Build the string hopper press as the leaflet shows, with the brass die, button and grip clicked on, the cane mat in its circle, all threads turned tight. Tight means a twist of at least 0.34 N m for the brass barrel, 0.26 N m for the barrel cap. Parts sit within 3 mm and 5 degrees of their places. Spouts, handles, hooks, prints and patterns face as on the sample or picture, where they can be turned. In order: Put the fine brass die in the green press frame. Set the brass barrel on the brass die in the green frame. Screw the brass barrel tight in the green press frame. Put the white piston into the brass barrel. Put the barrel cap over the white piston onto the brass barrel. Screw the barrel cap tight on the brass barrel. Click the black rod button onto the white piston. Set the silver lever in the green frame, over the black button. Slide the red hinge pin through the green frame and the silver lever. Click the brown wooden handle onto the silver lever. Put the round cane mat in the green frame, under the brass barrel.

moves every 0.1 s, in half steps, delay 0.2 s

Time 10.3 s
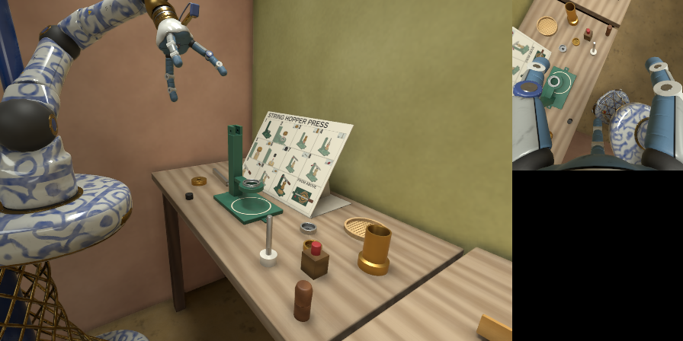C518 R462500423543581459415520451142t500418647i571541647m429541647e361478464

hold
R499500492500498502500t500506500i495497500m505497500
R499500482501496508500t500512500i490494500m510494500
R496498460504490514500t500511500i490494500m510494500
R495496438507482521500t500509499i491495499m509495499
R492496414512476531500t500506500i491495500m509495500
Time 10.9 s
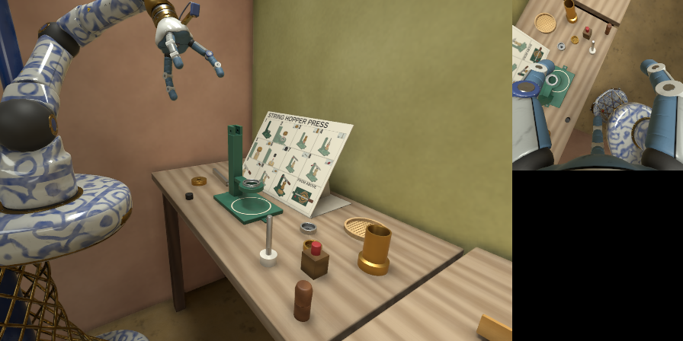C518 R462500419540583462416516448126t500429647i561535647m439535647e362474461

R491496394515470536500t500505500i490495500m510495500
R491496380518464540500t500506500i490494500m510494500
R490496374520460540500t500507500i490494500m510494500
R496504383521462535500t500508500i490494500m510494500
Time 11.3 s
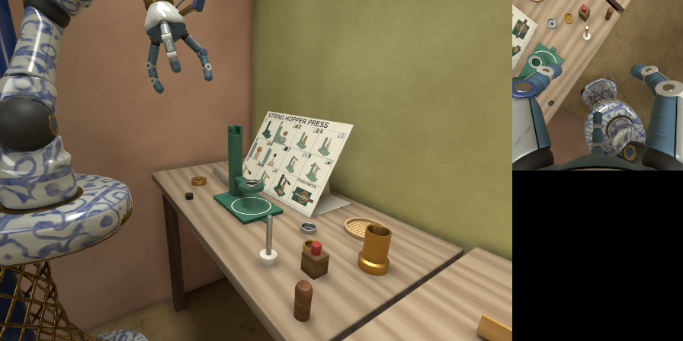C518 R459499399524595478427503431103t500437647i550529647m450529647e370455441

R504514400520466529500t500508500i490494500m510494500
R519530431515474524500t500508500i490494500m510494500
R535546459512480516500t500508500i495497500m505497500
R551562493507488509500t500508500i495497500m505497500
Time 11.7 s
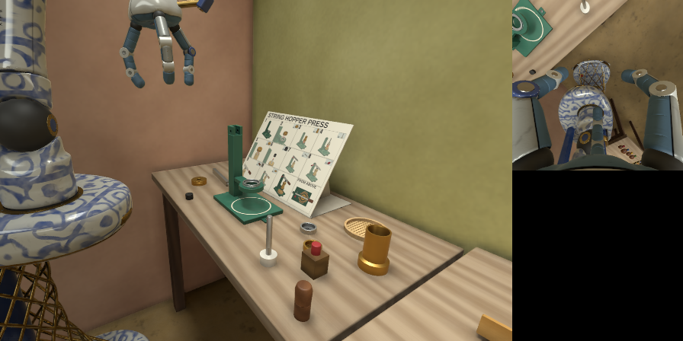C518 R460502378504600496446499416078t500447647i538522647m462522647e382443410

R565576519503494504500t500511500i496498500m504498500
R576586538t500501500i497499500m503499500
R579592545t500510498i485491496m515491496
R579592547t500503500i499499500m501499500e594544422
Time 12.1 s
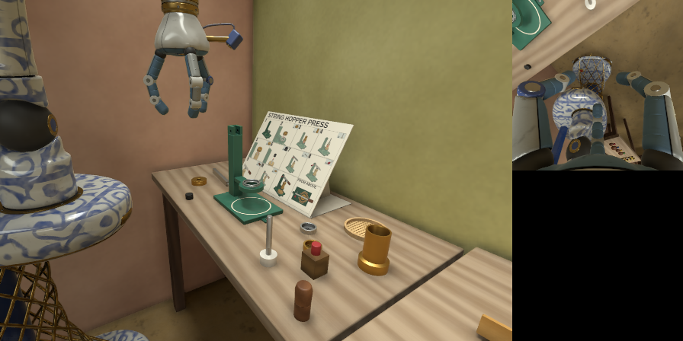C518 R472517379499600500452499412064t500457647i533519647m467519647e393444380

R577592548t500505500
R577592546
R579592545i503502500
R581590543e598564494
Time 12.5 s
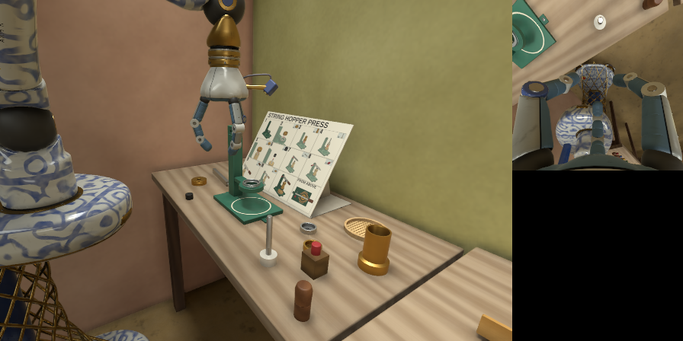C518 R489537388499600500452499413057t500462646i531518647m469518647e414454368

R582588537500500498500e595572503
R587584530e592576511
R592582521e588582520
R597578513e583588527
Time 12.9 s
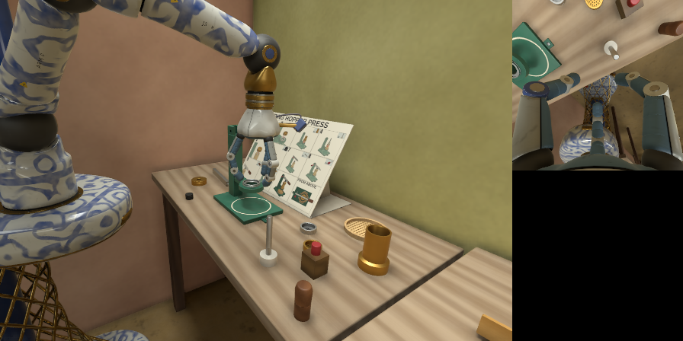C518 R507555396498600500452500412058t500462646i532519646m468518647e435470368

R600574506e577596534
R593564503e566596539
R581554503e555590545
R563540501e540574541
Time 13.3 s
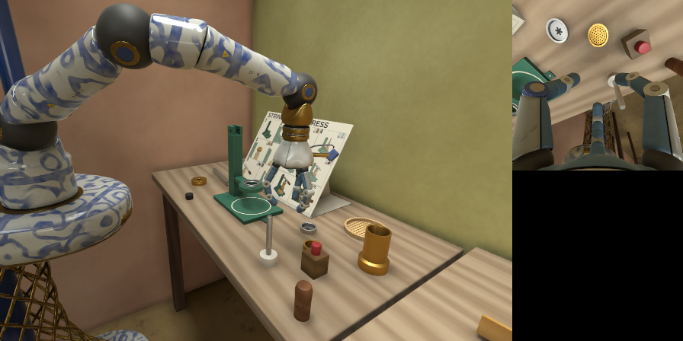C518 R527571398498600501451500413059t500462646i532519646m468518647e452491375

R545528502
R528514500
R512504502
R504498501
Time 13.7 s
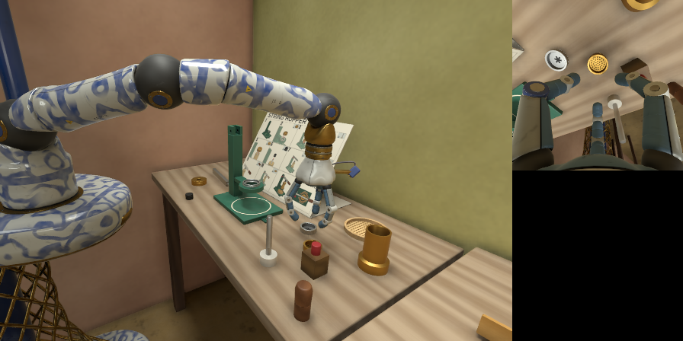C518 R537578398499600501451500413059t500462646i532519646m468518647e458504382

hold
hold
hold
R500506500
R502514500
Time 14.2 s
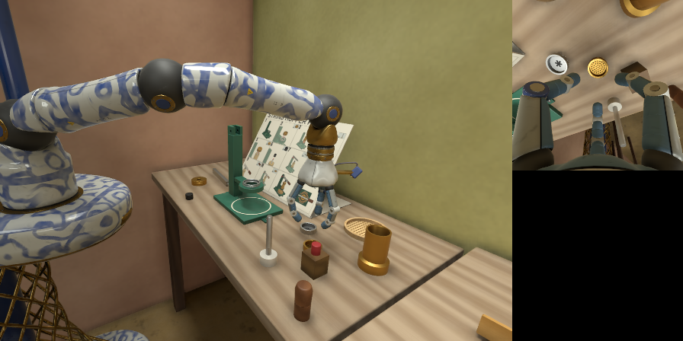C518 R537578398500600500451500413059t500462646i532519646m468518647e458504382

R502528500
R504540499498500498500
R504546499
R504544499500500498500
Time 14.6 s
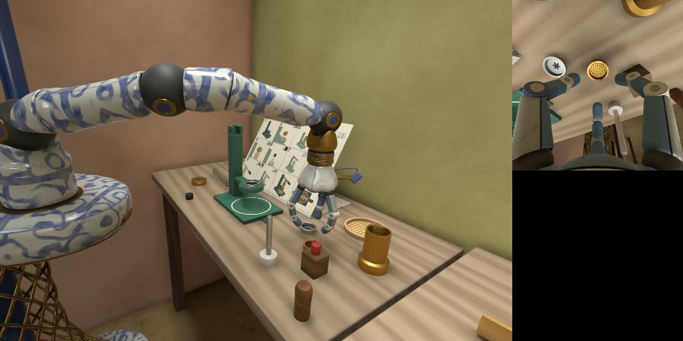C518 R538584398500600500451500413059t500462646i532519646m468518647e459507383

R504534499
R502520500
R500510500
hold
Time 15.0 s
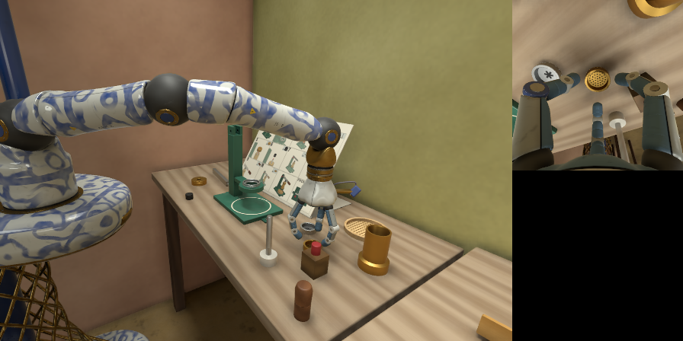C518 R539591398501600500451500413059t500462646i532519646m468518647e460511383

hold
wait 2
R500502498
R500508498
R498514498
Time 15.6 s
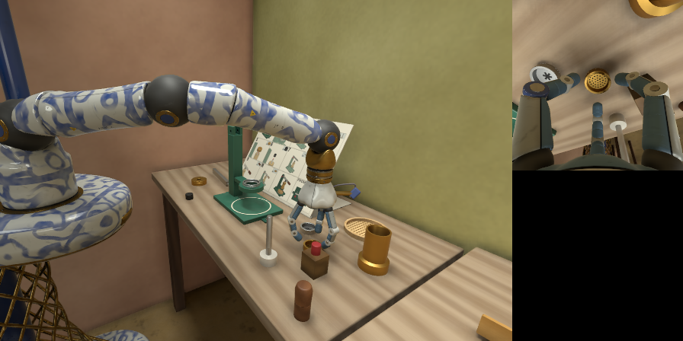C518 R539592398501600500451500413059t500462646i532519646m468518647e460511383

R498516498
R498518498
R500518500t500502500i498499500m503498500
R500514500t500505500i496498500m505497500
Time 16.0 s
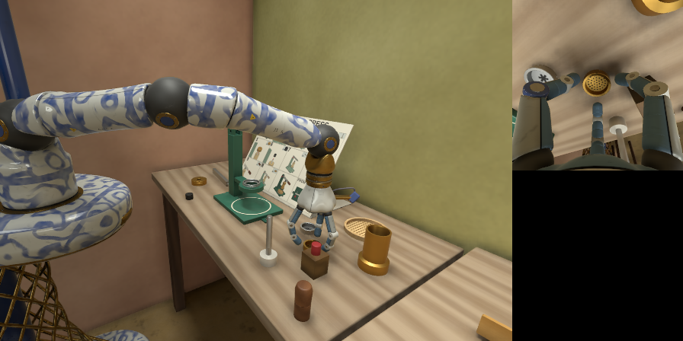C518 R538595397501600500451500413059t500462646i532519646m468518647e460513383

R500510500
Rt500505500i496498500m505497500
Rt500505500i496498500m505497500
Ri496498500m505497500
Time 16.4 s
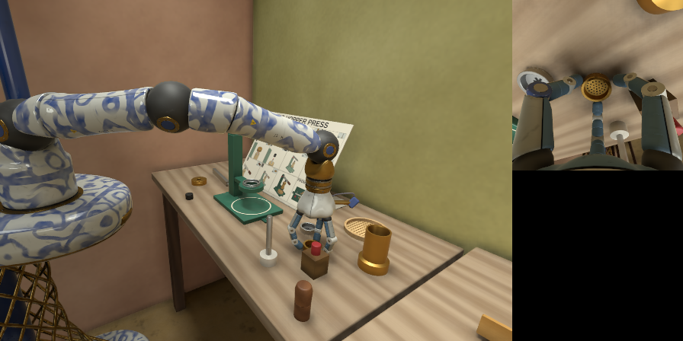C518 R538597397501600500451500413048t500467646i529517646m473515647e461514383

Rt500499500i496498500m500500499
Rt500501500i500499500m502499499
Rt500505499i496497499m507496498
Rt500509498i492495497m511493496
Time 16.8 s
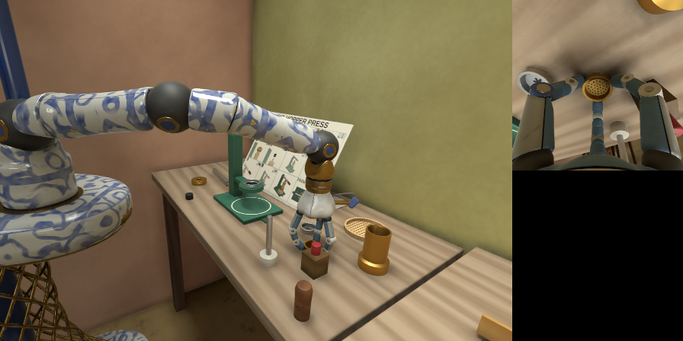C518 R538597397501600500451500413045t500468647i526515647m474515647e461514383

Rt500510497i488494495m513492495
hold
R500494500
R498488502
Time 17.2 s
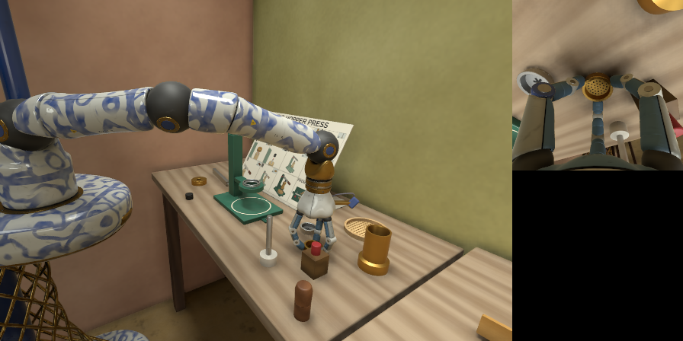C518 R538597397501600500451500413042t500470647i525514646m476514647e461514383

R495478507500494500500i489495496
R491470511500488500500
R483458525500476500500e490464487
R472450542500462500500
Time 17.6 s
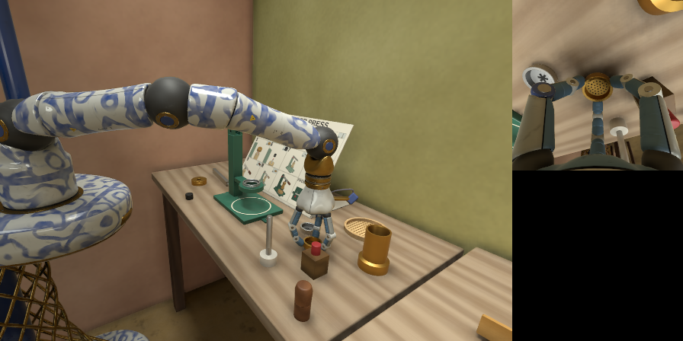C518 R538593398501600500455500411042t500470647i525514646m476514647e460510382

R460446562500452500500
R450446576500448500500
R443444585500452502500
R438444590500460502500
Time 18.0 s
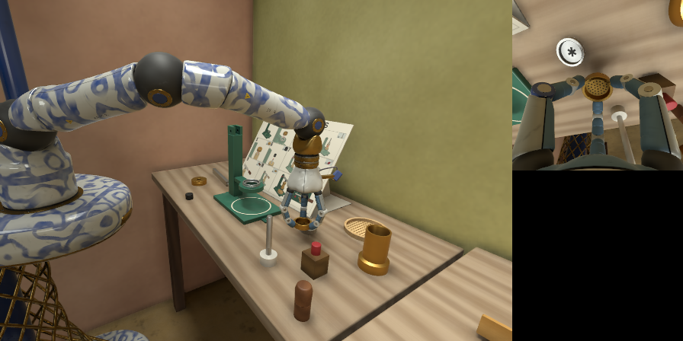C518 R530583411502600499486500401042t500470647i525515646m476514647e456498381

R436446592502472502500e478446517
R434448592502478502500e480454519
R434454592500474502500e483462525
R434460594500464502500e486468530
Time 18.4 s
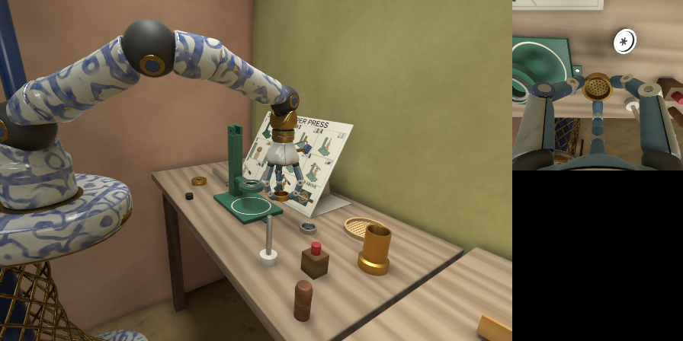C518 R516572430502600500509500400042t500470647i525515646m476514647e452486385

R441470585500458502500e490480528
R450478574500456500500
R461490556500460500500
R471498540502470502500
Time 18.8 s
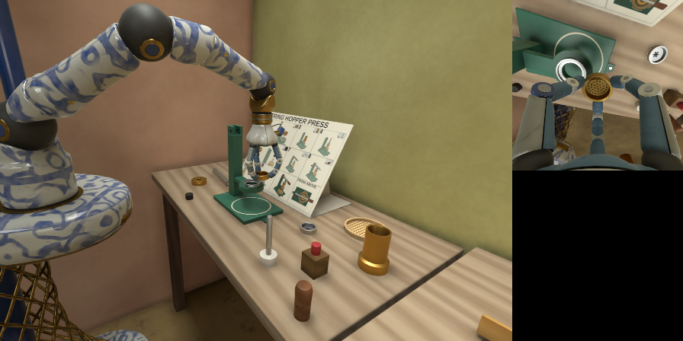C518 R504565448502600500538499407042t500470647i525515646m476514647e449481391

R483504523502482502500
R493506511
R498506502500498500500
R500506500
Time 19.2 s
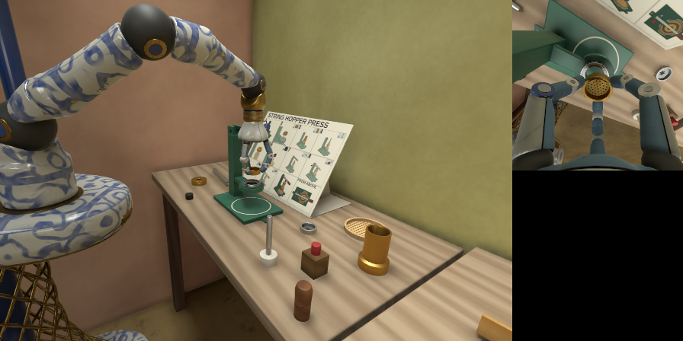C518 R500566454502600500551500414042t500470647i525515646m476514647e449481393

R500504498
hold
hold
hold
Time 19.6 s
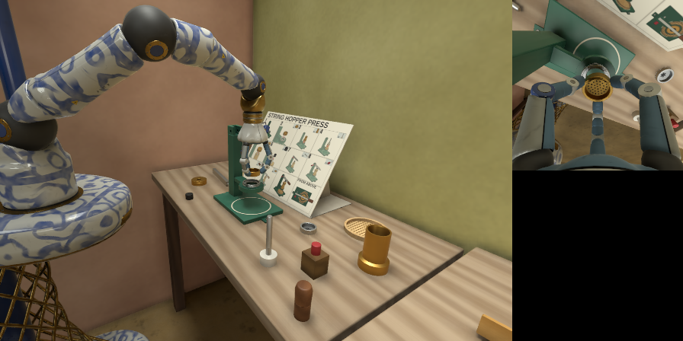C518 R500567454501600500551499414042t500470647i525515646m476514647e450481393

R500500500
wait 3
R500502500
R498508500
R496516501500500502500
R496522501
R496522503502500502500
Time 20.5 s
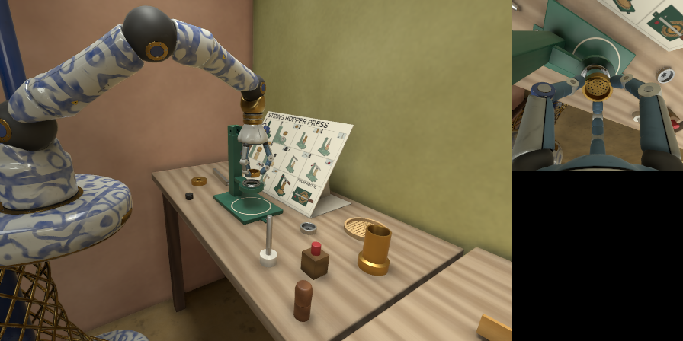C518 R500568454501600500551499414042t500470647i525515646m476514647e450482394

R498518502502500502500
R500514498
R500510498
R498506500i490495497m513494495
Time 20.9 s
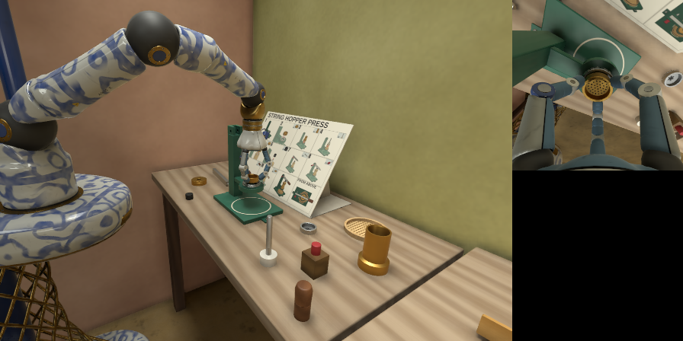C518 R499573454500600501551501414042t500470647i525515646m476514647e451484394

R500504500t500507498i492497498m510495497
R500504500t500502499i497499499m503498499
Rt500499500i500501500m499500500
Rt500499500i501501500m498500500
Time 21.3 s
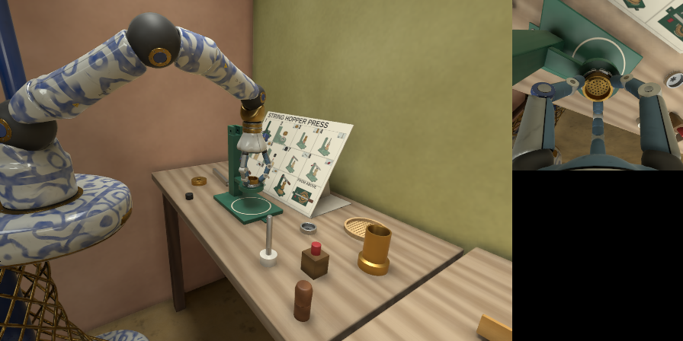C518 R499574454500600501551501414042t500470647i525515646m476514646e451484394

Rt500498500i501501500m497501501
Rt500498500i502501500
Rt500495500i504502500m492504501
Rt500497500m491505501
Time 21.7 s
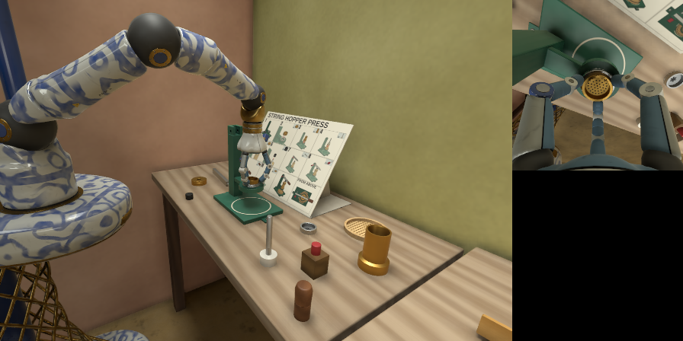C518 R499574454500600501551501414045t500467647i527516646m476515646e451484394

Rm491505501
Rm497501500
Rm500499500
hold
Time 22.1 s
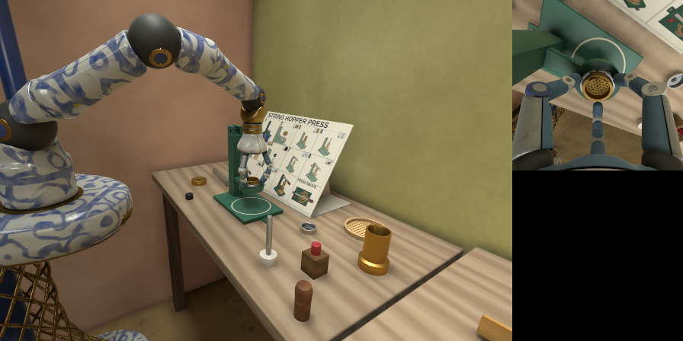C518 R499574454500600501551501414056t500464647i531518647m468519647e451484394

hold
R500494500t500494500i505503500m496503500e501504496
R500486500m496503500
R500476500
R500466500
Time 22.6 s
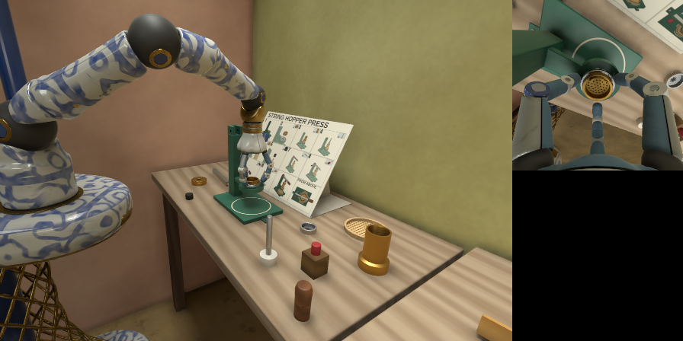C518 R499573454500600501551501414063t500460647i534520647m466520647e451484393

R503460492500494500500
R507462481500484500500
R515474462500466500500
R526488440500448500500e502508455
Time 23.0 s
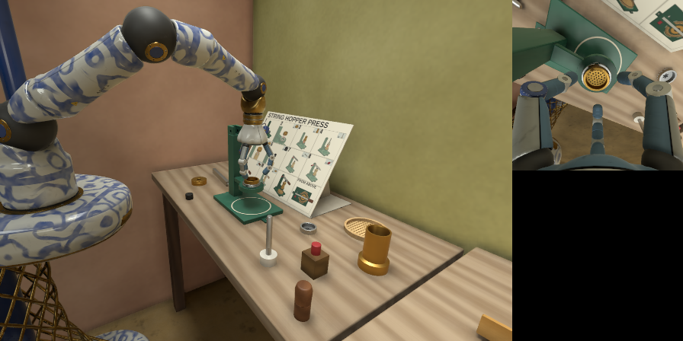C518 R500565452500600501556501417067t500458647i536520646m464521647e449481391

R536500414500428500500e506522439
R544508399500418498500e507530432
R545510401500420498500
R539508416500432498500
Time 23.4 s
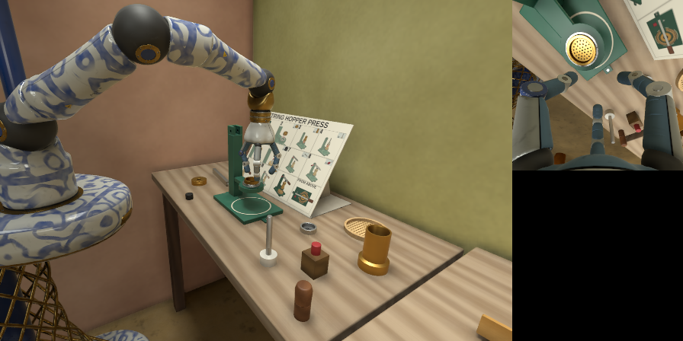C518 R507565435500600501588500452067t500458647i536520646m464521647e450485380

R528506438498452500500
R519502461498470500500
R510500482500486500500
hold
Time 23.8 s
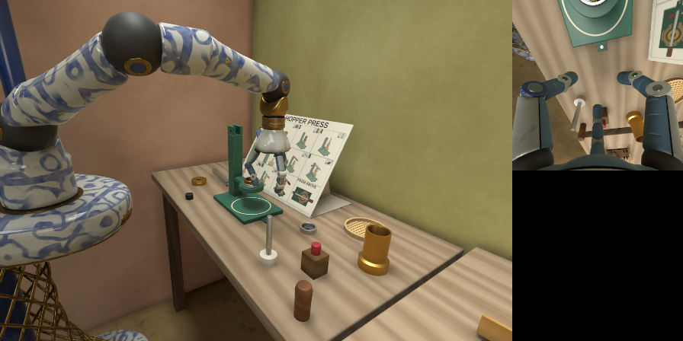C518 R513566421500600501599500488067t500458647i536520646m464521647e450489372

hold
hold
B502500500
B507498500
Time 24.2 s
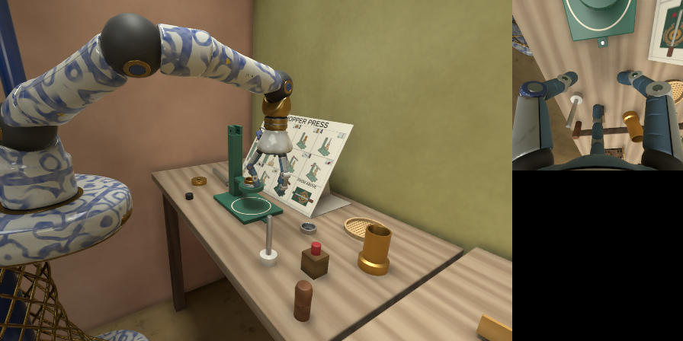C518 R514566421500600501599500490067t500458647i536520646m464521647e450489372

B514497500
R502502498500498500500 B522495500
B528494500
R502500500 B533492500
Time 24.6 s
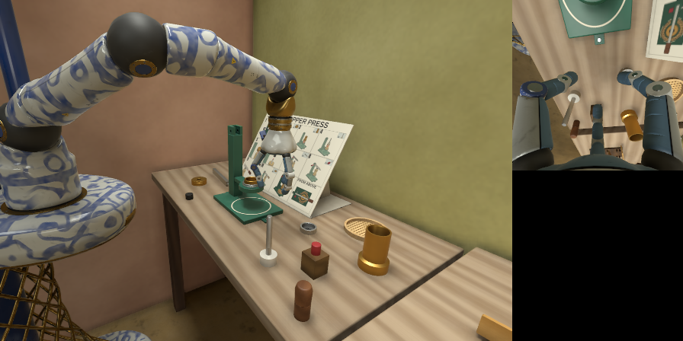C518 R519566420500600501600500490067t500458647i536520646m464521647e455489371

B537491500
B540491500
B541491499
B540491499
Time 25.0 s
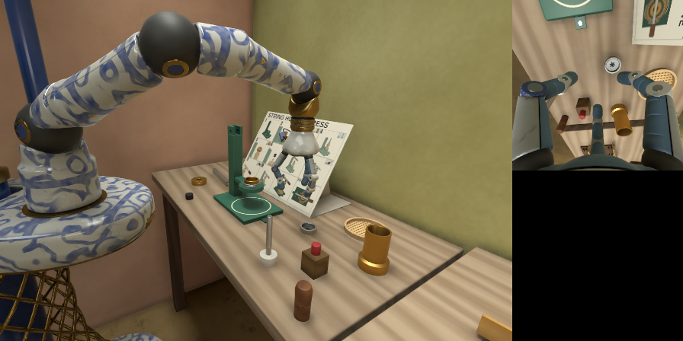C518 R534566416500600501600500491067t500458647i536520646m464521647e471489367

B538491500
B534492500
B530493500
B524495500
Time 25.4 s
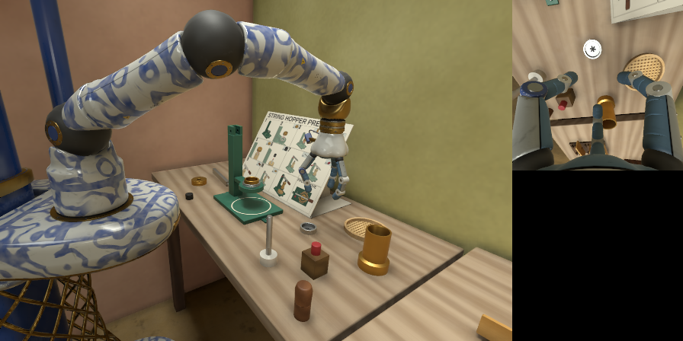C518 R551566412500600501600500491067t500458647i536520646m464521647e487489364

B517496500
B509498500
hold
hold
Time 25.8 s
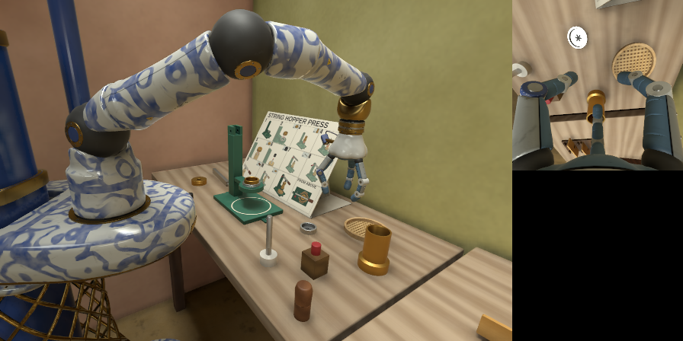C518 R558566411500600501600500491067t500458647i536520646m464521647e495489362

hold
hold
R505500489500492500500
R509502479500482500500
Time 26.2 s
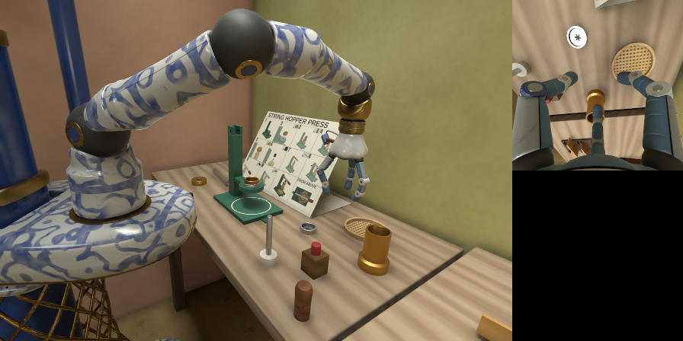C518 R558566411500600501600500491067t500458647i536520646m464521647e495489362

R517506459500466500500
R522508442500450500500
R530510423500434498500
R534510412500422498500e501534462
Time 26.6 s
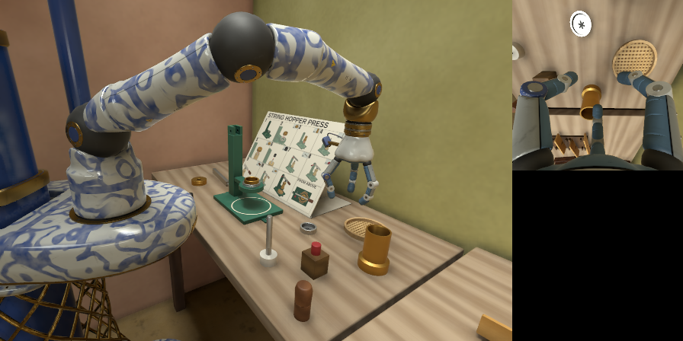C518 R561567403500600501599500514067t500458647i536520646m464521647e495491359

R533510417500426498500e503536467
R528508429498438498500e503530477
R519506451498454498500
R514504468498470500500
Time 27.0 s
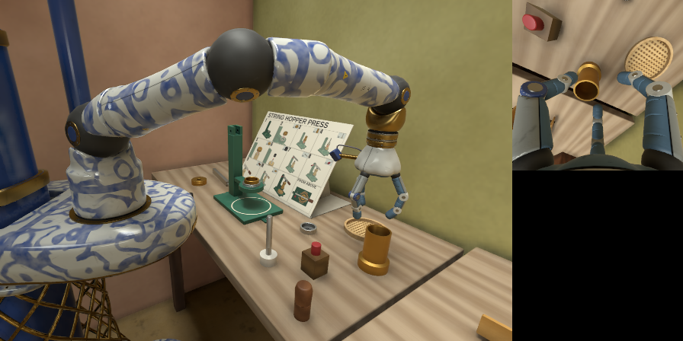C518 R568569386500600500579499561067t500458647i536520646m464521647e495498352

R508502485500486500500
hold
hold
hold
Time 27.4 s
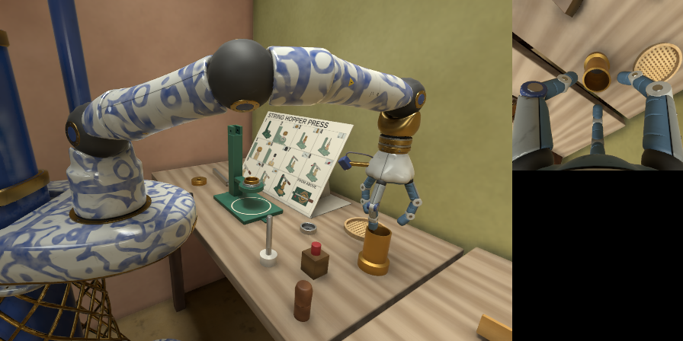C518 R570570382500600500570499572067t500458647i536520646m464521647e495500351

hold
R498504500
R498510498
R500518498498500500500
R500522498
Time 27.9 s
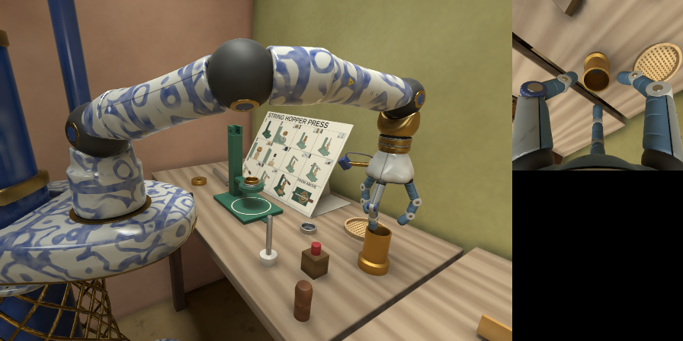C518 R570570382501600500570499571067t500458647i536520646m464521647e495500351

R500526500
R500526498
R500524500
R498522500t500503500i498499500m502498500
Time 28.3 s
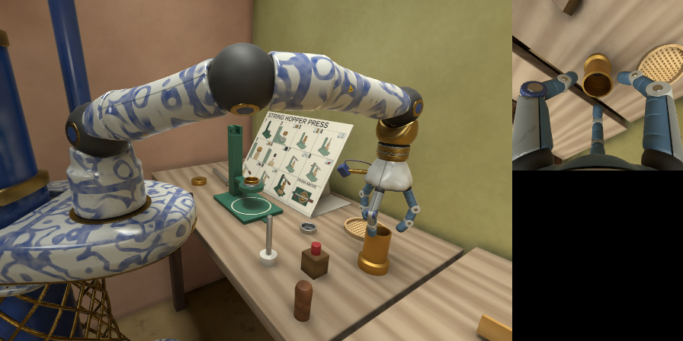C518 R570575381501600499570500571067t500458647i536520646m464521647e495502351

R500516500t500506500i496498500m504497500
R500510500i496498500m504497500
R500506500t500506500i496498500m505498500
Rt500506500i496498500m505498500
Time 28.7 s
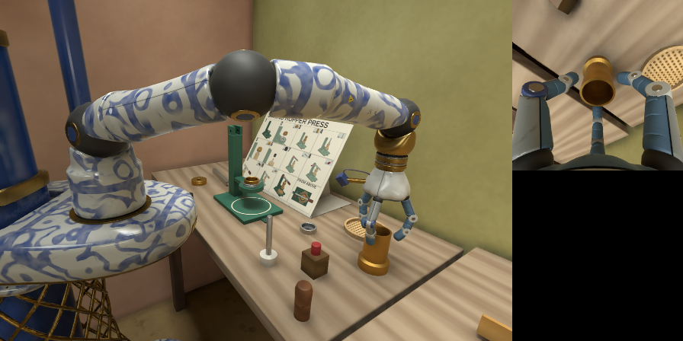C518 R570579381501600499570500571060t500462647i534519647m467519647e496504350

Rt500506500i496498500m505498500
Rt500506500i496498500m504497500
Rt500501500i496498500m504497500
Rt500502499i499500500m501499499
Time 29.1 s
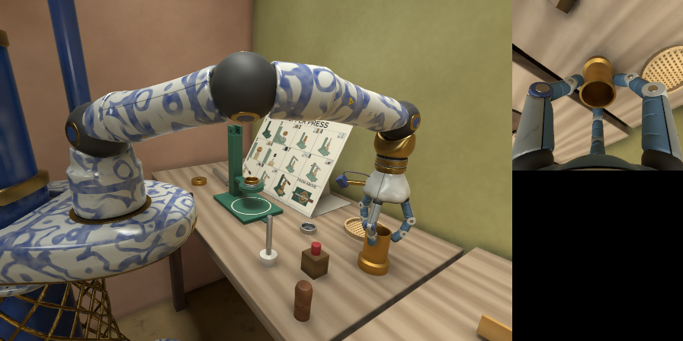C518 R570580381501600499570500571049t500468647i529517647m472517647e496504350

Rt500508497i493496498m508495497
Rt500515495i486491495m515491494
Rt500518493i481488491m521488491
R500494500i481489492
R500488502500498498500
R497478505500494498500t500517494
R489464510500488500500
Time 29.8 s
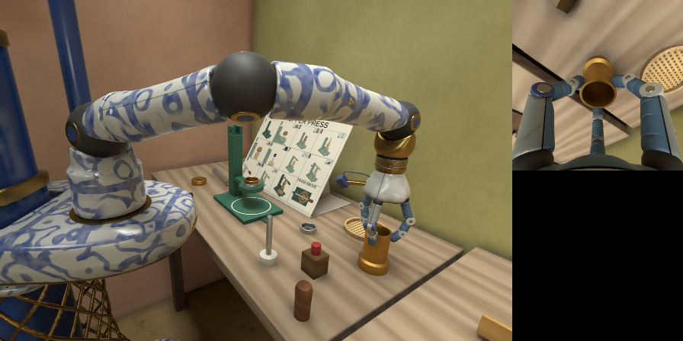C518 R570580381501600499570500572045t500470647i527516646m473516646e496504350

R476454519500476500500e489476491
R464442533500460500500e484472488
R448438548500440500500
R434440560500426500500
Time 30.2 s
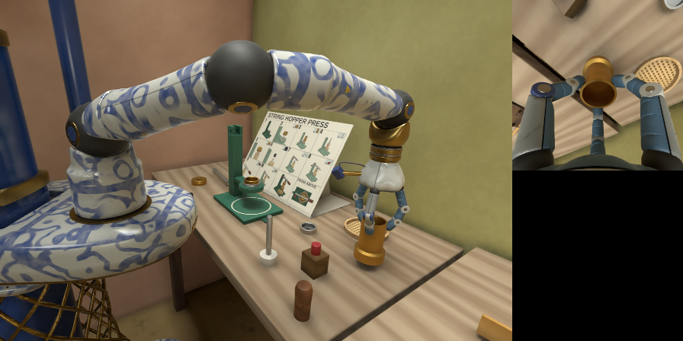C518 R566572385501600499556500583045t500470647i527516646m474516646e493499349

R427444569500416502500
R423444573500410502500e485476494
R420448578500410502500e488480498
R420452578500412502500e493480505
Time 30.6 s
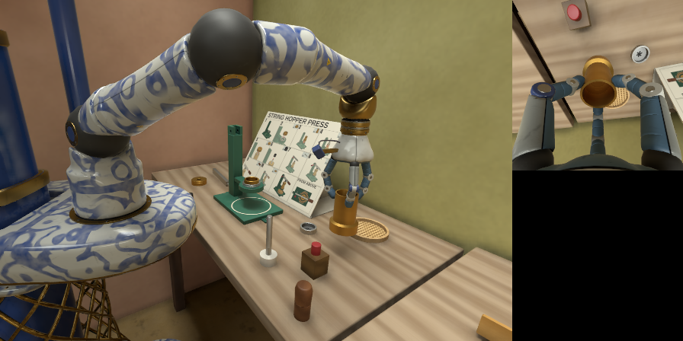C518 R551561399502600499500501600045t500471647i527516646m474516646e489491347

R420454580500414502500
R421456582500416502500
R421456582502416502500e507492523
R421460582502418502500m519487491e514498528
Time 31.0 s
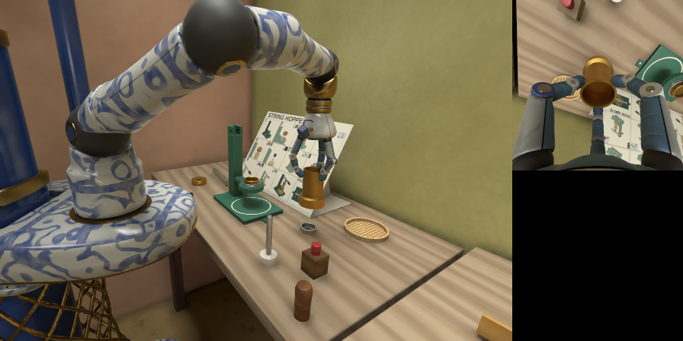C518 R534553416502600499441502580045t500471647i527516646m474516646e488487349

R421466582500420502500e517500536
R419472584500420502500
R419480586500422502500
R423488582500426502500
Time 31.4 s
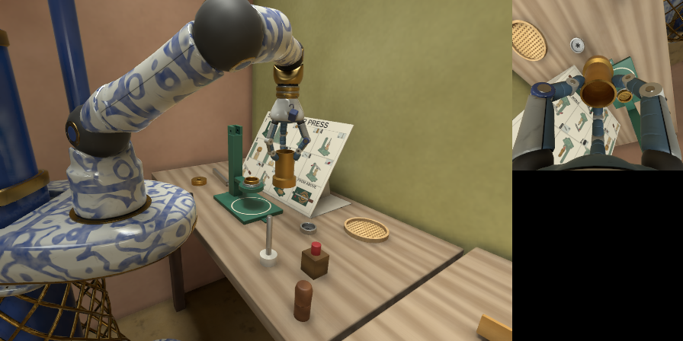C518 R518547434502600500406502533045t500470647i527516646m473516646e491486357

R431496572500436500500e526514555
R440502563502448500500e523516549
R456506547502462502500e516512540
R470506530500474502500e510508529
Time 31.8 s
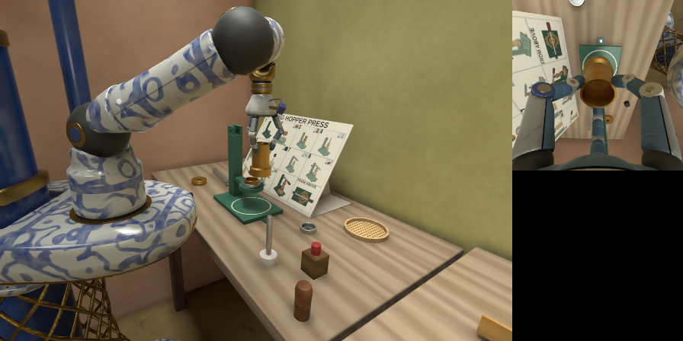C518 R503547449502600500401502486045t500470647i527516646m473516646e496488368

R484506514500486500500e506506515
R495504505e503504504
R498502500e500502500
R500500500e500500498
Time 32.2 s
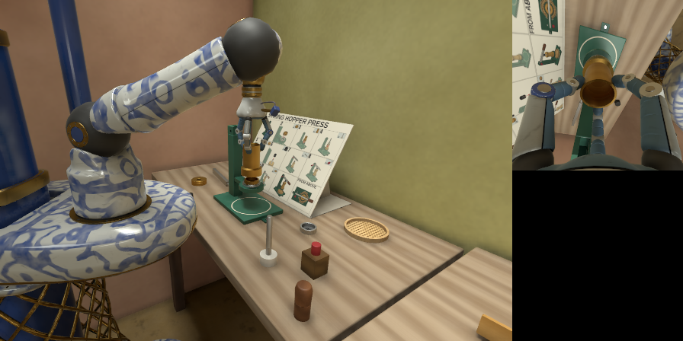C518 R499549454502600500404502473045t500470647i527516646m473516646e498490372

Re500498498
Rt500516494i481488491
hold
hold
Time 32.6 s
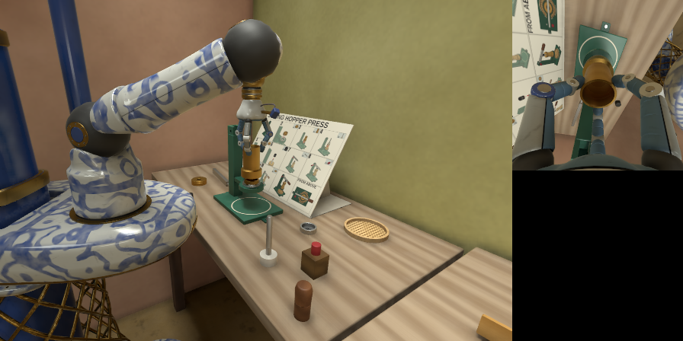C518 R499550454502600500404502473045t500470647i527516646m473516646e498490372

hold
hold
hold
R498494498
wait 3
R500496500
R500500500
R500506500500498502500
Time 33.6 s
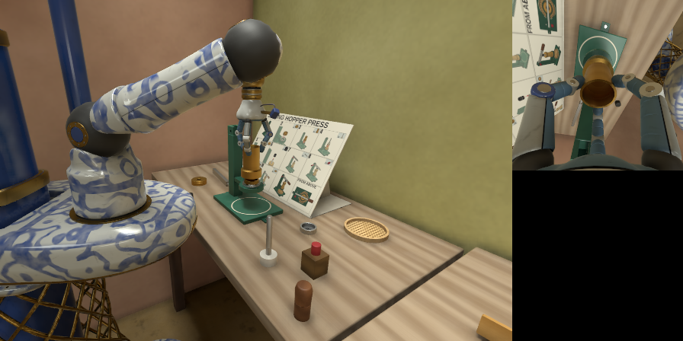C518 R499551454502600500404502473045t500470647i527516646m473516646e498490372

R500512500
R500514500
R500512500500502500500
R498508500
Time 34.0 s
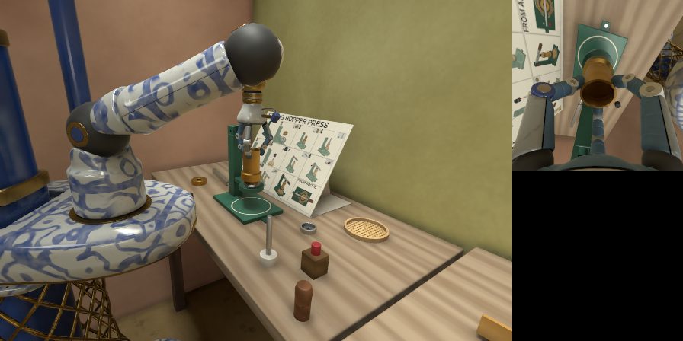C518 R499554454501600500404501472045t500470647i527516646m473516646e499492373

R498504500500508500500
R500500498500528500500
R500498498500552500500
R499498496500578500500e490478497
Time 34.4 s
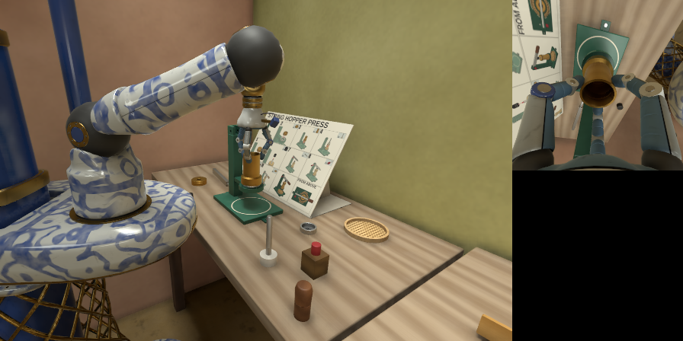C518 R499556454501600500402501482045t500470647i527515646m474516646e499491373

R499498496500598500500
R499498496500610502500
R497498496500612502500e476460503
R497498496500612500500
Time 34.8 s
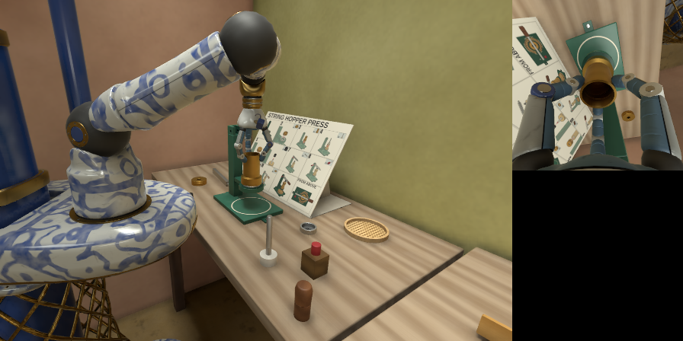C518 R499557454501600500411501546045t500470647i527516646m473516646e495485373

R497498496500612500500e475458508
R497498496500612500500
R497498496500612502500
R497498496500612500500e468460515
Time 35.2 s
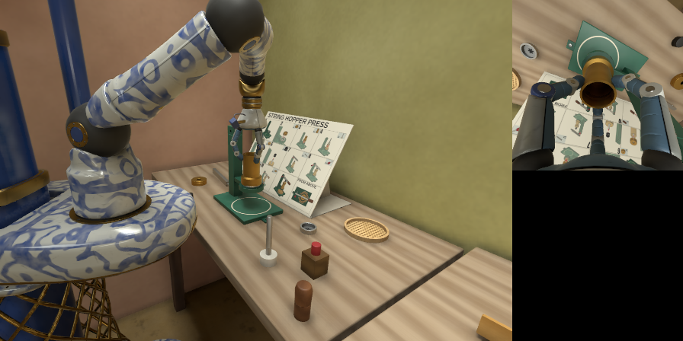C518 R499557454501600500473500596045t500471646i527516646m473516646e490476375

R497498496500612500500
R497498496500612500500t500515495m519486492
R495498497500612500500e465462523
R496498499500612500500
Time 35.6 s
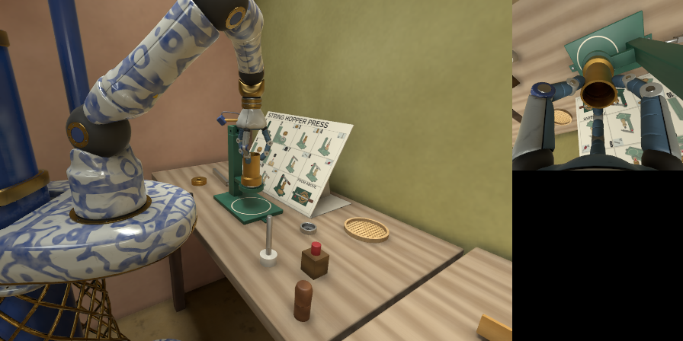C518 R499557454502600500552499586045t500471646i527516646m473517646e482467379

R498498498500612500500
R498498498500612500500e465468525
R498498498500612500500
R498498498500612500500
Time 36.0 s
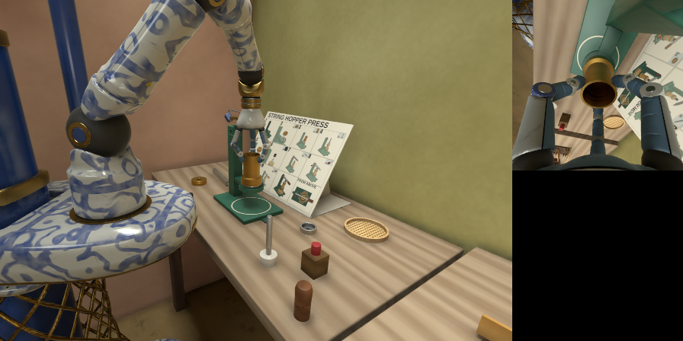C518 R498557454502600499598499521045t500471647i527516646m474517647e475460384

R498498498500612500500e467478525
R498498498500612500500
R498498498500612500500
R498498498500612500500m517485491e473484524
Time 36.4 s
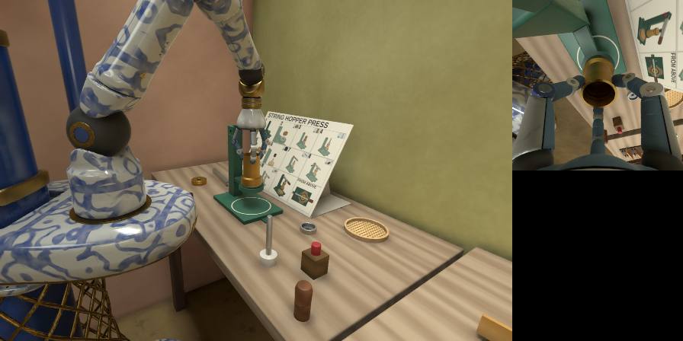C518 R498557454501600499582499443045t500471647i528515646m474516647e469455390

R500496498500612500500
R500496498500608500500
R500498498500600498500
R500496498498578498500e488496512
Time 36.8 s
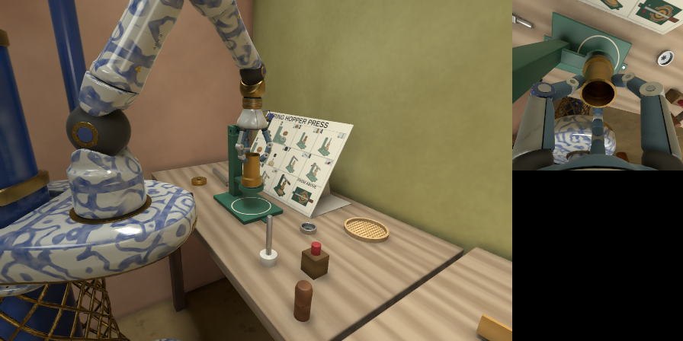C518 R499557454500600500516500401045t500470647i528515646m474515647e463452395

R500496498498550500500
R500496498500524500500
R498496498500508500500
hold
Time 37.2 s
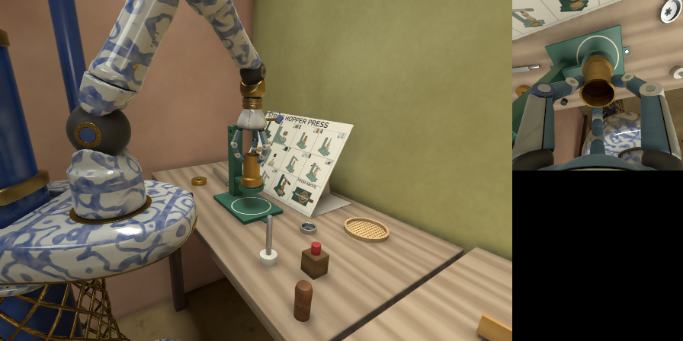C518 R499557454500600500476500403045t500469647i527515646m474515647e461452396

hold
R500502498t500509497i490495496m509493496
Rt500499500i500499500m501500500
R500500498500496500500i501500500m499500500
R498502500500492500500t500499500i501501500m499501500
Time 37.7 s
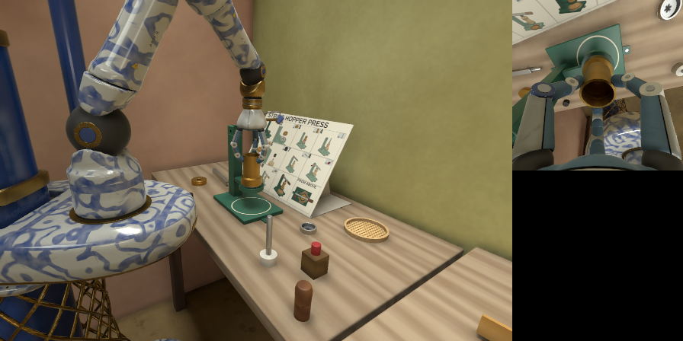C518 R499557454500600500475500403046t500469647i528515646m473515647e462452396

R498500500500480500500t500499500i502501500m499501500
R500500500500462500500t500498500i502501500m498502500
R500498500500434500500t500494499i506503500m495503500
R500498500500408500500i505503500
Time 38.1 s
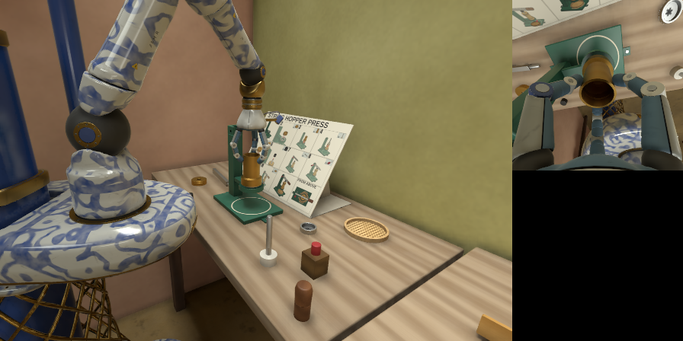C518 R498557454500600500486500401051t500466647i530516646m472516647e462452396

R500498500500392500500t500497500i502502500e523510479
R500500500500384500500i499501500
R500500500500382500500t500501500e531516473
R500500500502384500500i499500500
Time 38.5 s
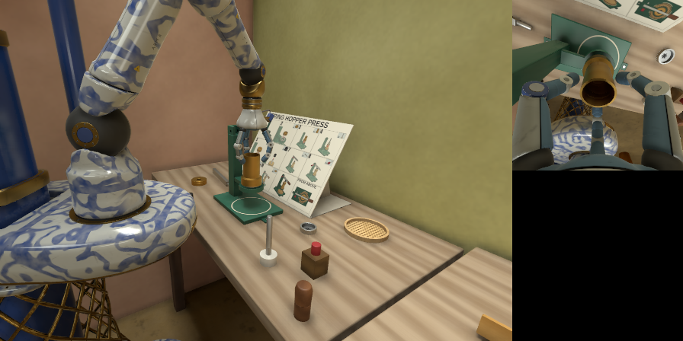C518 R498557454500600500552500414061t500461647i534519646m467519647e466454392

R502500500502384500500e532522471
R500500500500382500500
R500500500500382500500e539530472
R500500500500382500500
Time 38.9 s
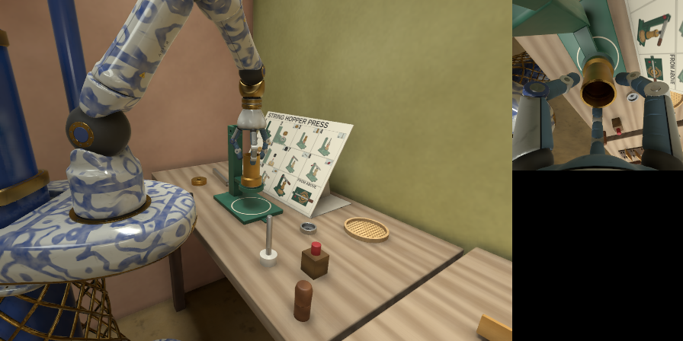C518 R499557454501600500599499483060t500462647i533519646m467519647e473458386

R500500500500384500500e541536472
R498500500500384500500
R500500500500382500500e539540474
R500500500500382500500
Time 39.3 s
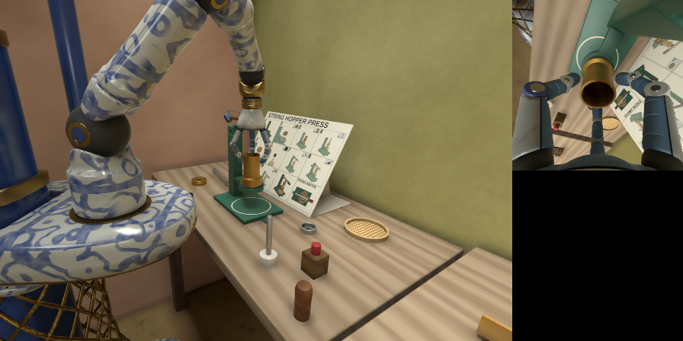C518 R499557454501600500577499564060t500462647i533519646m467519647e481465380

R500500500500384500500e536544481
R498500502500384498500
R500500500500388498500e532544485
R500500500500396500500t500503500i498499500m503499500
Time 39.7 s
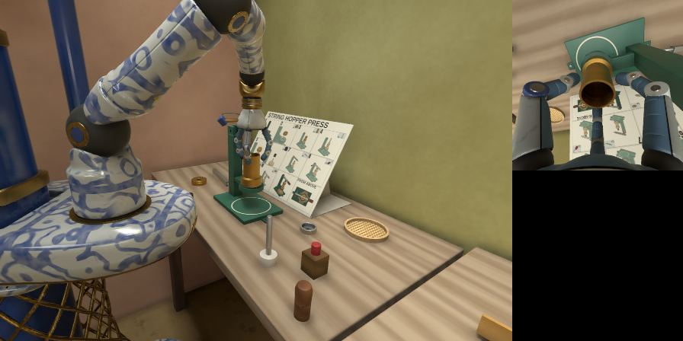C518 R499557454501600501502499600060t500462647i533519646m467519647e488474376

R500500500500420500500t500508500i493496500m505498500
R500498500500448500500t500505500i491495500
R498500500500476500500t500505500i496498500m505497500
R500500502500500500500t500499500i496498500m505497500
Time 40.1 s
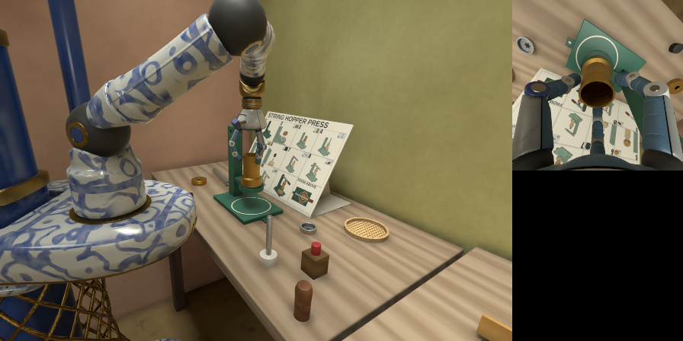C518 R499557454501600501439500580052t500466647i530517646m470517647e493480374

R500500502500528500500t500506498i493495497m507496497e496494503
R500500500500552500500t500520493i477486490m522487490
R500500498500580500500t500531486i465481479m533480480
R500500500500602500500t500531485i463480477m534479478e475462512
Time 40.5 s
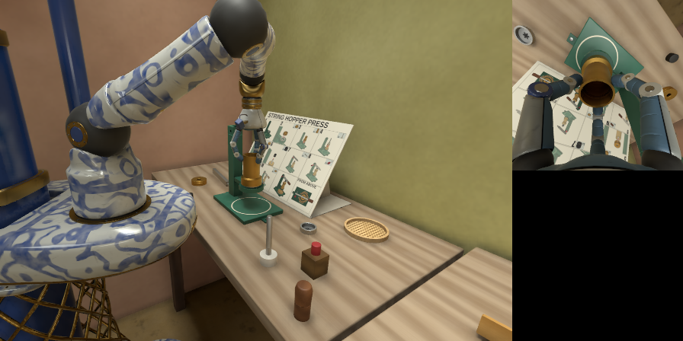C518 R499557454501600501445500584047t500467647i527514646m473516646e492479374

R500500500500612500500t500529486i465481478m533480479
R500498500500614500500t500527488i467481480m532480481e468460517
R500498500500614500500i468481481m531481482
R500498500500614502500
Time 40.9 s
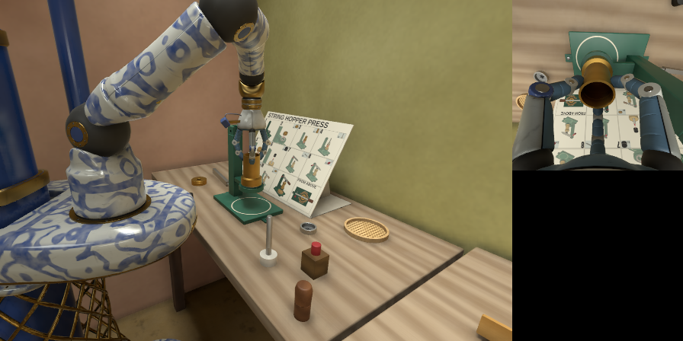C518 R499557454501600500515499599044t500469646i525515646m474516646e486471377

R498498498500614500500t500526488i469482481m530481482e465462523
R498500498500616500500t500526489
R498498498500614500500
R498498498500614502500e465470525
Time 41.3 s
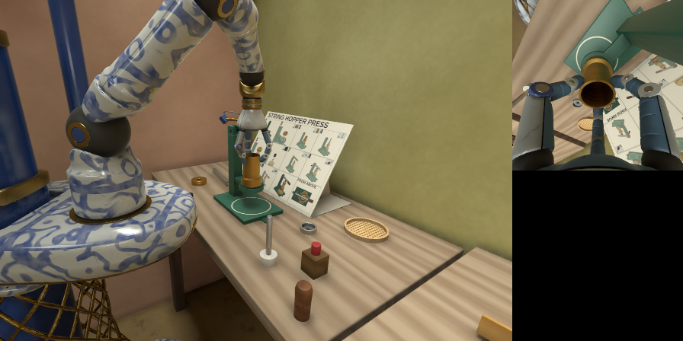C518 R499557454501600500584499555045t500469646i525515646m474516646e478462382

R498500498500614502500
R498500498500614500500e469478525
R498498498498614500500t500525489i469482482m529481483
R498498498500616502500
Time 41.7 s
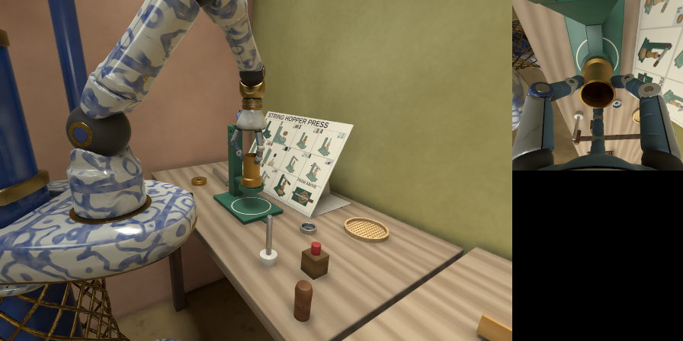C518 R499557454501600500597499475045t500469646i526515646m474516646e471457388

R498498498500616500500e471484524
R498498498500614500500
R498498500500610502500
R498498500500602500500
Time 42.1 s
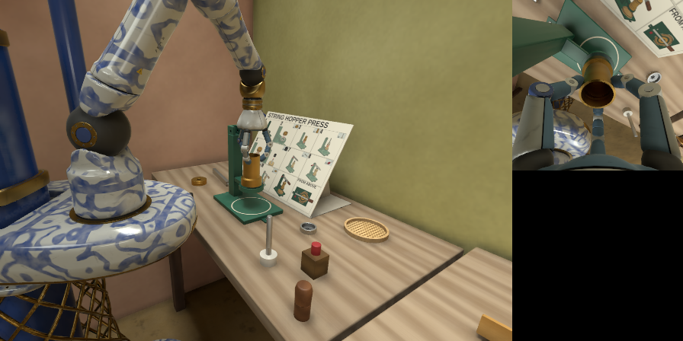C518 R499557454501600500545500411045t500469646i526515646m474516646e465453393

R498498500500578500500
R496498501500550500500
R498498500500524500500e500500498
hold
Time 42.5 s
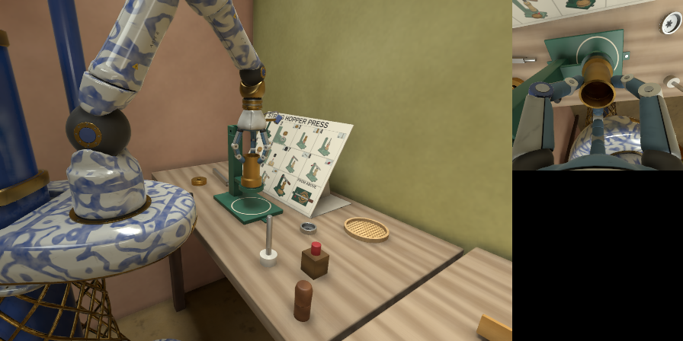C518 R499557454501600500482500402045t500469646i526515646m474516646e461451397

hold
hold
Rt500513496i483490493m516489494
Rt500499500i499500500m501500500
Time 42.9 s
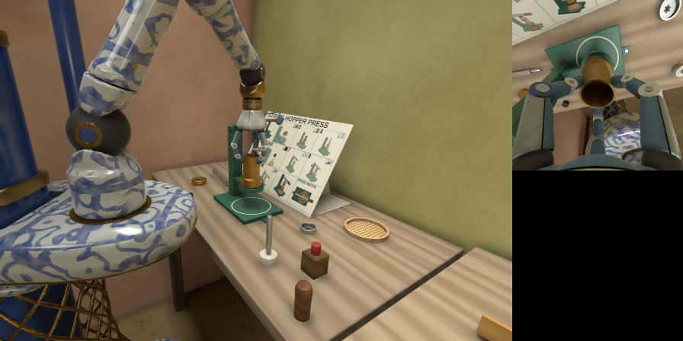C518 R499557454501600500475500403046t500469646i526515646m474516646e461452396

R498498500500496500500i501500500m499500500
R498500500500494500500t500499500i501500500m499501500
R498500500500484500500t500499500i501500500m499501500
R500500500500470500500t500498500i501501500m498501500
R500500500500442502500t500495500i505502500m496502500
R500500500500418502500t500496500i505503500m496502500
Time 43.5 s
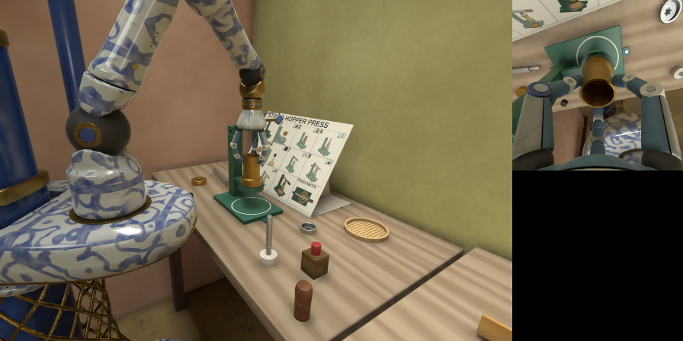C518 R499557454501600500483500401050t500466646i529517647m472517647e462452396

R500500500500400500500i503502500m497501500e524510481
R500500500500392500500m498500500
R500500498500390500500
R500500500500390500500e527516476
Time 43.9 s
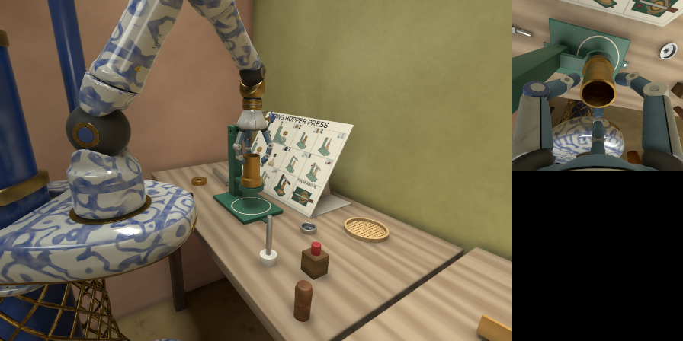C518 R499557455501600500544499410059t500462646i533519647m468519647e466454392

R500500500500390500500
R502500500500390502500e534524471
R500500500500390502500
R500498500500390500500e537528473
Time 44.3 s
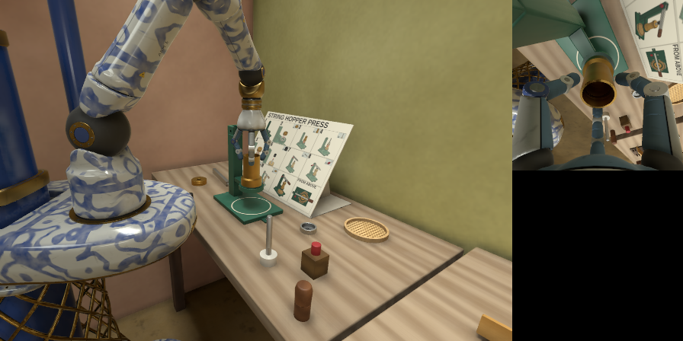C518 R499558454501600499595499470060t500462646i533520647m467519647e472458387

R500500500500390500500
R500500500500390500500
R500500500500388500500e535536475
R498500500500388500500
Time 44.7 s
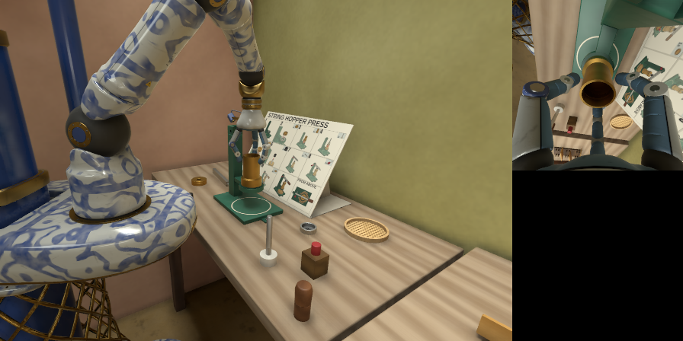C518 R499558454501600500588499548060t500462646i533520647m467519647e479464382

R500500500500390502500e537542479
R500500500500390500500
R500500500500390500500e532542483
R498500500500390500500
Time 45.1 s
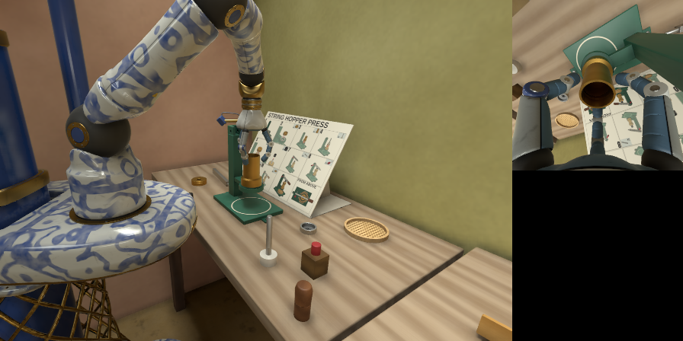C518 R499557454501600500525500597060t500462646i533520647m467519647e487472377

R500500500500394500500e529542488
R500500500500402500500t500503500i497498500m503499500
R500500500500424500500t500508500i495497500m504497500
R500500500500450500500t500505500m504497500e512520498
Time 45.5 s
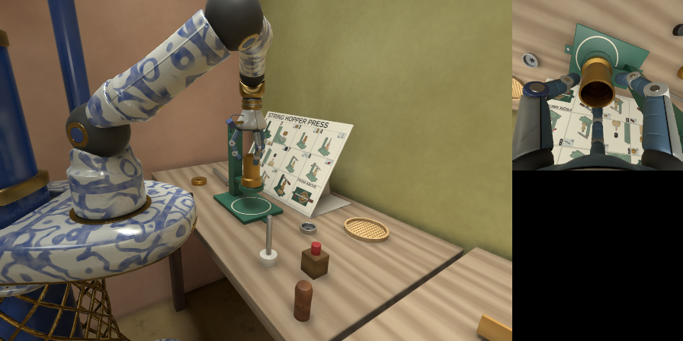C518 R499558454501600500449500586060t500462646i533519647m467519647e493480374

Rt500505500i495497500m504497500
R498500500500500500500t500499500i495497500m504498500
R498500502500526500500t500501500i499499500m501500500
R500500500500548500500t500514495i484491493m516491493
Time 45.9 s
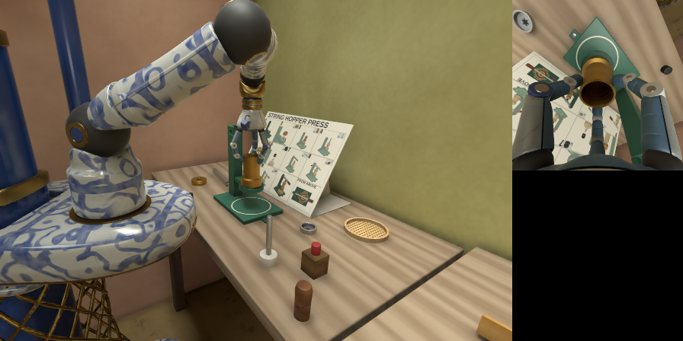C518 R499558454500600500426500567049t500467647i528516647m471516647e494483374

R500500500500574500500t500527489i470484484m530483484e485474506
R500500500500596500500t500532484i463480476m536479477
R500498500500606500500t500530486i465481478m534479479e474462514
R498498500500608500500t500529487i466482479m532479480
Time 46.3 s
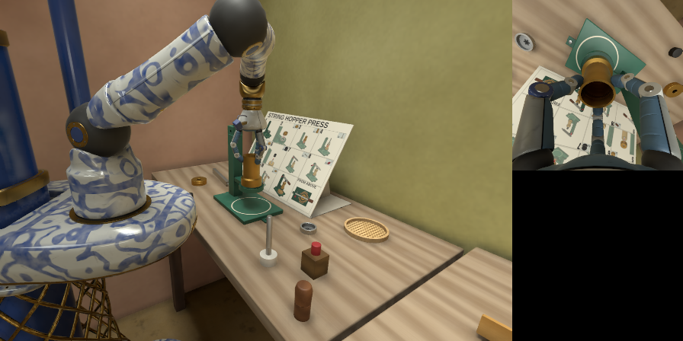C518 R499558454501600500459500591045t500469646i526515646m474516646e491477375

R498498500500610500500t500528487e470460516
R500498500500610500500i467482480
R500498500500610500500t500527488i468482481m532480481e469462521
R500498498500610500500
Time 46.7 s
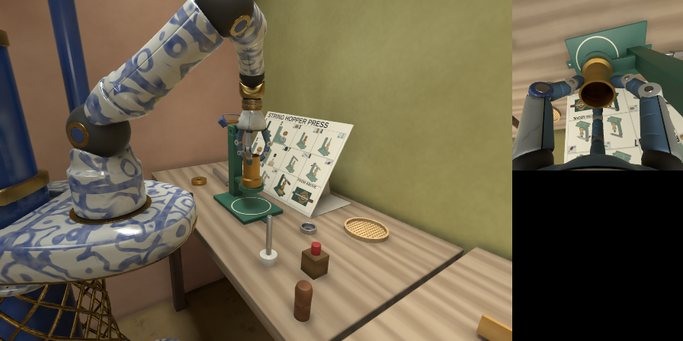C518 R499558454501600500536500593044t500469646i525515646m473515646e484469379

R500498498500608500500
R498498498500608500500t500530485i464479476m535478477e467470523
R498498498500606500500t500533483i462478473m538476473
R500498498500600500500i461477473
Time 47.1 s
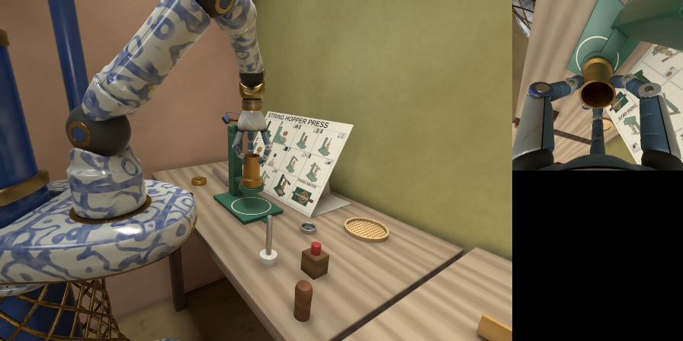C518 R499558454501600500592499539044t500469646i526515646m474515646e477461384

R498498498500588500500t500533483i461478472e474482520
R498498498500578500500
R498498498500572500500m538475473
R498498498500568500500
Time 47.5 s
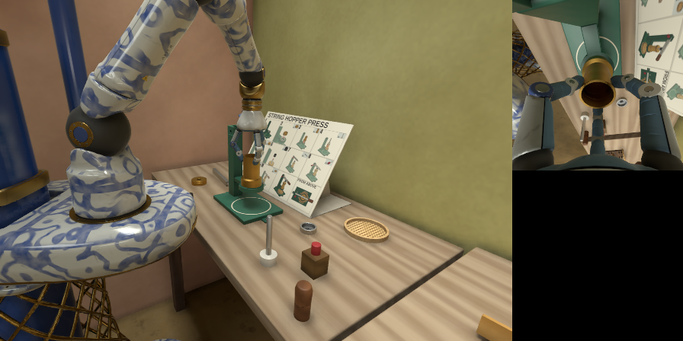C518 R499558454501600500596499471044t500470646i526515646m474516646e471457388

R498498498500566500500
R498498498500564500500e488492512
R498498500500564500500
R500498500500560500500i458480472m535473473
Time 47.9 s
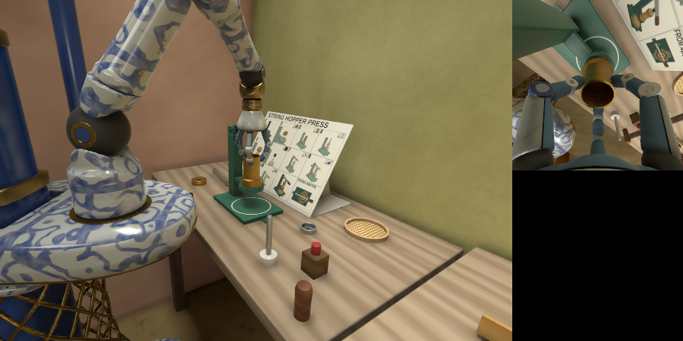C518 R499558454501600500570499429044t500470646i527514646m475517646e468455391

R500498500500546500500
R502498502500532500500i454485472m530469474
R504498501500520500500i452487471m527466474
R506496501500510500500i450489471m525465475
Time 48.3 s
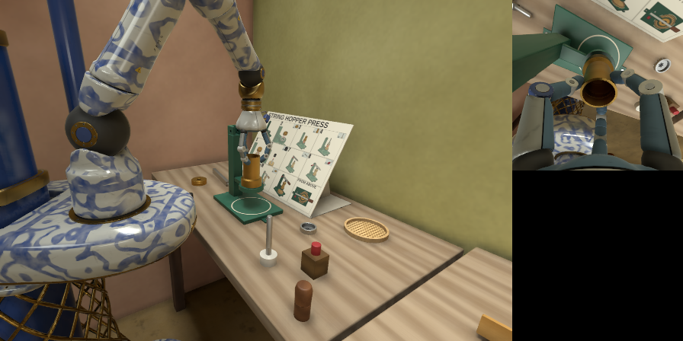C518 R498558454501600500541500409045t500470646i533509646m482521645e465453393

Ri449490471m525463474
Ri449491471m525462474
Rt501526488i457490477m522469480
Rt500509497i485496496m509491496
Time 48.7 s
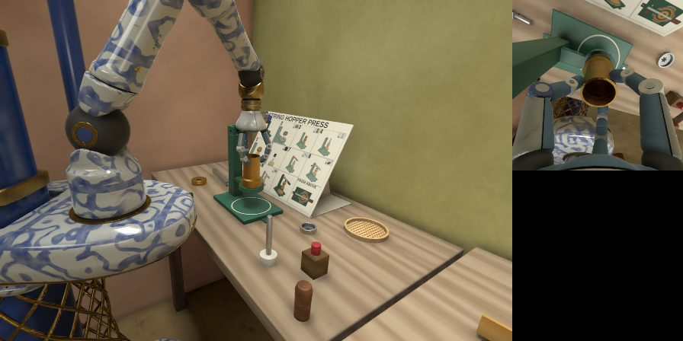C518 R498558454501600500538500408045t500470646i533508646m482521645e465453393

R504498501t500499500i501500500m501500500
Rt500499500i502501501m500500499
Rt500499500i503502500m500500499
Rt500499500i503502500m500500499
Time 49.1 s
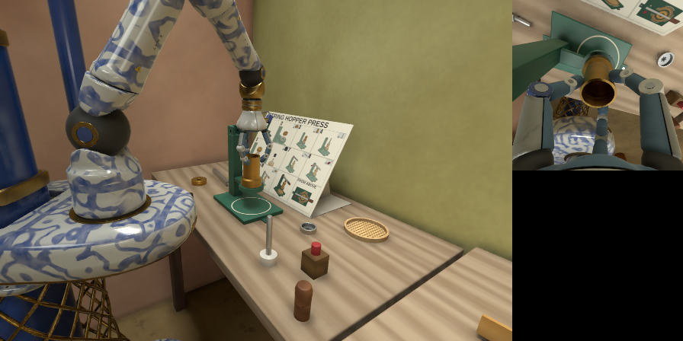C518 R499558454501600500536500407049t500467646i533508646m479524646e465453394

Rt500495500i504504500m494501500
Rt500491500i502507500m489501500
Rt500494500i500508500m487498501
Rt500498500i499506500m492497501
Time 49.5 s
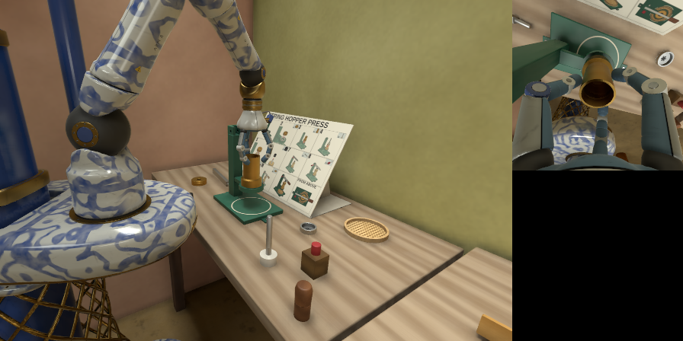C518 R499558454501600500535500406059t500462646i536513646m474524646e465453394

Ri499504501m496497501
R500494500i499502500
R500488500m500499500
R500478500m500499500
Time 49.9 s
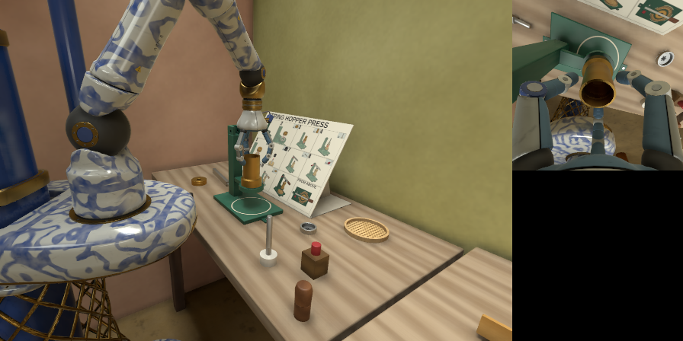C518 R499557454501600500535500406065t500460646i535519647m465521647e465453394

R498470498i500501500
R497458496
R499452490500498500500
R500454474500496500500
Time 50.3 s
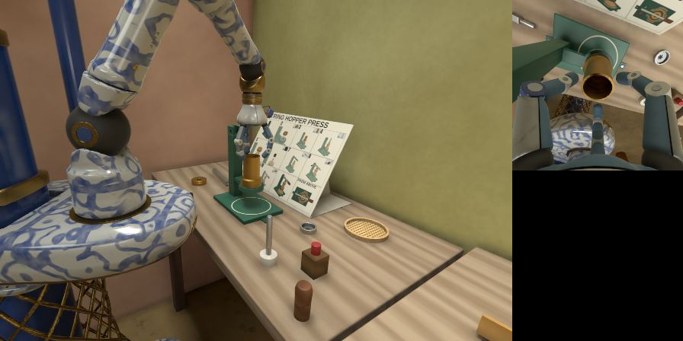C518 R498551454501600500535500406064t500460646i535520646m465520647e461451393

R502462457500496500500e464484475
R505476437500494502500
R507494418498492502500t500502500i498499500m502498500
R511512404498494500500t500507500i493496500m507496500
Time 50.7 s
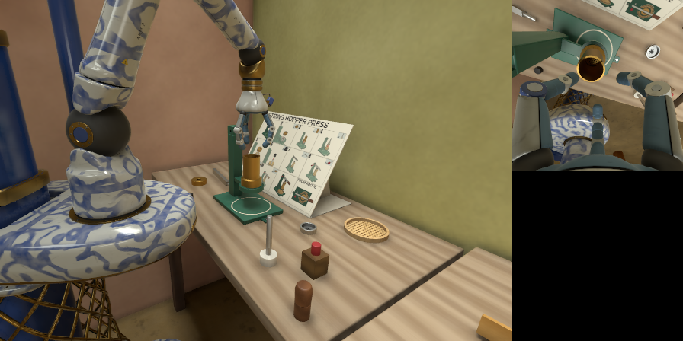C518 R499543446501600500538500408064t500460646i535520646m465520647e453447388

R514524395500494500500t500511500i490494500m510494500
R515532393500494500500t500511500i490494500m511494500
R517538393498494500500t500511500i490494500m510494500
R517540393498494500500t500503499i495497498m505497498
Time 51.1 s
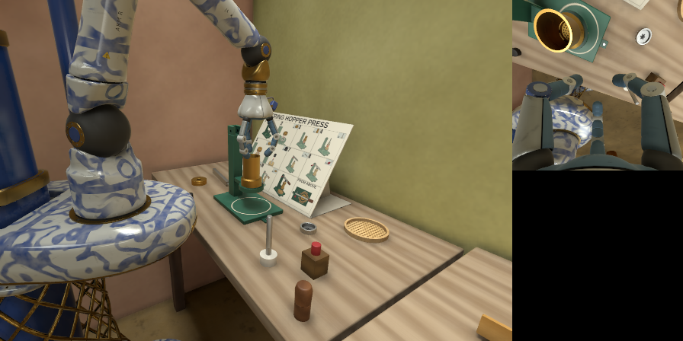C518 R502548424501600500543500410044t500470646i526515647m474515647e444444384

R519542394498494500500t500514495i481489491m519489491
R518542397498494500500t500503500i498499500m502499500e517508461
R519542402498492500500t500507498i491495497m509495497e522512455
R517536417500492498500t500495503i507504504m494504504e520512459
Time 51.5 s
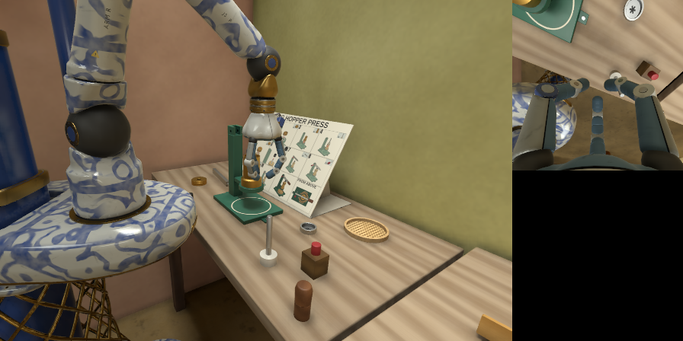C518 R506557402500600500547500412015t500482644i512507642m487507642e446445377

R515530433500494498500t500503500i496498499m504498499
R510520454498496498500t500497502i506503503m494503503
R508512471498496500500
R504506487i505503502m495503502
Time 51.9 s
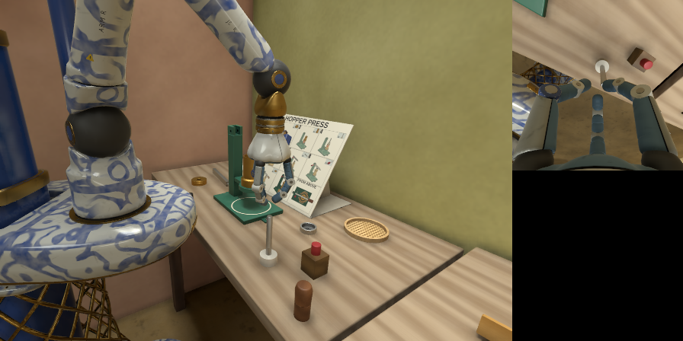C518 R509564387500600500551500414018t500481645i514508644m486508644e450448370

R501502496
hold
R500498500
hold
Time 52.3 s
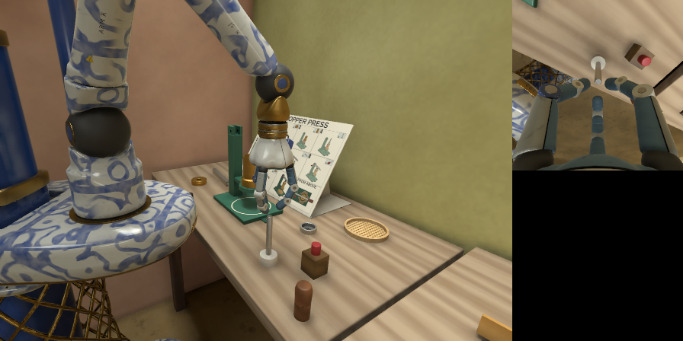C518 R509564385500600499552499414027t500479646i519511646m482511646e451448369

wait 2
R500504500
R500510498
R500518498
R500524500502500498500
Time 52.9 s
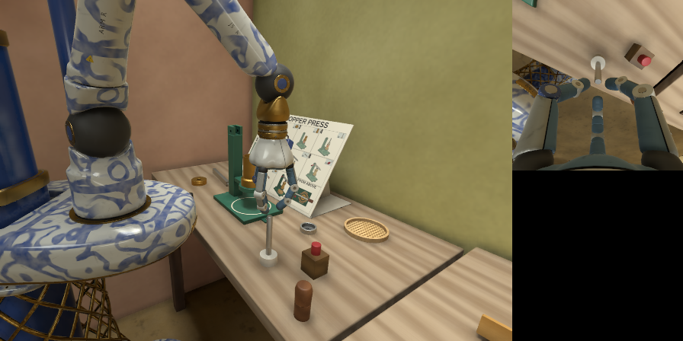C518 R509565385500600499552499415027t500479646i519511646m482511646e451448368

R500526500
R500526498
R500526500
R500524500t500502500i498499500m502499500
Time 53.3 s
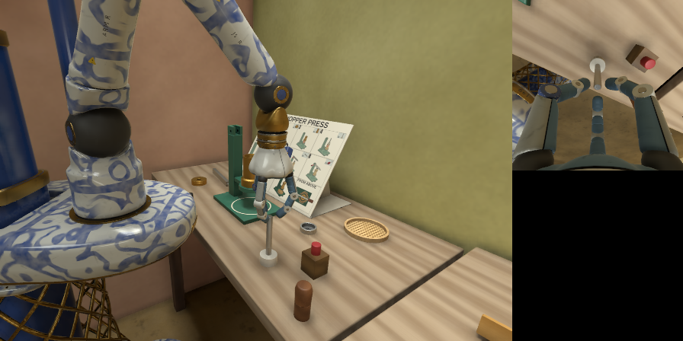C518 R509571385501600500552499415027t500479646i519511646m482511646e455450367

R500518500t500504500i496498500m504498500
R500514500
R500508500t500504500i496498500m504498500
Rt500504500i496498500m504497500
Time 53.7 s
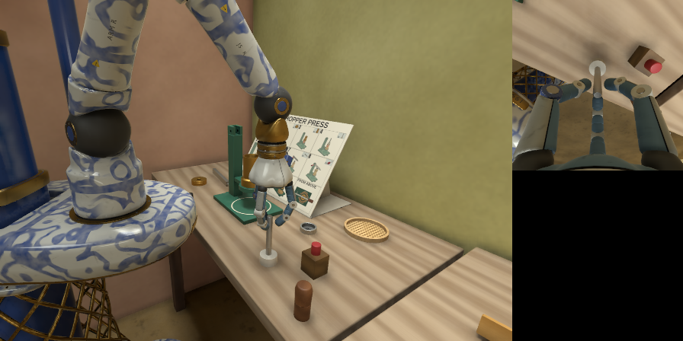C518 R509575385501600500552499414020t500482646i516509646m484509646e458452366

Rt500504500i496498500m504497500
R500500500t500504500i496497500m504497500
Rt500504500i496497500m504498500
Rt500501499i499499499m502499499
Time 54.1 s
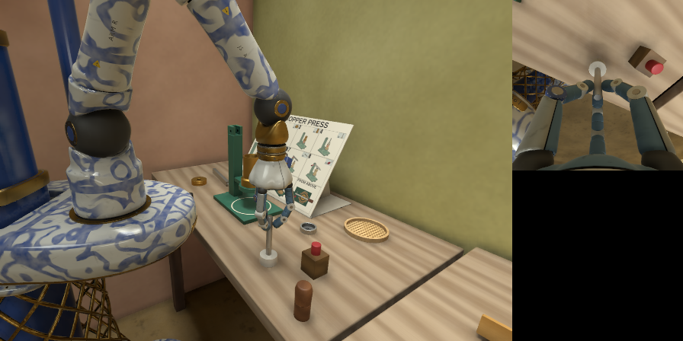C518 R509575385501600500552499414011t500486647i512507647m488506647e458452366

Rt500506497i492495495m508496495
Rt500511493i485491490m515492490
Rt500515492i481489488m518490488
Ri482490488
R500496500t500513493
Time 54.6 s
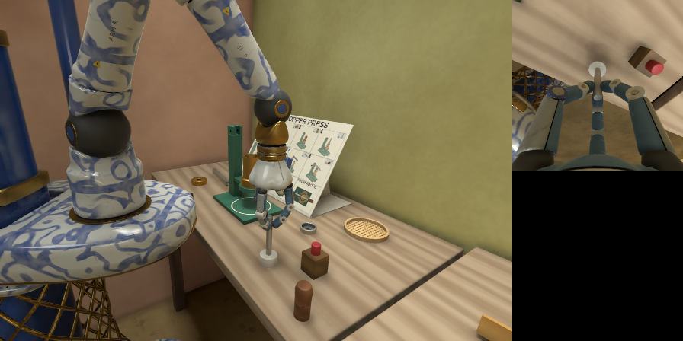C518 R509576385501600500552499414008t500488646i511507646m490506646e459452366

R500492500
R500482502i483489489
R499470508
R497456519
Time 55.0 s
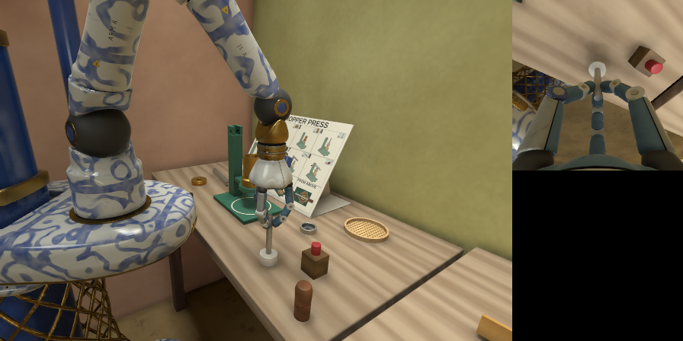C518 R509574385501600500552499415008t500488646i510507646m490505646e457451366

R495440533500498500500
R493426549500496500500
R489420566500494502500
R489416578500488502500
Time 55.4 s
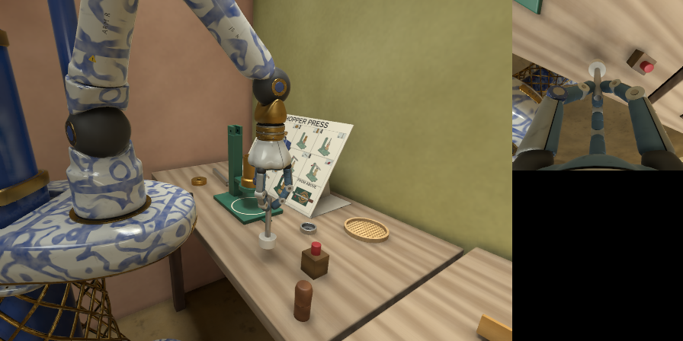C518 R508562391502600499553499415008t500488646i511506646m490505646e449447373

R490414586500480502500
R488412590502470500500
R489414592502460500500
R489416594500450502500
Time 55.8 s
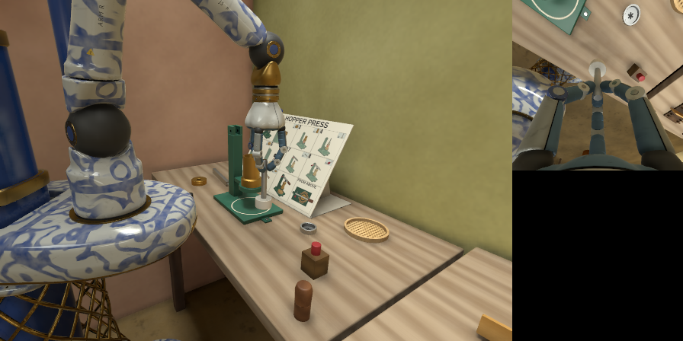C518 R506544409502600499565499424008t500488646i511506646m490505646e438443383

R491418594500442502500e506502503
R489426596502438502500
R488440599502440502500
R486458599500442500500
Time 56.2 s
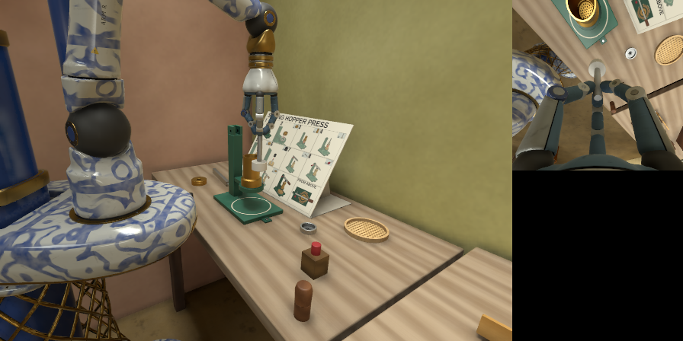C518 R503527429501600500589499455008t500488646i511506646m490505646e438443386

R486478591500448500500
R485496579502458502500
R489512562502470502500
R492518542502480500500
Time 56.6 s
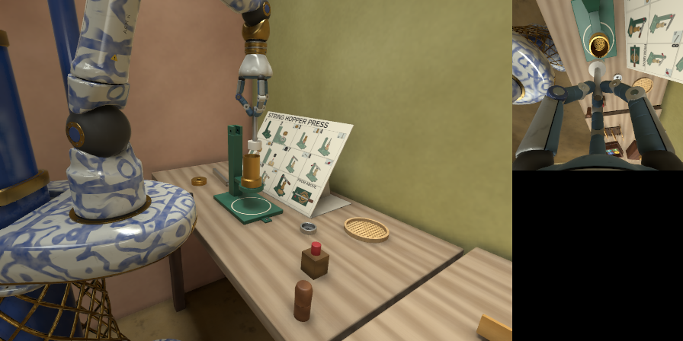C518 R500521449501600500600499491008t500488646i511506646m490505646e450446385

R495514521502490500500
R497510506502496500500
R500506500
R500504500e505502495
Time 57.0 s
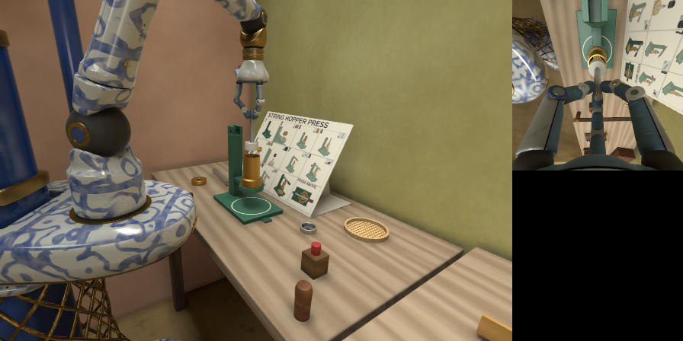C518 R499525454501600501600499501008t500488646i511506646m490505646e455448387

hold
hold
R500500498
hold
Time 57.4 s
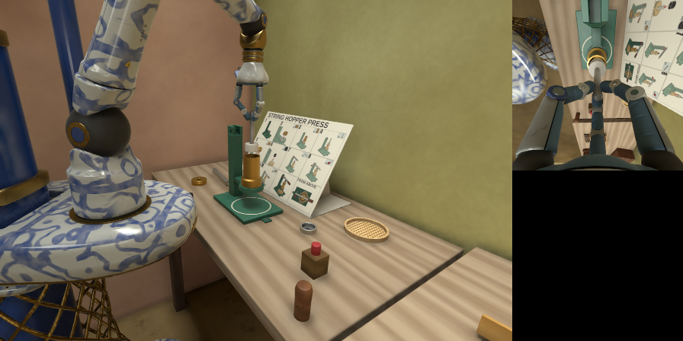C518 R499525455501600501600499501008t500488646i511506646m490505646e456448386

hold
hold
R500502500
R500506500
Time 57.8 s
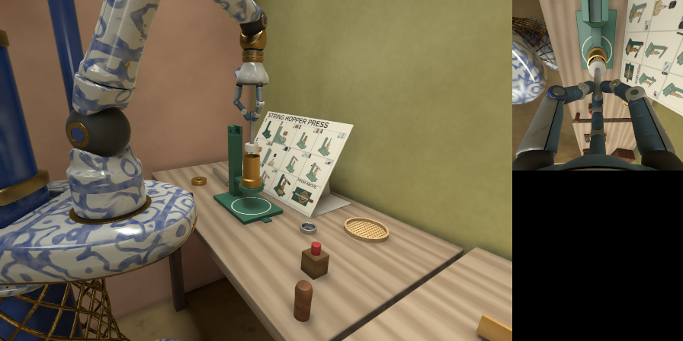C518 R499526454501600501600499501008t500488646i511506646m490505646e456448386

R498510498
R498516498
R498526498
R500536500
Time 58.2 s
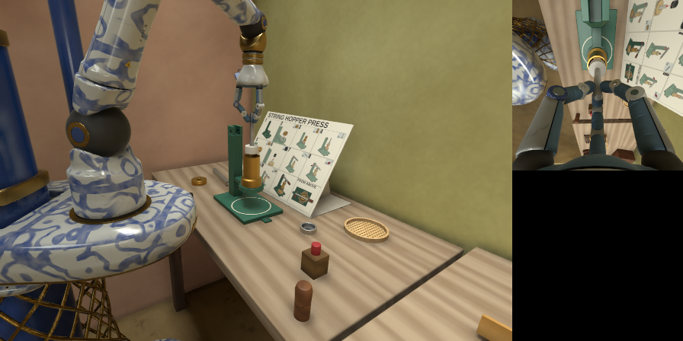C518 R498528454501600501600499501008t500488646i511506646m490505646e456448386

R500548500
R500556500
R500558500
R500552500e525512503
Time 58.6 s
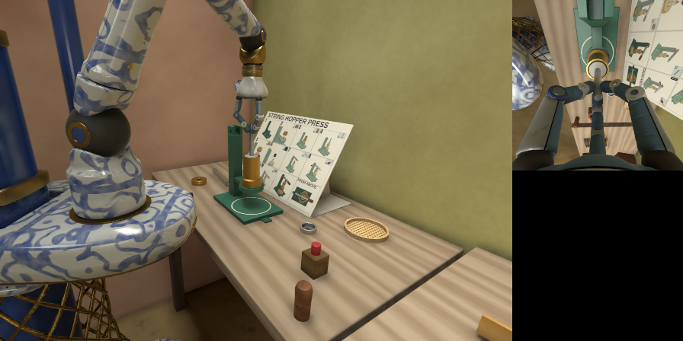C518 R499538454501600501600499501008t500488646i511506646m490505646e460450387

R498540500e520512501
R498528498e512508500
R500516498
R500508500
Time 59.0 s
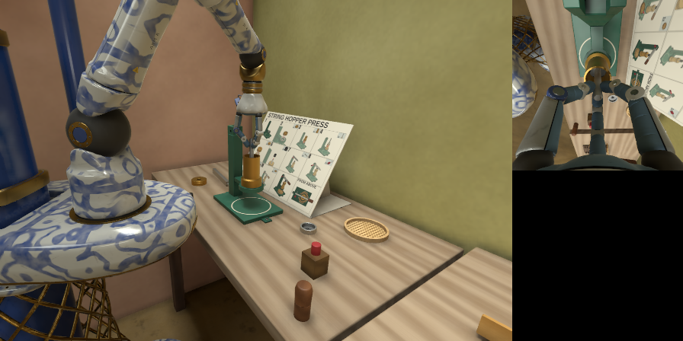C518 R499547454501600501600499501008t500488646i511506646m490505646e464453387

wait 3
R500500500t500510495i487492492m513492492
Rt500503499i495497498m504497498
Rt500499500i501500500m499500500
Rt500499500i501501500m499501500
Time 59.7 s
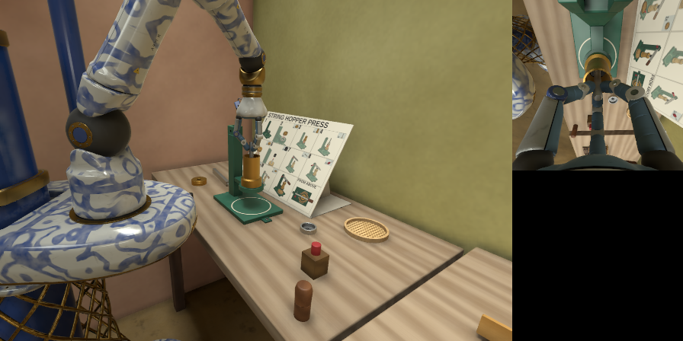C518 R499548454501600501600499501009t500487646i511507646m489506646e465453387

Rt500498500i501501500m499501500
Rt500498500i502501500m498501500
Rt500495500i505502500m495503500
Rm495503500
hold
Rt500498500i502501500
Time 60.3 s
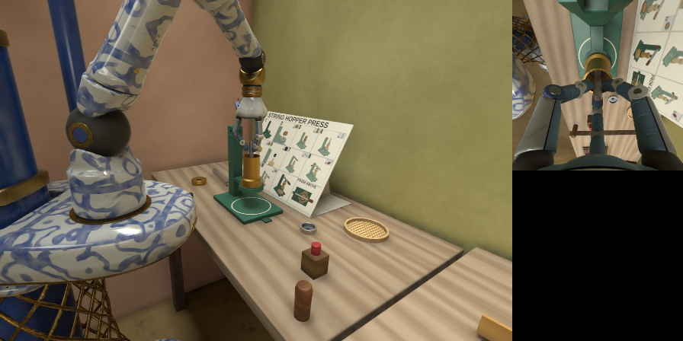C518 R499549454501600501600499501020t500481646i516509646m485508646e465453387

hold
R500494500
R500486500
R500476498
R500468498
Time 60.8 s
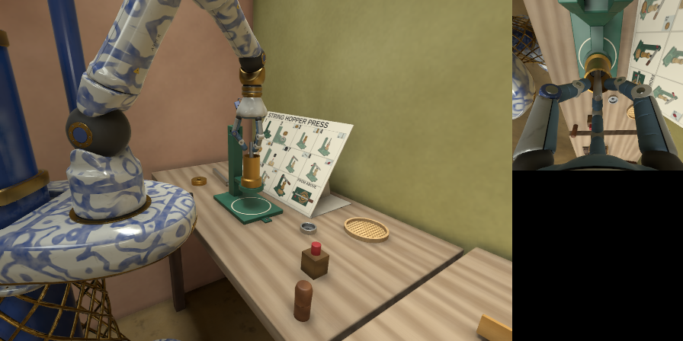C518 R499548454501600501600499501024t500480646i518510646m483510646e464452387

R496456499500498500500
R488448500500494500500
R472448500498486500500
R454454500498480500500e455480494
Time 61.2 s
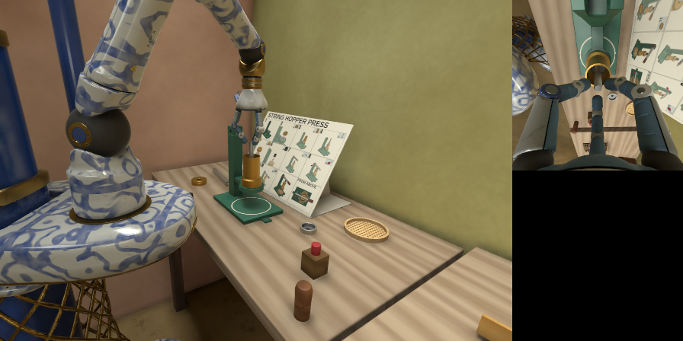C518 R498540454501600501600499502024t500480646i518510646m483510646e459450386

R434466505500472500500e447478495
R419480511500464500500t500497500i503502500m497502500e445480500
R413498524498462500500t500491500i508505500m492505500
R410516537498462500500t500486500i512507500m487508500
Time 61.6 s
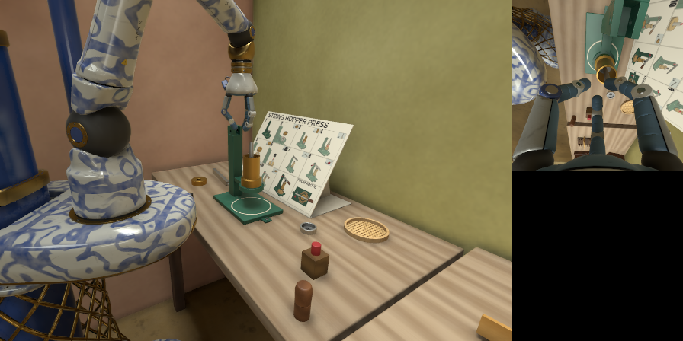C518 R487532455501600501598498519024t500479646i518510646m483510646e448445386

R414536550500466502500t500483500i515509500m485509500
R420548560500470502500t500484500i515509500m485509500
R429558567500470502500
R435564570500468500500
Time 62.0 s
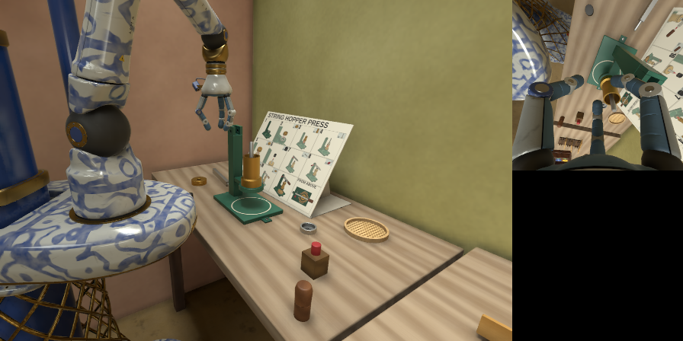C518 R468536463502600500590499544057t500463646i531518646m469518646e449446391

R445570570500462500500e571546577
R454574573502456502500
R466580575502452502500
R472586577502448500500
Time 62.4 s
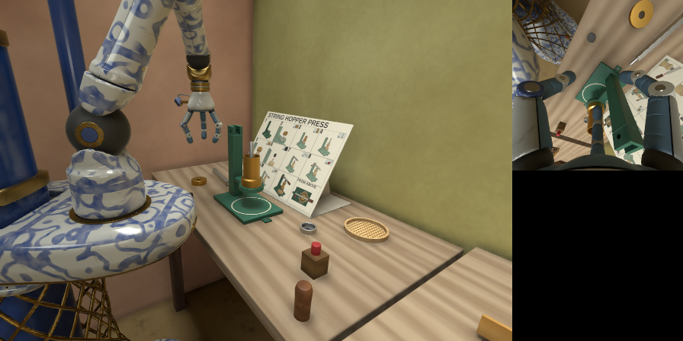C518 R455550478501600499576499566073t500455646i539523646m461522646e463455408

R478588576502444500500
R480588575502442500500
R482586575502444500500e524588583
R484584573502446500500
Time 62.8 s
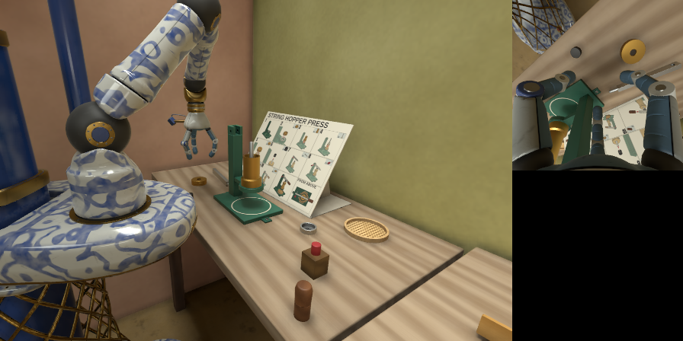C518 R449568494501600499545500589074t500455646i539523646m461522646e471471428

R487574562502454502500
R489558552504462501500
R495540537504472499500
R497526523502482500500
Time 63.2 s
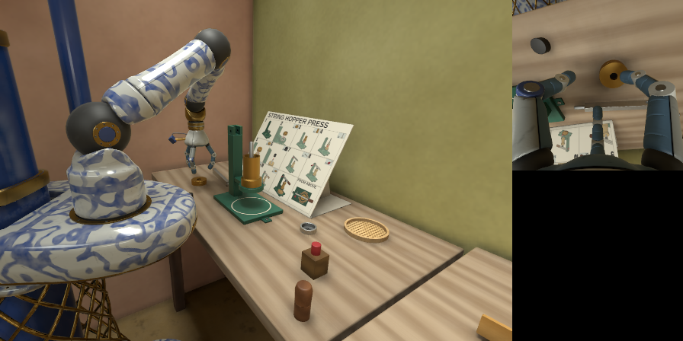C518 R445585508500600499510501599074t500455646i539523646m461523646e472487442

R500514512502492500500
hold
hold
hold
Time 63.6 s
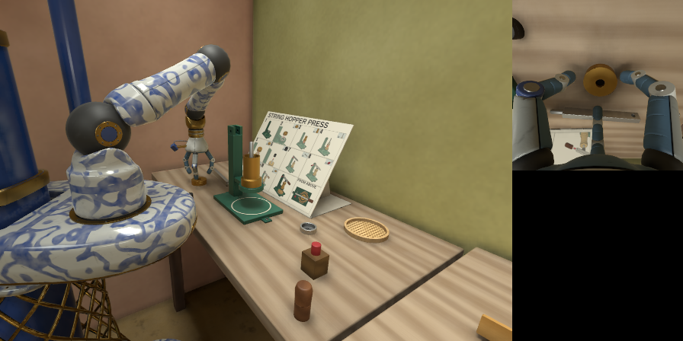C518 R445590513500600500498500600074t500455646i539523646m461523646e471491445

hold
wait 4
R500504500
R500508502
R501514504
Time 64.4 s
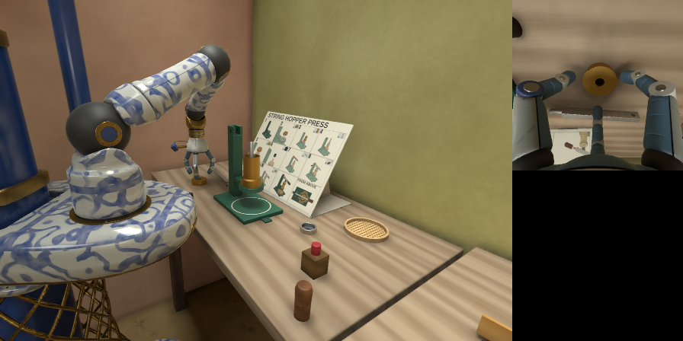C518 R445590513501600501499499600074t500455646i539523646m461523646e472491445

R499520504
R499524504
R498524502t500502500i498499500m502499500
R500520500t500505500i496497500m504498500
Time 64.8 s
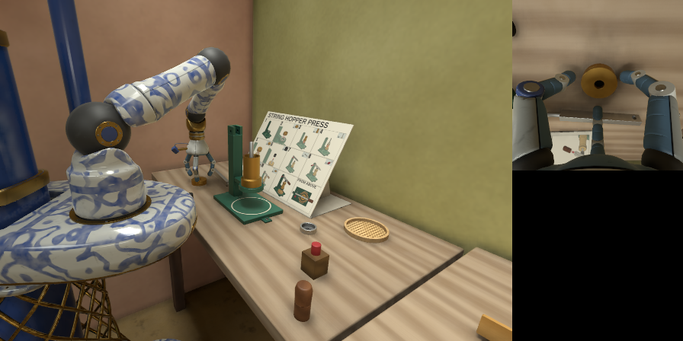C518 R445594514500600501499499600074t500455646i539523646m461523646e471494447

R500514498
Rt500505500i496498500m504498500
R500502500t500504500i496498500m504497500
Rt500504500i496498500m504497500
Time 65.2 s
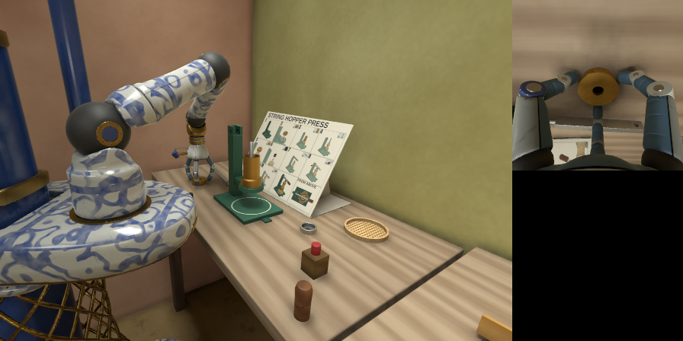C518 R445597514501600501499499600066t500460646i536520646m464521646e471495448

Rt500504500i496498500m504498500
Rt500500501i499500500m500500501
Rt500505499i493496499m506497499
Rt500510497i487492496m513492496
Rt500514496i482490494m517490494
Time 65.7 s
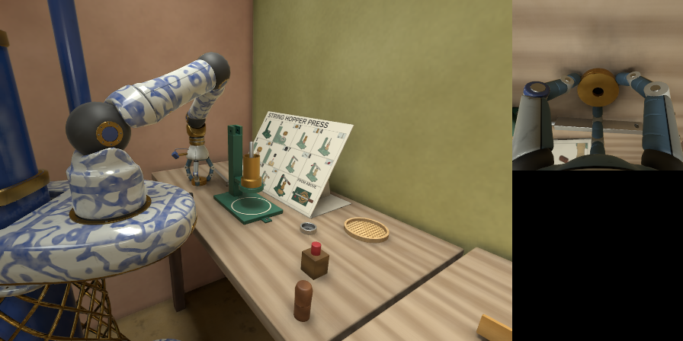C518 R445598514501600501499499600060t500462647i533520647m467519647e471495448

hold
R500494500
R500488500i484491495
R504476499500496500500
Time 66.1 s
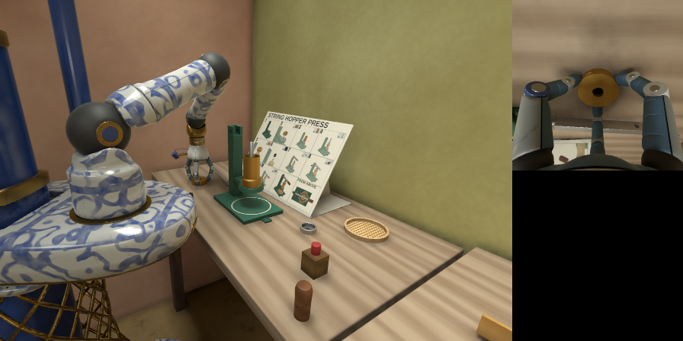C518 R445598514501600501499499600056t500464646i532519646m469518646e471495448

R508462497500492500500e508486487
R518444496500486500500e513478478
R527428494500478500500e514470472
R541414490500468498500e517466463
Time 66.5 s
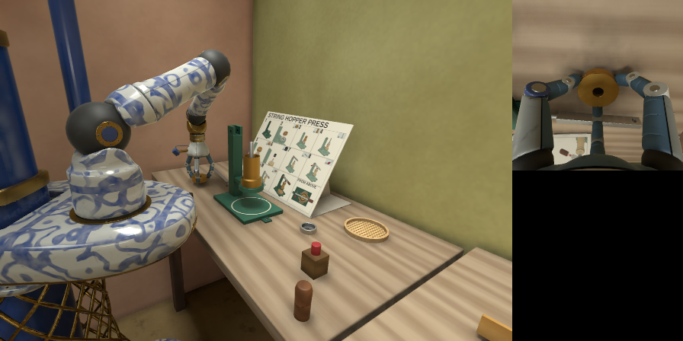C518 R446592514500600501495499600056t500464646i532519646m469518646e473492445

R549406489498460500500
R557398488498456500500
R559396488500452500500
R561396487500450500500
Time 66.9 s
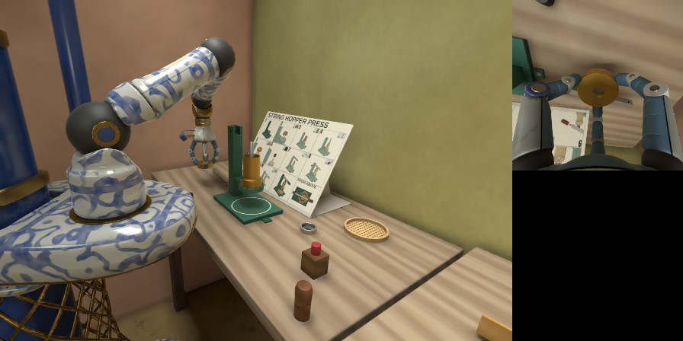C518 R455573512501600500470500595056t500464646i532519646m469518646e477485436

R561396487500450500500e515482464
R562398483500446498500e515484466
R561402475498442498500
R562408465498434500500
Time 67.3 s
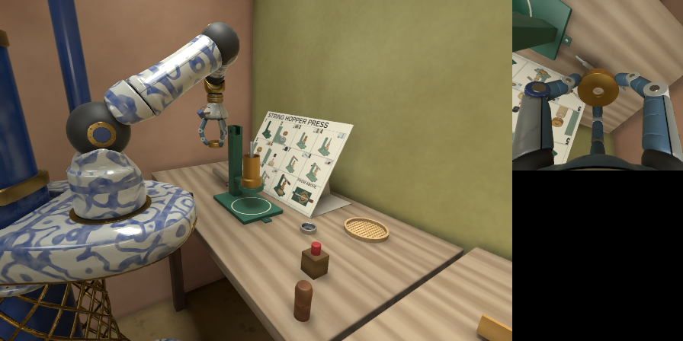C518 R468551509501600501438500578056t500464646i532519646m469518646e480480427

R565414457500424500500
R567420444500416500500e523492448
R566426436498410498500e525498446
R563440431498406498500
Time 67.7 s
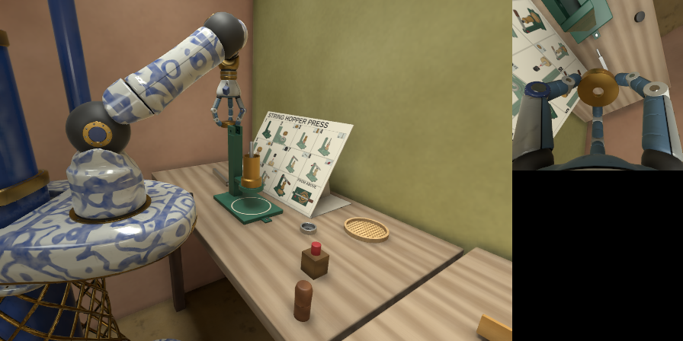C518 R481532500501600501407500538056t500464646i532519646m469518646e483476417

R556454425498406500500
R545478419500408500500
R534502412500408500500e535520418
R521526406498410500500e538534412
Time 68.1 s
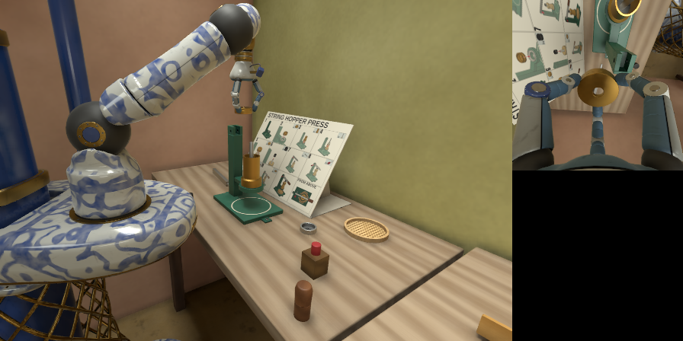C518 R494521485500600501404501472056t500464646i532518646m469518646e489476403

R513544405498416500500e536542408
R506552412498424500500e528544413
R503550423498436500500e522544424
R502542443498452500500
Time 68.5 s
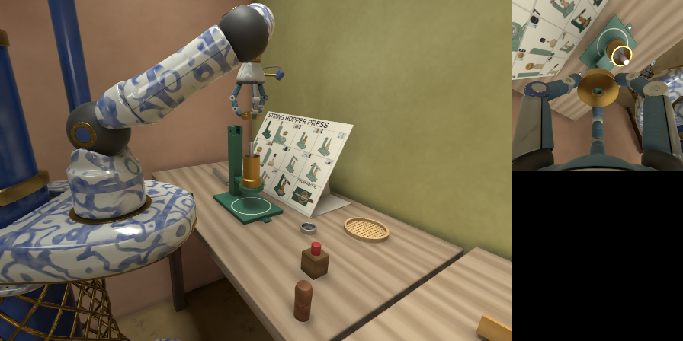C518 R498528466501600500440501420056t500464646i532519646m469518646e496485384

R503532461498466502500
R501522478498480502500
R499514490
R500508498
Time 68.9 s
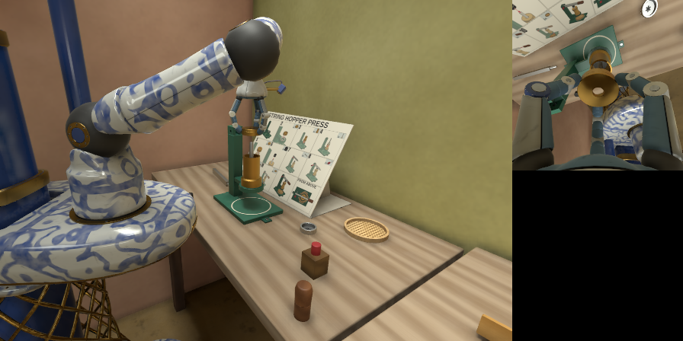C518 R499536455501600500469500405056t500464646i532519646m469518646e499491375

R500504500
R500502500
hold
hold
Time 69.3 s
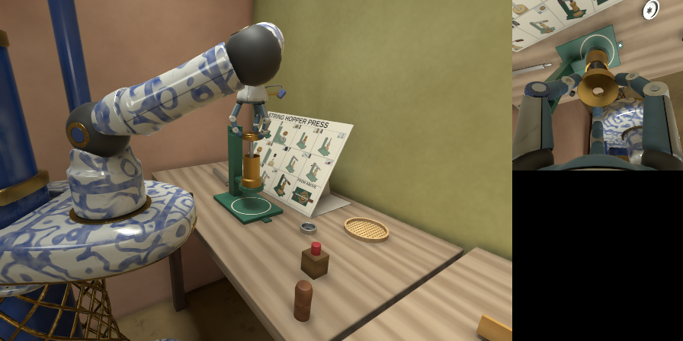C518 R499538454500600499470499405056t500464646i532518646m469518646e499492374

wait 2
R500502500
R500506500
R498510502502500498500
R498514502
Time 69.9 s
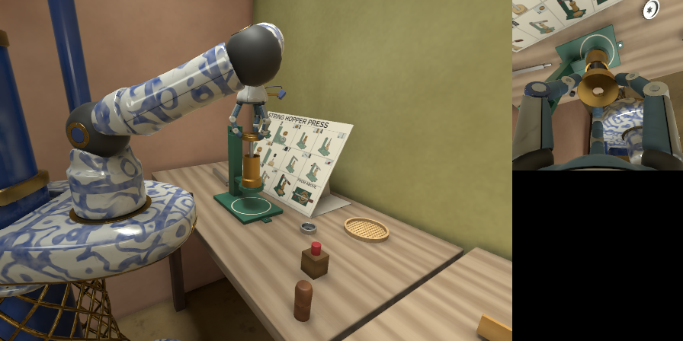C518 R499539454500600499470499405056t500464646i532518646m469518646e499492374

R498522500
R500528500
R500536500
R500540500e510524497
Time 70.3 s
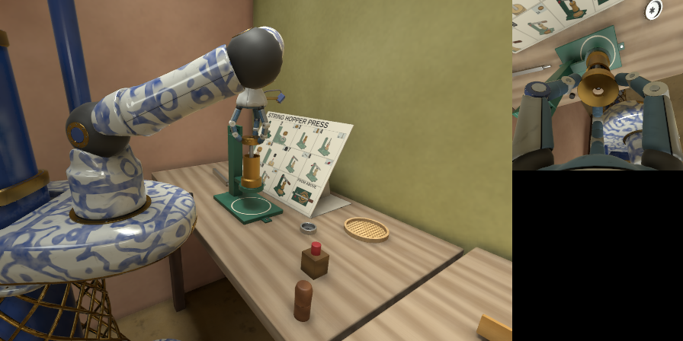C518 R499543454501600500470500405056t500464646i532519646m469518646e500494374

R498534500502500500500
R498526500
R500518498500504500500
R500512500500512500500
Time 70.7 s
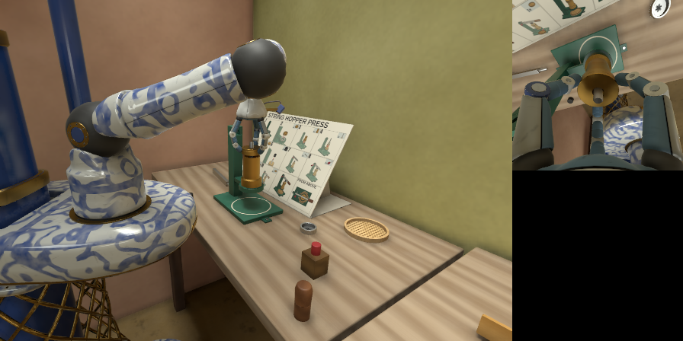C518 R499551454501600501470501405056t500464646i532518646m469518646e501498373

R502510500500536500500
R502510498500564500500e496490499
R500508500500590502500
R500502500500606502500
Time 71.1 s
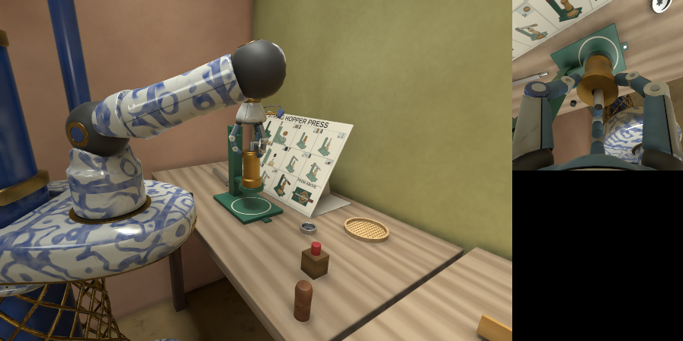C518 R499553454502600500453501412056t500464646i532518646m469518646e501496373

R502502500500614500500e484462500
R502502498500616500500
R502502498500616500500
R500502498500616500500e478462505
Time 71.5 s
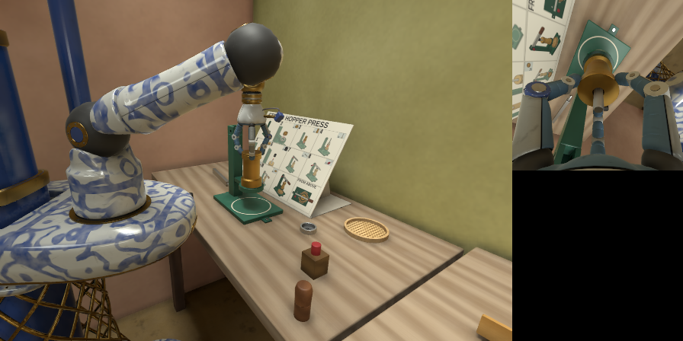C518 R499554454502600500405502468056t500465646i533518646m470518646e497488373

R500502498500616500500
R500502498500616502500
R500502498500616502500e475460510
R500502498500616502500
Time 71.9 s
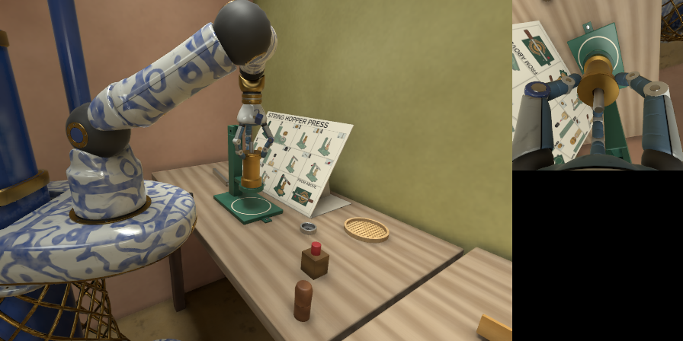C518 R499554454502600499413502549056t500464646i532518646m469518646e492479374

R500502498500616500500e471460512
R500502498500616500500
R500502498500616502500
R498502498500616502500e466460517
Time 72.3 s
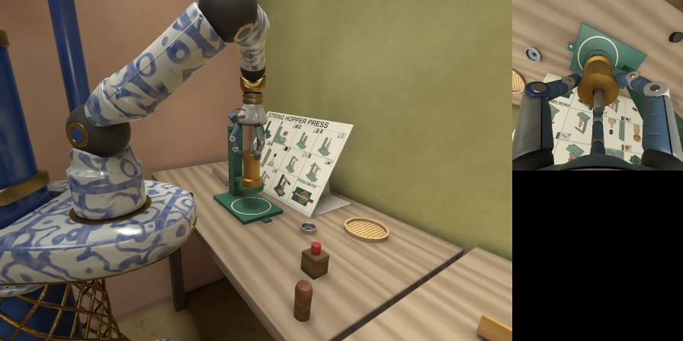C518 R499554454501600499479501598056t500464646i532518646m469518646e486471377

R498502498500616500500
R498502498500616500500t500512496i483492495m515489495e463464521
R498502498500616500500
R498502498500616500500
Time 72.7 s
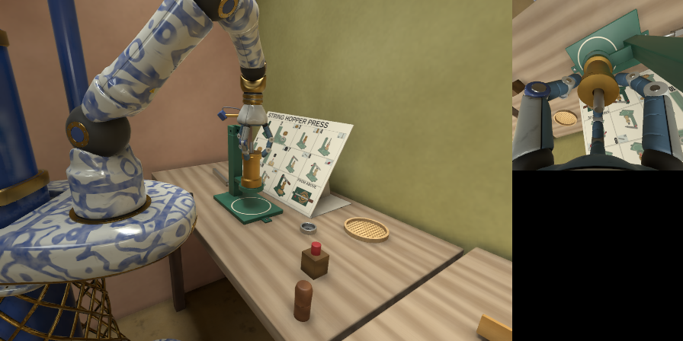C518 R499554454500600500558500581056t500465646i532518646m469519646e478462381

R498502498500616500500e463470525
R498502498500616500500
R500502498500616502500
R498502500500616500500e469482527
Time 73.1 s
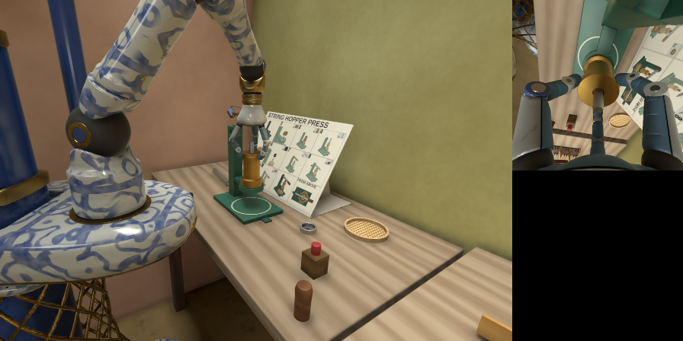C518 R499554454500600501599500511056t500465646i532519646m469518646e470456386

R500502500500616500500
R500502500500616500500
R500502500500616500500
R500502500500614500500
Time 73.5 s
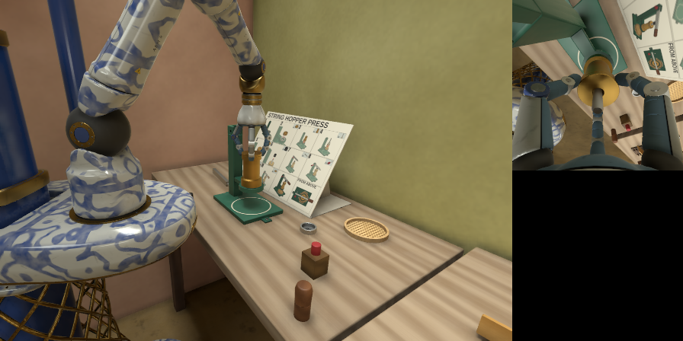C518 R499554454501600501574500433056t500464646i532518646m469518646e463452392

R500502500500610500500e484494518
R500500500500604500500
R500500500500580500500
R500500500500552500500
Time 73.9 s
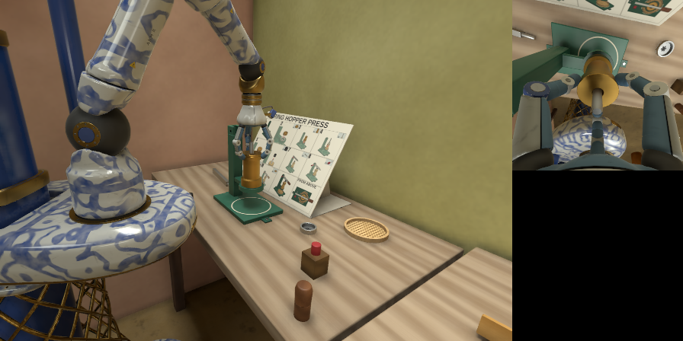C518 R499554454501600501503501400056t500464646i532518646m469518646e459450396

R500500500500526500500
hold
hold
R500502500t500510498i488494497m512493497
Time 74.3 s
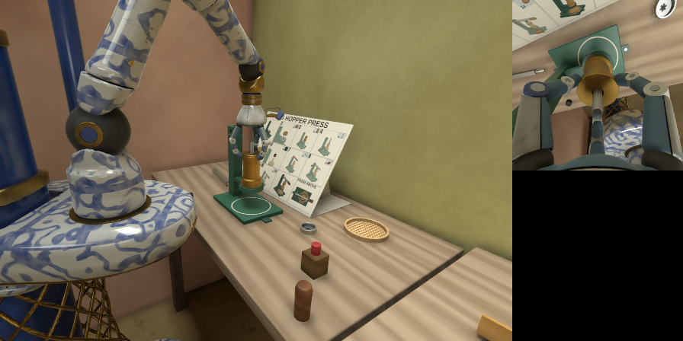C518 R499554455502600501470501405056t500464646i532518646m469517646e458450397

Rt500503499i496498499m504498499
R500502500500498500500t500499500i501500500m499500500
R500502500500492500500t500499500i501501500m499500500
R500502500500478500500t500498500i501501500m499501500
R500500500500460500500t500498500i502501500m499501500
R500498500500432500500t500497500i503501500m497502500
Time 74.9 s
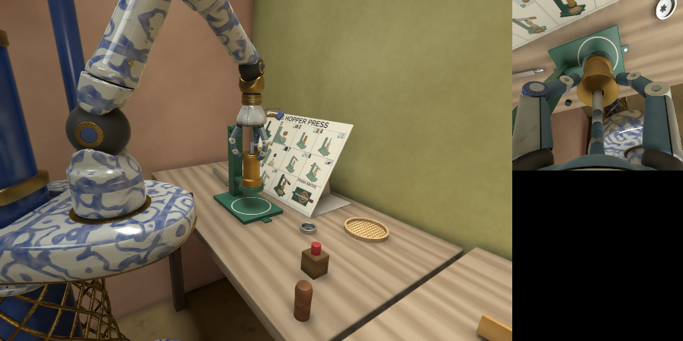C518 R499554455502600501477501403061t500462646i534520646m467518646e458450397

R500498500500406500500e520508481
R502498500500390500500m498502500
R502500498500384500500t500499500
R500500500500382500500t500499500m499501500e529514478
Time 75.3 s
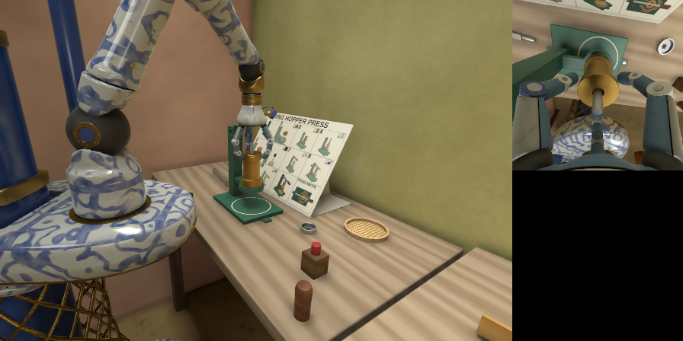C518 R499554454501600501539500408066t500459646i536521646m464520646e461451394

R498500500500382500500t500499501
R500500500500382500500t500499501
R500500500500382500500e537522473
R500500500500382500500
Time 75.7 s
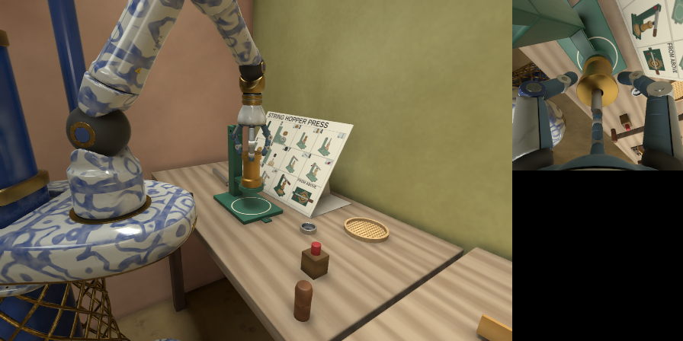C518 R499554454501600501595499470068t500458647i536521646m464521646e467454389

R502500498500382500500
R498500500498382500500e541532474
R500500500498382500500
R502500500500382500500
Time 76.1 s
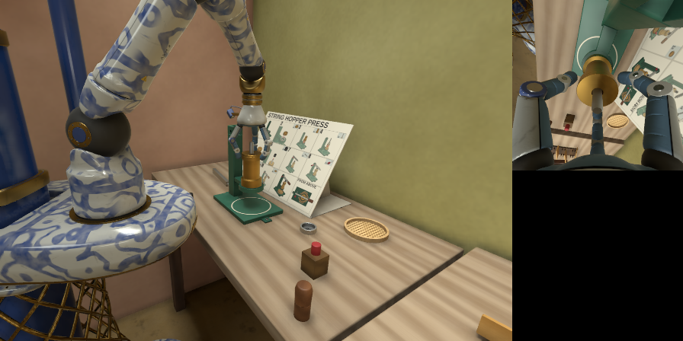C518 R499554454501600500585499553068t500458647i536521646m464521646e475460383

R500500500500384500500e541540476
R498500500500388500500
R500500500500396500500t500503500i498499501m502499501
R498500500498420500500t500506500i496498501m504498501e527532488
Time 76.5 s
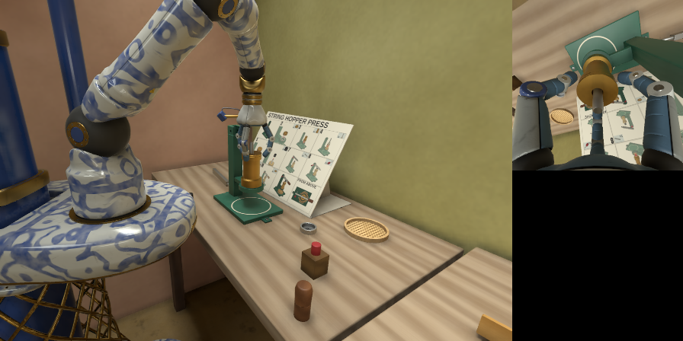C518 R499554454501600500516500599068t500458647i536521646m464521646e483468378

R498500500498448500500m504498500
R500500500500476500500t500506500i496497500m505497500
R500500500500500500500t500501500i495497500m505497500
R500500500500528500500t500508498i491495498m509495498
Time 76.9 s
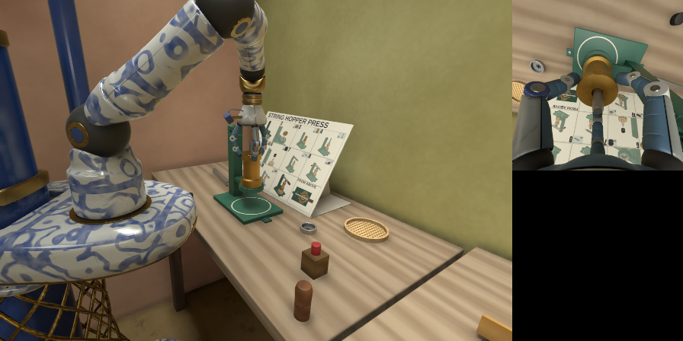C518 R499554454500600500474501597060t500463647i533519647m467519647e487473376

R500500500500552500500t500521492i475486489m525486489
R500500500500580500500t500532486i463480479m536478479e477472511
R500500500500602500500t500529488i465481481m534479481
R500498500500612500500t500527489i466482483m532480483
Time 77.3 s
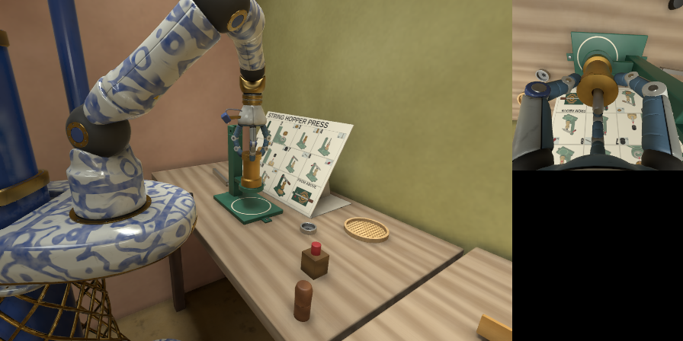C518 R499554454500600500509500600055t500465646i531517646m469518646e484469378

R500498500500614500500i467483483m531481484e463464521
R500498500500616500500t500526490i468483484
R500498500500616500500i468484484m530481485
R500498500500616500500e463470525
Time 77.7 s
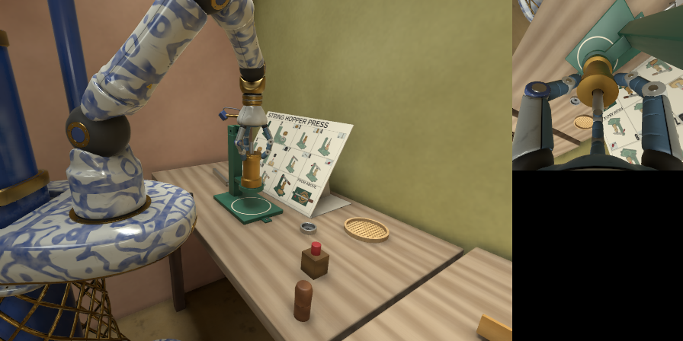C518 R499555454500600500580500560055t500465646i531517646m469518646e476461383

R500498500500614500500
R500498500500614500500
R500498500500616500500e469480523
R500498500500616500500
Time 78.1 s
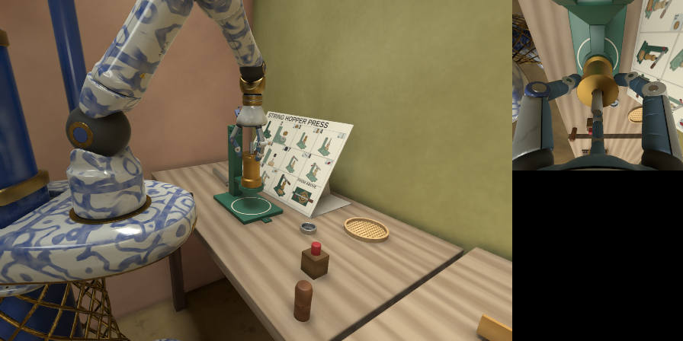C518 R499555454501600500598500480055t500465646i531517646m469518646e468455389

R500498500500614500500t500525490i469484485m530481485
R500498500500614500500e473488520
R500498498500614500500
R500498498500612500500
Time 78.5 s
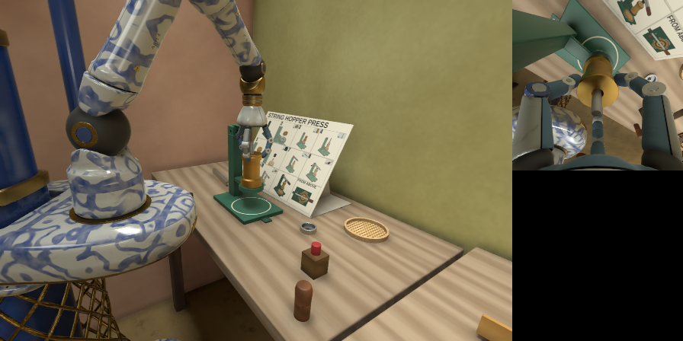C518 R499555455501600501551500414055t500465646i531518646m469518646e463452394

R500498500500602500500
R500498500500578500500e489496510
R500498500500552500500
R500498500500526498500
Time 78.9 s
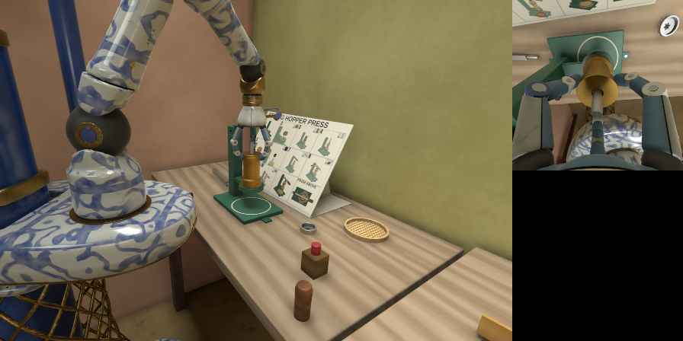C518 R499555455501600501481501402055t500465646i531518646m469518646e459451397

hold
R500498500500500500500
hold
Rt500519494i475488490m523485490
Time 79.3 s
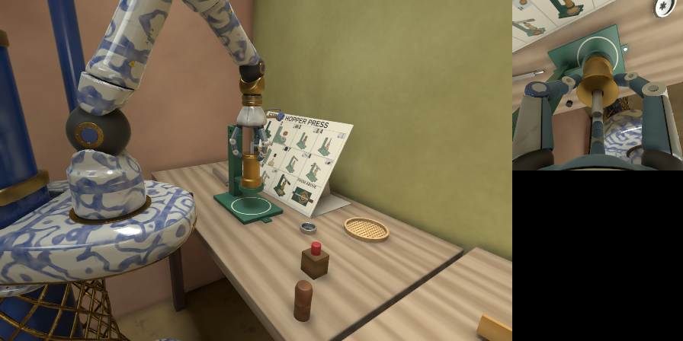C518 R499555455501600500470501405055t500465646i531518646m469518646e458450398

Rt500507499i491495498m508495498
Rt500499500i501500500m500500501
R498498498500498500500t500499500i501500500m499500500
R500500498500494500500t500498500i501501500m499500500
R500500500500484500500t500498500i501501500m499501500
R500500500500470500500t500496500i504502500m497503500
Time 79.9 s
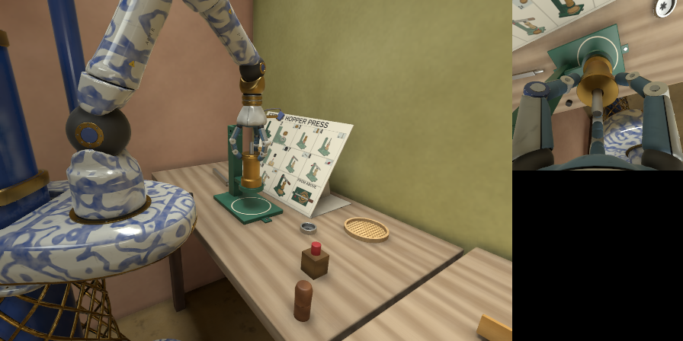C518 R499555454501600500472501404060t500462647i533519647m466519647e458450397

R500500500500444498500t500496500i505502500m496503500
R498500500500420498500i503502500m497502500
R498498500500404500500m499500500e520506481
R500498500500394500500
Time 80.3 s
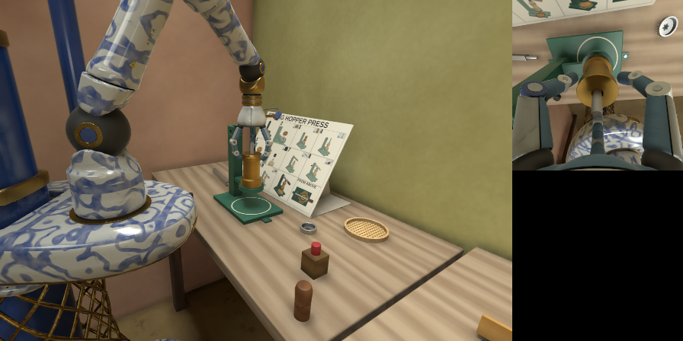C518 R499555455502600500510500401068t500458647i537521647m463522647e459451396

R502500500500390500500
R500500500500390500500e527514478
R500500500498390500500
R502500498498392500500
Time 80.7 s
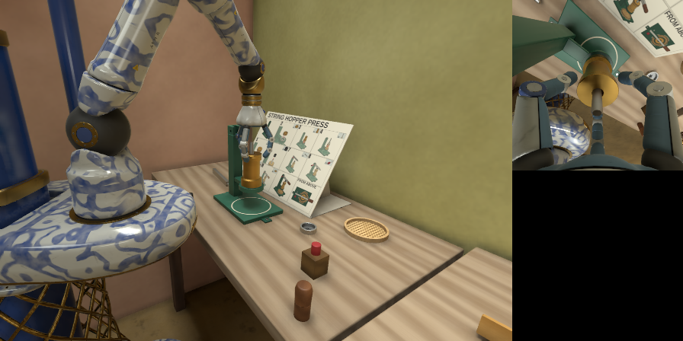C518 R499555455502600501578499437069t500458647i537522647m463521647e464453392

R500500500500392500500e533520473
R500500500500390502500
R500500500500390502500
R500500500498390500500e537528475
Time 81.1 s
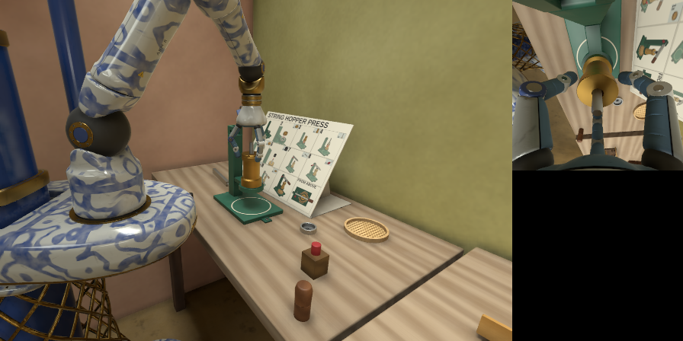C518 R499555454501600500599499512069t500458647i537522647m463521647e471457386

R498500500498390500500
R500500500500392500500
R500500500500392500500e537536477
R498500500500392500500
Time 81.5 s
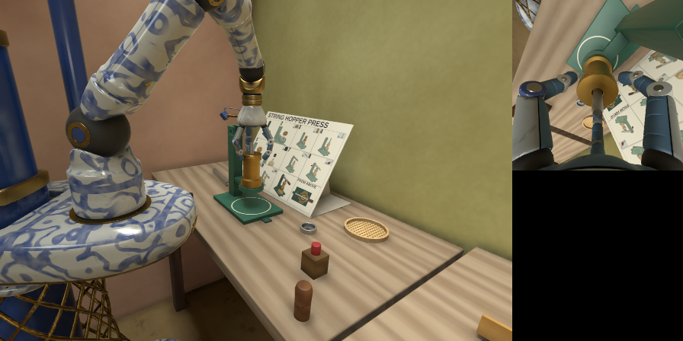C518 R499555454501600500560499580069t500458647i537522647m463521647e478463381

R500500500498394500500
R500500500498402500500t500503500i498498500m503499500e532536485
R500500500500426500500t500505500i496497500m504498500
R500500500500452500500t500505500i496497500m505497500
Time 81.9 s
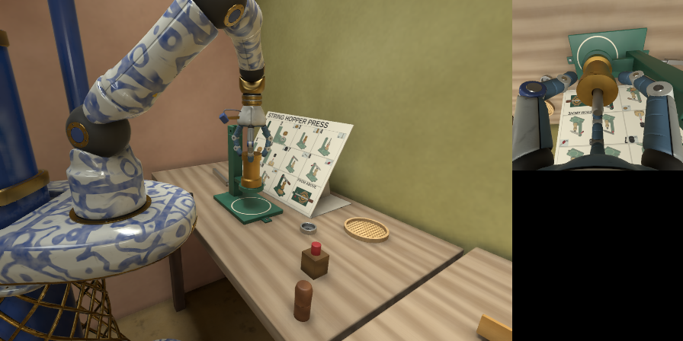C518 R499555454501600499488501599068t500458647i536521647m464521647e486471377

R498500500500478500500t500505500i496497500m504497500
R500500500500500500500t500500499i496498500m505497500
R500500500500524500500t500500499i495498500m501500500
R500500500500548500500t500514496i484491494m517490494e489486508
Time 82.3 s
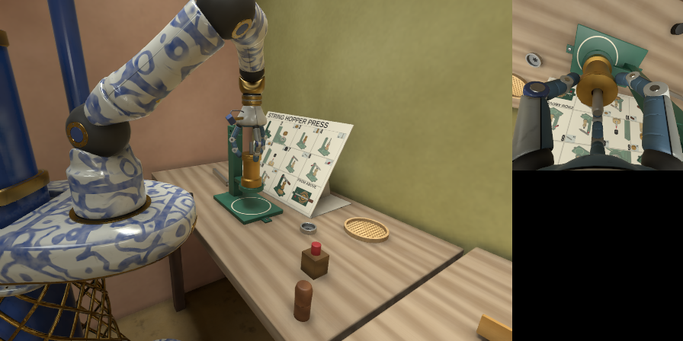C518 R499555454501600500468500595059t500462647i533518647m468519647e487473376

R500500500500574500500t500528490i468482484m531481484
R500500498500594500500t500537483i459477473m542475472
R500498500500604500500t500535484i460477474m540475474e466464517
R500498500500606500500t500533486i461477476m539476476
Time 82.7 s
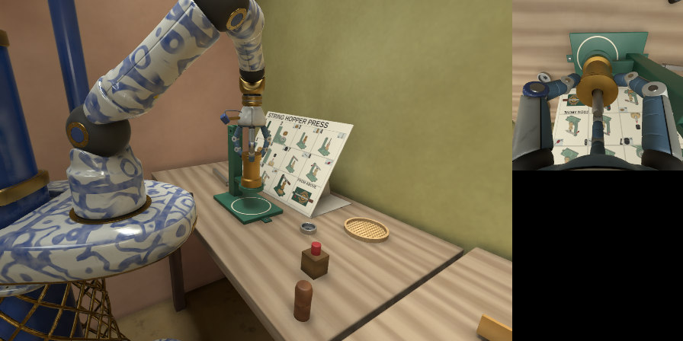C518 R499555454501600499517500599055t500464646i530518646m470518646e483467379

R500496500502608500500t500532487i462477477m538476477e464466519
R500496500502608500500i463477477
R500498498502608500500
R500498500500608498500t500533486i461477476m539476476e465472523
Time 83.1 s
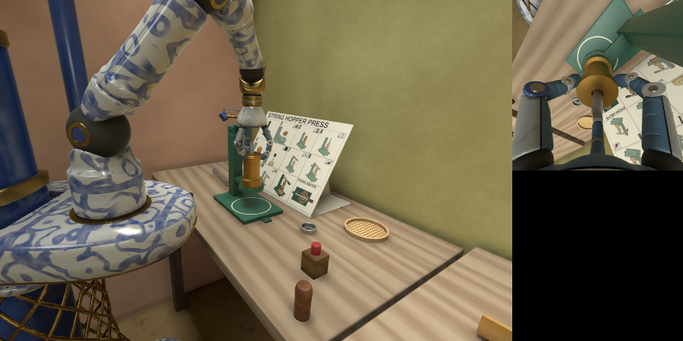C518 R499555454501600500582500558055t500464645i530518646m470518646e476461383

R500496500500604498500t500534485i460476474m540475474
R500498500502598500500
R500496500502586500500
R500496500500576498500e478486513
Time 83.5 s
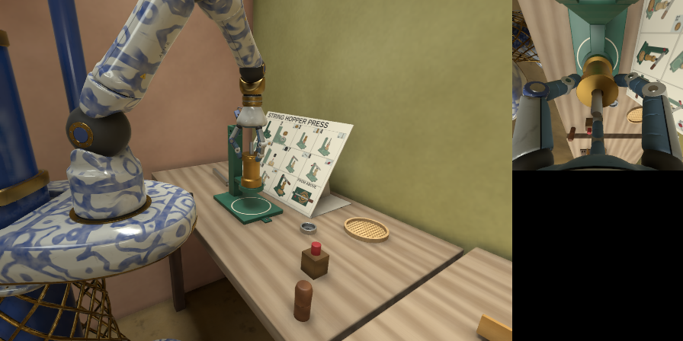C518 R499555454501600500599499485054t500464645i530518646m470518646e469455388

R500496498500570498500
R500496498500566498500
R500496500500564498500
R500496500500564498500
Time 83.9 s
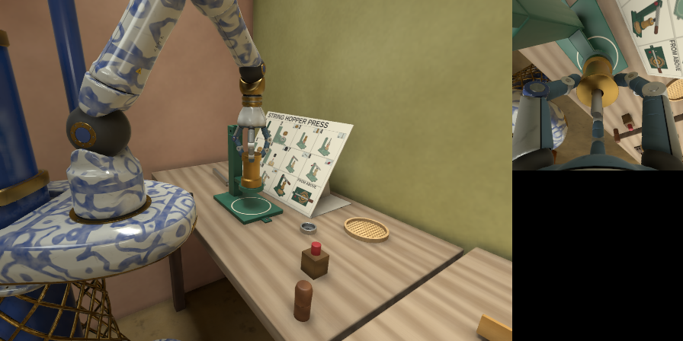C518 R499555454501600500578499438054t500464645i531516646m471519646e465453392

R500496500502564498500i457480474m537471474
R500496500500560498500
R500496500500546500500i456483474m535468474e493496505
R500496500500532498500i453487474m531464475
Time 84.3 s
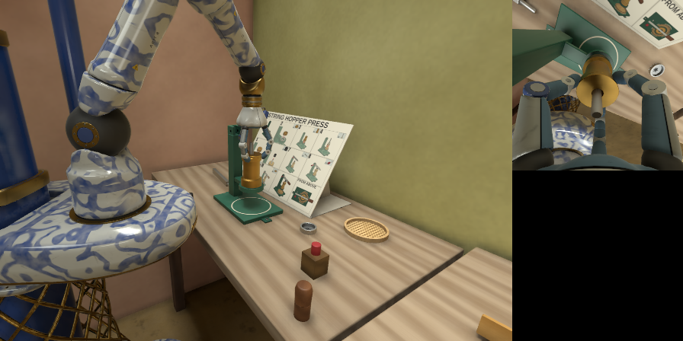C518 R499555454501600500544500410054t500465645i534511646m475524645e462452394

R502494500500518498500i452490474m529461474
Ri451493475m528460474
Ri451494475m528458474
Ri451495475m527457473
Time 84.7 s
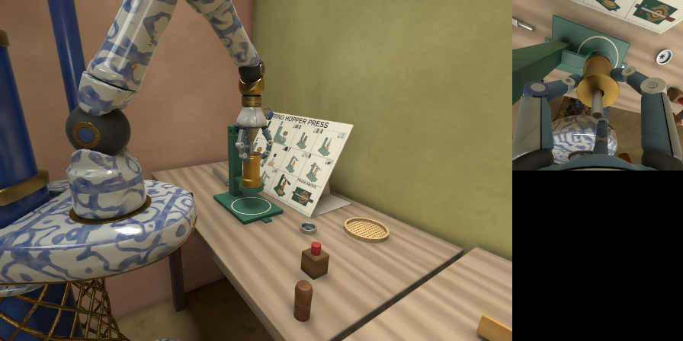C518 R499555454501600501533500406054t500465645i535508645m477526645e461451395

Rt500526490i459493481m525464480
Rt500509498i487496497m510489496
Rt500499500i501500500m500501500
Rt500499500i501501500m499500500
Rt500499500i500502500m498500500
R500498500t500499500i501502500m498499500
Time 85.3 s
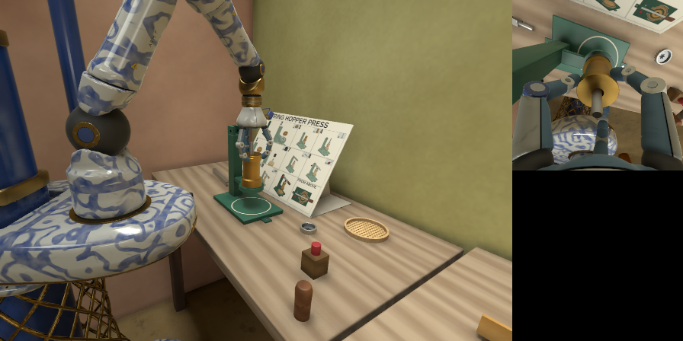C518 R499555454501600501532500405058t500463646i537508646m476528646e461451395

Rt500495500i504505500m493500500
R500500500500502500500t500493500i503508500m491500500
Rt500495500i501509500m489496500
Rt500499501i499507501m493495501
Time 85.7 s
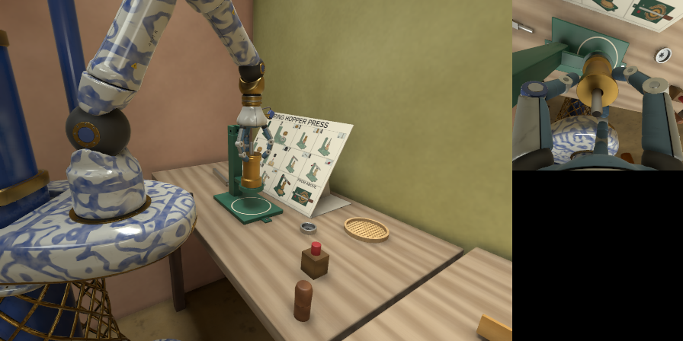C518 R499555454502600500530500405065t500459646i539512646m471528646e461451395

R500498498i499505501m496495501
R500492498
R498484500
R498472500
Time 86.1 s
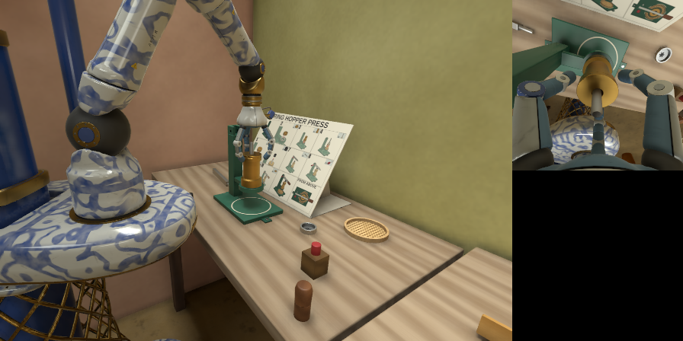C518 R499555454502600500530500405072t500456647i539521647m462523647e460451395

R498460498i499500500
R495444497500498500500
R489434493500494500500
R475432483500490500500
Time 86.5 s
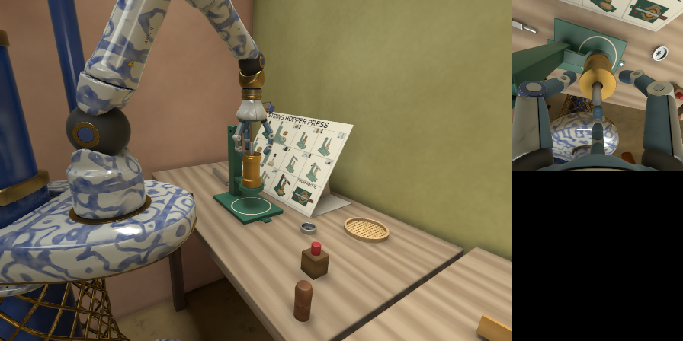C518 R498548454502600501530500405072t500456647i538522647m462522647e455448394

R460436477498486502500
R445456479498484502500
R432482489500482502500t500503500i497499500m503498500
R424514503500482500500t500509500i492496500m507495500
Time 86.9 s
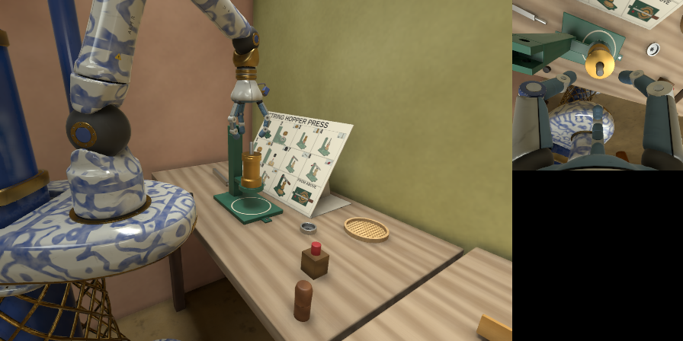C518 R492534451502600501538500407071t500456647i538522647m462522647e440443392

R420540517498484500500t500513500i489494500m511494500
R420564531498486502500t500513500i489494500m511494500
R421580541500486502500t500505498i494496498m506496498
R424586545500484502500t500516494i480488492m520488492e573514516
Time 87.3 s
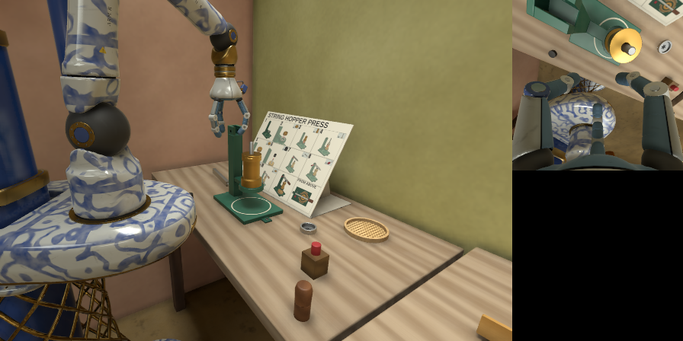C518 R476539452502600500549499413052t500467647i530517647m470518647e432442393

R426590545500480502500t500501500i499499500m501499500e587524532
R432594546502474502500t500509498i490494496m510494496e586532551
R437598543502470500500t500494503i507504503m494504503e576540570
R443600542502464500500t500496502
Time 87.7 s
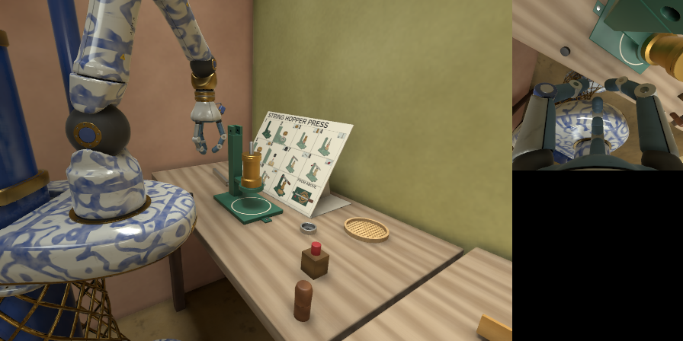C518 R460558462501600500560499420028t500477645i519511644m481511644e449447400

R449602539502460500500
R456592534502464500500
R466576529502470500500
R477556521502478500500
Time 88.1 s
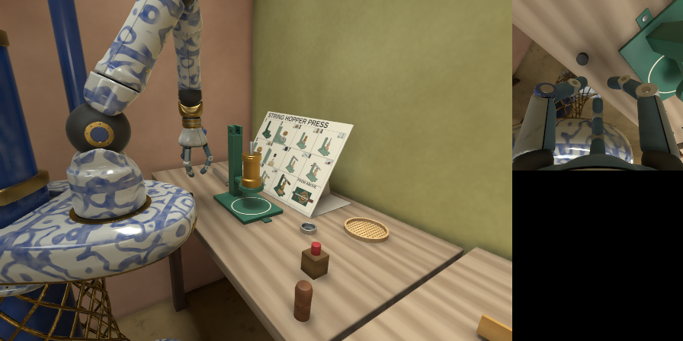C518 R448579471501600500579499439037t500473647i523513646m477513646e460458419

R486538514502484500500e511528535
R493518507e508516515
Re503506504
R500500500500498500500
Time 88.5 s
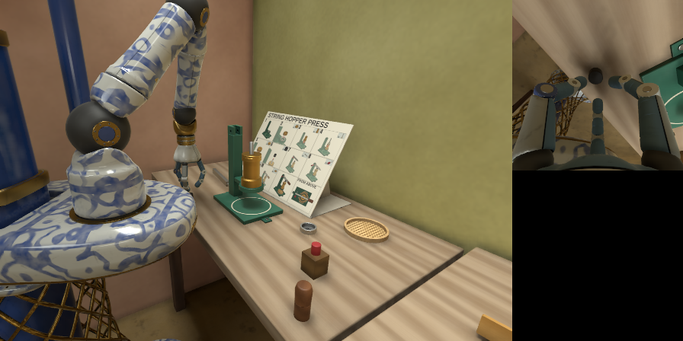C518 R443590475501600501587500451038t500473647i524513646m477514646e462464428

hold
hold
hold
R500504500
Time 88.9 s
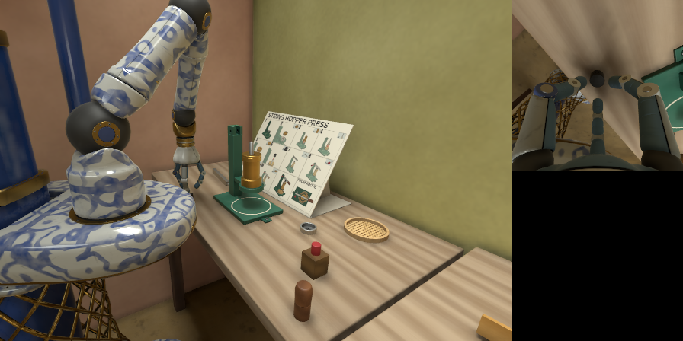C518 R443590475501600501588500452038t500473647i524513646m477514646e462464428

R500510500
R498516502
R498520502500502502500
R500524500
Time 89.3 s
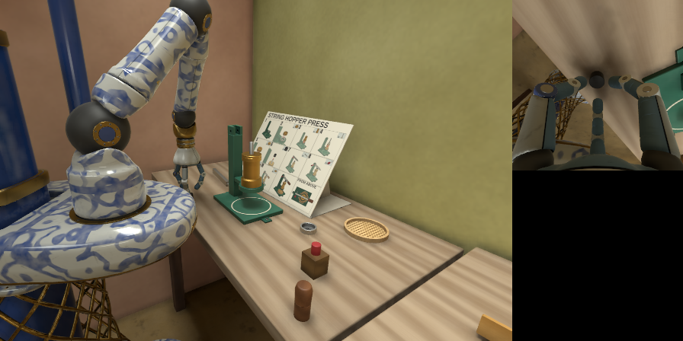C518 R443592475501600501588500452038t500473647i524513646m477514646e462465430

R500524500t500503500i498499501m501499501
R500518500t500505500i496498501m503498501
R500512500t500505500i496498500m504497500
R500508500t500505500i495497500m505497500
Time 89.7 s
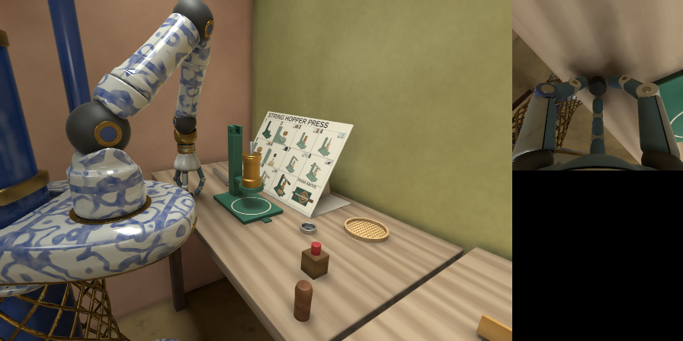C518 R443597476500600501587500451034t500476647i522513647m478513647e463468433

Rt500505500i495497500m505497500
Rt500505500i495497500m505497500
Rt500501499i498499499m501499499
Rt500504498i494497497m505497497
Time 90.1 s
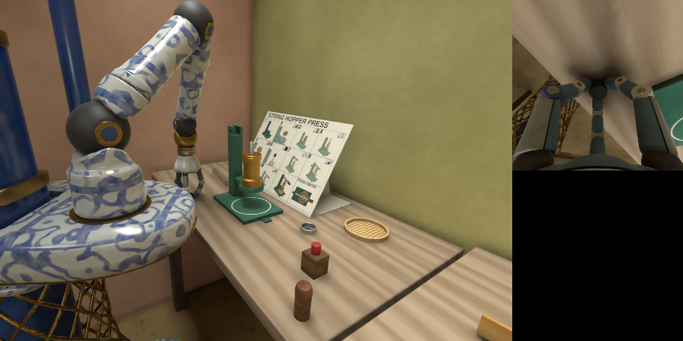C518 R443598476500600501587500451024t500481647i518510648m482510647e463469434

Rt500507497i490494495m509495495
Rt500509496i488493494m512494494
Rt500509496m511494495
hold
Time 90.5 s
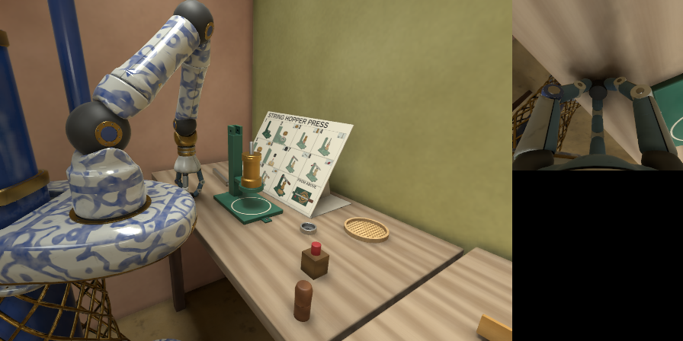C518 R443598476500600501587500451022t500482646i517510646m483509646e463469434

R500496500
R500490500
R502478498
R505466493
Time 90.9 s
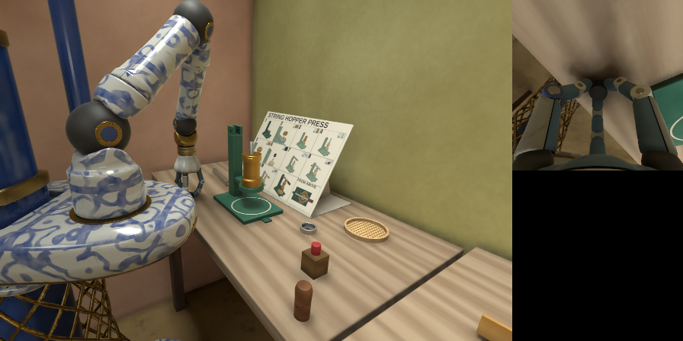C518 R443597476500600501587500451021t500482646i517510646m484509646e463468433

R512448486500502500500
R521434479500506500500
R532420471500508500500
R539412464500510500500e491452410
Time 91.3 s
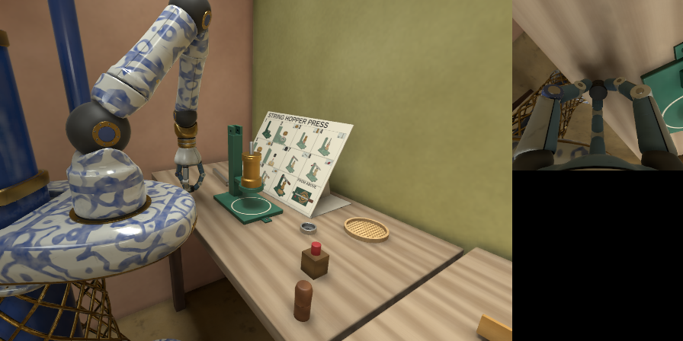C518 R446587473500600501586500449021t500482646i517510646m484509646e462461424

R545408459498510500500
R549404459498512500500
R551402461498512502500
R553402462498510502500
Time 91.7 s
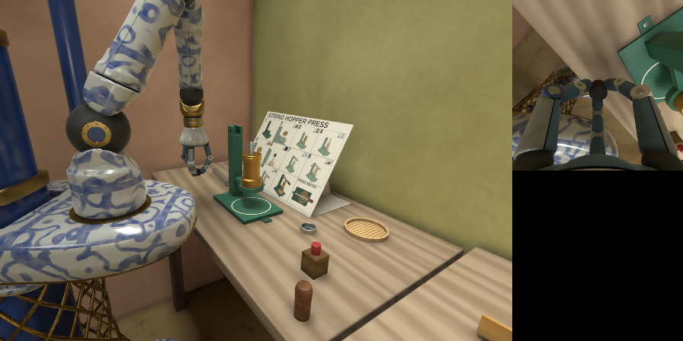C518 R455568465501600501582500443021t500482646i517510646m484509646e456450404

R556404468498508500500
R559408474498508500500e434480465
R568416480498508500500e460490477
R581428485498508500500i490492495m510495496e496498484
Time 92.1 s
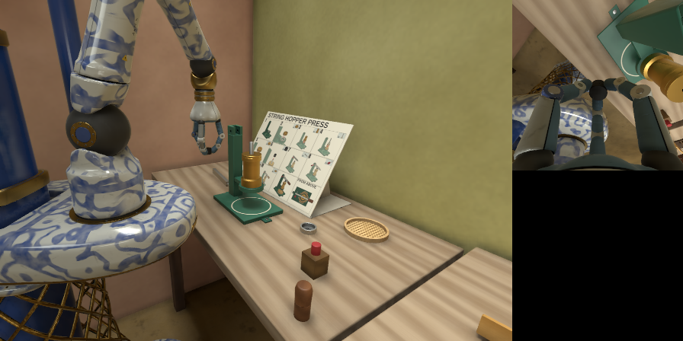C518 R466548458500600501578500438021t500482646i517510646m484509646e441444392

R591444487500508500500e534506485
R598460490500510500500
R594478493498508500500
R582492497498508500500
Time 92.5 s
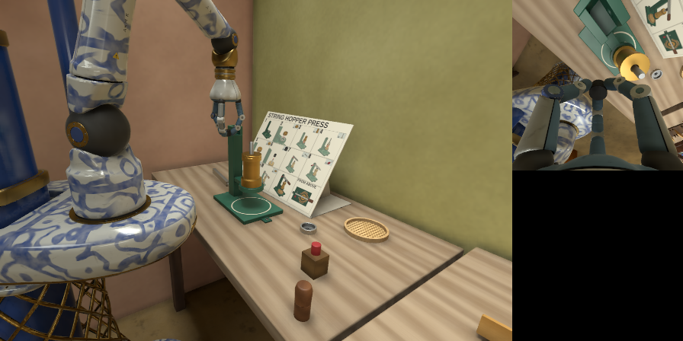C518 R484535455500600501574501433021t500482646i517509646m484509646e446445388

R562502497
R542506498500504498500
R522508499
R506508501
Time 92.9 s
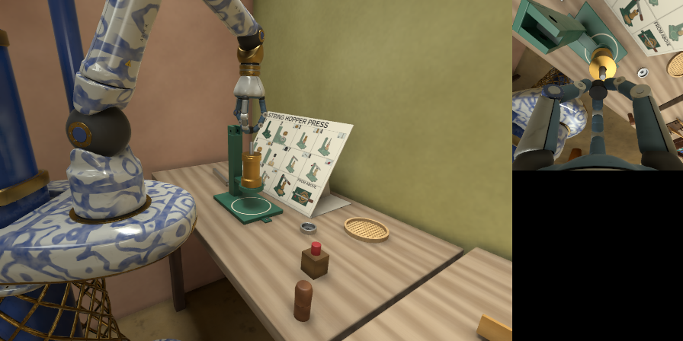C518 R498535454499600500571501430021t500482646i517509646m484509646e457449388

R500506500
R500504500
hold
R500502498i489494494
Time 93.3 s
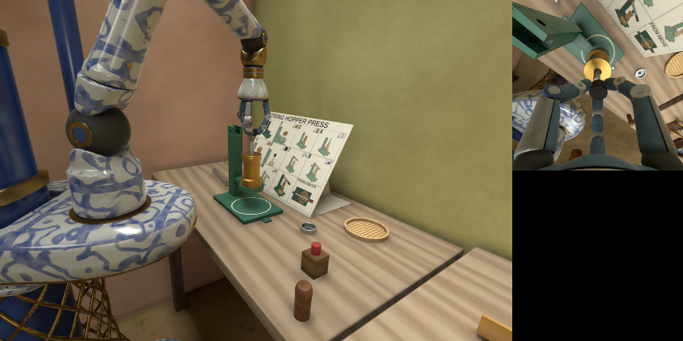C518 R499536454500600500571500430021t500482646i517509646m484509646e458449388

hold
R500500500
hold
hold
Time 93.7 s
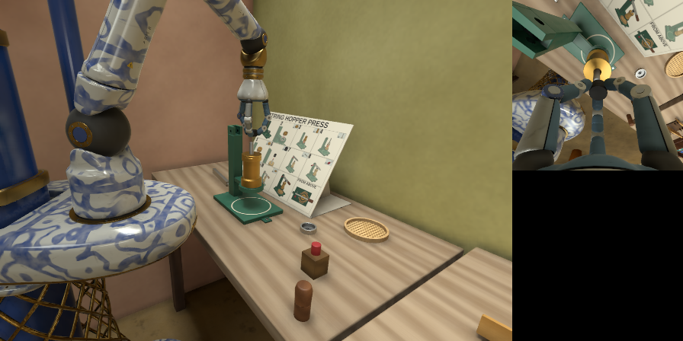C518 R499537454500600500571500430021t500482646i517509646m484509646e458449388

hold
R498504500t500517492i480488488m519489489
R498508500502500502500t500527483i468481475m531482476
R498514502503500504500t500532478i462478467m537479468
R498516502503500506500
R498518502t500530480i463477467
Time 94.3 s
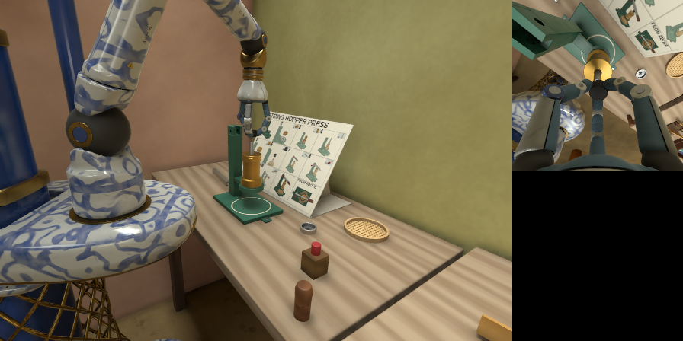C518 R499538454499600501571501430019t500484645i516510646m485508645e459450388

R498516500500500502500i463476467
R498514500e512508496
R500514500
R500516500
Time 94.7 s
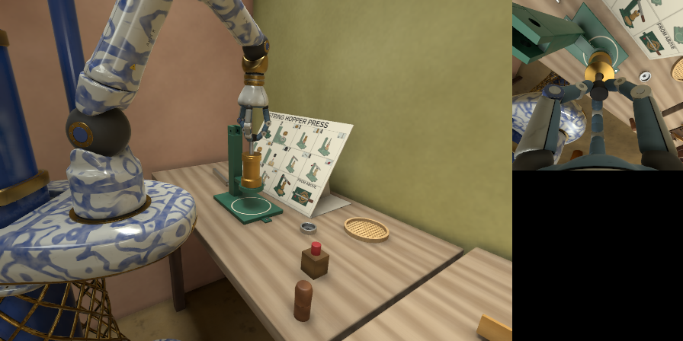C518 R498541455497600501571503430018t500485645i516510646m485508645e462451388

R500518500
R500520500
R500520498
R500522500m537481470
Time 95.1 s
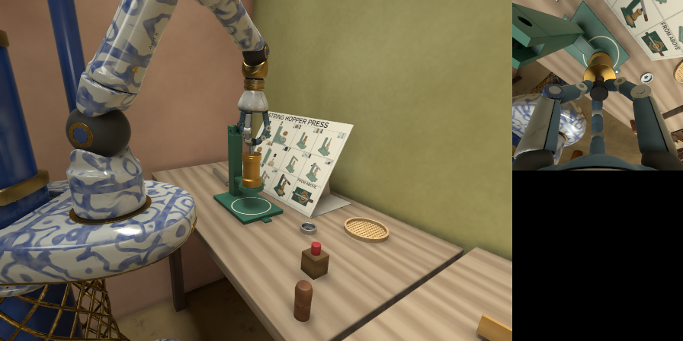C518 R498545455497600502571503430018t500485645i516510645m485508645e464452388

R500522500i463478468m536480469
R500518500
R500510500
R500496500
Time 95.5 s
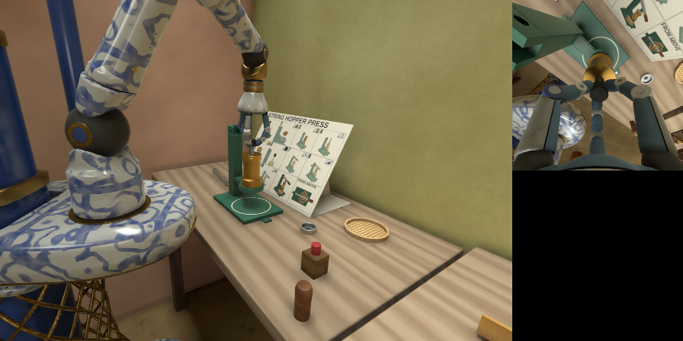C518 R498545455497600502571503430018t500485645i516510645m485508645e463452388

R500482500
R500464500
R498454498
R500458500
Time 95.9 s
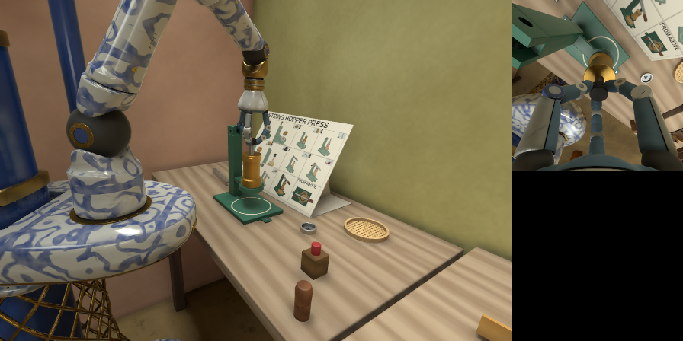C518 R498541455497600502571503430018t500485645i515511645m484507645e461451388

R500466500
R500480500500500502500
R500492500i465476469m538482468
R500496500
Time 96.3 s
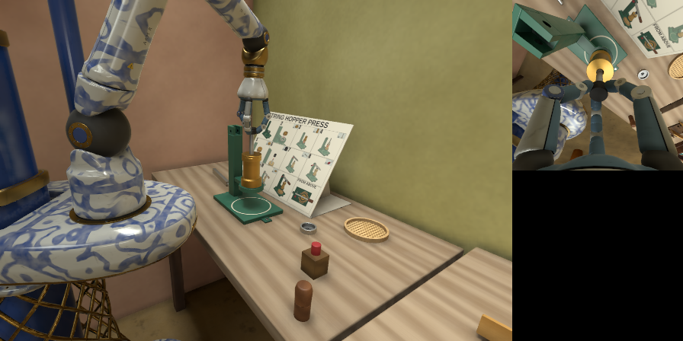C518 R498535455497600502571504430018t500485645i515511645m484507645e458450388

Re505502495
hold
hold
R500502498504500499500
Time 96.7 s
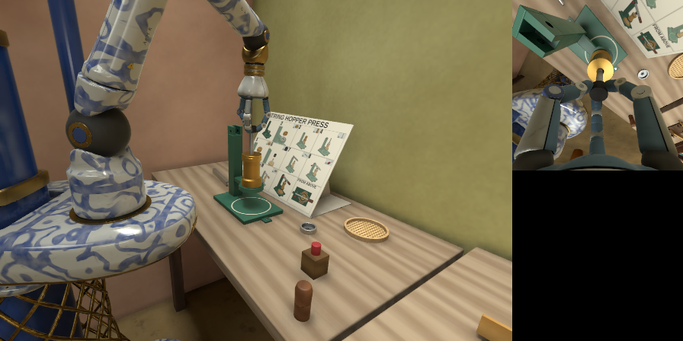C518 R498534455496600502571504430018t500484645i515511645m484507645e459450387

R499506496510500497500
R499508496515500494500
R497508496519500491500
R497510496519500491500
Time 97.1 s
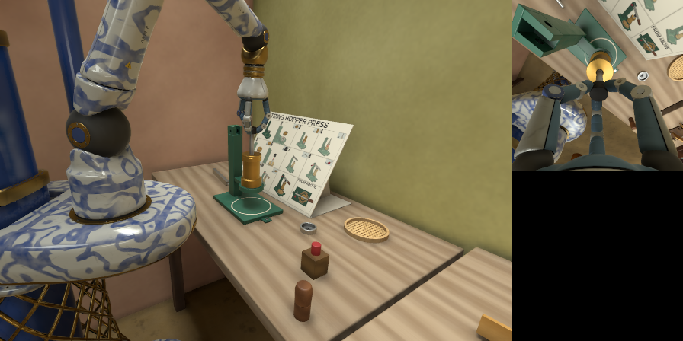C518 R498536454499600508571506430018t500484645i515511645m484507645e456448385

R499510496519500493500
R500508500514500496500
R500506500508500497500i463477467m536482471
hold
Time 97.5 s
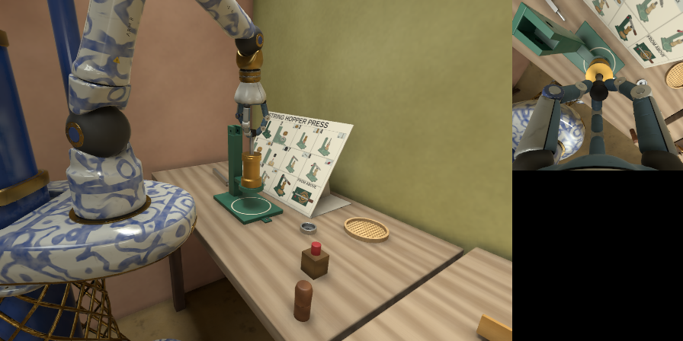C518 R498538454504598519572511431018t500484645i517510646m486507644e449446383

R500500502504500499500
R500500502
hold
Ri462478466m535482472
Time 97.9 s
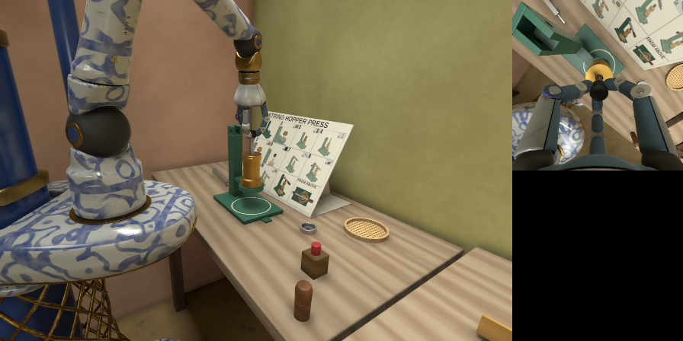C518 R498538454504598520572511431018t500484645i517509646m486507643e449446382

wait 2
R502504502500500500500
R503508504t500530479i461478466m534481473
R503514504498500502500
R501516504499500504500
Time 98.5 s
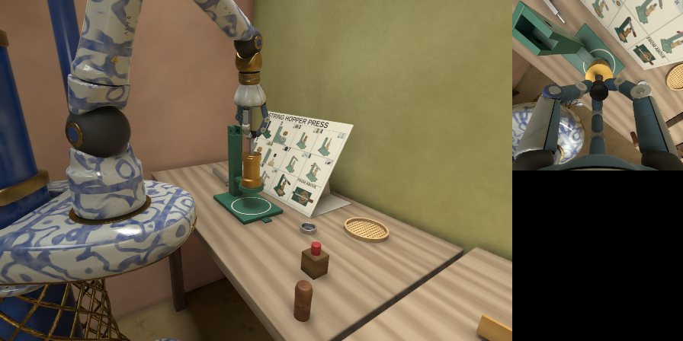C518 R498539454504598519572511431018t500484645i517510646m486507644e450446383

R501516504
R500514502
R500514500
R500514500
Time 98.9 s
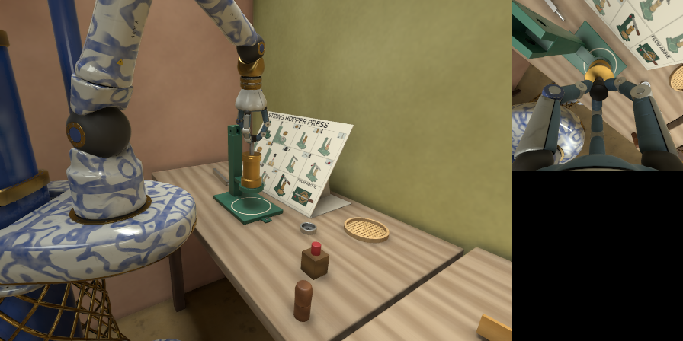C518 R498542454502598518571511431018t500484645i516510646m485507644e454447383

R500516502
R498518502
R500518502
R500524500i461478465m534482474
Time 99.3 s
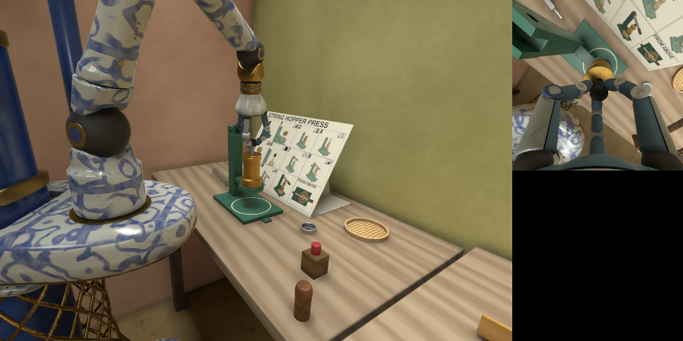C518 R498545454502598518571511431018t500484645i517510646m486507643e455448383

R500530500t500530480i462478467m535481472
R500534500
R500534500
R500530502i461479468m533483474e522510499
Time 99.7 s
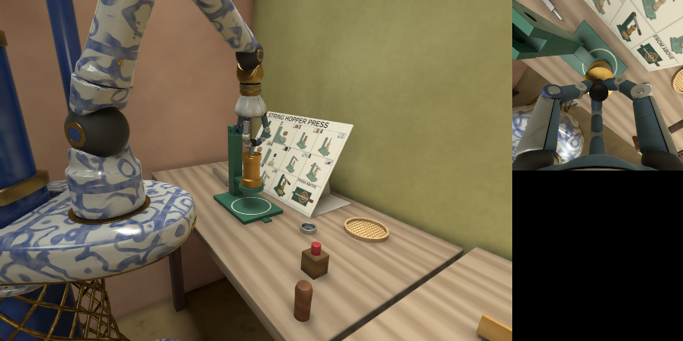C518 R498546454503598519572511431017t500484645i518508645m487506642e455448383

R500520502e518508497
R500508502
R500496502
R500480502
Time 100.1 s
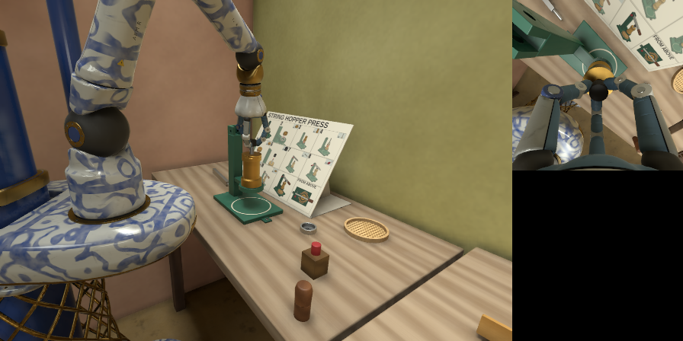C518 R498546454503598519571512431018t500483645i518508645m487506641e456448382

R500464502
R498456500
R498460500
R500468502
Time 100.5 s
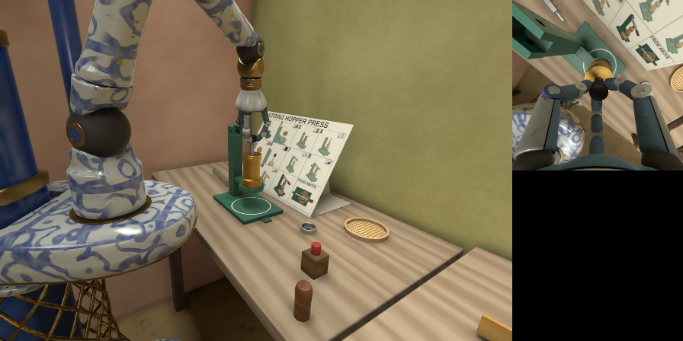C518 R498540454502598519572511431018t500483645i518509645m487506642e452447383

R500480500
hold
hold
hold
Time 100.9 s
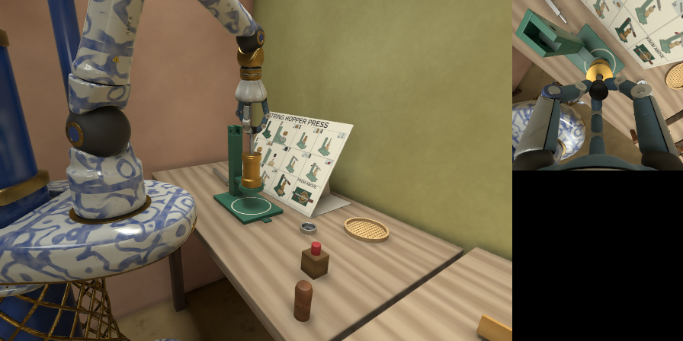C518 R498535454502598519571511431018t500483645i518509645m487506642e449446383

R500504500
R500508500
R500514500
R498518500
R498518500502500500500t500530480m534482472
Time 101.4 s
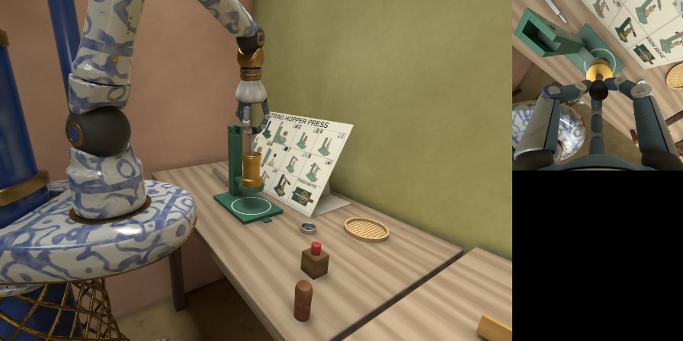C518 R498537454502598519571511431018t500483645i518509645m487506642e450446383

R498518498
R500516500
R500514500
R500514500e514506496
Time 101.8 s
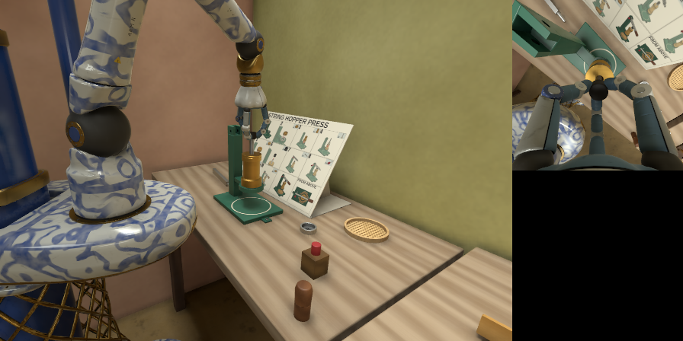C518 R498541454503598519571511431018t500483645i518509645m487506642e452447383

R500516500e516508496
R500518500
R498520500
R498520500
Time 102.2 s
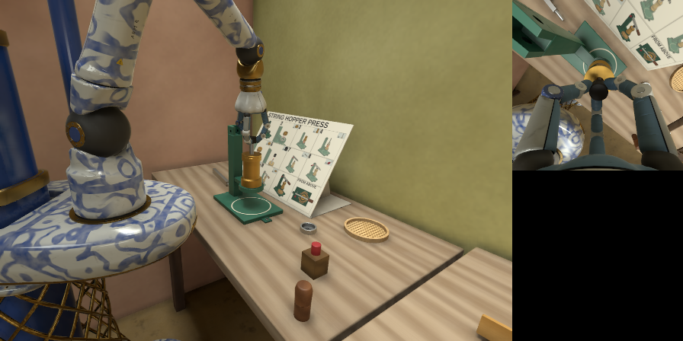C518 R498544454503598519572511431018t500483645i518509645m487506642e455448382

R500520500
R500528502m533483474
R500532502
hold
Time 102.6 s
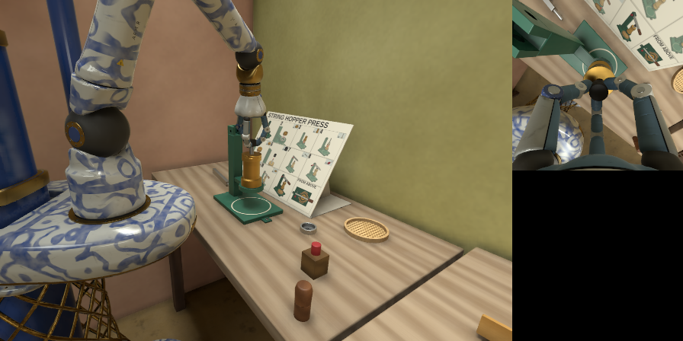C518 R498546454503598520572511431017t500483645i518508645m487506641e455448383

R500528502
R500518502
R500506502
R500492502
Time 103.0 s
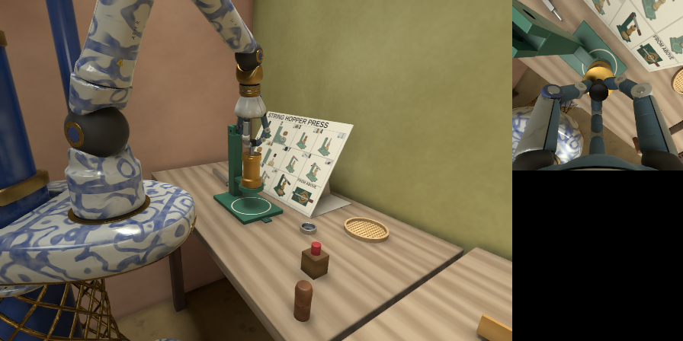C518 R498546454503598520572512431017t500483645i518508645m488505641e455448383

R498476502
R498462502
R498454500e483492496
R500458500
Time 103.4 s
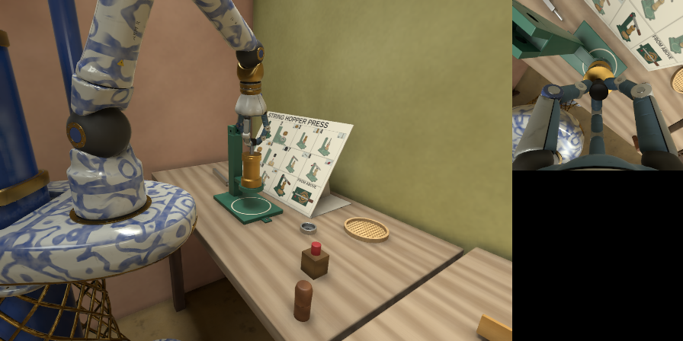C518 R498543454503598519572511431018t500483645i518509645m487506642e452447383

R502466500
R500480500
hold
R500498500
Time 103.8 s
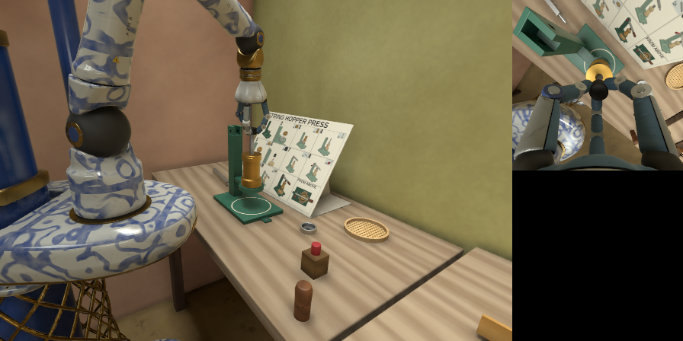C518 R498535454503598519572511431018t500483645i518509646m487506642e449446382

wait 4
R498500502
Rm534482472
hold
hold
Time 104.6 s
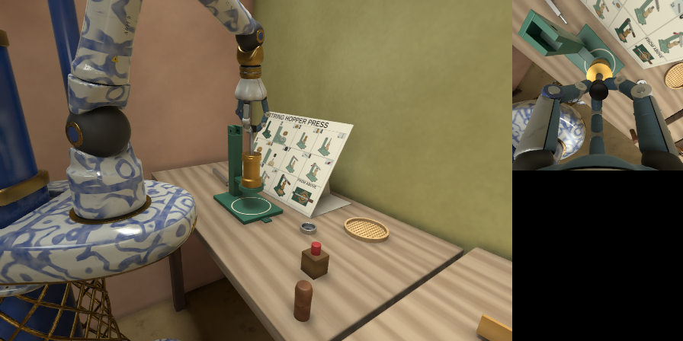C518 R498535454503598519572511431018t500483645i518509645m487506642e449446382

R500504500
R500510500
R500518500
R498526500
R498532500
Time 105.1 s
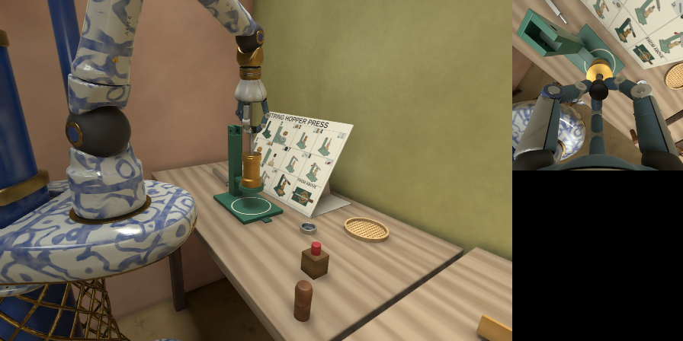C518 R498536454503598519572511431018t500483645i518509646m487506642e450446382

R498534502
R500530502
R500522500
R500514500
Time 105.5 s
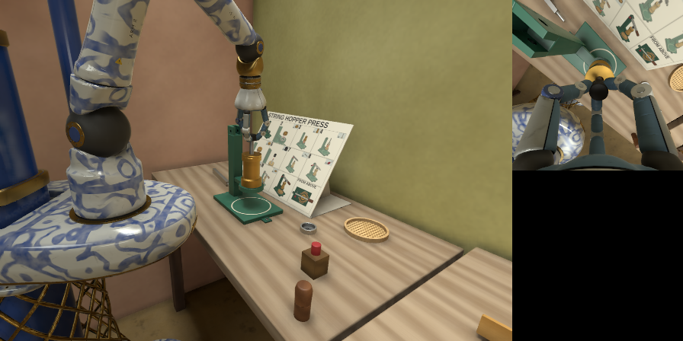C518 R498543454503598519572511431018t500483645i518509645m487506642e454447383

R498508502t500524486i469482478m527486481
Rt500508496i488493494m510495495
Rt500499500i500500501m500500501
Rt500499500i500501500m499500500
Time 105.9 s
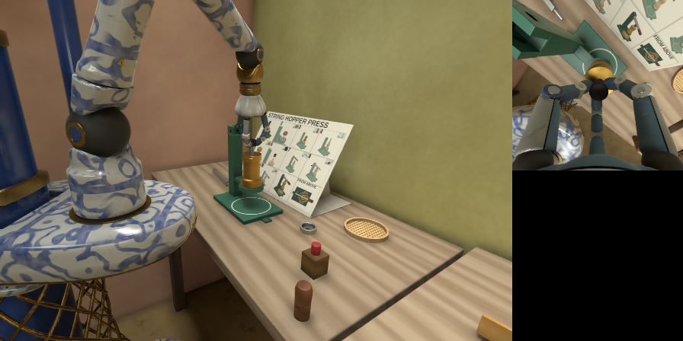C518 R498545454503598519572511431018t500483645i518508646m487506642e455448383

Rt500499500i501501500m499500500
Rt500498499i501501499m499500500
R500502500t500497499i502501499m498501500
Rt500497500i502501500m498501500
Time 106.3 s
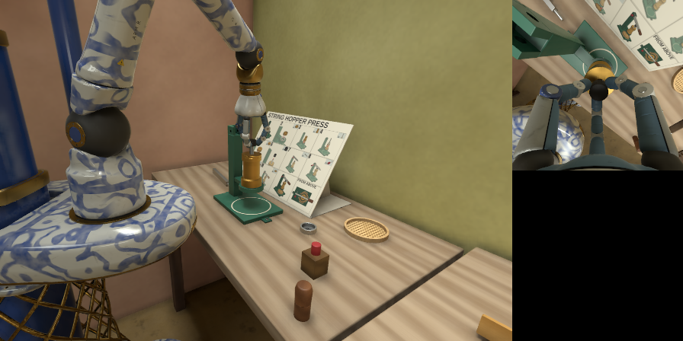C518 R498546454503598519572512431023t500481646i520510646m485507642e455448383

Rt500499500
R500496500i500500501
R500490498
R499480496i499499500
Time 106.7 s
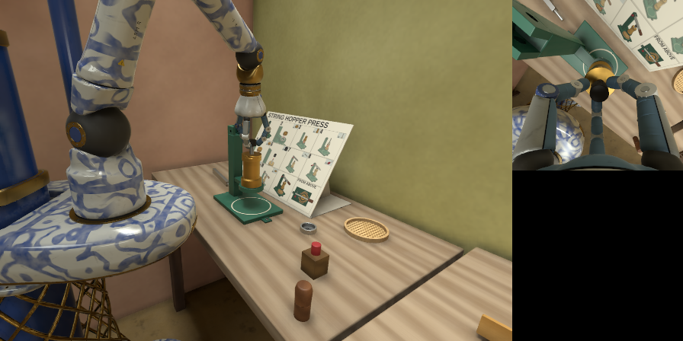C518 R498546454502598519572512431028t500478645i522511646m483508643e455448383

R499472494t500499501i500500499m500500501
R499462494498498500500t500498501i500501500m499501502e481492495
R498450500498494498500t500498501m498502502e479494497
R497442510494488499500t500498500m497503502
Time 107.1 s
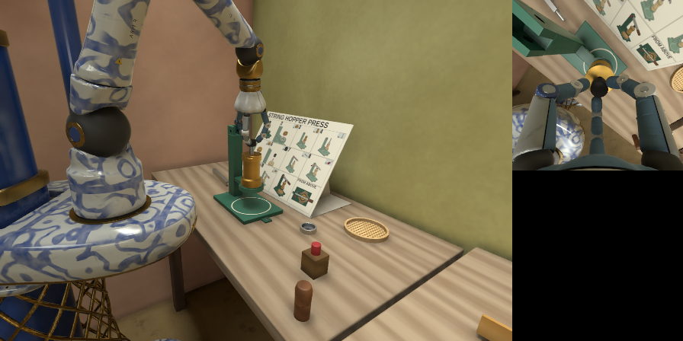C518 R498541454503598519572512431028t500478645i522511646m482509643e451446382

R495438525492482499500t500498501m497503502
R493444547488474498500i500501500
R489454566487466496500t500498500i501501500m498502501
R488474585490462497500t500499500
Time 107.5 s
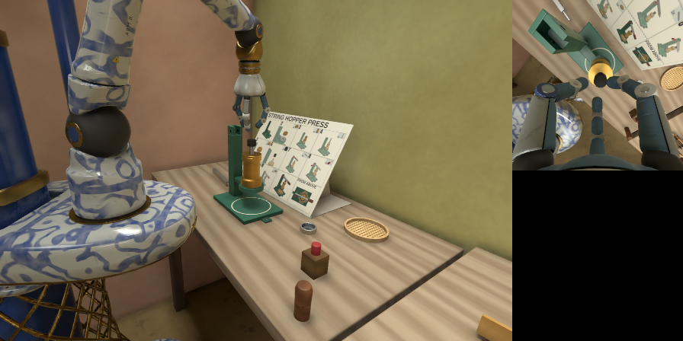C518 R497529457502599515578508438033t500475646i522512646m479512646e451447385

R485494597492460497500i501501500
R485514607494458497500e578550578
R481528612495458497500e567558588
R481536612497460496500m499500500e552560596
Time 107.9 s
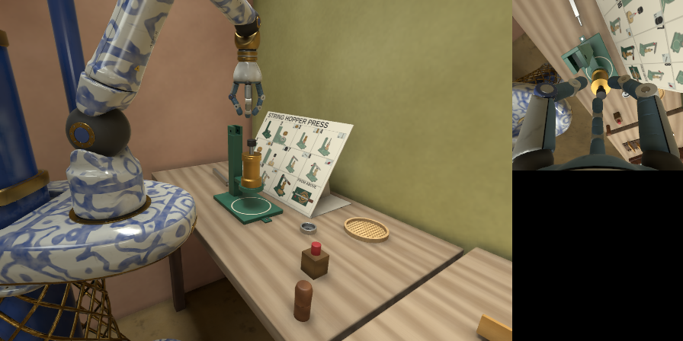C518 R494524475501600507593502463036t500474647i523513646m478513646e466455397

R479538610498460498500
R478544602498462498500
R474554590500464498500
R470568575500468498500
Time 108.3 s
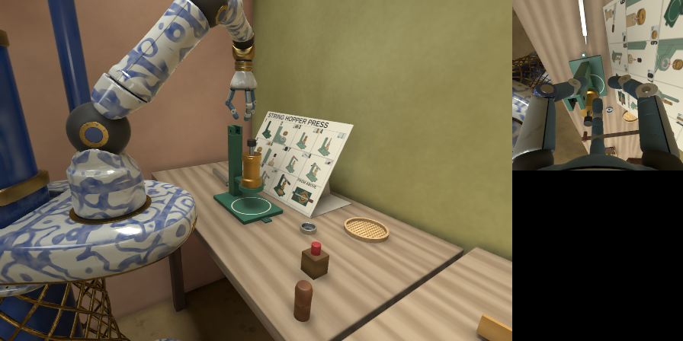C518 R490532498500600504600500491036t500474647i523513646m477513646e475468419

R466580561500472498500
R462592548500474498500e506550546
R461600538502476500500
R458604532500478500500
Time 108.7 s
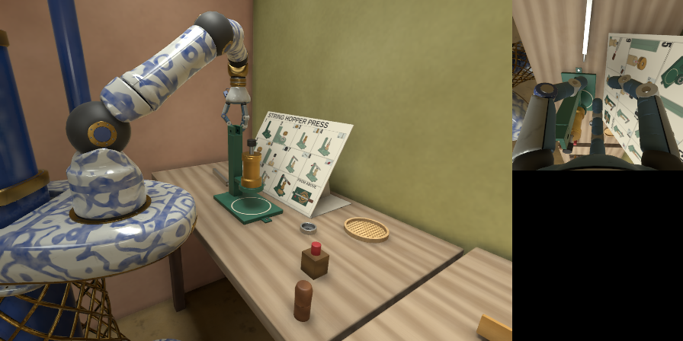C518 R484547513501600502599499514037t500474647i523513646m477513646e475480433

R458606530500480500500
R458604530500480500500
R461598528500480500500e495558539
R465586523500482500500e495554535
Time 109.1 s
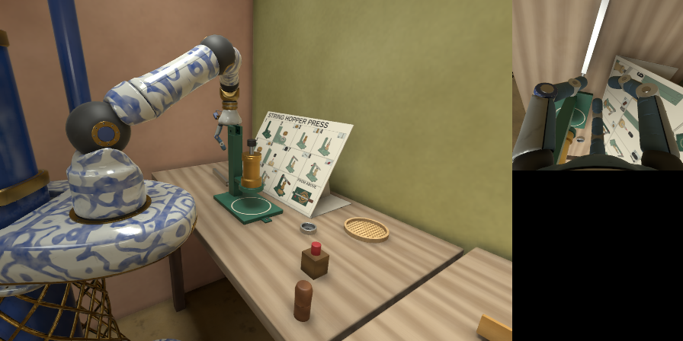C518 R475569521500600501596499529037t500474647i523513646m477513646e475490442

R473570520500486500500e492544529
R480548515500490500500e491530519
R487532510502494500500e496520513
R494514503
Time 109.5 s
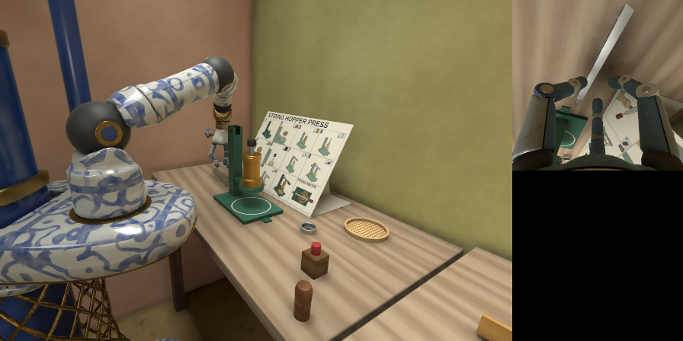C518 R468586526500600500591500540037t500474647i523513646m477513646e473500449

R498504500
R500500500500500500500
hold
hold
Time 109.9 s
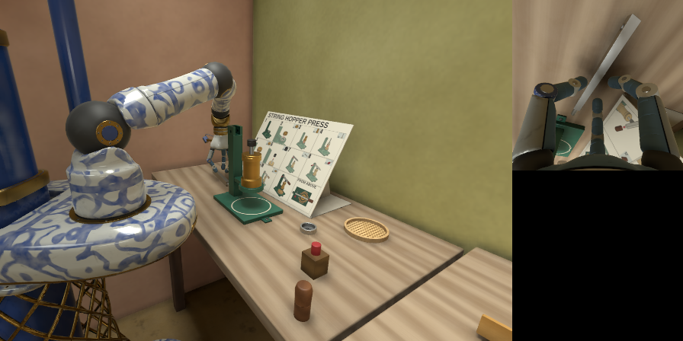C518 R467589527500600501591499542037t500474647i523513646m477513646e473502450

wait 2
R502502500
R502508500
R500516500
R500522500
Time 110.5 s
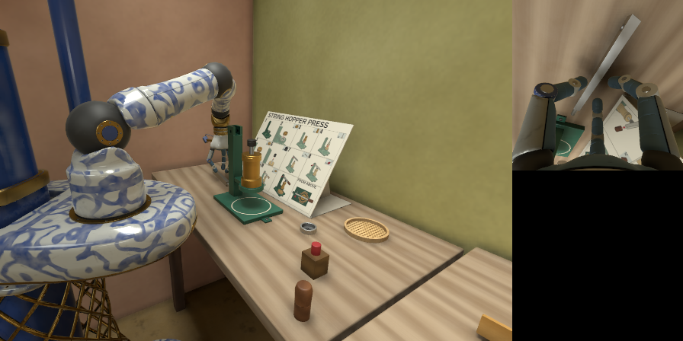C518 R467590527500600500591499542037t500474647i523513646m477513646e473502450

R500524500
R500524500t500503500i498499500m502499500
R500520500t500505500i496498500m504498500
R500514500t500505500i496498500
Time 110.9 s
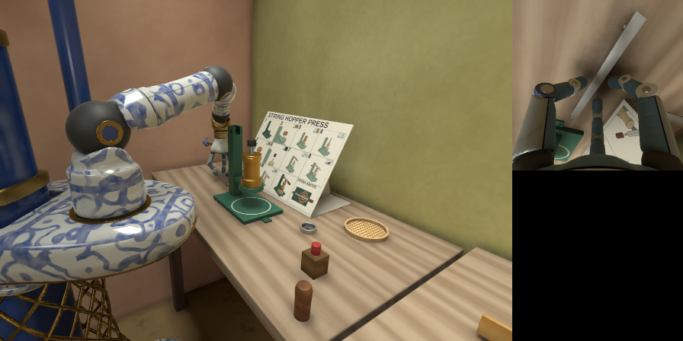C518 R467595527500600500591500542036t500474647i523513646m477513646e473505451

Rt500505500i496498500m504498500
R500502498t500505500i496498500m504498500
Rt500501500i496498500m504498500
R500500500t500499500i496497500m504498500
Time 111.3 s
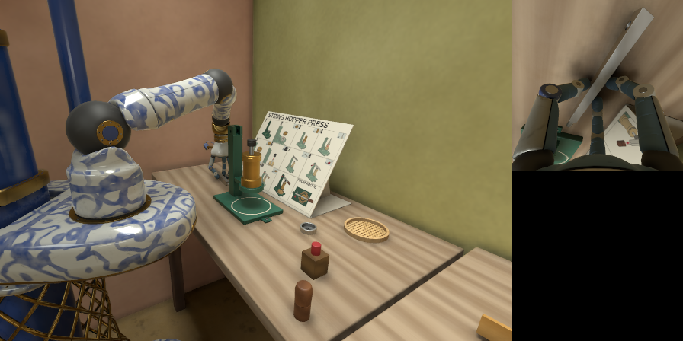C518 R467597527500600500591499542026t500480647i519511646m481511646e473506451

Ri496497500m499500500
Rt500499500i496497500
Ri495497500
Rt500501499i499499499m501499499
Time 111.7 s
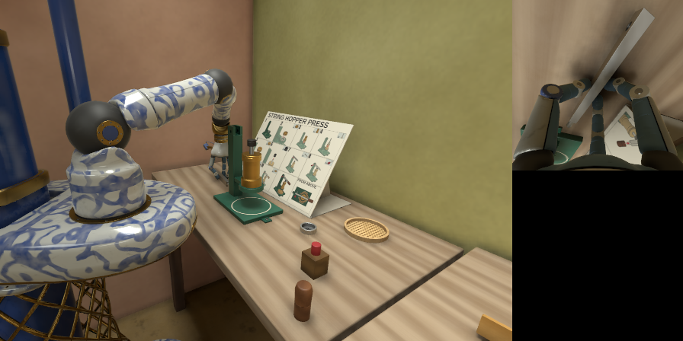C518 R467597527500600500591499542022t500480647i515509647m483510647e473506451

Rt500508497i492495495m509495496
Rt500514494i486491491m516491492
Rt500517492i482488488m519489489
R500494500i486488490m513490492
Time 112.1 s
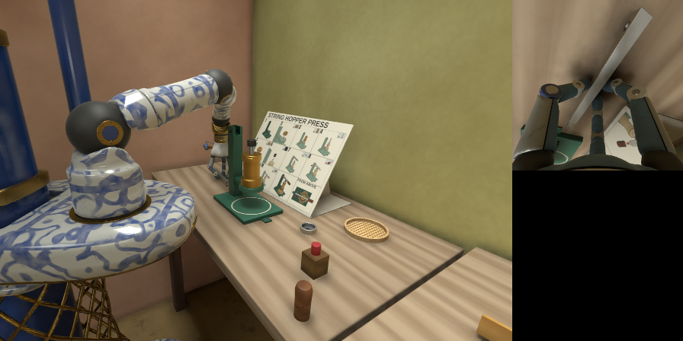C518 R467597527500600500591499542016t500481646i511508646m487508645e473506451

R500488500t500517492i487489490m510491493
R504476497i488489491m509491494
R509464493
R520446487
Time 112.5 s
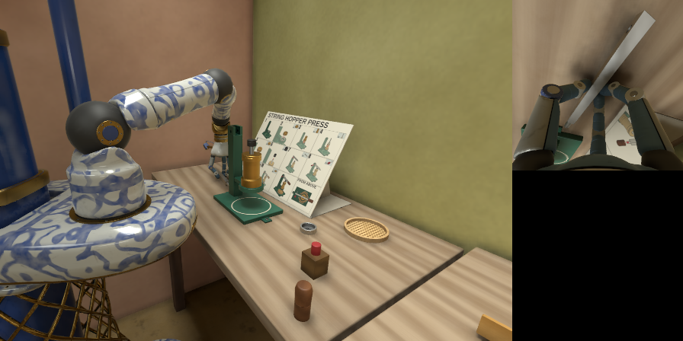C518 R467596527500600500591500542009t500482646i506507644m493507642e473504451

R531432479500498500500e520464467
R544420472i489488491
R558412466500498500500
R561408459500496500500
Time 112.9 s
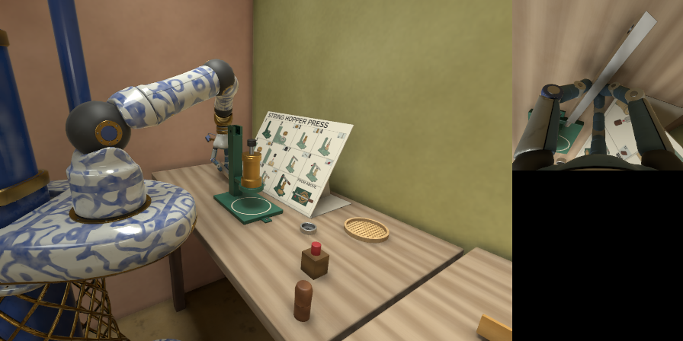C518 R472584523501600501590499543009t500482646i506507644m493507643e476496444

R562406453
R558404450498496500500i489487491m508490493e518454443
R553406444498496500500
R548406439
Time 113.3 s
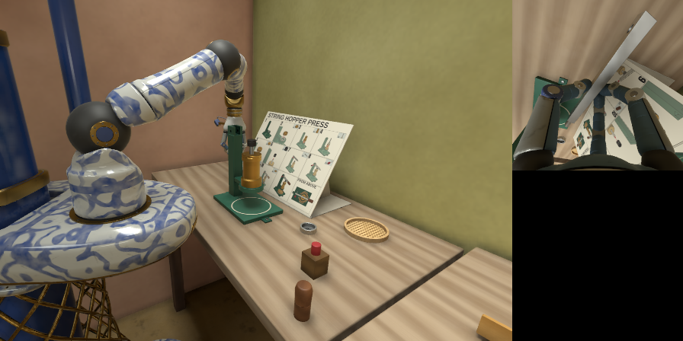C518 R485565514501600501589499545009t500482646i506507644m493507643e480485432

R541404436498498500500
R539404432498496500500i490486491
R536408428e497458436
R530416423500498500500
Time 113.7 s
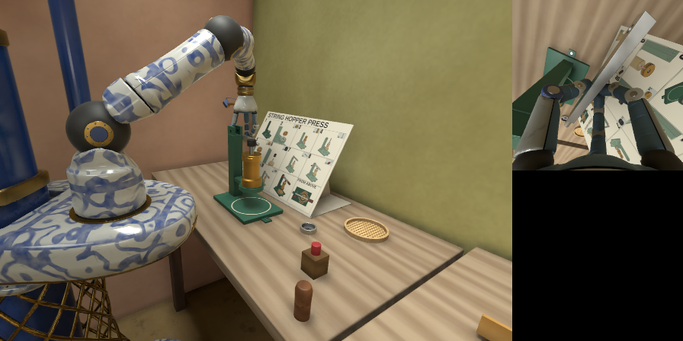C518 R495545501501600501588499547009t500482646i506507644m493507643e481474419

R521428418498496500500
R511444408498496500500m507489494
R500462401498496502500e477456410
R492480402498496502500e473462411
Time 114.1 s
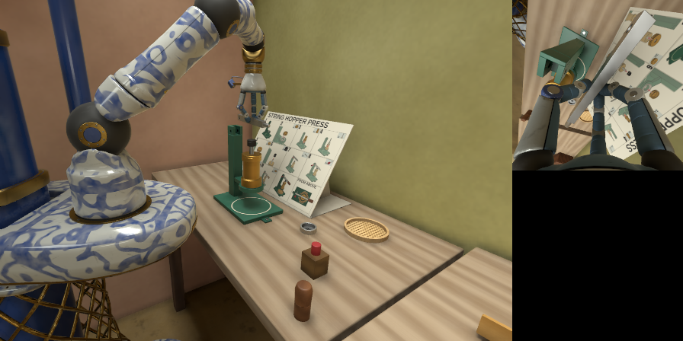C518 R500528484501600501587499550009t500481646i506507644m493507643e478464403

R487494411498496500500i491486491e469468422
R486502429
R489506449498498502500
R494510473
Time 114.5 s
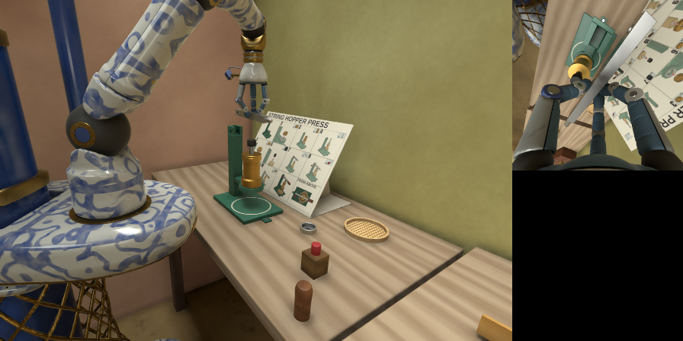C518 R498525465502600500585499552009t500481646i506507644m493506643e471457386

R498510488
R499506496
R500504498i492485491m506489494
R500504500
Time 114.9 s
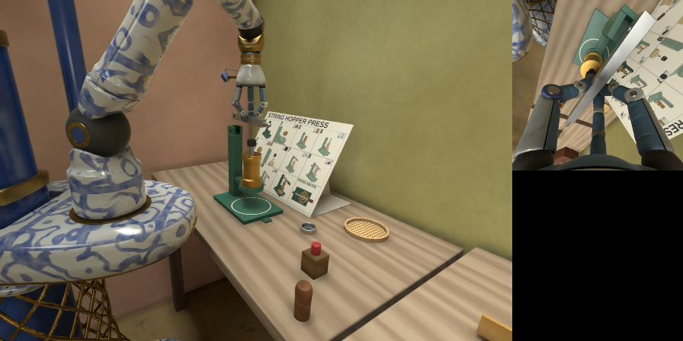C518 R497527459500600499585500552009t500481646i506507644m493506643e470456383

hold
hold
hold
hold
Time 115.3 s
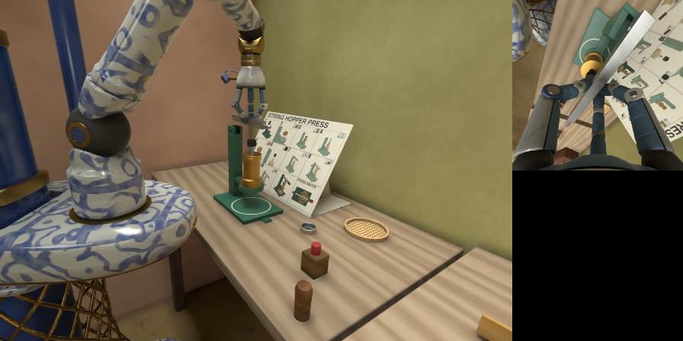C518 R497528459500600499585500552009t500481646i506506644m493506643e470456383

R500502500
R500504498500498502500
R502508498499496504500t500518491i493485492m505489495
R504512497497494506500
R502514500497496505500
R502516498497498505500
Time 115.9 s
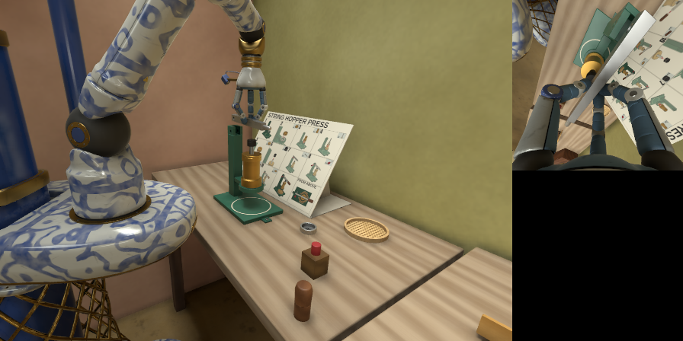C518 R497529459498600499584502554009t500481646i506506644m493506643e472458384

R500516498498498502500
R500516500
R500516500
R500518500
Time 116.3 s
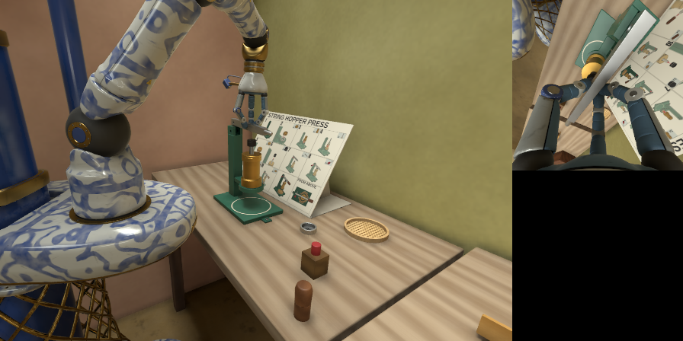C518 R498533459496600497583505556009t500481646i506506644m493506643e474459385

R500520500498500498500
R498518500e511508505
R498514502
R498510502i494484492m504489495
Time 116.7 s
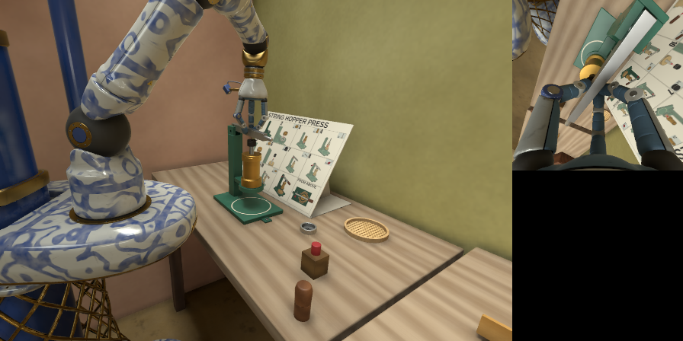C518 R498537459497600496583505556009t500481646i506506644m493506643e476460385

R498504502
R498502502
hold
hold
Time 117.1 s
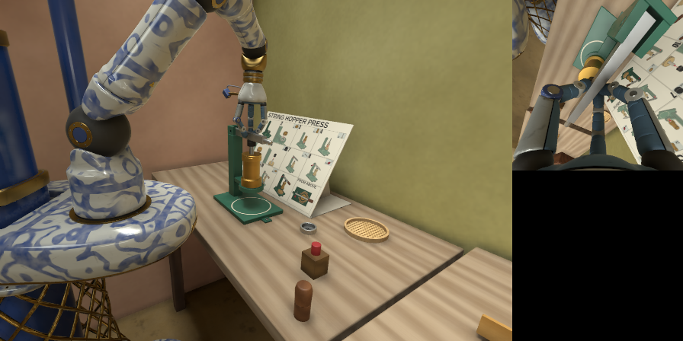C518 R497539459497600496583505556009t500481646i506506644m493506643e477461386

hold
Rt500510496i496494497m502495498
Rt500501500i499500500m501500500
Rt500499500i501500500m499500500
R500502500t500498500i502500500m498500500
Rt500498500i502500500m498501500
Rt500498500i503501500m497501500
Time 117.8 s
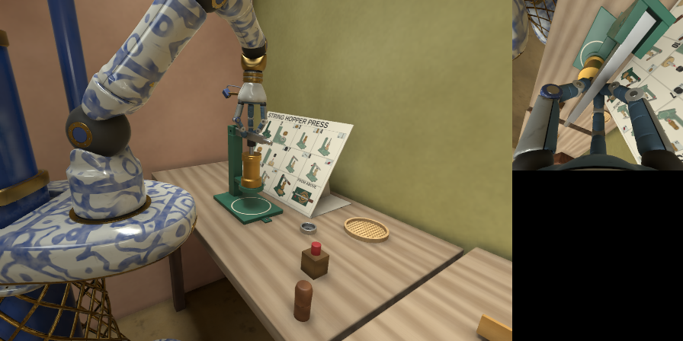C518 R497539459497600496583505556012t500479647i507507644m492507643e477461386

Rt500492499i514506501m488506502
Ri517507502m487506503
Rt500496500i513505502
Rm494502501
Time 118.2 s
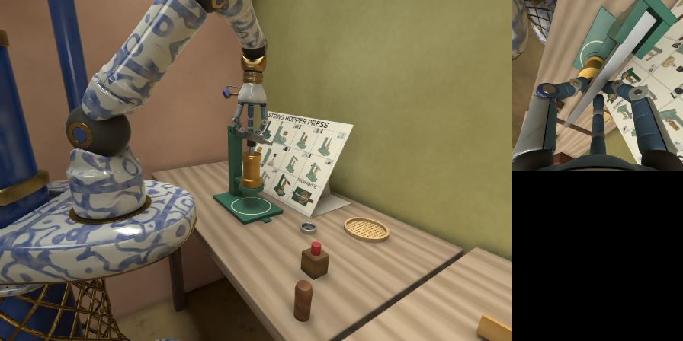C518 R497539459497600496583505556031t500472646i518512645m483511645e477461386

R500496500t500499501i504502501m494502501
R500490500t500499500
R500482500
R500472502m499501500
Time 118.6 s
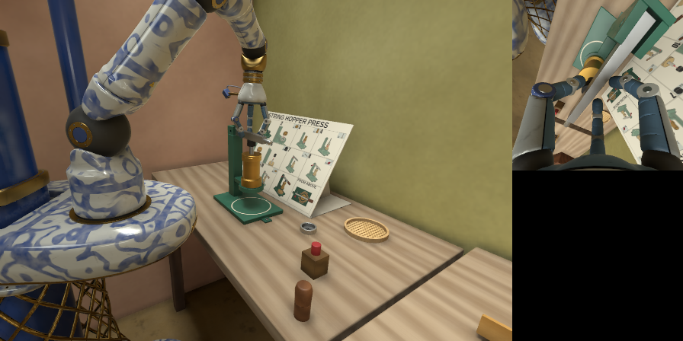C518 R497538460497600496583505556042t500470647i525515647m475514646e476461386

R502462502i501500500
R502456502
R502462502
R502472502
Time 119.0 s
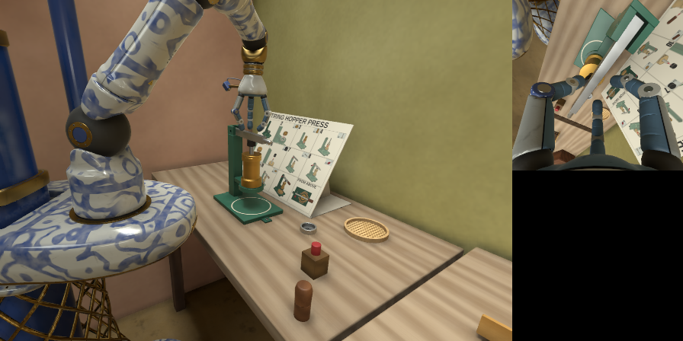C518 R498531460497600496583505556044t500470647i526515647m474515646e474459386

R502484502t500505500i496497500m504498500
R502494500500498500500t500509497i489494496m510494496
Rt500502500i498499500m501499500
Rt500503499i495497498m504498499
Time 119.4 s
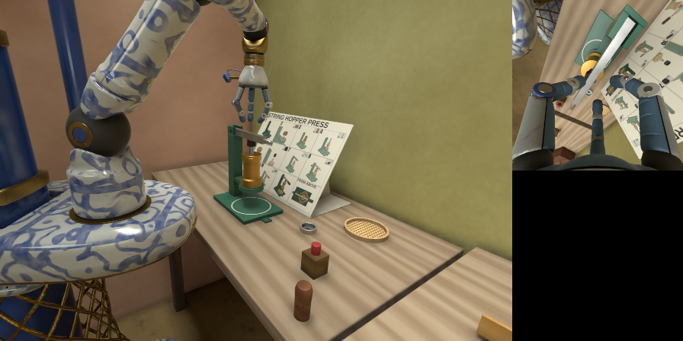C518 R498527460497600496583505556035t500475646i522513646m478513646e473458386

Rt500512496i486492493m514492494
Rt500501500i498499500m502499500
Rt500495502i506503503m495503503
Rt500492503 B501497500
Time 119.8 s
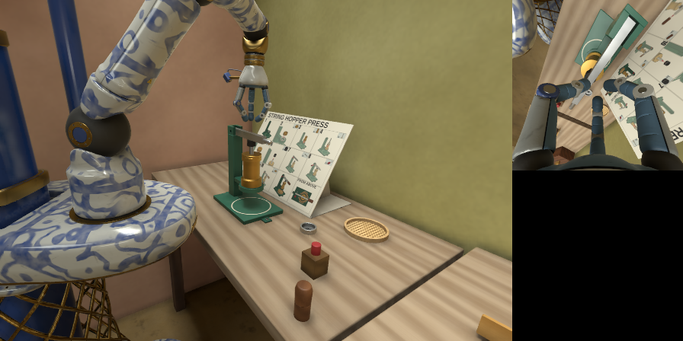C518 R498527460497600496582505556015t500483644i512507642m487508642e473458386

Rm495503502 B503489500
B505477500
R501500496500500500500 B508465500
B511455501
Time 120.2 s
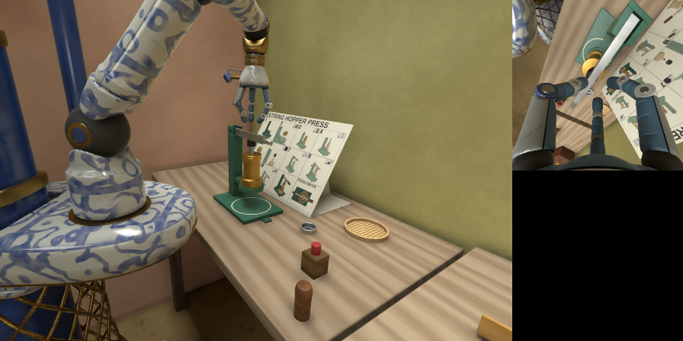C518 R499527456497600496582505556034t500475646i522512646m478512647e475458382

B513446501
B515440501
B515436501
B516436501
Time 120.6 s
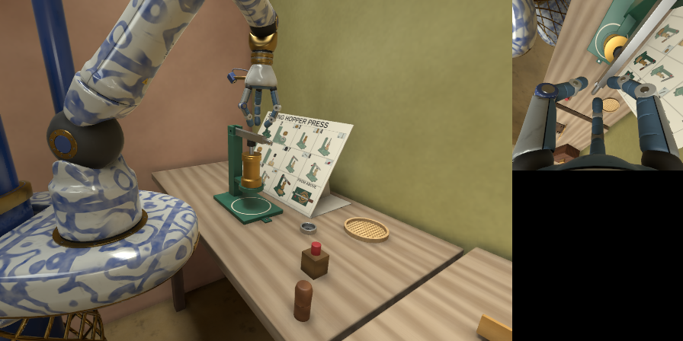C518 R505527434497600496582505557034t500475647i522512647m478513647e480458360

B515437500
B514441500
B512447500
B511456501
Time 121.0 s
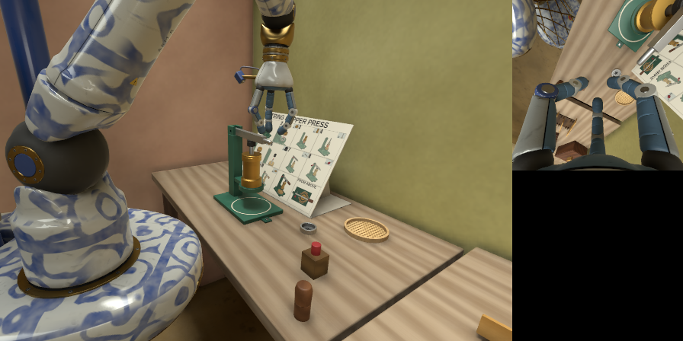C518 R512527407497600496582505557034t500475647i522512647m478513647e487458334

B509467501
B506478500
hold
hold
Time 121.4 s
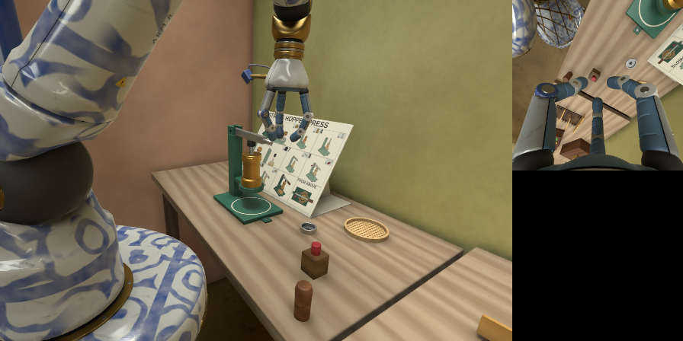C518 R516527393497600496582505557034t500475647i522512647m478513647e491458319

hold
hold
hold
hold
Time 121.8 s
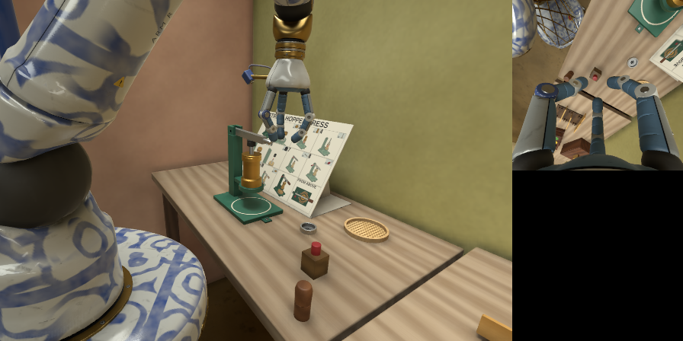C518 R516527393497600496582505557034t500475647i522512647m478513647e491458319

hold
R505508495
R511520490500498500500
R520536485
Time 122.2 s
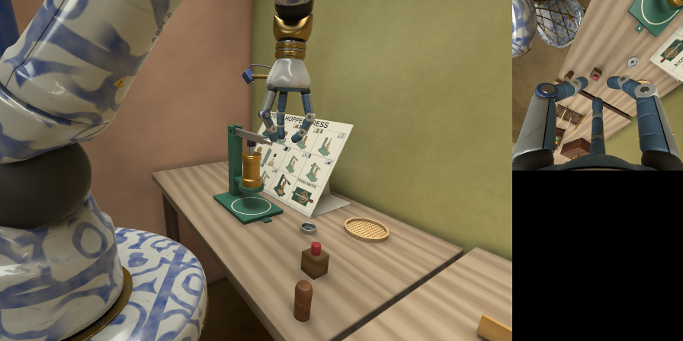C518 R516528392497600496582505557034t500475647i522512647m478513647e491459319

R527552480502496498500
R536570471502494498500
R542584466502492498500e535532475
R544594466504490497500
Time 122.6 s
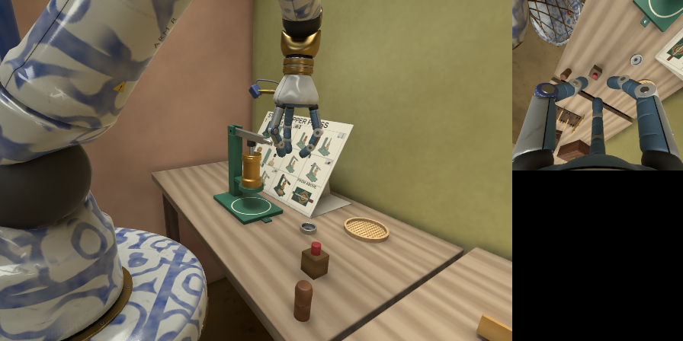C518 R522539388498600496581504559034t500475647i522512647m478513647e495461316

R542600466504488497500
R536600469504488497500
R531598473504488497500e536542485
R521586479504488497500e533540487
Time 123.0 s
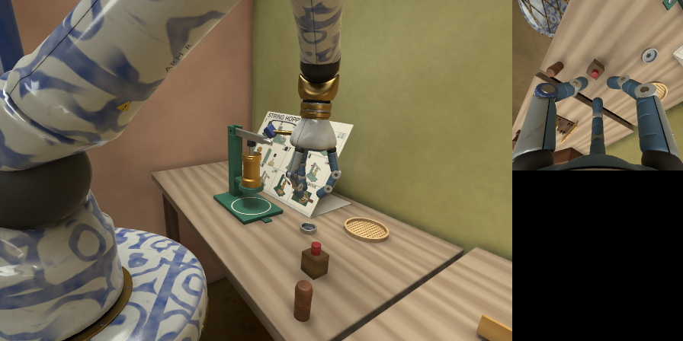C518 R531560381499600498576502566034t500475647i522512647m478513647e503470311

R516570484504490497500e525534492
R509550491502492498500e516522496
R505530493e510514499
R504514497
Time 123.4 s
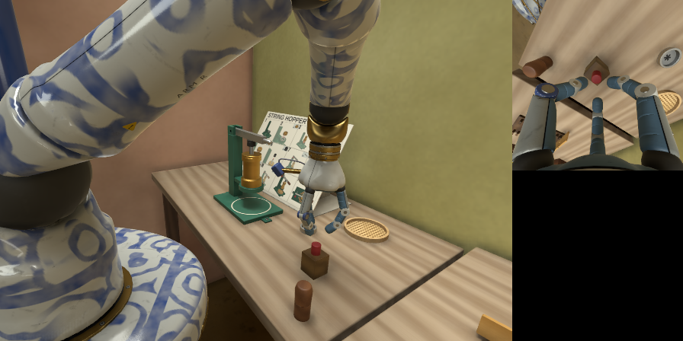C518 R535575377500600500570500571034t500475647i522512647m478513647e509477309

hold
hold
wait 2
R500504500
R500510498
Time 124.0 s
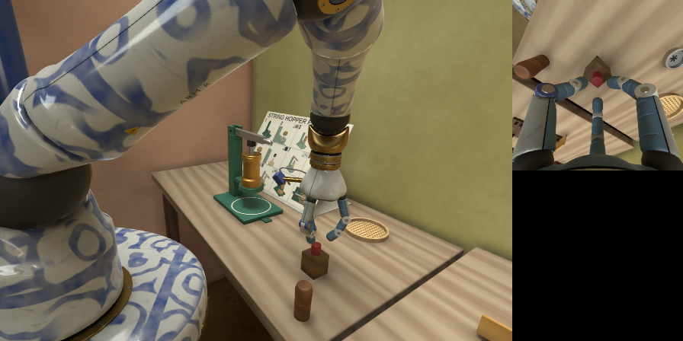C518 R535577377501600500570500571034t500475647i522512647m478513647e509478309

R498516498
R498522500
R498524500
R500526500t500503500i498499500m503498500
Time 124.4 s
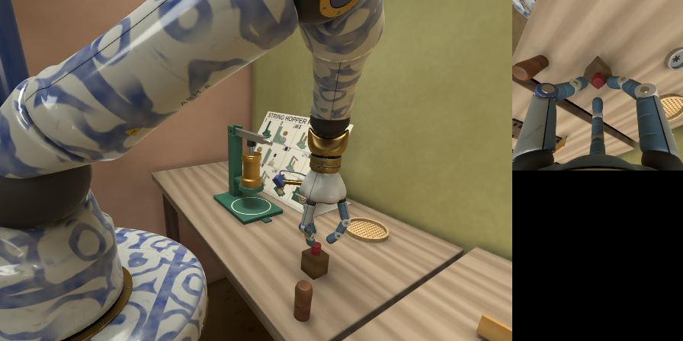C518 R535580377501600500570500571034t500475647i522512647m478513647e510479310

R500520500t500505500i496498500m505497500
R500516500t500505500i496498500
R500510498t500505500i496498500m505497500
Rt500505500i496498500m505497500
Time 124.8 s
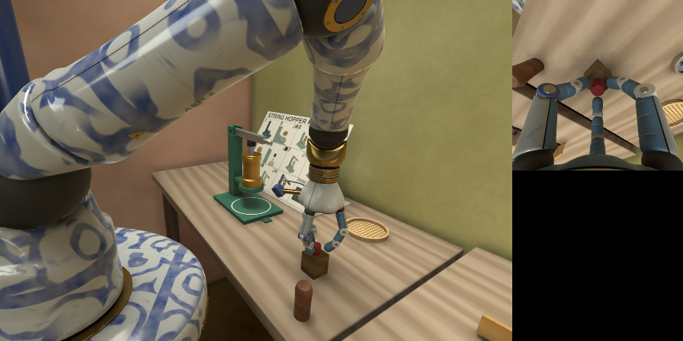C518 R535585377501600500570500571028t500478647i520511647m481511647e512481311

R500500500t500505500i496498500m505497500
Rt500505500i496498500m505497500
Rt500502499i497498498m503498498
Rt500505497i492495496m508495495
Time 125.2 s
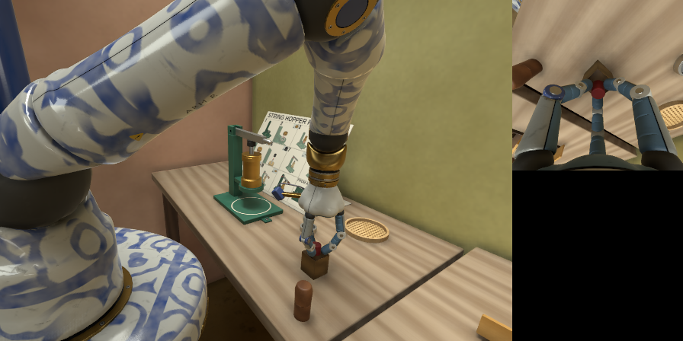C518 R535586377501600500570500571018t500483647i516509647m486508647e512482311

Rt500509495i487492493m513493492
Rt500511495i486492493m514492492
hold
R500494500t500510495m513493493
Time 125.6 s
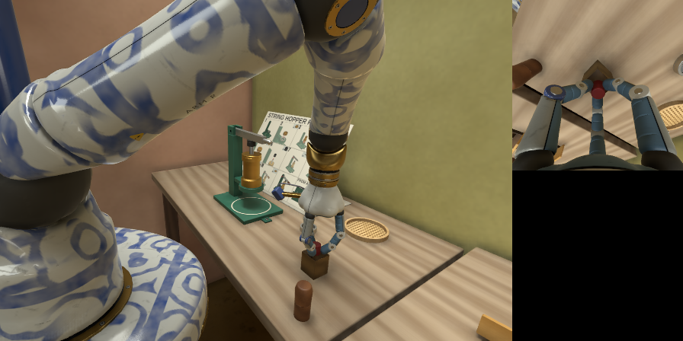C518 R535586377501600500570500571016t500484646i515508646m487507646e512482311

R500488500
R500478500
R500466500
R500454500e486482488
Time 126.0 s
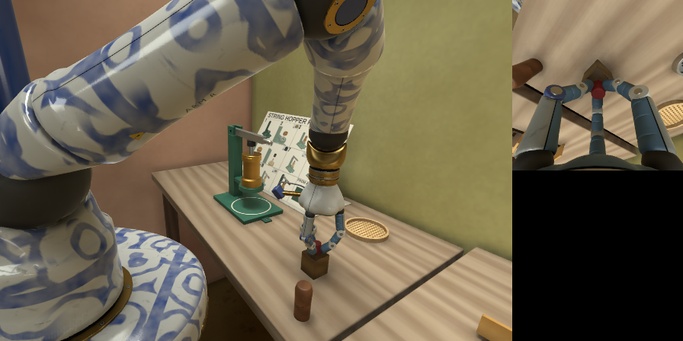C518 R535584377501600500570500571016t500485646i515509646m487507646e511480311

R496448503502498498500e484480486
R489450508503490495500
R478454519505480491500
R463462536508466483500
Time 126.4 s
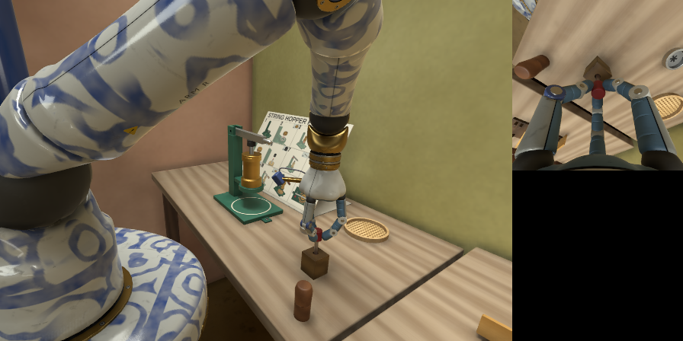C518 R535575377502600501569498572016t500485646i515509646m487507646e507475308

R446470548509452475500
R430478562509438466500e463456525
R418486574506428459500e459456542
R414486577504424453500e454454559
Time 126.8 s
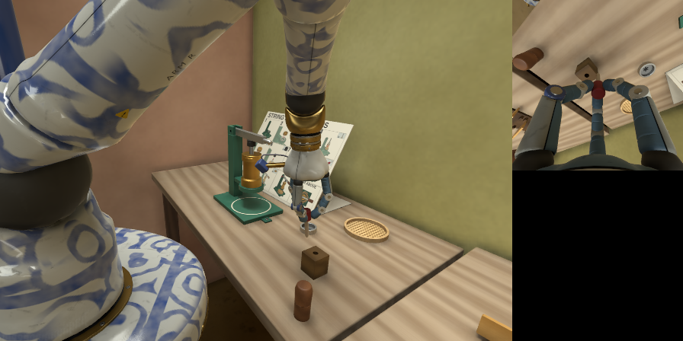C518 R526567386516598508545486588016t500485646i515509646m487507646e500467311

R416482574499424450500e447456570
R419476572492428447500e448464576
R425472569488430443500e453478579
R429468569485434437500e455486583
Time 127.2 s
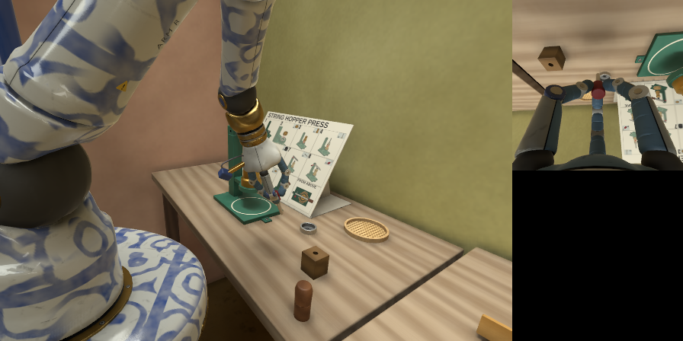C518 R509564402541588524485481597016t500485646i515509646m487507646e490458326

R430464564481438436500e458496589
R430460564476444433500e459506595
R432462564472448431500i487491493m514494493
R433464568468454428500
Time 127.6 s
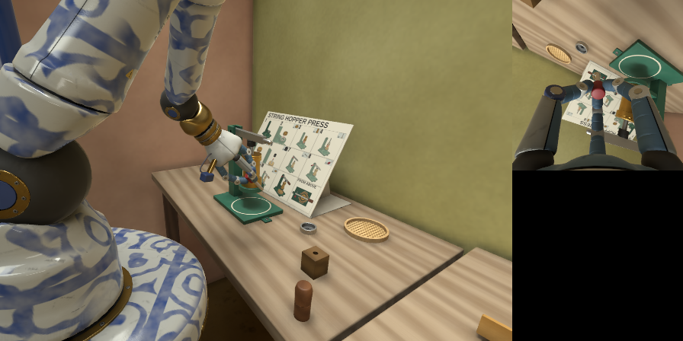C518 R494556417562568538440511579016t500485646i515509646m487507646e481456344

R435466570463458426500
R434470574457462425500
R436474578453466424500
R437480586449472422500e435558596
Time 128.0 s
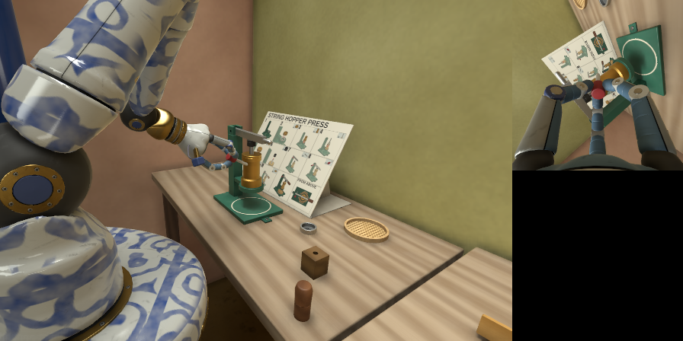C518 R481547432577542547437562548016t500485646i515508646m487508646e470463366

R440484589447478423500e433562586
R447488586448484429500e433560570
R456490577453488438500
R470492563463492451500
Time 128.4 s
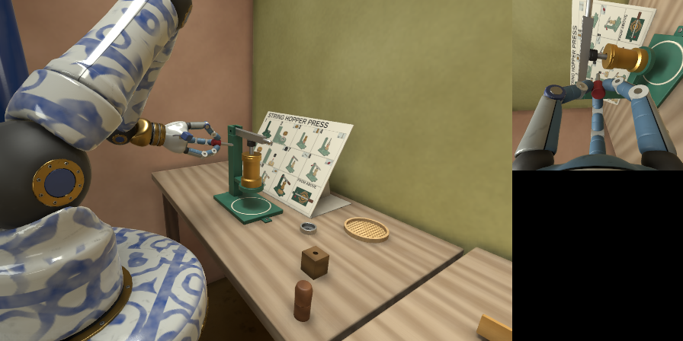C518 R468542450585515551478597508016t500485646i515508646m487508646e455475384

R482494547473496463500
R496498529485498480500
R504500516495498491500
R507500507
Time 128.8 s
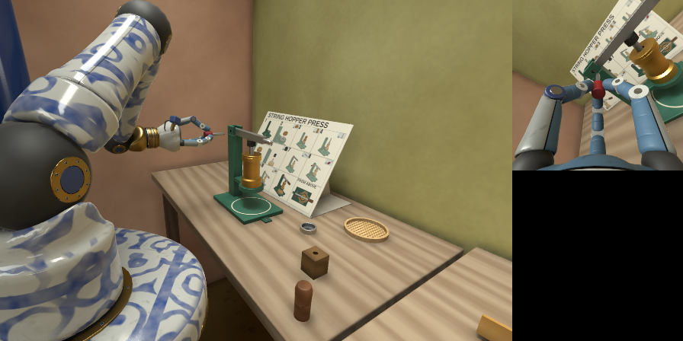C518 R462540462586500552510598482016t500485646i515508646m487508646e447482390

R506500503
R504500501
hold
hold
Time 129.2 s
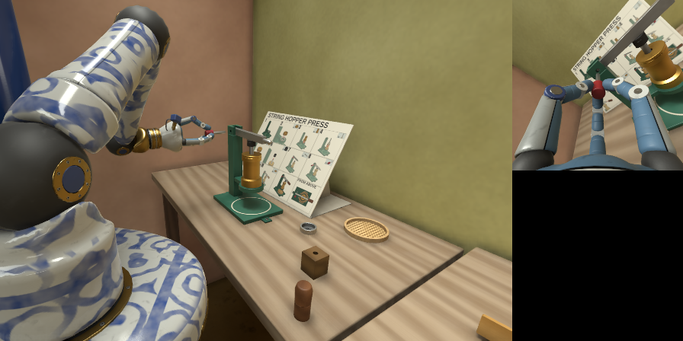C518 R464540464585499552513597481016t500485646i515508646m487508646e447482390

R502498500
hold
R500500500
hold
Ri486492492m512493493
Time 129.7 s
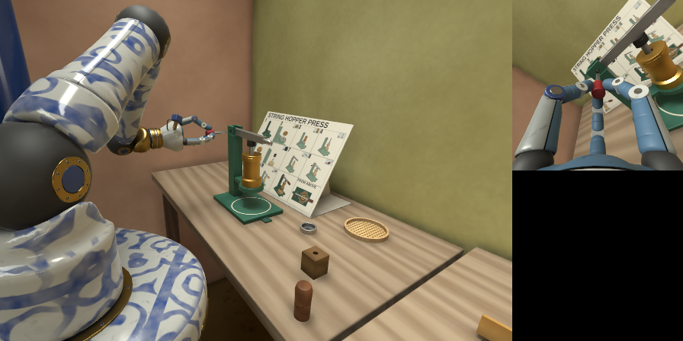C518 R464540464585499552513597481016t500485646i515508646m487508646e448482390

hold
R502498502
R505498503498502500500
R509500505
R511500509500502500500
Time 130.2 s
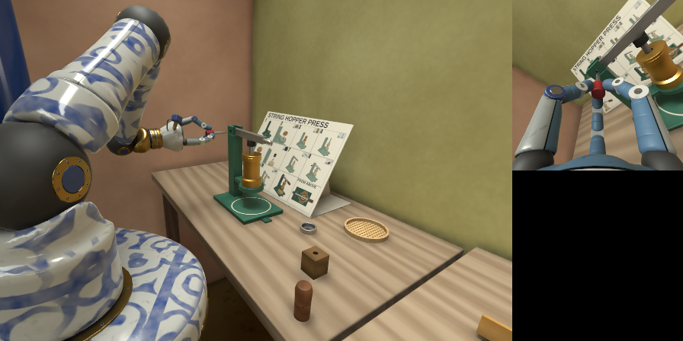C518 R464540464585499552513597481015t500485646i515509646m487507646e448482390

R514500510
R513500508500502500500
R513498508
R513498508
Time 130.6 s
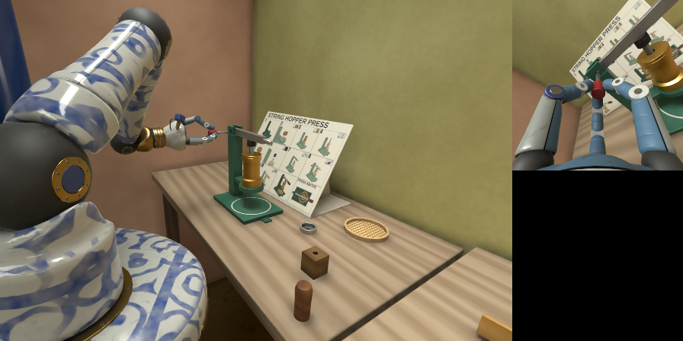C518 R466540466586499551512597480015t500485646i515509646m487507646e448483390

R513498508
R513500508
R516500510
R519498509
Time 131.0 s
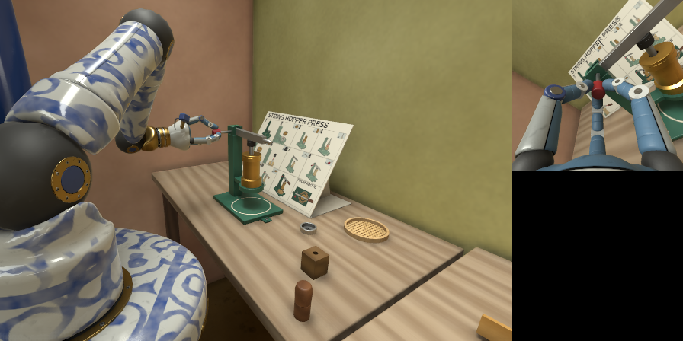C518 R469540468586499550512597480015t500485646i515509646m487507646e449483390

R522498511
R524500513
R522500515
R520498511e514506502
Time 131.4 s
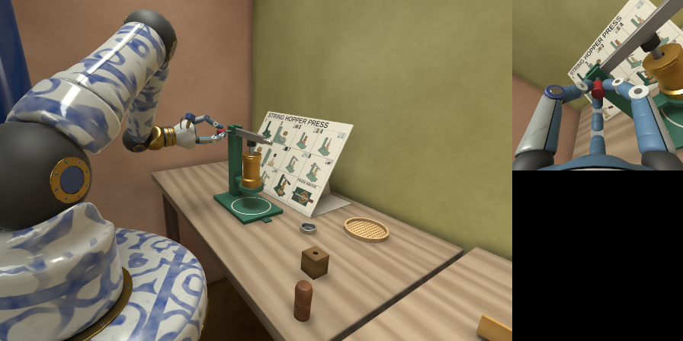C518 R473540470586499550512597480015t500485646i515509646m487507646e451484390

R513500506
R508502503
R502500502
hold
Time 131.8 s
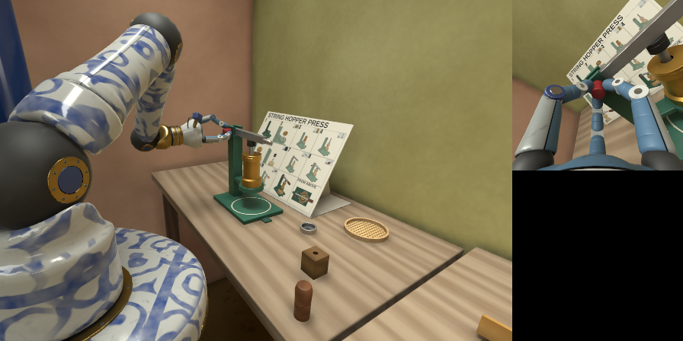C518 R477540472586499550512597480015t500485646i515509646m487507646e453485391

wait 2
Rt500507497i490493494m510495495
Rt500502499i496498498m503498498
Rt500499500i501500500m499500500
Rt500499500i501501500m499501500
Rt500498500i501501500m499501500
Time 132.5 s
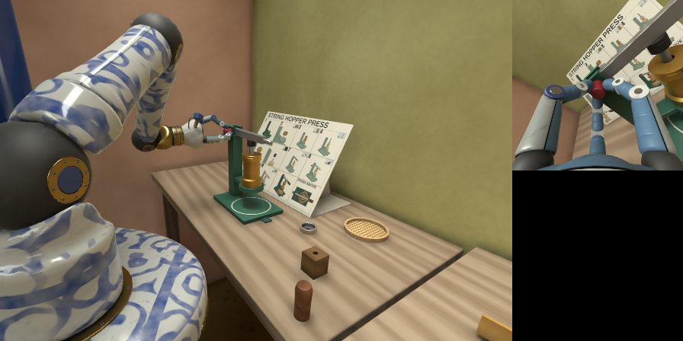C518 R477540473586499551512597480017t500484646i515509646m486508646e453485391

Rt500498500i502501500m498501500
Rt500494500i505502500m494503500
Rt500492500i507503500m492504500
Ri505503500m494504500
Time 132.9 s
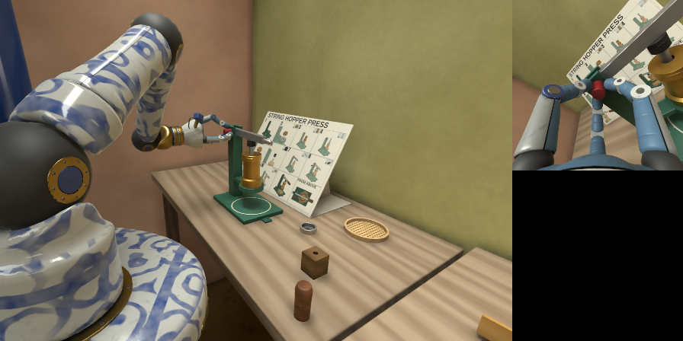C518 R477540473586499551512597480024t500480646i518511647m483509647e453485391

hold
Rt500497500i502501500m498502500
R495498497t500494500i505503500m495503500
R489498493
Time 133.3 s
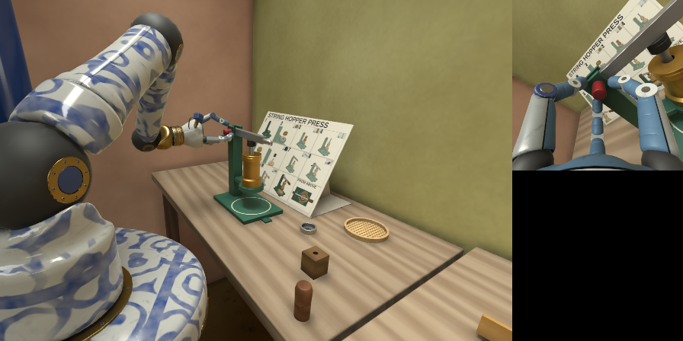C518 R477540473586499551512597480037t500474646i523513647m477513647e453485391

R478500487i503502500
R469500480
R464500471501502504500
R466502462499502510500
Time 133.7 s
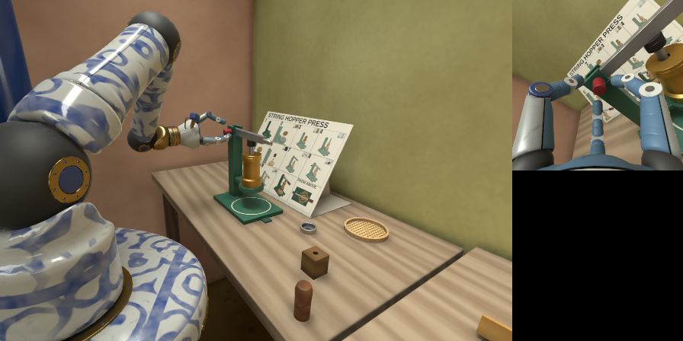C518 R473540470586499551512597480047t500468646i527516647m473516647e451484390

R481504448499502520500
R501506435498502531500
R527508421498504543500e554436440
R548512410498506555500i499499500m501499500
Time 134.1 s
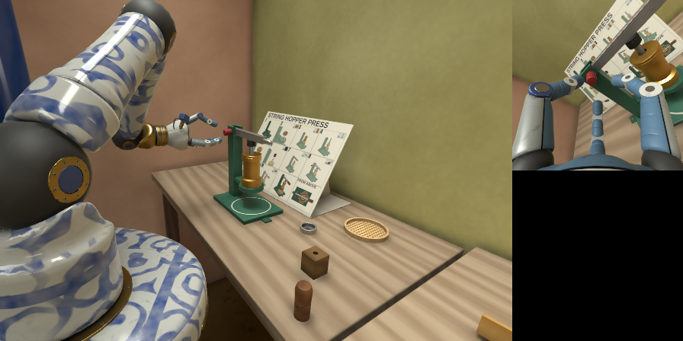C518 R469541460586511550499598480047t500468646i527516647m473516647e453477386

R561516403499512563500
R566518398501518566500
R566522398508526570500
R566524396516534570500i501500500
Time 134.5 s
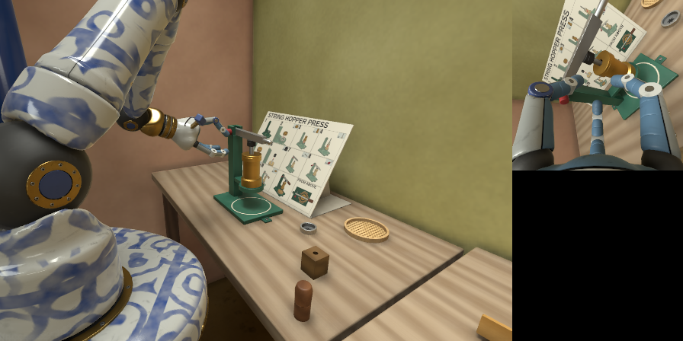C518 R480546440577546545458589482046t500468646i526515647m473515647e466460365

R562528394524546569500m500501500
R560532395530558567500
R558536395531568562500
R558536395529572561500
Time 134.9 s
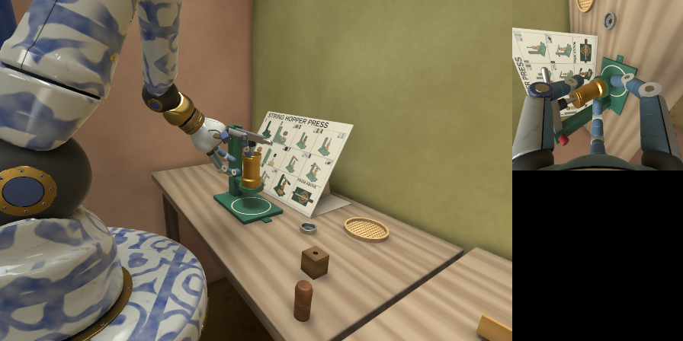C518 R493553418559573535420558514046t500468646i527515647m474516647e467449341

R556536395526576557500e494486442
R554536395522580554500
R554538395517582550500
R552536394515584546500
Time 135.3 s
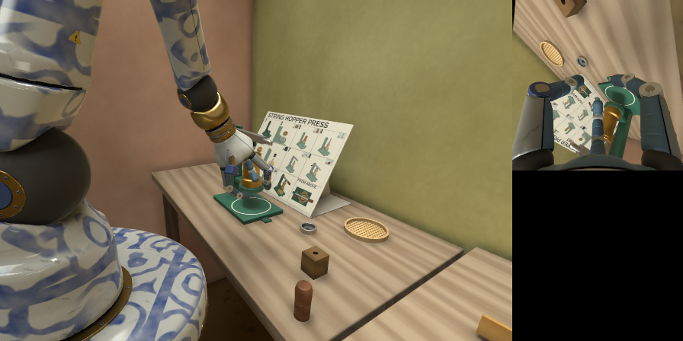C518 R504561395541588524427516567046t500468646i527515647m474516647e465446328

R549536390510586543500
R545536391506586542500
R543534391501586538500
R542532395497584533500t500501500
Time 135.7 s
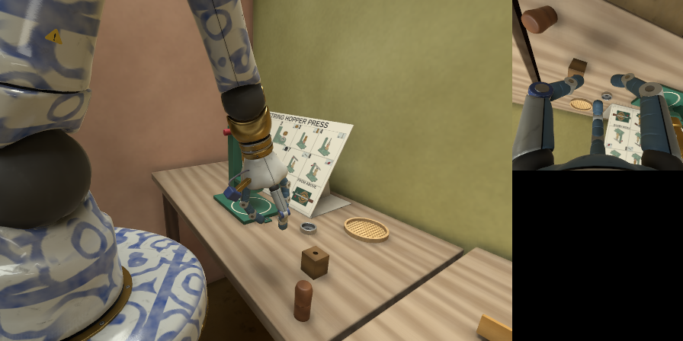C518 R514570372522597513480492598046t500468646i527515647m474516647e473448317

R536530408494576527500
R530524423493562521500e536524471
R522518442492546515500
R515512462493530509500
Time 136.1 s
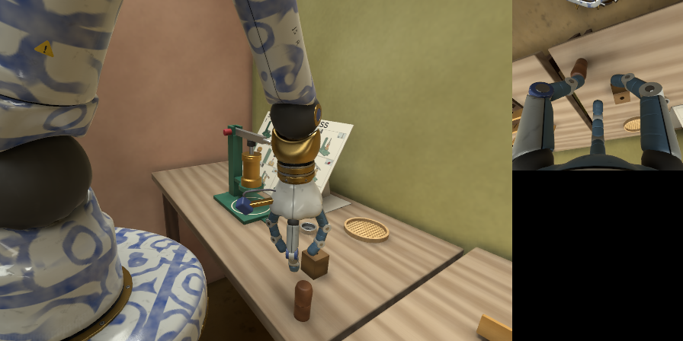C518 R521576351505600503535495593046t500469646i527515647m474516647e482453309

R508506483497514505500
R501500494498506500500
hold
hold
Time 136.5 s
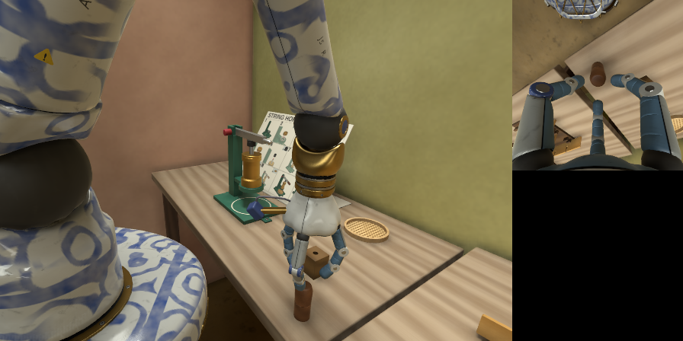C518 R523578346501600501549499587046t500469646i527515647m474516647e485455307

hold
hold
R500504500
R500510502
R498518502
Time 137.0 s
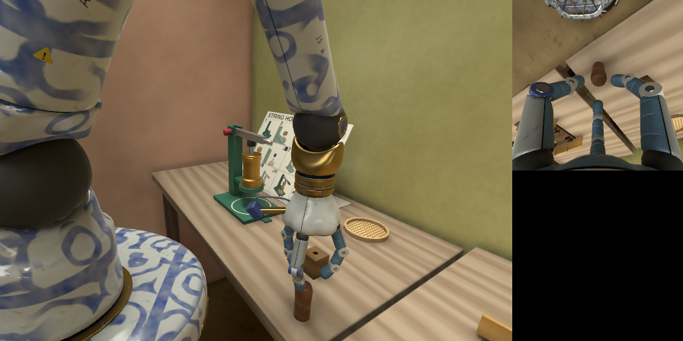C518 R523578346501600500549499587046t500469646i527515647m474516647e485455308

R498522502498498500500
R498524502
R498526502
R500526500
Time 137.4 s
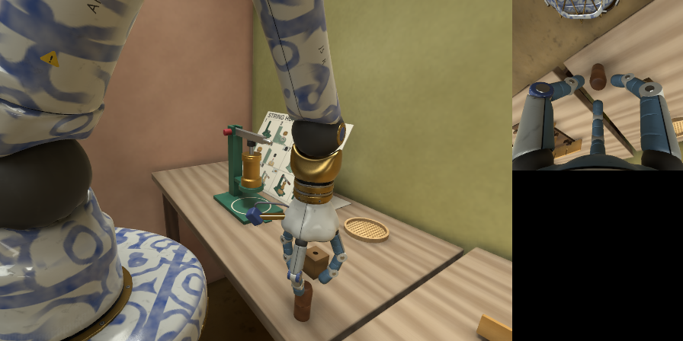C518 R523582346501600499548500587046t500469646i527515647m474516647e488457309

R500524500t500502500i497499500m502498500
R500520498t500504500i495498500m504497500
R500514500t500504500
R500508500t500504500i496498500m504497500
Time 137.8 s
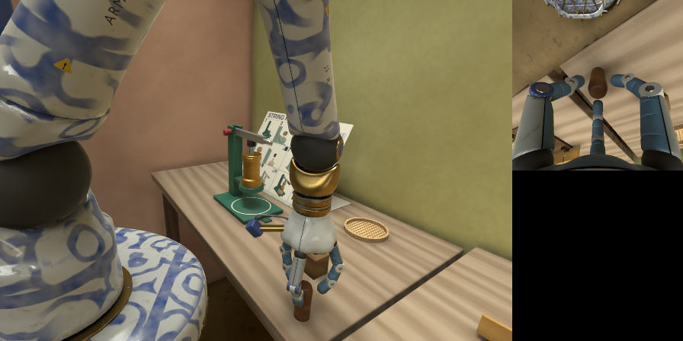C518 R523587347501600499548500588043t500470646i526515647m474515647e492459311

Rt500504500i496497500m504497500
Rt500504500i496497500m504498500
R500500500t500504500i496497500m504498500
Rt500504500i495498500m505498500
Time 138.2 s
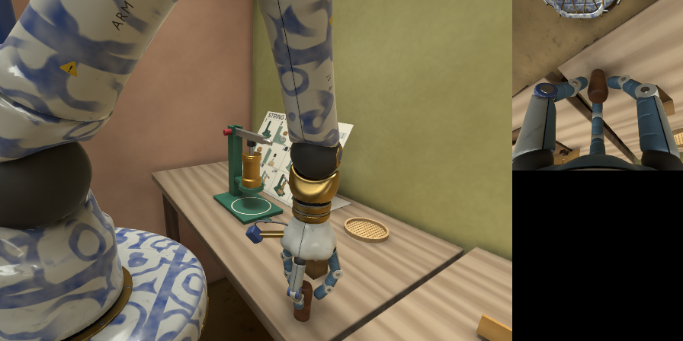C518 R523589347501600499548500588032t500476646i521512647m479512647e493460311

Rt500501500i498499499m502499499
Rt500505498i492496496m507496496
Rt500510496i486492493m513492493
Rt500512494i483491491m516491491
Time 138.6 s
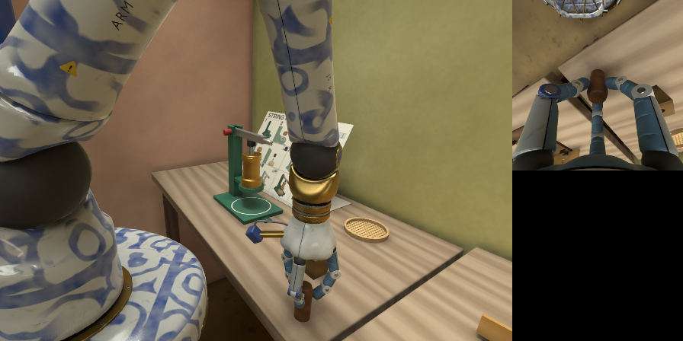C518 R523589347501600499548500588027t500478647i519511647m481511647e493460311

R500494500i484491492
R500488500
R499478506504502501500
R500470512509504505500
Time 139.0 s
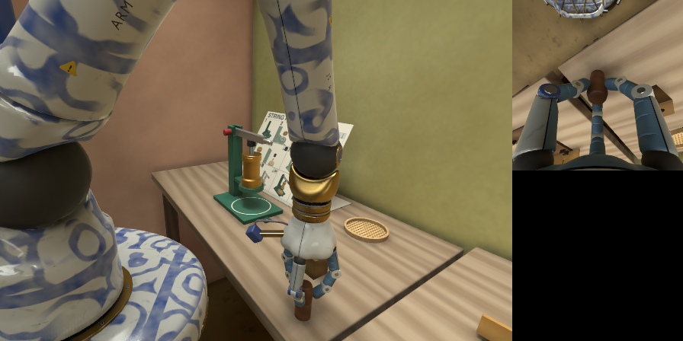C518 R523588347501600499548500587025t500479646i518510646m482510646e492459311

R502460526516508510500
R504452542525510517500
R502448560534512526500
R502446572543516530500e528544423
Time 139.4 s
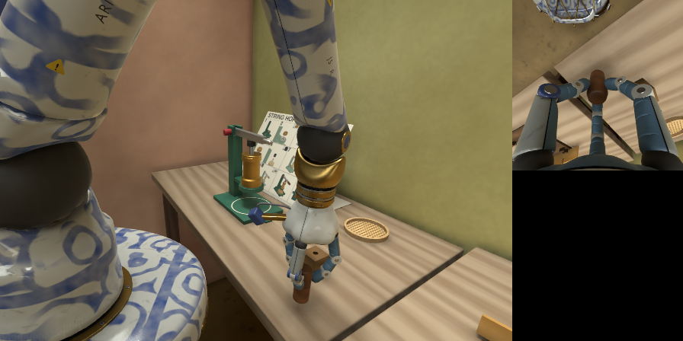C518 R523580352494599510553494585025t500479646i518510646m482510646e490459304

R503446582549518535500e540562422
R506444588550518541500e549576431
R505446590551518545500
R505448592551516545500
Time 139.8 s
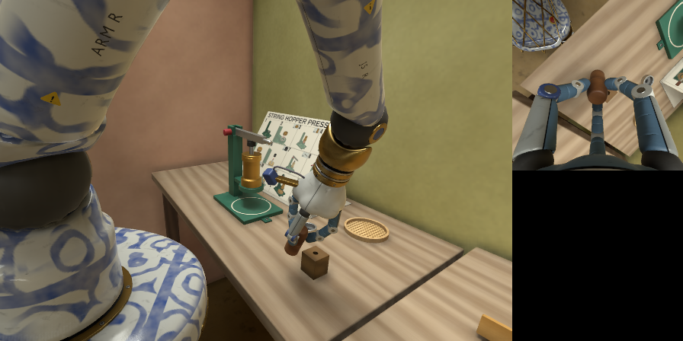C518 R523568370474587542565484574025t500479646i518510646m482510646e497470290

R503448591549516546500
R503448592547514548500
R503450592547512550500
R501452591547510550500
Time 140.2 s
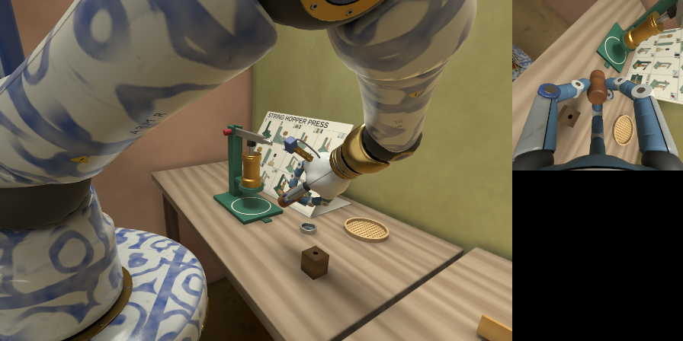C518 R523555390456555571578485560025t500479646i518510646m482510646e508489284

R498456587543506546500
R499462579536504541500
R497470567529504534500
R493478551522502525500
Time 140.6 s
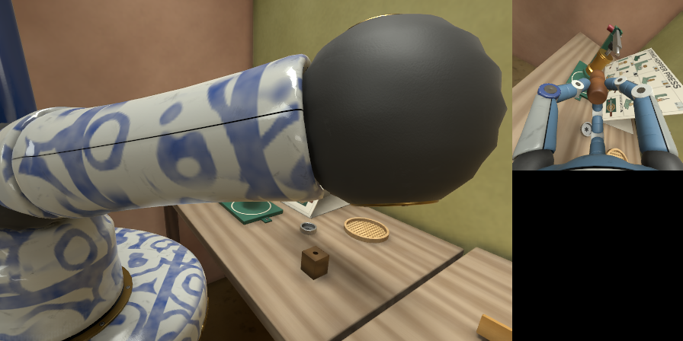C518 R523545408448516584584495554025t500479646i518510646m482510646e518511288

R491488536514502514500
R493496523507502507500
R493498511
R497500506
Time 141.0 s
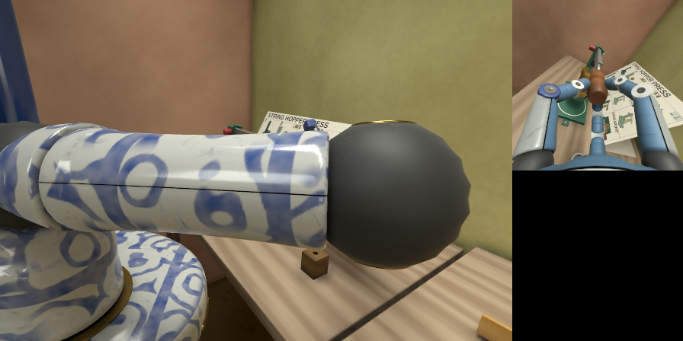C518 R522541417448500585585499552025t500479646i518510646m482510646e521520292

hold
R498500502
hold
hold
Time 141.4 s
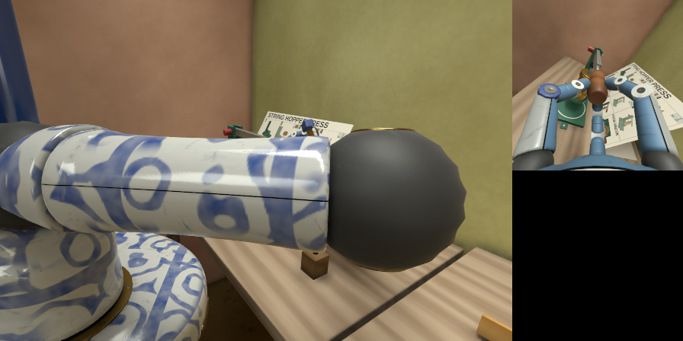C518 R521541417448500585585500552025t500479646i518510646m482510646e521520293

hold
R498500502t500519491i475485484m525486485
R497500506t500530482i464479470m536480472
R493498511500498500500t500531481i463478468m537479470
R492498513m537479469
R490500514t500530481
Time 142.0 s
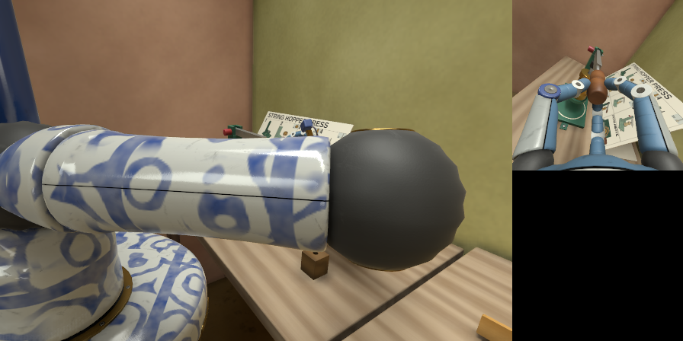C518 R521541418448500585585500552024t500480645i517509646m483510645e521520294

R492500513
R492500513500500502500
R492500513
R490500516
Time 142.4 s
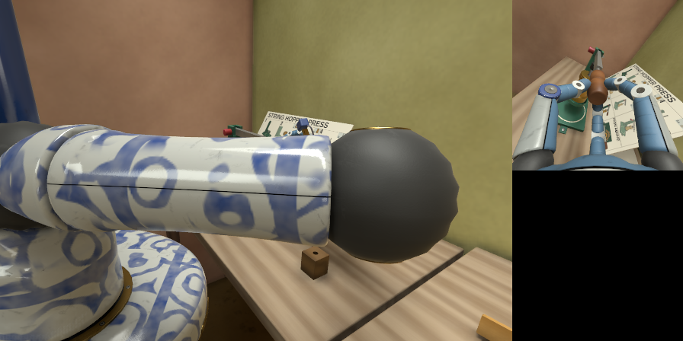C518 R519541421447500585585500553024t500480645i517509646m483510645e522521296

R488498518
R487498520
R487500520
R487500520
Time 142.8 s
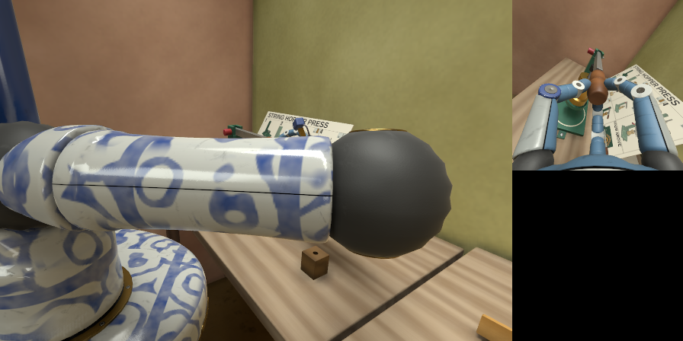C518 R517541425447499585585500553023t500480645i517509646m483510645e522521299

R488500518
R490500516
R486500518
R485500520
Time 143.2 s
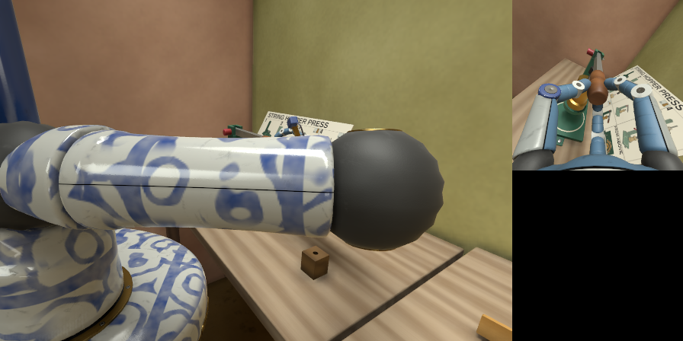C518 R515541428447499585585500553023t500480645i517509645m483510645e523522301

R483500523
hold
hold
R484500518
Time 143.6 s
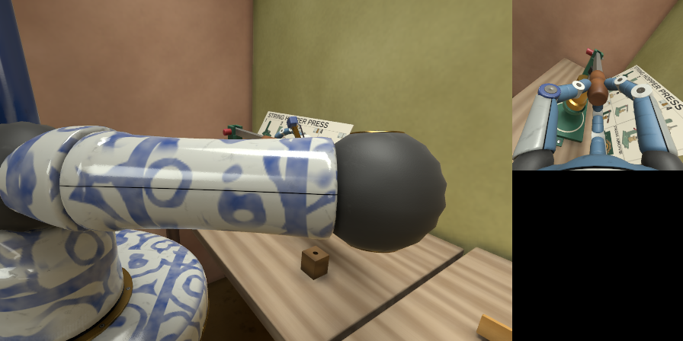C518 R515541429448499585585500552023t500481644i517509645m483510645e523522301

R486500516
R490500512
R493500505
R498500500
R501500496
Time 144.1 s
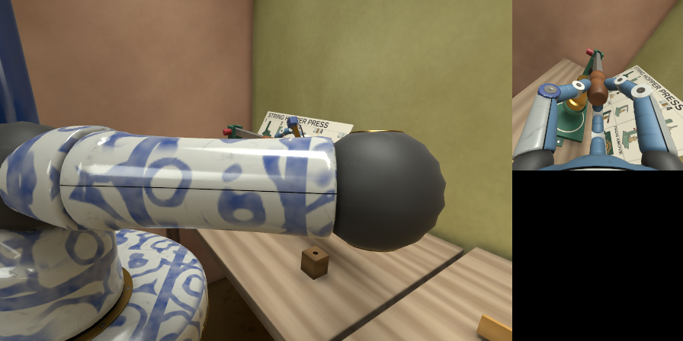C518 R515541428447499585585500553023t500481644i517509645m483510645e523522301

R503500494
R503500494
hold
hold
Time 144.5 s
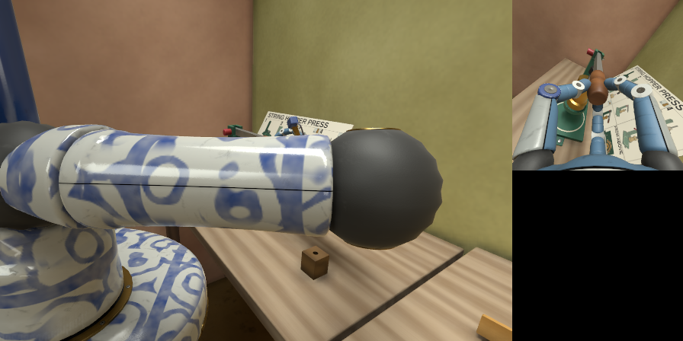C518 R515541428447499585585500553023t500480645i517509645m483510645e523521300

hold
R500498498
R500498500
R498500502
R498500502
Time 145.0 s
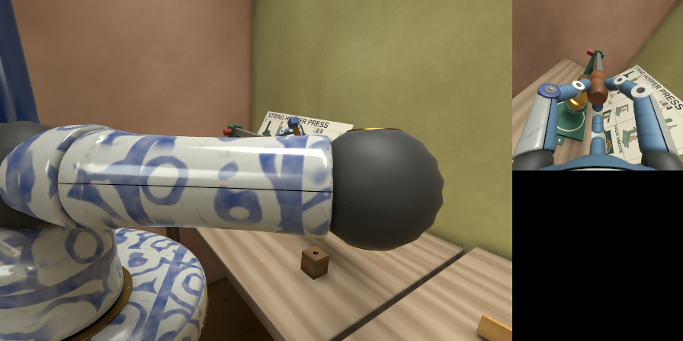C518 R515541428447499585585500553023t500480645i517509645m483510645e523521300

Rt500523487i470483479m530483479
Rt500508497i489494495m511493495
Rt500499500i500500501m500500501
Rt500499500i501500500m499501500
R498500502t500499499i501501499m499501499
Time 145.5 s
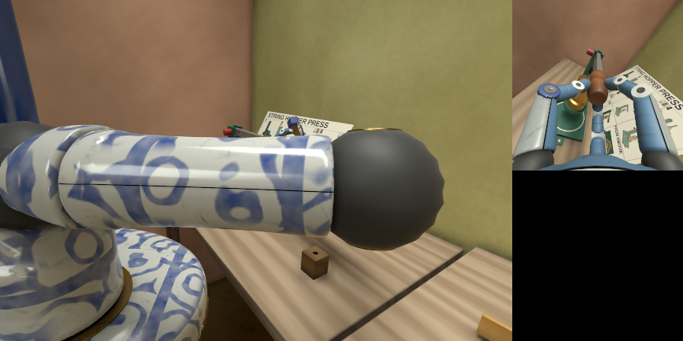C518 R515541428447499585585500553025t500479645i518510646m482510646e523521300

Rt500499499i501501499m499501499
Rt500495500i505504500m495503500
Rt500491501i508505500m492504500
Rt500493502i506504501m494503501
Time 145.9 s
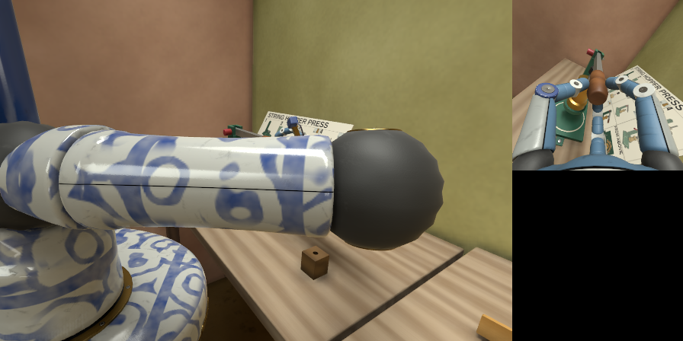C518 R515541428447499585585500553030t500477645i520511646m480512645e523522301

Rt500497501
R500500498t500497501i503502501m496502501
R503500494t500494500i505503500m494504500
R508500487i505503500m495503500
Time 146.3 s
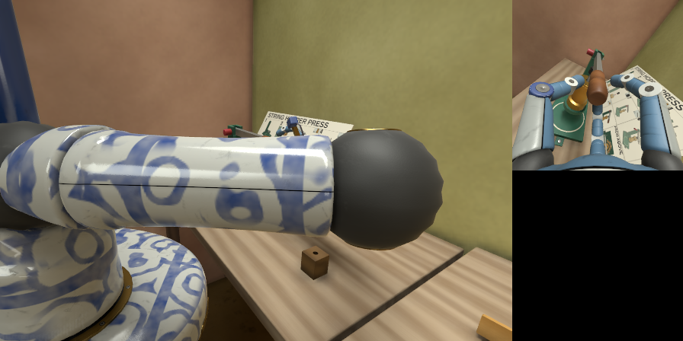C518 R515541428447499585585500553045t500469646i527515647m474515646e523522300

R517498475e495502480
R523500464
R530504455497500496500
R540508452495500493500
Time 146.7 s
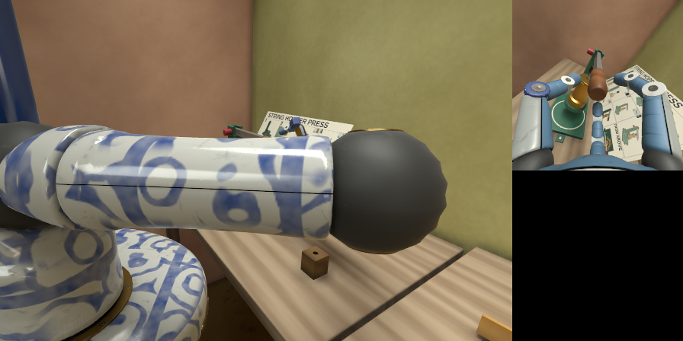C518 R517541424447499585585500553057t500463646i532518647m468518646e522522297

R546518455488500486500
R552530464479502477500
R557544476469504468500
R561552485464504461500t500502500i497499500m502499500
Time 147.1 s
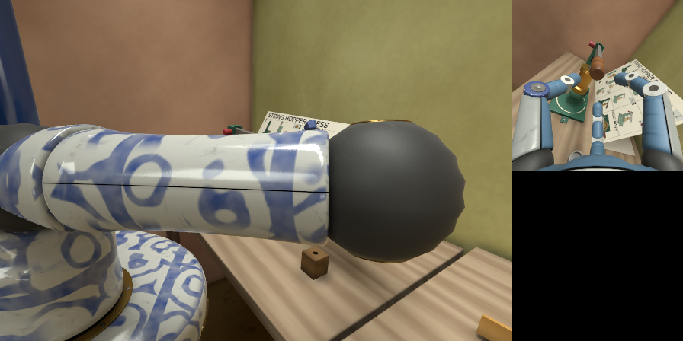C518 R526544415448509585585497552057t500463646i532518647m468518646e520515294

R564560493457504455500t500508500i492496500m507496500
R564564495455502452500t500512500i489494500m510494500
R564564497453502450500t500512500i490494500m510494500
R564566499453502450500t500504499i494496498m505497498
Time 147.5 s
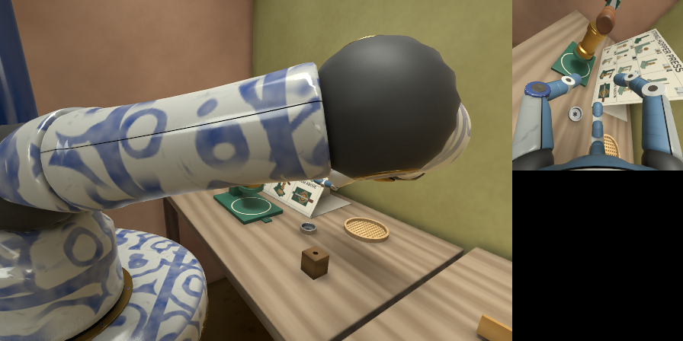C518 R540557412458545579584486552048t500468646i528516647m472516647e519501303

R564566499453502450500t500514494i481489490m519489491
R563566499453500450500t500502500i498499500m502499500
R563566499453500452500t500508497i491495496m509495496
R561564500453500454500t500495503i507504504m494504504
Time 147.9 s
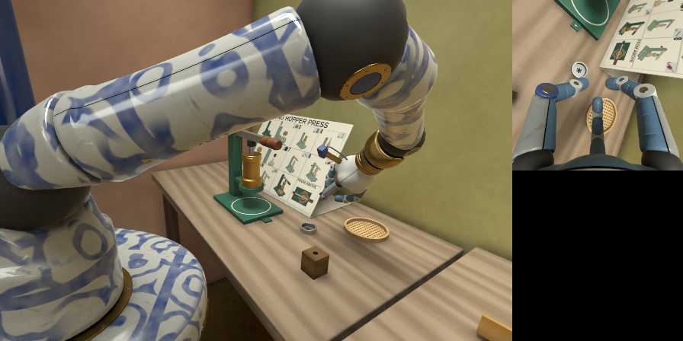C518 R554572410481579558578476558016t500482643i512507642m486508642e517490320

R552558499456500458500t500502500i496498499m504498499
R542550500463500465500t500495503i507504504m494503504
R533536501474500473500
R522526501481500482500
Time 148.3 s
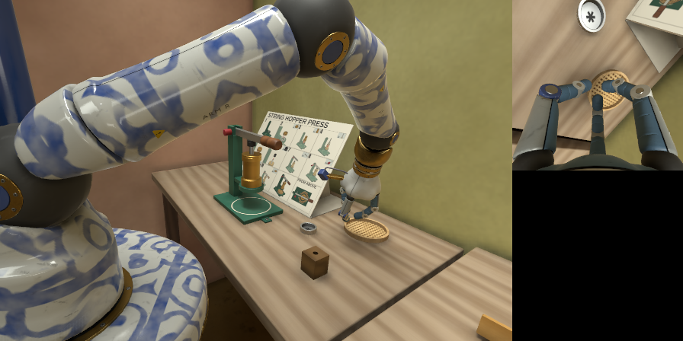C518 R567585409508595530569473567017t500482645i513508644m486508644e513489340

R508516501488500490500
hold
hold
hold
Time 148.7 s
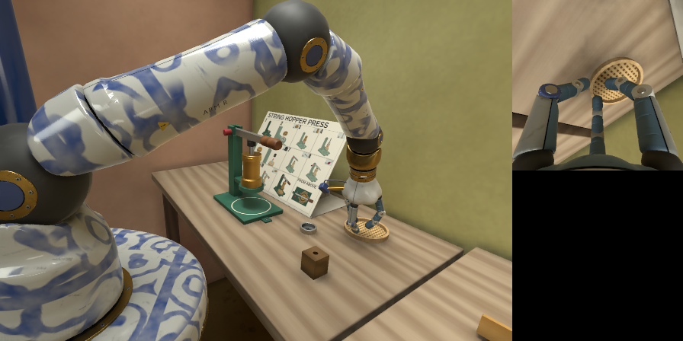C518 R572589409518596519566473570027t500478647i519511647m482510647e511490347

hold
R500506500
R502512502
R503518504
R503522506
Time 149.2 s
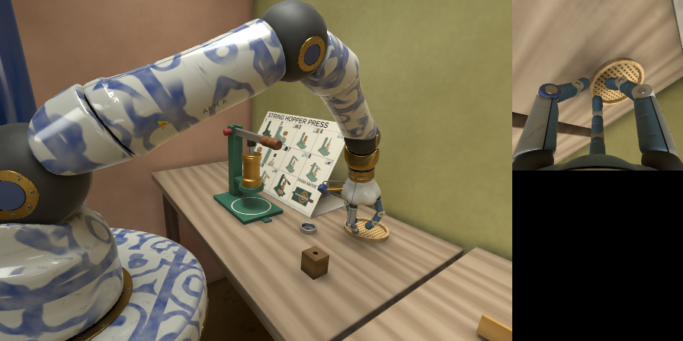C518 R571590410518596519566473570027t500478647i519511647m481510647e511491347

R503524506
R505524505t500503500i497498500m503499500
R505518503t500505500i495497500m505498500
R503514504t500505500m505497500
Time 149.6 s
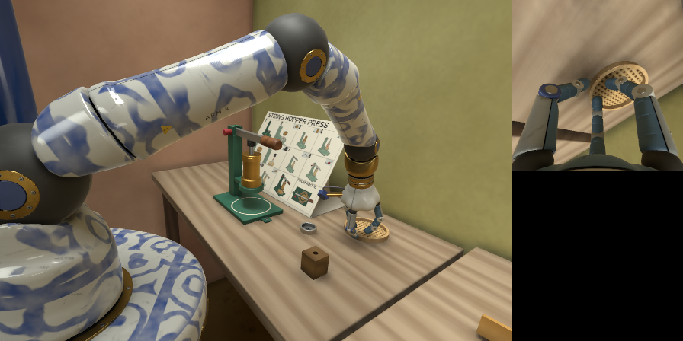C518 R572595411518596519566474570027t500478647i519511647m481510647e512494349

R500506502t500505500i495497500m505497500
R500504502t500504501i495497500m505497500
Rt500504501i495497500m505497500
Rt500499500i495497499m505497499
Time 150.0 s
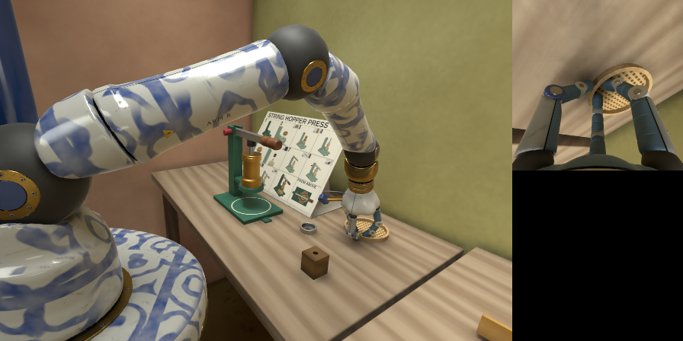C518 R573597411518596519566474570014t500485646i513508647m487508647e513496349

Ri494496499m506496499
Rm506496499
Ri495496499
Rt500502499i496497497m503497497
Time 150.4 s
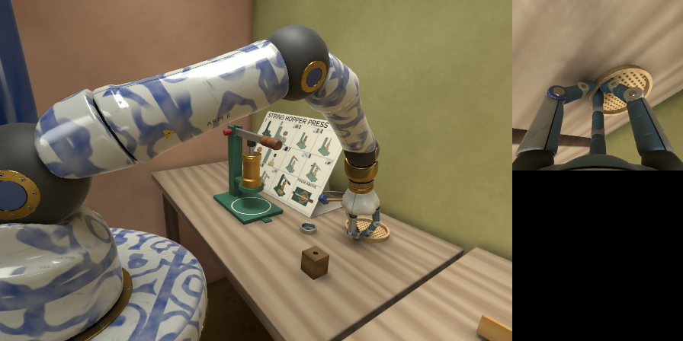C518 R573597411519596519566474570006t500486646i508506647m492505647e513496349

Rt500507497i492495494m507495494
R498500498t500511495i487492491m512492491
R498492498m513492491
R494482499i487492492
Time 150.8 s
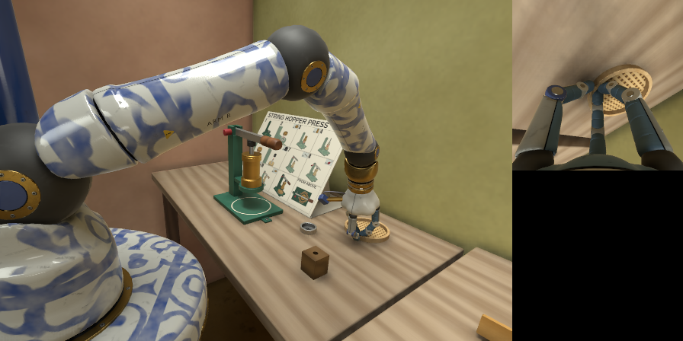C518 R573597411518596519566474570002t500487646i506504646m494504646e513496349

R483472496m512493492e494472489
R465468493e486456486
R446466491500502500500e476442487
R424468488e462430491
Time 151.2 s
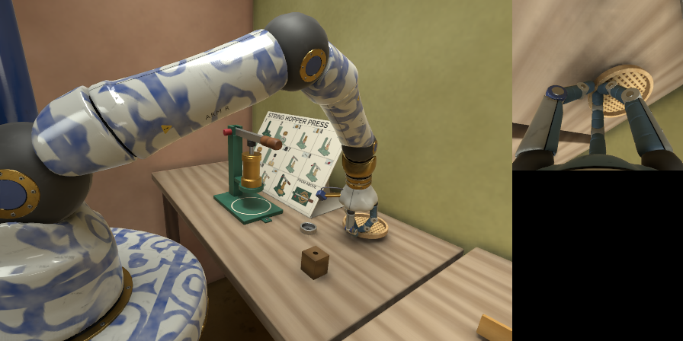C518 R569592410519596519566473570002t500487646i506504646m494504646e511490347

R405470487
R393476489500502502500
R387482498
R386488506498502502500
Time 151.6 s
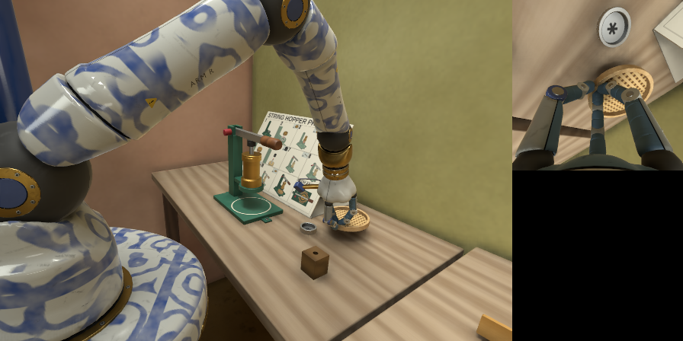C518 R550587408519596519567473569002t500487646i506504646m494504646e501474347

R385492516
R385498526
R385504532500502502500
R388506538
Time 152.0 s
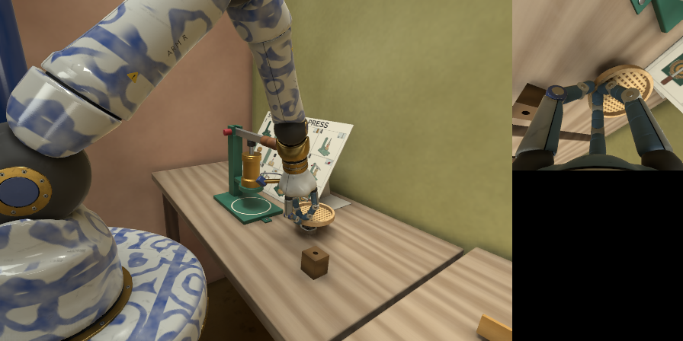C518 R526585411519596519568473569002t500487646i506504646m494504646e487465353

R389508544500502500500
R392508550
R397510555
R407512555498502502500
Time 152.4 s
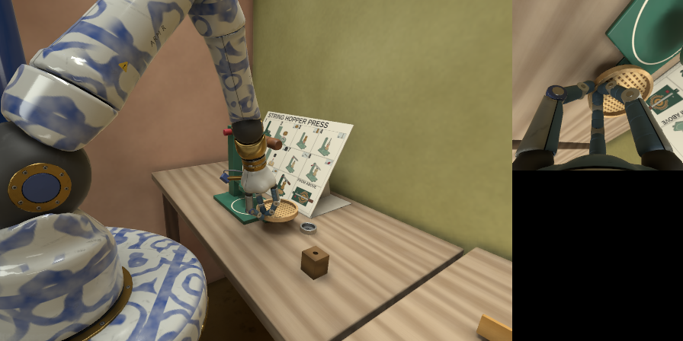C518 R502587421519596519569473567002t500487646i506504646m494504646e472462363

R419514558e461518542
R441512557e475520536
R465510549e486522530
R492508544e499522522
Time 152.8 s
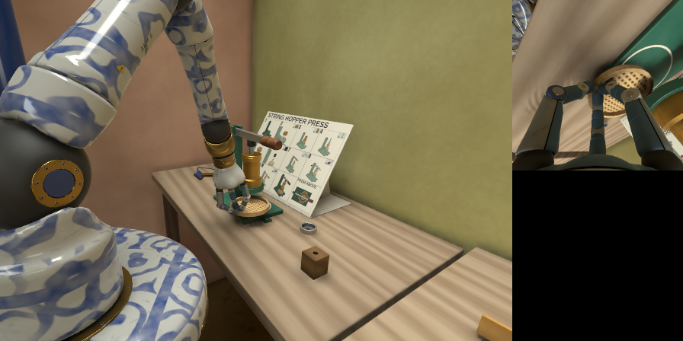C518 R485589433518597518570474567002t500487646i506504646m494504646e463465373

R511506537502500500500e512522516
R520504529
R521502523
R516504516
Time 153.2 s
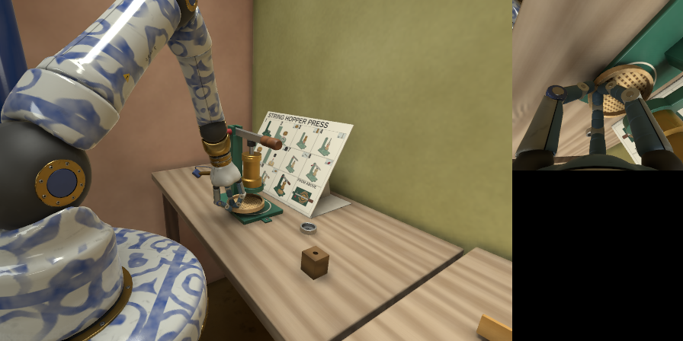C518 R486591441518597519570474567002t500487646i506504646m494504646e465470376

R512502510
R507500505
hold
hold
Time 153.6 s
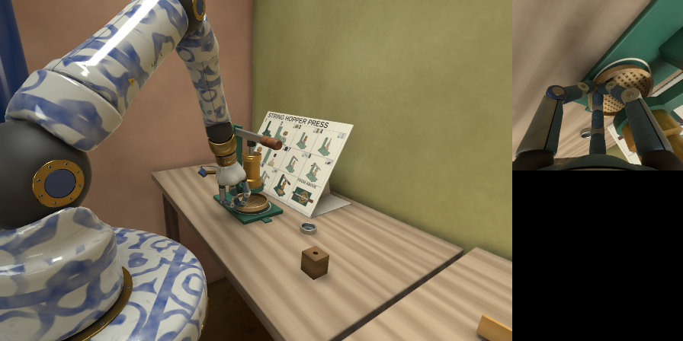C518 R488591444518596519570474567002t500487646i506504646m494504646e467472378

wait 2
R500500502
R501502506500500502500
R503504508499500504500
R505504509499500504500
R503506508
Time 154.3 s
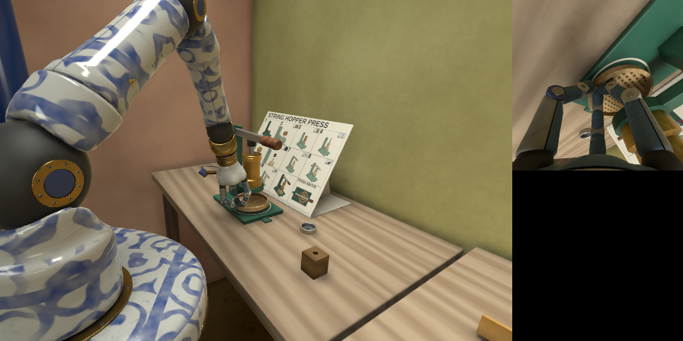C518 R488592444518597519570474567002t500487646i506504646m494504646e468473378

R501506506500500502500
R500506502
R500504500t500507497i491494494m509494494
Rt500502499i497498498m503498498
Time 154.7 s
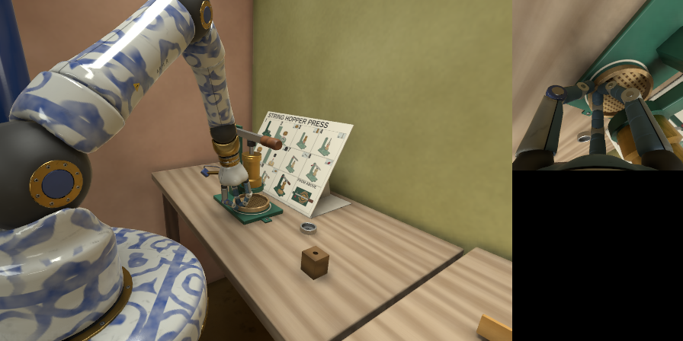C518 R489593446516597518571476567002t500487646i506504646m494504646e470475379

Rt500499500i501500500m499500500
Rt500499500i501501500m499501500
Rt500499500i501501500m498501500
Rt500498500i502501500
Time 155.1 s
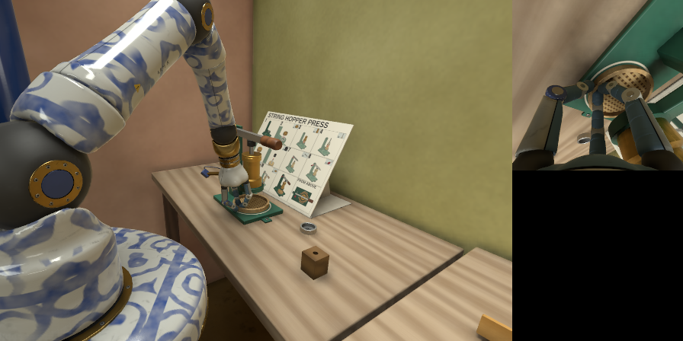C518 R489594446515597518570476567005t500485646i507505646m493504646e470475379

Rt500496500i503501500m497502500
hold
Rt500499500i505503500m495503500
hold
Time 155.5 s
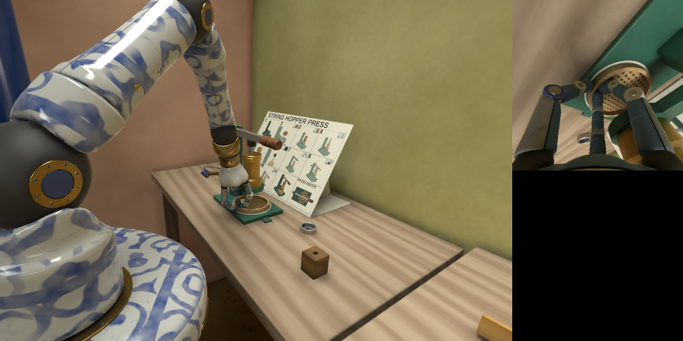C518 R489594446516597518570476567011t500482646i510506646m490506646e470475379

hold
hold
Rm499500500
hold
hold
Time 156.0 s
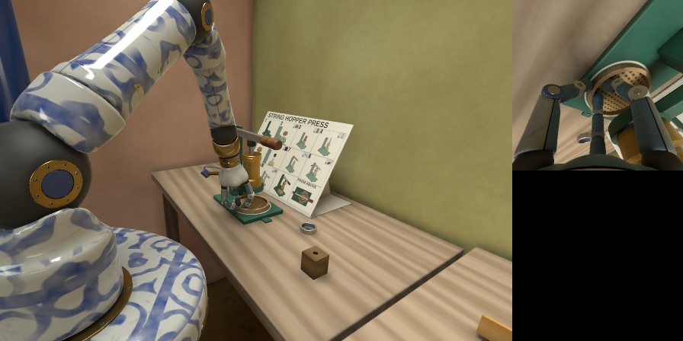C518 R489594446515597518570476567017t500482646i514509646m486508646e470475379

R500498498
R500496498
R500492498i501500500
R498488498t500501500m499500500
R495484497
R493480493
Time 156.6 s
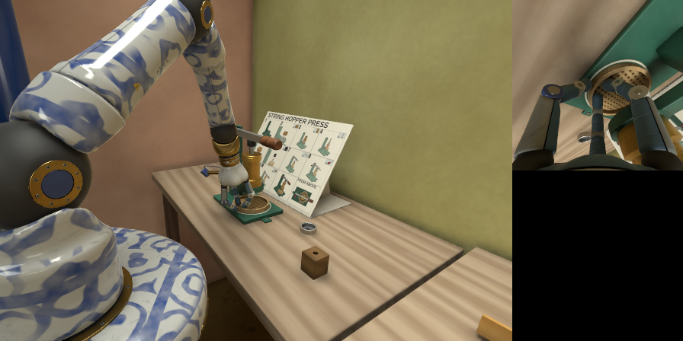C518 R489592446516597518570476567018t500482646i514509646m486508646e469474378

R486478486
R479476481
R470480476504500501500
R464486477512500502500
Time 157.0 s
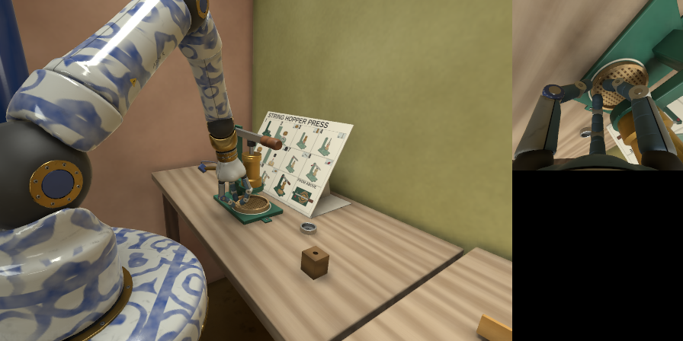C518 R486588443516597519570476567018t500483646i515509646m485508646e467470375

R462492485521498503500
R457494496529496506500t500497500i503502500m497502500
R457486510535496507500t500491500i508504500m492505500
R455476523539496507500t500486500i512507500m487508500
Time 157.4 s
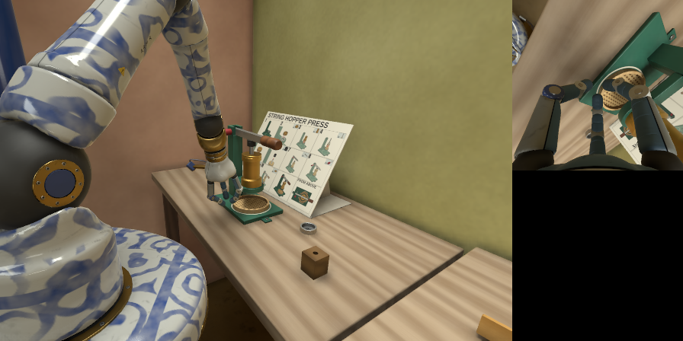C518 R478586440513594533570468564019t500482646i515509646m485508646e461463371

R446464534539496507500t500483500i515508500m485509500
R437454543537498507500i512507500
R427456553533498505500i507504500
R417462558531496506500
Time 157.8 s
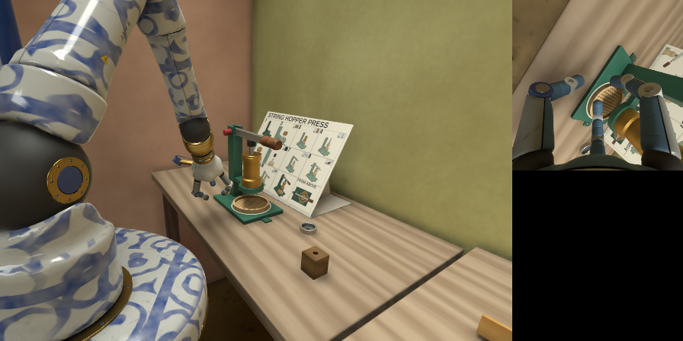C518 R466578448507582557571455555054t500464646i530517646m470517646e450459369

R419474554529496504500
R428482546525498503500
R444488534518498501500
R463492523514500502500
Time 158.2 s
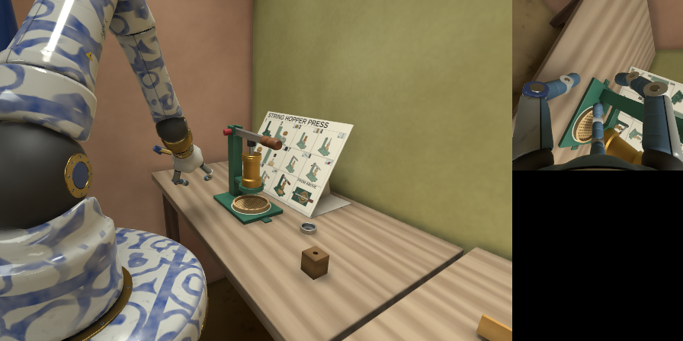C518 R449572460503568573571447546059t500462646i533519646m468519646e437461372

R482494513
hold
hold
R500500500
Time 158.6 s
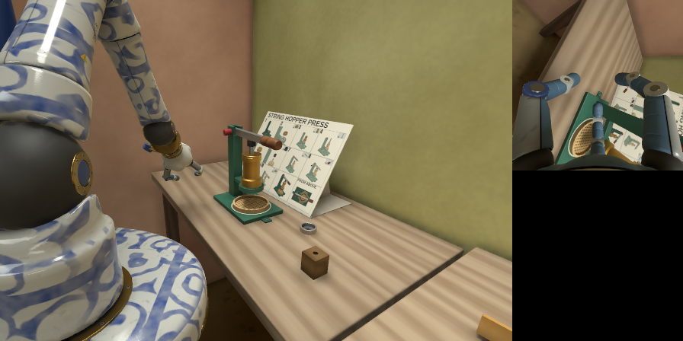C518 R444570463503564577572445543059t500462646i533519646m468519646e433462373

hold
hold
hold
hold
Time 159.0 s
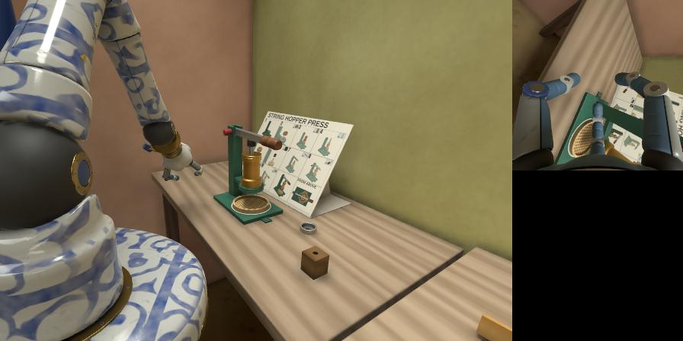C518 R444570463503564577572445543059t500462646i533519646m468519646e433462373

hold
hold
hold
hold
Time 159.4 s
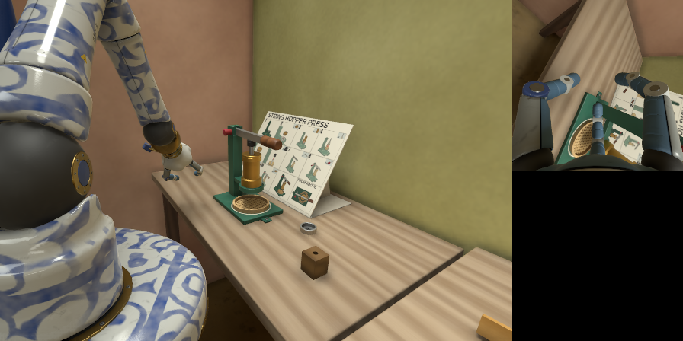C518 R444570463503564577572445543059t500462646i533519646m468519646e433462373

done
